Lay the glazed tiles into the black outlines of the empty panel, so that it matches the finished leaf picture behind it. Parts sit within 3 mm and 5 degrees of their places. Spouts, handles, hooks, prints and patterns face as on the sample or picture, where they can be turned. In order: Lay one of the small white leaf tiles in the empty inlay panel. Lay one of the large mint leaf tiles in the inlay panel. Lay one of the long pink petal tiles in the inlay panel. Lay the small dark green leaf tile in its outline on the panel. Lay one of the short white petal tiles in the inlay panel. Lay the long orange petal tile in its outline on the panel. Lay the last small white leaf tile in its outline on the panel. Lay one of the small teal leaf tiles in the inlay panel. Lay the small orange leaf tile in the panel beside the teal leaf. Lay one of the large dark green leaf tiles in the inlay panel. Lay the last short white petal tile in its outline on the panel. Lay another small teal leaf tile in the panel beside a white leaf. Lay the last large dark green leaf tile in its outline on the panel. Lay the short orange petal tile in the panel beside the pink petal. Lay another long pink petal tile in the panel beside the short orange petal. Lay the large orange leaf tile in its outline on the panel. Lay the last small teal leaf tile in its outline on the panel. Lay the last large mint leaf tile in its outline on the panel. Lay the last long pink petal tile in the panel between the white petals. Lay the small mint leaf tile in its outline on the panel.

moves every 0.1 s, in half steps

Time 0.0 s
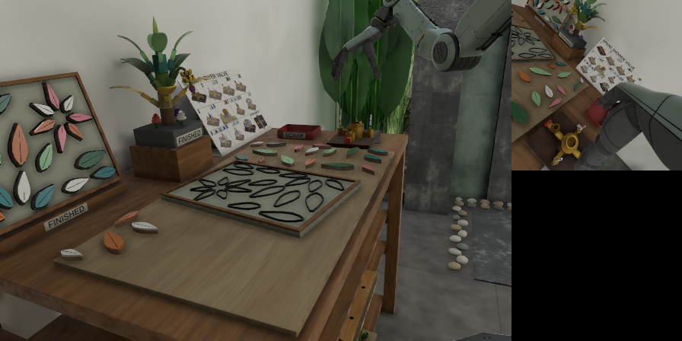C519 R584540599500600500403500524115t519487648i527625649m505626650r484626645e631519521

hold
B500500504
B500500514
B500500528
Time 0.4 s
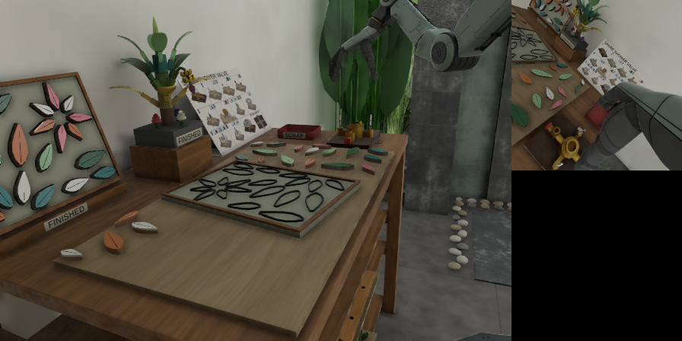C519 R580540597500600500402500521115t519487648i527625649m505626650r484626645e630519520

R496500498 B500500541
B500500549
B500500554
R499500498 B500500555
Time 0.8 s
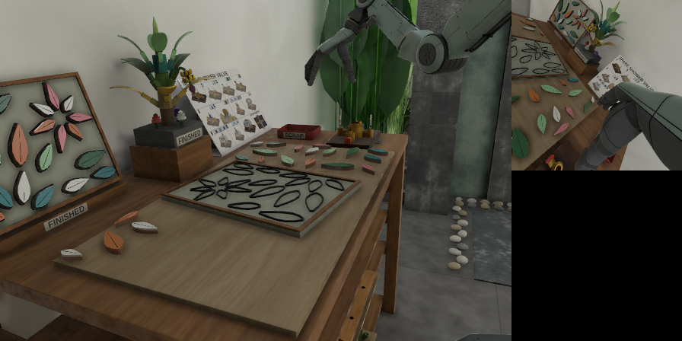C519 R557540582500600500400500506115t519487648i527625649m505626650r484626645e619519514

B500500552
B500500545
B500500535
R502498501 B500500522
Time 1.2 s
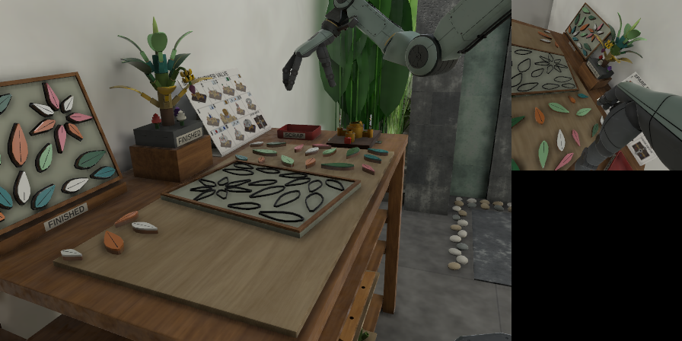C519 R539540566500600500400500493115t519487648i527625649m505626650r484626645e609519507

B501500509
R503500503 B508500501
B522500499
B535500499
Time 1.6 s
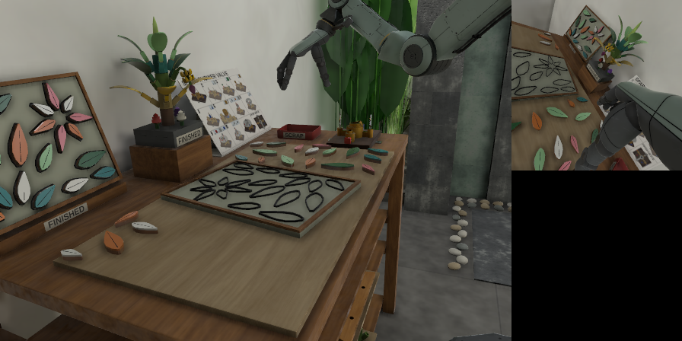C519 R534539566499600500400499493115t519487648i527625649m505626650r484626645e604519505

B543500499
B544500499
B538500499
B526500499
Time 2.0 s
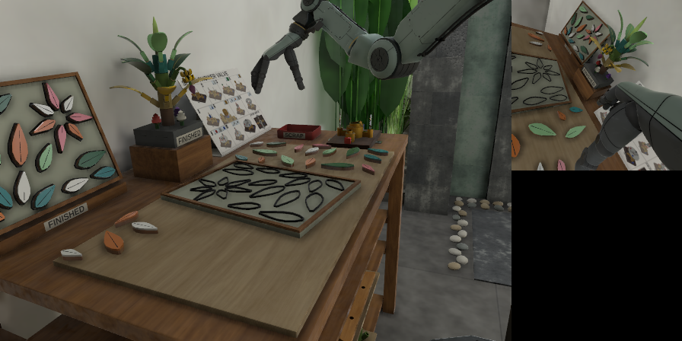C519 R515540564501600500400501493115t519487648i527625649m505626650r484626645e585519504

B512500499
R508496500 B502500493
B499500480
R505498503 B499500465
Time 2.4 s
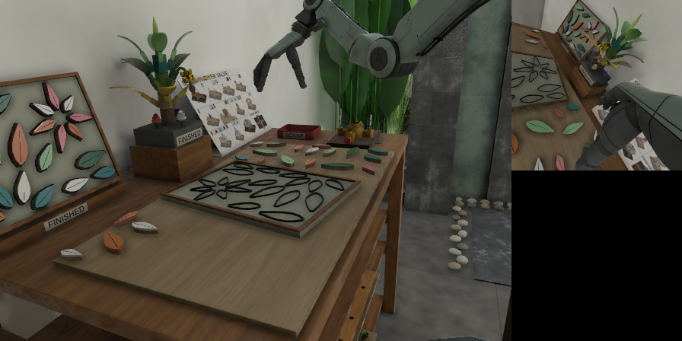C519 R519539569500600500400500497115t519487648i527625649m505626650r484626645e584519506

B500500454
B500500450
B500500452
R502498499 B500500458
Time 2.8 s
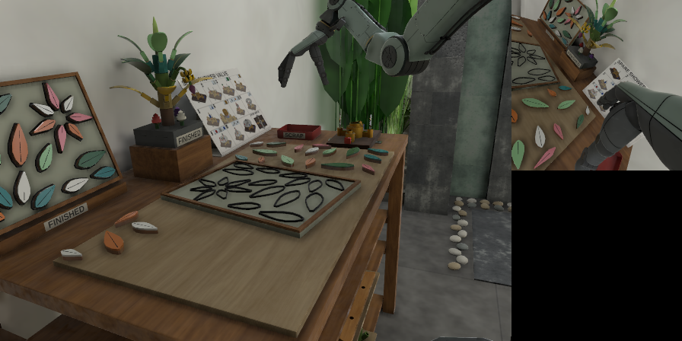C519 R540540586500600500401500512115t519487648i527625649m505626650r484626645e595519513

B500500470
B500500485
R494500496
hold
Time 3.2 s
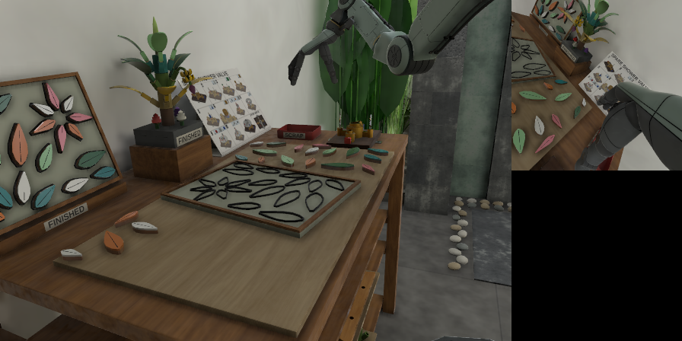C519 R546539590500600500401500516115t519487648i527625649m505626650r484626645e599519516

R499500498
hold
hold
hold
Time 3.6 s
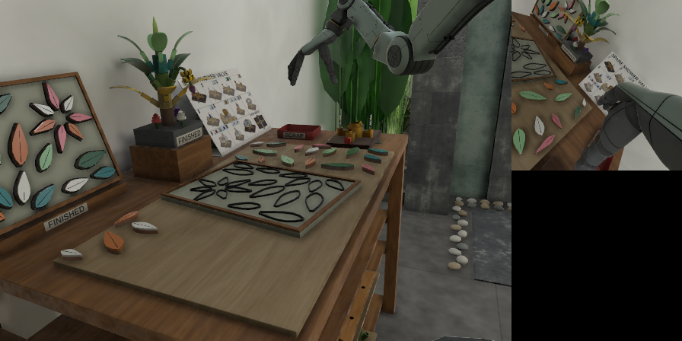C519 R546540590500600500401500516115t519487648i527625649m505626650r484626645e599519516

hold
hold
Ri498500500m500489500r500496501
Ri496500500m500459491r499473499
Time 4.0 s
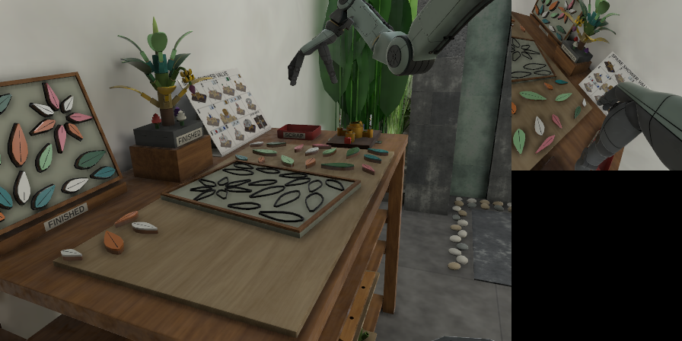C519 R546540590500600500401500516115t519487648i526625649m505619650r484624646e599519516

Ri494500499m501435465r501432476
Ri494500499m503442447r503430446
Rm501469455r504456439
Rm500494476r502488458
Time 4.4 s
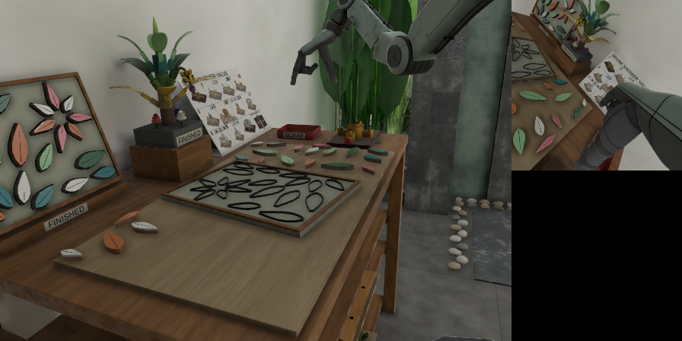C519 R546540590500600500401500516083t519487647i520625648m507553597r487548589e599519516

Rm501499490r500501486
Rm501499495r500500495
Rt500501500i500496501
R498512492500506500500t500504501i500489502
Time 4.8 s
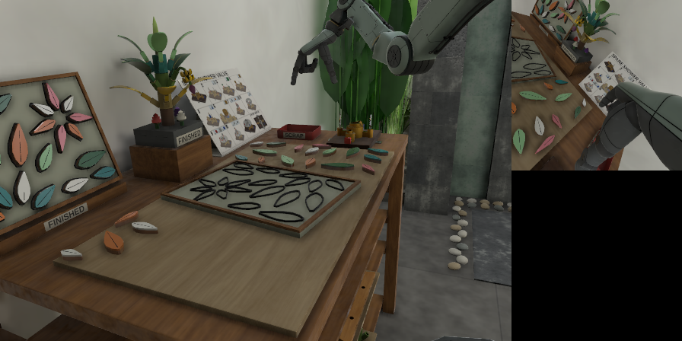C519 R546540590500600500401500516082t520487648i519624648m508552590r487549580e599519516

R497530481498514501500t500507501i500487502m500500499
R494552467496522502500t500509501i500487501
R491570457496528500500t500510500i500489500
R491584448496530500500t500511500i500489500
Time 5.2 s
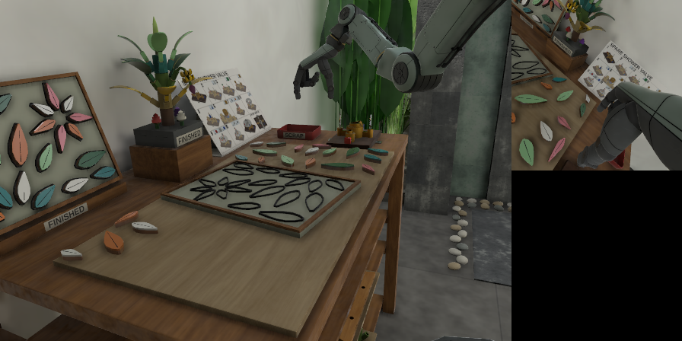C519 R544553582499600497406500534061t520499649i520606650m508552590r487549580e600529506

R489588445496530502500t500511500i500489500
R489590445496530502500t500511500i500489500
R491590444496530502500t500511500i500489500
R492580450497530504500t500511500i500489500
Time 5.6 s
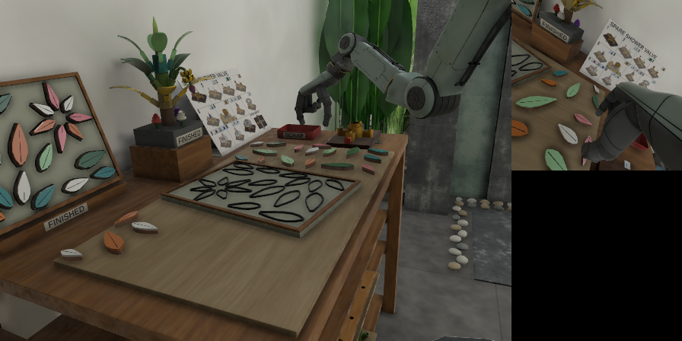C519 R542573570497600494417500555040t520513649i520592650m508552590r487548580e603541487

R492566459497530504500t500511500i500494500
R495548469498524501500t500510500i500495500
R499532480498516501500t500510500i500496500
R499518489499508503500t500503499i501493499
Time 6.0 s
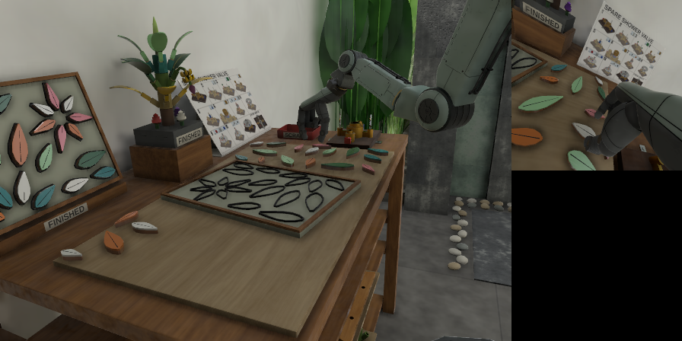C519 R541582564494600494427500568025t520525649i520585650m508552589r487548580e605547476

R499510494500504500500t500499500i500499500
Rt499500500i500499500
Rt500503500
Rt500502500i500499500
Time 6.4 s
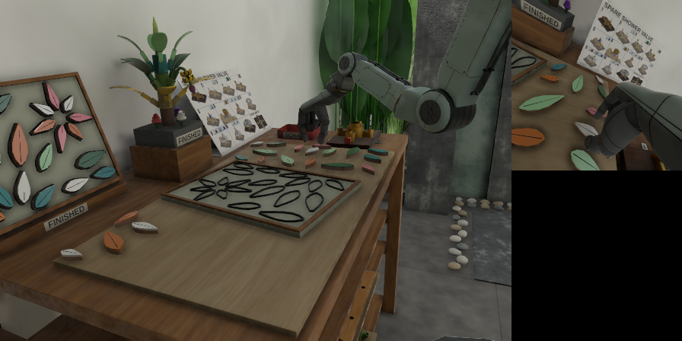C519 R541583563494600494427500569023t519526648i520584650m508552589r487548580e606547474

Rt501513498i501487497m500500498r500500498
Rt500501500i499500500m499500500r500499500
R501510502t500500501i499503500m500500501r500500501
R501522502r500500501
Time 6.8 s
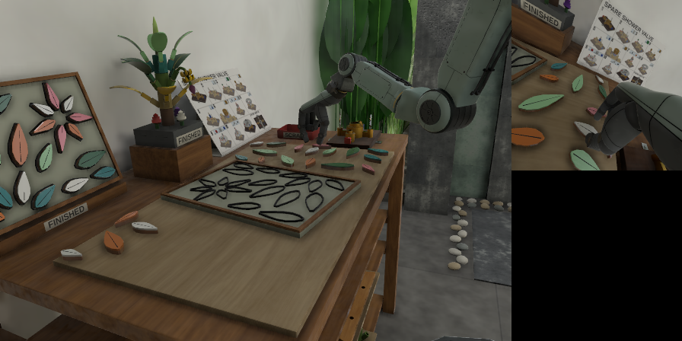C519 R541584564494600494427500569019t519529649i520582650m508552590r487548580e606547474

R500528500t500499500
R500528500
R502524499
R502518499
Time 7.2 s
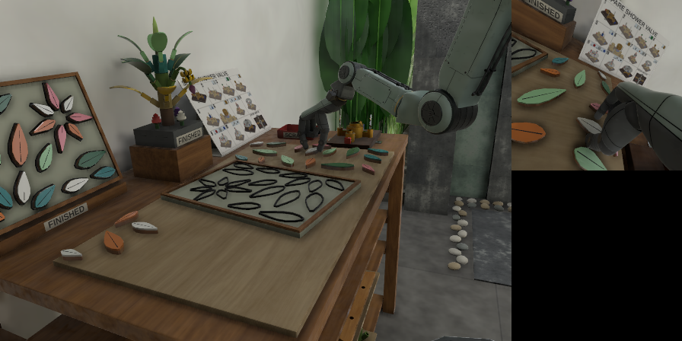C519 R541590564494600494427500569020t520529648i520584650m508552590r487548580e606548474

R500512500
R500508500
hold
R500502500
hold
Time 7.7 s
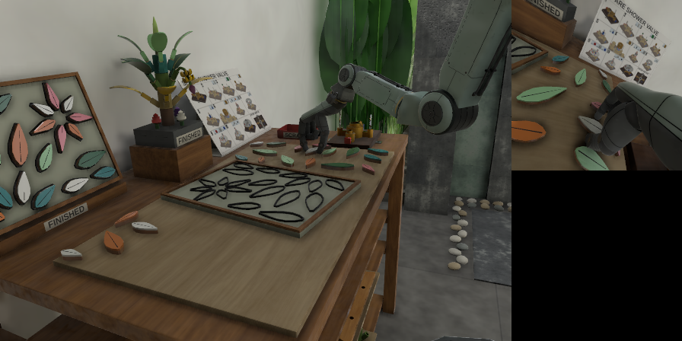C519 R541591564494600494427500569020t520529648i520584650m508552590r487548580e606548473

hold
R500504500
R500506500i500500501
R499508498
Rt500503500i500499500m500500499
R501510497t501507499i501495499m500500497r500500497
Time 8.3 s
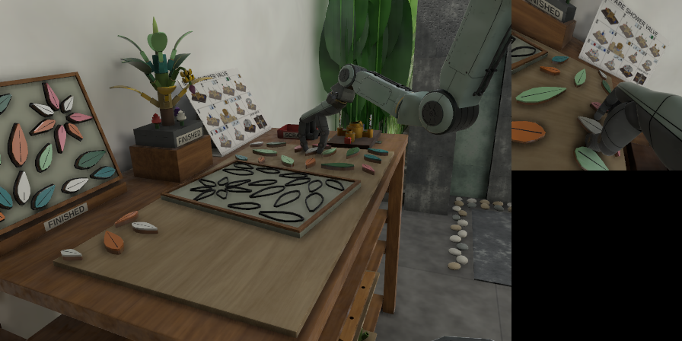C519 R541591564494600494427499569019t520529648i520582650m508552590r487548580e606548473

Rt500506499m500499496r500500496
Rt500504500i500497500m500500496
R500510500498500501500t500501500i500501500m500500496r500500497
Rt500499500r500501498
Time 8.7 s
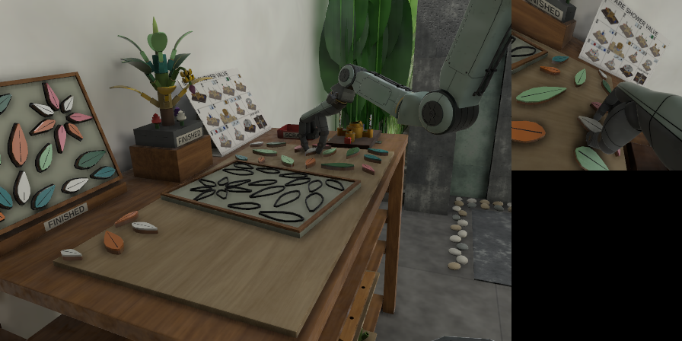C519 R541592564493600494427499569014t520533648i521579649m508552585r487548576e607548473

Rt500498500i500503500m500500499
R499508498m500500501r500500501
R499504498t500497501i499503501m500500502
R499500498m500500502r500500502
R499498498m500500502r500500502
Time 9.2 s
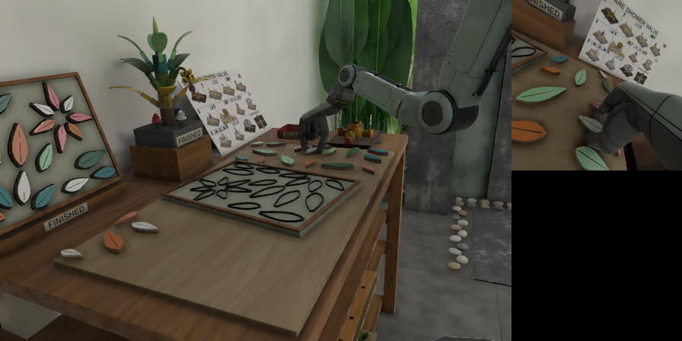C519 R541591564494600493427500569016t520531648i520581650m508552585r487549576e607548473

hold
Rt500498500i500502500m499500503r500499503
hold
Ri500502500m500500503r500500502
hold
Rt500502500i500499500
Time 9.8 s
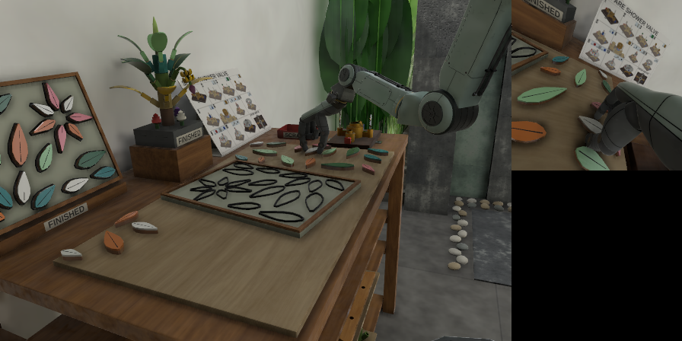C519 R541591564494600493427500569020t520529648i520584650m508552589r487548580e607548473

Rt500505500i500496500
hold
Rt500504500i500495500
Rt500503500i500495500
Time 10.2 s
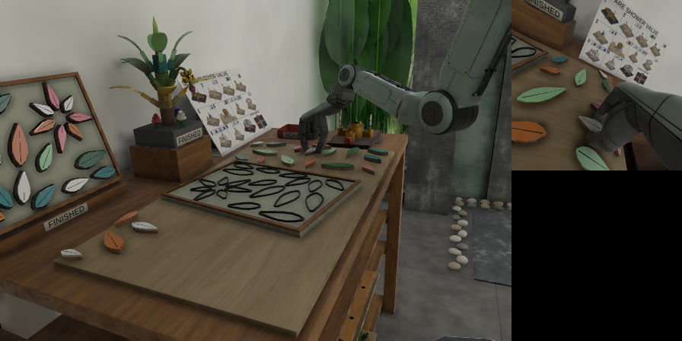C519 R541591564494600493427500569013t520534648i520580650m508552590r487548580e607548473

Rt499503500i500495500
Rt500503500i501495500
R500500500t500501499i500497499
Rt501505498i501494498m500500497r500500497
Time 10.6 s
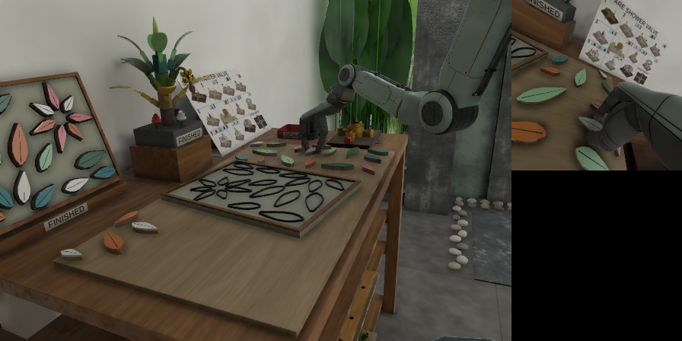C519 R541591564494600493427500569011t519534649i521577650m508552590r487548580e606548473

Rt501507498i501493498m500499496r500500496
R500498500
R500488500m500500496r500500497
R500474500500502500500m500500496r500500497
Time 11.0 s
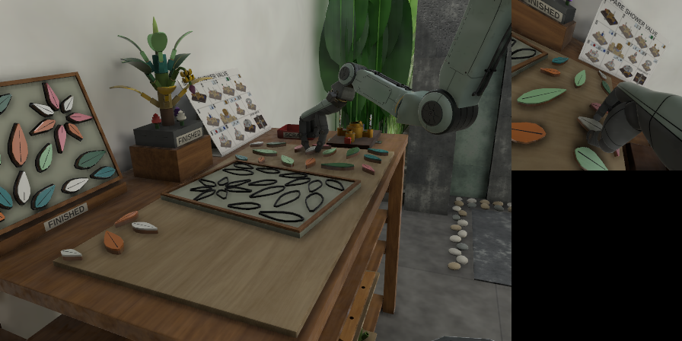C519 R541590564494600493428500569010t520535648i521576650m508552584r487549575e606548473

R495458494500510500500m500500496r500500497
R488446486500518500500m500500496r500501497
R483454475500528500500m500500496r500501497
R475468465500534500500
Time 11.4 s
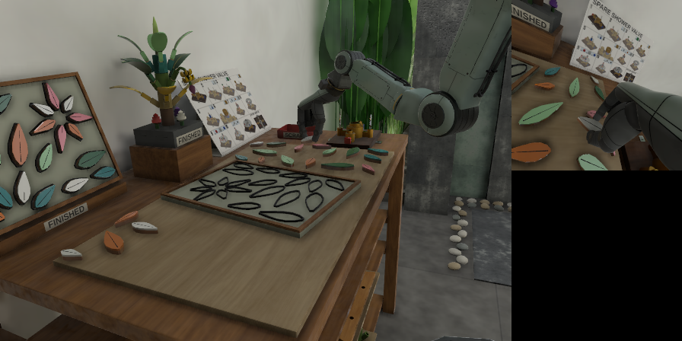C519 R538580560492600495440500580010t520535648i521576650m508552579r487549571e605548471

R467482458499536498500m500501497r500501497
R463490454499536498500
R463496451500536500500
R463498451500536500500m500502498r500501498
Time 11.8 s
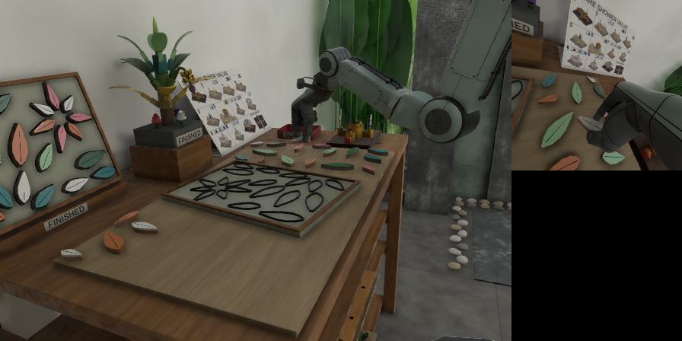C519 R530578550492600497465500594010t520535648i521576650m508553577r487550569e603550464

R463500451500536500500
R462500452500536500500
R462500452500536500500
R462500452498534501500
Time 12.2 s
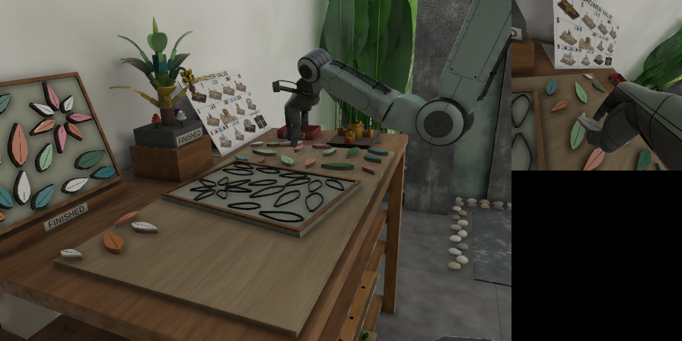C519 R522578539491600500492499600011t520535648i521576650m508554575r487551567e599550460

R462502452497534499500
R462500452499536498500
R462500452500536500500
R462500452500536500500
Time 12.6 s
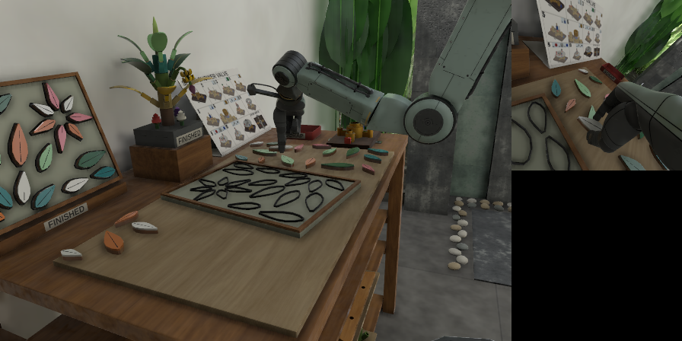C519 R513578528491600502520499598011t520535648i521576650m508554575r487551567e591548459

R463504451497536499500
R464508453497536499500
R468516460500534500500
R472520467500532500500
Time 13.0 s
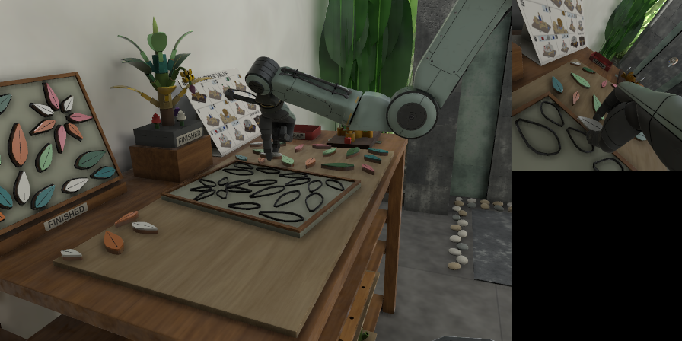C519 R506581519492600505546499589011t520535648i521576650m508554575r487551567e580544458

R481520476497524499500
R490516485498516501500
R496510493500510500500
R498504496
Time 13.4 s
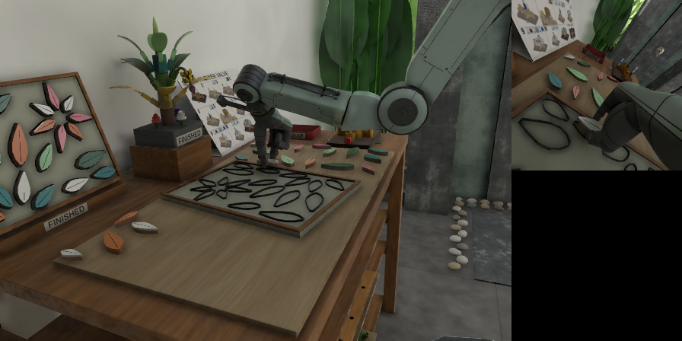C519 R504584516493600505556499583011t520535648i521576650m508554575r487551567e575541458

R497502499498500501500t502507499r500501500
R500504500
hold
R500500500
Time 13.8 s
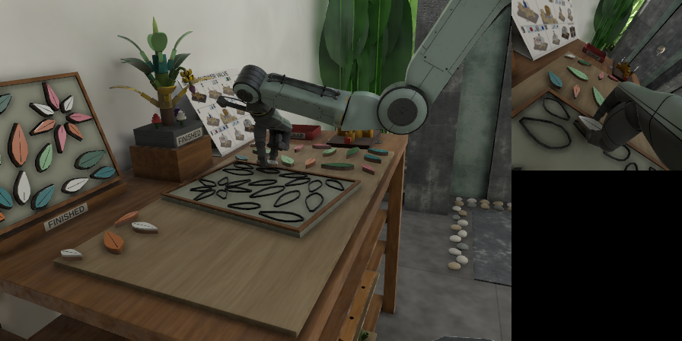C519 R504584516492600505556500583011t521535648i521577650m508554575r487552567e575541458

hold
hold
R501506497
R503512496
R503514496
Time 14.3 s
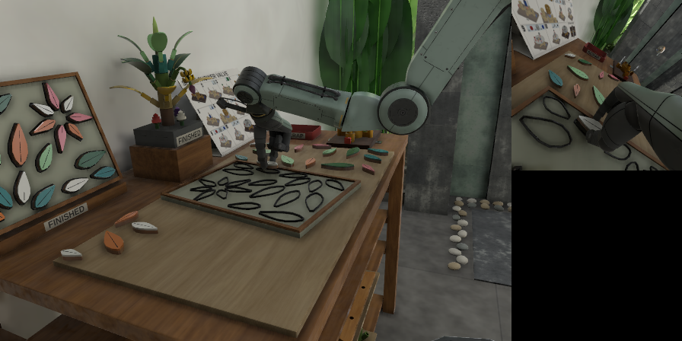C519 R504585515492600505556500583011t521535648i521577650m508554575r487552567e575542457

R499512498
R499510498
R500504500
R500502500
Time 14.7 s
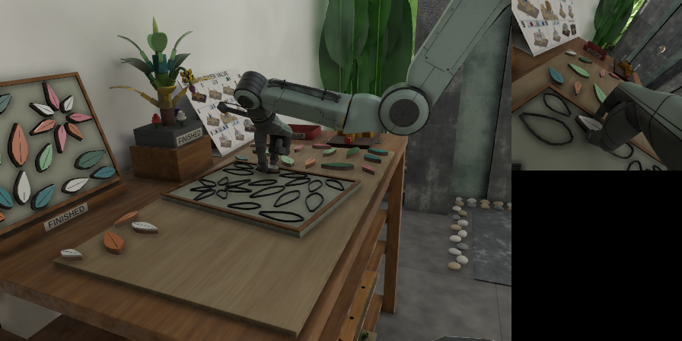C519 R504588515492600505555500583011t521535648i521577650m508554575r487552567e576542457

hold
hold
Rt500503499i500497499
R500502500t500499500i500499500
Ri500501500
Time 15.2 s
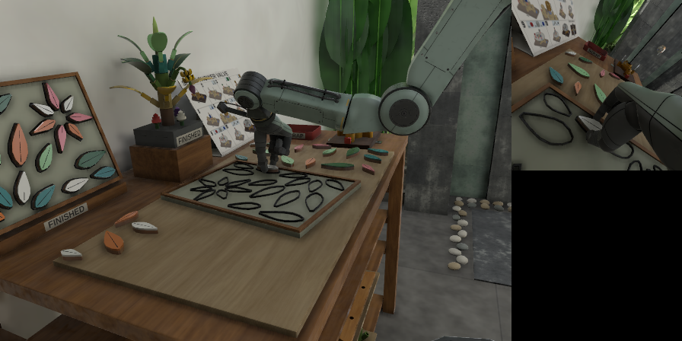C519 R504588515492600505555500583012t521534649i521577650m508554575r487552567e576542457

hold
Rt500499500i500502500
R501498502i500503500
R501488502t500498500i499504500
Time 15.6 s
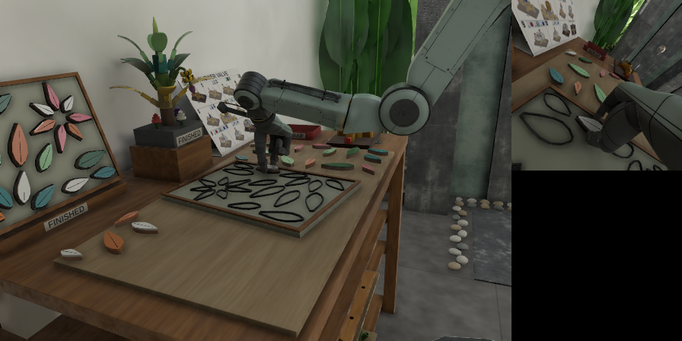C519 R504588515492600505555500583014t521533649i521577650m508554575r487552567e576542457

R499476503i499504500
R499466512t500499500m500499503r500499503
R499464525m500499507r500498506
R499472546501498497500t499500500r500499506
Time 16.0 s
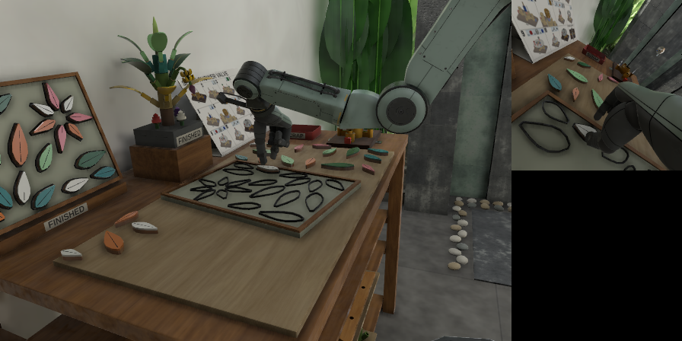C519 R504581518492600505555500583017t520532649i520581650m509553578r487551570e574541459

R497482564m499501506r500499507
R499488580m499501505r500499506
R499494589m500500503r500498505
R498496591501500502500m500500503r500499503
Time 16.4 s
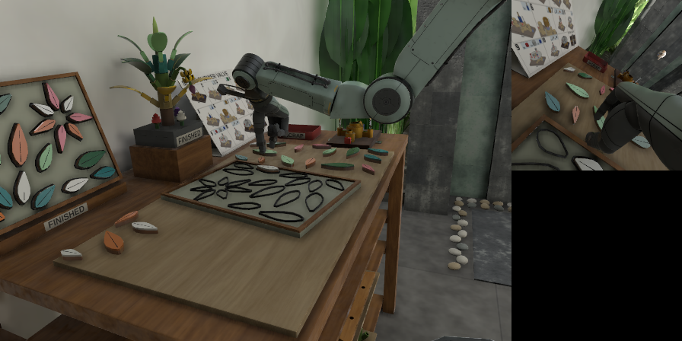C519 R503578535494600504555500584017t520531649i520582650m508554585r487549578e570536467

R498498591501498502500m500500502
R499504593m500500502
R498510591m500500502
R498514578
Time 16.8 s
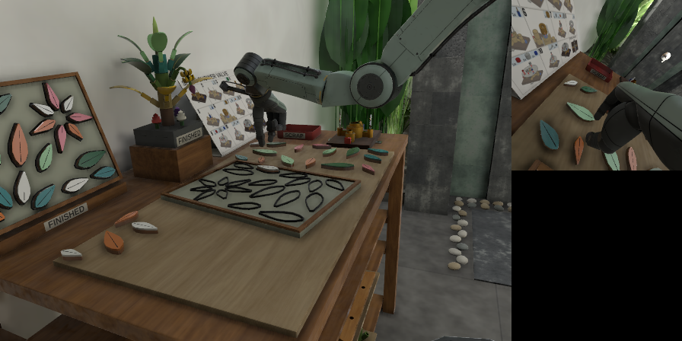C519 R503579555493600504554500584017t520531649i520582650m508553587r487549579e566529478

R498518562503498501500m500499502
R500518543
R499516528
R498512514
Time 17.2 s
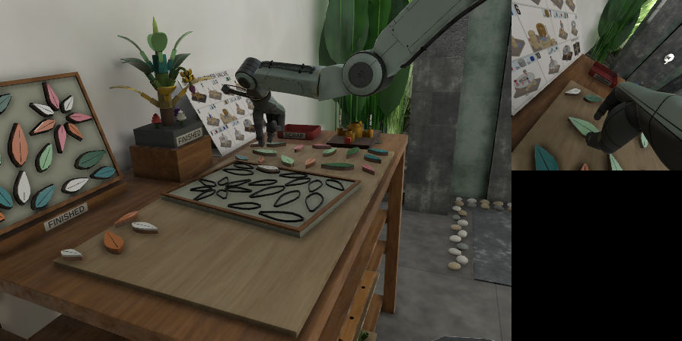C519 R503583566493600505553500585016t520531649i520582650m508552589r487549579e563524484

R498506505
hold
hold
R500514500t500497500i500502500
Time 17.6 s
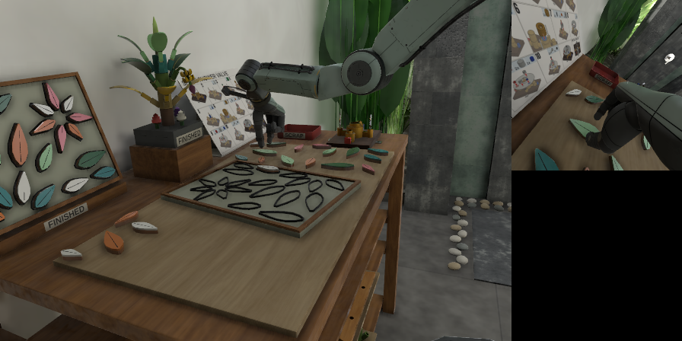C519 R503584567493600505553500585016t520531649i520582650m508552589r487549579e563524485

R500526500498500501500t500494500i499505500
R500530500
R499528498
R499520498
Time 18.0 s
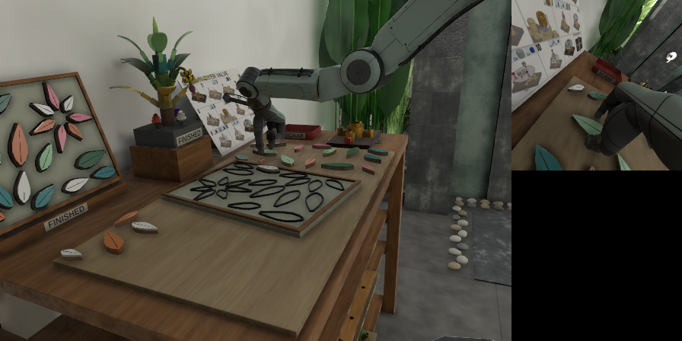C519 R502590567493600504553500585024t519526649i519586650m508552589r487549579e563523485

R500510500
hold
hold
Rt500503500i500499500
Rt500506500i500496500
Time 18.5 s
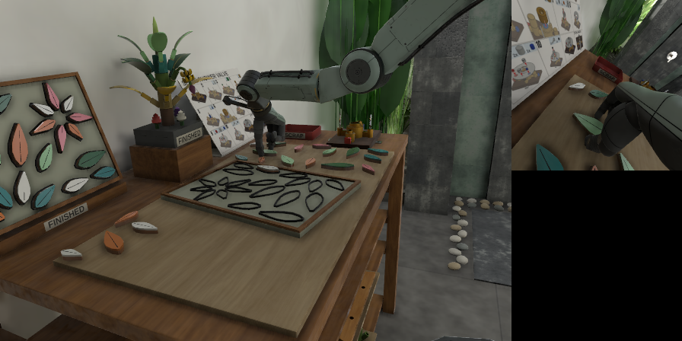C519 R502591567493600504553500585024t519526649i519586650m508552589r487549579e563523485

hold
Rt500505500i501496500
Rt500504500i501496500
Rt500504500i501496500
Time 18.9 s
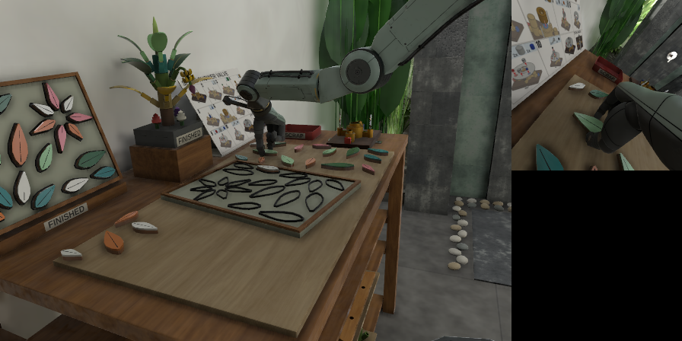C519 R502591567493600504553500585016t520532649i520583650m508552589r487549579e563523485

Rt500501500i500499500
Rt500504499i500496499m500500499r500500499
R500498500t500507498i500493498m500500496r500500496
R500488500
R501474497500498500500t501508498i501492498m500500496r500500496
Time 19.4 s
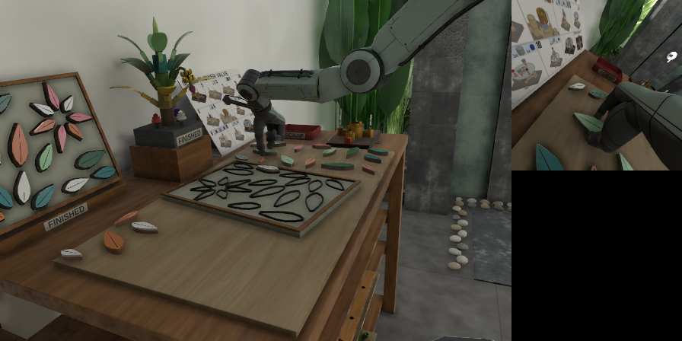C519 R502590567493600504553500585015t519533648i520581650m508552586r487549576e563524485

R501456488500490500500i501493499m500500496r500500497
R503444476500482500500m500500496r500500497
R506450459500476500500m500500496r500501497
R508466442500470500500
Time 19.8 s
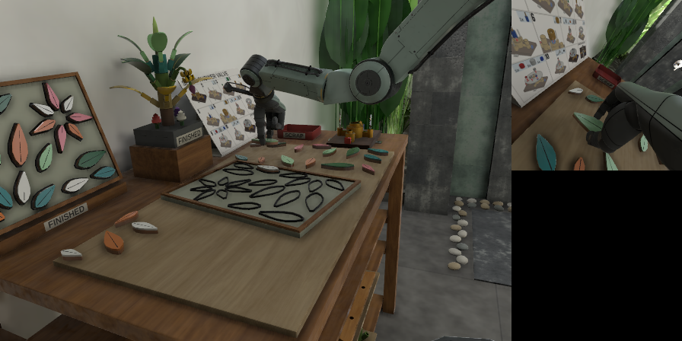C519 R503580561492600503542500591014t520534648i520582650m508553581r487549572e568530480

R510480427500466500500t500507499m500500496r500501497
R510488416500466500500
R509494410500466500500m500501497r500501497
R511500409499464498500
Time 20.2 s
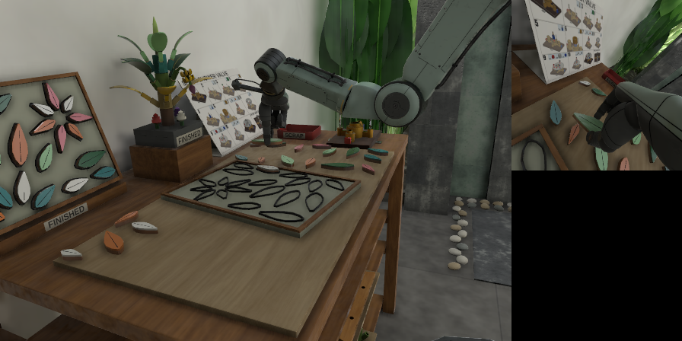C519 R505576544491600502518500598014t519534649i520582650m508553577r487550569e580542468

R510502407499464498500
R508502408498464501500
R509502410498464501500
R509502410498464501500
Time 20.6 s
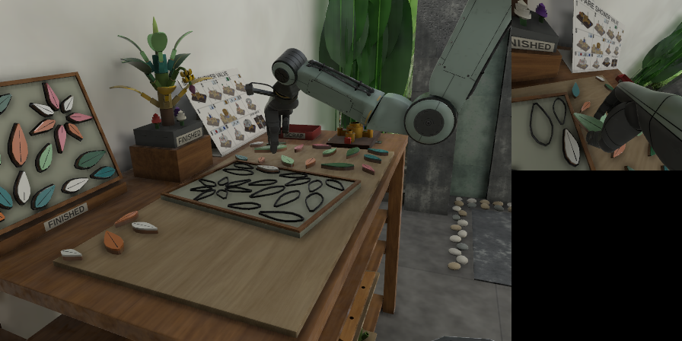C519 R507576523491600500490499600015t519534649i520582650m508554577r487551568e592549457

R509502410497464499500
R509500410499466498500
R509500410500466500500
R508502408498464501500
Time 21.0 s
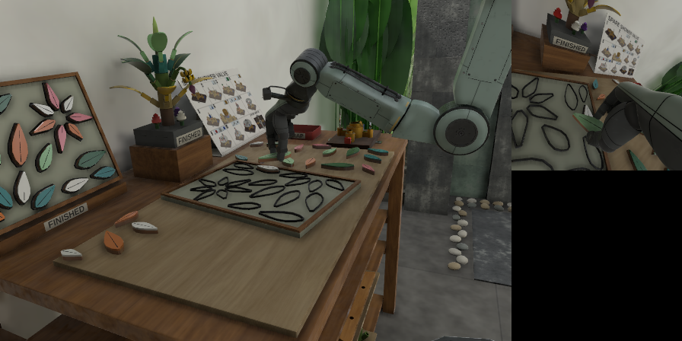C519 R510576503492600498464499593015t519534649i520582650m508554577r487551568e604552449

R509502410497464499500
R509502410497464499500
R508506408498464501500
R508510408498464501500
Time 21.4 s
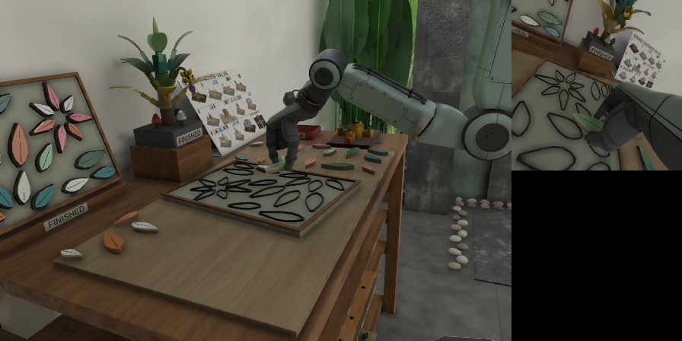C519 R512577483493600496440499580015t519534649i520582650m508554577r487551568e615554444

R508518419497466499500
R506524434497468499500
R503526453498474501500
R502524470498482501500
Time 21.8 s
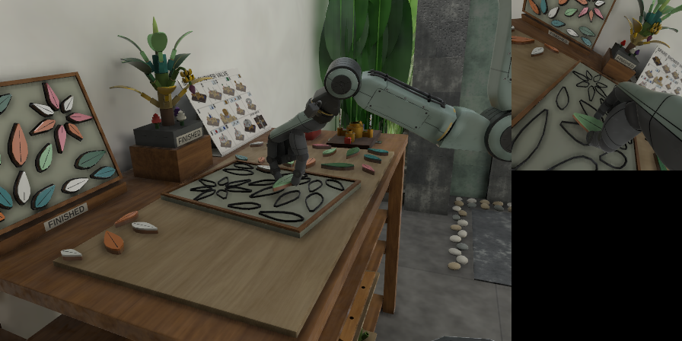C519 R513581468494600494423499564015t519534649i520582650m508554577r487551568e623554442

R502516483497490499500
R501508493498494501500
R499506498
hold
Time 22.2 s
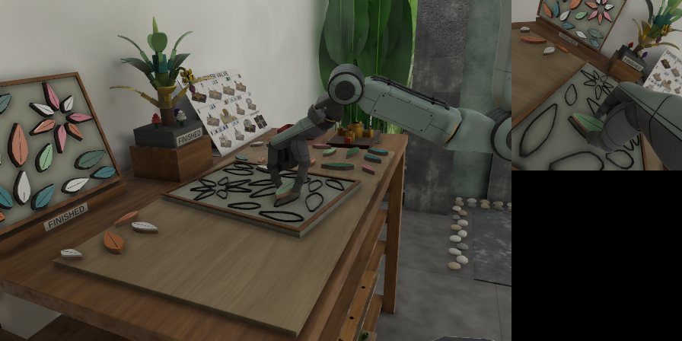C519 R513584465494600493420500559015t519534649i520582650m508554577r487551568e624554441

hold
R500508500500502500500
R502514499499504498500
R502516499t502507498m500501499r500501499
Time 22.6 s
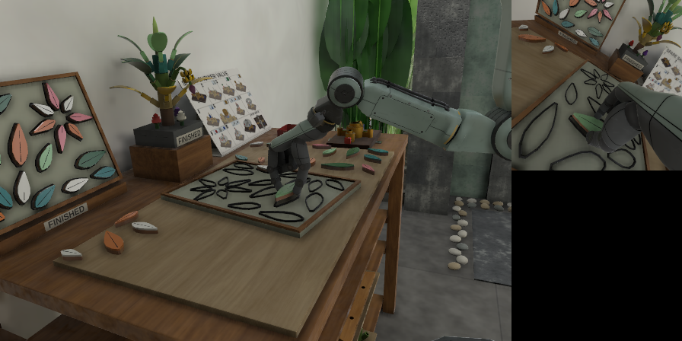C519 R514586465495600493420500561015t519534649i520582650m508554577r487551568e625554441

R500514500500502500500
R502510499
R502504499
R500502500
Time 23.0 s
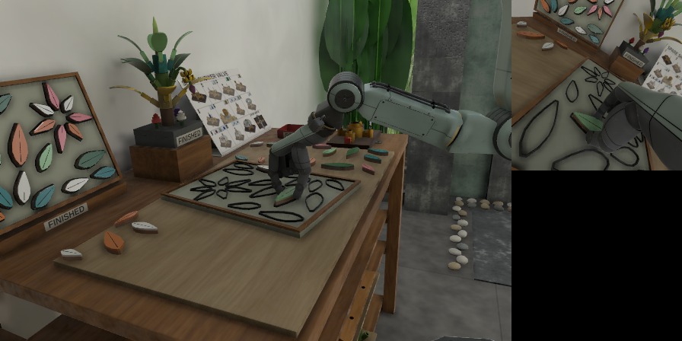C519 R514588465495600493421500561015t520534648i520582650m508555576r487552567e626554441

hold
hold
hold
R500500500t500503499i500496499
R500502500t500501500i500501500
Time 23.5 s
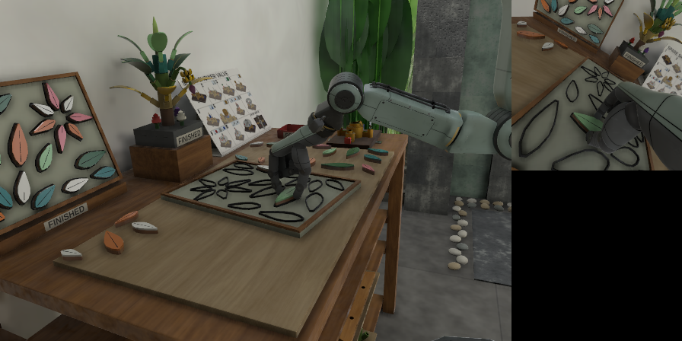C519 R514588465495600493421500561016t520533648i520581650m508555576r487552567e626554441

Rt500499500
Ri500501500
Rt500499500i500501500
R500496500i500501500
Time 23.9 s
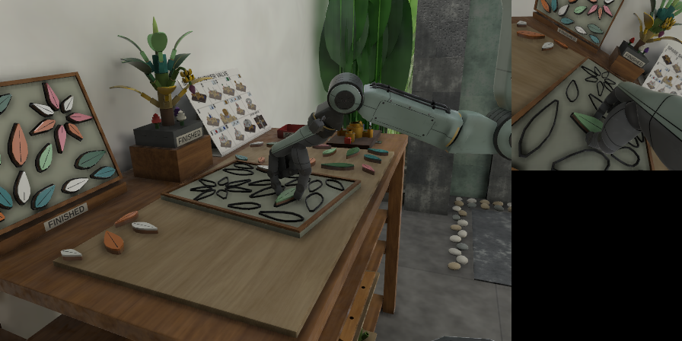C519 R514588465495600493421500561018t520532648i520583650m508555576r487552567e626554441

R500486500t501498500i500502500
R501476502500502500500
R504464512502508499500t500497500i500501500m500499506r500498505
R508456528504516498500m500498509r500497508
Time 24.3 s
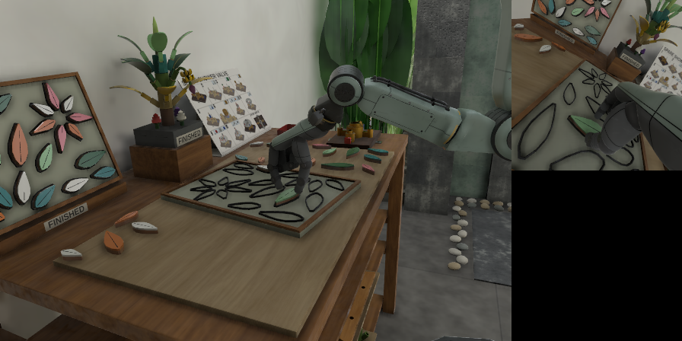C519 R514583466495600494423500563021t521530649i520585650m508554577r487551568e624554442

R516464548503524496500t499498500i500499500m500498509r500497508
R522476568503528496500m500500507r500499507
R525486584503530496500m500499504r500500505
R531492594503532496500m500500503
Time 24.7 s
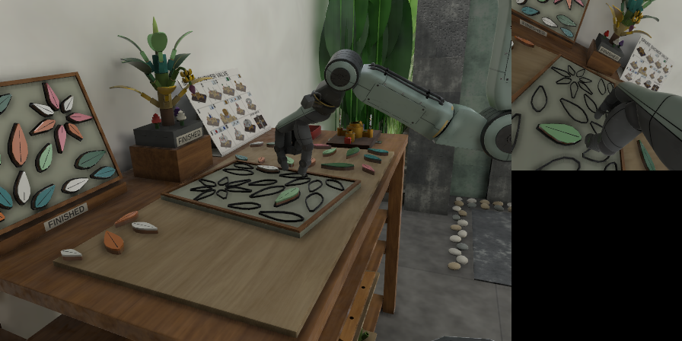C519 R519577481496600496437500578021t520528649i520585650m508552587r487549578e620554442

R531496599503532496500m499500502
R531498599504532495500r500500501
R531500599504532495500
R531502599504532495500
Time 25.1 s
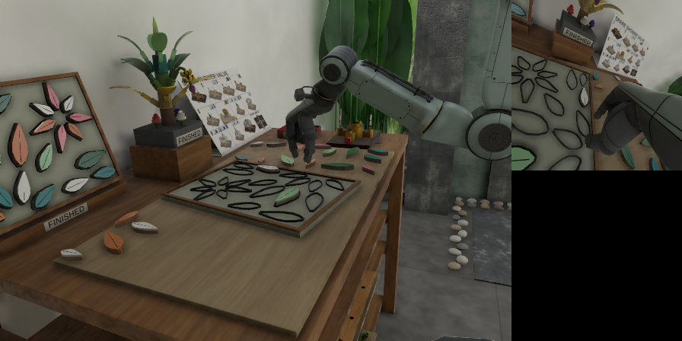C519 R526576502497600498458501591021t520528649i520585650m508552589r487549580e616554445

R531500599503532494500
R531500599503532494500
R531500599503532496500
R532500601503532496500
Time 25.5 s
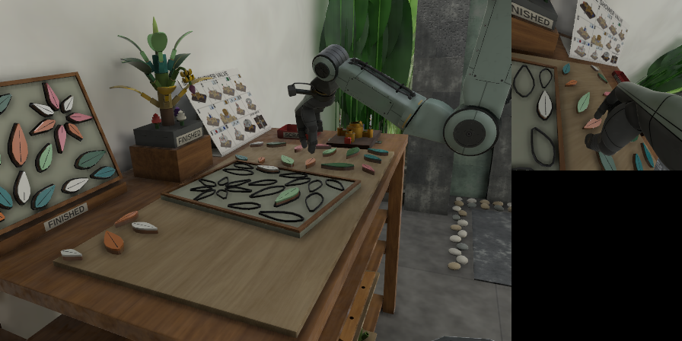C519 R533577524500600499481501598021t520528649i520585650m508552589r487549580e608553451

R530500602502532495500
R529500600502532495500
R529500600502532495500
R529502600502530495500
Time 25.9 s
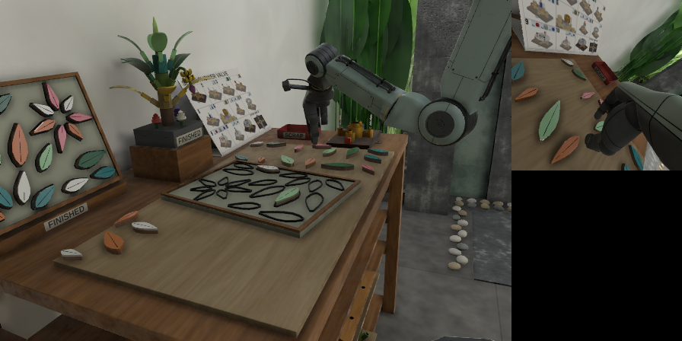C519 R540577546504600498505501600021t520528649i520585650m508552589r487549580e600550462

R532506601502530495500
R531512599502532495500
R527518587502530495500
R521522570503528496500
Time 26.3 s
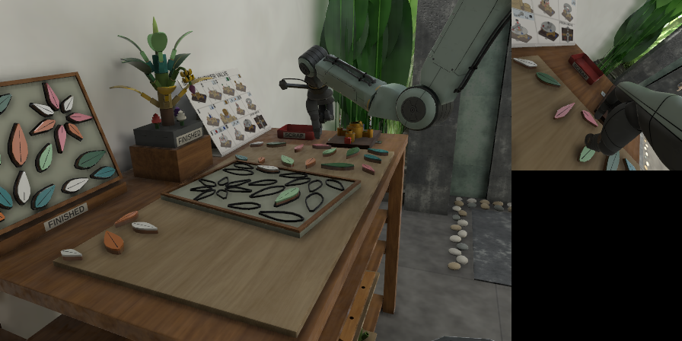C519 R547579567507600497528501596021t520528649i520585650m508552589r487549580e593544476

R513524547501522497500
R508520529501514497500
R504514516502508499500
R501508506
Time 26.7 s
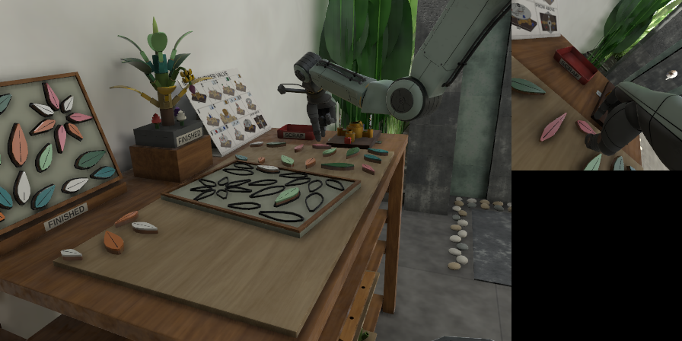C519 R549583575508600496540501592021t520528649i520585650m508552589r487549580e590540481

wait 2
R500500500
hold
R500502500t500501500i500498500
R501514502500502500500i500499500
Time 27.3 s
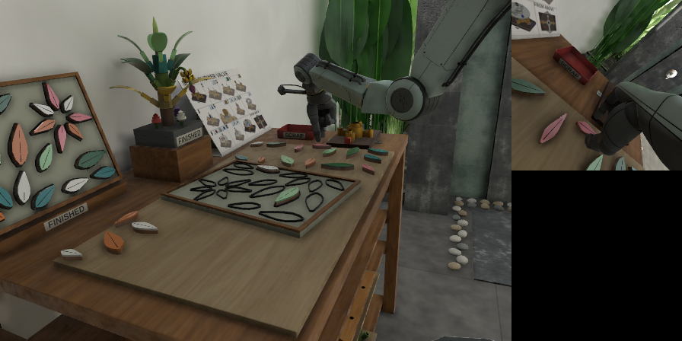C519 R549584575508600496541500591021t520528649i520584650m508552589r487549580e590540481

R499526503t500505499i500495499m500500499r500500498
R499530503t500501500i500498500m500500501r500499500
R500528500
R502520499t500503500i500497500m500501500r500500499
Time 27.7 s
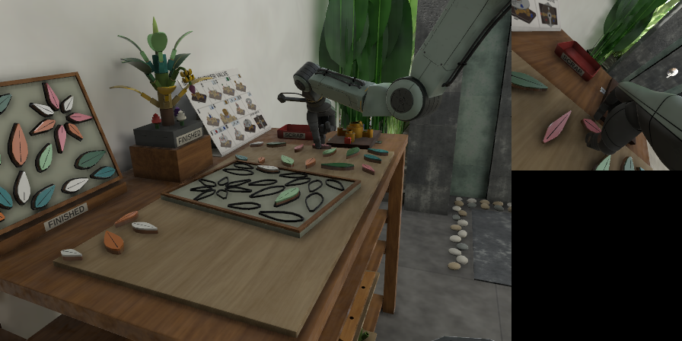C519 R549591576508600496541500591018t520530648i520582650m508552589r487548579e590541481

R500510500t500500501i500499500m500501500r500501500
R500504500t500501500i500498500
Ri500501500m500500501r500500501
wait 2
Rt499500500i500498500
Rt500504500i500495500
hold
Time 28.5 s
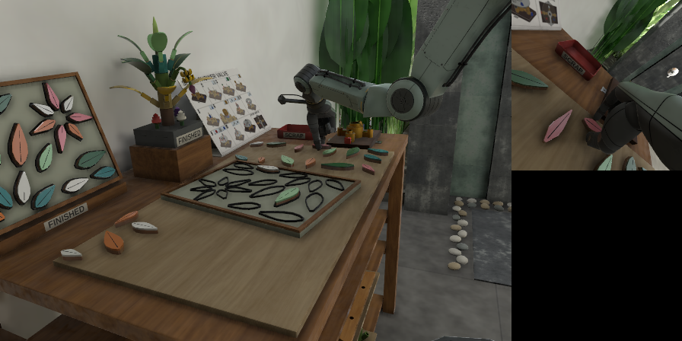C519 R549591576508600496541500591015t520532648i521581650m508553590r487548579e590541481

Ri499500500
Rt500504500
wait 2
Rt500504500
hold
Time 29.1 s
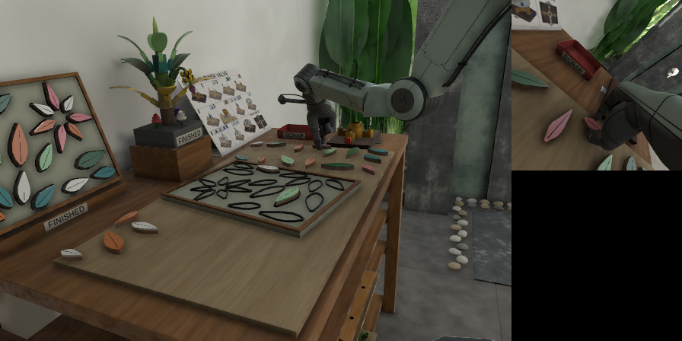C519 R549591576508600496541500591010t520537649i520581650m508553590r487548579e590541481

Rt500504500
Rt500505500
hold
Rt500505500
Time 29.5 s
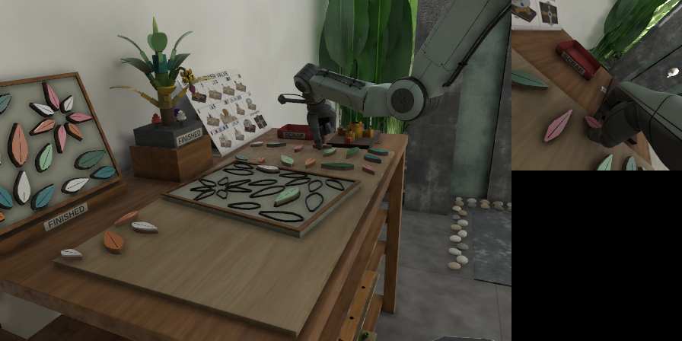C519 R549591576508600496541500591007t519541649i520581650m508553590r487548579e590541481

Rt500506500
hold
Rt500507499
Rt501504498i501494499m500500499
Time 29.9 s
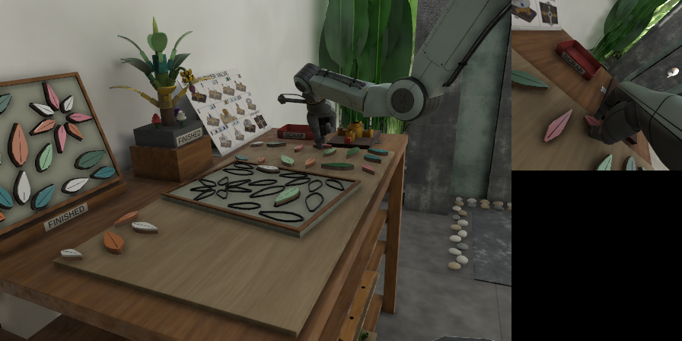C519 R549591576508600496541500591004t519544650i520581651m508553590r487548579e590541481

Rt501507497i501490498m500500496r500500497
R500500500t501507497i501489497r500500496
R500490500i501490498m500500496
R498476496i501491498m500500496r500500497
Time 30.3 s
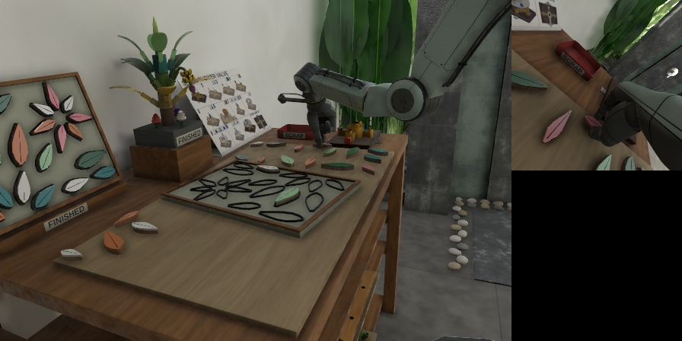C519 R549590576508600496541500591003t519544649i520579650m508553585r487548576e590541481

R490454489502494499500t501508498m500500496r500500497
R481440476500488500500m500500496r500500497
R467448458499482498500m500500496r500501497
R453466443499478498500m500500496r500501497
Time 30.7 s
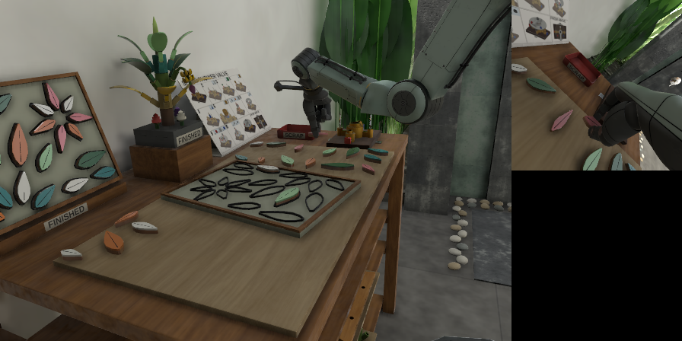C519 R544579569509600498531499595003t519544649i520579650m508553580r487549572e589542479

R441482429500476500500
R434490421500476500500m500501497r500501497
R433496418498476501500
R431498419498476501500
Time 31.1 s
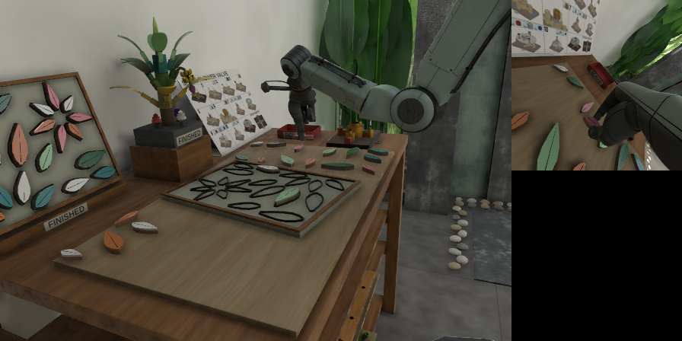C519 R529577552509600499513499599003t519544649i520579650m508554577r487550569e588544470

R431500419497476499500m500500499r500502498
R431500419498476501500
R431500419498476501500
R433502418500476500500
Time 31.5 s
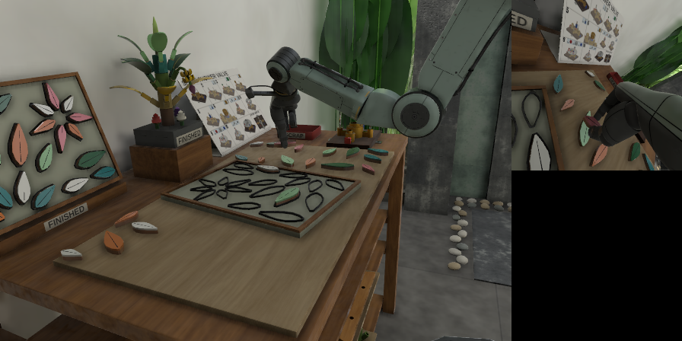C519 R514577533509600501495500600003t519544649i520579650m508554576r487552567e586545463

R433500418500476500500
R433500418498476501500
R431500419498476501500
R431502419498476501500
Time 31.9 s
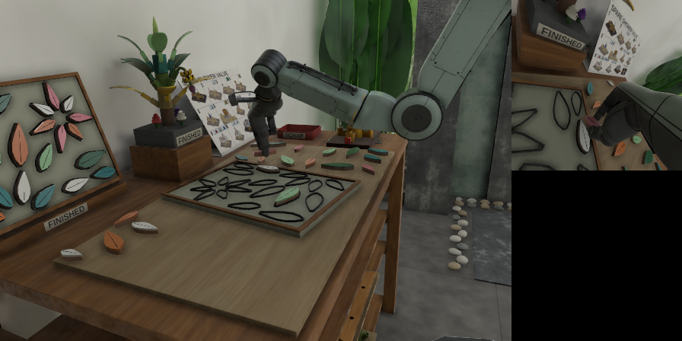C519 R498577515509600503476499597003t519544649i520579650m508554576r487552567e583545457

R431506419498476501500
R434512421498476501500
R444518432498476501500
R454522445498478501500
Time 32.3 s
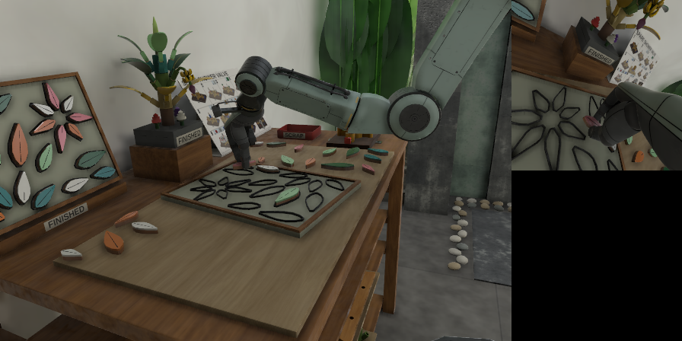C519 R485580499509599504459500591003t519544649i520579650m508554576r487552567e578544452

R468524460498484501500
R480520474499488503500
R489514488
R495508496
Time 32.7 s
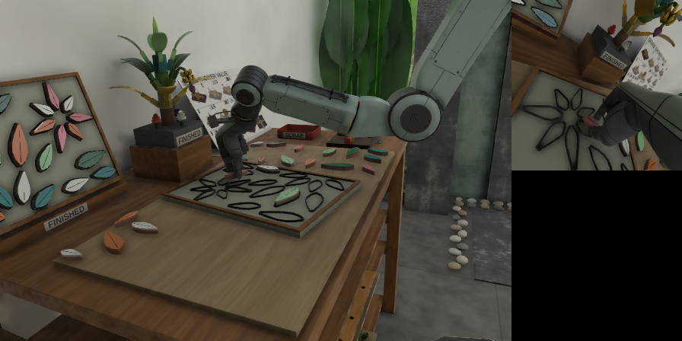C519 R481584494508600504452500588003t519544649i520579650m508554576r487552567e577544451

hold
R500502500
hold
R500500500500498500500
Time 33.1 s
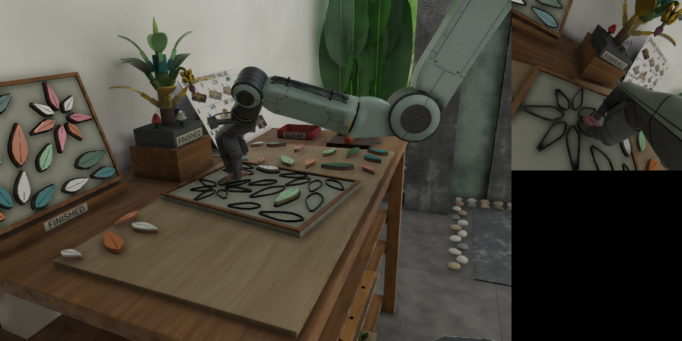C519 R481584494508600504452500588003t519544649i520579650m508554576r487552567e577544451

hold
hold
R505506497
R508512494500498500500
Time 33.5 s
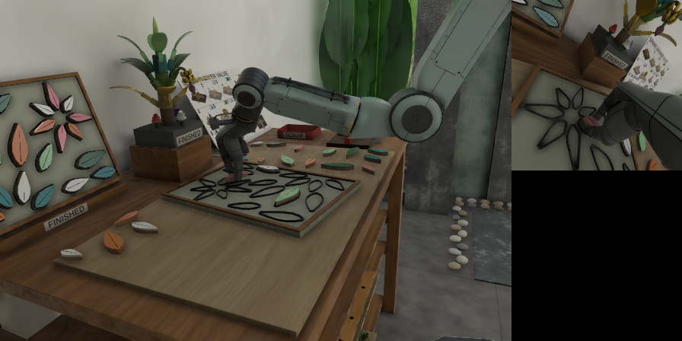C519 R481585494508600504451500587003t519544649i520579650m508554576r487552567e578544450

R506514495500496500500
R503514496
R502512499
R500506500
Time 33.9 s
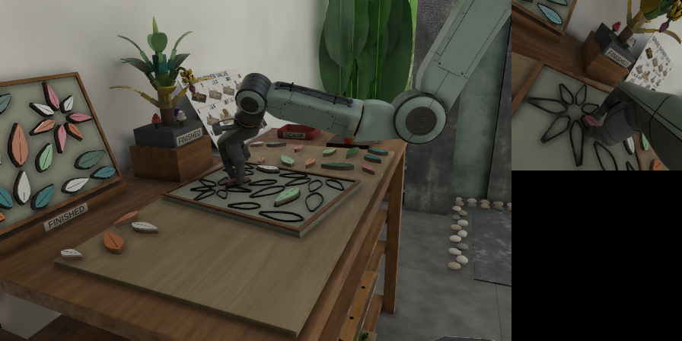C519 R482588493508600504450500587003t519544649i520579650m508554576r487552567e580545450

hold
hold
R500502500t501506498i501494498
Rt500502500i500498500
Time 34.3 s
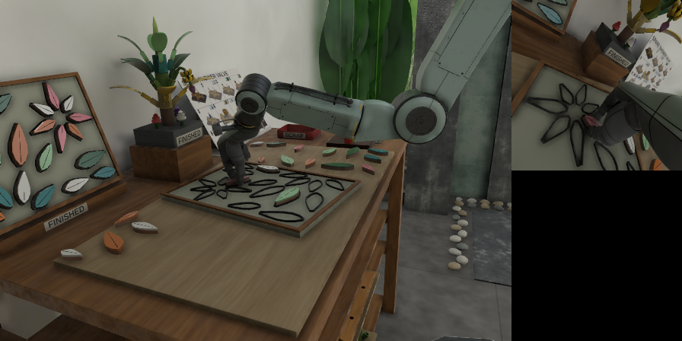C519 R482588493508600504450500587004t520544649i520579650m508554576r487552567e580545450

R500502500t500499500i500501500
hold
Rt500499500i500501500
R500498500t500499500i500501500
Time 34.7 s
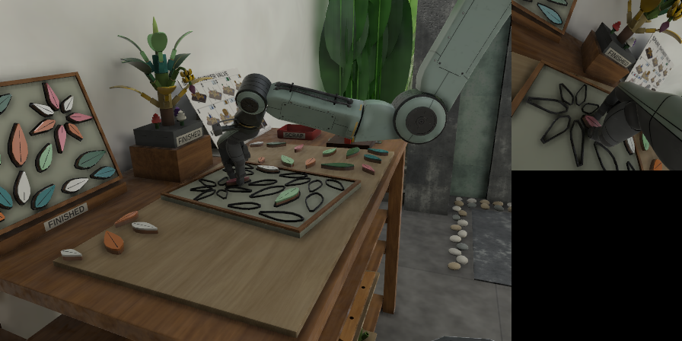C519 R482588493508600505450500587006t519542649i520581650m508554576r487552567e580545450

R500488500t500497500i499503500
R501476502t500491500i499506500m500499504r500498504
R505462513500504500500t500490500i499504500m500499507r500497507
R508456528498506501500i500501500m500500507r500497509
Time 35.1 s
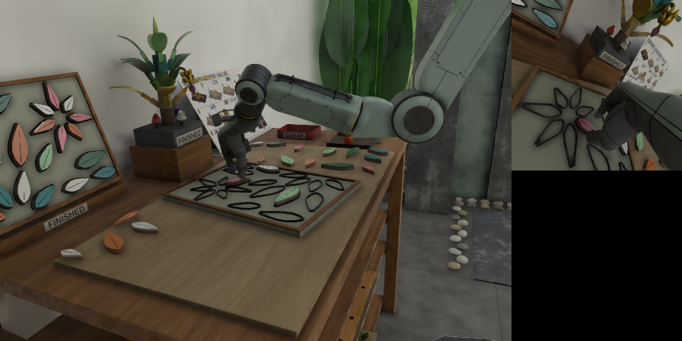C519 R482583494508600504451500587015t519535649i519586650m508553579r487550571e579544450

R514464549498510501500i500498500m500500507r500498507
R520476569498514501500i500497500m500500503r500499505
R525486584499514503500i500497500m500500503r500500503
R528490594501514502500i500497500m500500503r500500502
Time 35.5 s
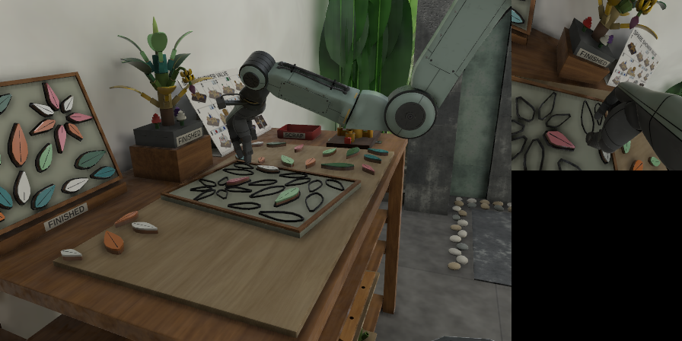C519 R487577511506600502460500592017t519531649i520583650m508553586r487548579e578543456

R530496597501514502500
R531500599499514503500m500500503r500500501
R530500597499514503500
R530498597501514502500
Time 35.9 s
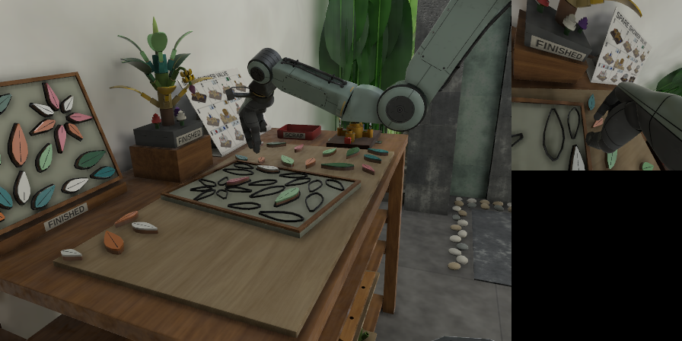C519 R494577533505600501471501596016t519531649i520582650m508552589r487548580e578541464

R530500597501514502500
R530500597501514502500
R530498597501514502500
R530500597501514502500
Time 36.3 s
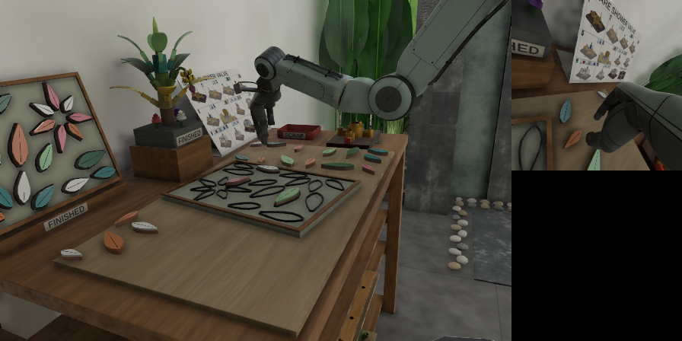C519 R500577554504600500481501598016t519531649i520582650m508552589r487548580e576538474

R529500595502514504500
R529500595502514504500
R530504597501514502500
R529510595501514502500
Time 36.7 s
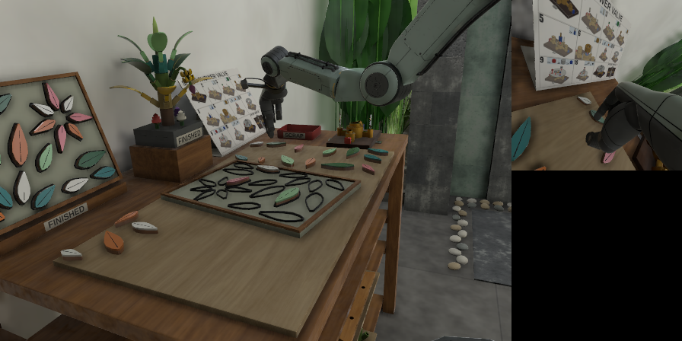C519 R507578576502600499492501600016t519531649i520582650m508552589r487548580e575531486

R524518582502512504500
R521524566504512503500
R514524545503510501500
R508518528503506501500
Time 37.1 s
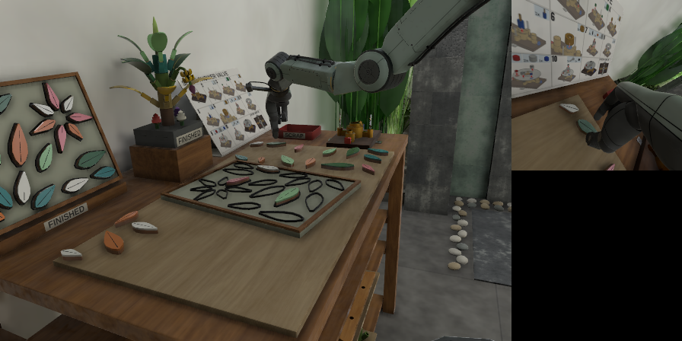C519 R511582589500600499500501600016t519531649i520582650m508552589r487548580e573525495

R503512514
R503508505500502500500
hold
hold
hold
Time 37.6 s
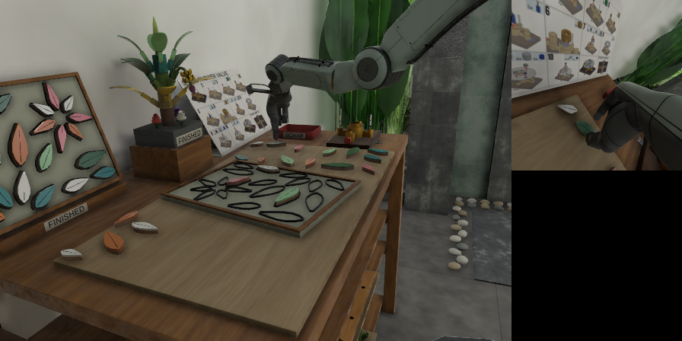C519 R512584591500600499501501600016t519531649i520582650m508552589r487548580e573524496

R497512499503500501500t500497500i500502500
R496526497
R498532496
R500528500
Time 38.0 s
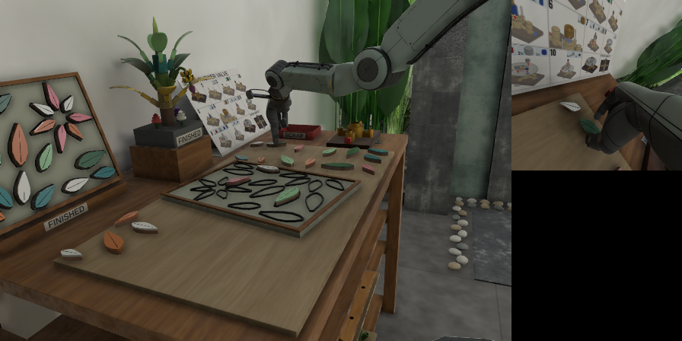C519 R511588590500600500501500600020t519529649i520583650m508553589r487548580e573524496

R500518500
R500510500
hold
hold
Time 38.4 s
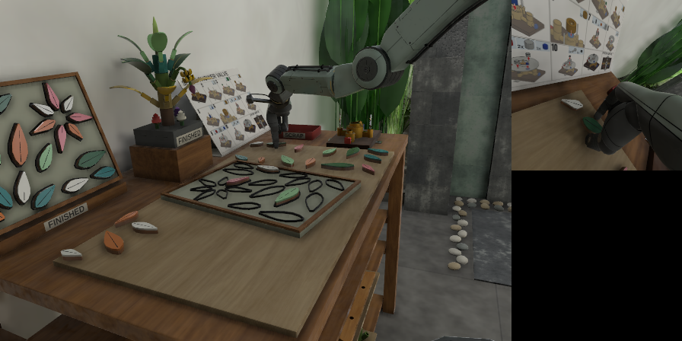C519 R511591590500600501501499600020t519528649i520583650m508553589r487548580e573523496

Rt500504500i500497500
R500502500t501507500i501493500
hold
Rt500506500i501493500
Rt500505500i501493500
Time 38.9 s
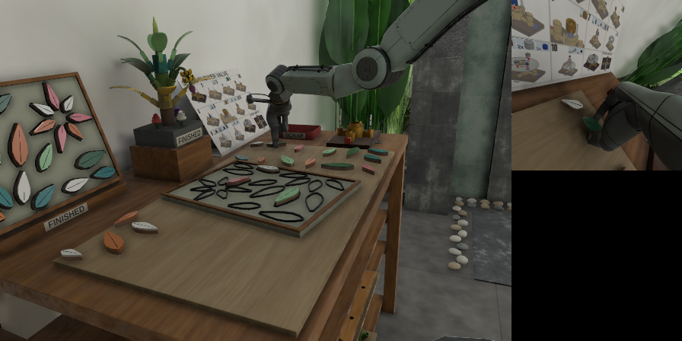C519 R511591590500600501501499600012t520534649i521578651m508553589r487548580e573523496

Rt500502499i500496499
Rt501505498i501493498m500500498r500500498
Rt501508497i501491497m500500496r500500496
hold
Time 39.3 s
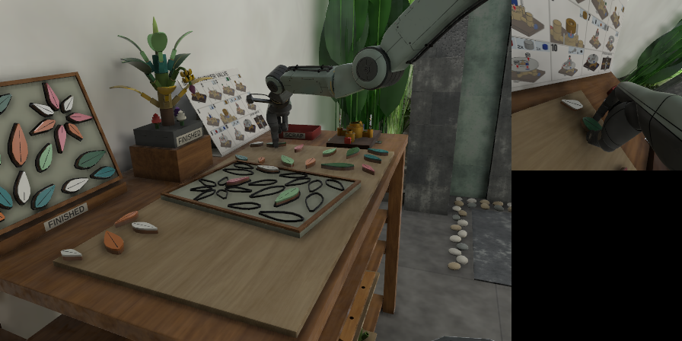C519 R511591590500600501501499600010t520535649i521576651m508553587r487548578e573523496

R501490497t500509498i501491497m500500496r500500496
R501476497500498500500i501491498m500500496r500500497
R498454492500490500500m500500496r500500497
R498440483500480500500t501508498m500500496r500501497
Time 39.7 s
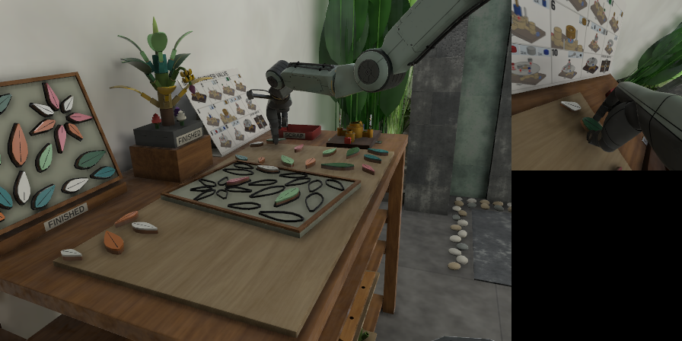C519 R511586589500600501498499600010t519535648i521576650m508553582r487548573e574525495

R493446470500470500500
R493466456499464498500m500500496r500501497
R490480446497462499500
R489488440498462501500m500500497r500501497
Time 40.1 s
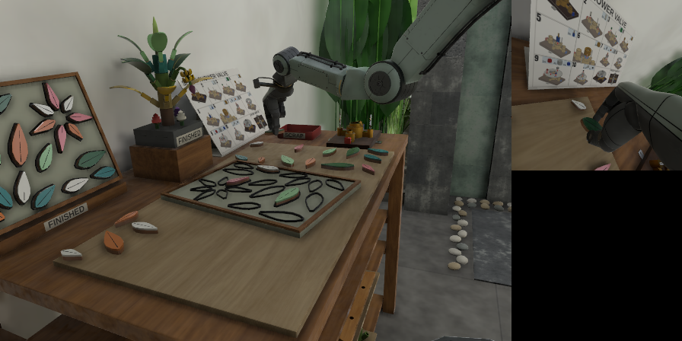C519 R510577580500600501473499596010t519535648i521576651m508553578r487550570e579532489

R488496438500462500500m500501498
R489500436500460500500
R487500437498460501500r500502499
R487502437497462499500
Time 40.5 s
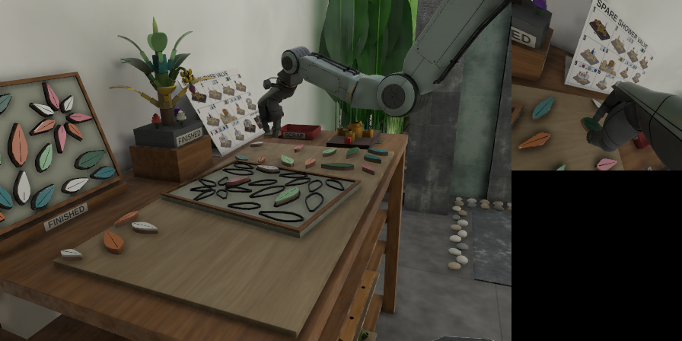C519 R507576567500600501445499584011t519535648i521576651m508554576r487551568e585539482

R487502437497462499500
R487500437498460501500
R489500436498460501500
R489502436498462501500
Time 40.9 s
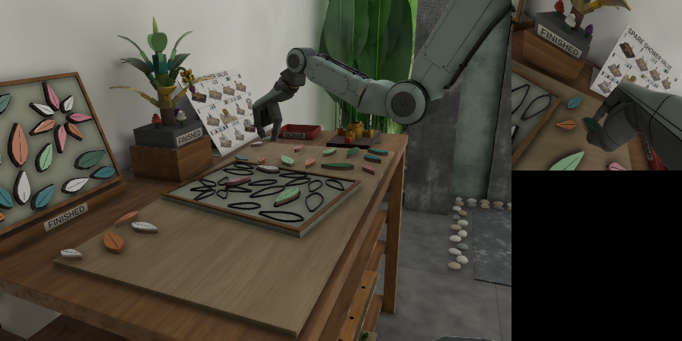C519 R505577552500600501423499564011t519535648i521576651m508554576r487552567e588542476

R487502437498462501500
R487502437499462498500
R488500438499462498500
R489500436498462501500
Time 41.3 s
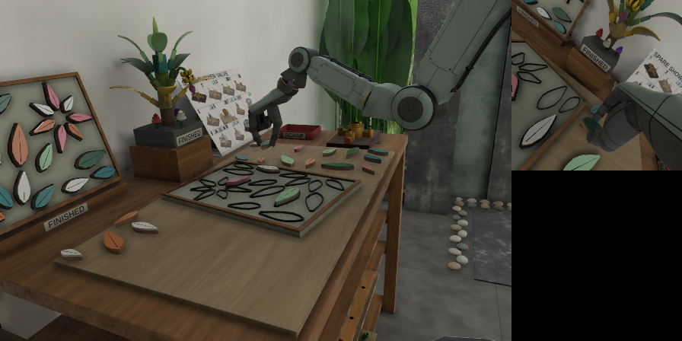C519 R502577539500600501408500539011t519535648i521576651m508554576r487552567e590544473

R489502436498462501500
R490500438497462499500
R488500438497460499500
R487500437497460499500
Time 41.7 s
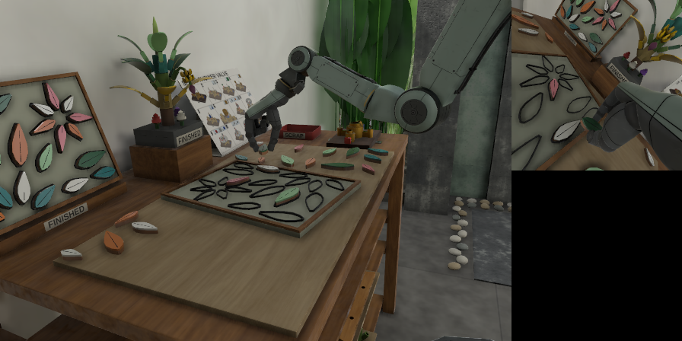C519 R500577524500600501400500510011t519535648i521576651m508554576r487552567e591545470

R487500437498462501500
R487500437500462500500
R490502438499462498500
R490500438497462499500
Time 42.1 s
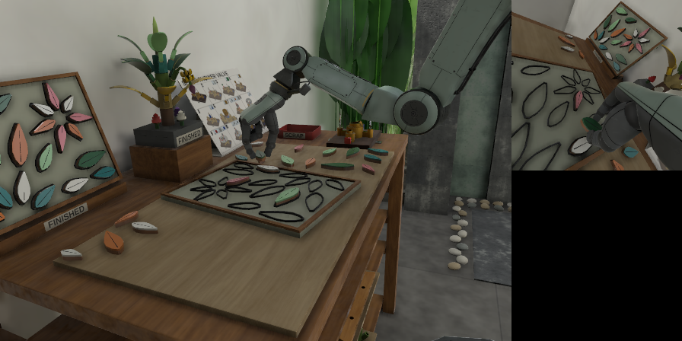C519 R497577510500600501402500480011t519535648i521576651m508554576r487552567e589545468

R487500437497462499500
R488500438498462501500
R490500438500462500500
R490500438499462498500
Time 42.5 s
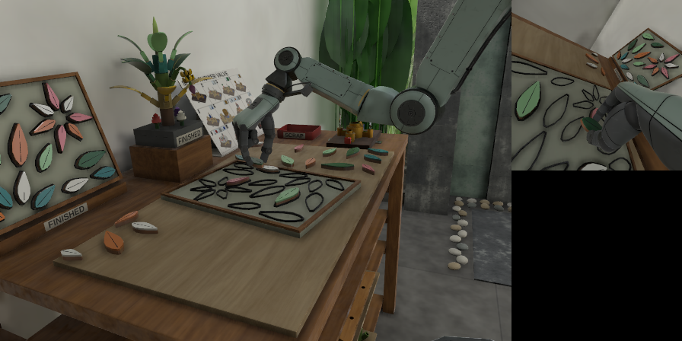C519 R495577496500600501412500452011t519535648i521576651m508554576r487552567e586544467

R487500437497462499500
R487500437497462499500
R490500438500462500500
R490500442500466500500t502508499
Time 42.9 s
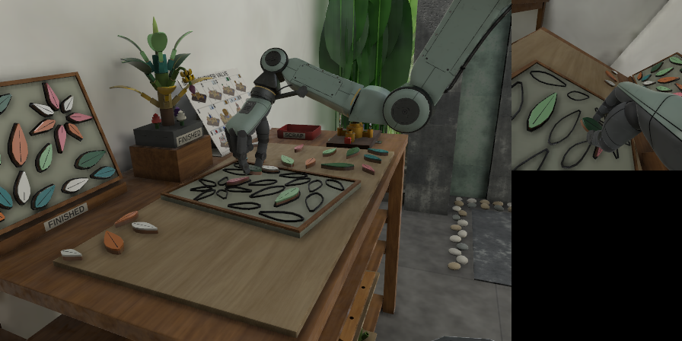C519 R492577484500600501427501431011t519535648i521576651m508554576r487552567e581543465

R494500463497478499500
hold
hold
hold
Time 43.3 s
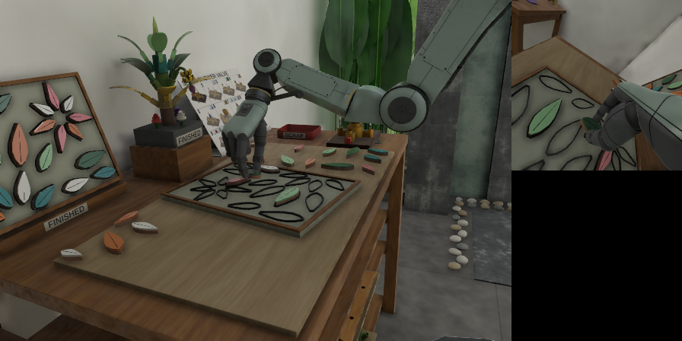C519 R491577477500600500437500422011t520535649i521576651m508554576r487552567e579542465

hold
hold
R495500473500484500500
R490500446500468500500
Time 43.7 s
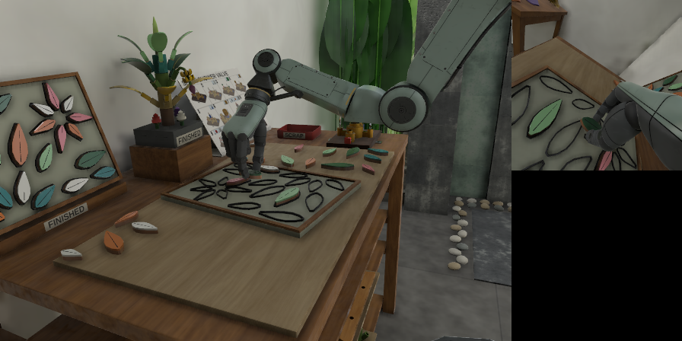C519 R491577475500600500441500419011t520535649i521576651m508554576r487552567e578542464

R488504434500462500500
R489512436500462500500
R492518446500464500500
R494522458500466500500
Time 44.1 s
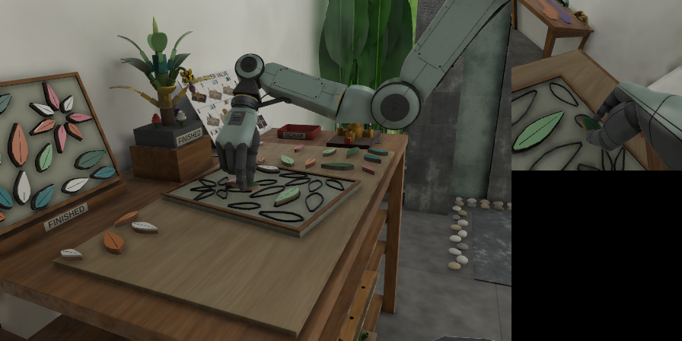C519 R489580462500600501467501406011t520535649i521576651m508554576r487552567e572539461

R496524471500474500500
R497520481498482501500
R499512489498490501500
R500506496500496500500
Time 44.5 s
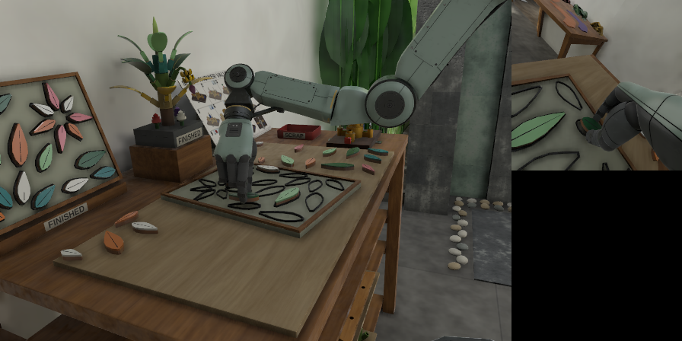C519 R488584457500600500481500402011t520535649i521576651m508554576r487552567e569538460

R499504498
hold
hold
hold
R500504500
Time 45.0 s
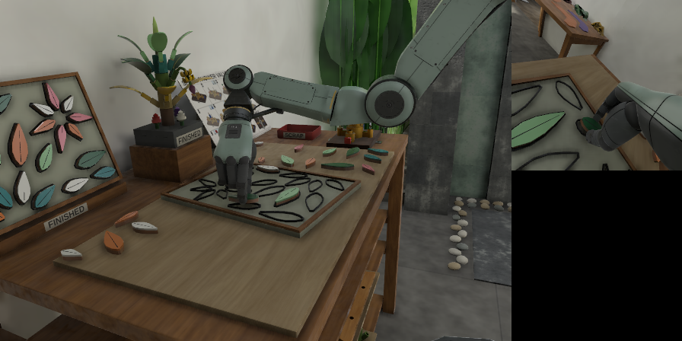C519 R488585456500600500482500402011t520535649i521576651m508554576r487552567e569538460

R500510500500498500500
R500514500
R500514500
R500510500
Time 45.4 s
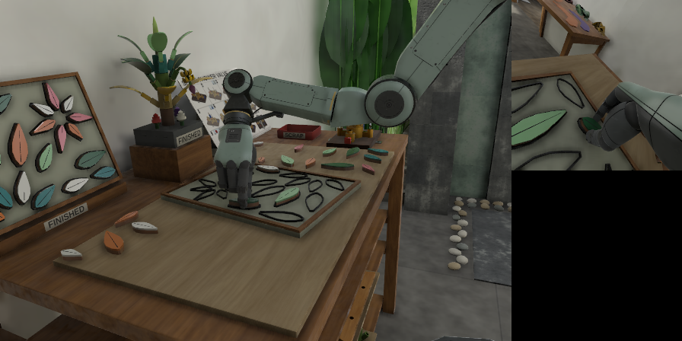C519 R488587456500600500483500402011t520535649i521576651m508554576r487552567e569538460

R500504500
hold
Rt500509498
hold
hold
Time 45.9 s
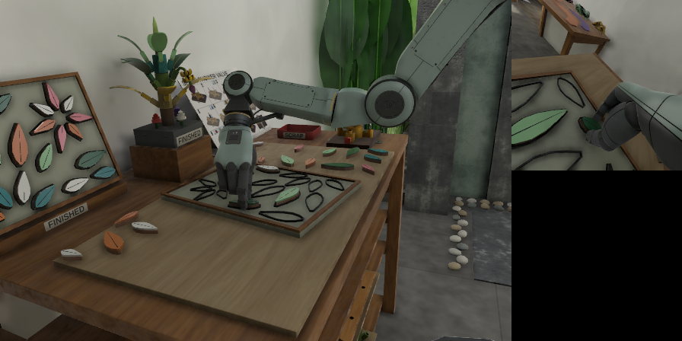C519 R488588456500600500483500402011t520535649i521576651m508554576r487552567e569538460

R500502500t501504499i501496499
Rt501500500i500499500
R500502500t501499500i500501500
Rt500499500
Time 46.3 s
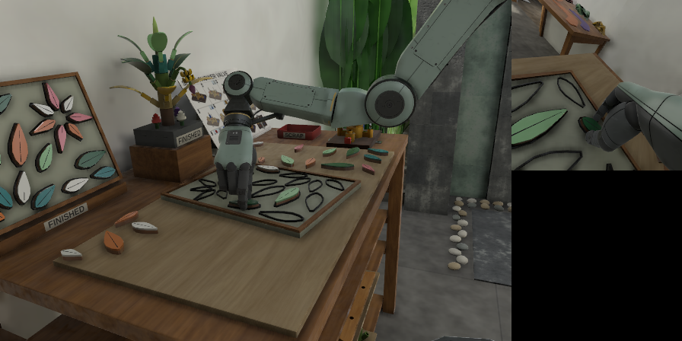C519 R488588456500600500483500402013t520534649i521577651m508554576r487552567e569538460

Rt500499500i500501500
R500498500t500499500i500502500
R500488500t500495500i499506500m500500501r500500501
R497476499t500496499i499506499m500501504r500498505
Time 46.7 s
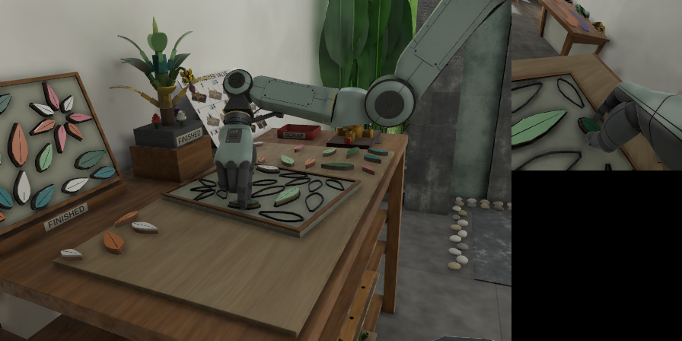C519 R488586457500600500483500402018t520530649i520581651m508554576r487552568e569538460

R490464494499502503500t499499499i499503499m500500507r500499506
R480458488501506506500m499500507r500499506
R460464480502510508500i500499500r500499506
R444474470503512510500m500498506r500498505
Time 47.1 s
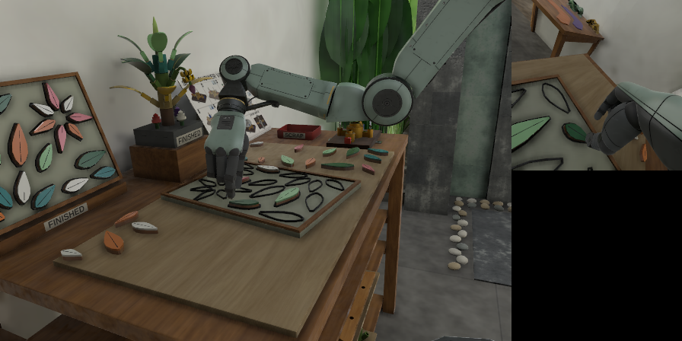C519 R481578453495600501477500403019t519530648i520583650m508554584r487550576e567537459

R431472463504512512500m500498505r500498504
R422466459502512512500m500499504
R418456459502514512500i500499500m500501502
R420452458504514512500r500500501
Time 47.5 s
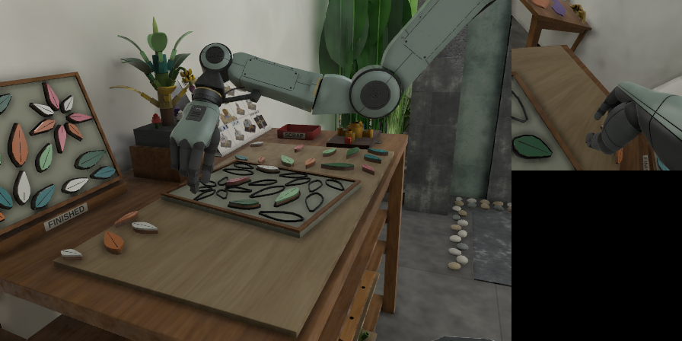C519 R463570444487599505468500405018t519530648i520582650m508552589r487548579e559532456

R422448457504512512500
R420448458504512512500m500500501
R417448457505514513500
R419450456505514513500
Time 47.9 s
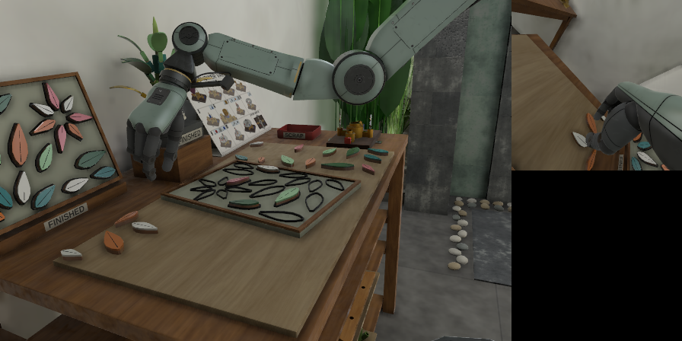C519 R445559435480598510458501409017t519530648i520582650m508552590r487548580e549523451

R419448456505512513500
R419448456504512512500
R419450456506514511500
R420450458506514512500
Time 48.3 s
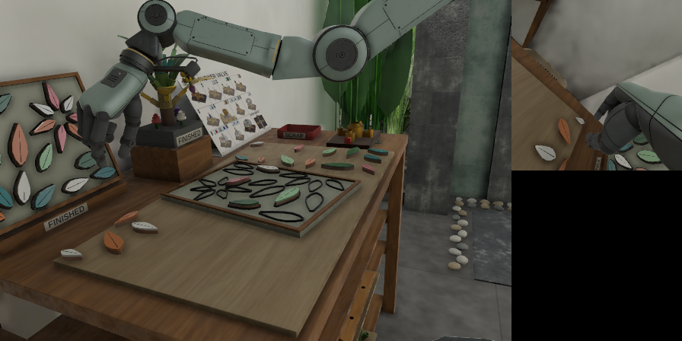C519 R427547426474595516449501414017t519530648i520582650m508552590r487548580e538511445

R419448456506512512500
R420450458506512512500
R430456464506512512500
R444464470506512511500
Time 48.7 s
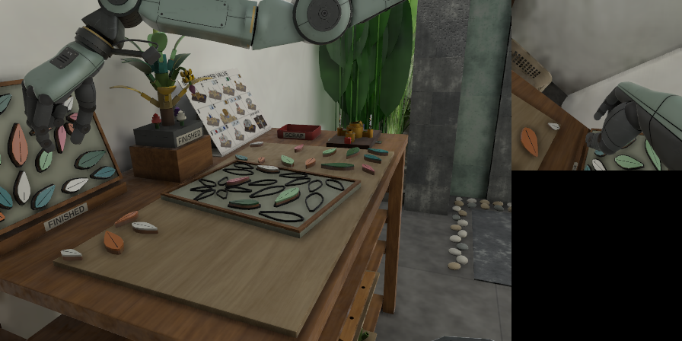C519 R410537417469592523442500419017t519530648i520582650m508552590r487548580e528493437

R460476480505510509500
R476484488504506507500
R487492496
R495498498
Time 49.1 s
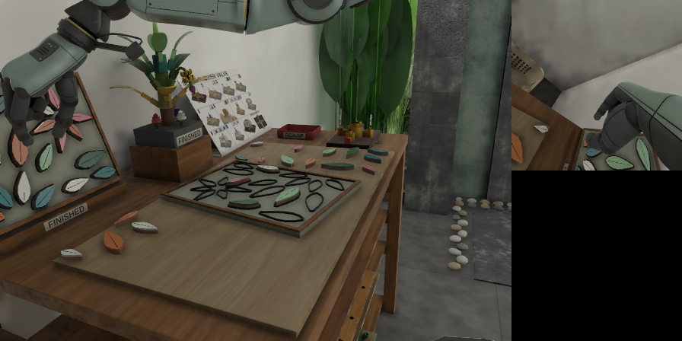C519 R405534415467591526438500421017t519530648i520582650m508552590r487548580e525485434

R497498499501500502500
hold
R500500500
hold
hold
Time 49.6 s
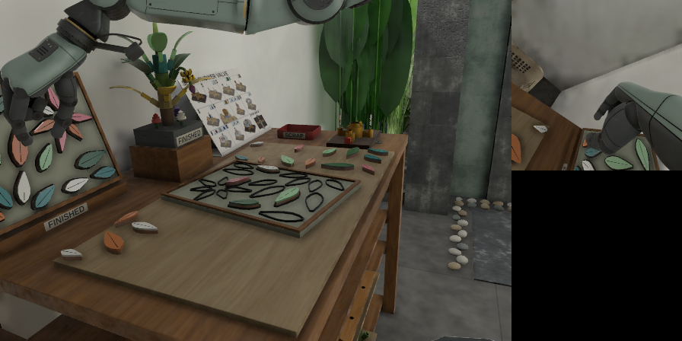C519 R405534415466590526438500421017t519530648i520582650m508552590r487548580e525485434

R500506500
R500516500e500514500
R500526500e500528500
R500536500e500536500
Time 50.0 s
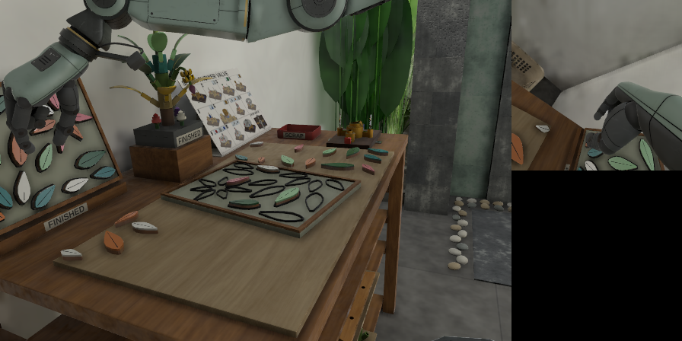C519 R405538415466590526438500421017t519530648i520582650m508552590r487548580e525488434

R500544500e500536500
R500544500e500534500
R500538500e500534500
R500532500e500536500
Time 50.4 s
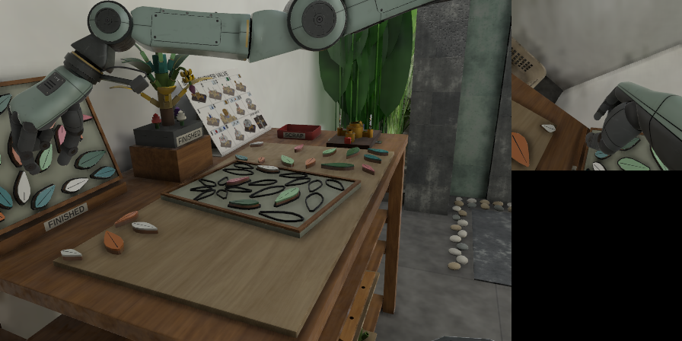C519 R405548415466590526438500421017t519530648i520582650m508552590r487548580e525496434

R500534500e500536500
R500536500e500536500
R500534500e500536500
R500534500e500536500
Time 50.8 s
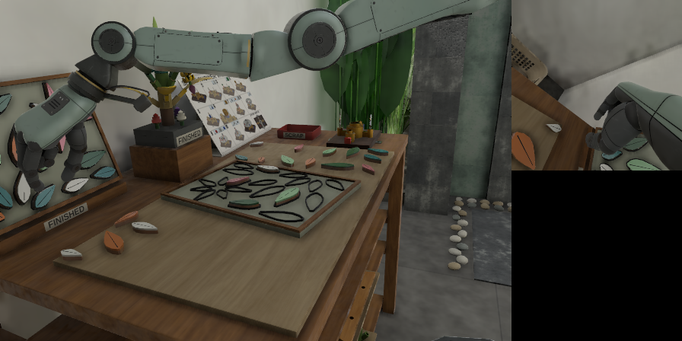C519 R405556415466590526438500421017t519530648i520582650m508552590r487548580e525504434

R500534500e500536500
R500538500e500538500
R500538500e500538500
R500534500e500538500
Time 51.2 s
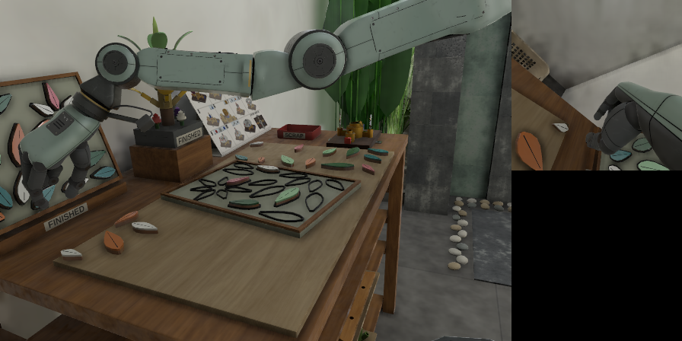C519 R405564415466590526438500421017t519530648i520582650m508552590r487548580e525512434

R500536500e500538500
R500538500e500538500
R500538500e500538500
R500538500e500540500
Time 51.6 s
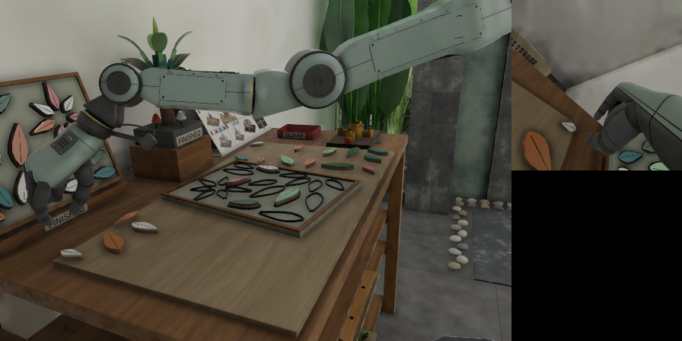C519 R405573415466590526438500421017t519530648i520582650m508552590r487548580e525520434

R501540502e500540500
R503538501e500538500
R500530500e500532500
R500530500e499532498
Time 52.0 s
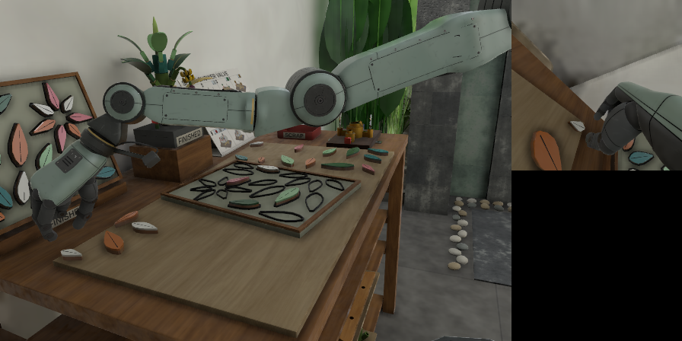C519 R405580415466590526438500421017t519530648i520582650m508552590r487548580e525529434

R500528500e499534498
R500520500e499530498
Re499516498
hold
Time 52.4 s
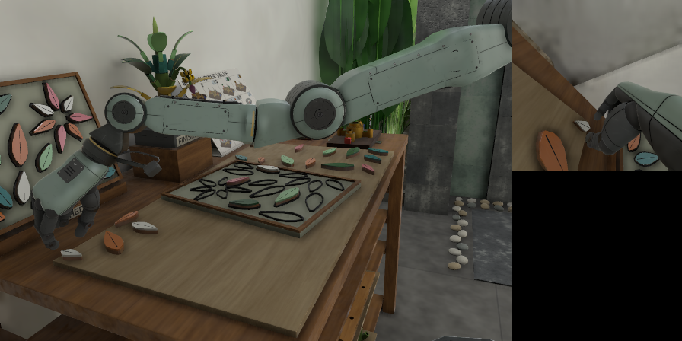C519 R405584415466590526438500421017t519530648i520582650m508552590r487548580e525535434

hold
hold
hold
R499504498504502503500
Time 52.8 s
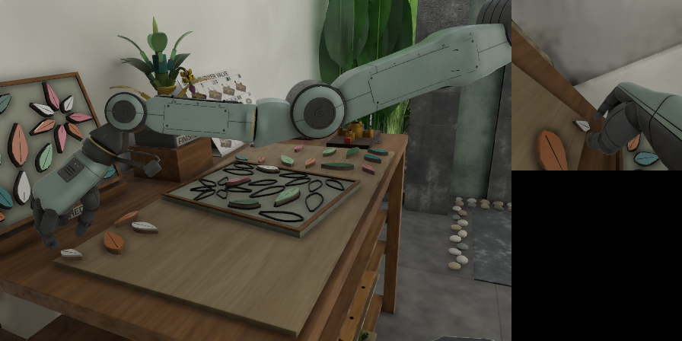C519 R405584415466590527438500421017t519530648i520582650m508552590r487548580e525534434

R498502496506502508500
R499502494506502508500
R500502496505502506500
R499500498505502504500
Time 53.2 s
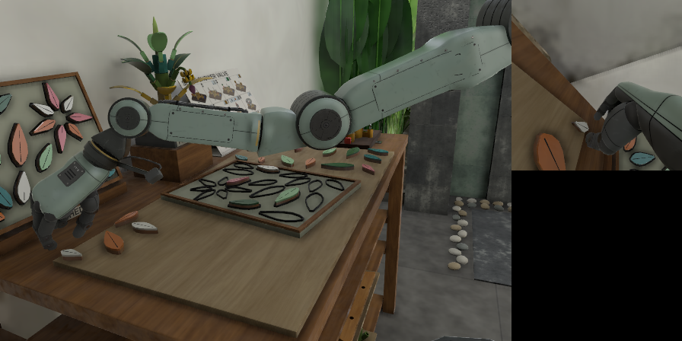C519 R404584414462587531437500422017t519530648i520582650m508552590r487548580e527539432

R500502500
hold
hold
hold
R501512502
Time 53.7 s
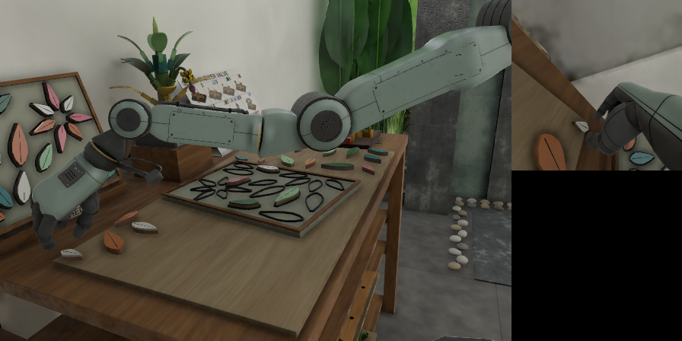C519 R404584414462587532437500423017t519530648i520582650m508552590r487548580e527540432

R501524502501500502500
R501532502
R500528500
R500520500
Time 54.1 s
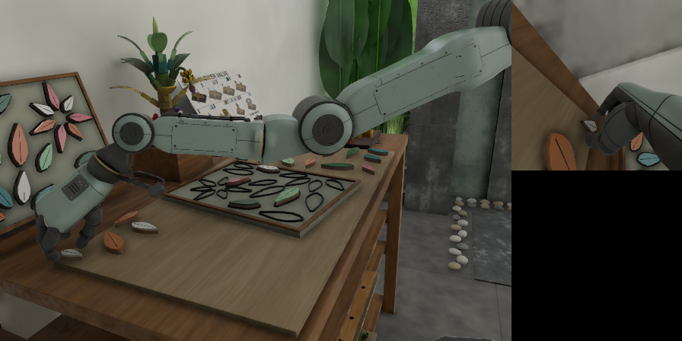C519 R404590414461586532437500423017t519530648i520582650m508552590r487548580e528542432

R500510500
hold
R502502499
hold
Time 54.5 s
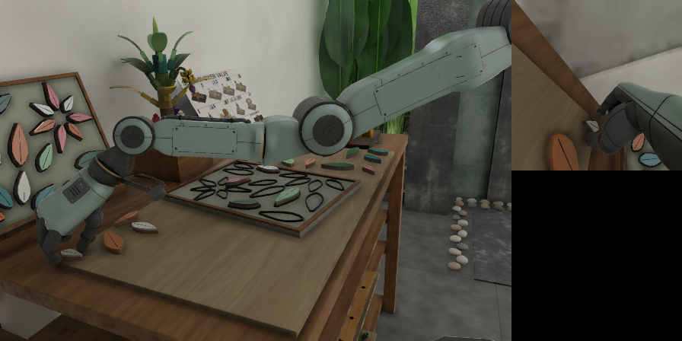C519 R405591414461586532437500423017t519530648i520582650m508552590r487548580e528542432

hold
Ri500499500
Rt500504500i500495500
hold
Ri501495500
Rt501503500i501495500
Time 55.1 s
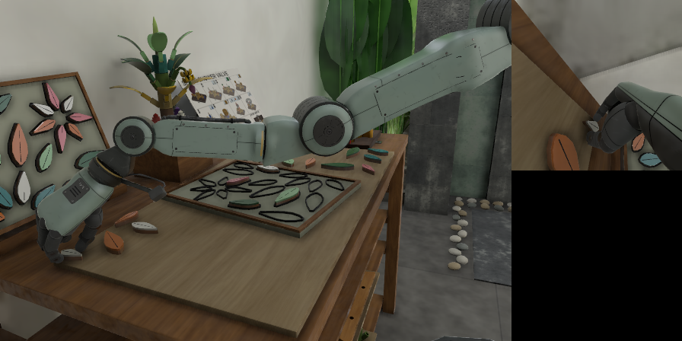C519 R405591414461586532437500423012t519534648i521577650m508552590r487548580e528542432

Rt501503500i501495500
Ri499500500
R501500502t500503500
Rt500504500
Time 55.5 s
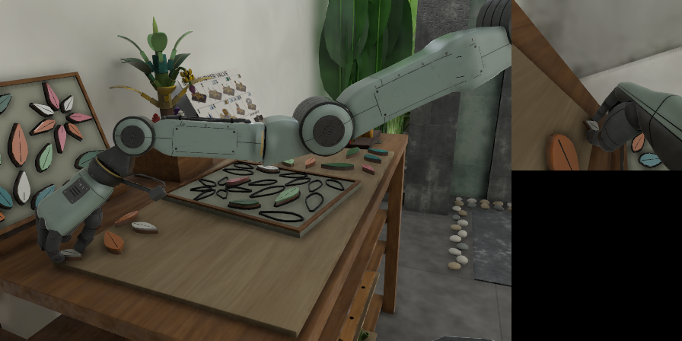C519 R405591414461586532437500423009t520536648i521576650m508553590r487548580e528542432

hold
Rt500499500i500498499
Rt500502499i501494498m500500498r500500499
Rt501506498i502490497m500499496r500500496
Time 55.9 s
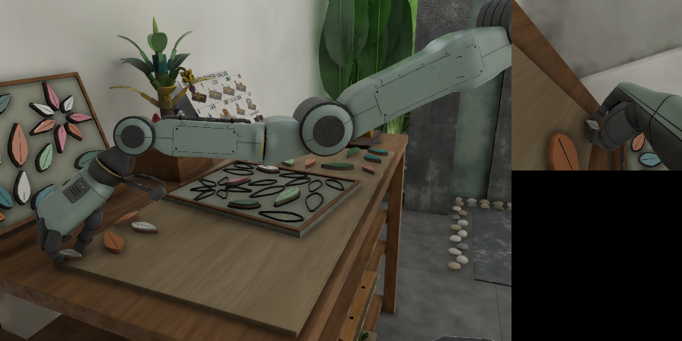C519 R405591414461586532437500423008t519537648i521576650m508553590r487548580e528542432

Ri501491498
R501498502m500500496r500500496
R501488502m500500496r500500497
R500476500m500500496r500500497
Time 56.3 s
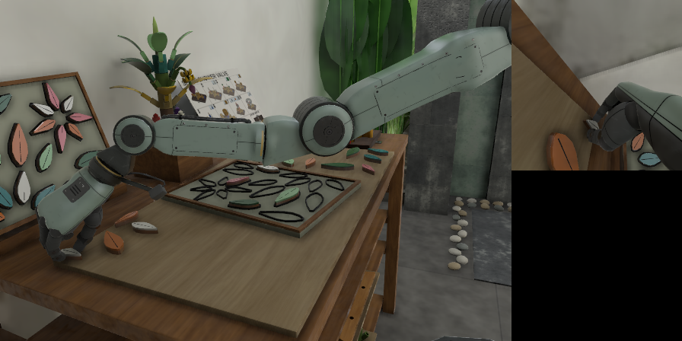C519 R405590415461586532437500423006t520538648i521574650m508552584r487549575e528542432

R500466500t500504499i501496499m500500496r500500497
R500464500t500502500i500498500m500500497r500501497
R500476500m500501498
Ri500497499m500501500r500501500
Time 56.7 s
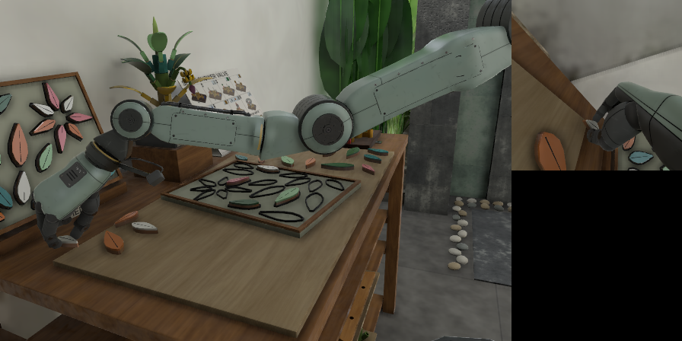C519 R405584415461586532437500423007t520538648i521575650m508552580r487549571e528541432

Rt500504499i501496499m500500501r500500501
hold
R500498500
R500490500e500492500
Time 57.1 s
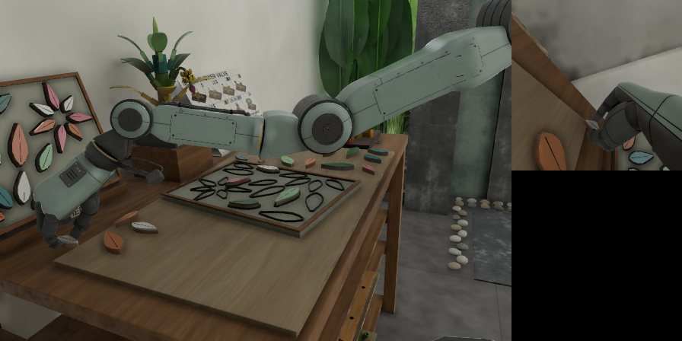C519 R405584414461586532437500423006t520538648i521575650m508552581r487549572e528541432

R500474500e500476500
R500458500e500462500
R500448500e498456501
R500454500e498460501
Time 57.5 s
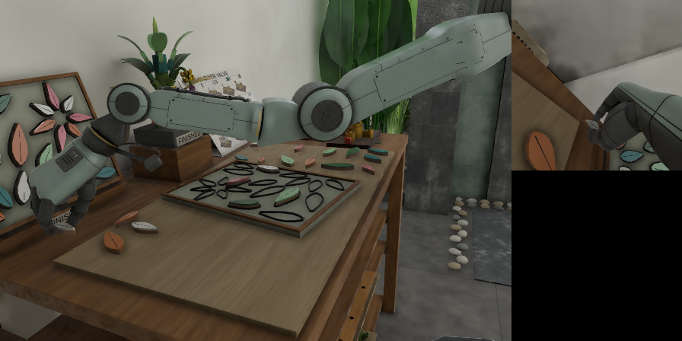C519 R405576414461586532437500423006t520538648i521575650m508552581r487549572e528534432

R500462500e500464500
R500466500e501464502
R500462500e500462500
R500464500e500462500
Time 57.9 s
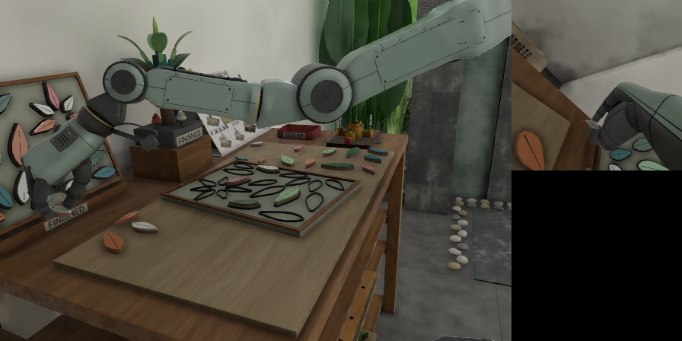C519 R405567414461586532437500423006t520538648i521575650m508552581r487549572e528526432

R500474500e501466502
Re503482501
hold
hold
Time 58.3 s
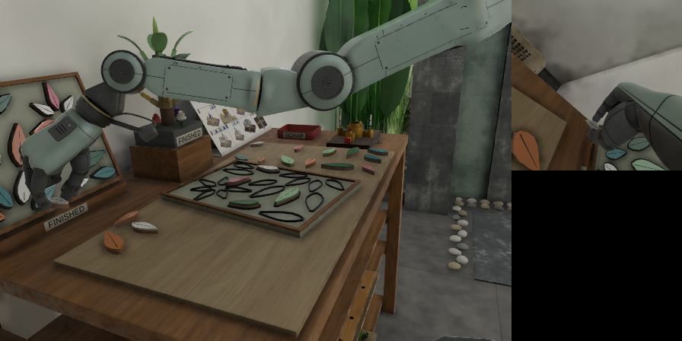C519 R405564414461586532437500423006t520538648i521575650m508552581r487549572e528521432

hold
hold
R515502512500506500500
R530508527500512500500
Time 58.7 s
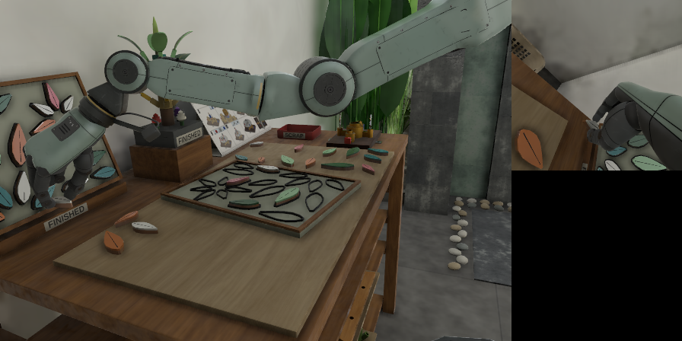C519 R407564416462586533434500425006t520538648i521575650m508552581r487549572e529524432

R543514539500514500500
R549514547500516500500t501504499i500495499m500500501r500500501
R557518554500520500500t501505499i500494499m500501500
R565520561500522500500t501506499i501493498m500501499r500501499
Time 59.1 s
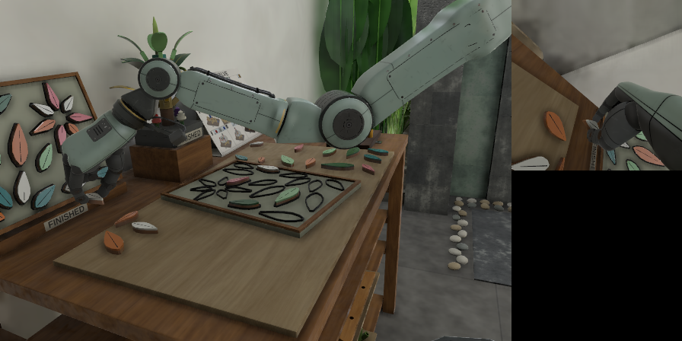C519 R418568427466586537425499434006t520538648i521574650m508553581r487549573e538540435

R572522564501522497500t501507499i501493498m500501497r500501498
R573522568501524497500i501492498m500500497r500501497
R572522569502524499500t501508498m500500497r500501497
R573524568502524499500m500500497
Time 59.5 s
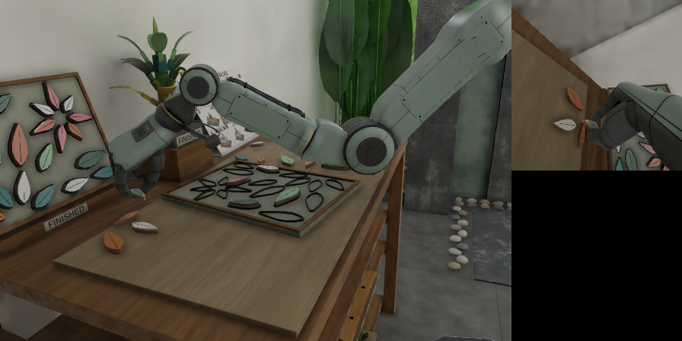C519 R435573442473586542415499448006t520538649i521574650m509553578r487551569e550555439

R573522568501524497500r500501498
R573522568501522497500
R573518570502524499500
R572510569502524499500
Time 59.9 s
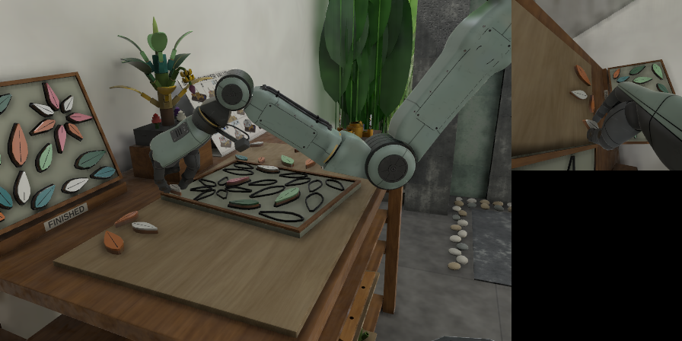C519 R451577457481586546407499463006t520539649i521574650m509554576r487552568e563566443

R572504569501524497500
R572508569501524497500
R566516563501522497500
R557522554502522499500
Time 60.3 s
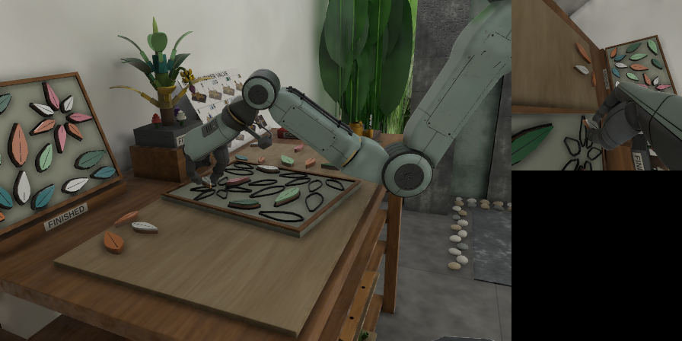C519 R467579471489587549402499479006t520539649i521574650m509554576r487552568e573572446

R542524541502518499500
R527522526502514499500
R515518515502510499500t500506498i501493498
R508512507t500503499i501496499m500500501r500499501
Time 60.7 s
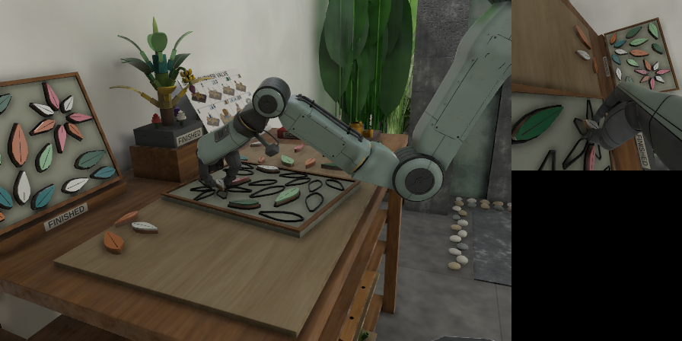C519 R472584477494586550401499488006t520538649i521574650m509554576r487552568e579575447

R504506503m500500503r500499503
Rm500499504r500499504
Rm500499504r500499503
R500500500
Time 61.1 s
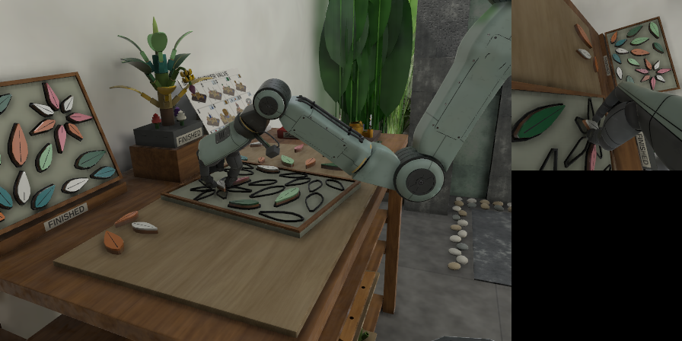C519 R473584477494586550401500489006t520538649i521574650m509553580r487550571e580575447

hold
hold
R498506501497508499500
R497514499497516499500
R497516499500514500500
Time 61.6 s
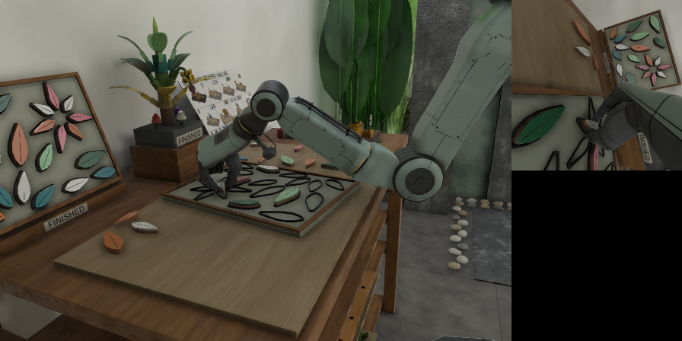C519 R472586477497587549400500495006t520538649i521574650m509552581r487550572e579575446

R499514498m499500501r500500501
R500510500500502500500
R500504500
R498502501
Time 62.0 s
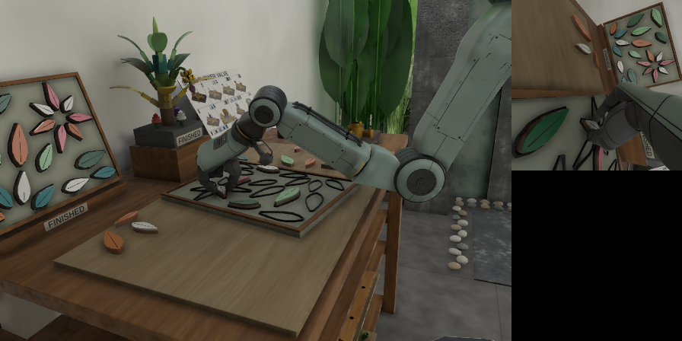C519 R472588477499587550400500498006t520538649i521574650m508552582r487550573e579575446

hold
hold
R501502502t500504499i500498499
R500504500t500501500i500499500
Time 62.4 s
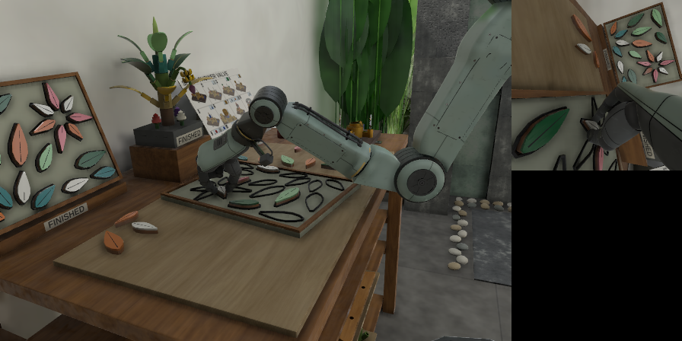C519 R472588477499587550400500498007t520537649i521574650m508552582r487550573e579575446

Rt500499500i500501500
hold
Rt500499500
R499498503t500499500i500502500
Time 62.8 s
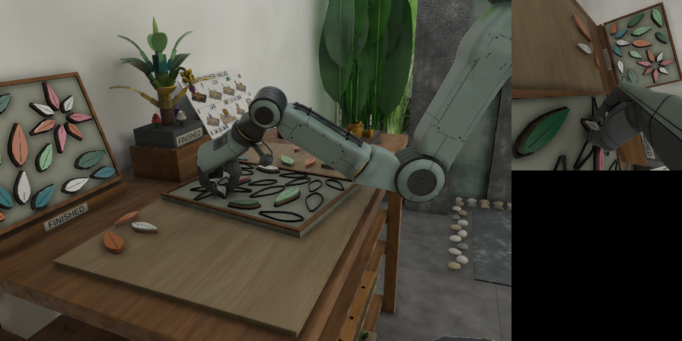C519 R472588477499587550400500498009t520535649i522573650m508552582r487550573e580575446

R499488503t500498500i499504500
R498476501i499504500
R500466500i499504500m500500501r500500501
R502464499t500501500i500502500m500500503r500499504
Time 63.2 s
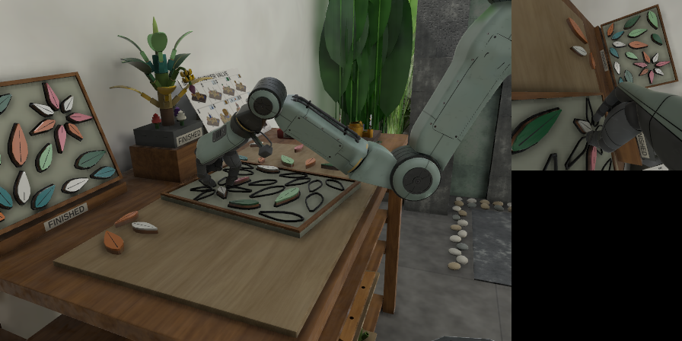C519 R472582477498587550400500498012t520534649i521578650m508552582r487550573e578574446

R500478500t500501500r500499505
Rm500500503r500499505
R500500500i499499500m500500503
Rr500500502
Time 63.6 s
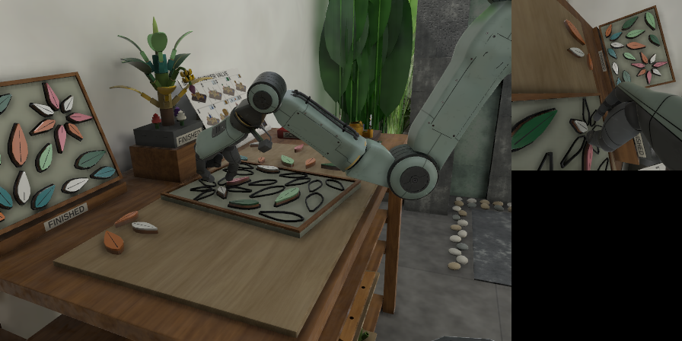C519 R472580477499587550400500498012t520534649i521579650m508552586r487549579e576573446

R500498500m500500503r500500501
R500490500m500500503e500488500
R500474500e500472500
R500460500e500460500
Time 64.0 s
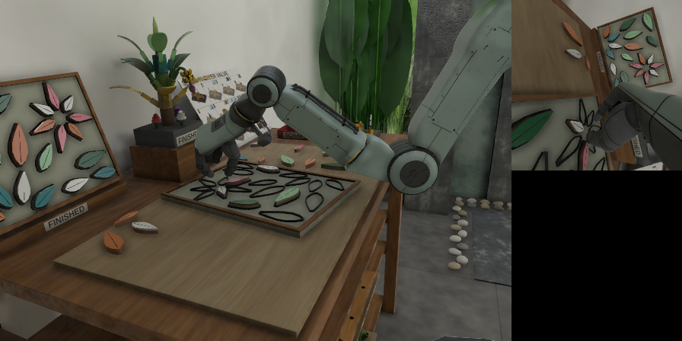C519 R472576477499587550400500498011t520534649i520578650m508552589r487549579e576571446

R502458499e500458500
R502466499e502464499
R500484500e502480499
hold
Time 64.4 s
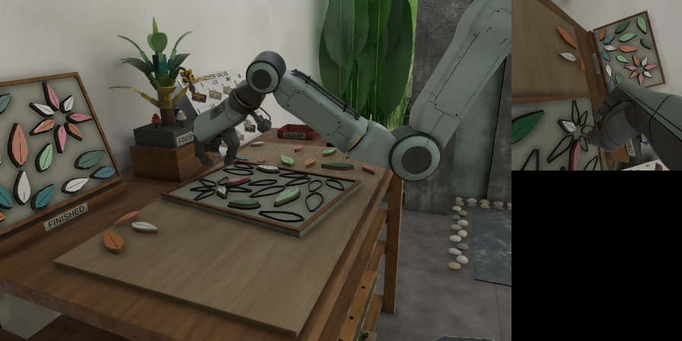C519 R472570477499587550400500498011t520534649i520578650m508552589r487549579e576563446

hold
hold
hold
R483502493495506498500
R463508485488514499500
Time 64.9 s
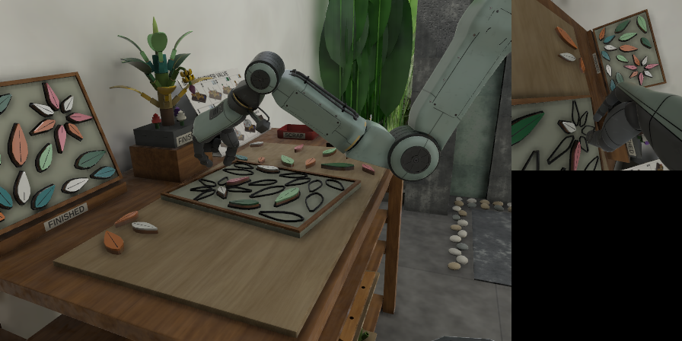C519 R471571476500588548400500500011t520534649i520578650m508552589r487549579e575562446

R441514477482520500500
R425518469479522502500
R416518465478524505500
R415518463478524505500
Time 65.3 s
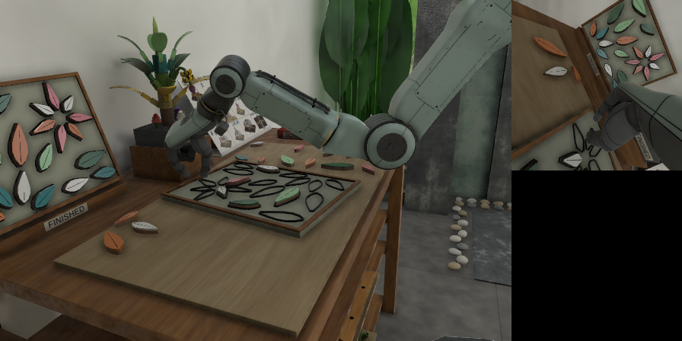C519 R456575469506594534401501517011t520534649i520578650m508552589r487549579e561554445

R413516462477524508500
R413514462478524509500
R416510465480524508500
R421508465480522510500
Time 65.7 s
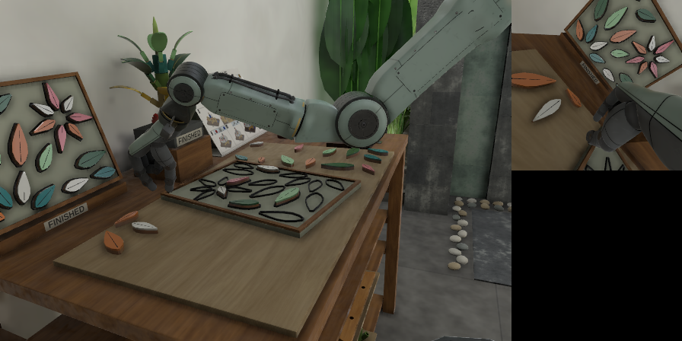C519 R437578461508598517406501535011t520534649i520578650m508552589r487549579e546541443

R430512469479522511500
R441518474481522512500
R457518482485518510500
R470516486488512508500
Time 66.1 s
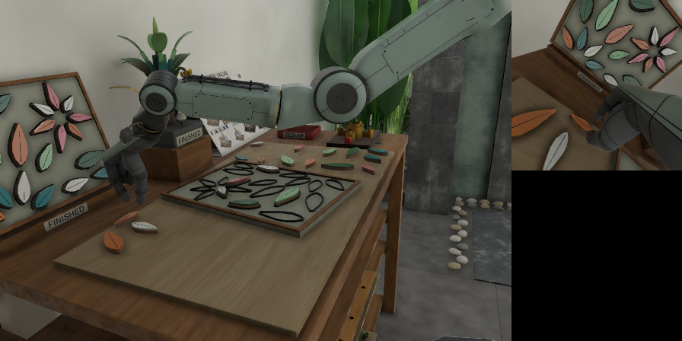C519 R424582454503600503413501549011t520534649i520578650m508552589r487549579e537529442

R483512493494508505500
R494508497497504504500
R497502499
hold
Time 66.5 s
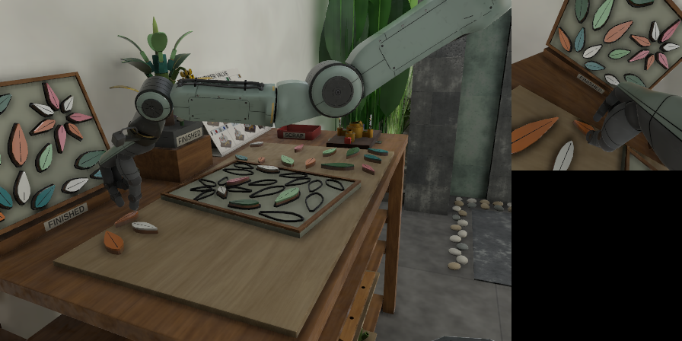C519 R421584453501600500415501552011t520534649i520578650m508552589r487549579e535527442

hold
hold
R500514500501498502500
R499526498501496502500
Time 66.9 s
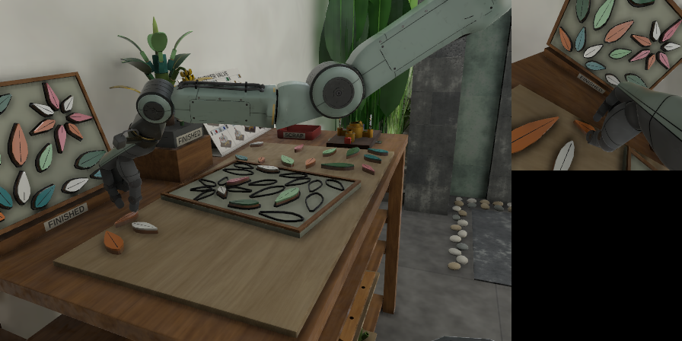C519 R421586453500600500414500552011t520534649i520578650m508552589r487549579e536527442

R499532498
R498528501
R498520501
R500510500
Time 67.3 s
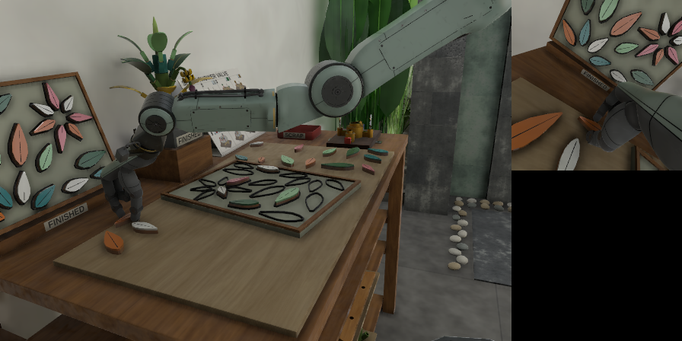C519 R421591453500600500414500551011t520534649i520578650m508552589r487549579e535527442

hold
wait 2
Rt500502500i500499500
Rt500505500i501495500
hold
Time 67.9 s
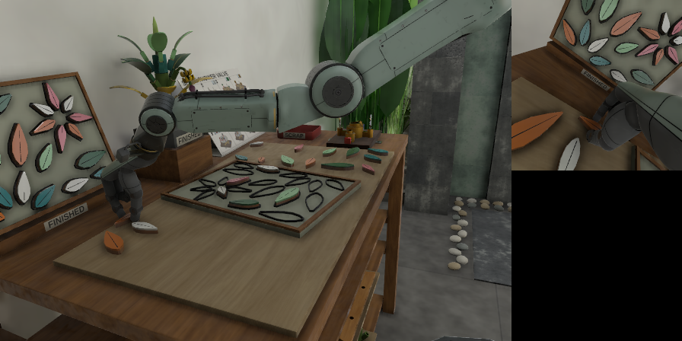C519 R421591453500600500414500551008t520537649i521576650m508552589r487549579e535527442

Rt500505500i501495500
Rt500503499i500498499
Rt500506498i500495498m500500498r500500498
R498500501t501509497i501493497m500500496r500500496
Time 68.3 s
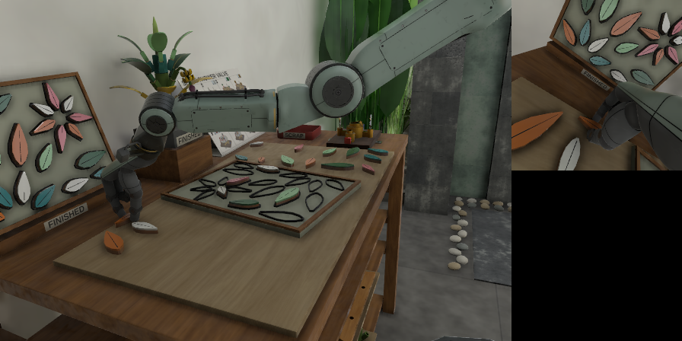C519 R421591453500600500414500551006t520538649i521574650m508552589r487549578e535527442

R498490501i501493498
R501476502500498500500m500500496r500500496
R508456503500490500500t501507498m500500496r500500497
R514444506500480500500m500500496r500500497
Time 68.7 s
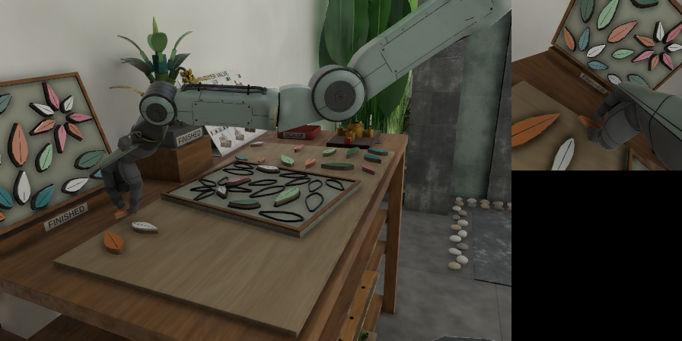C519 R422584454499600500411499546005t520539648i521575650m508552583r487549574e537529442

R524452512500472500500m500500496r500501497
R533468516500466500500
R541482522499464498500m500500496r500501497
R547490525499462498500
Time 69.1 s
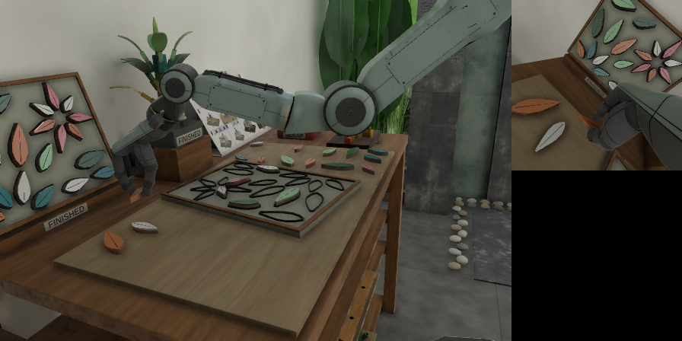C519 R428578457499600500403499526005t520539648i521574650m508552580r487550571e543538447

R550496526499462498500m500500497r500501497
R550500526499464498500m500501498
R550500526500464500500
R549502524497462499500
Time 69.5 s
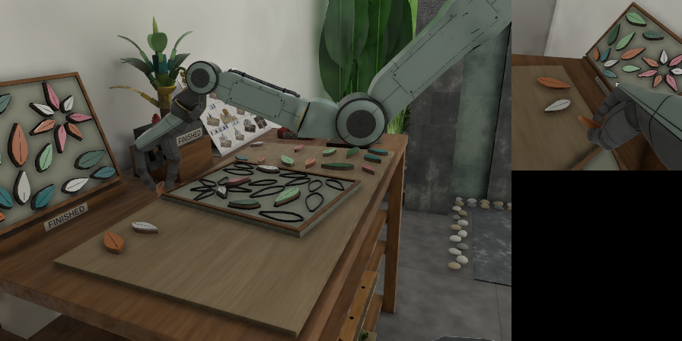C519 R441578463499600501400499494006t520539648i521574650m508553576r487551568e551545454

R549502524497462499500
R550500526499464498500
R550500526499464498500
R550500526499462498500
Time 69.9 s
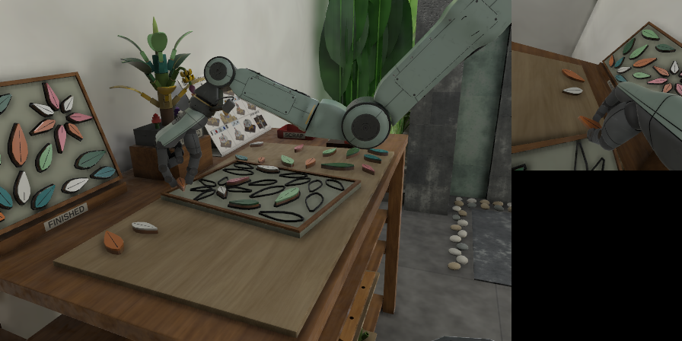C519 R452578468499600500406499466006t520539648i521574650m508553576r487551568e557549460

R550502526499462498500
R549500524499462498500
R549500524499464498500
R550500526499464498500
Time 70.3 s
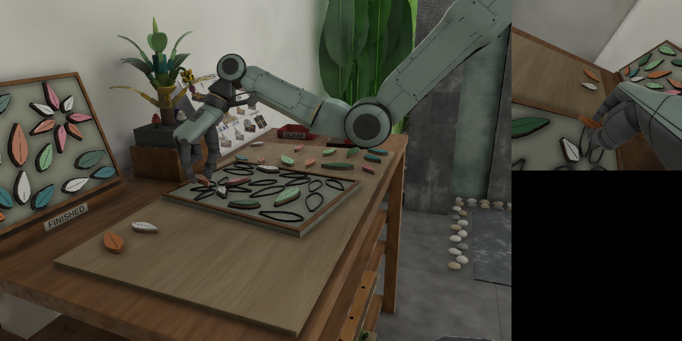C519 R463578474499600500419499441006t520539648i521574650m508553576r487551568e560550465

R550500526499462498500
R548500527499462498500
R548506527499464498500
R547510525499464498500
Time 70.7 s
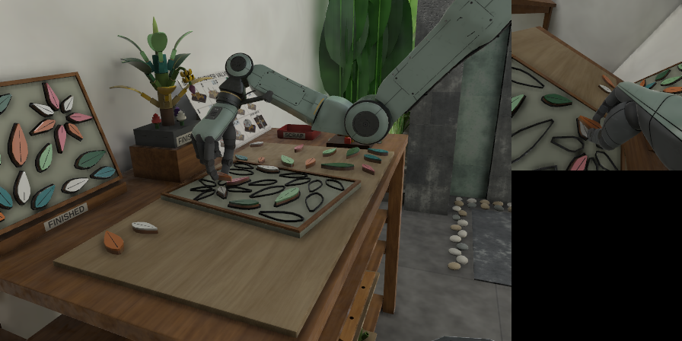C519 R474579480499600500439499421006t520539648i521574650m508553576r487551568e562550471

R542516521499464498500
R533520516499466498500
R523520510501474497500
R515518508501484497500
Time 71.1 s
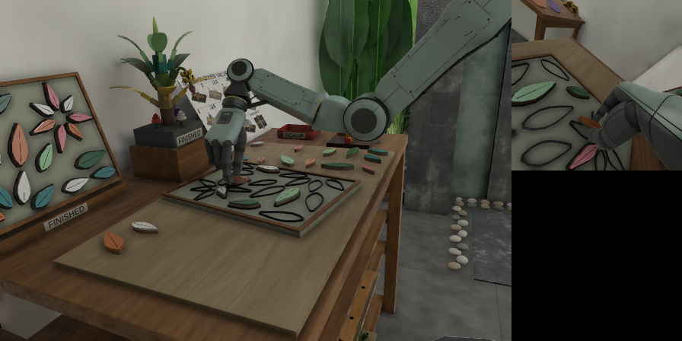C519 R480583483499600500458500409006t520539648i521574650m508553576r487551568e562549474

R509512504500492500500
R504506503500496500500
hold
R500502500
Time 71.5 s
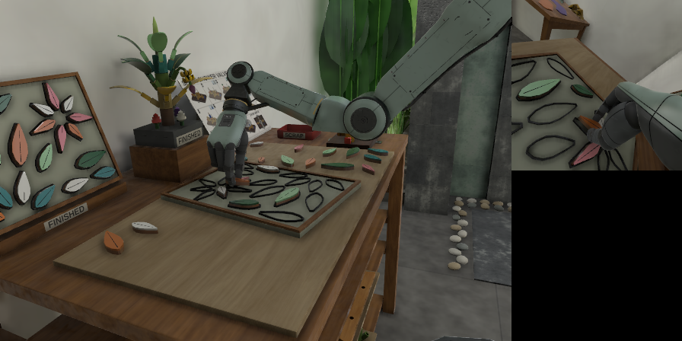C519 R481584483500600500460500408006t520539648i521574650m508553576r487551568e562548474

hold
hold
hold
R500506500500502500500
R500512500500504500500
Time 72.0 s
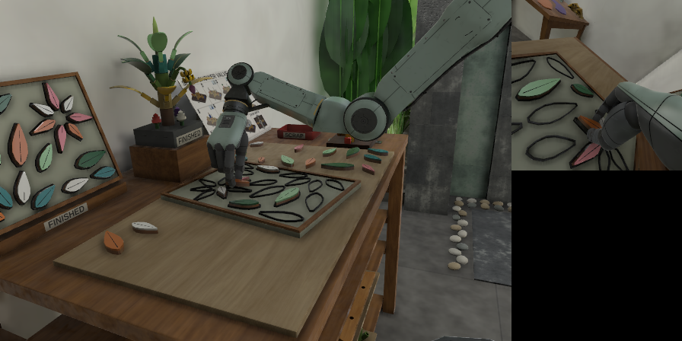C519 R481585483500600500459500409006t520539648i521574650m508553576r487551568e562549474

R500514500
R500512500500502500500
R500510500
hold
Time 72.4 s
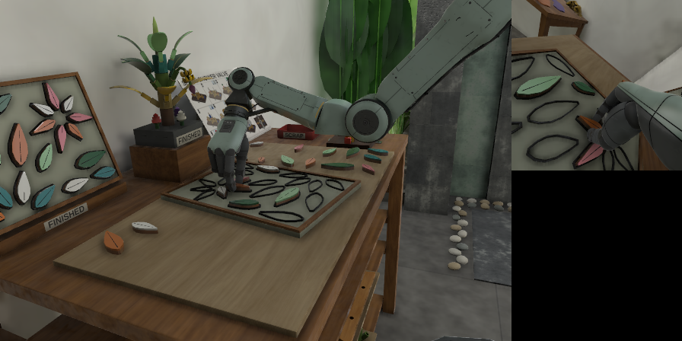C519 R481588483500600500458500409006t520539648i521574650m508553576r487551568e563549473

hold
R500500500
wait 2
R500500500t500505499i500494499r500501500
R500502500t500502500i500498500
Rt500499500i500501500r500499500
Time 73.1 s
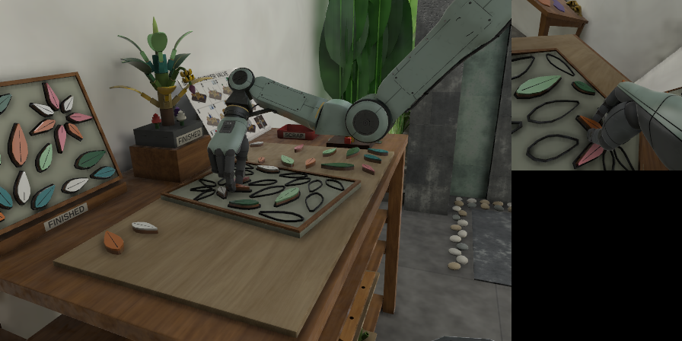C519 R481588483500600500458500409007t520538649i521575650m508553576r487551568e563549473

Rr500499500
R500500500t500499500
R500496500t500499500i500501500
R500486500t500497500i499503500
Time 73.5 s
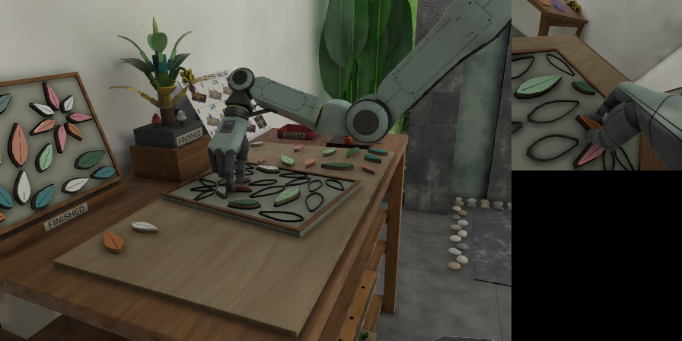C519 R481588483500600500458500409009t519537649i521576650m508553576r487550568e563549473

R497476499t500496500i499504500
R491466491501500502500t500496500m500498503r500499504
R481462481502502504500t500497500i500502500m500497505r500499506
R466468466502502504500t500498500m500499507r500500508
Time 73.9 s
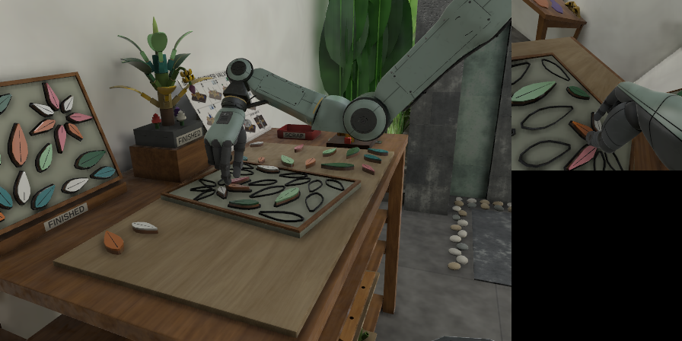C519 R479581481498600501458500409014t519533649i520580650m508551579r487549571e561548473

R453480452502500504500r500499507
R439488444503500505500m500500504r500499505
R434494437504502507500m500500503r500499503
R432498434504502507500m500500503r500500502
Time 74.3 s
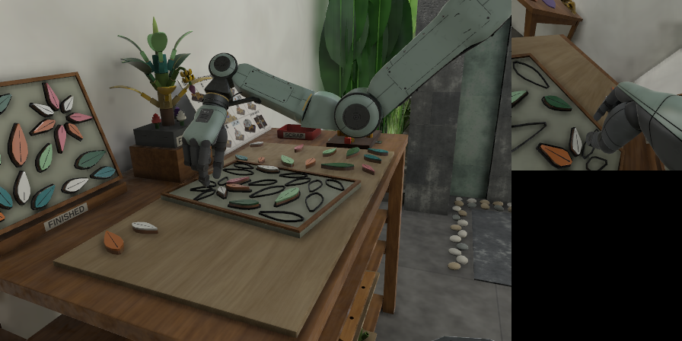C519 R466578469495600503457500410015t519532649i520581650m508551585r487548578e554544468

R431498432502502508500m500500503
R431498432502502508500m500500503
R430500435502502508500m500501502
R430504435504500507500m500501502
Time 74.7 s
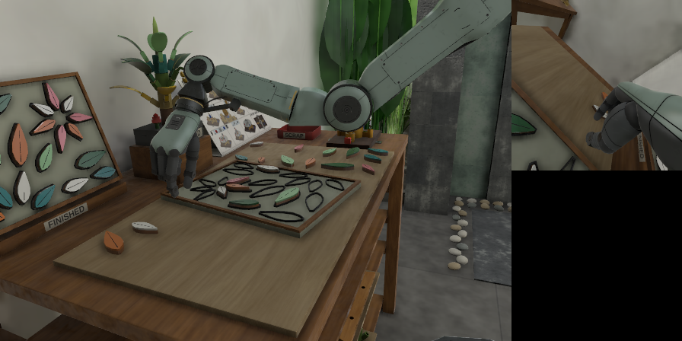C519 R450578455491599505456500410015t519532649i520581650m508551588r487549580e546538461

R433510436504500507500
R441516443502502508500
R451520453502502508500
R468520469502502508500
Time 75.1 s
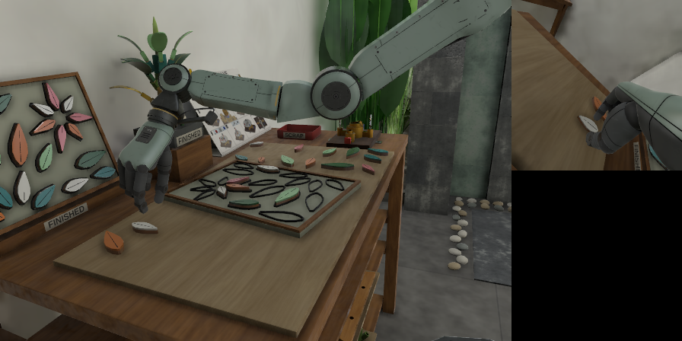C519 R437581442487599507455501411015t519532649i520581650m508552589r487549580e538530455

R479518482
R491514491
R495506496
R499502498501500502500
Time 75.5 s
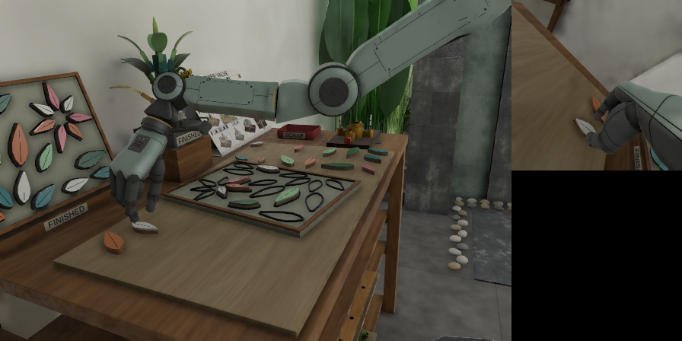C519 R434584439485599508455500411015t519532649i520581650m508552589r487549580e537529453

hold
R500500500
hold
R498502501t500498500i499502500
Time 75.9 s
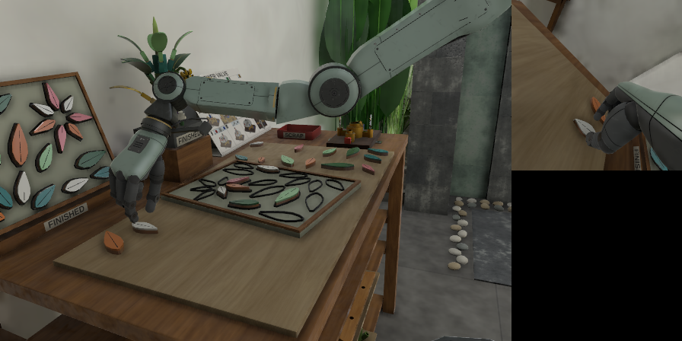C519 R434584439484598508455500411015t519532649i520581650m508552589r487549580e537529453

R496514502t500497500i499503500
R496524500
R496530500
R497528499
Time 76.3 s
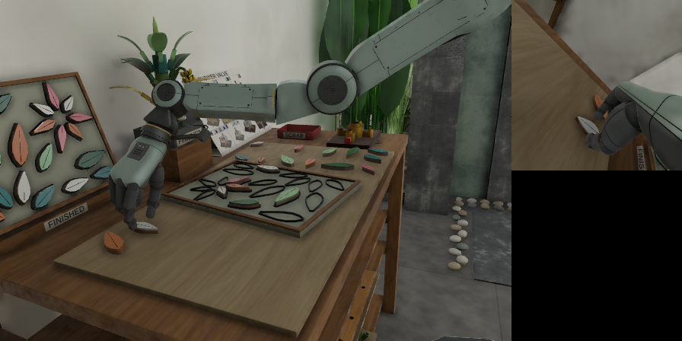C519 R433588439485598508455500411019t519529649i520583650m508552589r487549580e536527453

R500520500
R500510500
hold
hold
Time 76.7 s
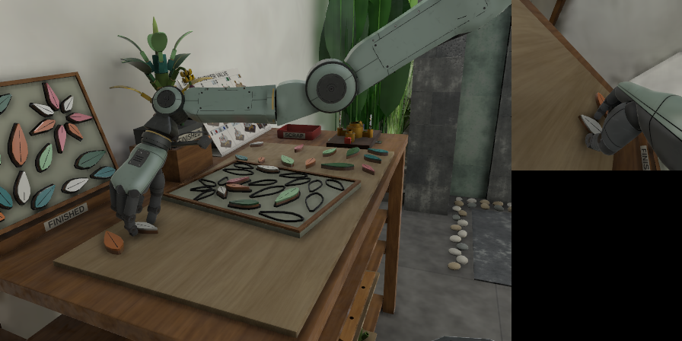C519 R433591439484598508455500411020t519529649i520583650m508552589r487549580e536527453

Rt500502500i500498500
R501502502t501506500i501495500
hold
Rt500505500i501494500
Rt500504500i501494500
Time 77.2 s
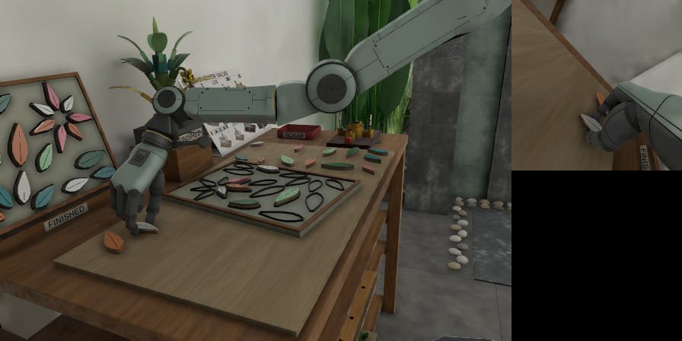C519 R433591439484598508455500411012t520534649i520580650m508552589r487549580e536527453

R500504500t500504500i501494500
Rt500499500i500497500
Rt500503499i500494498m500500499r500500499
Rt500507498i501491497m500500496r500500496
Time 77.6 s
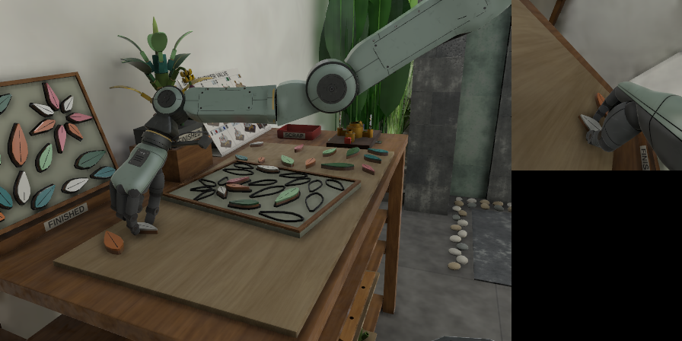C519 R433591439484598508455500411011t520535649i520577650m508552589r487549579e536527453

hold
R501502502t500509498m500500496r500500496
R501492502t501508498m500500496r500500497
R503478501500502500500m500500496r500500497
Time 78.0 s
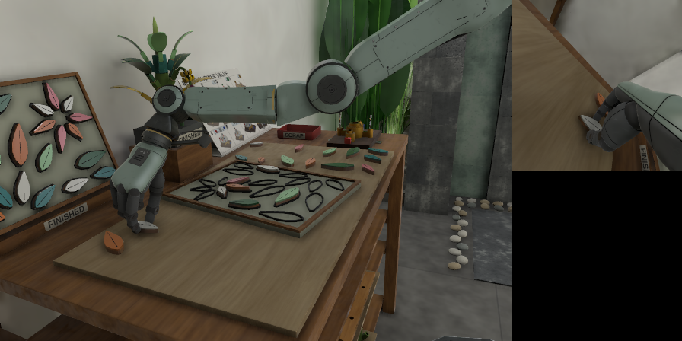C519 R433590440484598508454500411010t519536649i521577650m508552583r487549574e536527453

R505458502500508500500t501506499i501495499m500500496r500500497
R512444505500516500500t501503499i501496499m500500497r500501497
R522448511500524500500t500504499m500501499
R532464517500530500500t500505499i500495499r500501500
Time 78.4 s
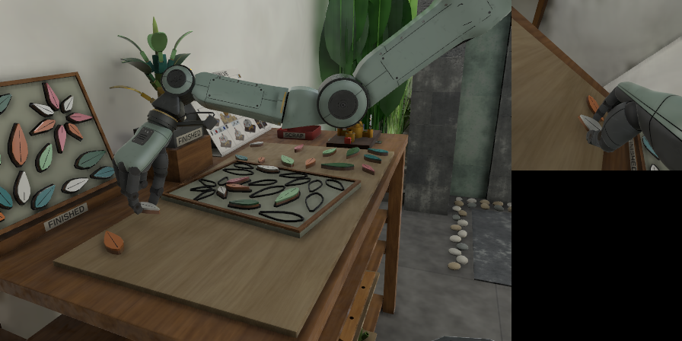C519 R437579442485598510442500419011t520535649i521577650m509553580r487550571e542535453

R542478524499534498500t500507499i500494499r500501500
R551486530499536498500t501507499m500500499
R555492532502538499500t501508498i501492498m500500498r500501498
R557498531502538499500m500501497r500501498
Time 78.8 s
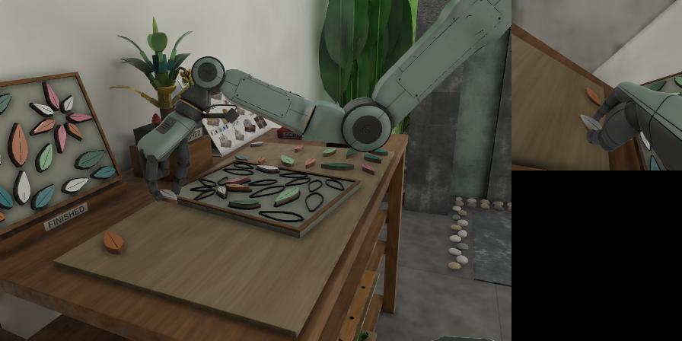C519 R448576448488598514422499438010t520536649i521577650m509553579r487551570e554548452

R555502532499536498500r500501497
R556502534499536498500m500501498
R556502534502538499500
R555502532502538499500
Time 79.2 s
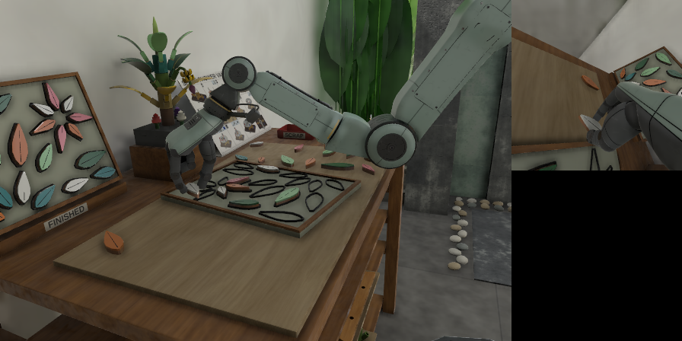C519 R461577455492598516407499463010t519536648i521577650m509554577r487552568e566557451

R555502532501538497500
R555502532501538497500
R555502532501536497500
R556500534501536497500
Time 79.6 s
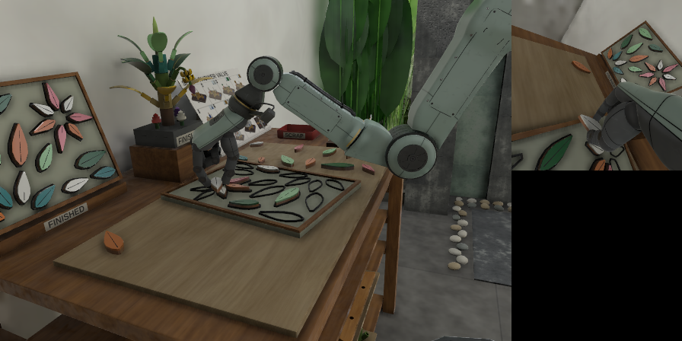C519 R474577463498599517400499490010t519536648i521577650m509554577r487552568e576563449

R556500534502538499500
R555502532502538499500
R555502532501536497500
R555502532501536497500
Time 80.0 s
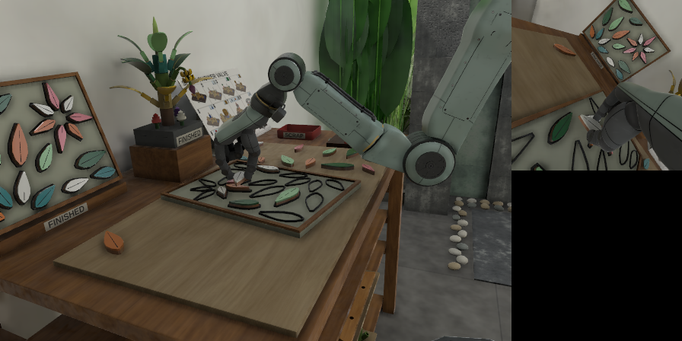C519 R486576470503599516402499519010t519536648i521577650m509554577r487552568e585567448

R553502533502538499500
R556500534502538499500
R556500534501538497500
R556502534501538497500
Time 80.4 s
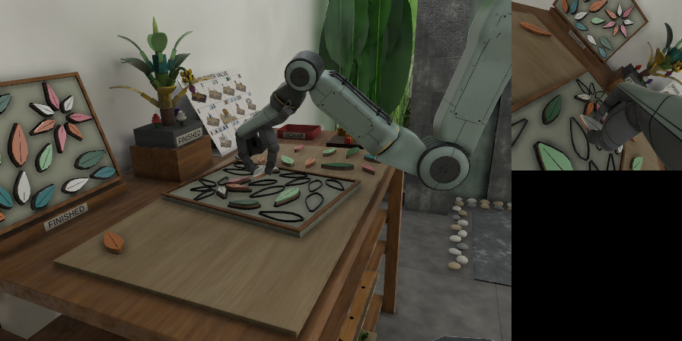C519 R499576477507599515412499547010t519536648i521577650m509554577r487552568e592569447

R554502535501538497500
R554502535501536497500
R553504533501536497500
R556510534501538497500
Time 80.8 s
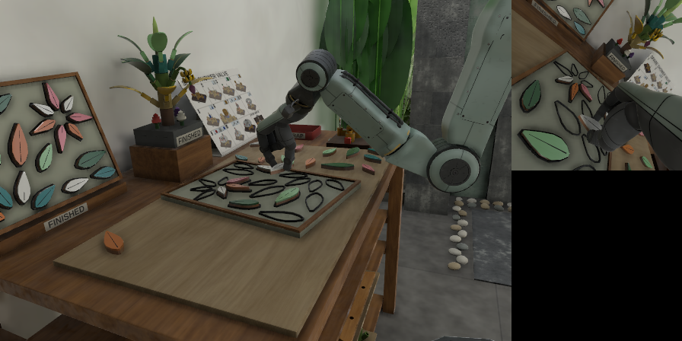C519 R512577485511599512428500570010t519536648i521577650m509554577r487552568e597571447

R552516531501536497500
R542522525501534497500
R531526520501530497500
R521524514502522499500
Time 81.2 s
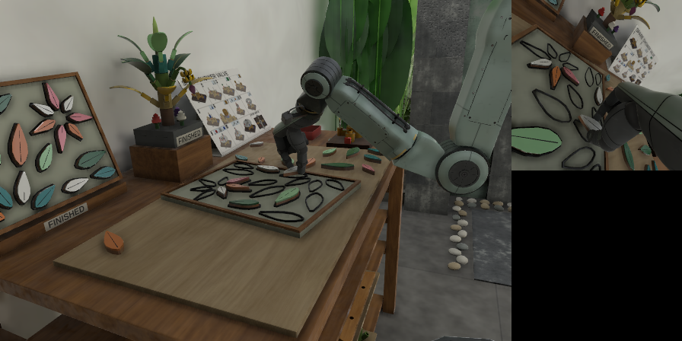C519 R521582490514599509447500585010t519536648i521577650m509554577r487552568e602572446

R513518507500514500500t501507499i501493499
R506510503t501504499i500496499m500499501r500499501
R501506502501502497500m500499503r500499503
R500504500m499499504r500499504
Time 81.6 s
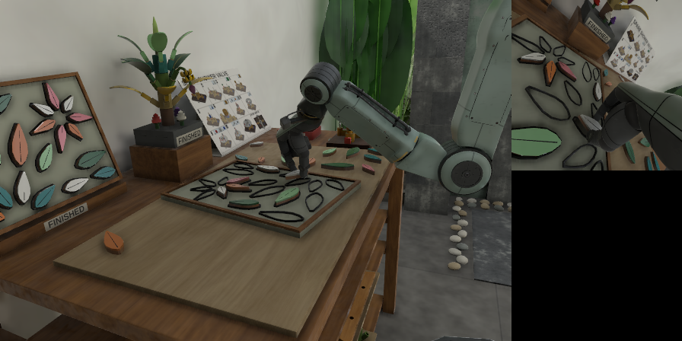C519 R522584491515598508452500587011t520536649i520577650m509553578r487551570e603572446

R500502500r500499503
hold
Rm500500502r500499501
hold
hold
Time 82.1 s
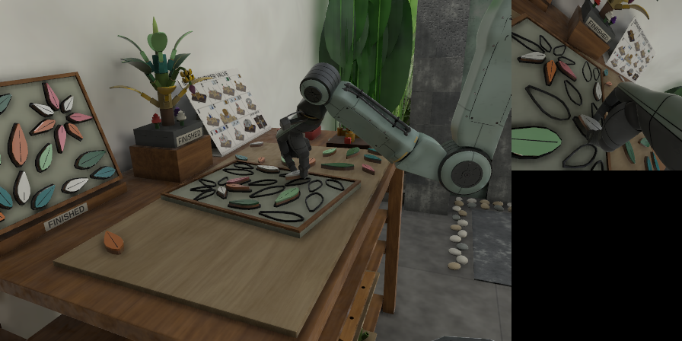C519 R522584491516598509451500587010t520536648i520577650m508553582r487549572e603572446

R502506499
R504512498499502503500
R502514499
R501514502
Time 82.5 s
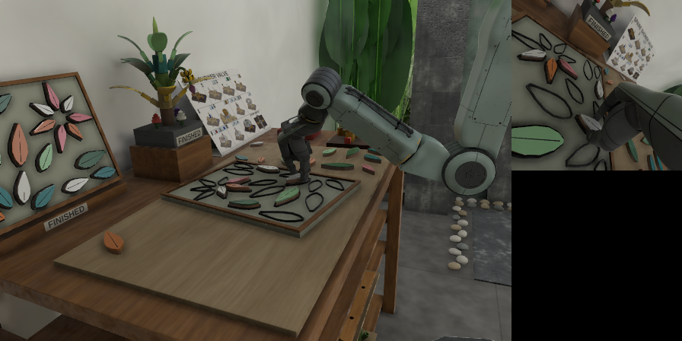C519 R522587490515599508452500588010t520536648i520577650m508553582r487549572e605572446

R500510500
R500506500
hold
hold
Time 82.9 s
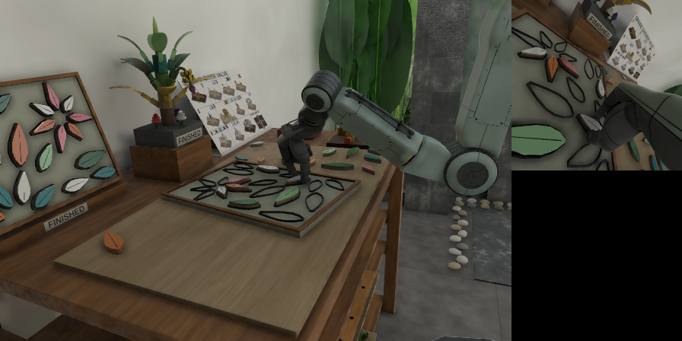C519 R522588491515599508452500588010t520536648i520577650m508553582r487549572e606573445

hold
Rt500502500i500498500
R500502500t500501500i500500501
Rt500499500i500501500
hold
Rt500499499i500501499
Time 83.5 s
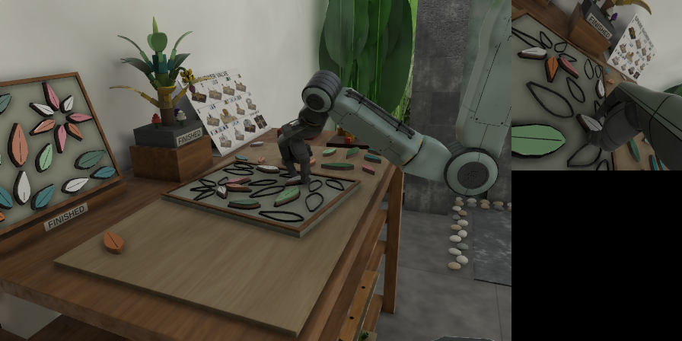C519 R522588491514599508452500588012t520534649i520578651m508553582r487549572e606573445

R500498500t500499500i499502500
R500488500t500495500i499506500
R501474502500502500500t500496500
R511464508498510501500t500497500i500503500m500500503r500499504
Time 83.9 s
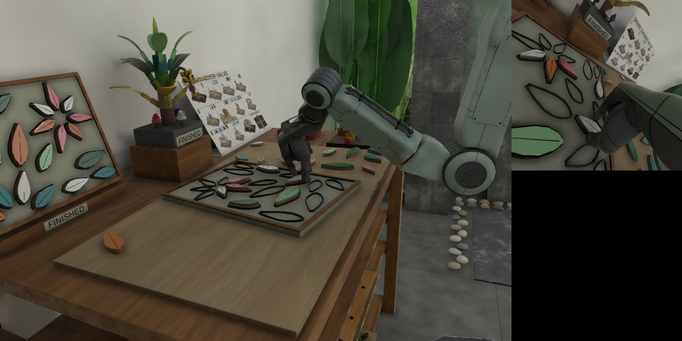C519 R522585491515599508453500588018t520530649i520583650m508553582r487549572e604572446

R522458520499520503500m500499504r500499505
R536464535498528505500i500499500m500500506r500499506
R551476550497534506500m500499504
R563486564498536505500m500500503r500500502
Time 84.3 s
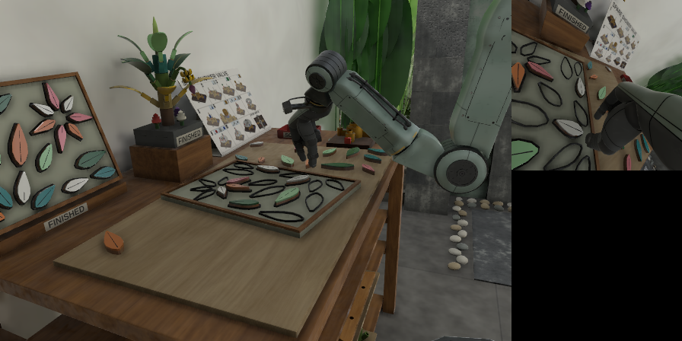C519 R530578498511599503471500596019t519530648i520584650m508552588r487548579e602572448

R566494571498536505500m500500502
R571498576499536507500
R575500576501536506500r500500501
R581500569501538506500
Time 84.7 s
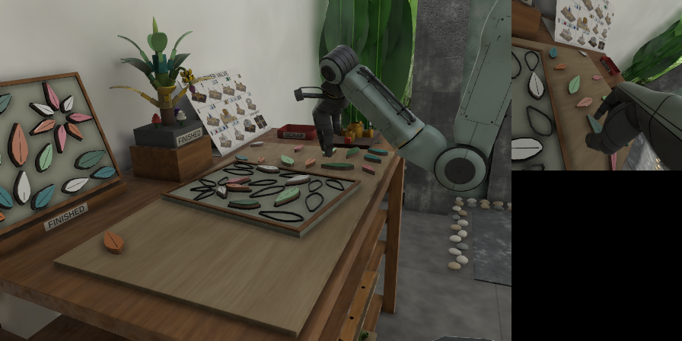C519 R546577514506600499499501600019t519530648i520583650m508552589r487548579e606572451

R584500562501538506500
R588502560503536505500
R588502560505536504500
R585500560505536504500
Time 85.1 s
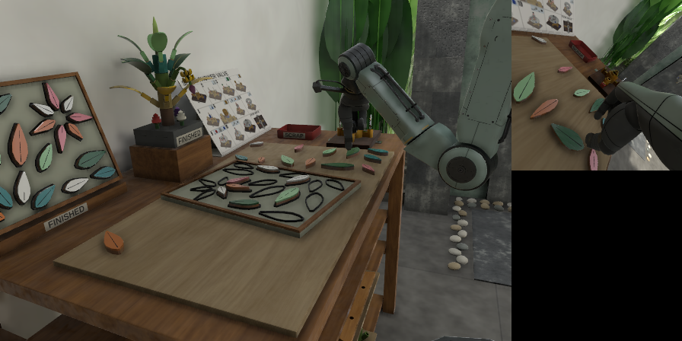C519 R564577528500600499526501596019t519530648i520583650m508552589r487548580e610573452

R583502560503538505500
R581506564505538504500
R578512563505536504500
R567518555505534504500
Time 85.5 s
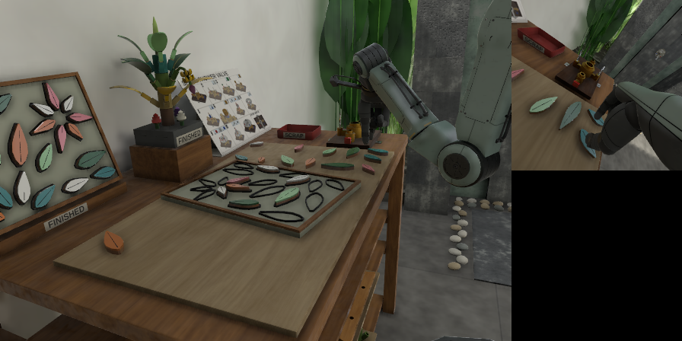C519 R582578541495600501552501585019t519530648i520583650m508552589r487548580e612573456

R555522546506534503500
R537524533505526502500
R522522520503518501500
R512514510503510501500
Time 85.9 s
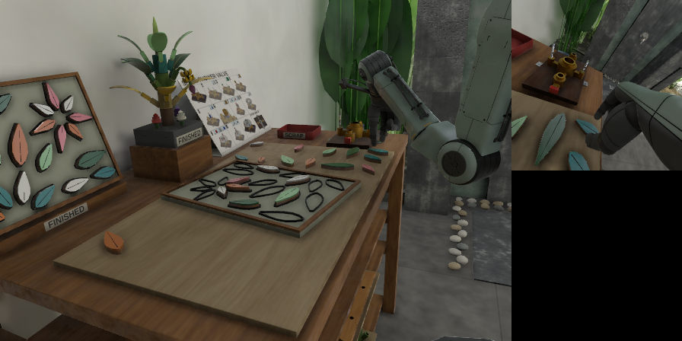C519 R591583549493600505568501573019t519530648i520583650m508552589r487548580e613572457

R505506506
R501502502
hold
hold
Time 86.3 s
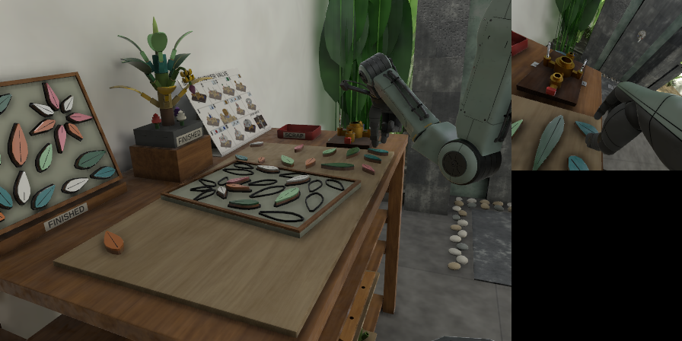C519 R592584550493600506569501572019t519530648i520583650m508552589r487548580e613572457

R500500500
R500502500
R502512499499502498500
R502524499501502497500
R500530500
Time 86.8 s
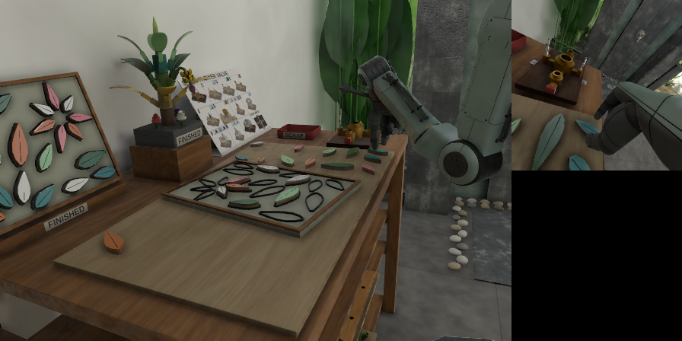C519 R592587550494600506570500572019t519530648i520583650m508552589r487548580e614573456

R497528499
R499520498
R500510500
hold
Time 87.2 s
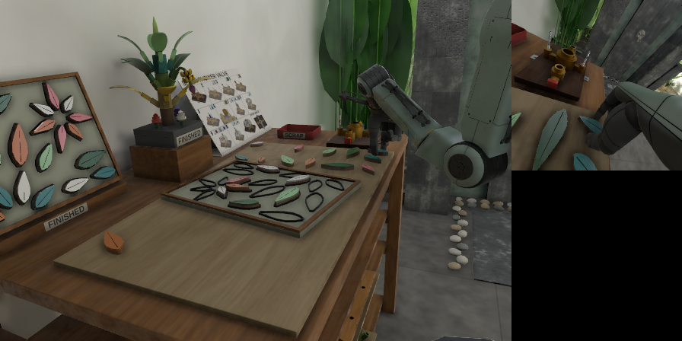C519 R592591550494600506570500572019t519530648i520583650m508552589r487548580e615573454

hold
Rt500503500i500495500
Rt500504500i501494500
Rt500504500i501493500
Rt500504500i501493499
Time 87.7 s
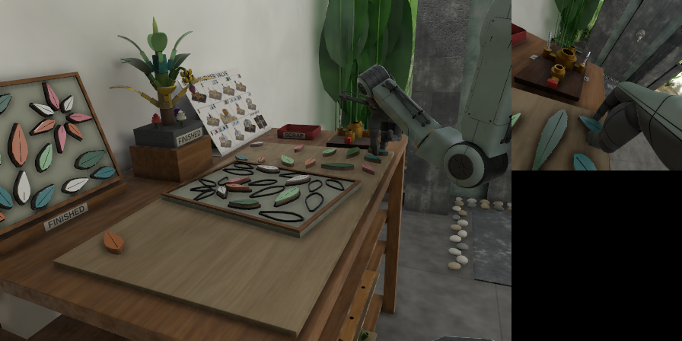C519 R592591550494600506570499572012t520533648i521578651m508552589r487548580e615573454

Rt500503500i501493499
Rt500499500i500498499
Rt500503499i500495499m500500499r500500499
Rt501508498i501492498m500500496r500500496
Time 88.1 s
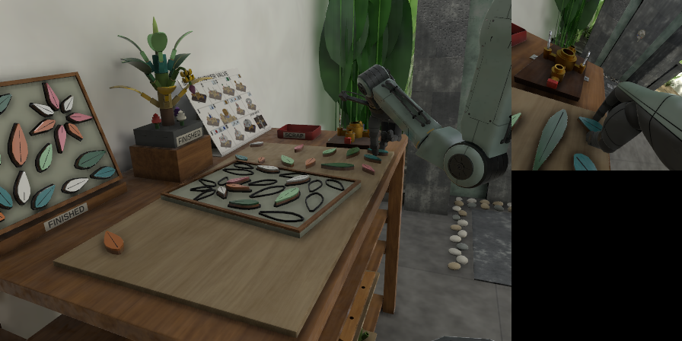C519 R592591550494600506570500572011t519533648i521576650m508552589r487548579e615573454

R500494500
R500484500m500500496r500500496
R496466497500496500500m500500496r500500496
R492446493500486500500m500500496
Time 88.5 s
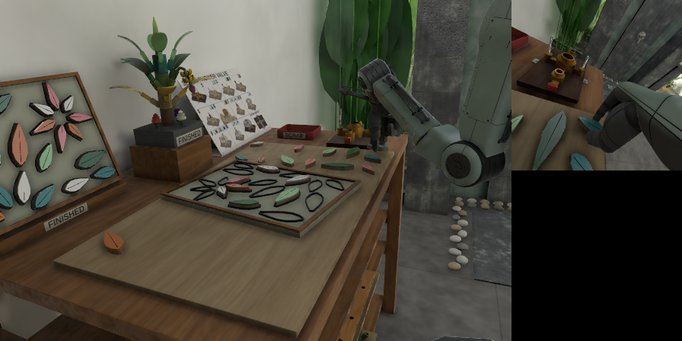C519 R591586549494600506568500574011t520534648i521575650m508552583r487548574e614573455

R485444483500476500500m500500496r500500497
R476458472500468500500m500500496r500501497
R469474462498466501500
R463486459498464501500m500500496r500501497
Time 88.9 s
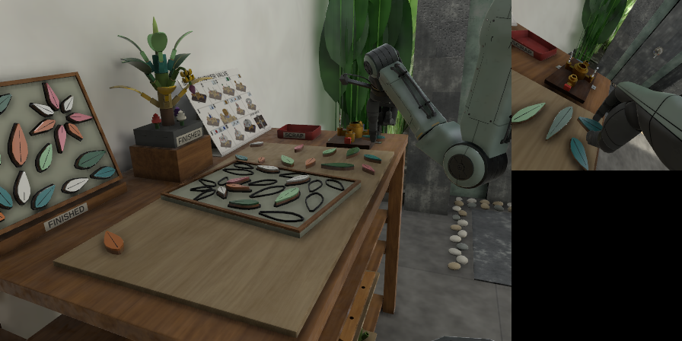C519 R585578542493600504548500588011t520534648i521575650m508552579r487549571e614573454

R459494456500464500500
R458498454500464500500m500501498r500501498
R459500456498462501500
R459500456498462501500m500501499r500502499
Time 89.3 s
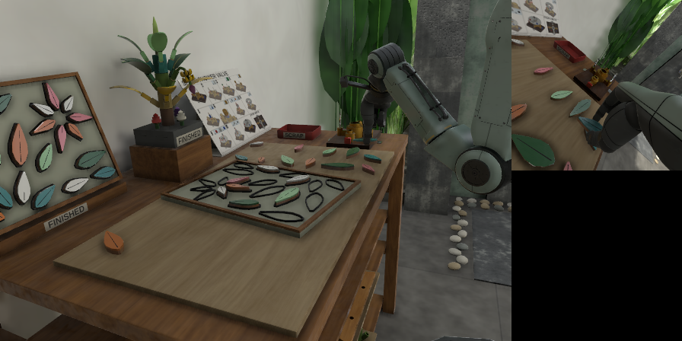C519 R576577532492600502521500598011t520534648i521575650m508553576r487550568e618574447

R458500454499464503500
R458500454499464503500
R458500454498464501500
R459500456500464500500
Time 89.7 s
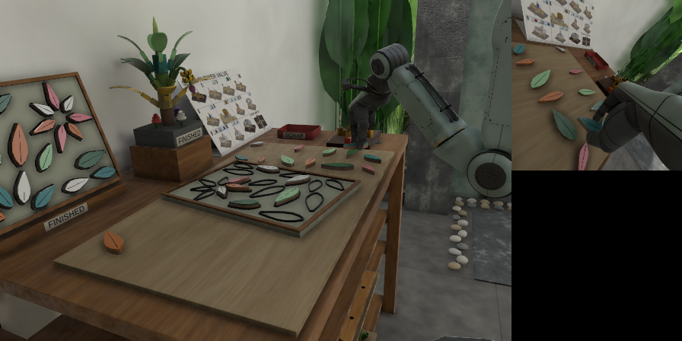C519 R567577522492600500494500600011t520534648i521575650m508554576r487552568e621574442

R461500455500464500500
R458500454499464503500
R458500454499464503500
R459500456498464501500
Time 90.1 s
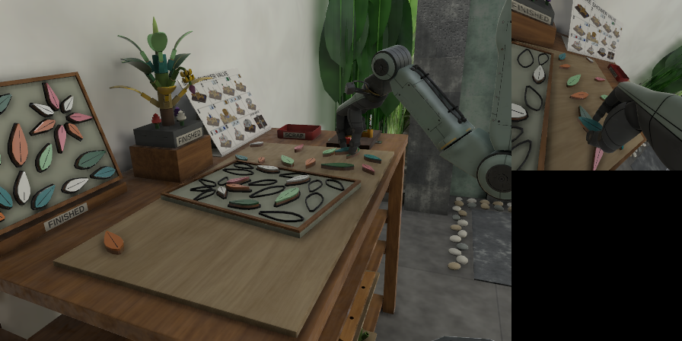C519 R558577512492600498466499594011t520534648i521575650m508554576r487552568e625574439

R459500456498462501500
R456500455498462501500
R458500454498464501500
R458500454498464501500
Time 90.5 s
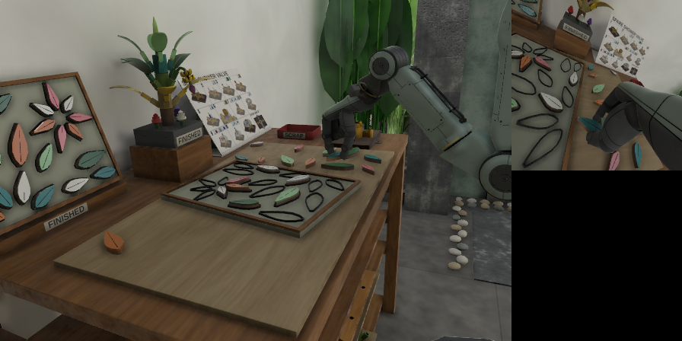C519 R548577501494600495441500581011t520534648i521575650m508554576r487552568e625574439

R459500456498464501500
R457500457498464501500
R456504455498464501500
R458508454498464501500
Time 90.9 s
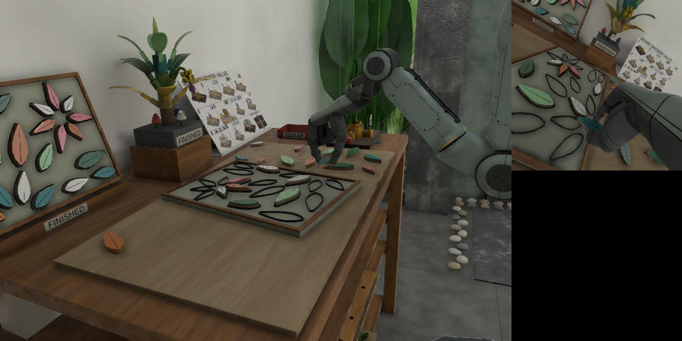C519 R539578491496600494421500561011t520534648i521575650m508554576r487552568e624574440

R462514457498464501500
R466520466498466501500
R474522475499472503500
R483522484499480503500
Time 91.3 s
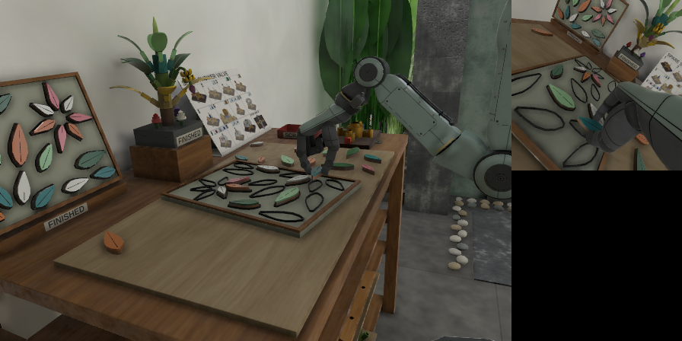C519 R532582484497600493409500541011t520534648i521575650m508554576r487552568e623574441

R491518491498488501500
R497510495500494500500
R499504498
R500504500498498501500
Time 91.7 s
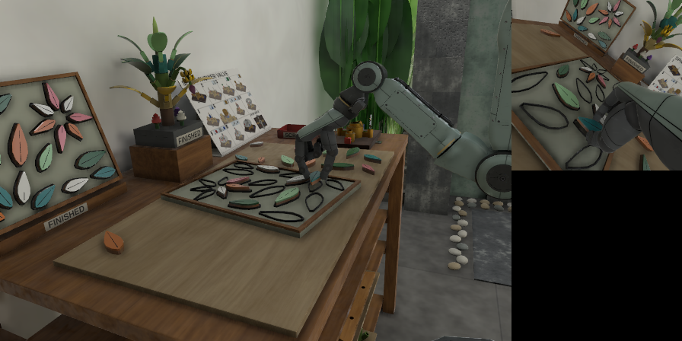C519 R531584483497600492407500536011t520534648i521575650m508554576r487552568e623574441

hold
hold
hold
R498504501502502499500
R498510501502504499500
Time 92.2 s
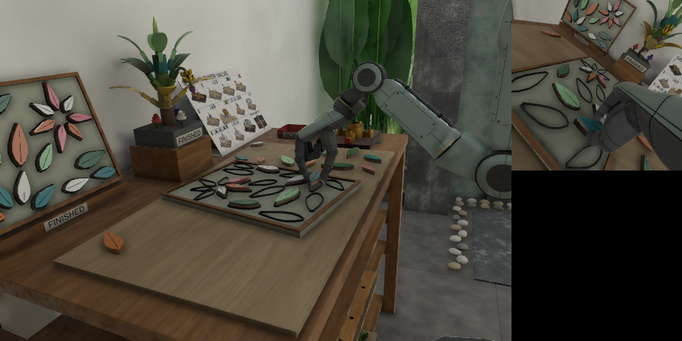C519 R531585483497600492407500536011t520534648i521575650m508554576r487552568e623574441

R500514500
R500514500
R500510500
R500506500
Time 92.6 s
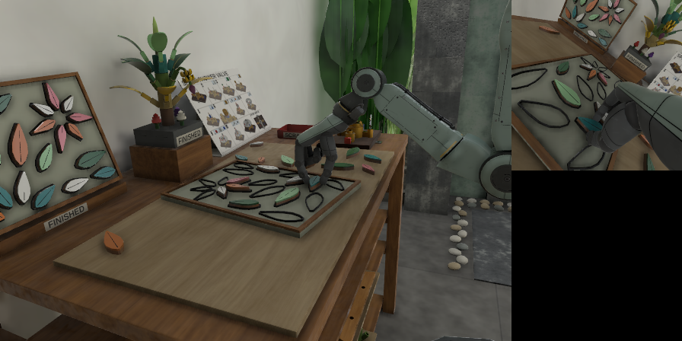C519 R531588483497600492407500537011t520534648i521575650m508554576r487552568e625574440

hold
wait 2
R500500500t500504499i500497499
R500502500t500501500i500499500
Rt500499500i500501500
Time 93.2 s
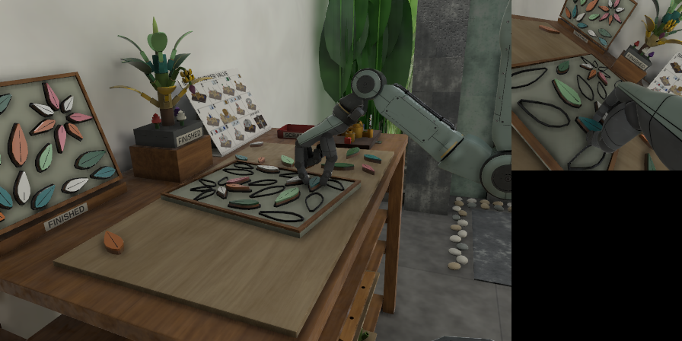C519 R531588483497600492407500537012t520534648i521576650m508554576r487552568e625574440

hold
Rt500499500i500501500
R500496500t500499500i500501500
R500486500t500497500i499503500
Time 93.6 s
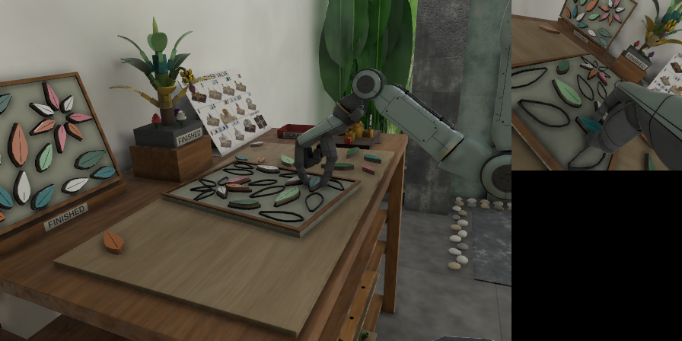C519 R531588483497600492407500537014t519532649i521577650m508554576r487552568e625574440

R501476502
R502468512t500499500i499503500m500499506r500498505
R502464526502502499500i500502500m500499507r500499506
R502470544t500501500m500499510r500499506
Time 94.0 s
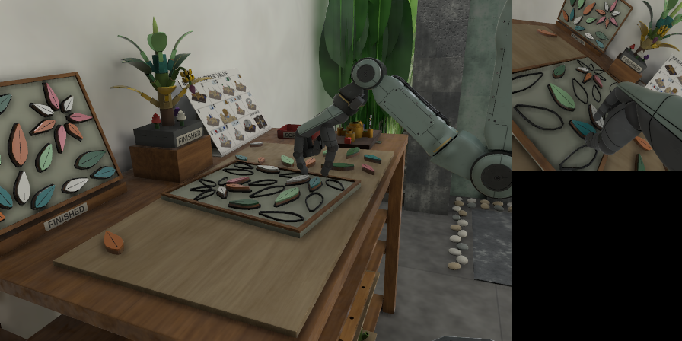C519 R532581486497600493408500538017t519530649i520581650m508552580r487550572e621574443

R503480562504502498500r500499506
R504488577504504498500m499500506r500499505
R507492587504504498500r500499504
R509496590505502497500m500500503r500499503
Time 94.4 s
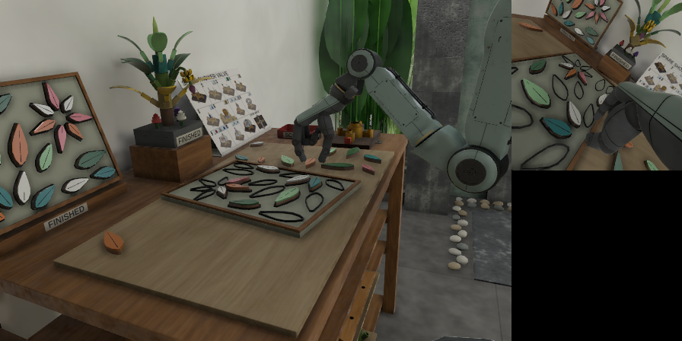C519 R533578502498600495408500540017t519531649i520582650m508552588r487549578e613573450

R506500589505502497500
R506504589504504500500
R505508588504504500500
R506514576505502497500
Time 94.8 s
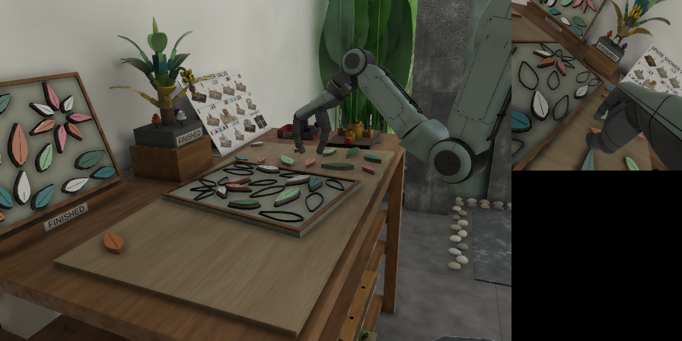C519 R534579522499600497409500542017t519531649i520582650m508552590r487548580e607571460

R504518561505502497500
R504518543
R502516526503502501500
R500510513503502501500
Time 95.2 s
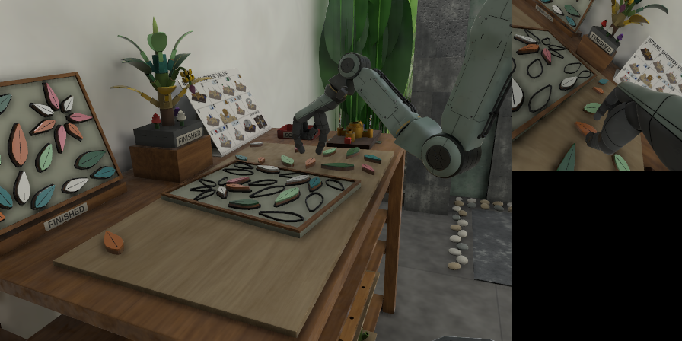C519 R535583533500600499410500543017t519531649i520582650m508552590r487548580e606570464

R500506504
R501502502
hold
hold
hold
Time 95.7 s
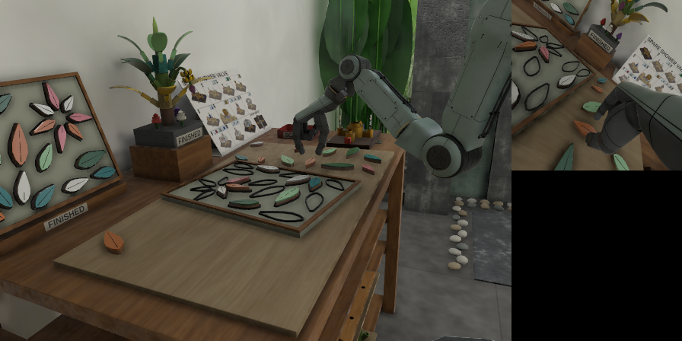C519 R535584534500600500410500543017t519531649i520582650m508552590r487548580e606570464

R499514498t500499500i499501500
R499528498t500498500i499502500
R499532498
R500528500
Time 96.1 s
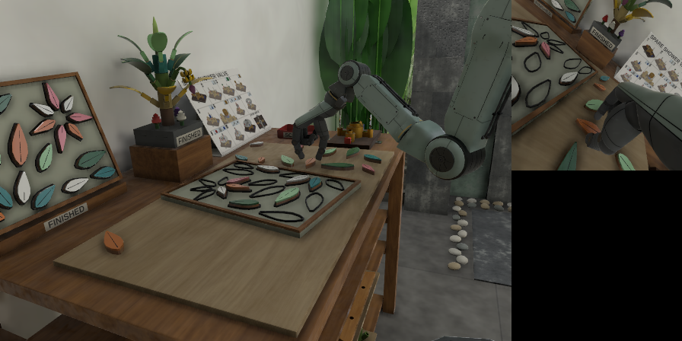C519 R535588533500600500410500543019t519529649i520583650m508552590r487548580e608571462

R502520499
R500510500
hold
hold
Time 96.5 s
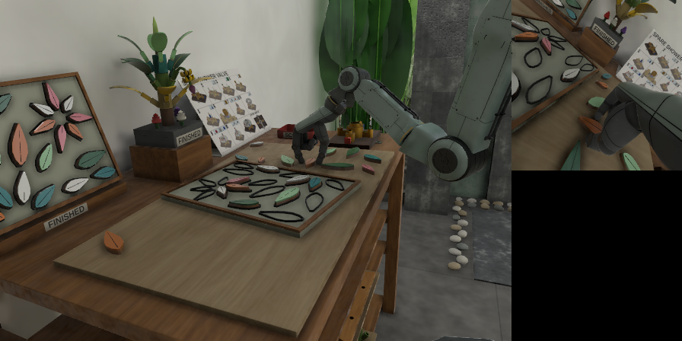C519 R535591533500600500410500543020t519529649i520583650m508552590r487548580e608571461

hold
Rt500504500i500495500
Rt500505500i501493500
Rt500505500i501493500
Rt500504500i501493500
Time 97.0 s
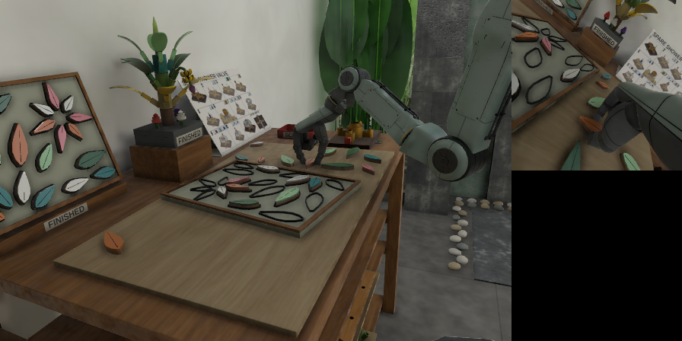C519 R535591533500600500410500543012t519533649i521577651m508552590r487548580e608571461

Rt500504500i501493500
Rt500502500i500495499m500500499r500500499
Rt501506498i501493497m500500497r500500497
Rt501507498i501492497m500499496r500500496
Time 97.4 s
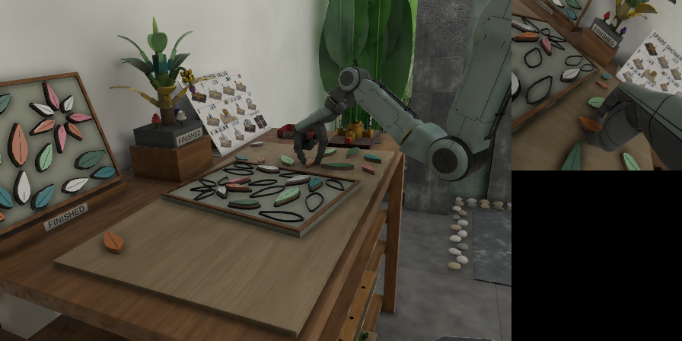C519 R535591533500600500410500543011t519533649i521575650m508552588r487548578e608571461

R500494500t501510498i502491498m500500496r500500496
R500482500i501491498m500500496r500500496
R502466495500496500500m500500496r500500497
R502452483500486500500m500500496r500500497
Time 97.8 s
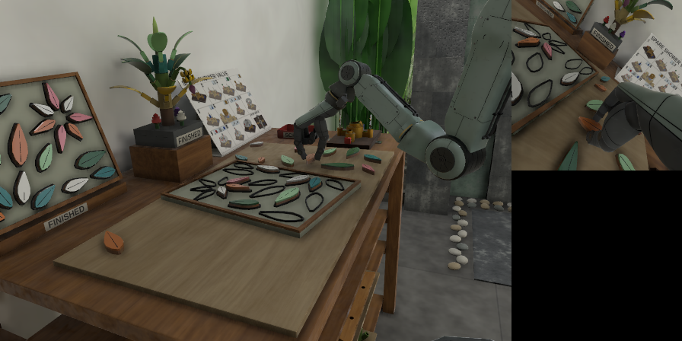C519 R535586532500600500409500541010t519534649i521575651m508552583r487548573e608571462

R506450463499478498500m500500496r500501497
R510462445499472498500
R512476428500466500500m500500496r500501497
R514486414500466500500
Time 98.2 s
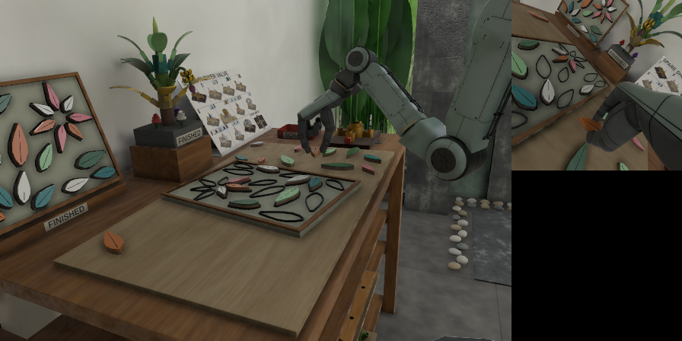C519 R537578519500600501402500520010t519534649i521575651m509552578r487549570e608571461

R513494408497466499500m500501497r500501498
R514500405497464499500
R515504407497464499500m500502499r499502499
R515508407497466499500
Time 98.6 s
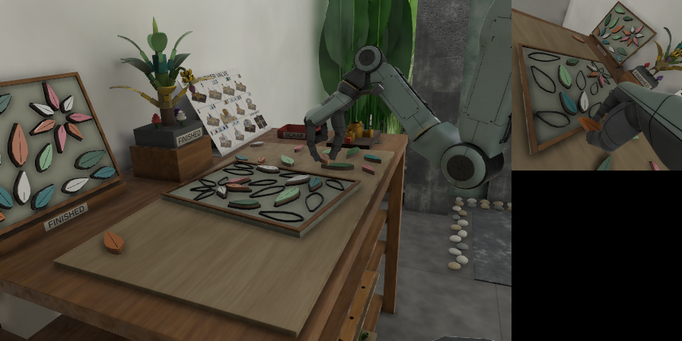C519 R541578499500600501400500494011t519534649i521575651m509554576r486551568e613573453

R514512414497468499500
R513518426497468499500
R510520445497472499500
R506520463498480501500
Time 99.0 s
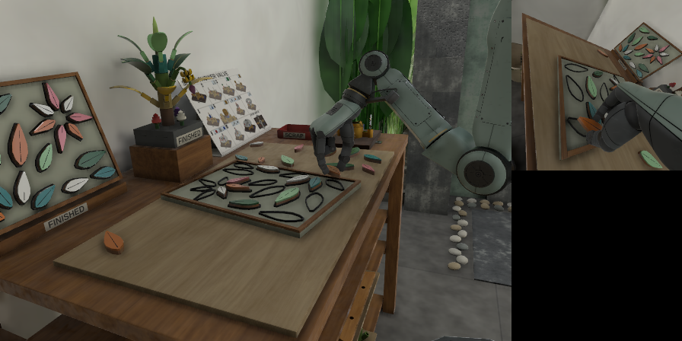C519 R543582484500600501404501472011t519534649i521575651m509554576r486552568e618574446

R502516478498488501500
R501508488499494498500
R502504495499496498500
hold
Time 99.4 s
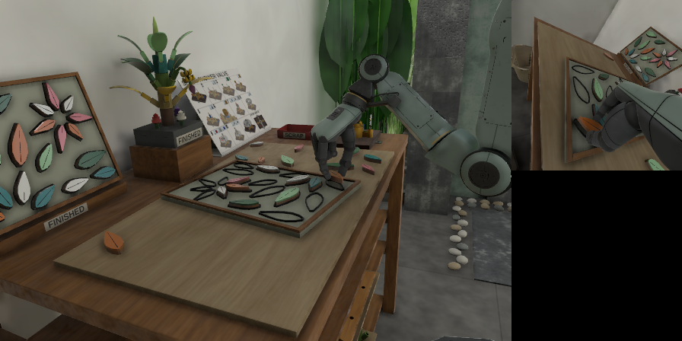C519 R543584482501600500405501467011t519534649i521575651m509554576r486552568e619574444

hold
R500500500
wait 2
R498506501501502502500
R498514501499504503500
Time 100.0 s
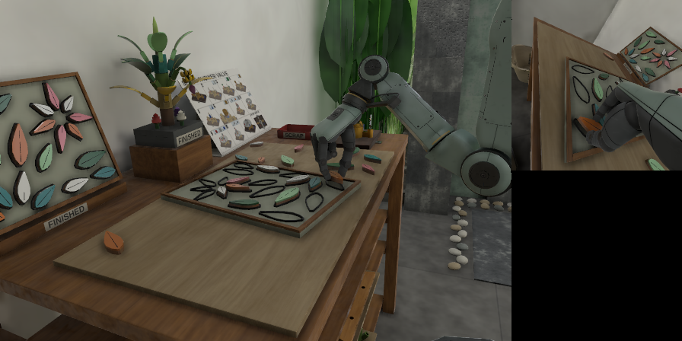C519 R543584482500600500405500468011t519534649i521575651m509554576r486552568e620574444

R499516498498504501500
R499514498
R500510500
R500506500
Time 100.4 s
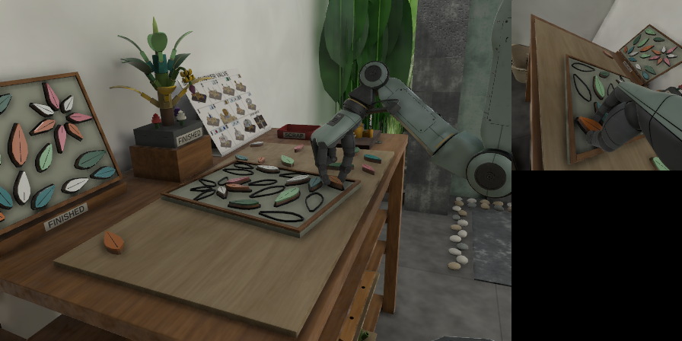C519 R543588482500600500405500470011t519534649i521575651m509554576r486552568e621574442

hold
hold
hold
Rt501505499i501495499
R500502500t500501500i500500501
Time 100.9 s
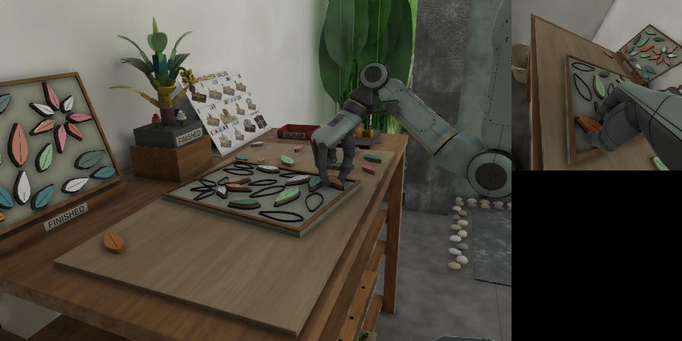C519 R543588482500600500405500470011t519534649i521575651m509554576r486552568e621574442

Rt500499500i500501500
hold
Rt500499500i500501499
R500498500t500499500
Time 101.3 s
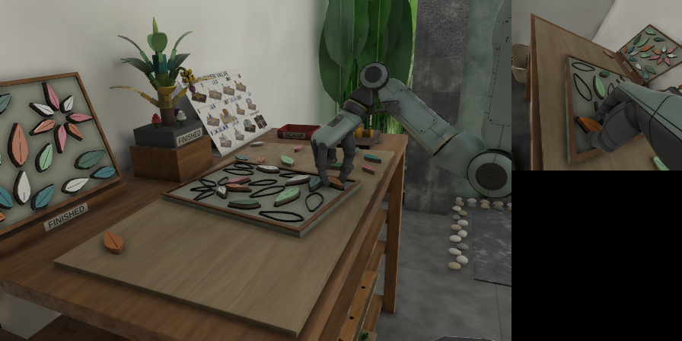C519 R543588482500600500405500470014t519532649i521577651m509554576r486552568e621574442

R500486500t500496500i499503500
R501476502500502500500
R504466512500508500500t500499500i499503500m500500502r500499503
R509460527500516500500t500502500m500498508r500499506
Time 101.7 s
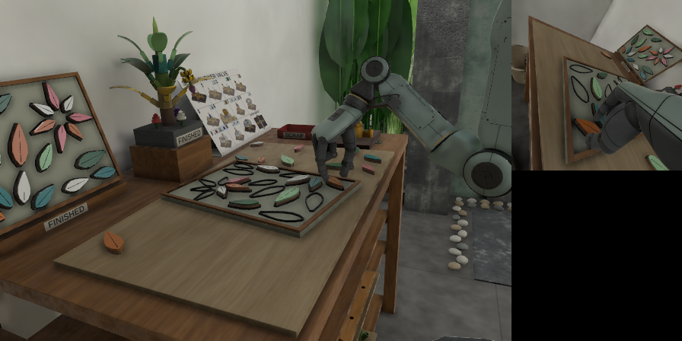C519 R543583483500600500404500472019t519529649i520580651m509554576r486551569e620574444

R517466545500522500500t500503500m500499505r500499506
R526478563500526500500m499499508r500499506
R532488578502528499500i500499500m499500506r501499505
R536494587502530499500m499500506r501498505
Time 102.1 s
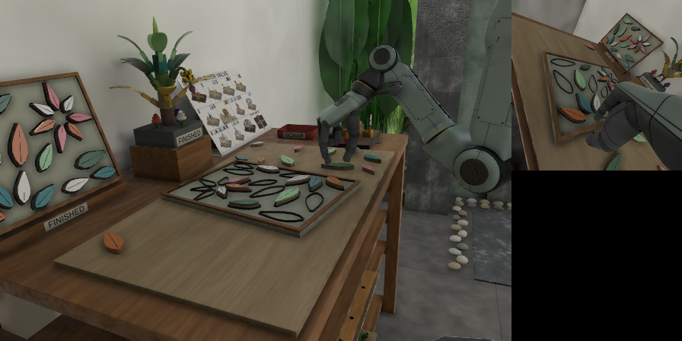C519 R549578496499600500400499491016t519532649i520581651m508552586r486550577e617574448

R536498592500530500500
R536498592500528500500m500500502
R536500592501528497500
R536500592501528497500m500500501
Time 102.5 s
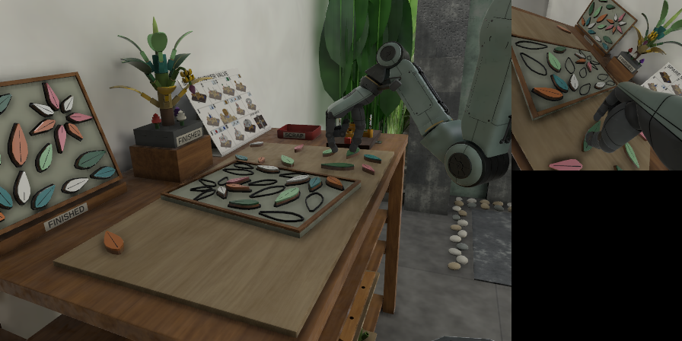C519 R557577516499600499401499513015t519532649i520580651m508552589r487548580e615573456

R536500592502530499500
R536502592504530498500
R536506592502528499500
R535510590502528499500
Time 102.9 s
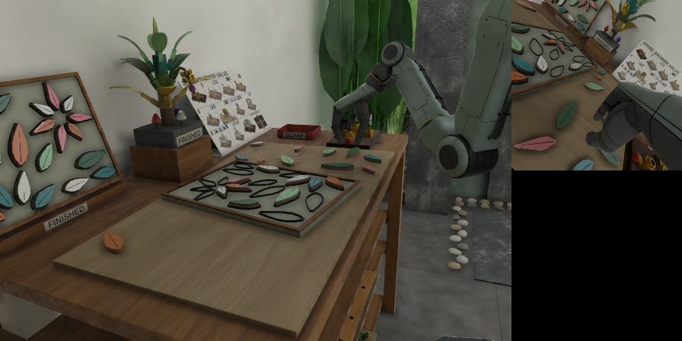C519 R565578537499600499406500535015t519532649i520580651m508552589r487548580e615571465

R533518580502528499500
R526522563502526499500
R516522544502520499500
R509518527504514498500
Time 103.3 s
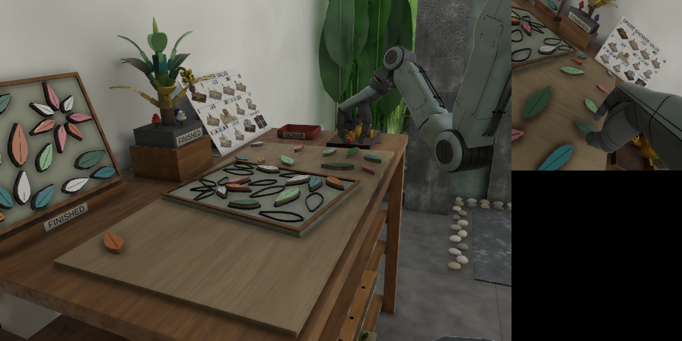C519 R571582551499600499414500552015t519532649i520580651m508552589r487548580e616570469

R505512513502508499500
R501508506502504499500
hold
hold
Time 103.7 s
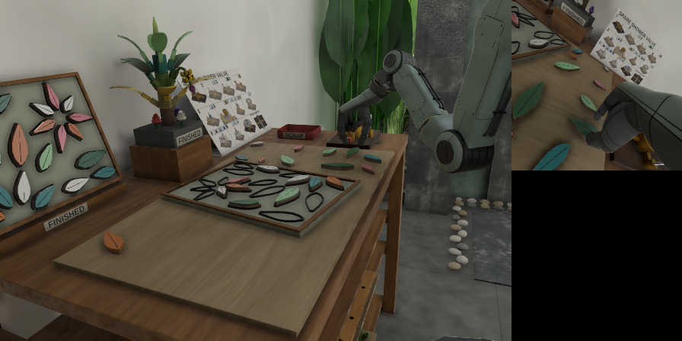C519 R572584553500600500417500555015t519532649i520580651m508552589r487548580e616570468

R500500500
hold
hold
R500506500t500497499i499504499
R499514498t500493499i499507499
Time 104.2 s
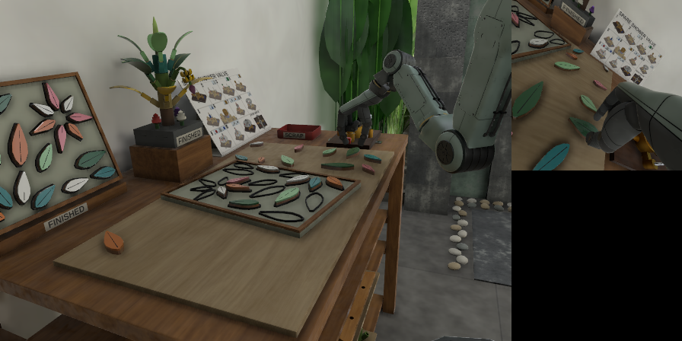C519 R572584553500600500417500555016t519531649i520581650m508552589r487548580e616570468

R499520498t500494500
R500522500
R500522500
R500520500
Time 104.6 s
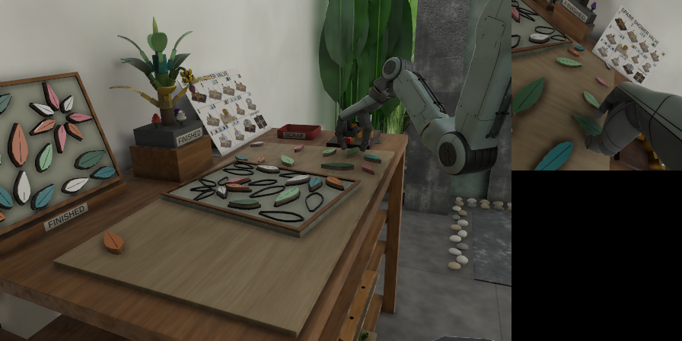C519 R572589553500600500417500555025t519525649i519587650m508552589r487548580e616571466

R500514500500498500500
R500508500
hold
hold
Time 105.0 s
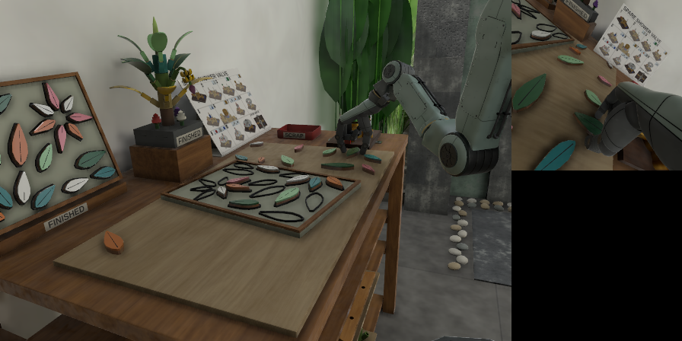C519 R572591553500600500416500554025t519525649i519587650m508552589r487548580e616571465

hold
Rt500505500i500497500
Rt500507500i500496501
hold
Rt500505500i500495500
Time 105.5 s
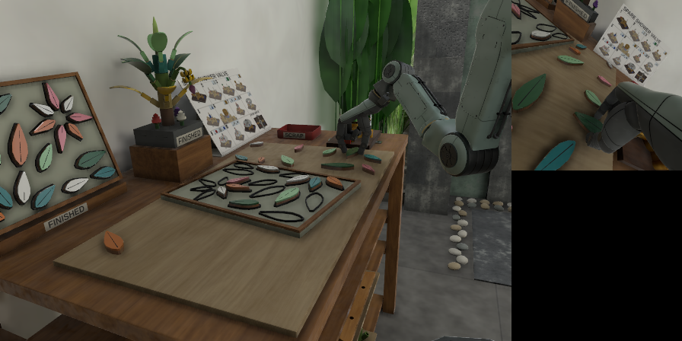C519 R572591553500600500416500554018t519532649i520584651m508552589r487548580e616571465

Rt500505500i501492500
Rt500505500i501492500
Rt501503499i501495499
Rt501507498i501492498m500500497r500501497
R500496500t501508497i501492497m500500496r500500496
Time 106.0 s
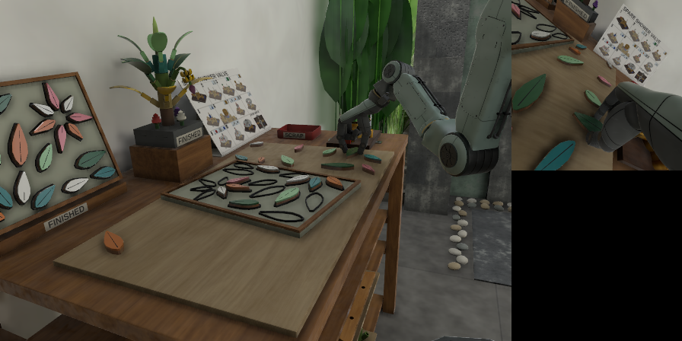C519 R572591553500600500416500554015t519533649i520581651m508552589r487548579e616571465

R500484500t501510498i501490498
R496464493m500500496r500500497
R493444481500498500500m500500496r500500497
R483442464500494500500
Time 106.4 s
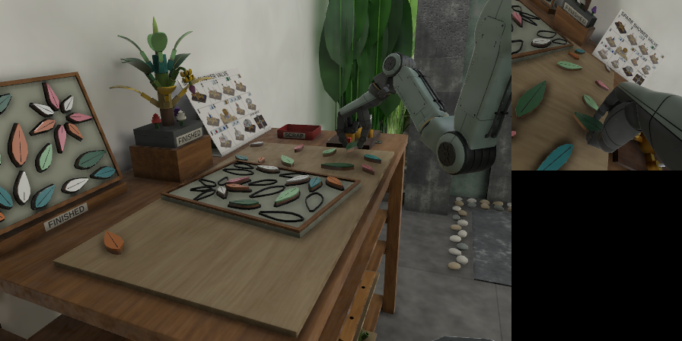C519 R571586552500600500416500554014t519533649i520581651m508553584r487548575e616571467

R473458444500492500500m500500496r500500497
R466474425498492501500
R459484413498490501500m500500496r500501497
R457492408500490500500
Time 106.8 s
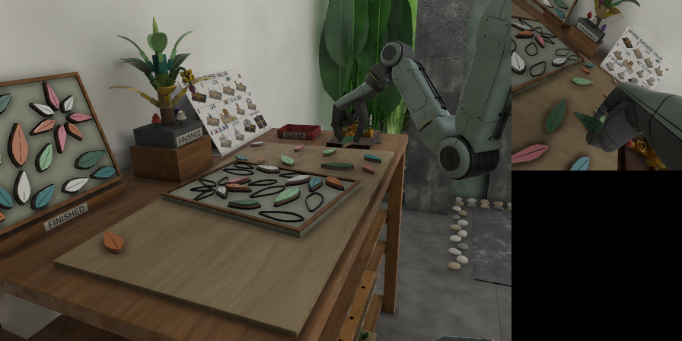C519 R564577536500600501413499548014t519533649i520581651m508553579r487549571e615572461

R457498405500492500500m500501497r500501497
R457500405498492501500
R456500406498490501500
R456500406498490501500r499502499
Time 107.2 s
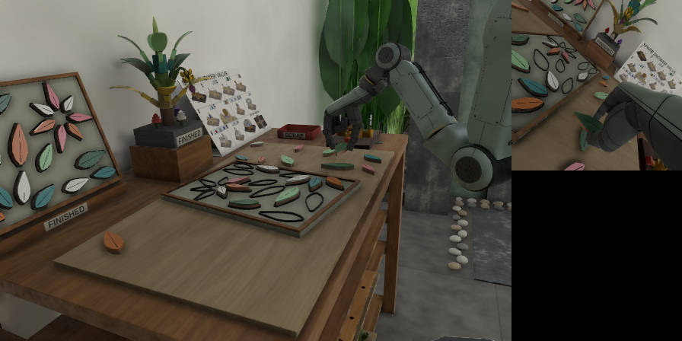C519 R554576515500600501409499543015t519533649i520581651m508554576r487550568e617574449

R456500406498492501500
R457500408498492501500
R456500406498490501500
R457500408498490501500
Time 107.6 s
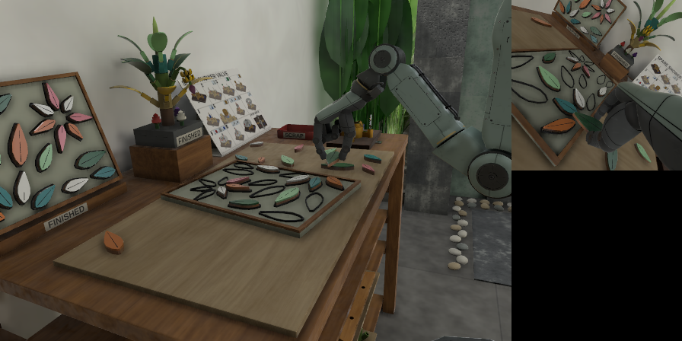C519 R544576494500600501407500536015t519533649i520581651m508554576r486552568e622574441

R457500409498492501500
R457502409498492501500
R457508409498490501500
R461514416498490501500
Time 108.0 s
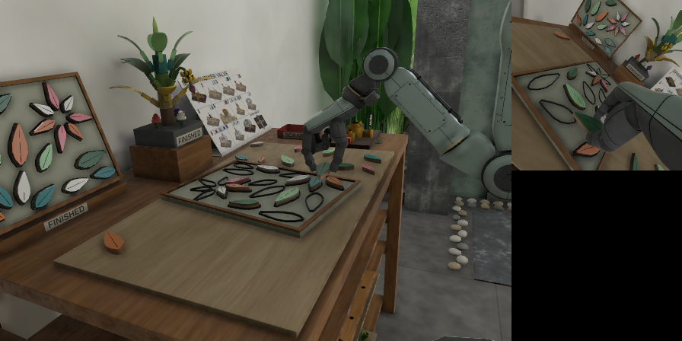C519 R535577474500600501405500530015t519533649i520581651m508554576r486552568e625574440

R467520427498492501500
R472524442498494501500
R480522461498494501500
R488520477
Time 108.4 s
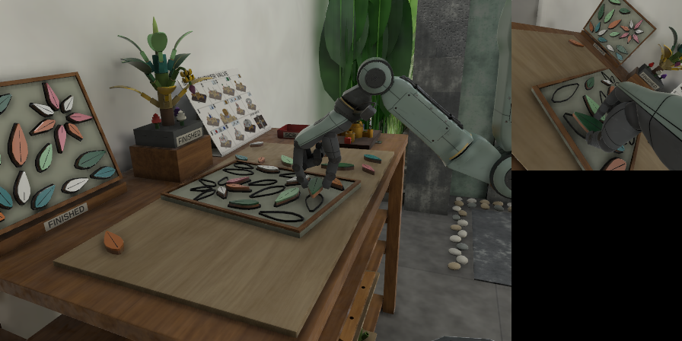C519 R529582460501600501403500525015t519533649i520581651m508554576r486552568e627574441

R494512489
R497506495
hold
R500502500498498501500
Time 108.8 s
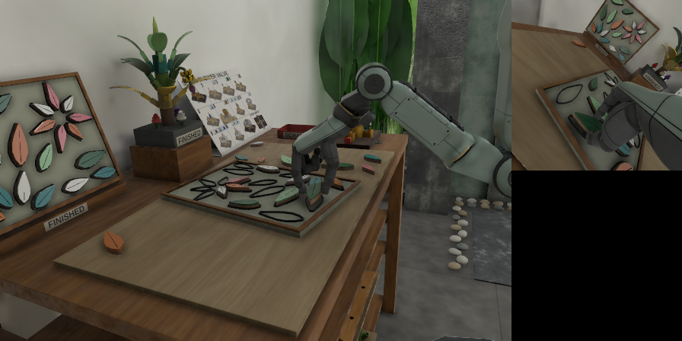C519 R528584459500600500403500525015t519533649i520581651m508554576r486552568e628574441

hold
hold
hold
R500506500500502500500
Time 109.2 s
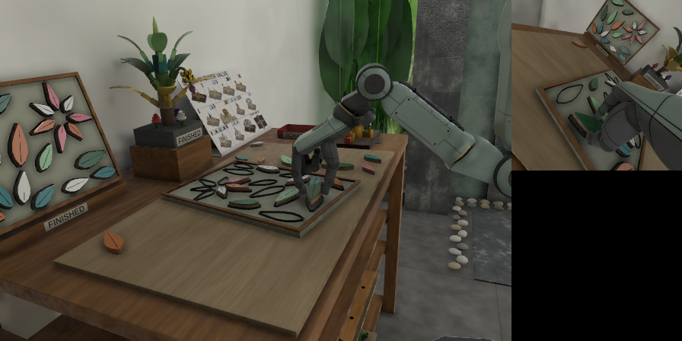C519 R528584459500600500403500524015t519533649i520581651m508554576r486552568e629574440

R501512502
R501514502
R500514500501502502500
R500510500
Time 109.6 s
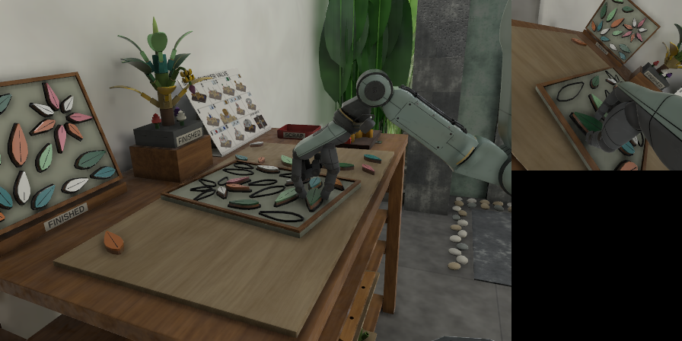C519 R528587459500600500403500525015t519533649i520581651m508554576r486552568e631573440

R500506500
hold
hold
hold
R500502500t500505499i500495499
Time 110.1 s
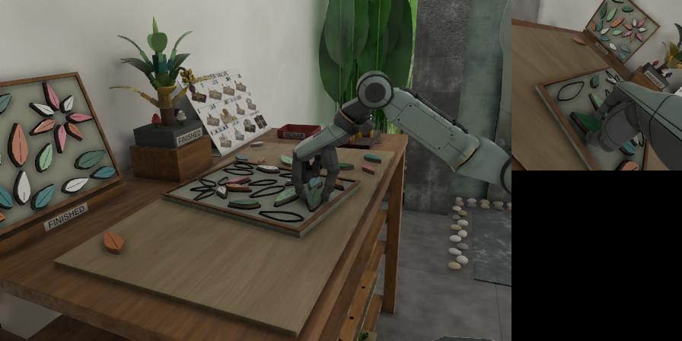C519 R528588459499600500403499526015t519533649i520580651m508554576r486552568e632573440

Rt500501500i500500501
R500502500t500499500i500501500
hold
Rt500499500i500501499
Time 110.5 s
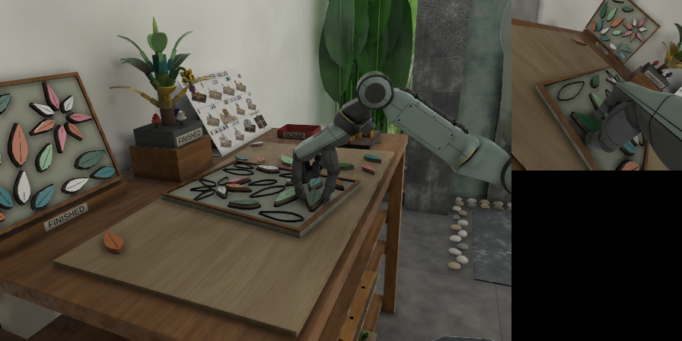C519 R528588459499600500403499526017t519531649i520582651m508554576r486552568e632573440

R500498500t500499500
R500486500t500496500i499504500
R499474503
R496464513499504498500t500498500i500502500m500499503r500499503
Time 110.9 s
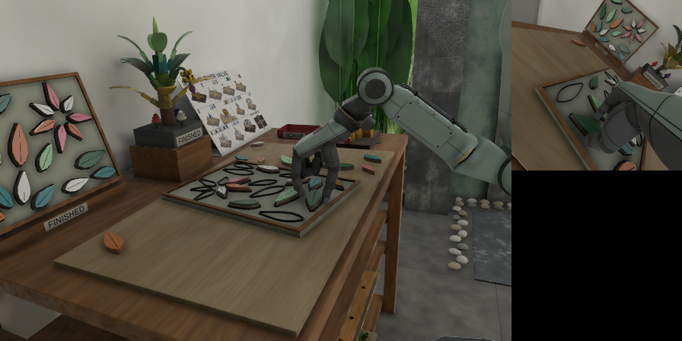C519 R528585459499600500403499526022t519528649i519585651m508554576r486552568e630574440

R492458529499510498500i500499500m500500507r500498507
R488464551500514500500t500501499i500498499m500500507r501497508
R484474569500518500500m500500504r501498508
R480484587498520501500t500501500i500498500m500500503
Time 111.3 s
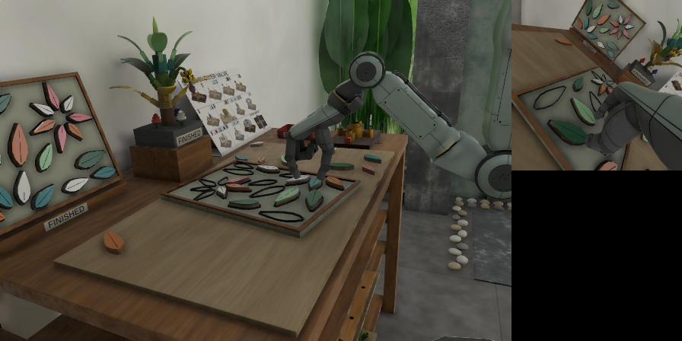C519 R525577469499600499406500535021t519529648i520584650m508553583r487548576e620574443

R476492598498520501500i500499500m500500503r500500503
R476496602500520500500
R475498603500520500500m500500503r500500501
R475500603500520500500m500500503
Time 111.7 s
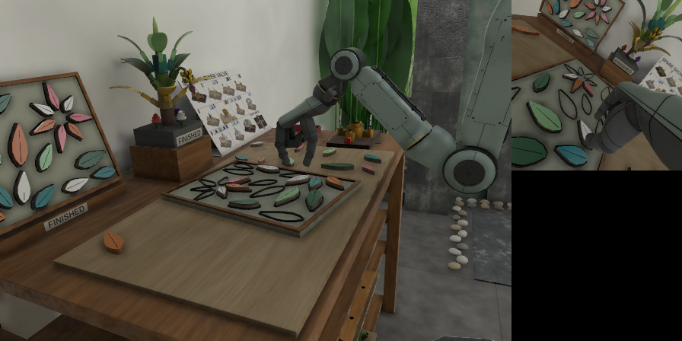C519 R520576492499600497413500549020t519529649i520584650m508553586r487548579e608573450

R476500601501520502500
R476500601501520502500m500500502
R476500602501520502500m500500502
R475500603501520502500
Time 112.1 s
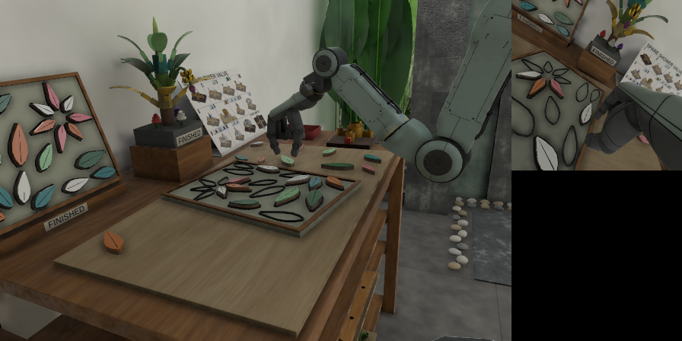C519 R515576514498600496421501562020t519529649i520584650m508552589r487548579e598570460

R474500601501518502500
R476500601501518502500
R476500601501520502500
R474500601501520502500
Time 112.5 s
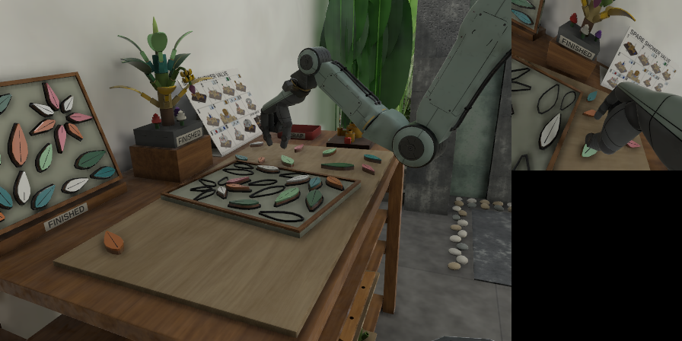C519 R510576537497600496431501572020t519529649i520584650m508552590r487548579e589564471

R474500601502520504500
R476500601502520504500
R476500601501520502500
R474500601501520502500
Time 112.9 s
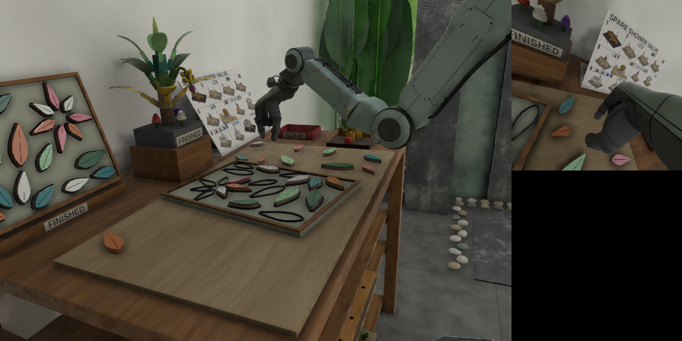C519 R504576560495600495442501582020t519529649i520584650m508552590r487548579e582556484

R474500601502520504500
R475504599504520503500
R475510596504520503500
R477518582502518504500
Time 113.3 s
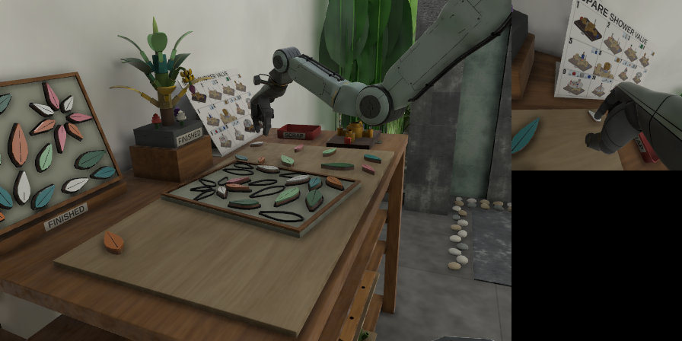C519 R499577582493600496455501589020t519529649i520584650m508552590r487548579e574544497

R481524568501516502500
R487524549503514501500
R491522530504510503500
R491516514504506503500
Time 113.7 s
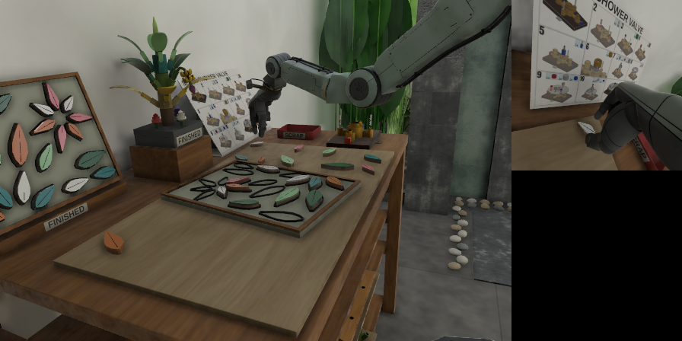C519 R496582594492600496465501594020t519529649i520584650m508552590r487548579e570535504

R495508507
hold
R499502498500500500500
hold
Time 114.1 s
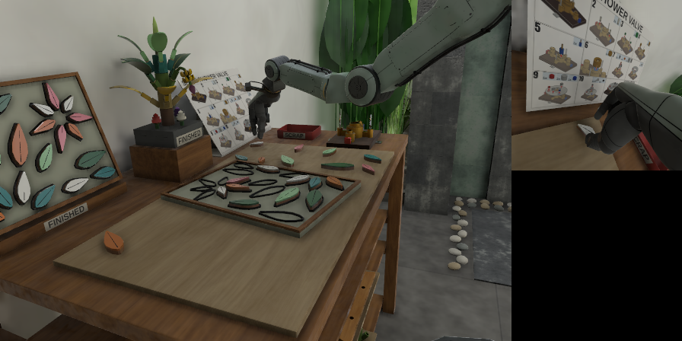C519 R496583595492600497466500594020t519529649i520584650m508552590r487548579e570535504

hold
R499516498t500502500i500498500
R497530499t500503499
R497534499t501507499i501494499m500500497r500500498
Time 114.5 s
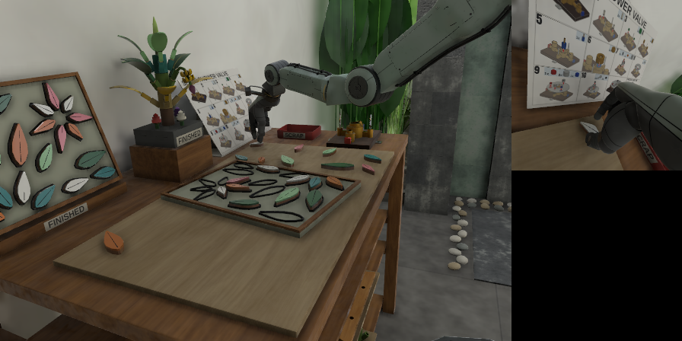C519 R495587595492600497466500594017t520531649i520582650m508552590r487548579e570535504

R498528501t500501500i500499500m499500500r499500500
R502520499m500500501r500500501
R502510499m500500502
hold
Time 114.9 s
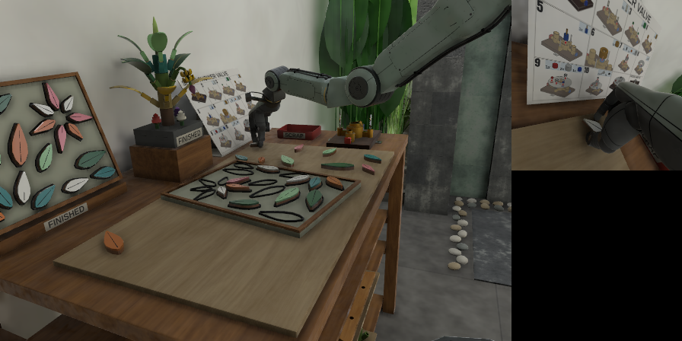C519 R495591595492600497466500594016t519531649i520582650m508552590r487548580e570535503

Rt500499500
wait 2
Rt500504500i500496500
Rt500505500i501495500
Rt500505500i501495500
Rt500505500i501495500
Rt500504500i500495500
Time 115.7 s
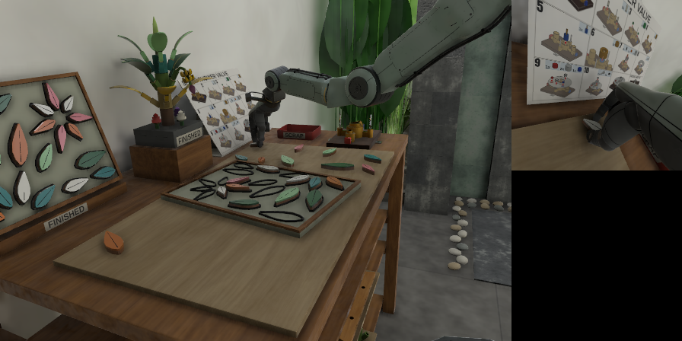C519 R495591595492600497466500594008t520537649i521576650m508552590r487548580e570535503

Rt500504500i500495500
Rt500502499i500497499
Rt500506498i501494498m500500497r500500497
Rt500508497i501493497m500499496r500500496
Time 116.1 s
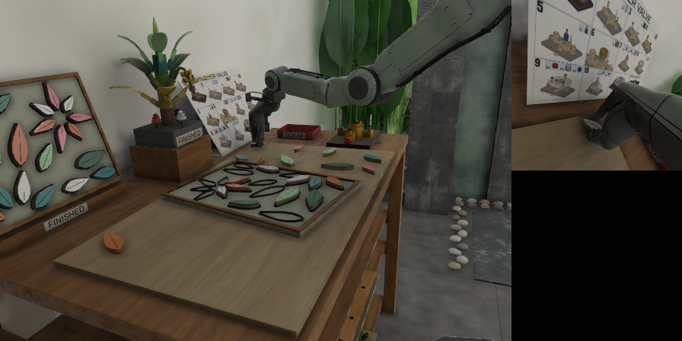C519 R495591595492600497466500594006t520538649i521574650m508553589r487548579e570535503

hold
R500494500i501493498m500500496r500500496
R500482500m500500496
R496464493500502500500m500500496r500500497
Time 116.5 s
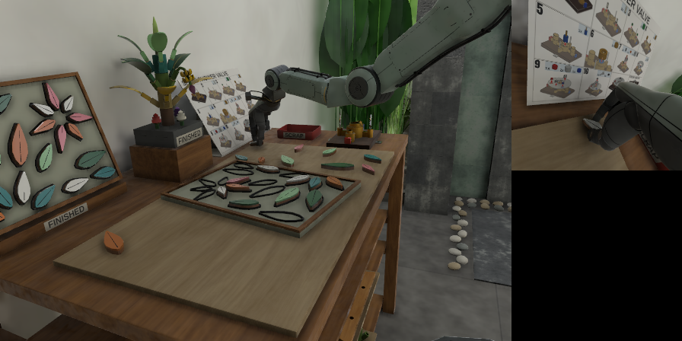C519 R495590595492600497466500594005t519539648i521574650m508552584r487548574e570535503

R494446480i501492498m500500496r500500497
R487442462500504500500
R481456442500506500500t501507499m500500496r500501497
R474474423499508498500
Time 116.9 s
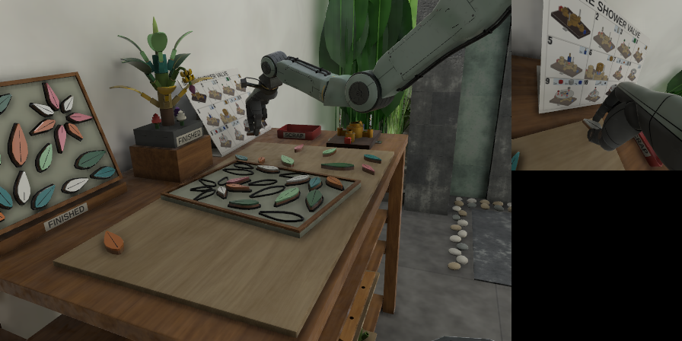C519 R493579587491600498469499595005t519539648i521574650m508552580r487549571e569539499

R470486412499508498500m500501497r500501497
R468494404499508498500
R467500402499508498500m500501498r499501498
R466500400499506498500
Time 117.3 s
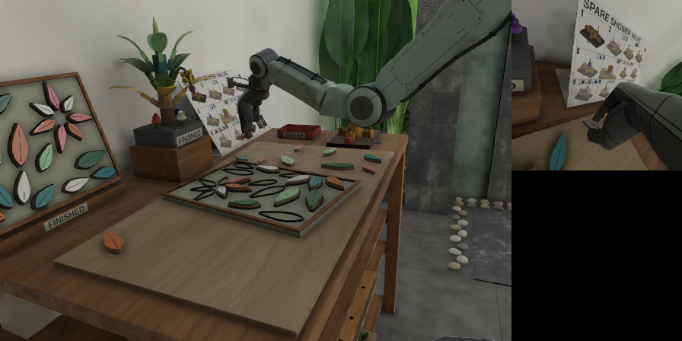C519 R486576567491600499475499597006t519539649i521574650m508553577r487550568e566545487

R466502400497506499500m500501499r499502499
R467502402498508501500
R467502402500508500500
R467502402499506498500
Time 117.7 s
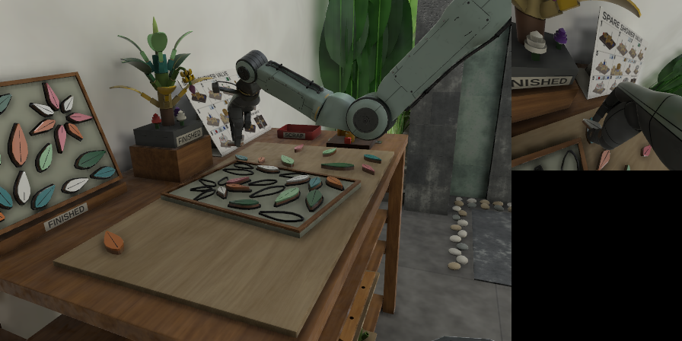C519 R479577545491600499481499598006t519539649i521574650m508554575r486552567e564549476

R467500402499506498500
R467500402499508498500
R467500402497508499500
R468500404498506501500
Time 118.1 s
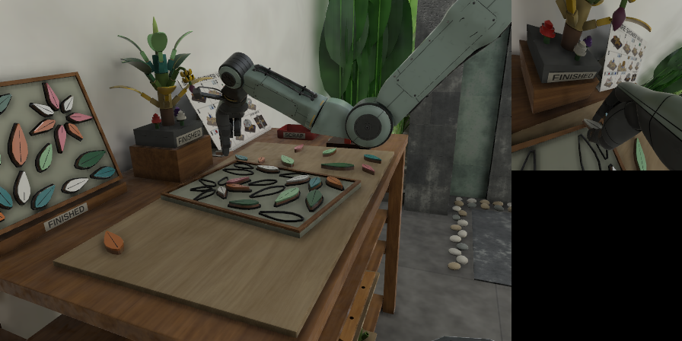C519 R472577523491600499486500599006t519539649i521574650m508554575r486552567e560550465

R468500404500506500500
R468504404499508498500
R466508405499508498500
R470516412500506500500
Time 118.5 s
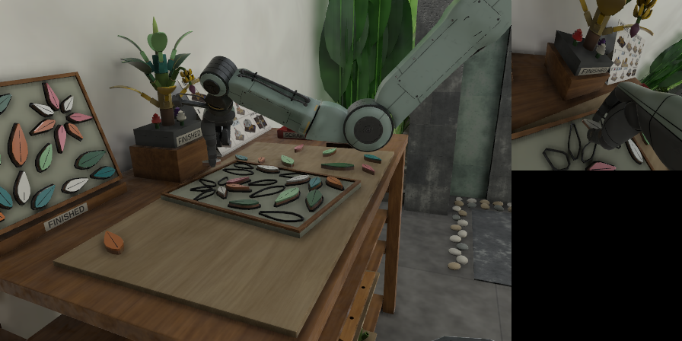C519 R464578502491600500492499600006t519539649i521574650m508554575r486552567e556549455

R475522425498506501500
R482524444498506501500
R488522464
R492516480499502498500
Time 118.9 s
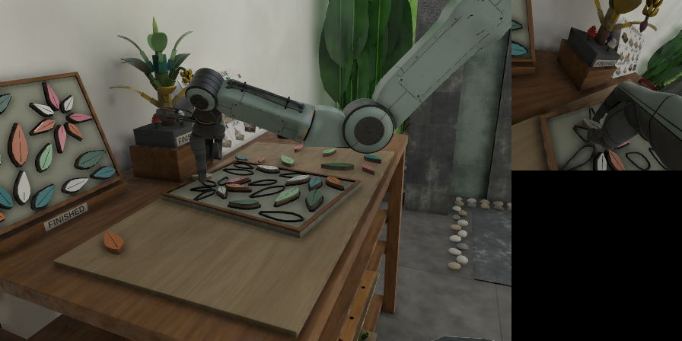C519 R460583489491600500496499600006t519539649i521574650m508554575r486552567e554548449

R495510491
R498504496
hold
R500500500
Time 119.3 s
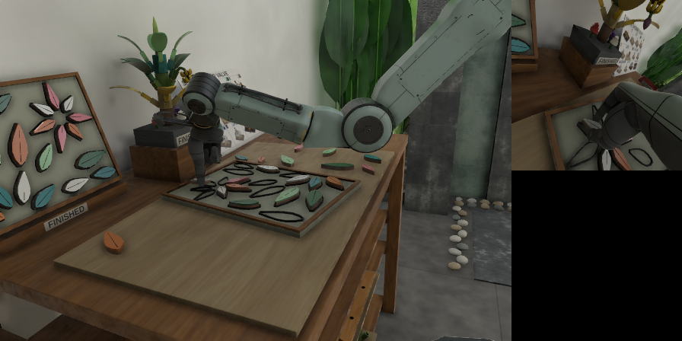C519 R459584488492600500497500600006t519539649i521574650m508554575r486552567e553547449

hold
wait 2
R502506499
R501512497499502503500
R499516498
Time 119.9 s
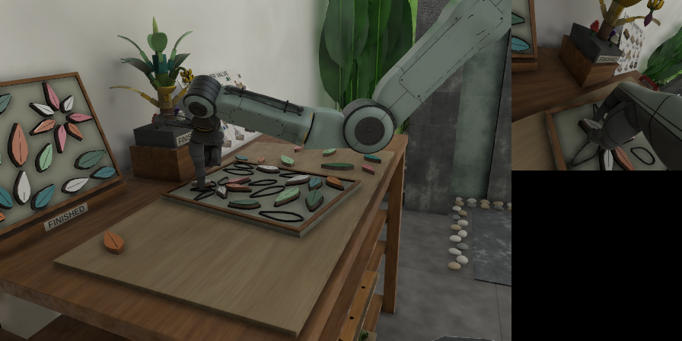C519 R459586487491600500498500600006t519539649i521574650m508554575r486552567e553548449

R500514500
R500510500
R500506500
hold
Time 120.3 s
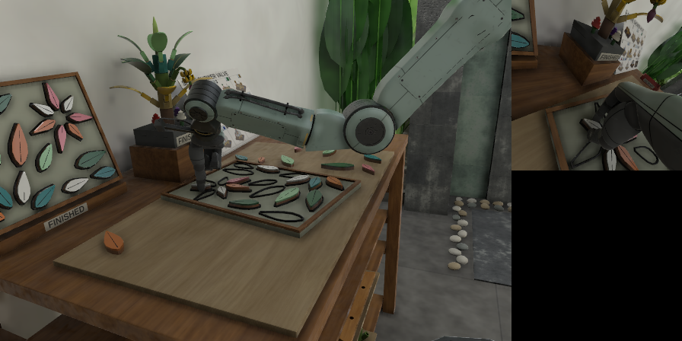C519 R459588487491600500498500600006t519539649i521574650m508554575r486552567e554548449

hold
hold
R500502500t501504499i501497499
Rt501500500i500499500
Rt500499500i500501500
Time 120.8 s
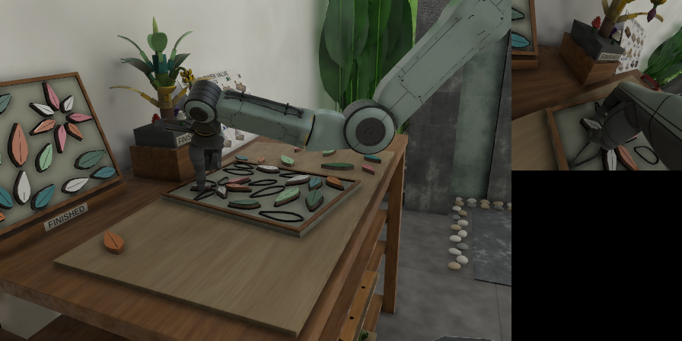C519 R459588487491600500498500600007t520538649i521574650m508554576r486552567e554548449

Rt500499500
Rt500499500i500501500
R500498500t500498500i500501500
R500488500t500497500i500502500
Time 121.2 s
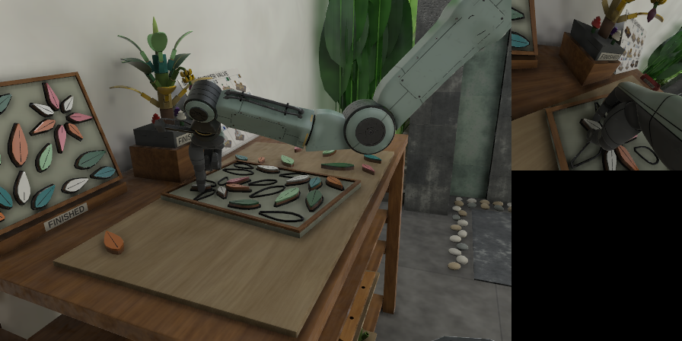C519 R459588487491600500498500600009t520537649i521576650m508554576r486552567e554548449

R501476502500502500500
R506464511501508502500t500498500m500498503r500498504
R510460524501516506500m500498508r501497507
R517468541500526509500m500498509r501497508
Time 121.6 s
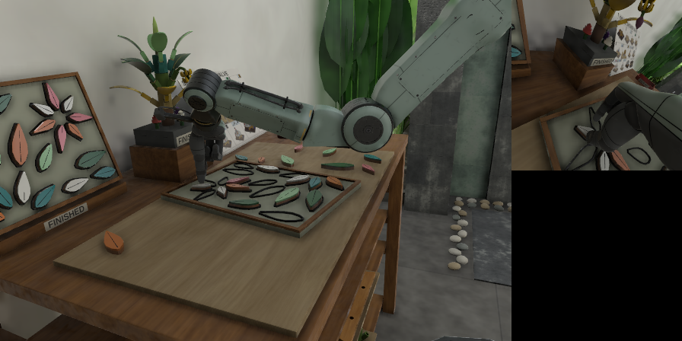C519 R460581490488599501504500600012t519534649i521578650m508552579r486550571e553547450

R523478558500532509500m500500504r500499507
R528488571501532511500m500500503r500500505
R530494579503532510500i499500500m500500503r500500504
R532498583503534510500
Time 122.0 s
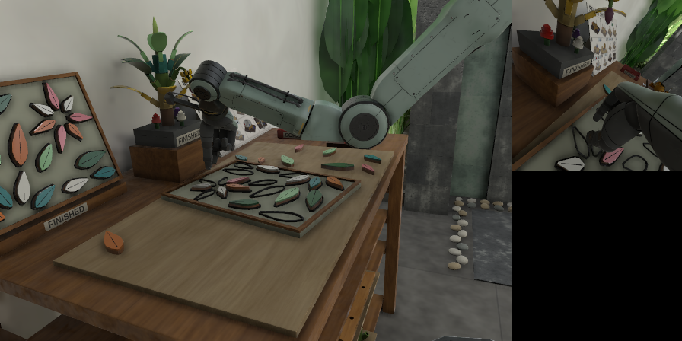C519 R466578505481598505528500596011t519534649i521578650m509552585r486549578e553547455

R532498583506534511500m499500503
R532502583506532511500m499500503
R531502581505532509500
R531500581506532508500m500501502
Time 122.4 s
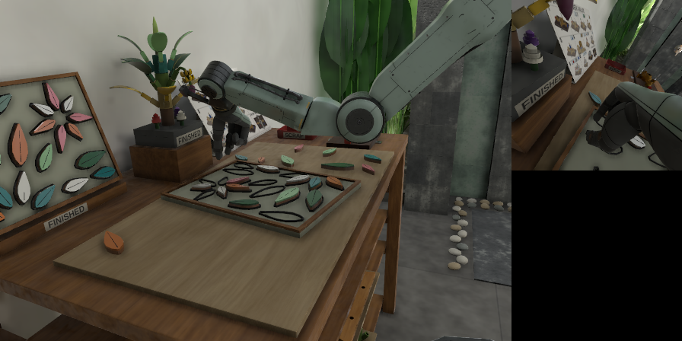C519 R473578524475596514551501586011t519534649i520578650m508551589r487548579e554546463

R529502582509532509500
R529506582509534509500
R529510577506534508500
R524516569508532507500
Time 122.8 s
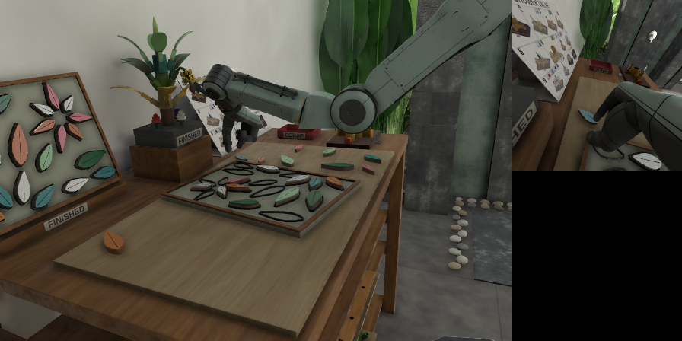C519 R479579542474593525572501570012t519534649i520578650m508552590r487548579e553542471

R520520555510528506500
R515520537507522505500
R509518522504516503500
R504512512503508501500
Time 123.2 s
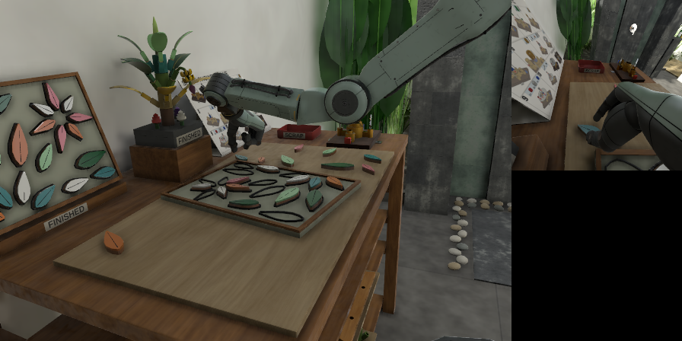C519 R483584552476591534583500556012t519534649i520578650m508552590r487548579e551538475

R501504506
R501502502500502500500
hold
hold
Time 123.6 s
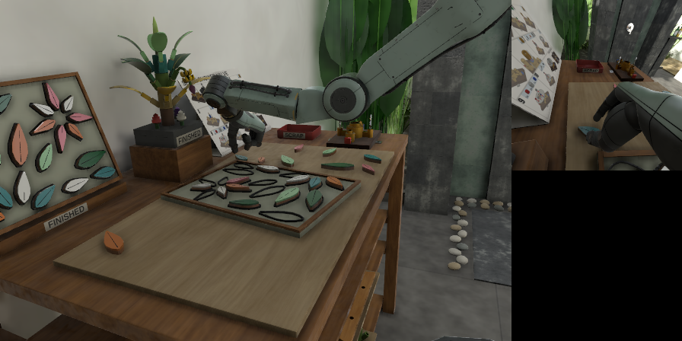C519 R483584553477591535584500555012t519534649i520578650m508552590r487548579e550537476

hold
R499506498500498500500t500497500i500503500
R499514498t500495500i499506500
R499520498t500495500
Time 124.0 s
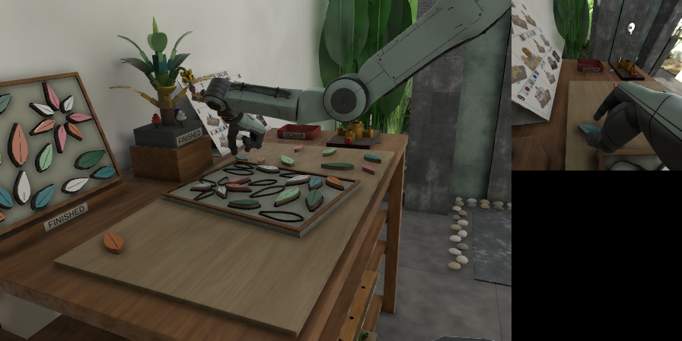C519 R483586553476591535583500555017t519531649i520582650m508552590r487548579e550537475

R500522500
R500522500
R500520500
R500514500
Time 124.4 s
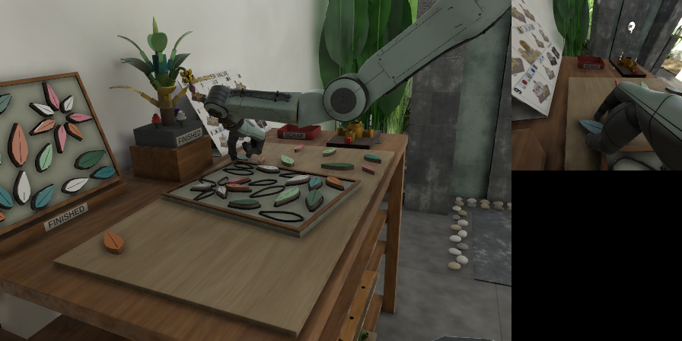C519 R483591553477591535583500555020t519529649i520584650m508552590r487548579e550537475

R500508500
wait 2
R500504500
R500506500
Rt500499500
hold
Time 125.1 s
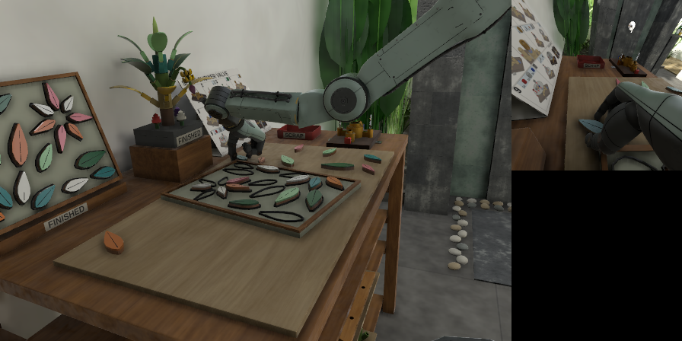C519 R483591553476591535583500555020t520529648i520584650m508552590r487548579e550537475

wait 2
Rt500503500i501496500
R500508500t500504500i501494500
Rt500505500
Ri500494500
Rt499505500i500494500
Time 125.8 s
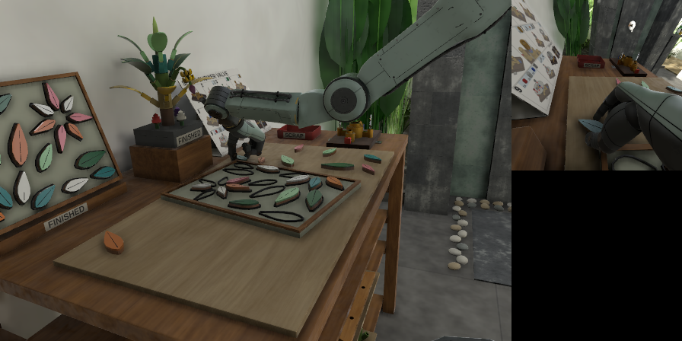C519 R482591552476590535583501556016t520531649i521578650m508552590r487548579e550537475

Ri500494500
Rt500505500i501494500
R501508502t500504499i501497499
Rt500508498i501494498m500500497r500500498
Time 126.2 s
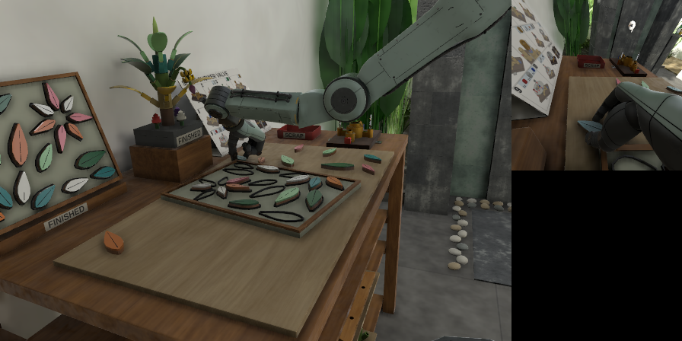C519 R482591553476590535583501555012t520532649i521574651m508552590r487548579e550537475

Rt500509497i501492497m500499496r500500496
R501502502t500509498
R503490501t500510498i501492498m500500496r500500496
R505472497502496499500m500500496r500500497
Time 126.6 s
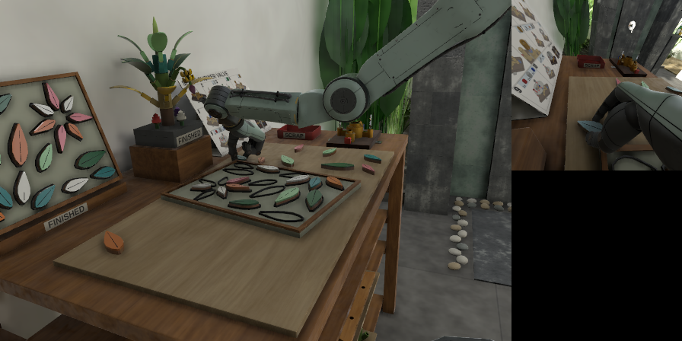C519 R483591553476591535583501555011t520532649i521573650m508552586r487548575e550537475

R510452488502490499500t501507499i501495499m500500496r500500497
R518448479500486500500t501505499i501495499m500500496r500501497
R527462470500482500500m500501497
R531476464500480500500t501506499i501493498r500501499
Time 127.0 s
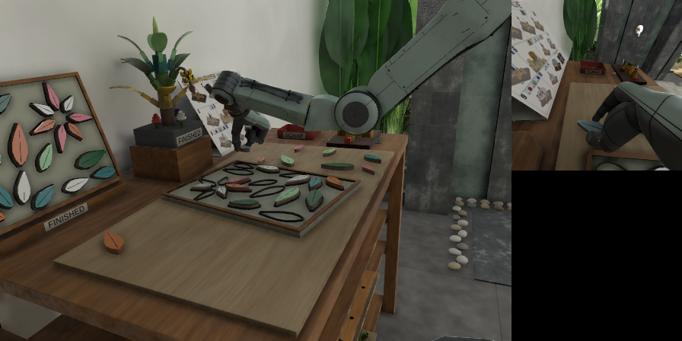C519 R486581548472591532577501564011t520533649i521574651m508552580r487549571e558546471

R536484457502478499500t501507499i501492498r500501499
R543488448502478499500t501508498m500500499
R547494439500478500500t501509498i501491497m500501498r500501498
R551498433500474500500m500501497r500501498
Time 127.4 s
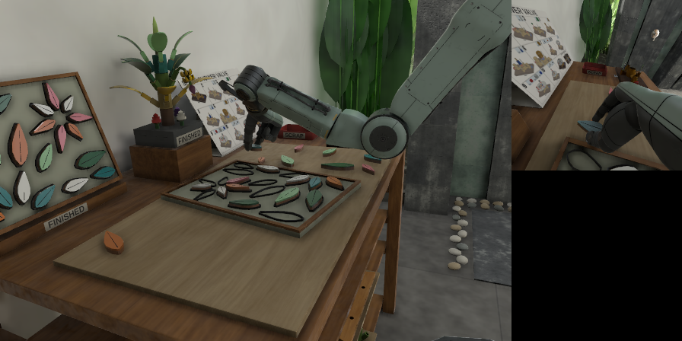C519 R495578537467590528565500576011t520533649i521574651m508553579r487550570e571558463

R556500430499472498500r500501498
R559502427499470498500i501492498m500500498r500501498
R560502424500470500500
R560506424500470500500
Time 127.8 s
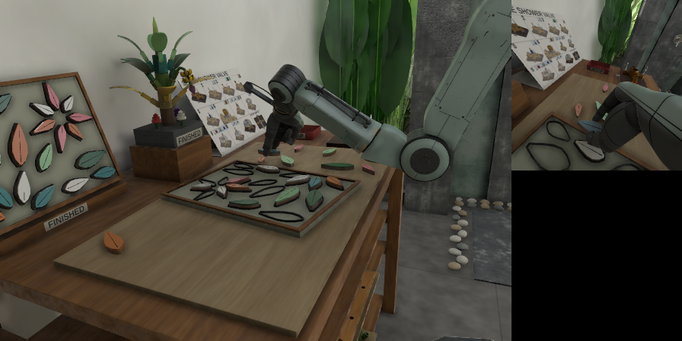C519 R508578520462590520546500589012t520533649i521574650m508554576r486552568e590568454

R557510428500470500500
R551516438500472500500
R541522449499474498500
R528522463499478498500
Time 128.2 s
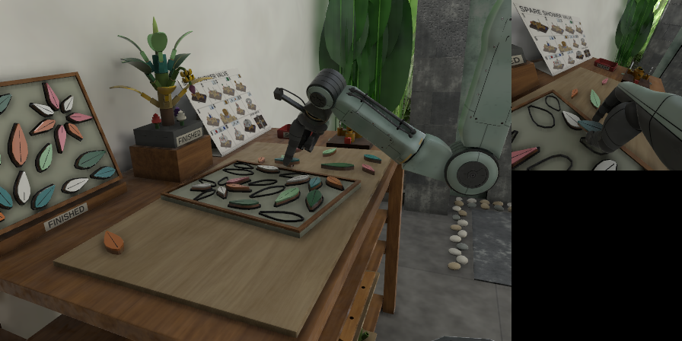C519 R519581506459590512526499597012t520533649i521574650m508554576r486552567e609573446

R518518477498484501500
R509514486498492501500t501506499i501494498r500500501
R503508494t501505499i500495499m500500502r500499502
R501504497m500499504r500499503
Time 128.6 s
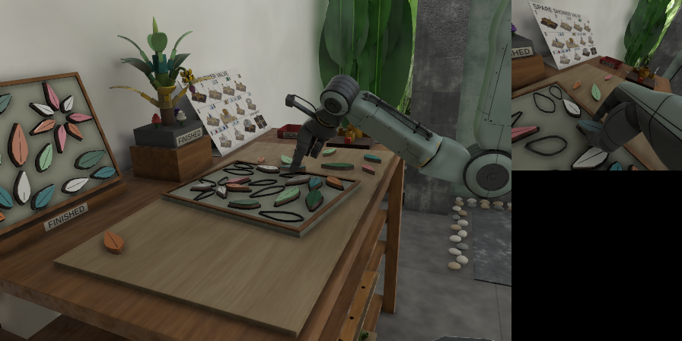C519 R521584502458590508519500598012t520533649i521574650m508554577r487551568e616574444

Rm500499504r500498503
Rt501505499m500499503r500499503
R501500502
hold
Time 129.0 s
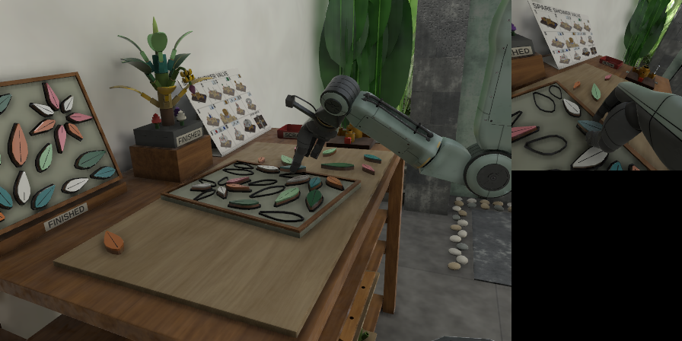C519 R521584502458590508519500598011t520533649i521574651m508552581r487550572e616574444

R500500500500498500500
hold
hold
R501506502500502500500
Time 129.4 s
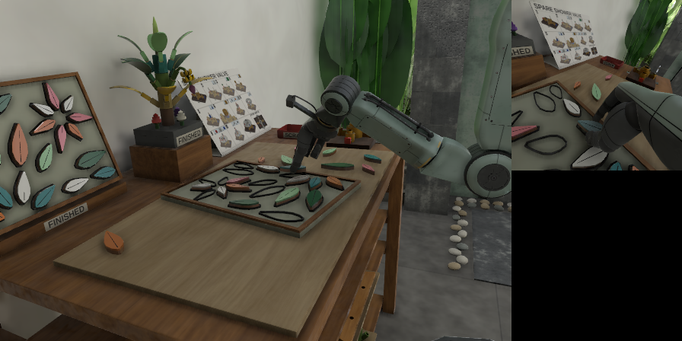C519 R521584502458590508518500598011t520533649i521574651m508552581r487550572e616574444

R501512502500504500500
R501514502
R501514502
R501510502
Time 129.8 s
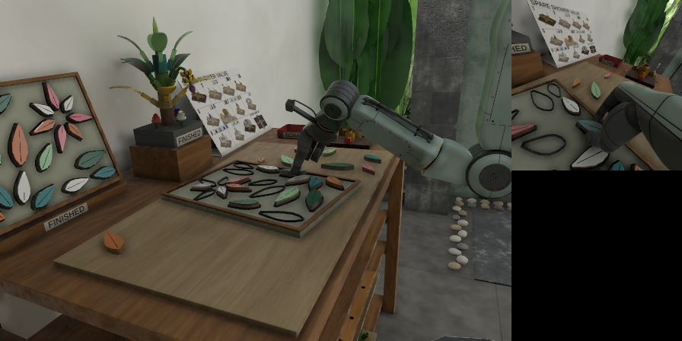C519 R521587503458590508520500598011t520533649i521574651m508552581r487550572e617574443

R500506500
hold
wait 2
R500500500t500502499i500497499m500500501
R500502500t500499500i500499500m500500501
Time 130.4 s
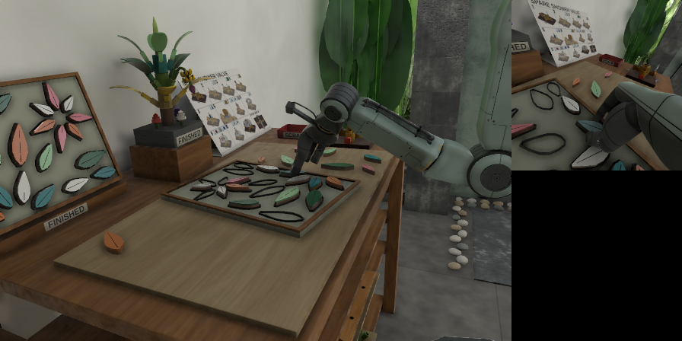C519 R521588503458590508520500598012t520532649i521575651m508552581r487550572e618574443

Ri500501500m500500499
Rm500500499
R500500500t500499500i500502500
R500496500
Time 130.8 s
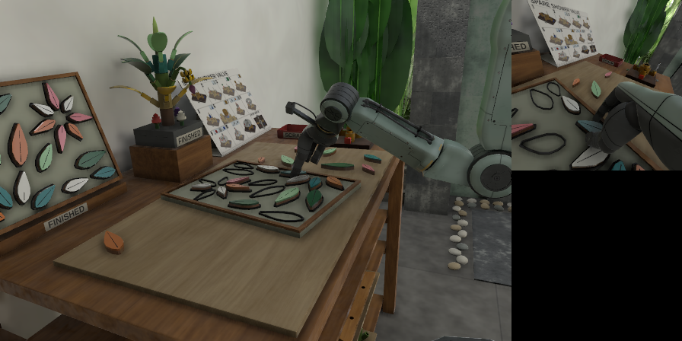C519 R521588503458590508520500598014t520531649i521576651m508552580r487550572e618574443

R500486500t500497500i499504500
R501476502501500497500t500498500m500500502r500500501
R509468504499502494500t499500500i499504500m500499504r500499504
R519466510497504490500t500502500i500502499m500498505r500499505
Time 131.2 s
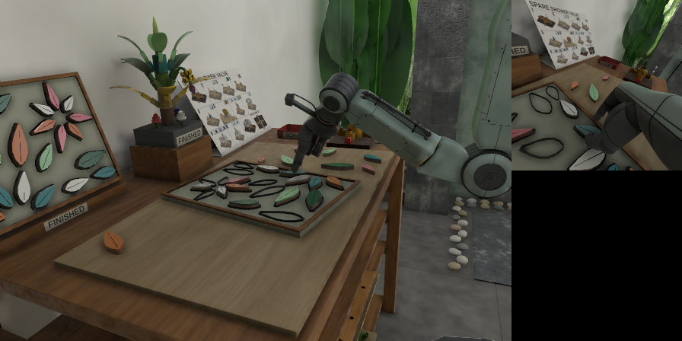C519 R523583503461592508521500598017t520529649i520580651m508552583r487549575e615574444

R533472521497504486500t500503500m500499504r500499505
R549480529496504484500m500500503r500499504
R561488536495506482500i500499500m500501502
R569494538497506481500i500499500m500501502
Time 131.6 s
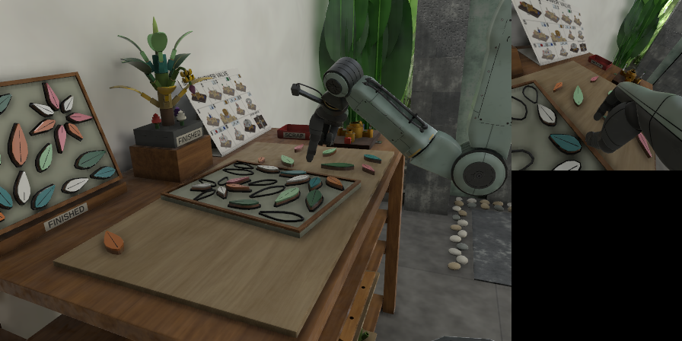C519 R535579510473596507524500597015t520532649i520580650m508551587r487548579e612573446

R573500541497504481500m500501502
R570506540495504482500m499501502
R560512534495506482500
R549516529496506484500
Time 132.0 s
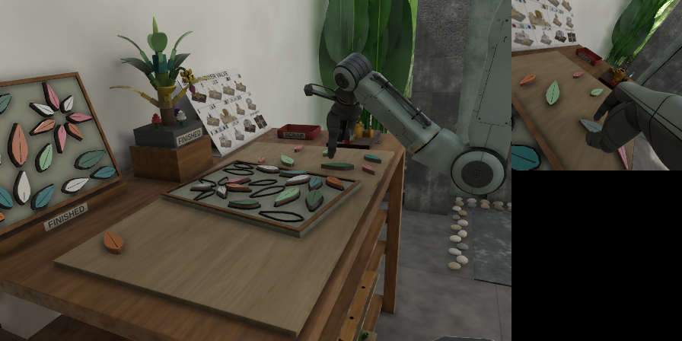C519 R550581518485599504528501596015t520532649i520580650m508552589r487548580e613573447

R533518521498504488500
R520516512499502489500
R512510505
R505504502501502497500
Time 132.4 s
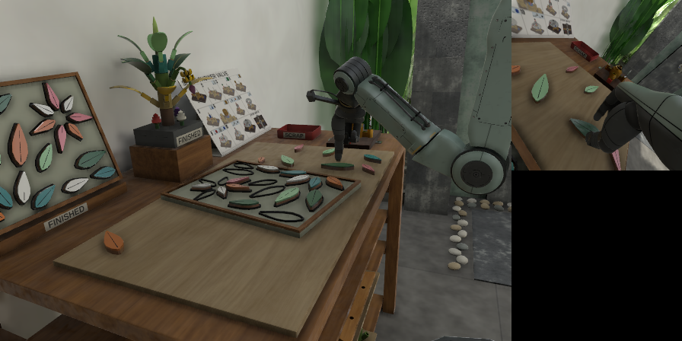C519 R555584521491600503529500596015t520532649i520580650m508552589r487548580e614574447

R501502502
hold
hold
hold
R500506500t499497500i499504500
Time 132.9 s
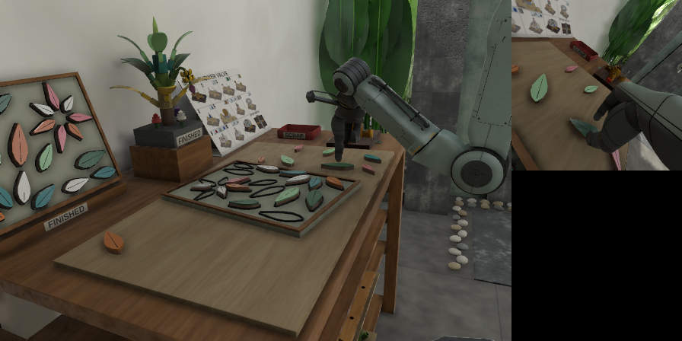C519 R555584521492600503530500595015t520532649i520580650m508552589r487548580e614574447

R499514498t499493500i499507500
R501520497
R500522500t500496500
R500524500
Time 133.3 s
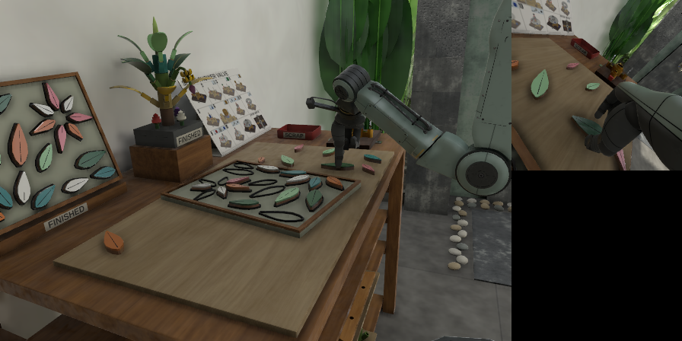C519 R555588521492600503530500595025t519525649i520587650m508552589r487548580e616574446

R500522500
R500514500
R500506500
hold
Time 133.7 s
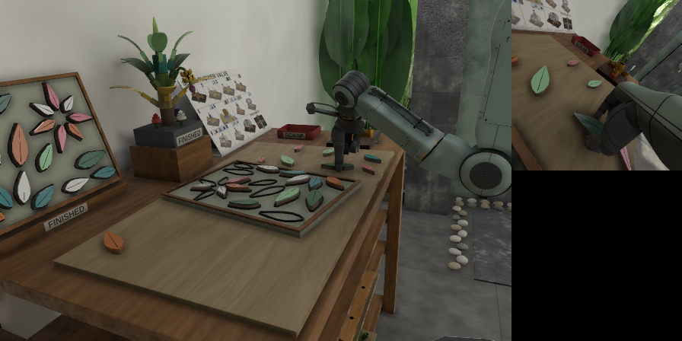C519 R555591521492600503530500595025t519525649i520587650m508552589r487548580e617574445

hold
R500500500
hold
Rt500504500i500499500
Rt500507500i500495500
hold
Rt500505500i500495500
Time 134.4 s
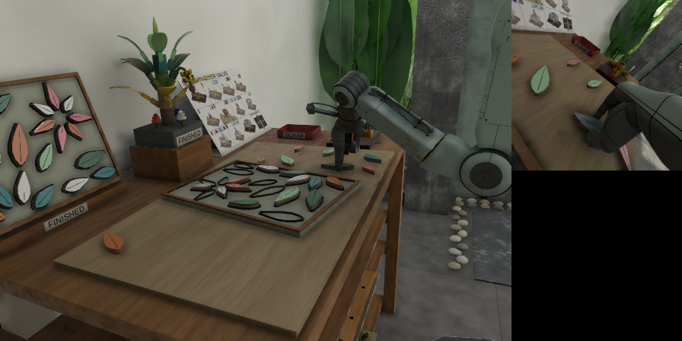C519 R555591521492600503530500595017t519531649i520583650m508552589r487548580e617574445

Rt500505500i500495500
Rt500500499i500499500
Rt500503499i500496499r500500499
Rt501507498i501492498m500500496r500500497
R500498500r500500496
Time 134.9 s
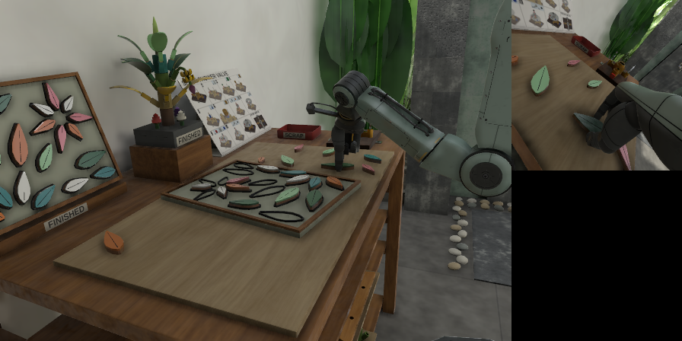C519 R555591521492600503530500595015t519532648i520581650m508552588r487548578e617574445

R500488500t501508499
R498474501m500500496r500500496
R489458501
R479446502500502500500m500500496r500500497
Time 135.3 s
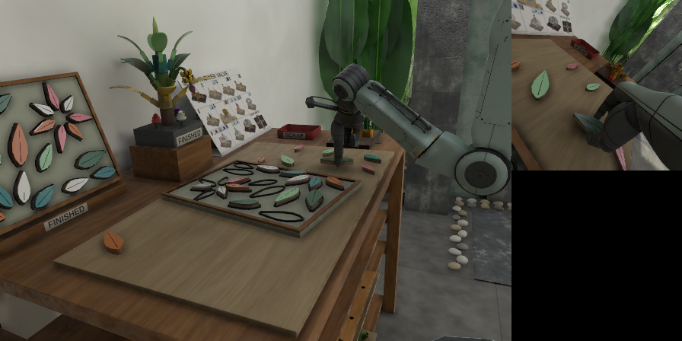C519 R554586521492600503530500595015t520533649i520581650m508553583r487548574e614574447

R457452509498504501500m500500496r500501497
R437468517497504499500
R419482522499506498500m500500497r500501497
R406490524500506500500m500501497r500501497
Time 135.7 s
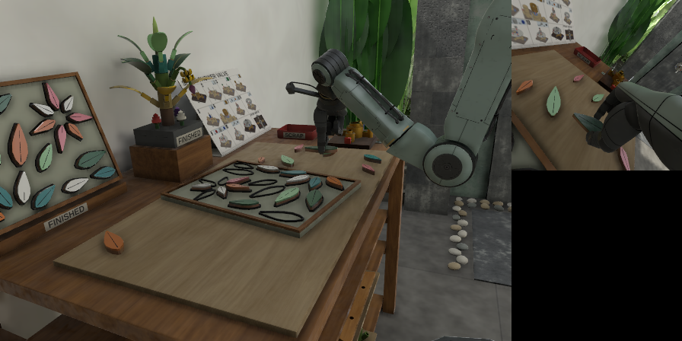C519 R541578524492600503533500594015t520533649i520581650m508553579r487549570e599571455

R408494518500504500500
R414496508501504502500
R422498502501506502500t500507498m500501499r500502499
R427500498501506502500
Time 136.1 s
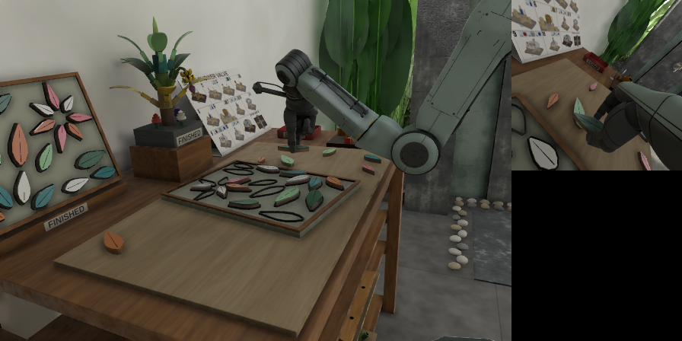C519 R521577527492600503537500593015t520533649i520581650m508554576r487550568e584565461

R429500494501504502500
R433500492500504500500
R438500489500506500500
R442498487499506503500
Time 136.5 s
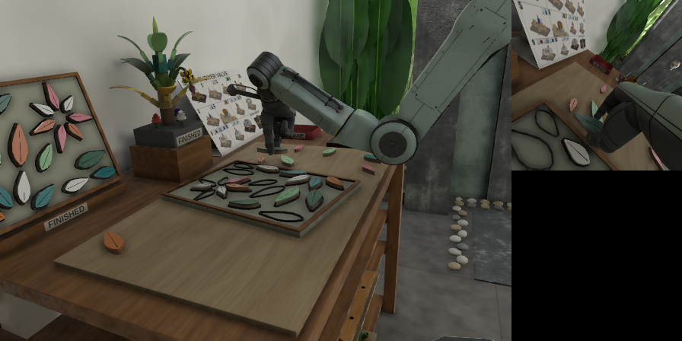C519 R506578525493600504541500591015t519533648i520581650m508554576r487552567e572559463

R445498486499504503500
R449498484501504502500
R451500483500504500500
R453500484500506500500
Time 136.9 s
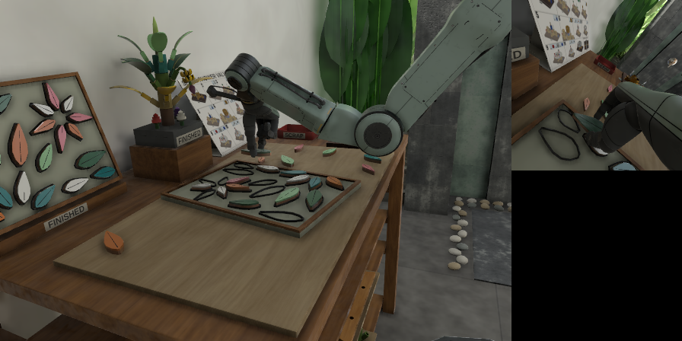C519 R494577522493600504545500589015t519533648i520581650m508554576r487552567e564553463

R460504480
R467510476501504502500
R471514479499506503500
R473518487498506501500
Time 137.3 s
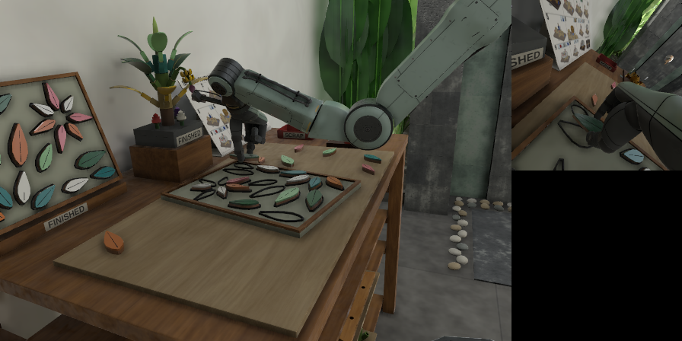C519 R486580517492600504549500587015t519533648i520581650m508554576r487552567e558549461

R477520494
R483518498500502500500
R491512500
R496504500
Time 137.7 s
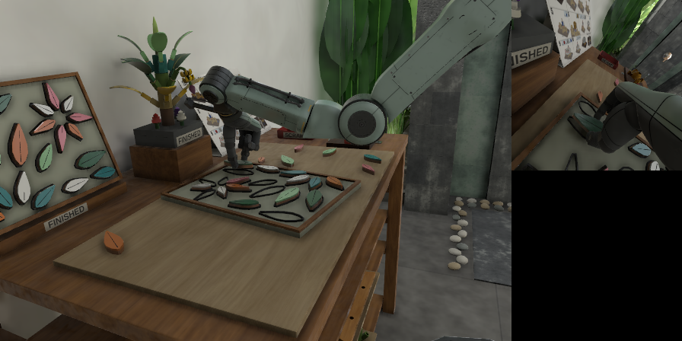C519 R483584516493600504550500586015t519533648i520581650m508554576r487552567e555547461

hold
R500502500
hold
hold
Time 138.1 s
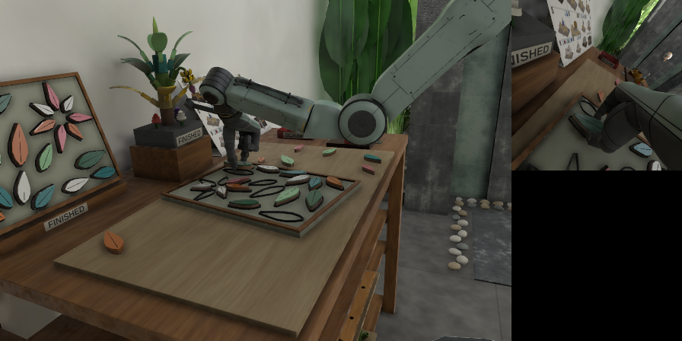C519 R482584516493600504550500586015t519533648i520581650m508554576r487552567e555547461

hold
R500504500500502500500
R499512498
R499514498501502502500
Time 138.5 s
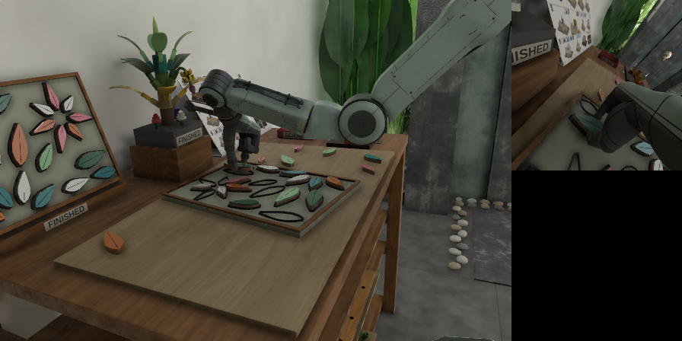C519 R482586516492600504551500586015t519533648i520581650m508554576r487552567e555547461

R499514498
R500510500500502500500
R500506500
hold
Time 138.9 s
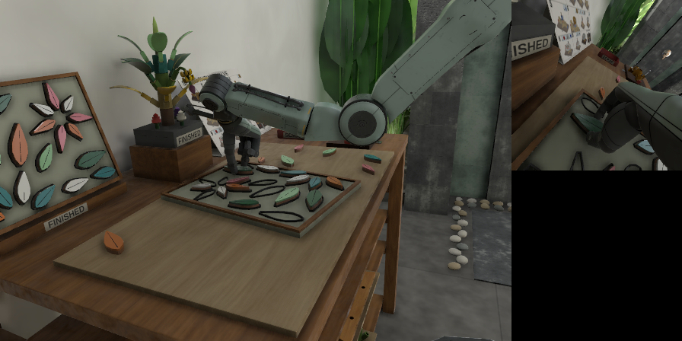C519 R482588516492600505552500585015t519533648i520581650m508554576r487552567e555547461

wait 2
Rt501504499i501497499
R500502500t500499500i500499500
Ri500501500
Rt500499500
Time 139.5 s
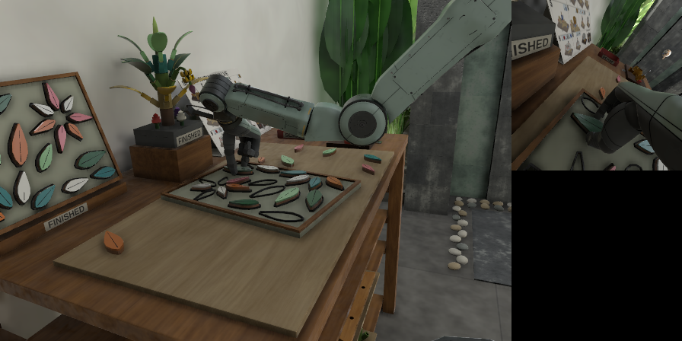C519 R482588516492600505552500585017t519532649i520582650m508554576r487552567e555547461

R500498500t500499500i500501500
R500496500t500499500i500501500
R500486500t500498500i499502500
R501476502t500498500m500500501r500500501
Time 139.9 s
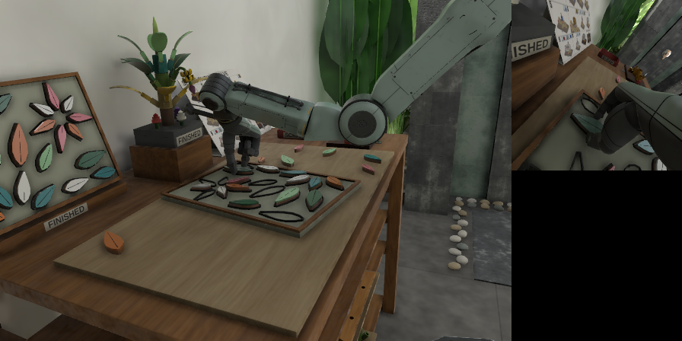C519 R482587516492600505552500585019t519530649i520583650m508554576r487552567e555547461

R503468505502508504500t500498500i500501500m500499506r500498505
R505468513505518506500t500498500m500500507r500497508
R506474524507526510500m500500507r500497508
R507482535508530512500m500500503r500499506
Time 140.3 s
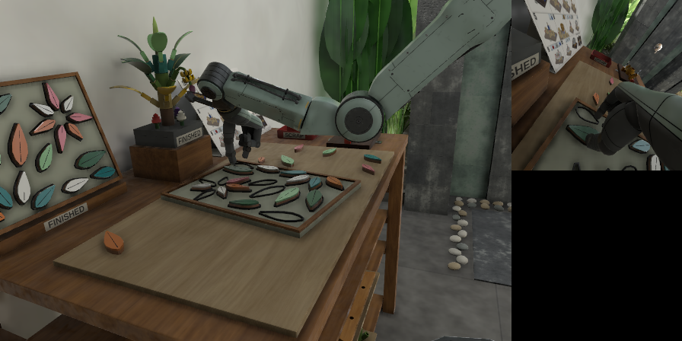C519 R483580519488599509562500578022t519528649i520585650m508554583r487549575e554545463

R510490542510532511500m500500503r500500504
R514494545512532510500m500500503r500500503
R519498544513532511500
R520500544514534511500m500500503
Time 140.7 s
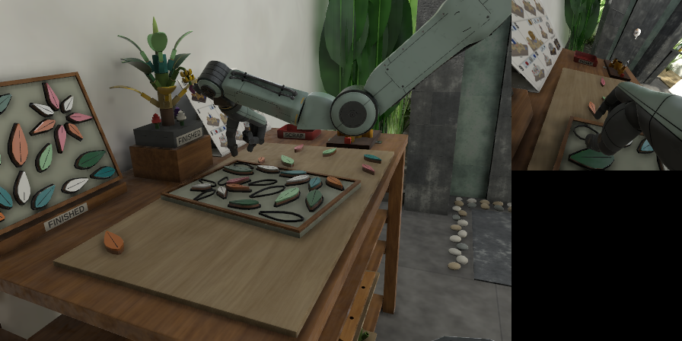C519 R486578529483596521580501561022t519528649i520585650m508553586r487548579e552543467

R520502544514534509500
R520502544514532506500m500500502
R526506541514532506500
R529510534514532506500m500499502
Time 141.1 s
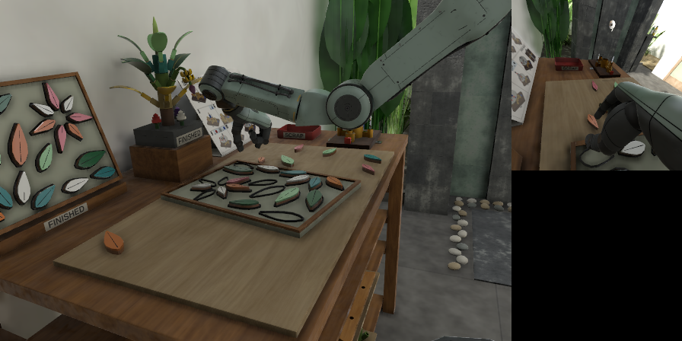C519 R491579540485592536592500538022t519528649i520585650m508553588r487548579e551540471

R531514525516532505500
R528516515515530503500
R523518506510522502500
R517516502507514501500
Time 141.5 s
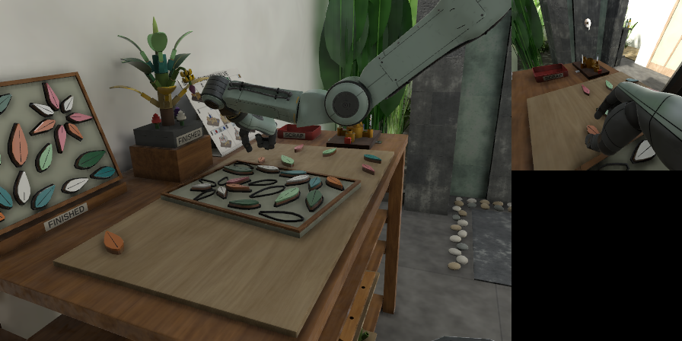C519 R496582544491588547598500519021t519528649i520585650m508552590r487548579e551539473

R511510499503508501500
R504506500500504500500
hold
hold
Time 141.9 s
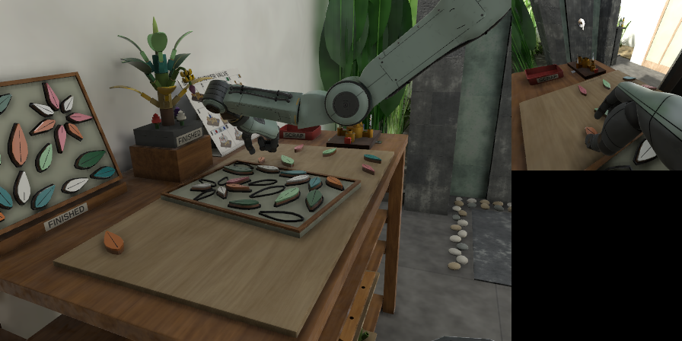C519 R499584544493587549599500513021t519528649i520585650m508552590r487548579e551539473

hold
R499512498t501501500i500498500
R497526499
R500530500t501505499i501495499m500500498r500500499
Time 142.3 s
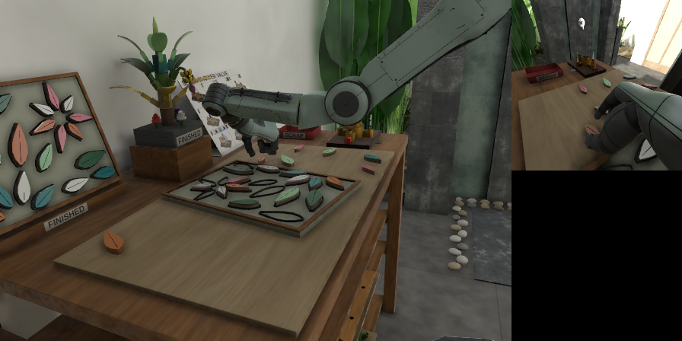C519 R498587544493587549599500514020t520528649i520584650m508552590r487548579e551538473

R500528500t500502500i500497500m500501500r500500501
R500520500t500502500m500501500r500501500
R500508500t500504499i500495499m500500498r500500498
R500502500t500499500i499500500m500500501r500500501
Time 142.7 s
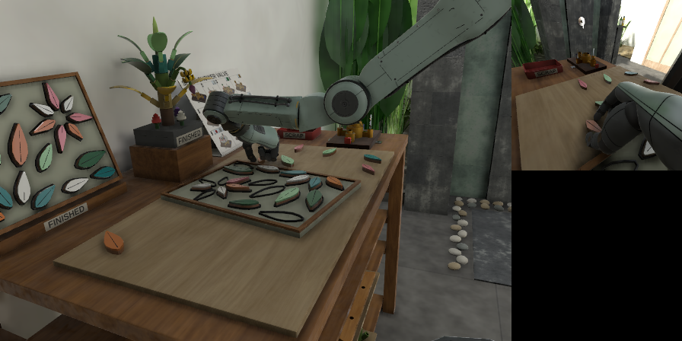C519 R498591544493587549599500514016t520532648i520580650m508553589r487549579e550538473

Rt500499500i500501500r500500501
hold
Rt499499501
Ri500499500
R500502500t499503500i500496500
Rt500505500
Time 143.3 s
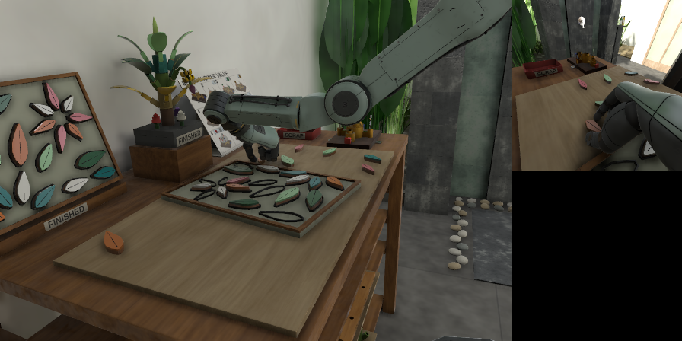C519 R498591544493587549599500514015t520532649i521579650m508553590r487549580e551538473

Ri500496500
Rt499504500i500496500
Rt499504500i500496500
Rt499505500i501495500
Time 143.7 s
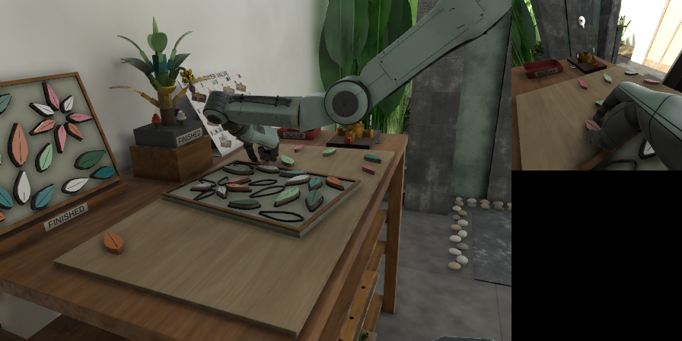C519 R498591544493587549599501514009t520536649i521575650m508553590r487549580e551538473

Rt499505500i501495500
Rt499502499i500499499
Rt499506498i500495498m500500498r500500498
R500502500t500509497i501493497m500499496r500500496
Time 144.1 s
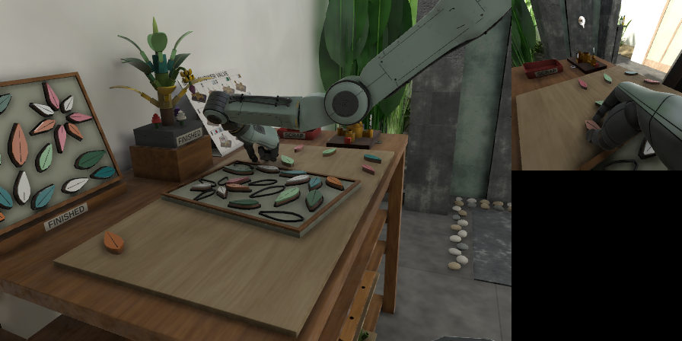C519 R498591544493587549599501514007t520537649i521573650m508553589r487549579e551538473

R500492500
R502476499502498499500t500508498m500500496r500500496
R501456497502490499500t500505499i500496499m500500496r500500497
R499448494500482500500t500503500i500497500m500500496r500500497
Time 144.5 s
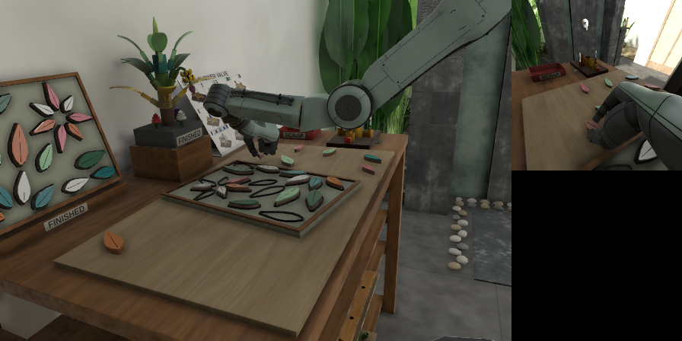C519 R498585544491587549598500519006t520538649i521573650m508553584r487549574e552540472

R497454490500472500500m500500496r500501497
R498468488500466500500t501504499
R496482484502464499500i501495498
R493492481502464499500t502506498m500500499r500501499
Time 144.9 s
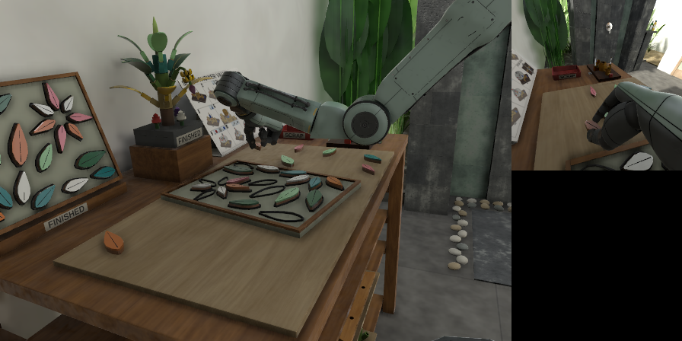C519 R497578541478587545590500543006t520537649i521573650m508553581r487550572e560549467

R491498482500464500500i501494498m500501498r500501498
R491498482501462502500t501507498m500501497r500501497
R493500481503462501500t501506499
R493500481502464499500t500505499i500495499
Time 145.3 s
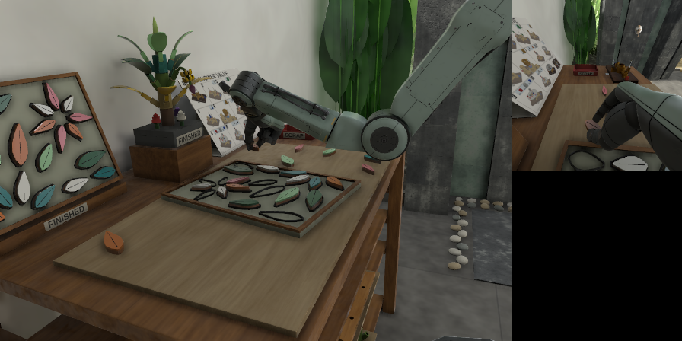C519 R494578536466586537574500567006t520538649i521574650m508554578r487551569e568557462

R493500481500464500500t500504499i500496499
R491500482500464500500t500503499i500497499m500499502r500499502
R492500484500464500500t501503499m500499503r500499503
R492500484501464502500r500499503
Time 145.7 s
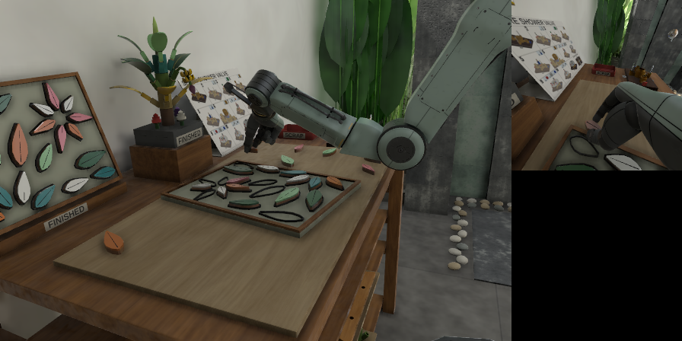C519 R492578532458587526553500585006t520538648i521574650m508553580r487550571e576562459

R492500484501464502500m500500502
R489500483500462500500
R489500483500462500500
R491502482498464501500
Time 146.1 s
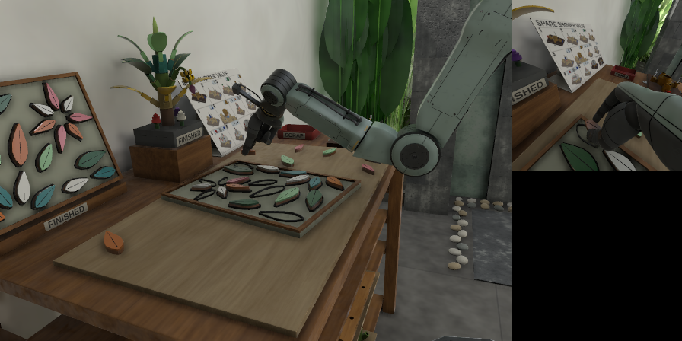C519 R489578527452587513526500596006t520538648i521574650m508553581r487550572e584565458

R492500484499464503500
R489500483501464502500
R489500483500464500500i501496499r500500501
R489500483500464500500m500500501
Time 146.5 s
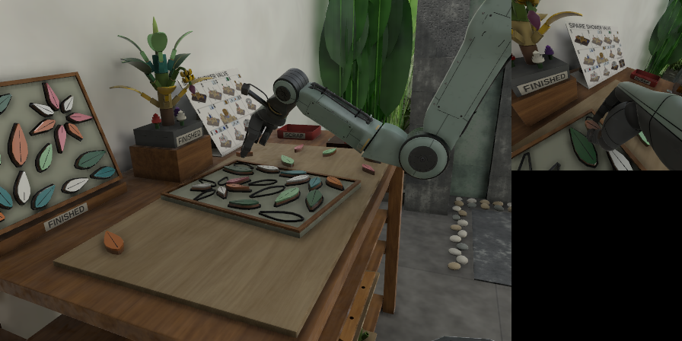C519 R487578523450587500498500600006t520538648i521574650m508553581r487550572e589567458

R487498484500462500500
R487498484500462500500i500497499
R489500483498464501500
R489500483498464501500t501505499i500495499m500500499r500500499
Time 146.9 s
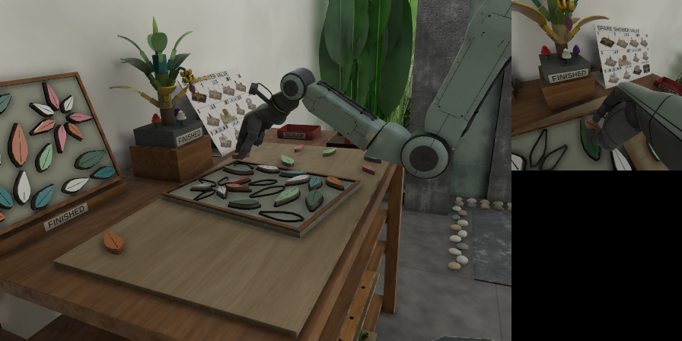C519 R484578519452587487474500596006t520538648i521574650m508553582r487550573e591568460

R487500484500464500500t501503500i500497500
R487500484501464502500i500496499
R487500484499464503500t501504499i501495499
R486500482498464501500t501505499
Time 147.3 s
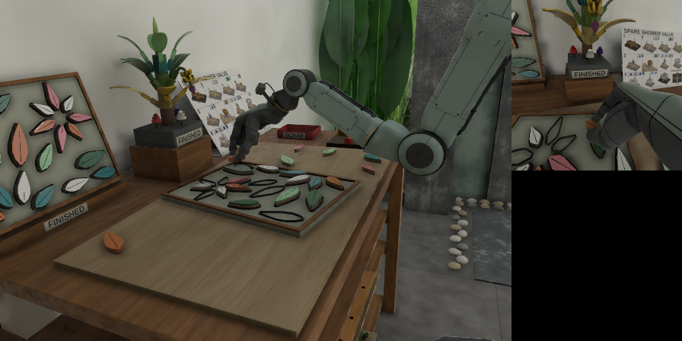C519 R481578514458587473445499583006t521538649i521574650m508553581r487550572e591567462

R486500482500464500500t501506498i501494498m500501498r500501499
R485498483500462500500t501506498i501493498m500501497r500501498
R485498483500462500500t501507498r500501497
R486500482500464500500m500500497r500501497
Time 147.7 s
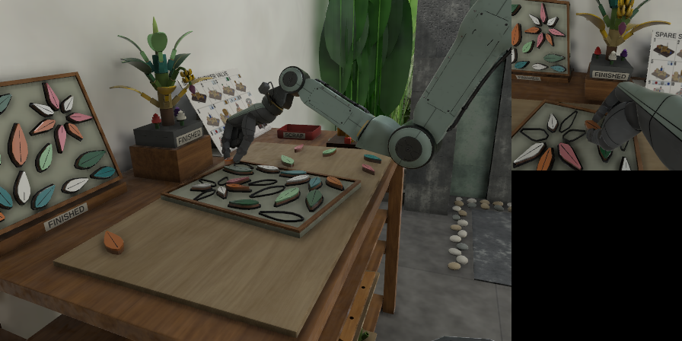C519 R478578510468587462423499564006t521538648i521573650m509554578r487551569e587564467

R485500481498464501500t500506499i500495499
R486500482498466501500t500503499i500497499m499500500r500500501
R491498491500480500500t500504499i500496499m500500502r500499502
Rt501503499m500500503
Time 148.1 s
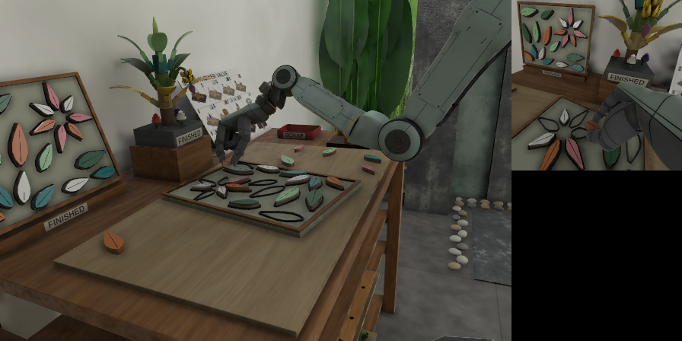C519 R476578507476587457412499548007t520538648i521574650m508553578r487551570e583561472

Ri501497499m500499503r500499502
Rm500499503r500499502
R499500498500498500500i500497499r500499502
R494500492500484500500
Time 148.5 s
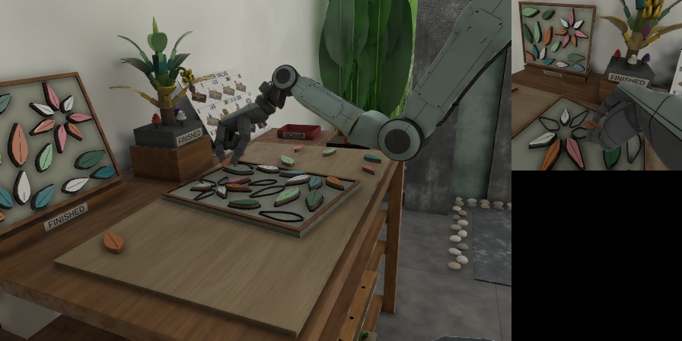C519 R476578506477587456411499546006t521538648i521574650m508552581r487550572e582561472

R487502484500470500500
R484504481500464500500
R484508481500464500500
R487514484500464500500
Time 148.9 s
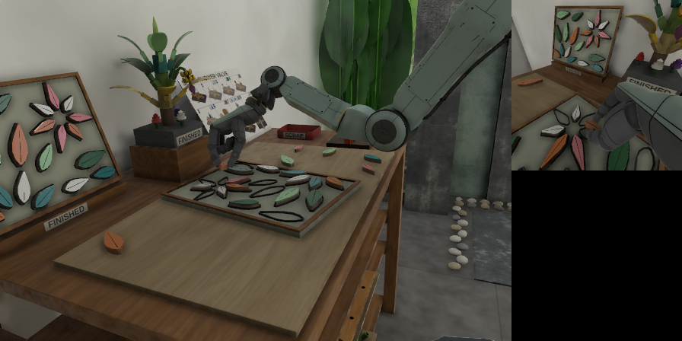C519 R473580502490587452402499520006t521538648i521574650m508552581r487549572e576556477

R488518486500468500500t500504499i500495499
R493518490500476500500t500505499i501494499m500501499r500501499
R495516494500484500500t500506499i501493498m500501498r500501498
R496510497500490500500t501507499i501493498m500501497r500501497
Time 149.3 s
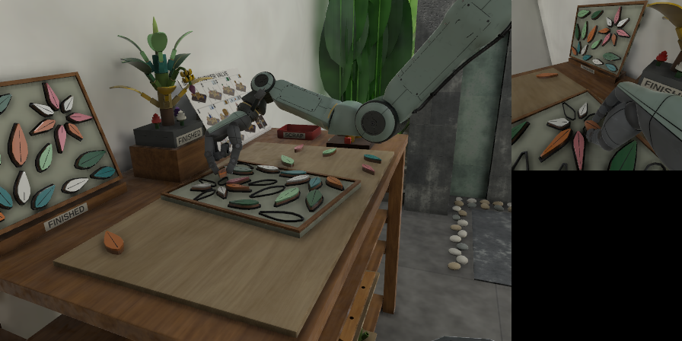C519 R472584500498587450400500503006t520538648i521573650m508553580r487550571e571552480

R499506498t501506499i501494499m500501497r500501497
R500502500t500504499i500497499m500500499r500500499
Rt500503499i500497499m500499502r500500502
Rr500499503
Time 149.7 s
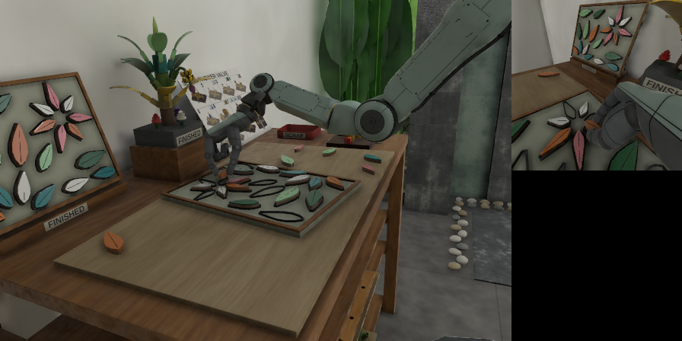C519 R472584500499587450400500502007t520537649i521574650m509553579r487551570e570551481

Rt501503499m500499503
hold
hold
R498508501500494500500
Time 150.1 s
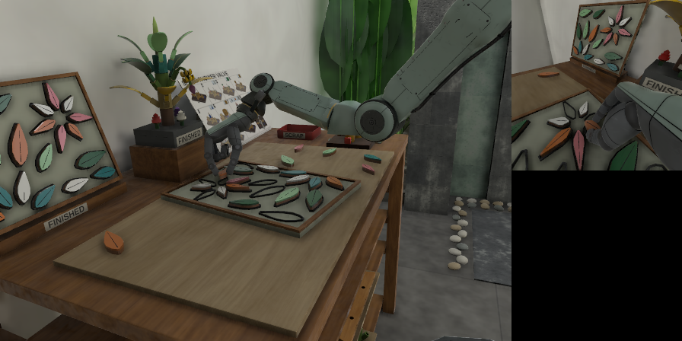C519 R472584500499587450400500502006t521537648i521574650m509552581r487550572e571551481

R498514501497488499500
R498516501
R498514501500496500500
R499510498
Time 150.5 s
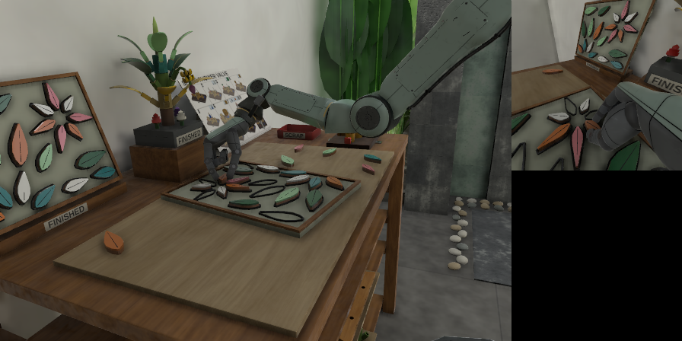C519 R472588500502586450400500496006t521537648i521574650m509552581r487550572e569549483

R499504498
R500502500
hold
hold
R500500500t500502500i500498500r500500501
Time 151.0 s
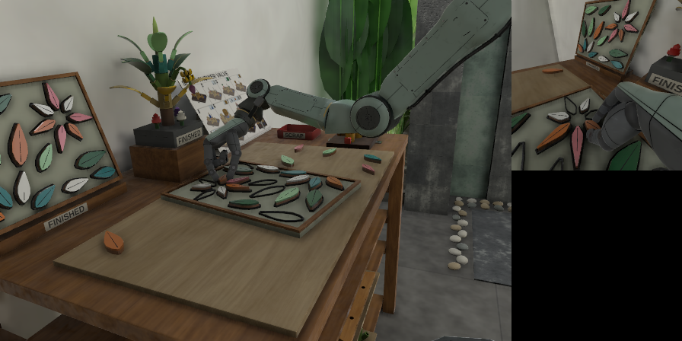C519 R471588500502586450400500496006t521537648i521574650m509552581r487550572e568549482

R500502500t501500500i500499500r500500501
Rt500499500i500501500r500500499
Rr500500499
Rt500499500i500502500
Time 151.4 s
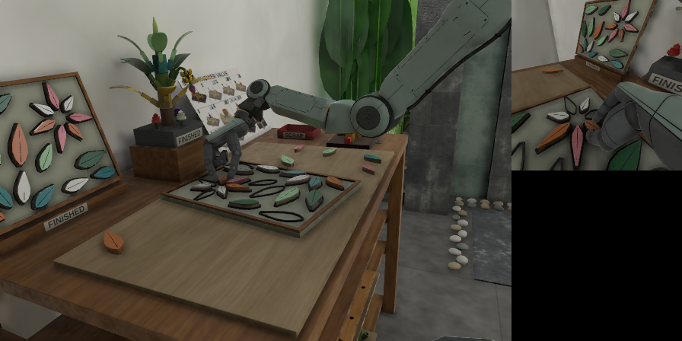C519 R471588500502586450400500496008t521536649i521574650m509552581r487550572e568549482

R500496500t500499500
R500486500t500497500i499504500
R501476502m500500501r500500502
R509464509504504500500t499499500m500500503r500499505
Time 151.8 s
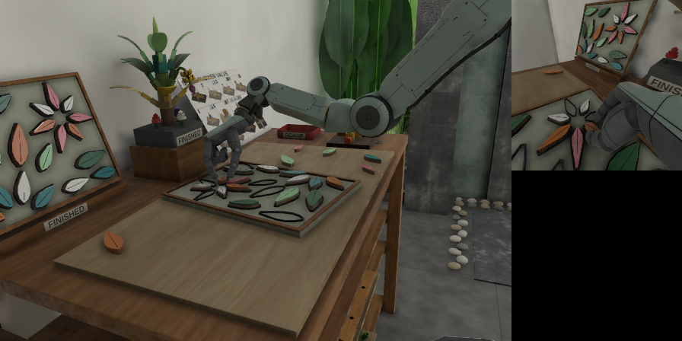C519 R471586500502586450400500496012t521534649i521577650m509552582r487550572e568549483

R520456521509508500500t499500500r500499506
R534462539512512501500t499500500i500501500m499500503r500499505
R548476554513514500500m499500503r500499503
R557486567512516498500
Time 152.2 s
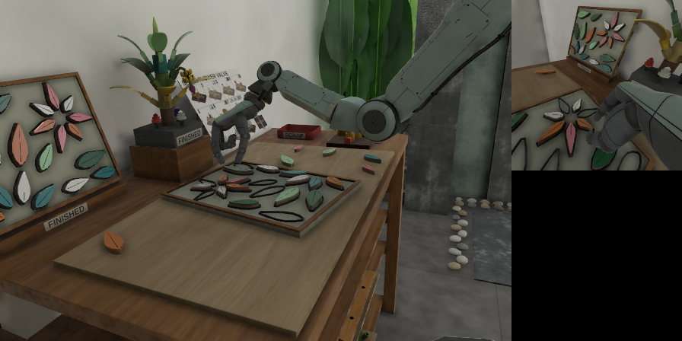C519 R479578509497591458400499505013t520534649i520579650m508552585r487548578e573552483

R564492575514516497500m500500503r500500501
R567496580514516497500m500500503
R567498580514516497500r500500501
R566500579516516496500
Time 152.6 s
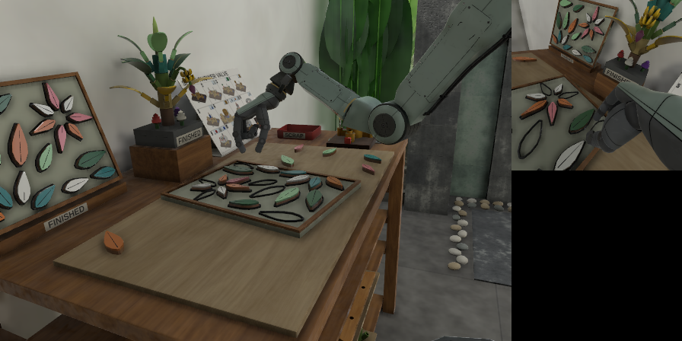C519 R493577527494595468402499518013t520534649i521579650m508552589r487548579e582555485

R567500580515516494500
R565500581515514494500
R564500580515514494500
R566500579515516494500
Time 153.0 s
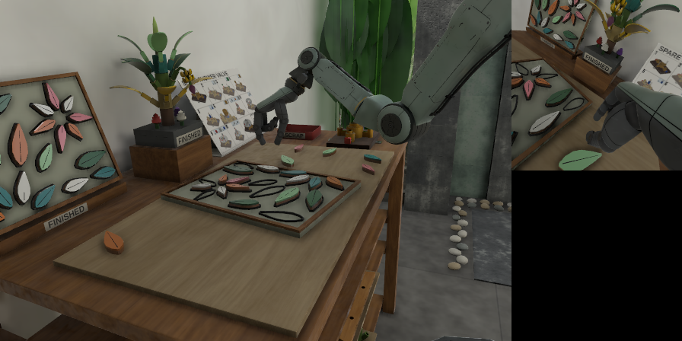C519 R507577545494598480404500530013t520534649i521579650m508552589r487548580e588556489

R566500579515516494500
R564504580515516494500
R561510579514516493500
R554518569514516493500
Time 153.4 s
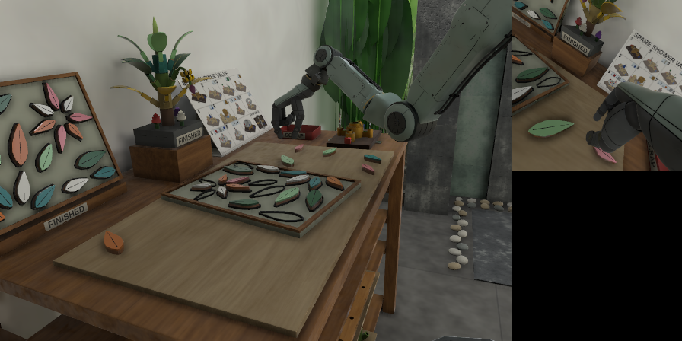C519 R522578563496600491409500541013t520534649i521579650m508552589r487548580e593556492

R544524554512514494500
R530524536511512494500
R518520522509508495500
R510514511505504497500
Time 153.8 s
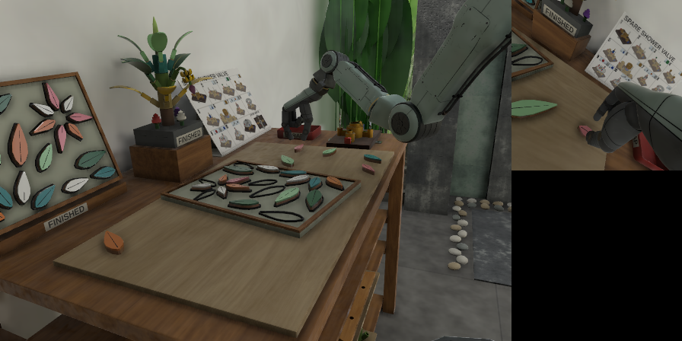C519 R530583573500600499413500549013t520534649i521579650m508552589r487548580e595557492

R503506505
R501502502
hold
hold
hold
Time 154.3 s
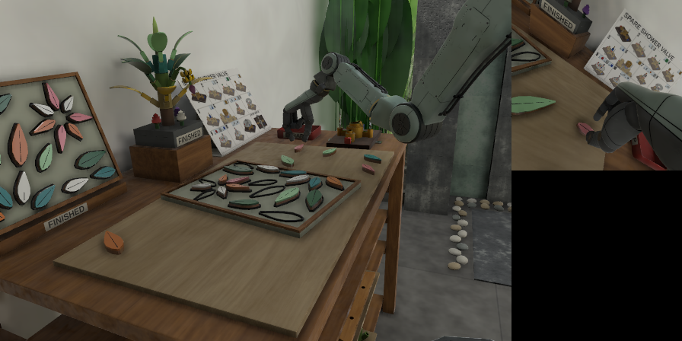C519 R530584574500600500413500550013t520534649i521579650m508552589r487548580e596557492

R499512498t500498500i500502500
R500524500500502500500
R500530500
R502530499
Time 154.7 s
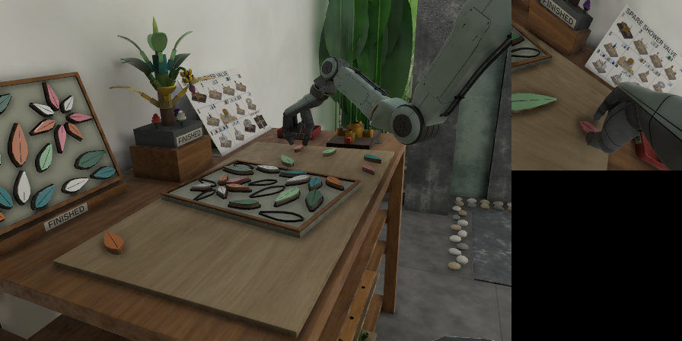C519 R530588574500600500414500551016t520532649i521581650m508552589r487548580e596558490

R502520499
R500510500
hold
hold
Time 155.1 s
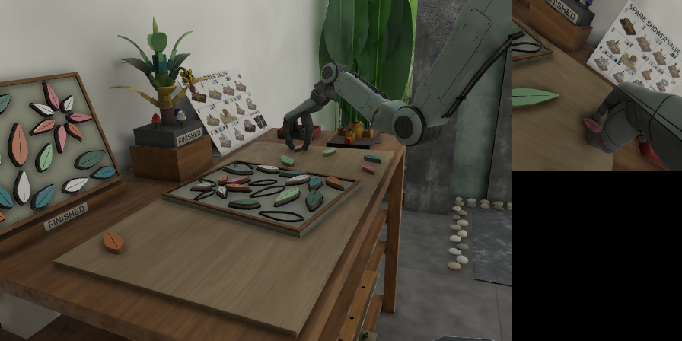C519 R530591574500600500414500551016t520532649i520581650m508552589r487548580e597559490

Ri499500500
hold
Rt500502500i500499500
Rt500505500i501495500
hold
Rt500504500i500495500
Rt500504500i500495500
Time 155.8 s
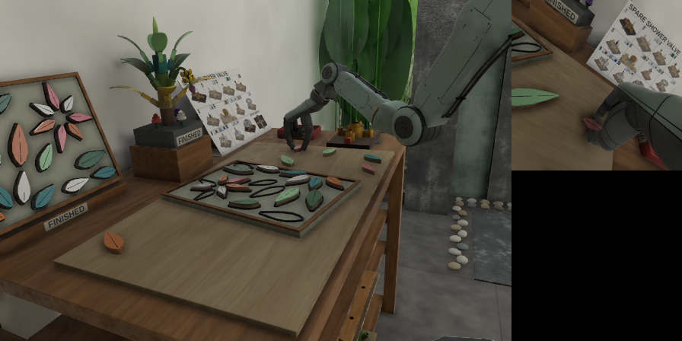C519 R530591574500600500414500551008t520537649i521576650m508552589r487548580e597559490

Ri500495500
Rt499500500i500499500
Rt500503499i501496499m500500499r500500499
Rt500507498i501493498m500500496r500500496
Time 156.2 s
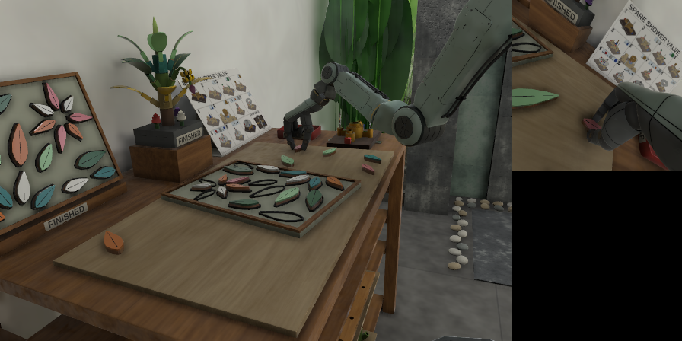C519 R530591574500600500414500551007t520537649i521574650m508552589r487548579e597559490

Ri501493498
Rt501508498i501492498m500500496r500500496
R500488500m500500496r500500497
R498474496500498500500t501508498m500500496r500500497
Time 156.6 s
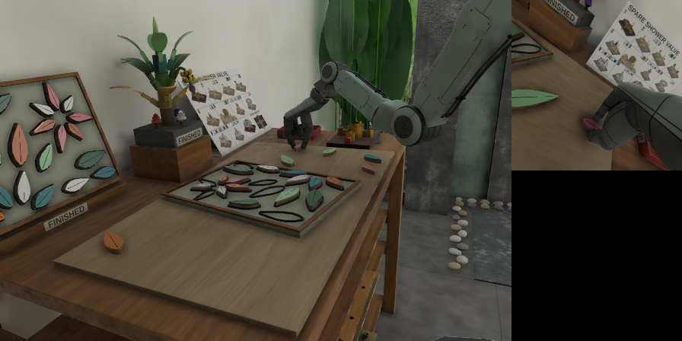C519 R530589574500600500414500550006t520538648i521573650m508552583r487548574e597559490

R492454488500492500500m500500496r500500497
R482442478500484500500m500500496r500501497
R465450464500476500500
R451466449500470500500m500500497r500501497
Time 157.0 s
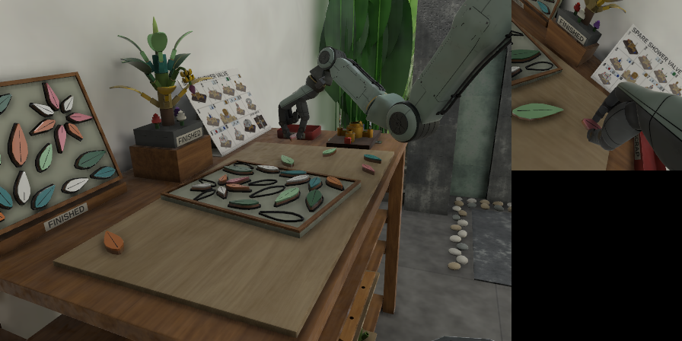C519 R525579567500600500407500538006t520538648i521574650m508552579r487549571e594557492

R439480435500466500500
R434488426500466500500m500501498r500501498
R433494422497468499500
R432498425497468499500m500501498r500502499
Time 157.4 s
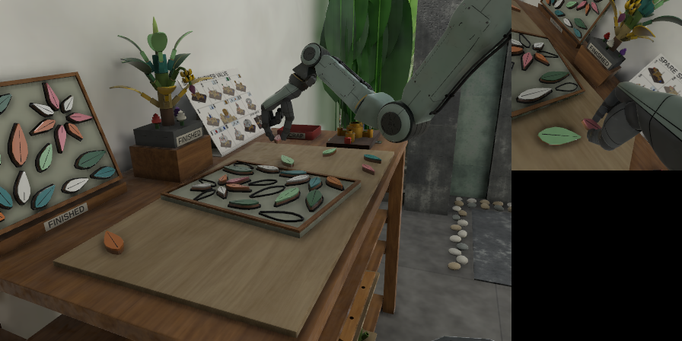C519 R510576551501600500401501513006t520538648i521574650m508553577r487550569e588556490

R432500425498468501500
R432500425499468503500
R431500423500468500500
R431500423500468500500
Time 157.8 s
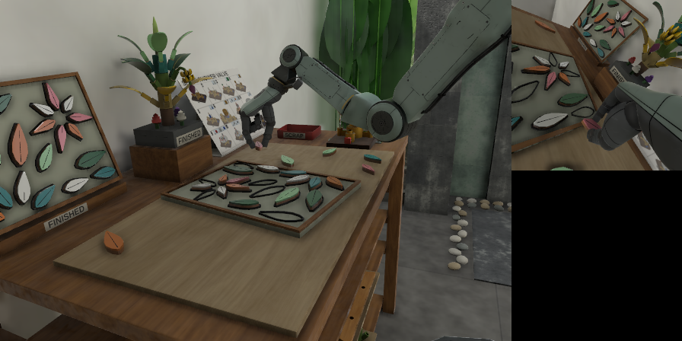C519 R495576534501600501401501488006t520538648i521574650m508554575r487552568e580554486

R432500425498468501500
R432498425498468501500
R432498425498468501500
R432500425499468503500
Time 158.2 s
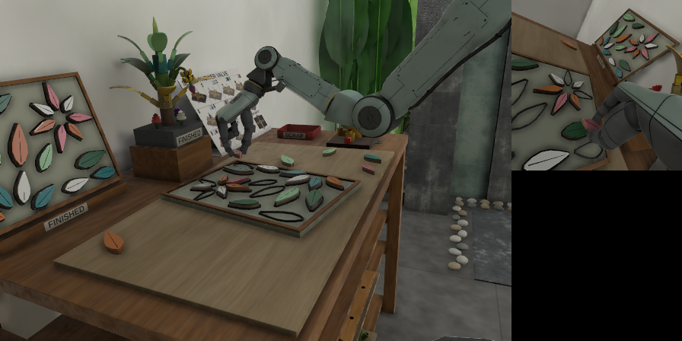C519 R479577517501600500407501464006t520538648i521574650m508554575r487552568e570550484

R434506424499470503500
R434512426500470500500
R442518436500470500500
R453522448498472501500
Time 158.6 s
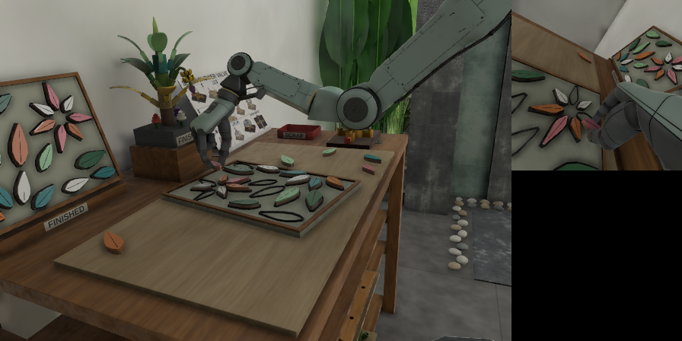C519 R466580502501600500418501443006t520538648i521574650m508554575r487552568e560543480

R468522465499478503500
R480518479501486502500
R490514489501492502500
R495506496
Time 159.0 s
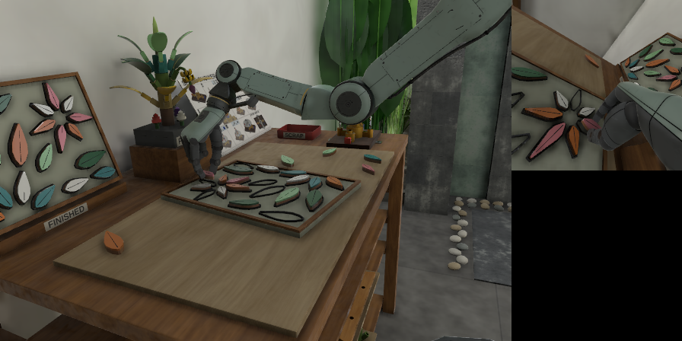C519 R461584498500600501424501435006t520538648i521574650m508554575r487552568e555540479

R499504498498498501500t502508498r500500499
hold
hold
R502506499500502500500
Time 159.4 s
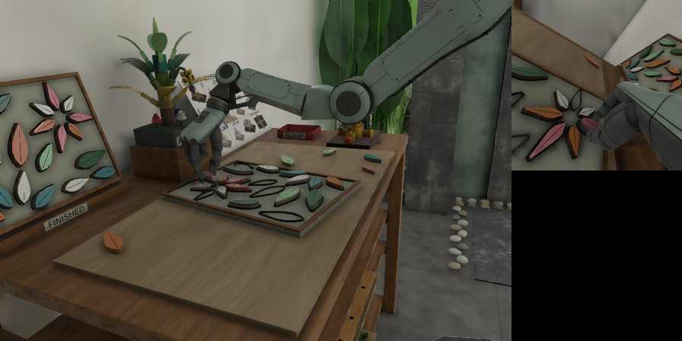C519 R461584498500600500424500434006t520538648i521574650m508554575r487552567e555540480

R503514496
R501516497
R500514500
R500508500
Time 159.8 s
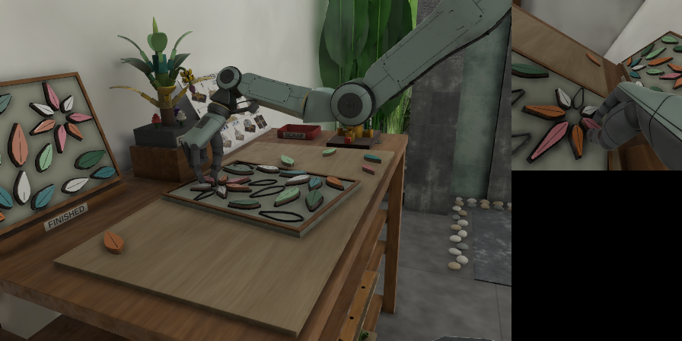C519 R462588497500600500424500435006t520538648i521574650m508554575r487552567e556541479

R500504500
R500502500
hold
hold
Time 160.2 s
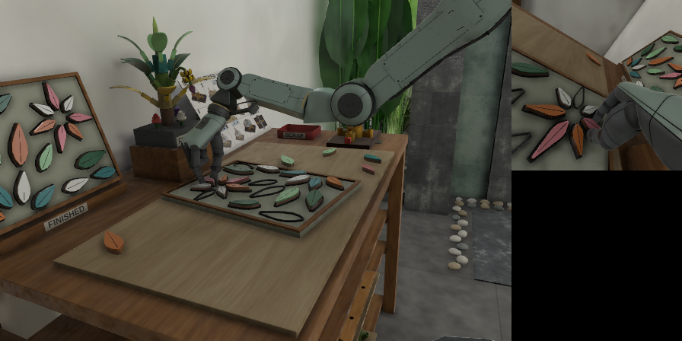C519 R462588497500600500424500435006t520538648i521574650m508554575r487552567e556541479

R500502500t500504499i500496499
Rt501500500i500500501
Rt500499500i500501500
Rt500499500
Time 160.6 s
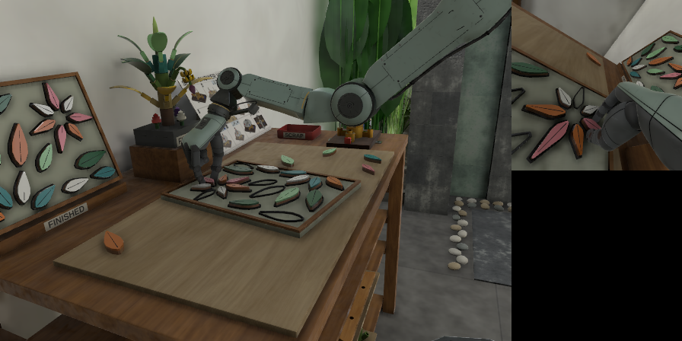C519 R462588497500600500424500435008t520537649i521575651m508554575r487552567e556541479

Rt500499500i500501499
R500498500t500499500
R500486500t500496500i499504500
R498474496t500497500
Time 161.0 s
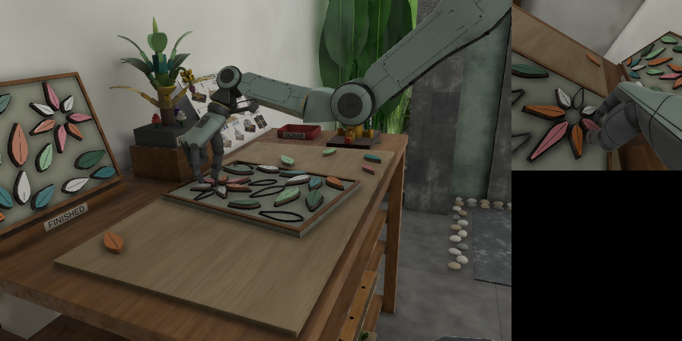C519 R461586497500600500424500435012t520534649i521577650m508554575r487552567e556541479

R494464488503502501500t500498500m500499503r500499504
R488460472505502504500m500499505r500498506
R477466451507502505500m500499510r500499507
R466478434508504507500m500499508r500499507
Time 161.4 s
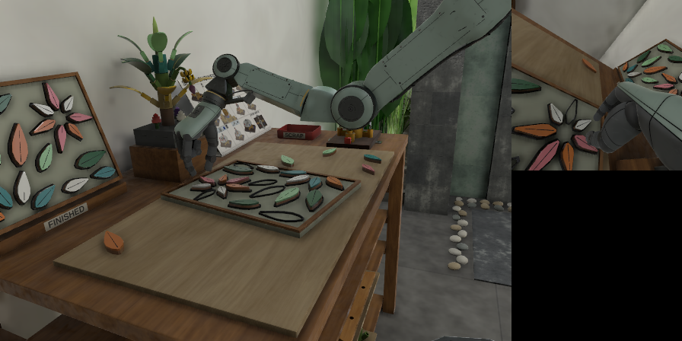C519 R457578489497600504423500436013t520533649i520580650m508552583r487550574e555542475

R457488417508504507500t499500500m500500503r500499506
R452494408510504506500m500500503r500499505
R451496406510504506500
R451498406509504509500
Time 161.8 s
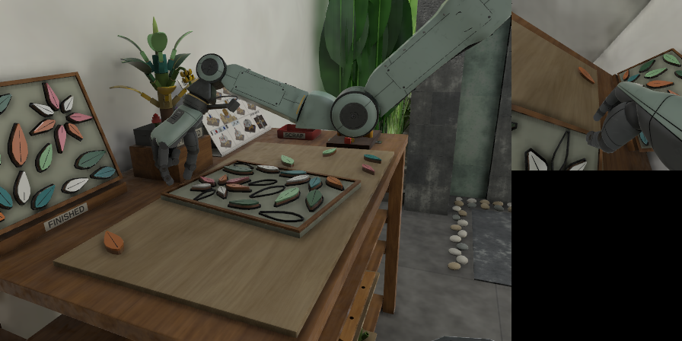C519 R447577470492599512421501439013t519533649i520580650m508552587r487549579e552543464

R451500406509504509500m500500503
R450500404508504507500
R448500405508504507500m500501502
R450502404509504509500
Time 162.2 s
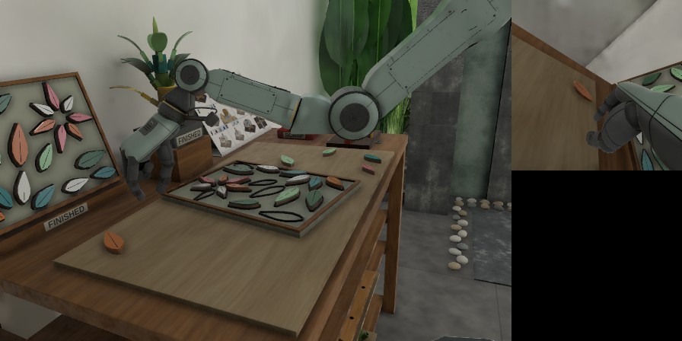C519 R435577449488598519419501442014t519533649i520579650m508552589r487549580e547541452

R451506406509504509500
R452510408509504509500
R458516418509504509500
R466522434508502507500
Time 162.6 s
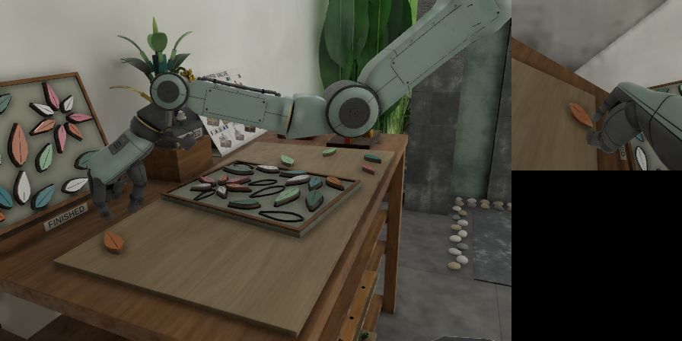C519 R425580430483595526417501444014t519533649i520579650m508553589r487549580e542537440

R477522456505502506500
R486520473505502504500
R494514488
R497508495
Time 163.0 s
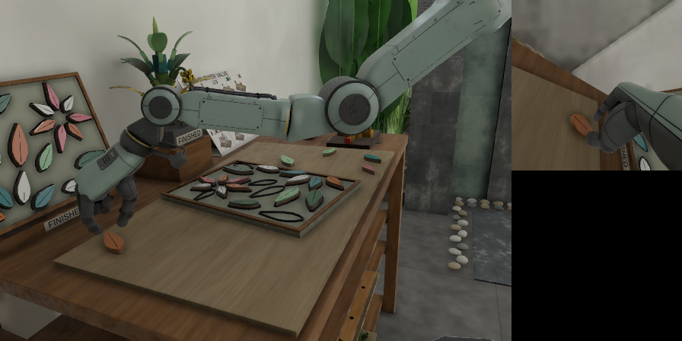C519 R422583424482594529416501445014t519533649i520579650m508553589r487549580e541534435

hold
hold
hold
R501508502501500502500t500497500i500502500
R500514500t500494500i499506499
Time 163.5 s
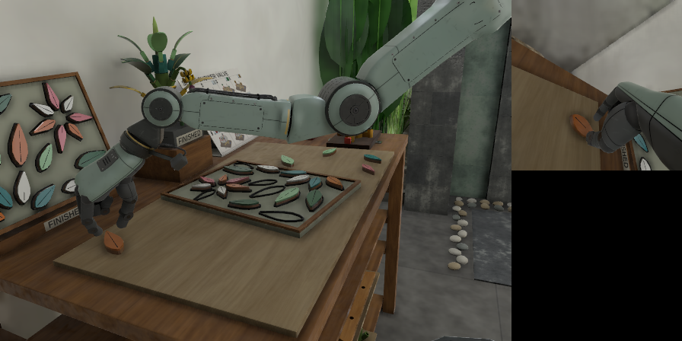C519 R422584424481594529416500445014t519533649i520580650m508553589r487549580e541535435

R500520500t500492500i499507499
R500522500i499506500
R500522500
R500520500
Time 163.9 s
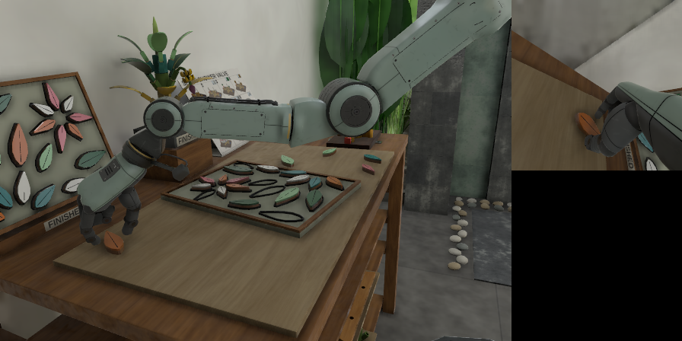C519 R422589424481594529416500445025t519525649i519587650m508553589r487549580e541535435

R500514500
R500508500
hold
hold
Rt500503500i500497500
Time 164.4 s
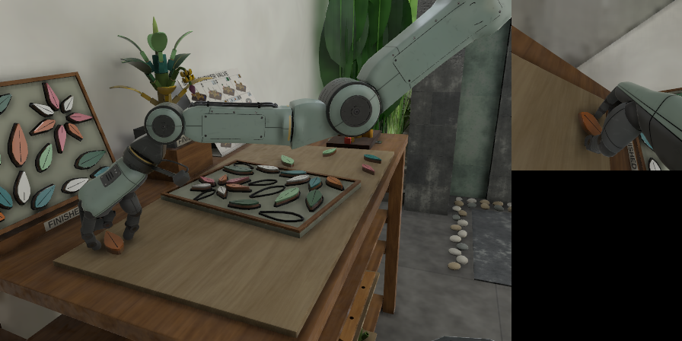C519 R422591424481594529416500445026t519525649i519587650m508553589r487549580e541535435

Rt501506500i501494500
Ri501494500
Rt500505500i501493500
Rt500504500i501494500
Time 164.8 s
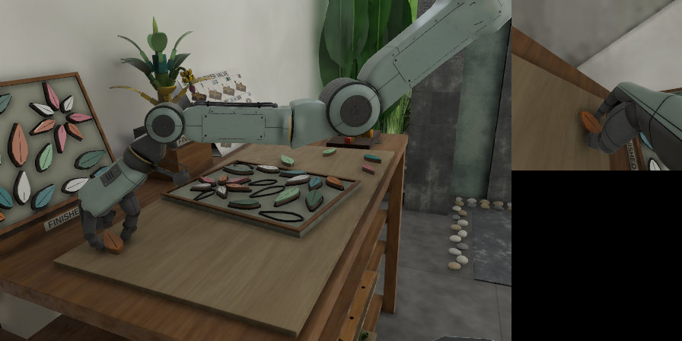C519 R422591424481594529416500445017t520531649i520581651m508553589r487549580e541535435

Rt500504500i501494500
Rt500502499i500496499
Rt500506499i501492498m500500497r500500497
R501500502t500507498i501492497m500499496
R501490502t500509498i501491498r500500496
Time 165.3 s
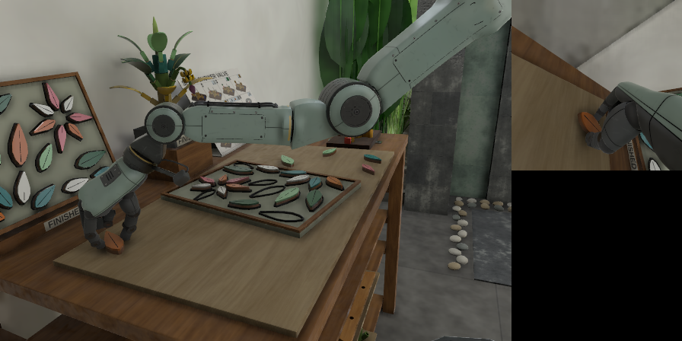C519 R422591424481594529416500445015t519531649i520579650m508553587r487549577e541535435

R500476500t501509498m500500496r500500497
R500464500t501506499i501494499m500500496r500500497
R500462500t501504499i501496499m500500496r500500497
R500476500t501505499i501495499m500501497r500501497
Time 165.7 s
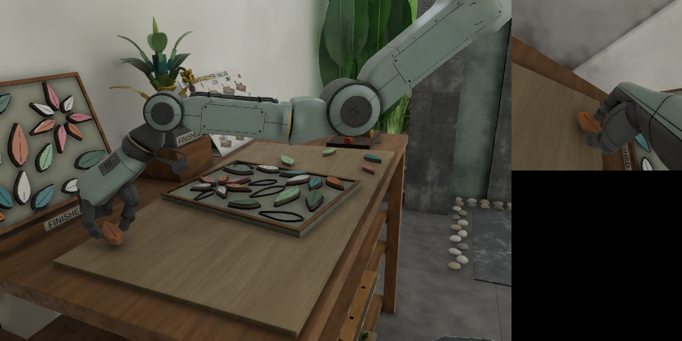C519 R422586424481594529416500445015t520531649i520579650m508552583r487549574e541535435

Rt500506499
Rt500507499i500493499
Rt500508499m500500499r500501499
R500498500t501509498i501491498m500500498r500501498
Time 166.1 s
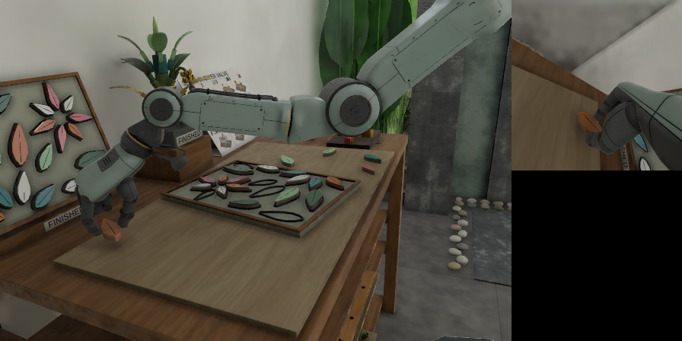C519 R422584424481594529416500445016t520532649i520579651m509553580r487550571e541535435

R500492500m500500497r500501497e500494500
R500482500t501508498m500501497e500482500
R500468500r500501498e500468500
R502458499e500460500
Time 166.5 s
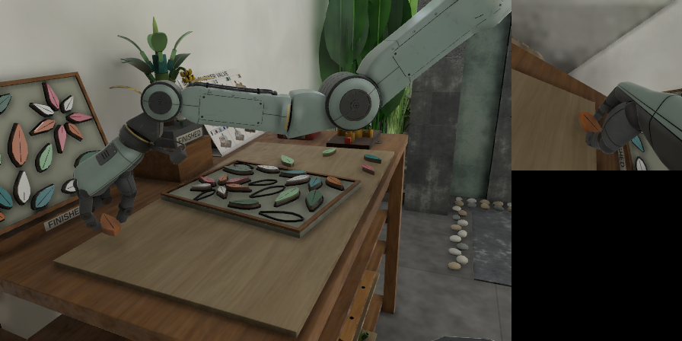C519 R422580424481594529416500445016t520531649i520579650m509554577r487551568e541531435

R502450499e500458500
R500448500t500506499i501494499e500458500
R500454500t500504499i500495499m500499502r500499502e498460501
R500464500m500499503r500498503e500462500
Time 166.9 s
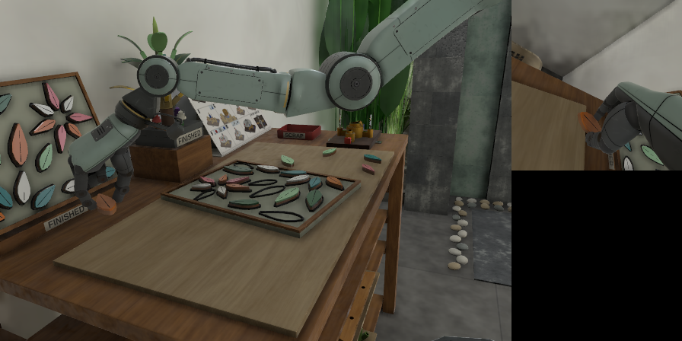C519 R422569424481594529416500445016t520531649i520579651m509554577r487552568e541522435

R500464500i501495499m500499504r500498504e500462500
R500464500e501462502
R501462502e501462502
R501460502e501462502
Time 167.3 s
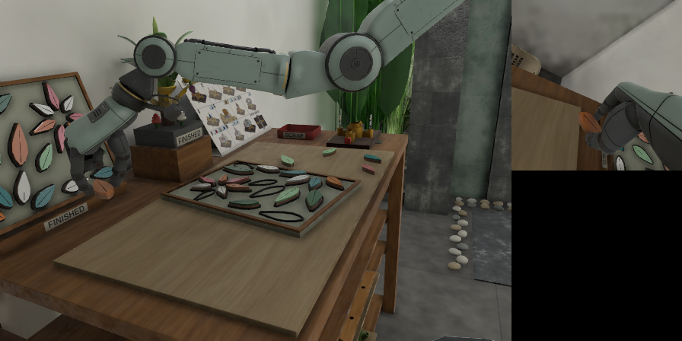C519 R422561424481594529416500445016t520531649i521579651m509553581r487550572e541513435

R500462500e500462500
R500464500e500462500
R500462500e500462500
R500462500e500462500
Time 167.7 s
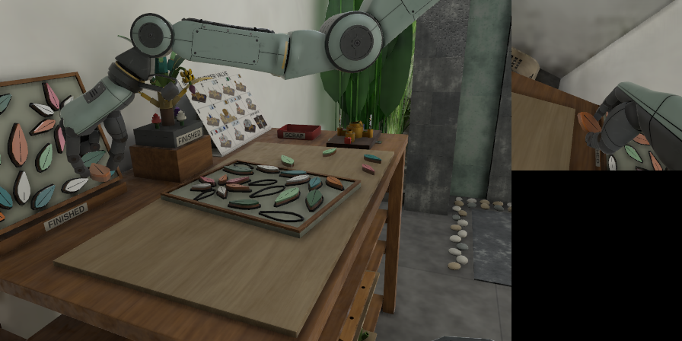C519 R422552424481594529416500445016t520531649i521579651m509553581r487550572e541505435

R502462499e500462500
R502464499e500462500
R500470500e500462500
R500482500m500500501r500500501e501470502
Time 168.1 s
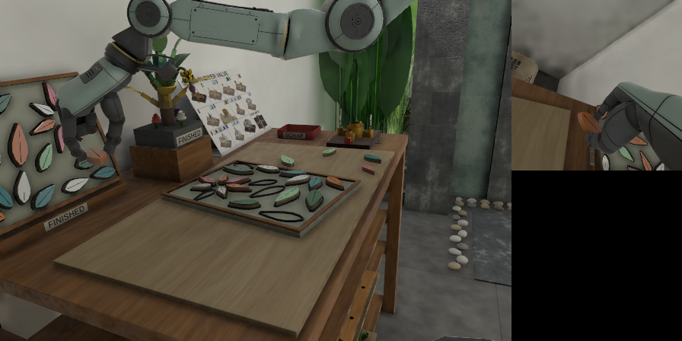C519 R422545424481594529416500445016t520531649i521579651m509553581r487550572e541496435

hold
hold
hold
hold
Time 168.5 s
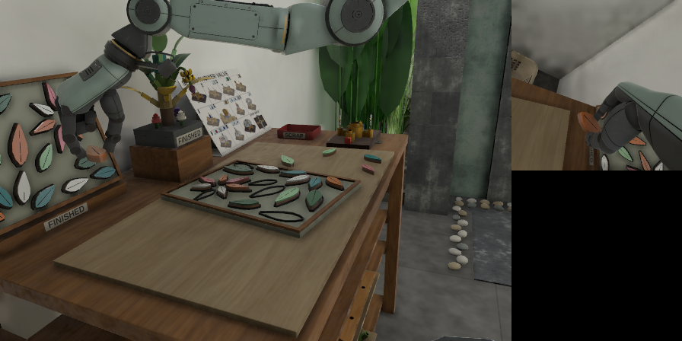C519 R422544424481594529416500445016t520531649i521579651m509553582r487550573e541495435

R514504509500490500500
R531512520500480500500
R549522533500472500500
R560528541500466500500t501506499
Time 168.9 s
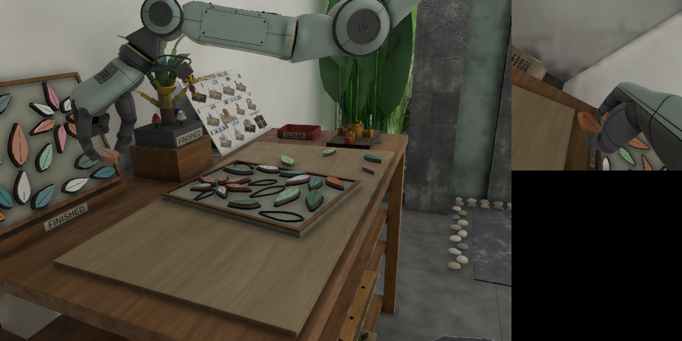C519 R428547428477594526425500434016t520531649i521579651m509553582r487550573e546501439

R567534546499464498500t501507499i500494498m500500499r500500499
R570534547499464498500i500493498r500501498
R572536548499464498500t501508499i501492498m500500497r500501497
R572536548499464498500t501509498i501491498r500501497
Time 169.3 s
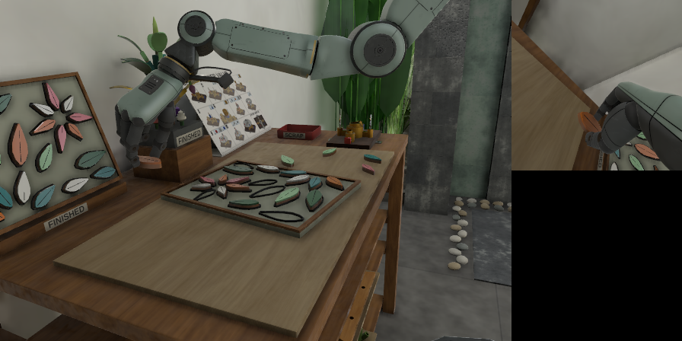C519 R443554438470594519445500416015t520531649i520579650m509553580r487550571e557511448

R573536550499464498500m500500497r500501497
R571536549499464498500m500501497
R571536549501464497500t501508498
R571536549501464497500
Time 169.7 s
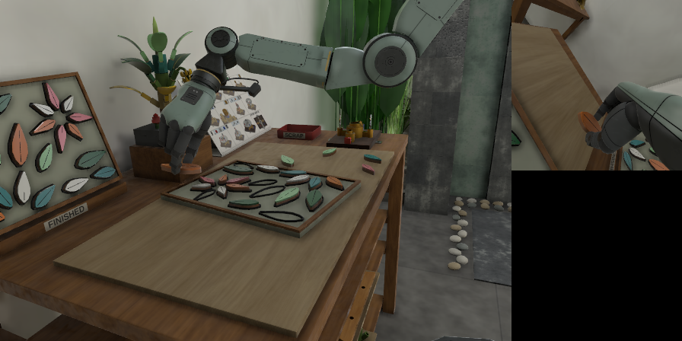C519 R459562448466594510471500404016t520532649i520579650m509554576r487551568e566516454

R571536549499462498500
R571536549499462498500
R571536549501464497500
R571536549501464497500
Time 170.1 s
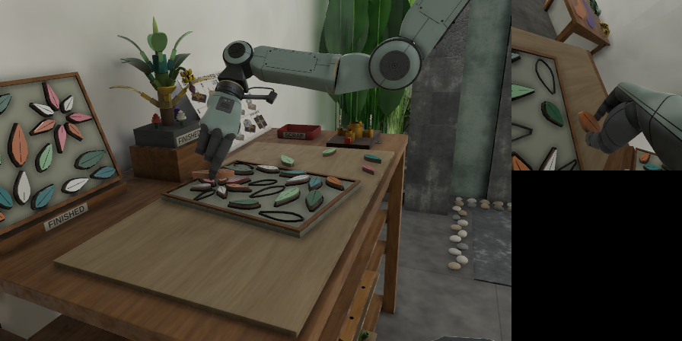C519 R474570458464593500499500400016t520532648i520579650m509554576r487551568e571519460

R571536549501464497500
R571534549501464497500
R571528549501464497500
R568522548501464497500
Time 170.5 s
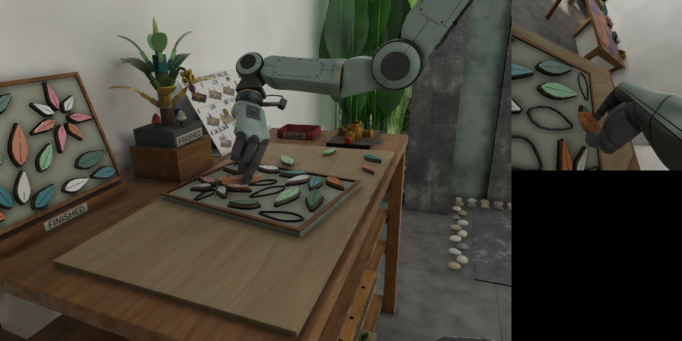C519 R490577469465593491526500403016t520532648i520579650m509554576r487551568e574519465

R561522543501464497500
R548524536501468497500
R533522524501474497500
R520520517504482498500
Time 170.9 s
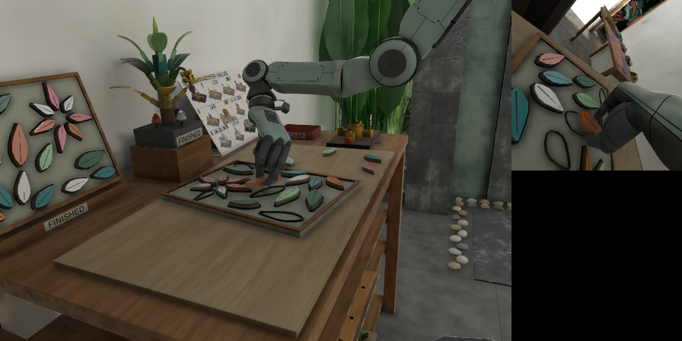C519 R501582476469593483548500412016t521532648i520579650m509554576r487551568e574518469

R511514508504490498500
R506508503t499505499i501494499
Rm499500502r500500501
R500502500i501495499m499499503r500499502
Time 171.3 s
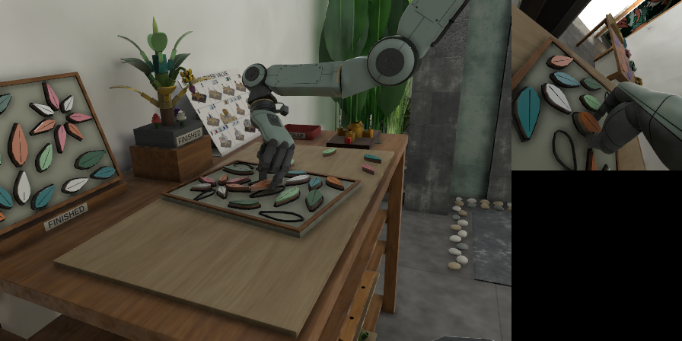C519 R502584477470594482552501415016t520531648i520579650m508554576r487551568e573518469

Rt500504500m500499504r500499503
Rm500499503r500499503
Rm500500503
hold
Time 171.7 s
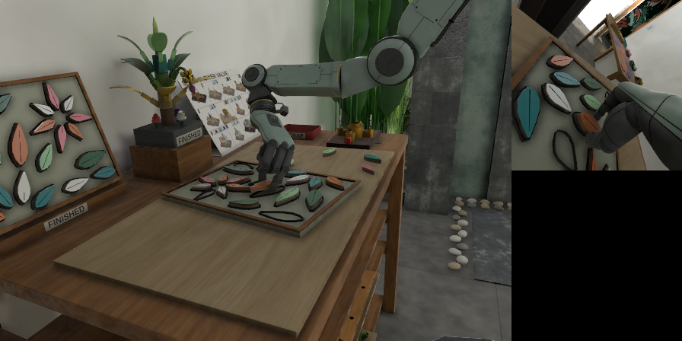C519 R502584477470594483552501415016t519531649i521579650m508553581r487550572e573518469

hold
R500504500
R501510497
R501512497497500499500
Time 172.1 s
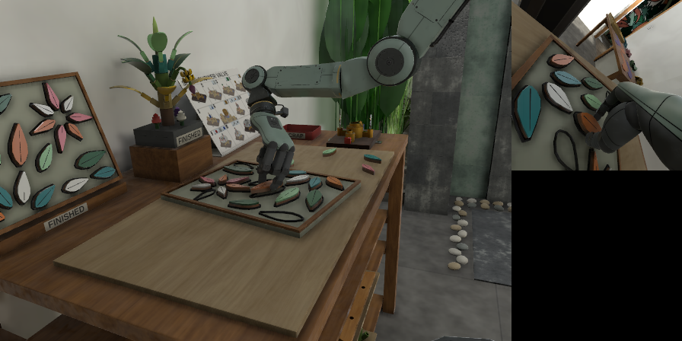C519 R502586477470594482552500415016t519531649i521579650m508553582r487550572e573518469

R502512499
R500508500t501505499i500496499r500499501
R500506500
hold
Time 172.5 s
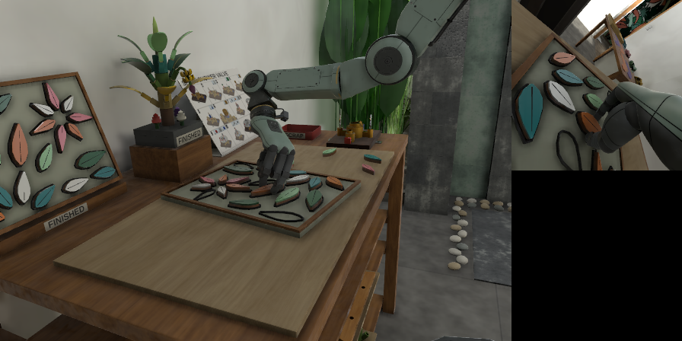C519 R502588477471594481552499415016t520531649i520579650m508553582r487549573e573517470

hold
hold
R500500500t500504499i500496499
R500502500t500501500i500499500
Rt500499500i500501500
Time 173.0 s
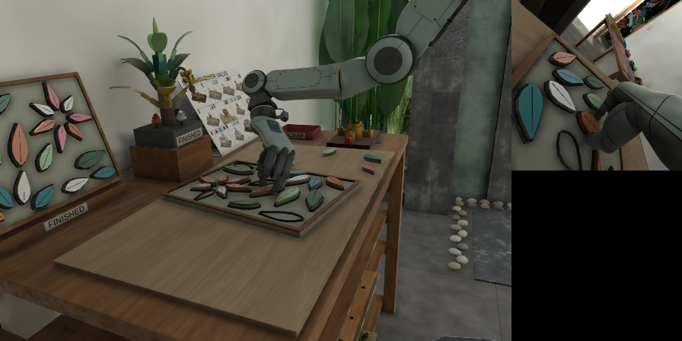C519 R502588477471594482552499415016t520531649i520580650m508553582r487549573e573517470

hold
R500500500t500499500i500501500
R500496500t501499500i500501500
R500486500t500496500i499503500
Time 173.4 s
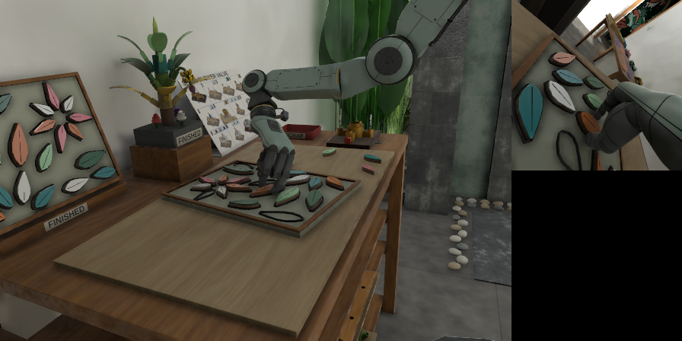C519 R502587477471594482552500415019t520529649i520582650m508553582r487549573e573517469

R498476501500502500500
R496464509502510499500t500499500m500500502r500500503
R495458521502520499500m500500503r500499505
R507466535499528498500r500499505
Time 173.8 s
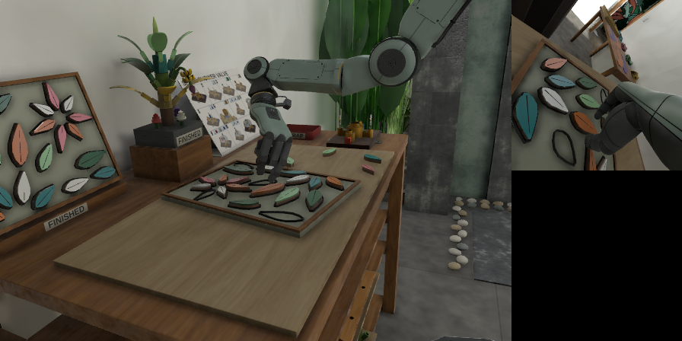C519 R502579480469594486543500410022t520527649i520584651m508553584r487548577e575518470

R524476546499536498500t500501500m500500503r500500504
R544486554499538498500m500500503r500500502
R560492555501538497500
R573498554501538497500m500500503
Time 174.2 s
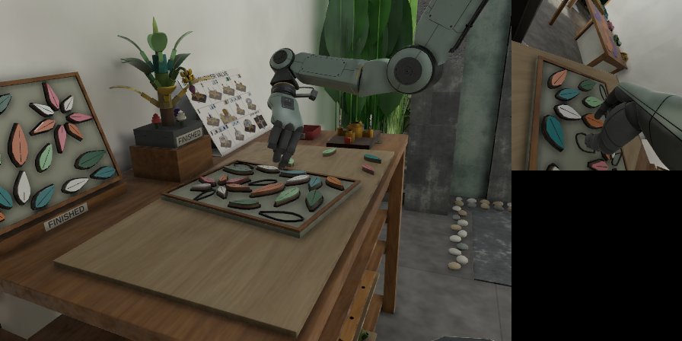C519 R512576492468595495515500401021t520528649i520585651m508552587r487548579e585523470

R580500551501538497500
R583502547501538497500m500500502
R587502545501536497500
R587502545499536498500
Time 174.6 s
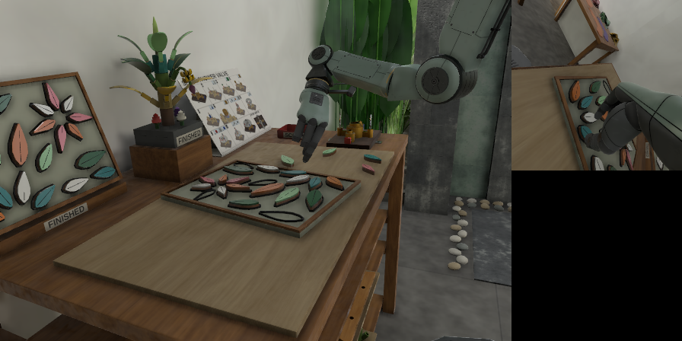C519 R531577503469595504486500401021t520528649i520585651m508552589r487548579e601529466

R586500543499538498500
R581500544500538496500
R579502544500538496500
R578502545501538497500
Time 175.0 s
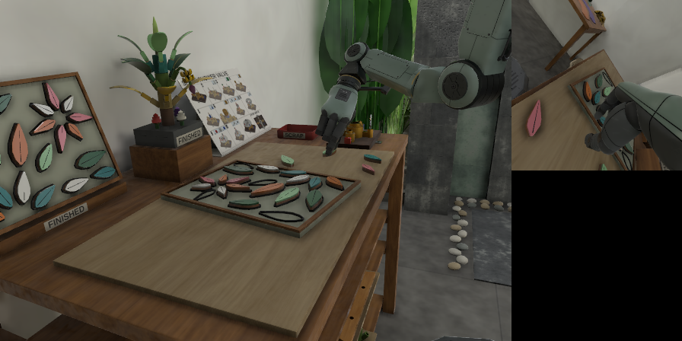C519 R550577513473596512457499410021t520528649i520585651m508552589r487548579e611531461

R577502544500538496500
R575500545500536496500
R574502547500536496500
R571506551500538496500
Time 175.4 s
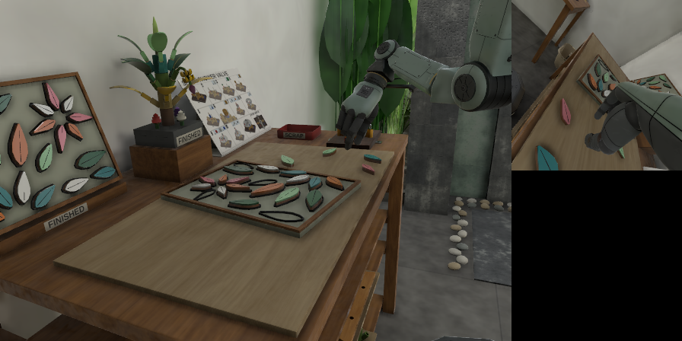C519 R567577524479596518433499425021t520528649i520585651m508552589r487548579e617532458

R567512551499538498500
R559520544499536498500
R548526536500534496500
R533524524500526496500
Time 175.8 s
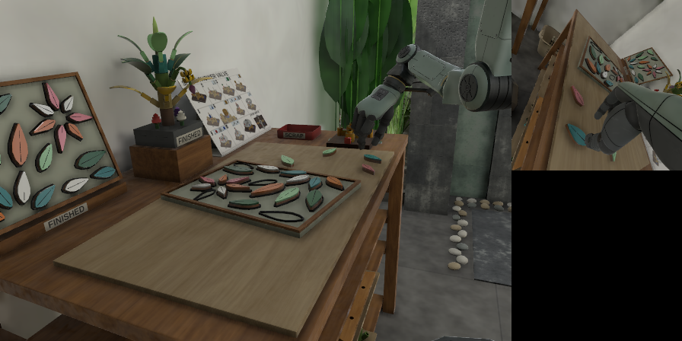C519 R579581533485597521416499446021t520528649i520585651m508552589r487548579e620533457

R519520515501518497500
R510514511502510499500
R503508505
R501504502
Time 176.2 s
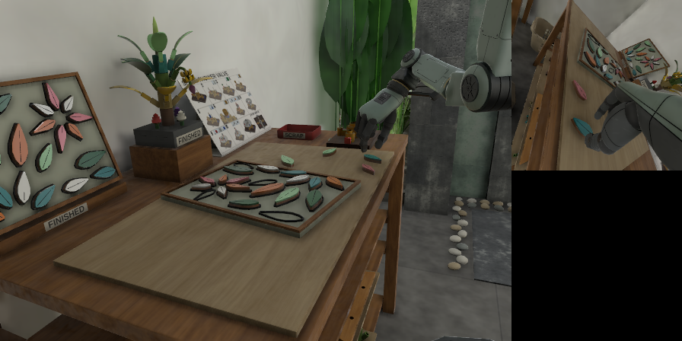C519 R581584535487597522413500451021t520528649i520585651m508552589r487548579e620533456

hold
R500500500500502500500
hold
hold
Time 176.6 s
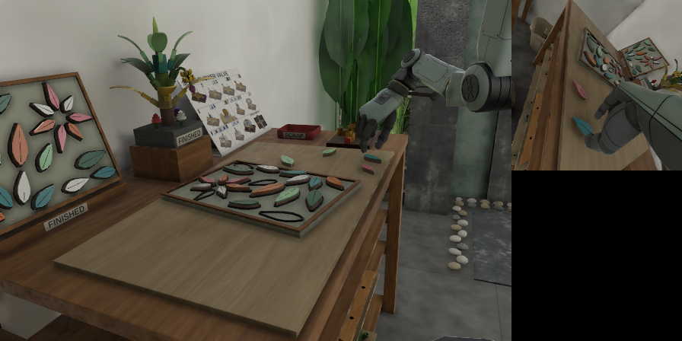C519 R581584535487597522412500452021t520528649i520585651m508552589r487548579e620533456

R500512500
R502524499
R501528497
R499528498
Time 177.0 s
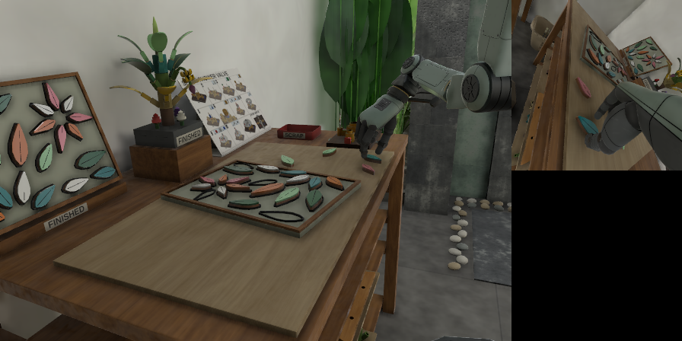C519 R582589535487597522412500452021t520528649i520585651m508552589r487548579e620533455

R500520500
R500510500
hold
hold
Rt500503500i501496500
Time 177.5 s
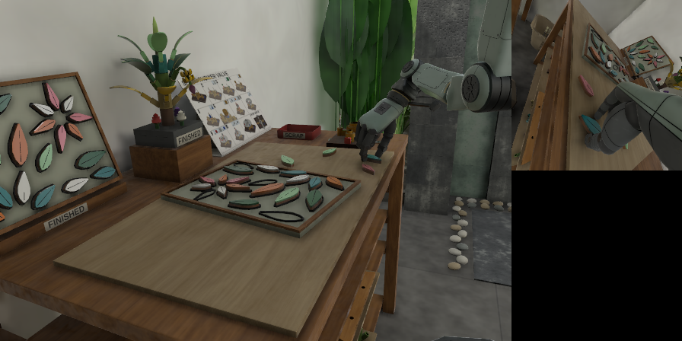C519 R582591535487597523412500452021t520528649i520584651m508552589r487548579e620533455

Rt500506500i501493500
Ri501493500
Rt500506500i501493500
Rt500505500i501493500
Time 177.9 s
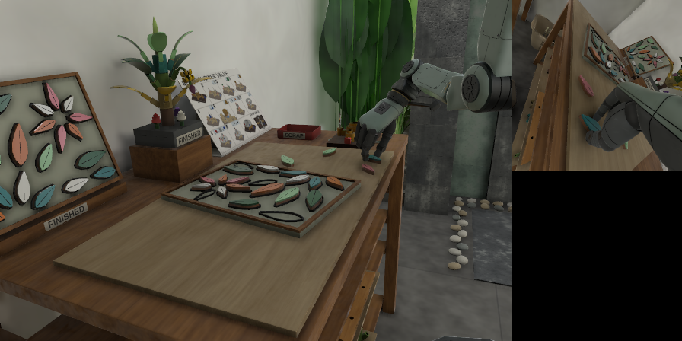C519 R581591535487597523412499452012t520534649i521578651m508552589r487548579e620533455

Rt499500499i500495499
Rt500504498i501494498
Rt500508497i501491497m500500497r500500497
R500498500t501508498i501495498m500500496r500500496
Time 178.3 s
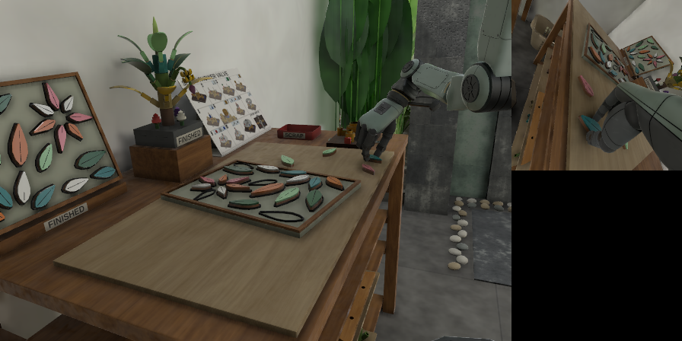C519 R582591535487597522412499452010t519534648i521575650m508552588r487548578e620533455

R500488500t500505499i500496499
R497476499m500500496r500500497
R486456498500496500500r500501498
R470442498500494500500t501504499r500501498
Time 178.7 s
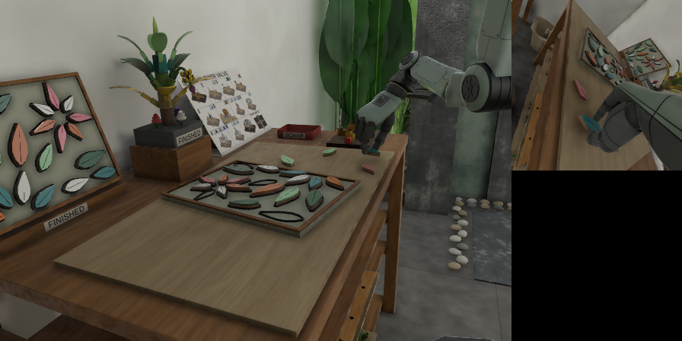C519 R579584534487597523413500450011t519534648i521576650m508553583r487549574e620533456

R445448499500492500500
R425466498500492500500
R408480496500490500500m500500499r500500499
R395490494500490500500t501505499i501495499
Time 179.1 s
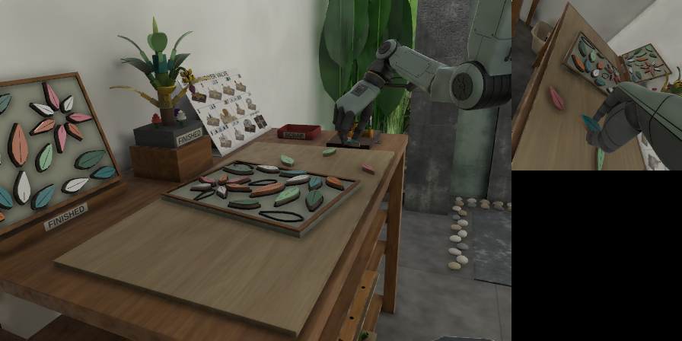C519 R562577534486597522417501445011t520534648i521576650m508553582r487549573e617532460

R389496495498490501500t501506499i501494499m500500498r500501499
R389498495499490503500t501507499m500500498r500501498
R391500494501490502500i501493498m500501497r500501498
R391500494501490502500t500508499i501492498m500500497r500501497
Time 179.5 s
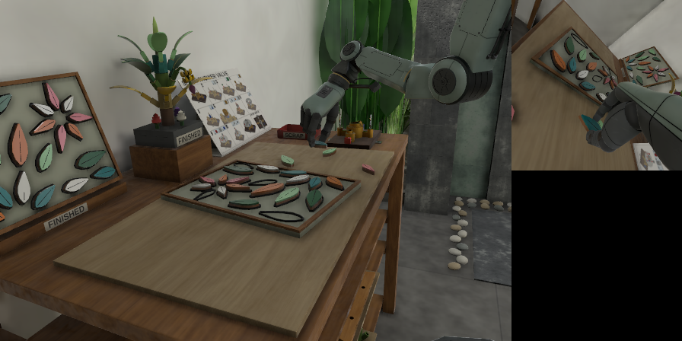C519 R537577532485597521421501438011t520534649i521575650m508553580r487550571e609530467

R389500495499492503500m500500497
R389500495499492503500m500501497r500501498
R389500495501490502500t501508498
R389500495501490502500
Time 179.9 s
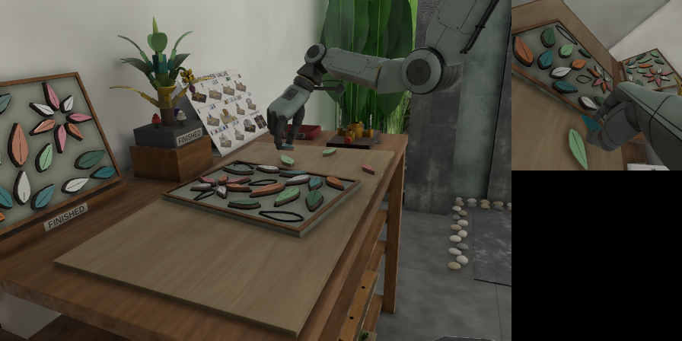C519 R512577531484597519426501433011t520535649i521576651m508554576r487552568e596525476

R390504496499490503500
R394510496499490503500
R407518494501492502500
R426524496501492502500
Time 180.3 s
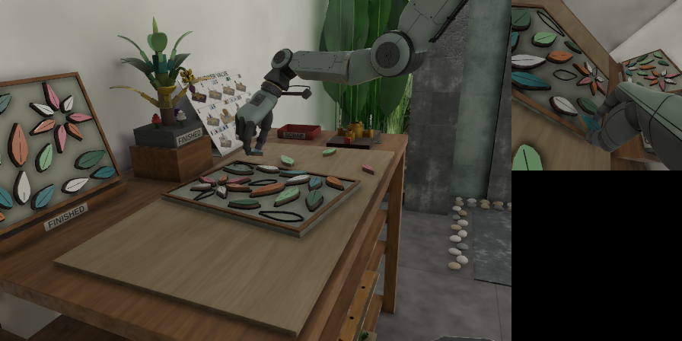C519 R490580530483597518431501428011t520535649i521576651m508554576r487552568e580515484

R447524498502494504500
R466520500502496504500
R484514499
R494506501
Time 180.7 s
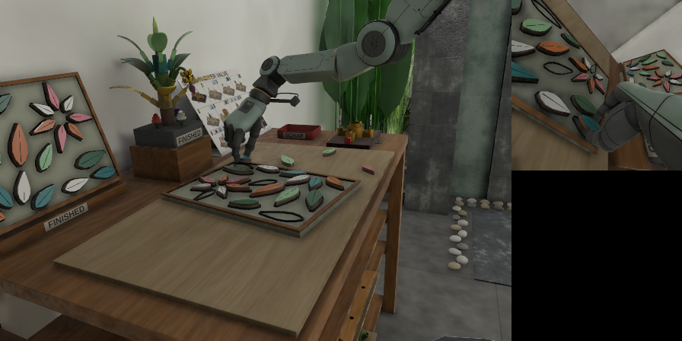C519 R484584529481597518433500426011t520535649i521576651m508554576r487552568e573509488

R498504501t501507498i501493498r500500499
Rt501504499i501495499m500499501r500499501
Ri501496499m500499503r500499502
Ri500496499m500499504r500499503
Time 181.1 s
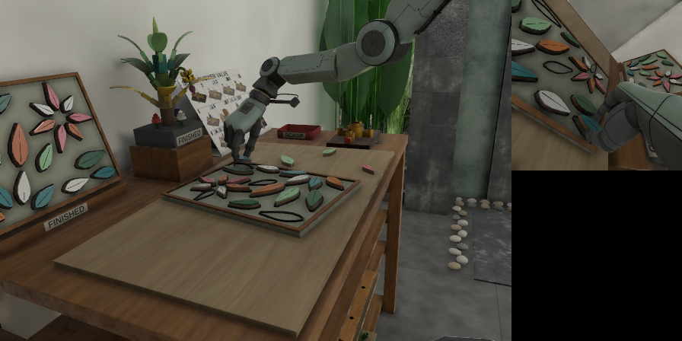C519 R483584530481596518433500426011t520534649i521576651m508553578r487551570e573509488

Rm500499504r500499503
hold
hold
R500506500
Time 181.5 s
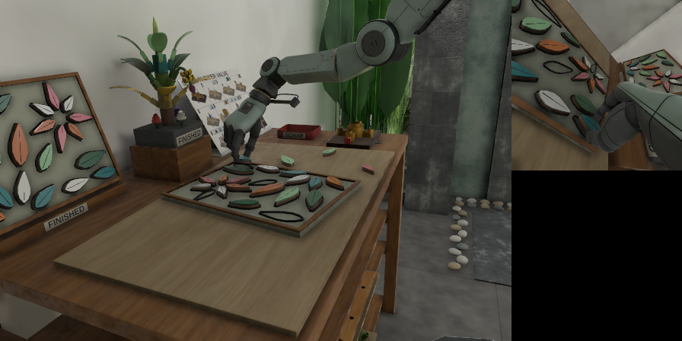C519 R484584530481596518433500426011t520534649i521576651m509552581r487550572e573509488

R500512500497502499500
R500514500
R500512500
R500508500
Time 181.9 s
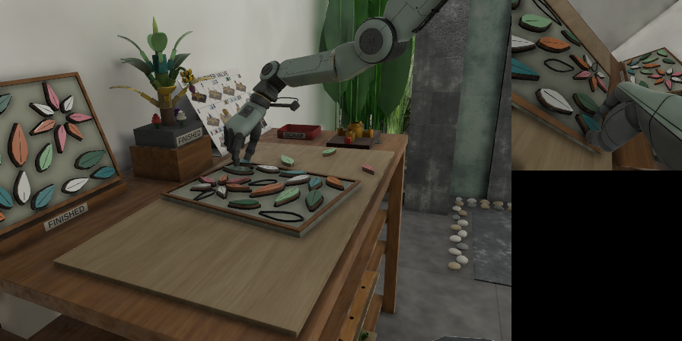C519 R484587530481597517432500427011t520535649i521576651m509552581r487550572e572508489

R500506500
Rt500504499i501494498r500500501
R500506500500500500500t500505499i501493498r499500500
Rt500506499m500501499r500500499
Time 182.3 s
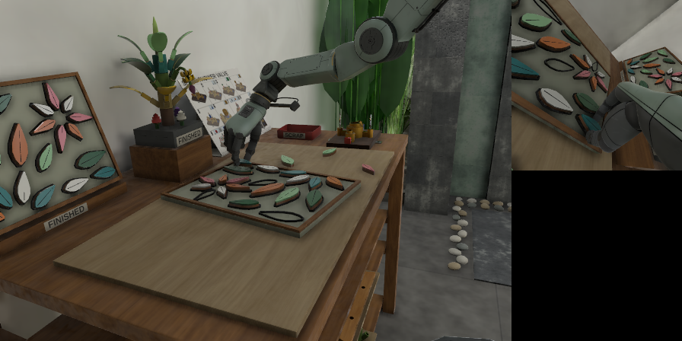C519 R484587530481597517432500427010t520535648i521576650m509552581r486550572e572508489

Ri501492498m500501498r500501498
R500504500t500507499m500501497r500501497
R500500500m500500497r500501497
R500496500m500500497
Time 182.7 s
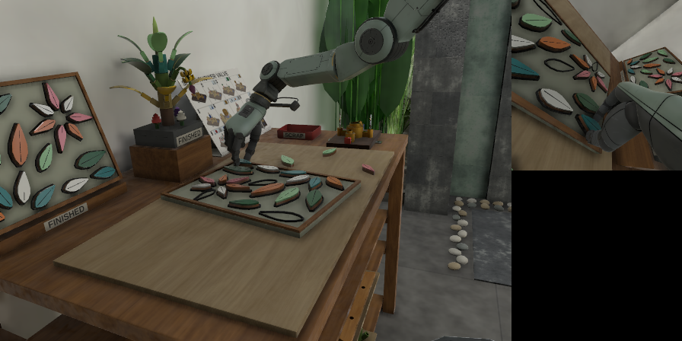C519 R484587530481597517432500427011t520535649i521576650m509553578r486551569e572508489

R500492500r500501498
R500492500t500505499i501494499r500501500
Rt500504499i501496499m500500502r500499502
R499498498m500500504r500499503
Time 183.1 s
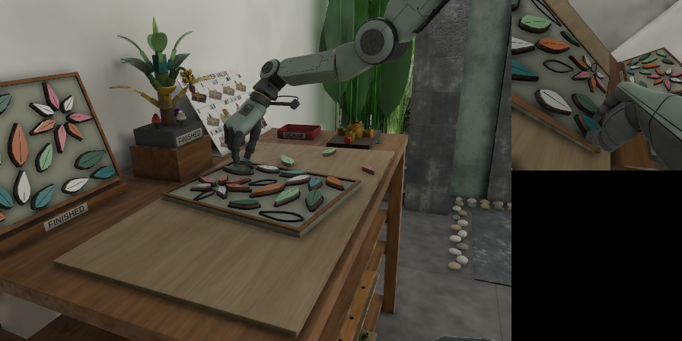C519 R484585530481597517432500427011t520534649i521576650m509553578r486551569e572508489

Rr500498503
Rm499499503r500499503
hold
hold
R502500499
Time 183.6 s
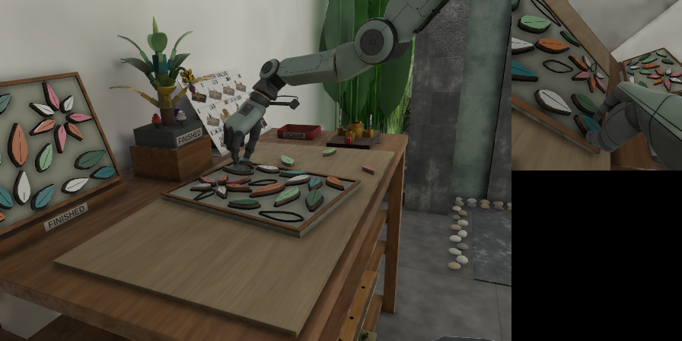C519 R483585530481597517432500427011t520534649i521576650m508552581r486550573e572508488

R502504499
R500508500
R500510500
R500506500
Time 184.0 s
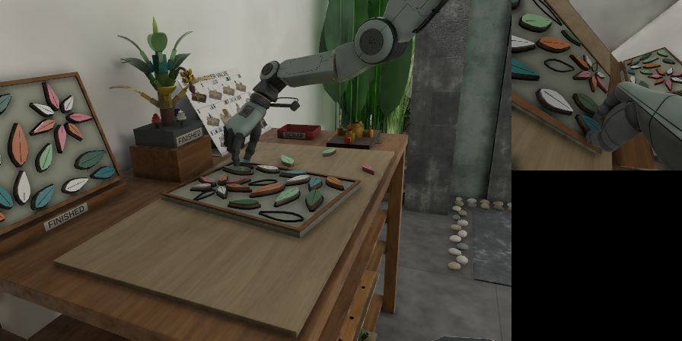C519 R484587530481597517432500427011t520534649i521576650m508552581r486550573e572508489

R500506500
hold
Rt501505499i500494499r500500499
Rt501506499i500493498m500501499r500501498
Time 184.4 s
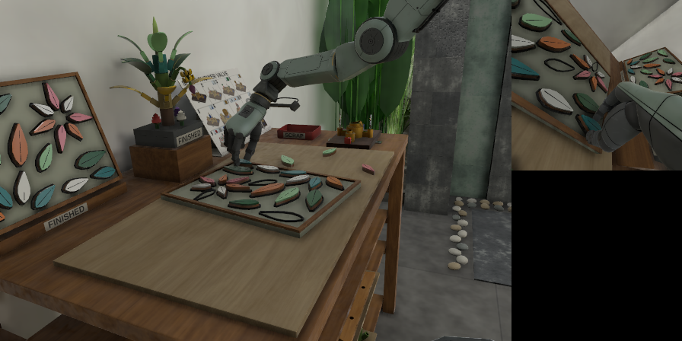C519 R484587530481597518432500427010t520535649i521576650m508552581r486550573e572508489

Rt501507499i501492498m500501498
Ri501491498m500501497r500501497
R500500500i501492498m500500497r500501497
R500496500m500501497
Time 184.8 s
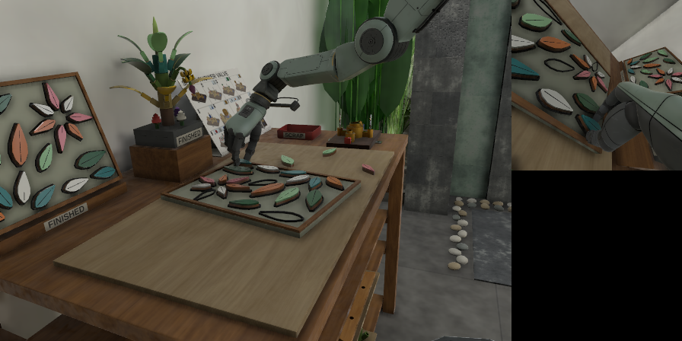C519 R484587530481597518432500427011t520535649i521576650m508553578r486551569e572508489

R500494500t501506498i501493498
R500492500t501505499i501496499m501500500r500500501
R502494499m500499503r500499502
Rm500499504r500499503
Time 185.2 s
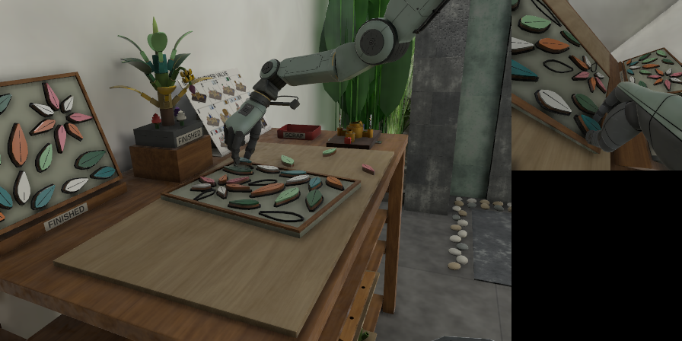C519 R484585530481597517432500427011t520534649i521576650m508554578r486551569e572508488

Rt500504499i500496499r500499503
hold
hold
R499498498m500500502
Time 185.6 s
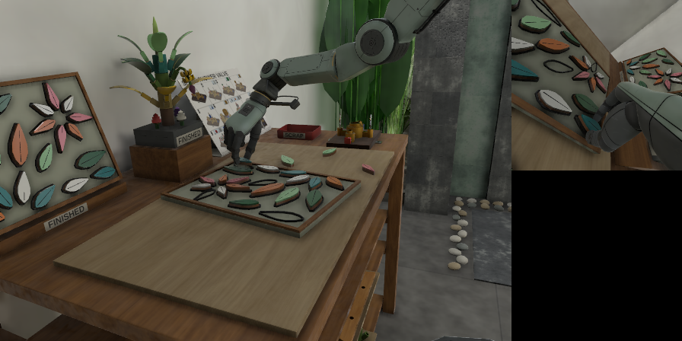C519 R484585530481597517432500427011t520534649i521576650m508553580r486550572e572508488

hold
R500502500
R499506503
R499508503
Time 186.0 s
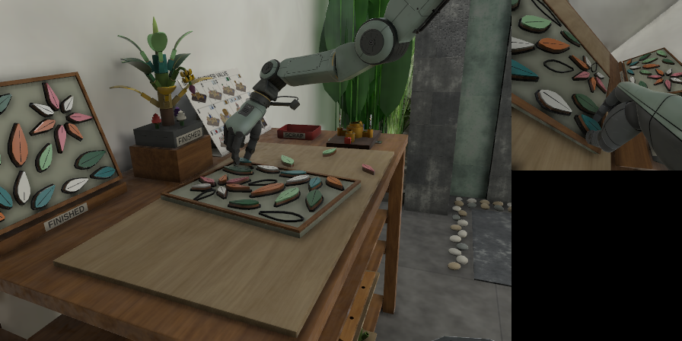C519 R483586530481597517432500427011t520534649i521576650m508553582r486550572e572508489

R500508500
R500504500
R500506500
hold
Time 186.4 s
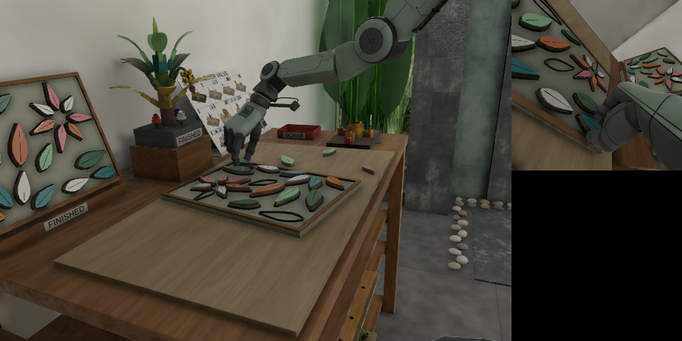C519 R483587530481597517432500427011t520534649i521576650m508553582r486550572e572507489

Rt501505499i501494499m500500499
Rt501506499
Ri501492498m500500497r500500499
Rt500508498m500500497r500501497
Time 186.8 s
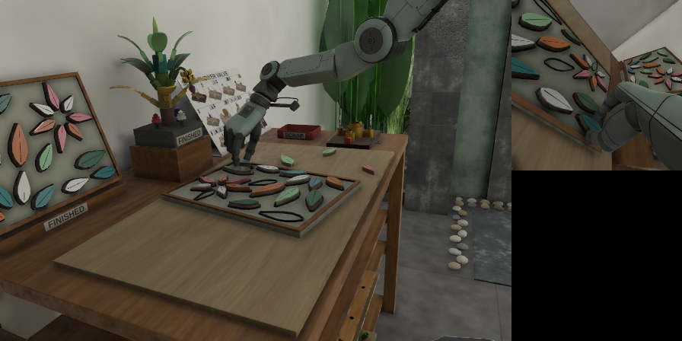C519 R483587530481597518432500427011t520535649i521576651m508553581r486550572e572507489

R498504496504500495500m500500497
R497504495509502491500i501492498m500501497r500501497
R497502495511504490500
R497500495511504490500t501506499i501493498
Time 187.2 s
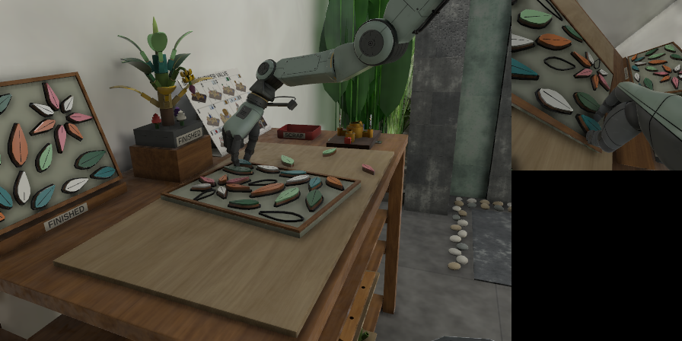C519 R483587530487596523431508428011t520535648i521576650m508554577r486551568e571509486

R498498496508502494500t501504500i501496499m500500501r500500501
Rm500499503r500499502
R500500500m500499504r500499503
Ri500496499r500499503
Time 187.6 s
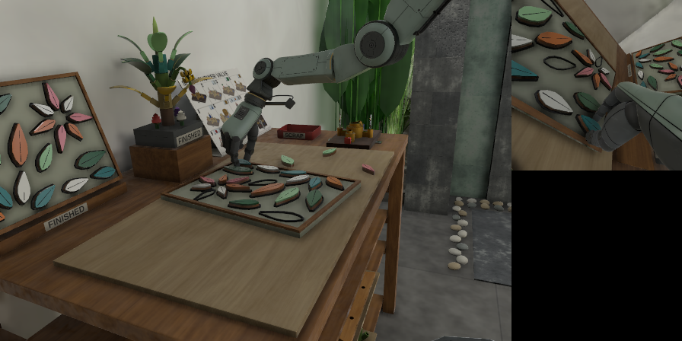C519 R483587529490596527431513429011t520534649i521576650m508553579r486551570e571509485

hold
hold
Rt500502499i500498499
R500500500t500499500i501500500r500500499
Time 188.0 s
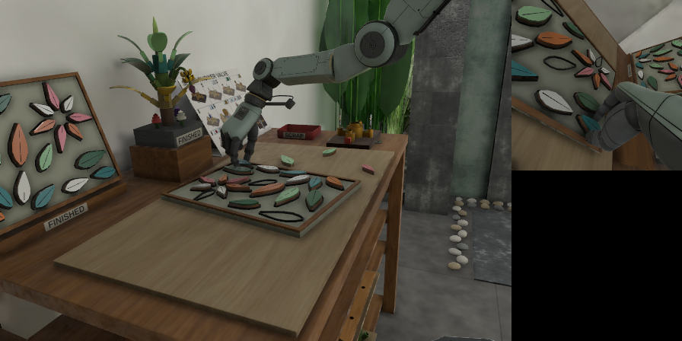C519 R483587529490596527431512429011t520534649i521576650m508553581r486550572e571509485

R500502500498500501500
R500500500497500504500t500499500i500501500
Rt500499500
R501498502498498501500t500499500i499502500
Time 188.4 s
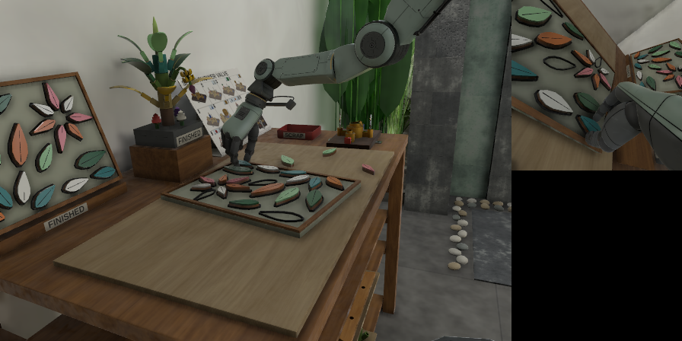C519 R483587529489596525430511429013t520532649i521577650m508553581r486550571e571509485

R501494502498498501500t500498500i499503500r500500501
R501490502496500502500t500499500m500499504r500499504
R504484500t500500499m500498505r500499506
R505476502498504501500r500499506
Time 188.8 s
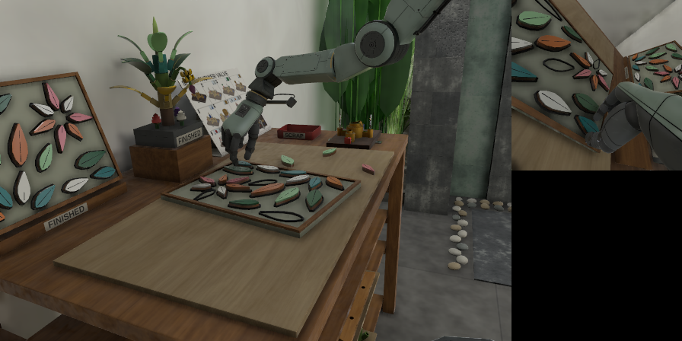C519 R483585529487596523431508428015t520531649i520580650m508552584r486549575e572509486

R513474504495510498500t500501500m500500503r500499504
R520476508494514497500m500500503r500500503
R532482510491518496500
R544486515490522494500m500501502r500500501
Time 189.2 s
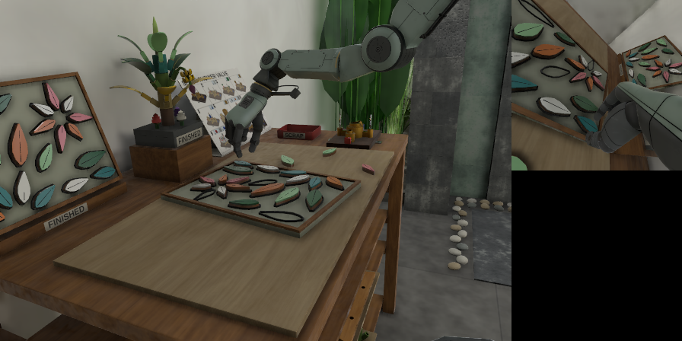C519 R488580531491598520424507435014t520532649i520580650m508551588r486549579e576512485

R553492520488524495500
R558496521488524495500m499501502
R564500523489524497500
R564502523489524497500
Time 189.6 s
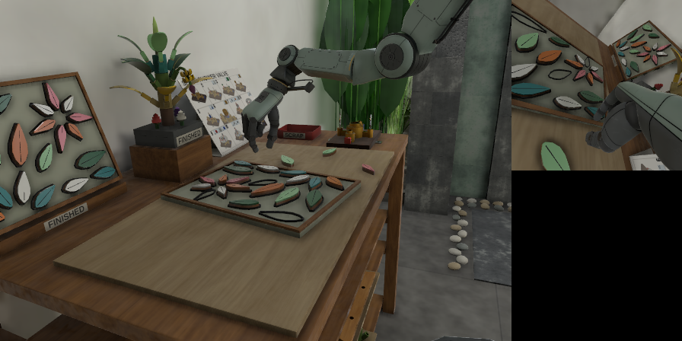C519 R501578535498599513413504450015t520532649i520580650m508552589r487548580e584517484

R560508521489524497500
R552512518489524497500
R542514516489522497500
R536516513492518497500
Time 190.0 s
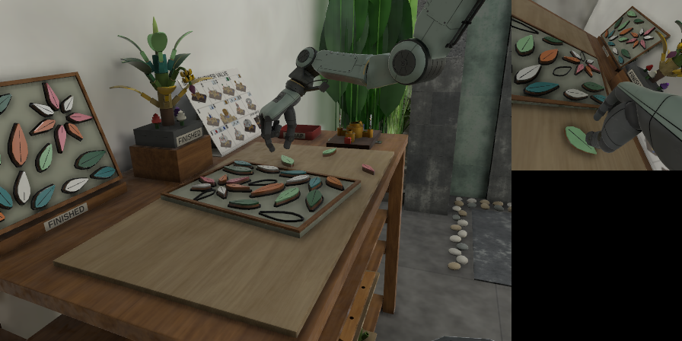C519 R513581539501600504406502466015t520532649i520580650m508552590r487548580e591520483

R525514509493512499500
R516510505496508500500
R509506504498506501500
R505506502499504503500
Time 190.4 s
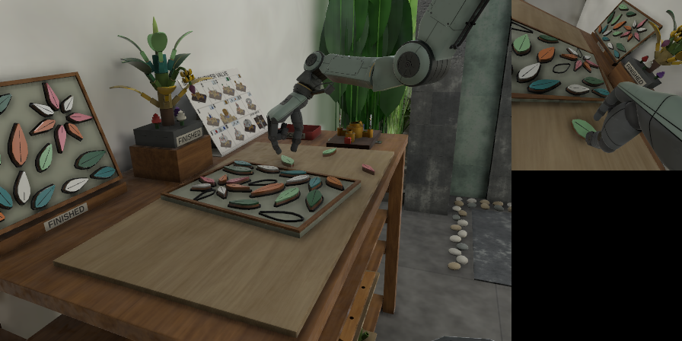C519 R518583541501600500404501474015t520532649i520580650m508552590r487548580e594521483

hold
hold
hold
R499506498t500497500i500502500
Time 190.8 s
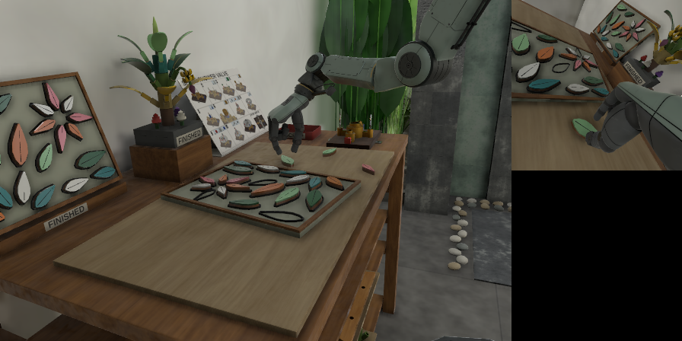C519 R518584541500600500403500474015t520532649i520580650m508552590r487548580e594521482

R499514498t499494500i499506500
R499520498t499493500i499506500
R500522500t500495500
R500522500
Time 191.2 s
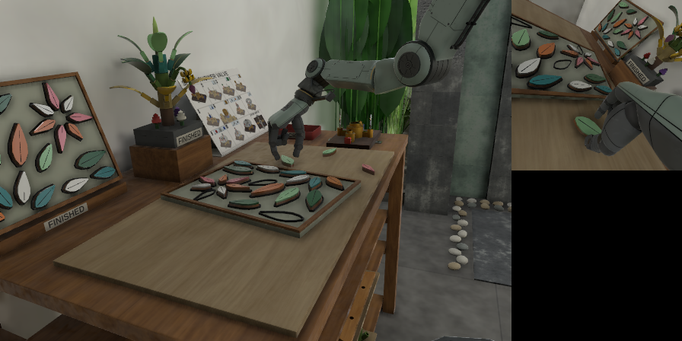C519 R518588540500600500403500474025t519525649i520586650m508552590r487548580e594521483

R500520500
R500514500
R500508500
hold
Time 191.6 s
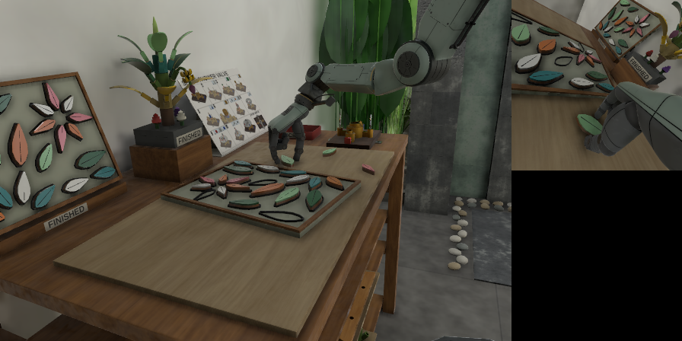C519 R518591540500600500403500474025t519525649i520587650m508552590r487548580e594521483

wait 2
Rt500506500i500495500
Rt500508500i500493500
Ri501493500
Rt500506500i501493500
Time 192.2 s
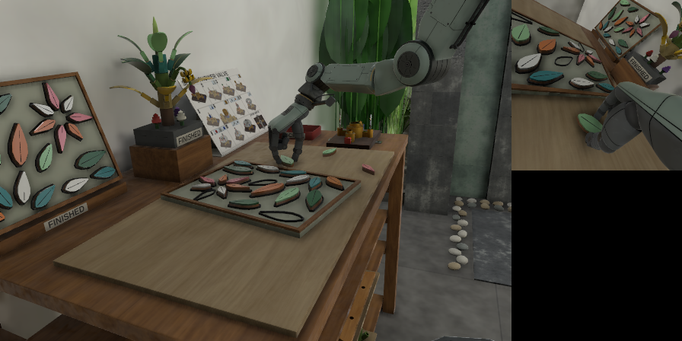C519 R518591540500600500403500474016t519531649i520582651m508552590r487548580e594521483

Rt500502499i500496499
Rt501506498i501493498m500500498r500500498
Rt501508497i501491497m500500496r500500496
Rt501509498i501492498
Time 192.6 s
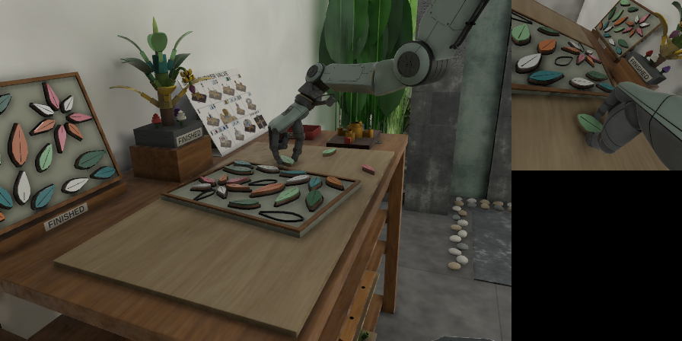C519 R518591540500600500403500474015t520532648i521579650m508552587r487549577e594521483

R500492500m500500496r500500496
R500482500m500500496r500500497
R501464493500496500500r500500497
R499446480500492500500m500500496r500501497
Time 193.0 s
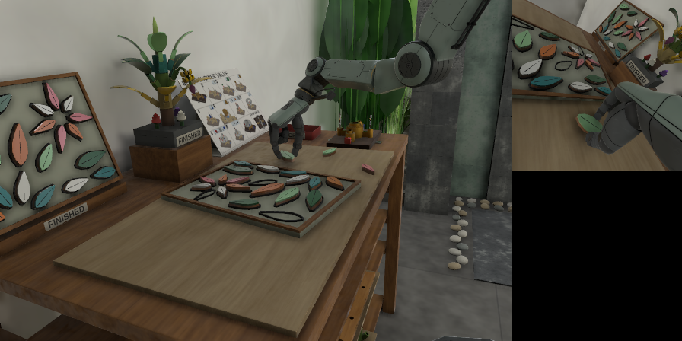C519 R518585539500600500404500472015t520532648i520579650m508552583r487549573e594521482

R496444462500486500500
R495456442500480500500m500500496r500501497
R492472423499478498500
R491486408497478499500m500500497r500501497
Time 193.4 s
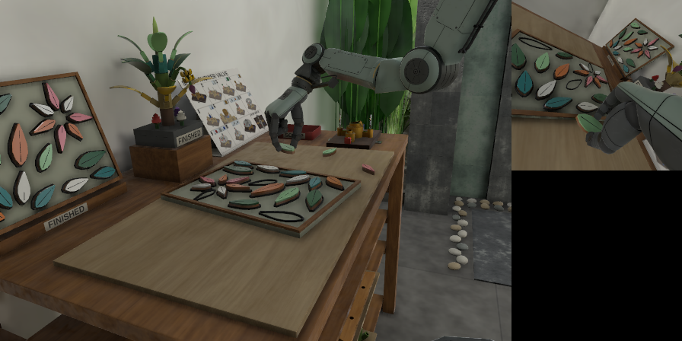C519 R516577525500600501409500459015t520532648i520579650m508552578r487550570e595524476

R490494402498478501500m500501497
R490498399498478501500
R490498399497476499500m500501499r500501499
R491500401499478498500
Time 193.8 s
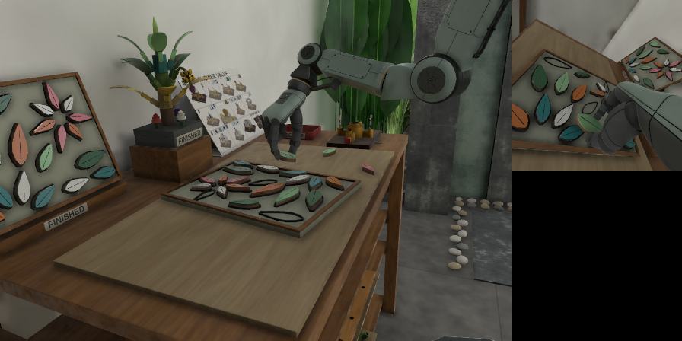C519 R514576503500600500418500443015t520532648i520579650m508553576r486551568e597528466

R490500399500478500500
R489500400498478501500
R490500402498478501500
R491500401498478501500
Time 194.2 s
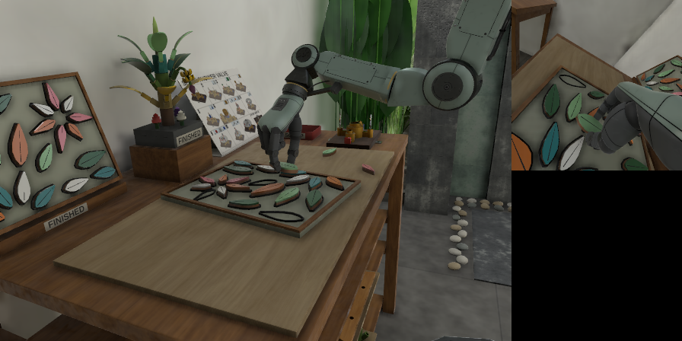C519 R512576481500600501428501430015t520532648i520579650m508554576r486551568e600530457

R491500401497476499500
R491500401497478499500
R490502402498478501500
R490508399498478501500
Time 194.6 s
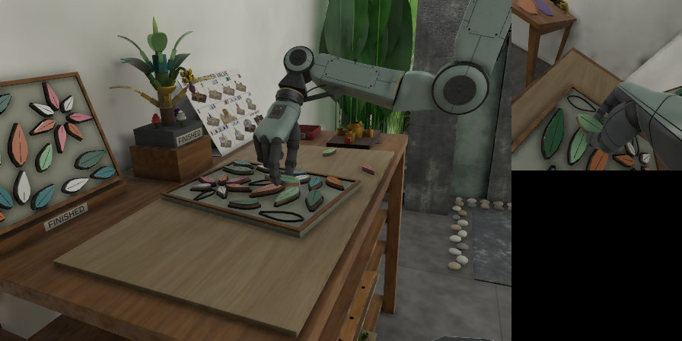C519 R510577458500600501442501419015t520532648i520579650m508554576r486551568e601531452

R491514408498478501500
R493522425498480501500
R494524445498482501500
R497522463498488501500
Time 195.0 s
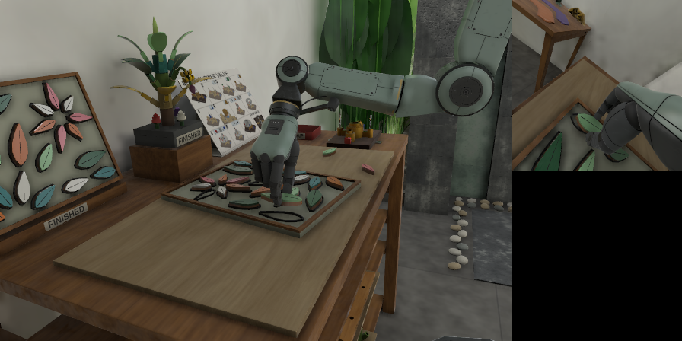C519 R509581444500600501453501412015t520532648i520579650m508554576r486551568e600531448

R498516479498492501500
R499510489
R498504496
R499504498
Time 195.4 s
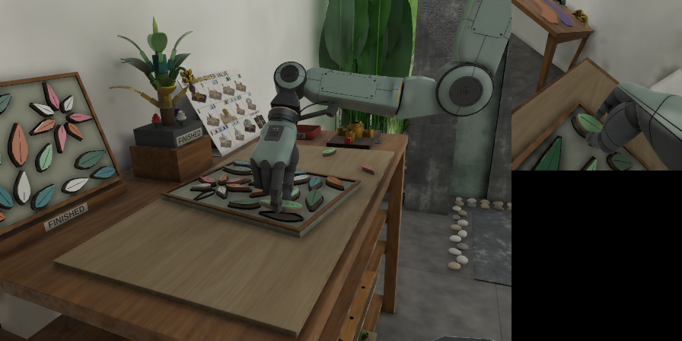C519 R508583441500600500456500410015t520532648i520579650m508554576r486551568e600531448

hold
hold
hold
R501506502
R501514502
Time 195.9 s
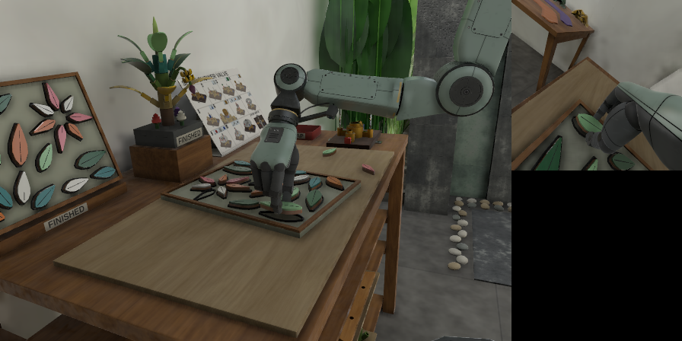C519 R508585441500600500456500410015t520532648i520579650m508554576r486551568e600531448

R500516500
R499514498
R500510500
hold
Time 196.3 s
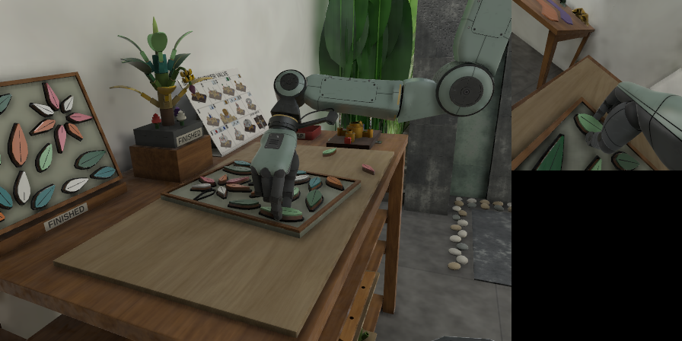C519 R508588441500600500456500410015t520532648i520579650m508554576r486551568e600531448

R500500500
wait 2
R500502500t501506499i501494499
Rt500502500i500498500
Rt500499500i500501500
hold
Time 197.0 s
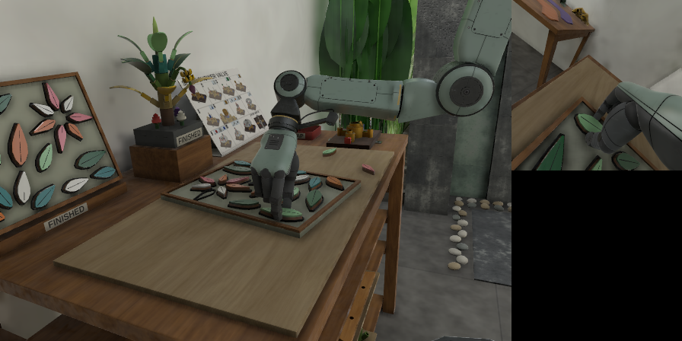C519 R508588441500600500456500410017t520531649i520580650m508554576r486551568e600531448

Rt500499500i500501500
R500496500t500499500
R500486500t500498500i499502500
R503476501499502498500i500502500
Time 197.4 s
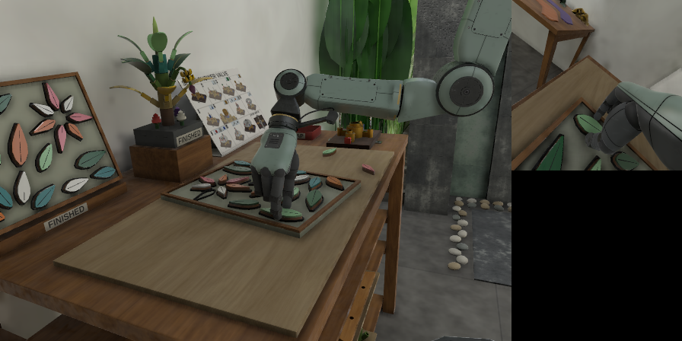C519 R508587441500600500456500410019t519529649i520582650m508554576r486551568e600531448

R510464511499506498500t500499500m500499504r500499504
R521458523500512500500m500500507r500499506
R536464540500520500500m500500507r500499506
R549476556500524500500m500500503r500499506
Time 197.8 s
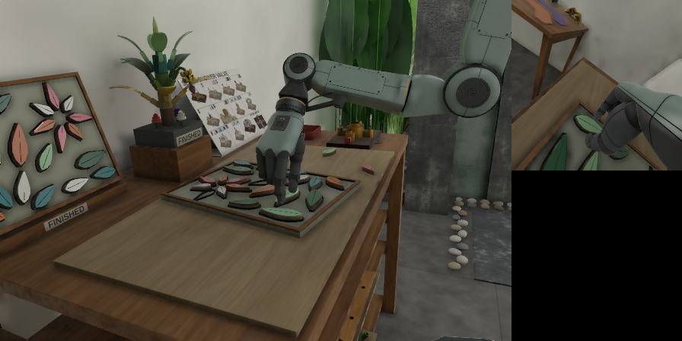C519 R513578446500600500448500415021t519528649i520584650m508553582r487550573e605532447

R561488570500526500500m500500503r500499506
R569494577500526500500r500498505
R572498582501524497500m500500503r500499503
R572500582501524497500m500500503
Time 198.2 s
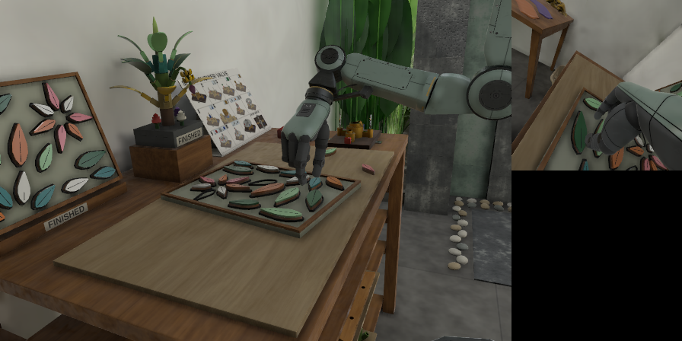C519 R527576462499600499432499426021t519528649i520584650m508553585r487548579e617534445

R572502582502526499500
R574502581502526499500m500500503
R572502582501526497500
R572502582503524496500m500500502
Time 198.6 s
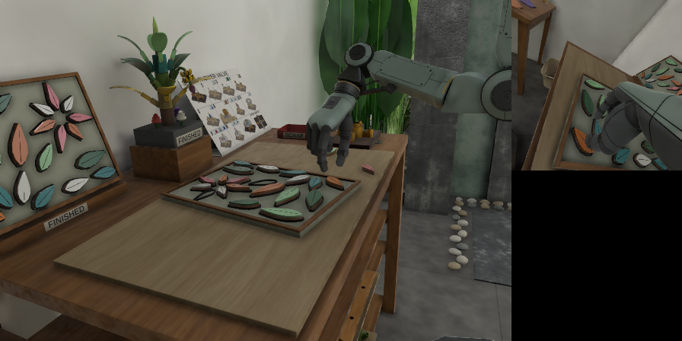C519 R543576480499600499419498441021t519528649i520584650m508552588r487548579e623534440

R572502582503524496500
R572504582501526497500
R573508584501526497500
R572512582503524496500
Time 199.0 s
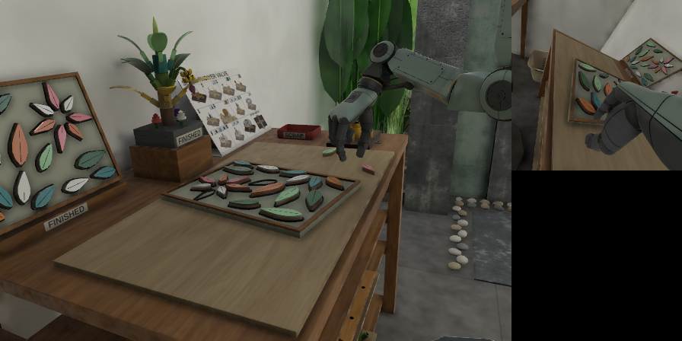C519 R559577498499600499409498458021t519528649i520584650m508552589r487548579e622534440

R563520569503524496500
R550524557501522497500
R535524541501518497500
R523522526504512498500
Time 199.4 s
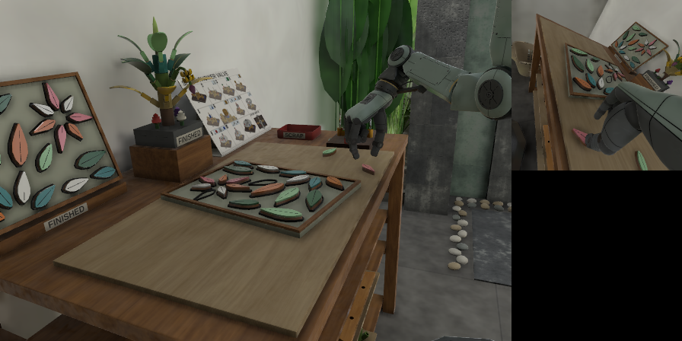C519 R571581511499600498404499473021t519528649i520584650m508552589r487548579e621534442

R512516514504506498500
R505508506
hold
hold
hold
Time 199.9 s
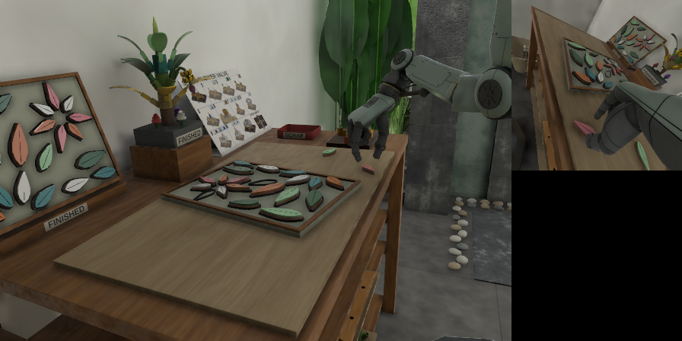C519 R572584513500600500403500476021t519528649i520584650m508552589r487548579e621534442

R499514498500502500500t500501500i500498500
R499526498t500505499i500494499m500500499r500500499
R501530497t500501500i500498500m500500501r500500501
R500528500t500502500i500497499r500500501
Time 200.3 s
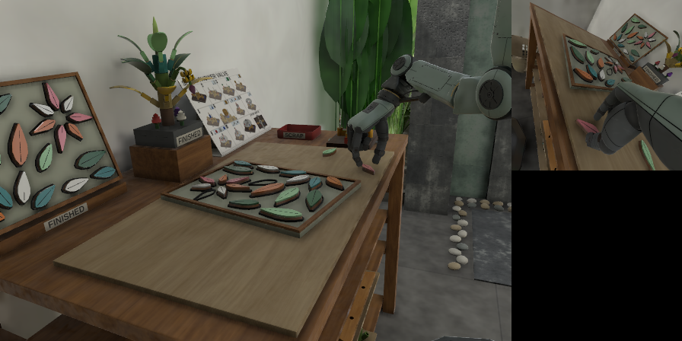C519 R572588512500600500403500477016t519531648i520580650m508552589r487548579e622534441

R500520500i500501500m500500501r500500501
R500510500
hold
hold
hold
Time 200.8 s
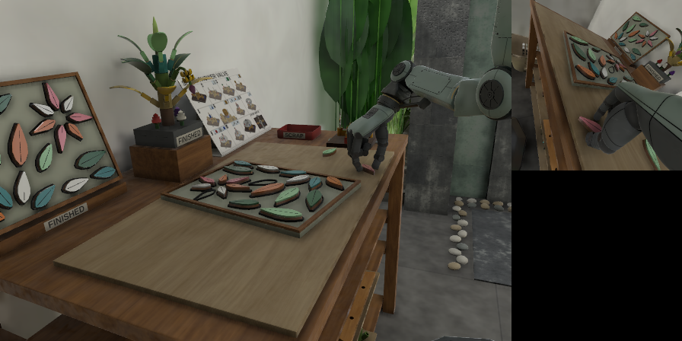C519 R572591512500600500403500477016t519531649i520581650m508552590r487548580e622534441

R500500500t500503500i500497500
Rt500505500i500496500
Ri500495500
Rt500504500i500495500
Rt500504500i501495500
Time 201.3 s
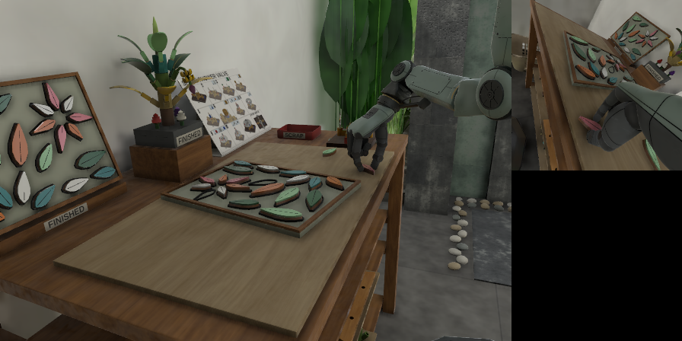C519 R572591512500600500403500477010t520536649i521577650m508552590r487548580e622534441

Rt500504500i501495500
Rt500501500i500498500
Rt500504498i500495498m500500498r500500498
Rt501507498i501493498m500499496r500500496
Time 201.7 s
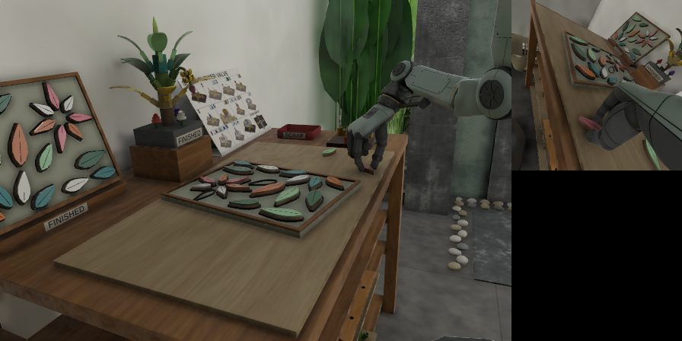C519 R572591512500600500403500477007t520537648i521574650m508552589r487548579e622534441

Ri501493498
R500494500t500508498i501493498m500500496r500500496
R500482500m500500496r500500497
R494464497500504500500m500500496r500500497
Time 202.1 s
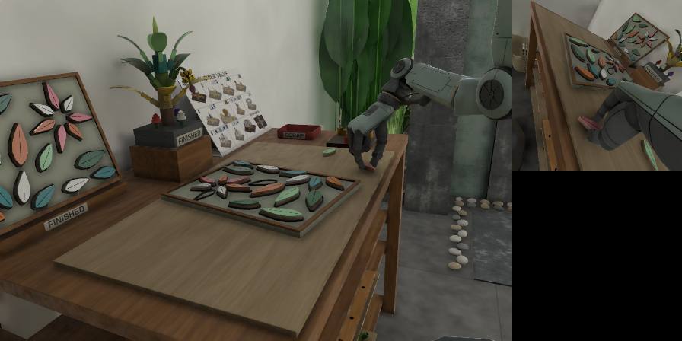C519 R572589512500600500403500477006t519538648i521573650m508552584r487548575e622534441

R481446494500508500500t501507498m500500496r500500497
R462444488500512500500
R442458483500518500500m500500496r500501497
R423474477500520500500
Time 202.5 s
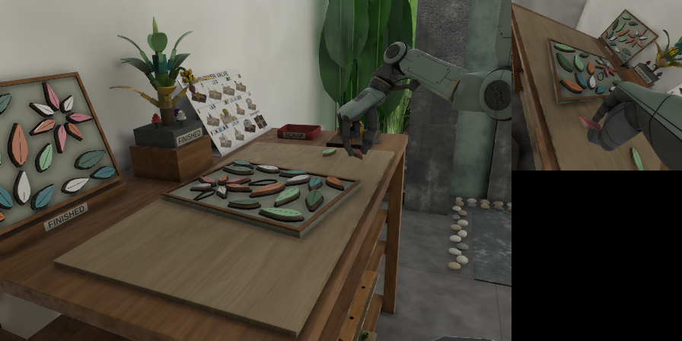C519 R562578509501600500401501488006t520538648i521573650m508552579r487549571e622534439

R409484473498520501500m500500497r500501497
R403494469498522501500
R400498468501522502500m500501498r500501498
R400500468502520504500
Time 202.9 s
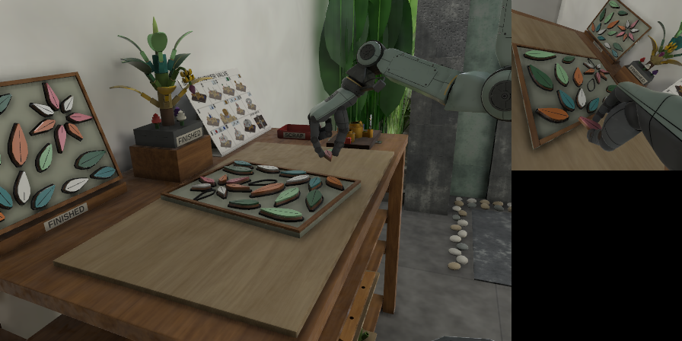C519 R541576503502600500400502504006t520538648i521573650m508553576r487550568e623534440

R403500469500520504500
R401500470499520503500m500501499r500501499
R400500468501520502500
R400500468501522502500
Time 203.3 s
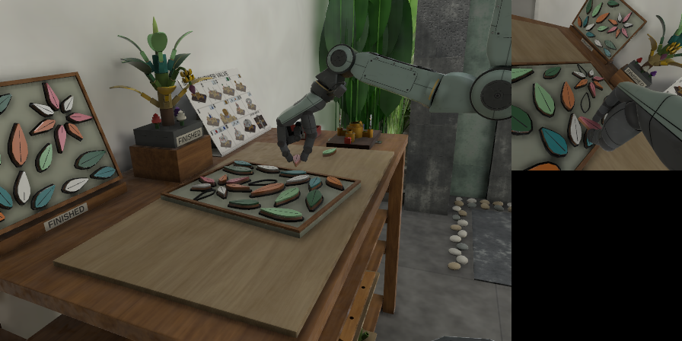C519 R519576496501600500402501520007t520538648i521573650m508554575r487551567e618534444

R401502470501522502500
R401502470501520502500
R400500468499520503500
R399500471499520503500
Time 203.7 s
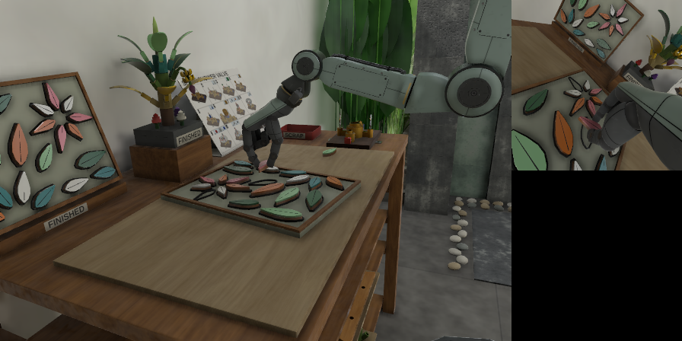C519 R497576489501600499406501535007t520538648i521573650m508554575r487551567e606532449

R399500471501520502500
R401502470501520502500
R400508468501520502500
R408516471501520502500
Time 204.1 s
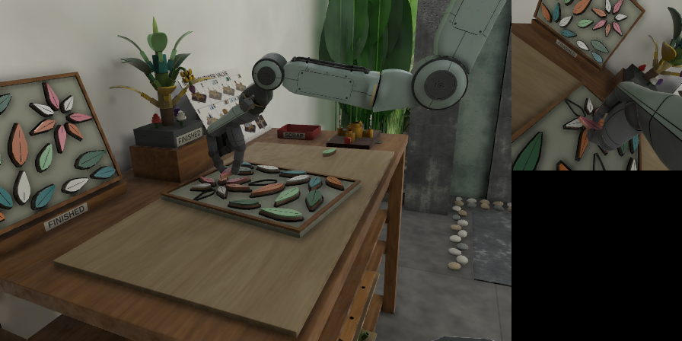C519 R475578482500600500413501549007t520538648i521573650m508554575r487551567e589528451

R423522477501520502500
R443524485500516500500
R463524490500512500500
R478518493501508502500
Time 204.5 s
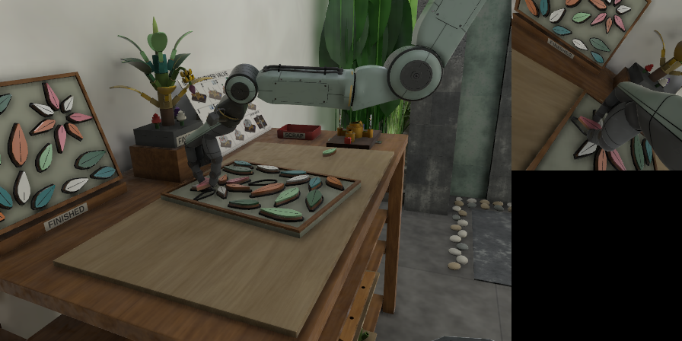C519 R463583478501600499419501559007t520538648i521573650m508554575r487551567e576523450

R490510498
R496506500
hold
R500502500
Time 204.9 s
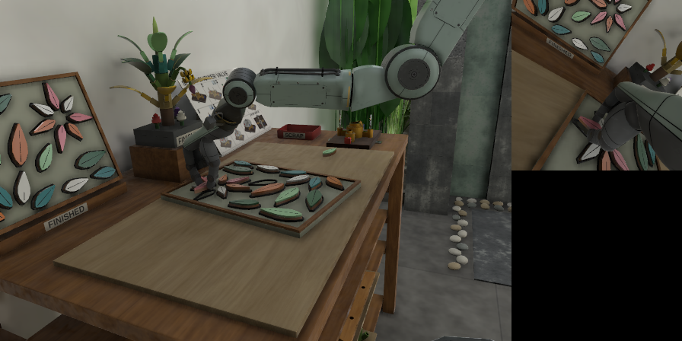C519 R462584478500600500419500559007t520538648i521573650m508554575r487551567e574522450

hold
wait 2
R502506499500502500500
R501512497
R501514497
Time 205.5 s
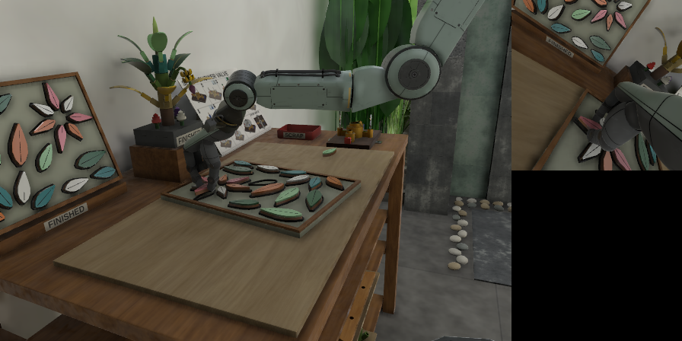C519 R463586478500600500420500560007t520538648i521573650m508554575r487551567e574522450

R499512498
R500510500
R500506500
hold
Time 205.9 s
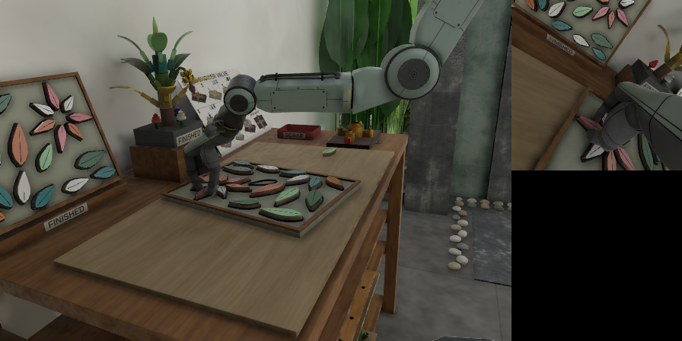C519 R463588478500600500420500560007t520538648i521573650m508554575r487551567e574522450

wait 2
Rt501504499i501496499
R500502500t499500500i500499500
Rt500499500i500501500
hold
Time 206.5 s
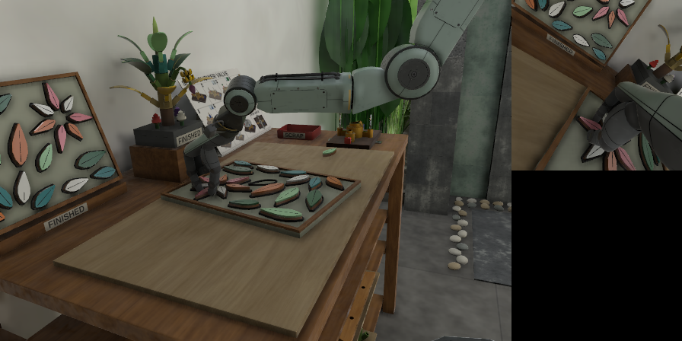C519 R463588478500600500420500560009t519536648i521575650m508554575r487551567e574522450

R500500500t501499500i500501500
R500496500t500499500i499501500
R500486500t500496500i499505500
R503476501
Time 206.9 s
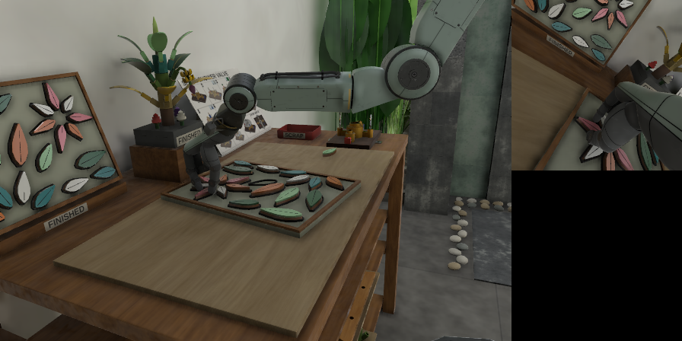C519 R463586478500600500420500560013t520534648i520578650m508554575r487551567e574522450

R512464510m500499505r500498504
R522456520502502499500m500499507r500497507
R541464535502504499500i500501500m500500508r500498509
R557476549501504497500m500500505r500499507
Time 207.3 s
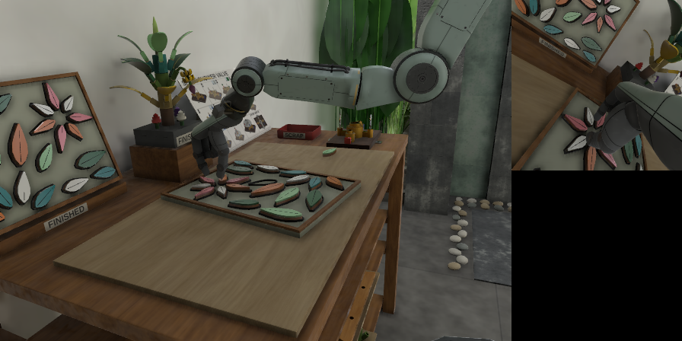C519 R469578484500600501421500561015t519532648i520581650m508553583r487548575e579524450

R570486561501504497500r500500505
R576492569501504497500m499500503r500500503
R582498570501504497500r500500502
R582500570504504498500m500500503
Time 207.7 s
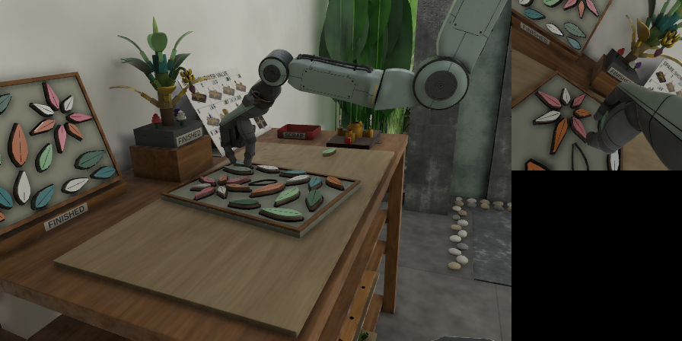C519 R487576499501600501423500564015t519532648i520581650m508553586r487548579e591529453

R581502569504504498500m500500503
R581500569501504497500
R582500570501504497500m500500502
R582500570504504498500
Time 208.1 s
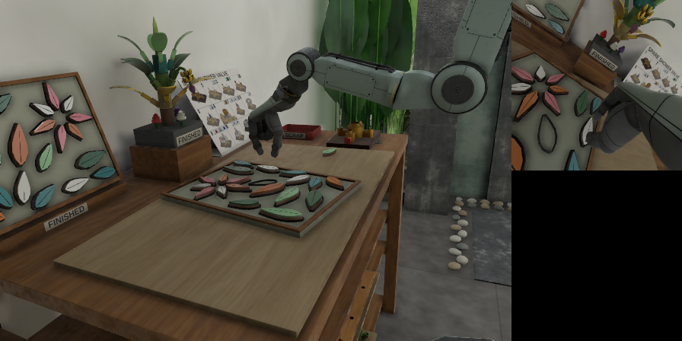C519 R505576514502600503425500566015t519532648i520581650m508552589r487548579e602531453

R579500569504506498500m500500501
R581500569503506496500
R582500570
R582502570501504497500
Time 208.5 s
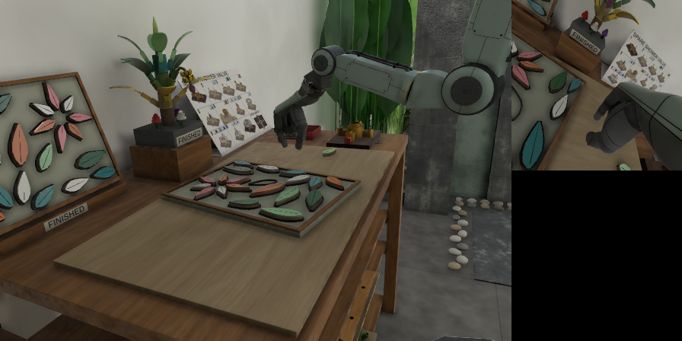C519 R523576530503600504427500568015t519532648i520581650m508552589r487548579e609532453

R579500569503504496500
R581502569503504496500
R582506570504506498500
R578512568
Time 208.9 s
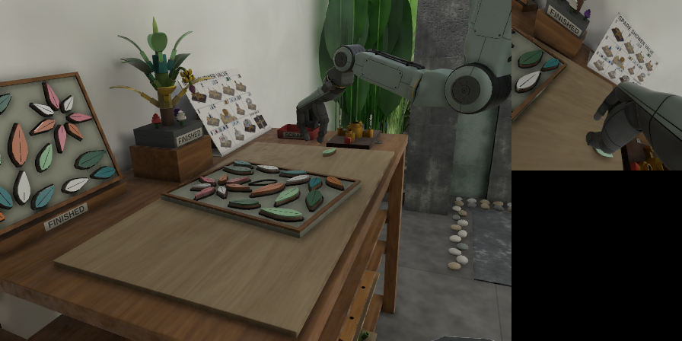C519 R541577546505600505429500571015t519532648i520581650m508552589r487548579e612533455

R569518559501504497500
R556522547503504496500
R537524533
R523520522502502499500
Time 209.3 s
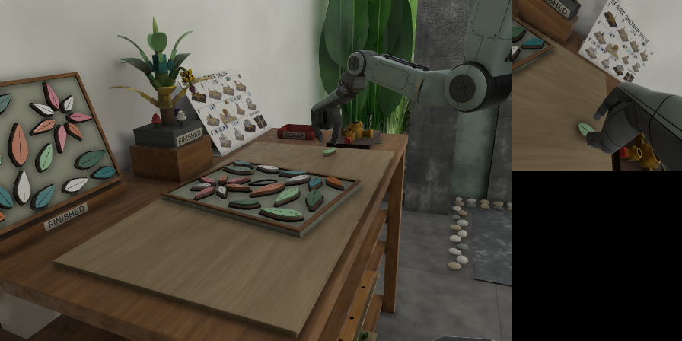C519 R552582555506600505431500572015t519532648i520581650m508552589r487548579e613532457

R513512511
R505506504502502499500
hold
hold
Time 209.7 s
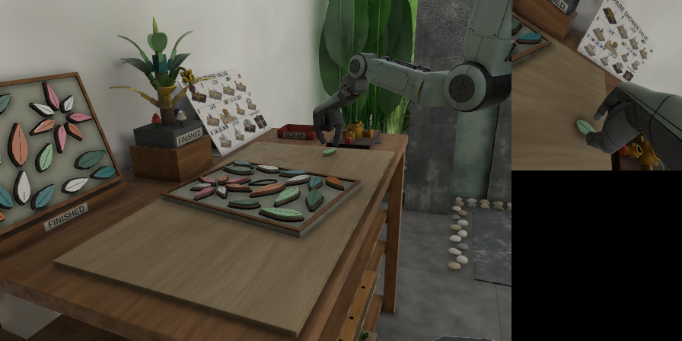C519 R553584556506600506431500573015t519532648i520581650m508552589r487548579e613532458

hold
R500512500t500496501i499503500
R501526502
R499532503t500497500
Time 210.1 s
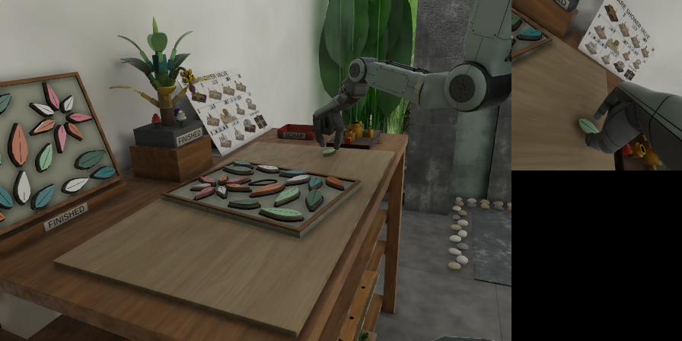C519 R553587556506600506431500573020t519529649i520583650m508553589r487548579e613532458

R500530500
R500520500
R500510500
hold
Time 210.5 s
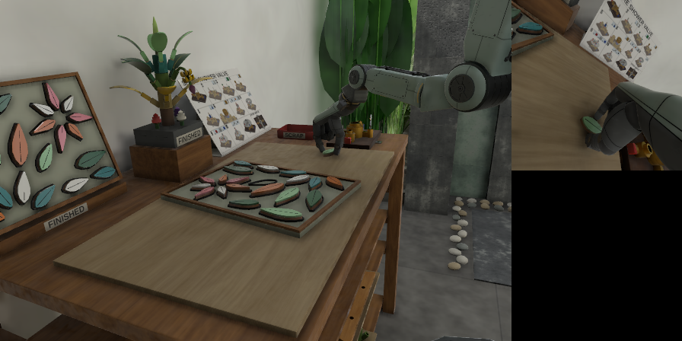C519 R553591557506600506431500573020t519529649i520584650m508553589r487548579e613532458

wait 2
Rt500504500i501495500
Rt500505500i501494500
Rt500505500i501494500
Rt500504500i500494500
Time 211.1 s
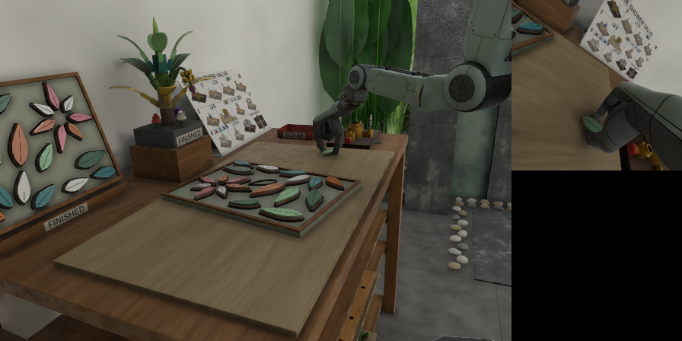C519 R553591557506600506431500573014t519532649i521579650m508553589r487548579e613532458

Rt500504500i500494500
Rt500499500i500498500
Rt500504499i501495498m500500499r500500499
Rt501507498i502492497m500500496r500500496
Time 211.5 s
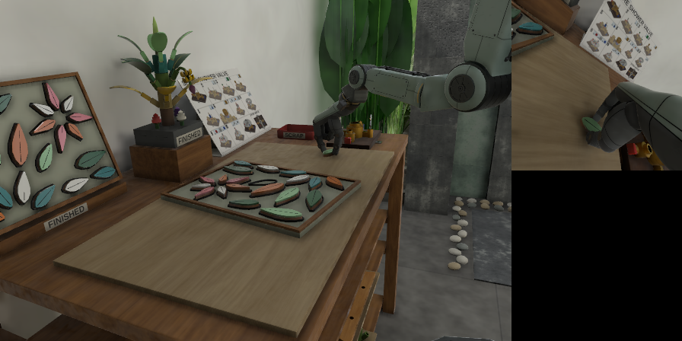C519 R553591557506600506431500573012t519533649i521576651m508553589r487548579e613532458

R500494500t501508498i501493498
R500482500t501509498i501493498m500500496r500500496
R498466496500494500500m500500496r500500497
R495446494500486500500m500500496r500500497
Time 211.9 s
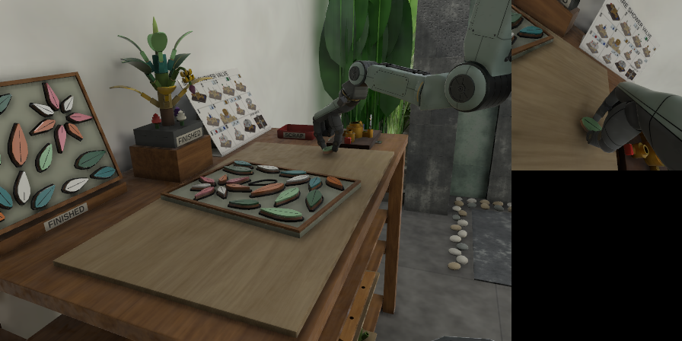C519 R553587556506600506430500571010t520534648i521575650m508553584r487548574e613532458

R489444488500476500500m500500496r500501497
R483458480500468500500
R477476474497464499500m500500496r500501497
R474486468497464499500
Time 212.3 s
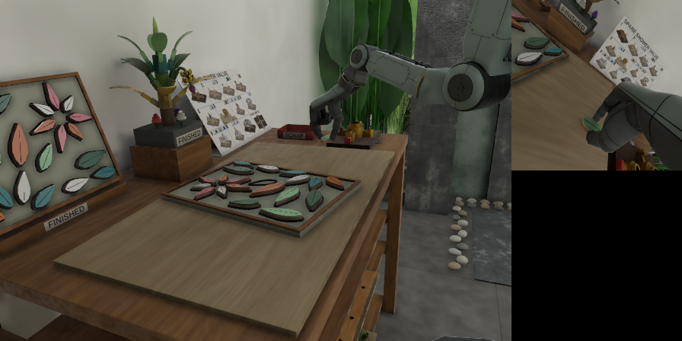C519 R550578552505600508416500554011t520534648i521575650m508553580r487549571e613532459

R471492466498464501500m500500497r500501497
R471498466498462501500m500501497
R472500467500462500500
R472500467500464500500r500502499
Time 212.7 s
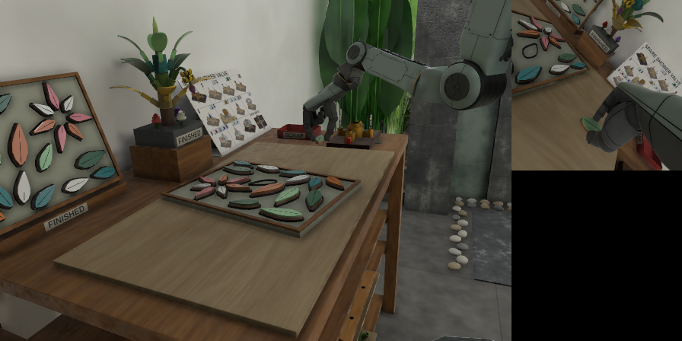C519 R543577545503600509404500528011t520534648i521575650m508554576r487550568e612532460

R473500465498464501500
R473500465498464501500
R472500467498464501500
R472500467498464501500
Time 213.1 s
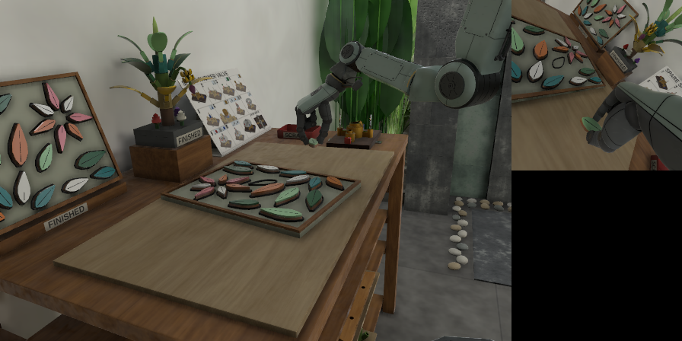C519 R537577537500600509400500500011t520534648i521575650m508554575r487552567e609531463

R472500467498464501500
R473500465500464500500
R474500466500464500500
R472498467498464501500
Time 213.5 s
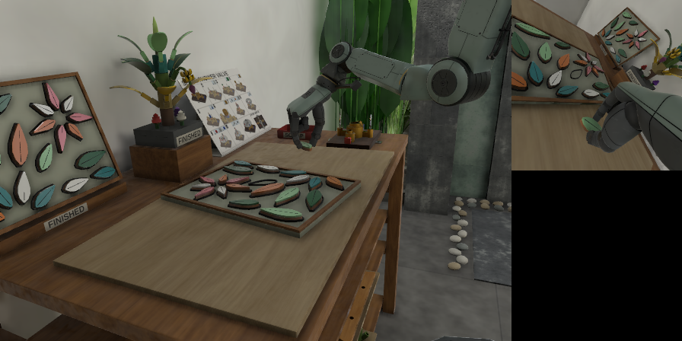C519 R530577529498600509404500472011t520534648i521575650m508554575r487552567e606530466

R472498467497464499500
R471500466500462500500
R471500466500462500500
R474500466498464501500
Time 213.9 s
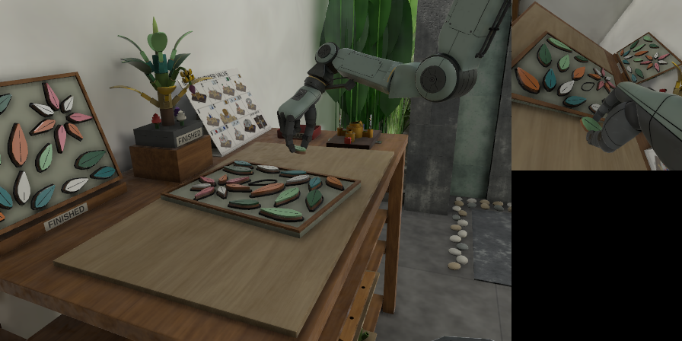C519 R524577522496600508416501446011t520534648i521575650m508554575r487552567e601528469

R474498466498464501500
R474500466500464500500
R472500467500464500500
R471500466497464499500
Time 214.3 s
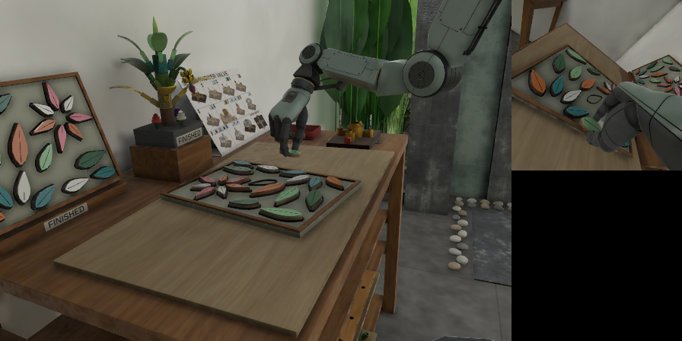C519 R518577514493600507434501425011t520534648i521575650m508554575r487552567e595525473

R471498466497464499500
R472498467500464500500
R472500467500464500500
R472500467500464500500
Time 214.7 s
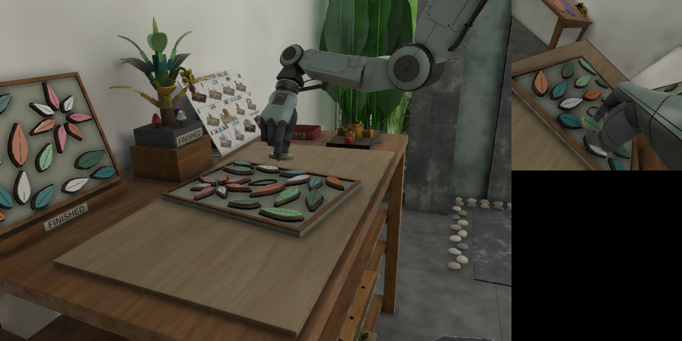C519 R511577507492600504458500409011t520534648i521575650m508554575r487552567e586522475

R472498467500464500500
R474498466498464501500
R472502467498464501500
R472508467500464500500
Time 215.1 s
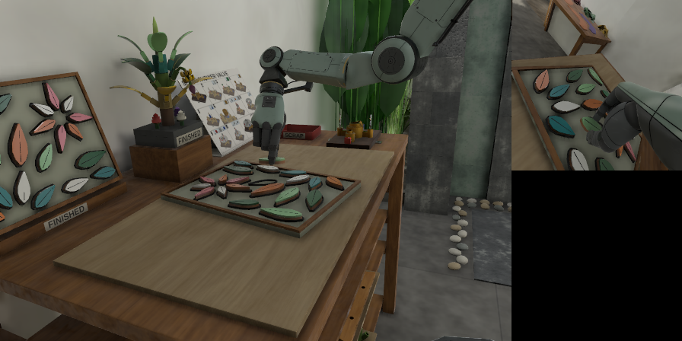C519 R505577499491600501485500401011t520534648i521575650m508554575r487552567e577517477

R474512468500464500500
R479518473500466500500
R484520481500472500500
R489520488500480500500
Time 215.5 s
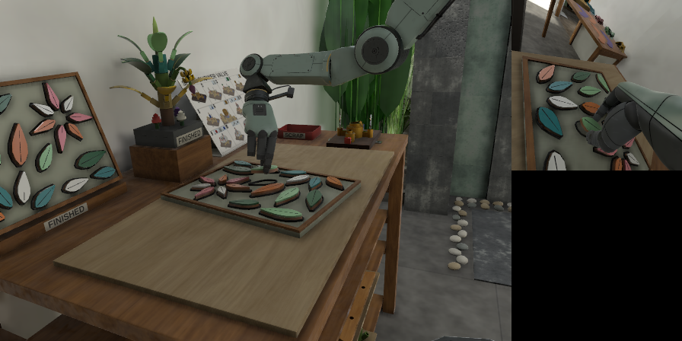C519 R500581493491600499510500401011t520534648i521575650m508554575r487552567e568511477

R495516494500488500500
R498510496500494500500
R499504498
hold
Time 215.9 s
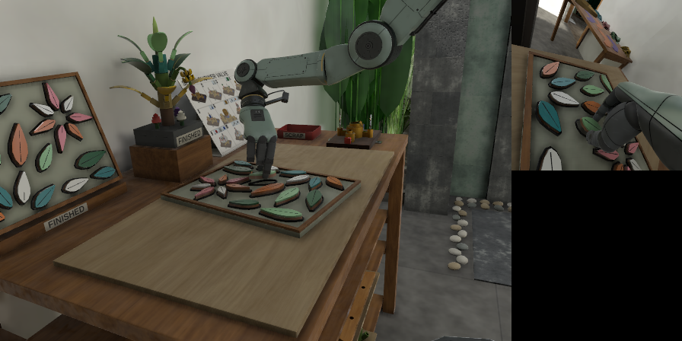C519 R499584492492600499516500401011t520534648i521575650m508554575r487552567e565509477

R500500500
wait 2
R500508500500502500500
R499514498
R499514498500502500500
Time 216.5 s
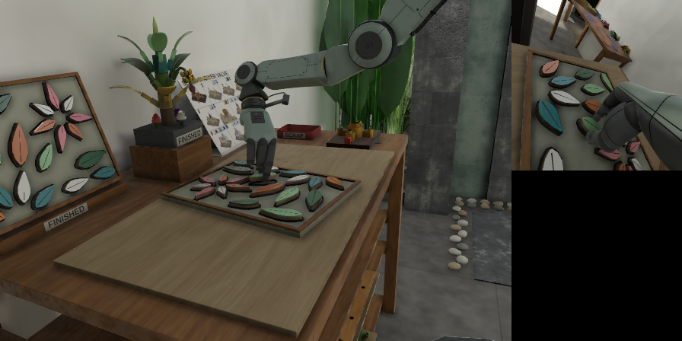C519 R499585492492600498515500401011t520534648i521575650m508554575r487552567e565509478

R498512501
R500510500
R500506500
hold
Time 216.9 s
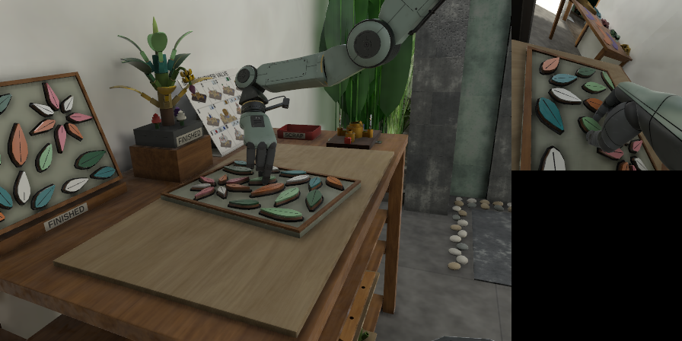C519 R499588492492600499515500401011t520534648i521575650m508554575r487552567e565508478

hold
hold
Rt501504499i500497499
R502502499t501500500i500499500
Rt500499500i500501500
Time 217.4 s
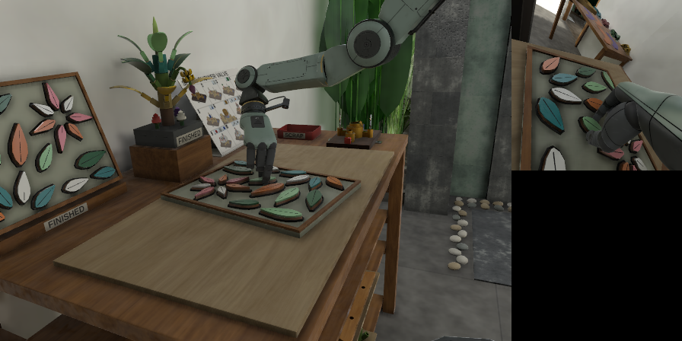C519 R499588492492600499515500401012t520534648i521576650m508554575r487552567e565509478

hold
Rt500499500i500501500
R500496500t500499500i500501500
R500486500t500495500i500505500m500500501r500500501
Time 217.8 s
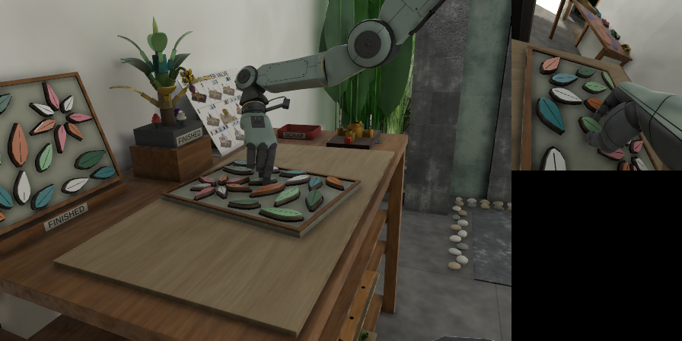C519 R499588492491600499515500401014t520533649i521578650m508554575r487552567e565509478

R500476500t500492500i499509500m500499506r500498505
R500466500i499509500m500498509r500499506
R500464500m500498509r500499506
R500478500m500500507r500499506
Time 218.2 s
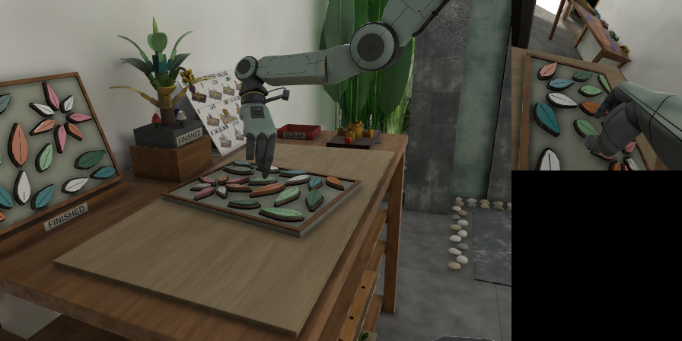C519 R499581492491600499515500401025t520525649i520587650m508552584r487551573e566510477

Rm500501505r500498505
Rr500498504
hold
R501498502500502500500t500499500i500501500m500500501r500500502
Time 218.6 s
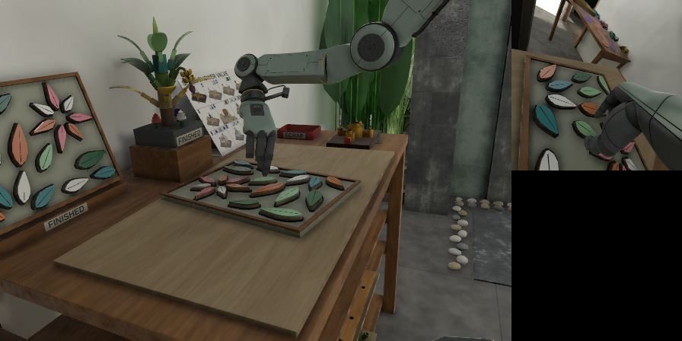C519 R499580492491600499515500401026t520525649i520588650m508553589r487548579e566510477

R501494511500510500500t500495500i500505500r500500501
R502488521499520498500t500492500i500508500
R506482533501528497500
R507476544501534497500
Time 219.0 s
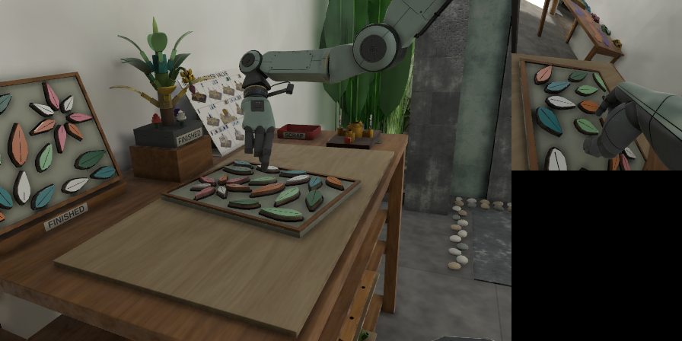C519 R500578496493600500501500400036t519518649i520595650m508553589r487549580e569511478

R507472548499536498500
R509470552498536496500
R510470554500536496500
R507470553501536497500
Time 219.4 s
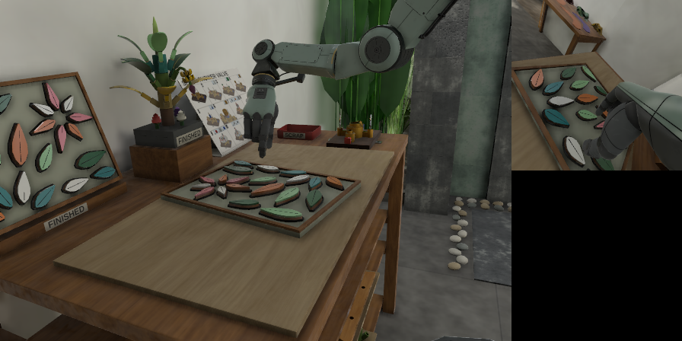C519 R502571508495600501473500404038t519517649i520596650m508553589r487549580e573512483

R509472552499536498500
R509472552498536496500
R508470554498536496500
R507470553499534498500
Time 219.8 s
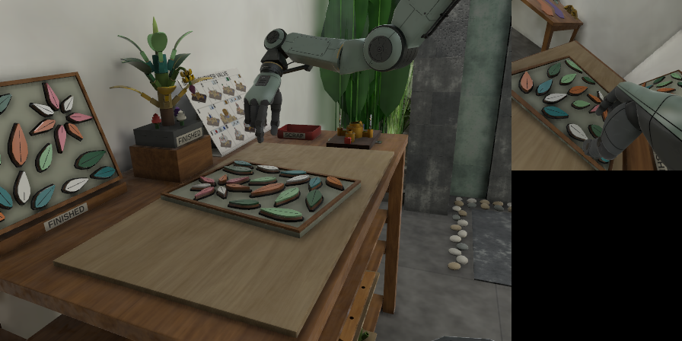C519 R504565520498600501447500415038t519517649i520596650m508553589r487549580e577512487

R507476544499534498500
R507480535499532498500
R504486525499524498500
R502492517499516498500
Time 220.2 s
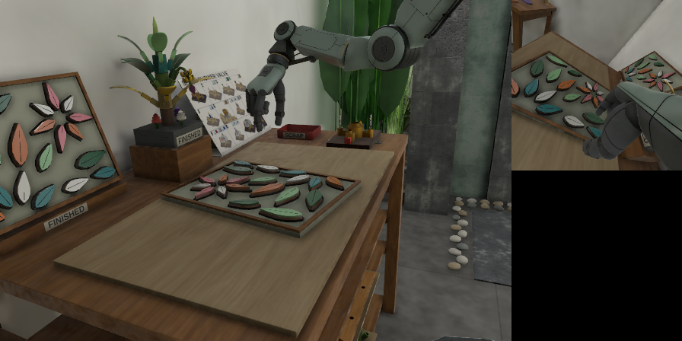C519 R505560528499600500429500429038t519517649i520596650m508553589r487549580e580512489

R502496508500508500500
R501498502502504499500
R500500500
R500500500500500500500
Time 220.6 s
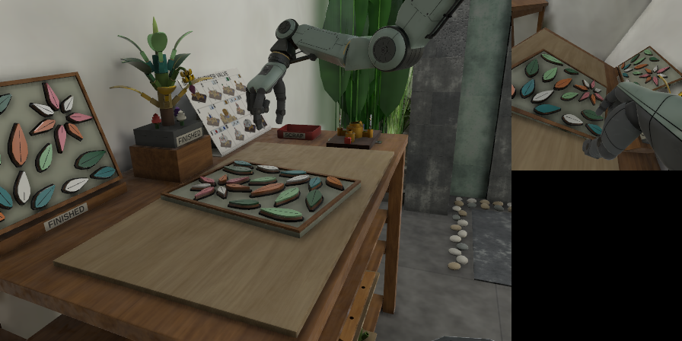C519 R505560529500600500426500433038t519517649i520596650m508553589r487549580e580513489

hold
hold
hold
hold
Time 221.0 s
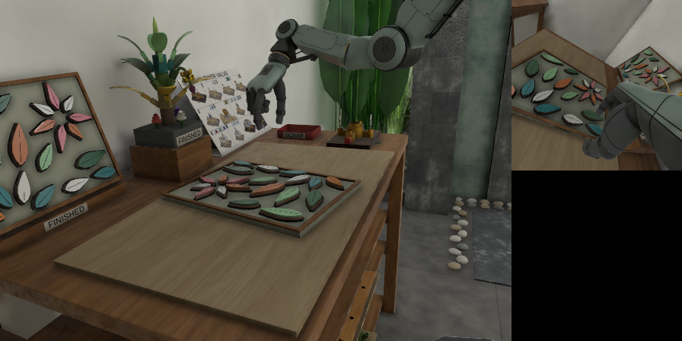C519 R505560529500600500426500433038t519517649i520596650m508553589r487549580e580512489

hold
hold
hold
hold
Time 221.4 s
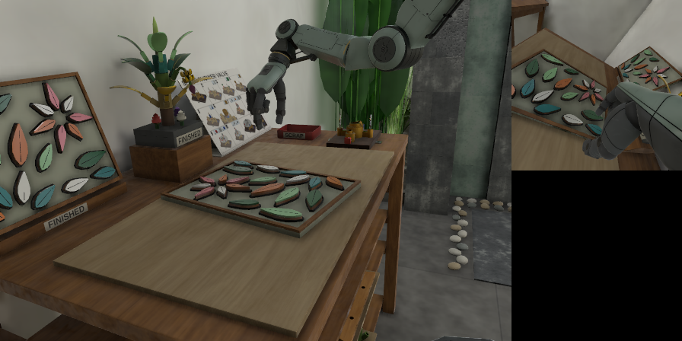C519 R505560529500600500426500433038t519517649i520596650m508553589r487549580e580512489

done
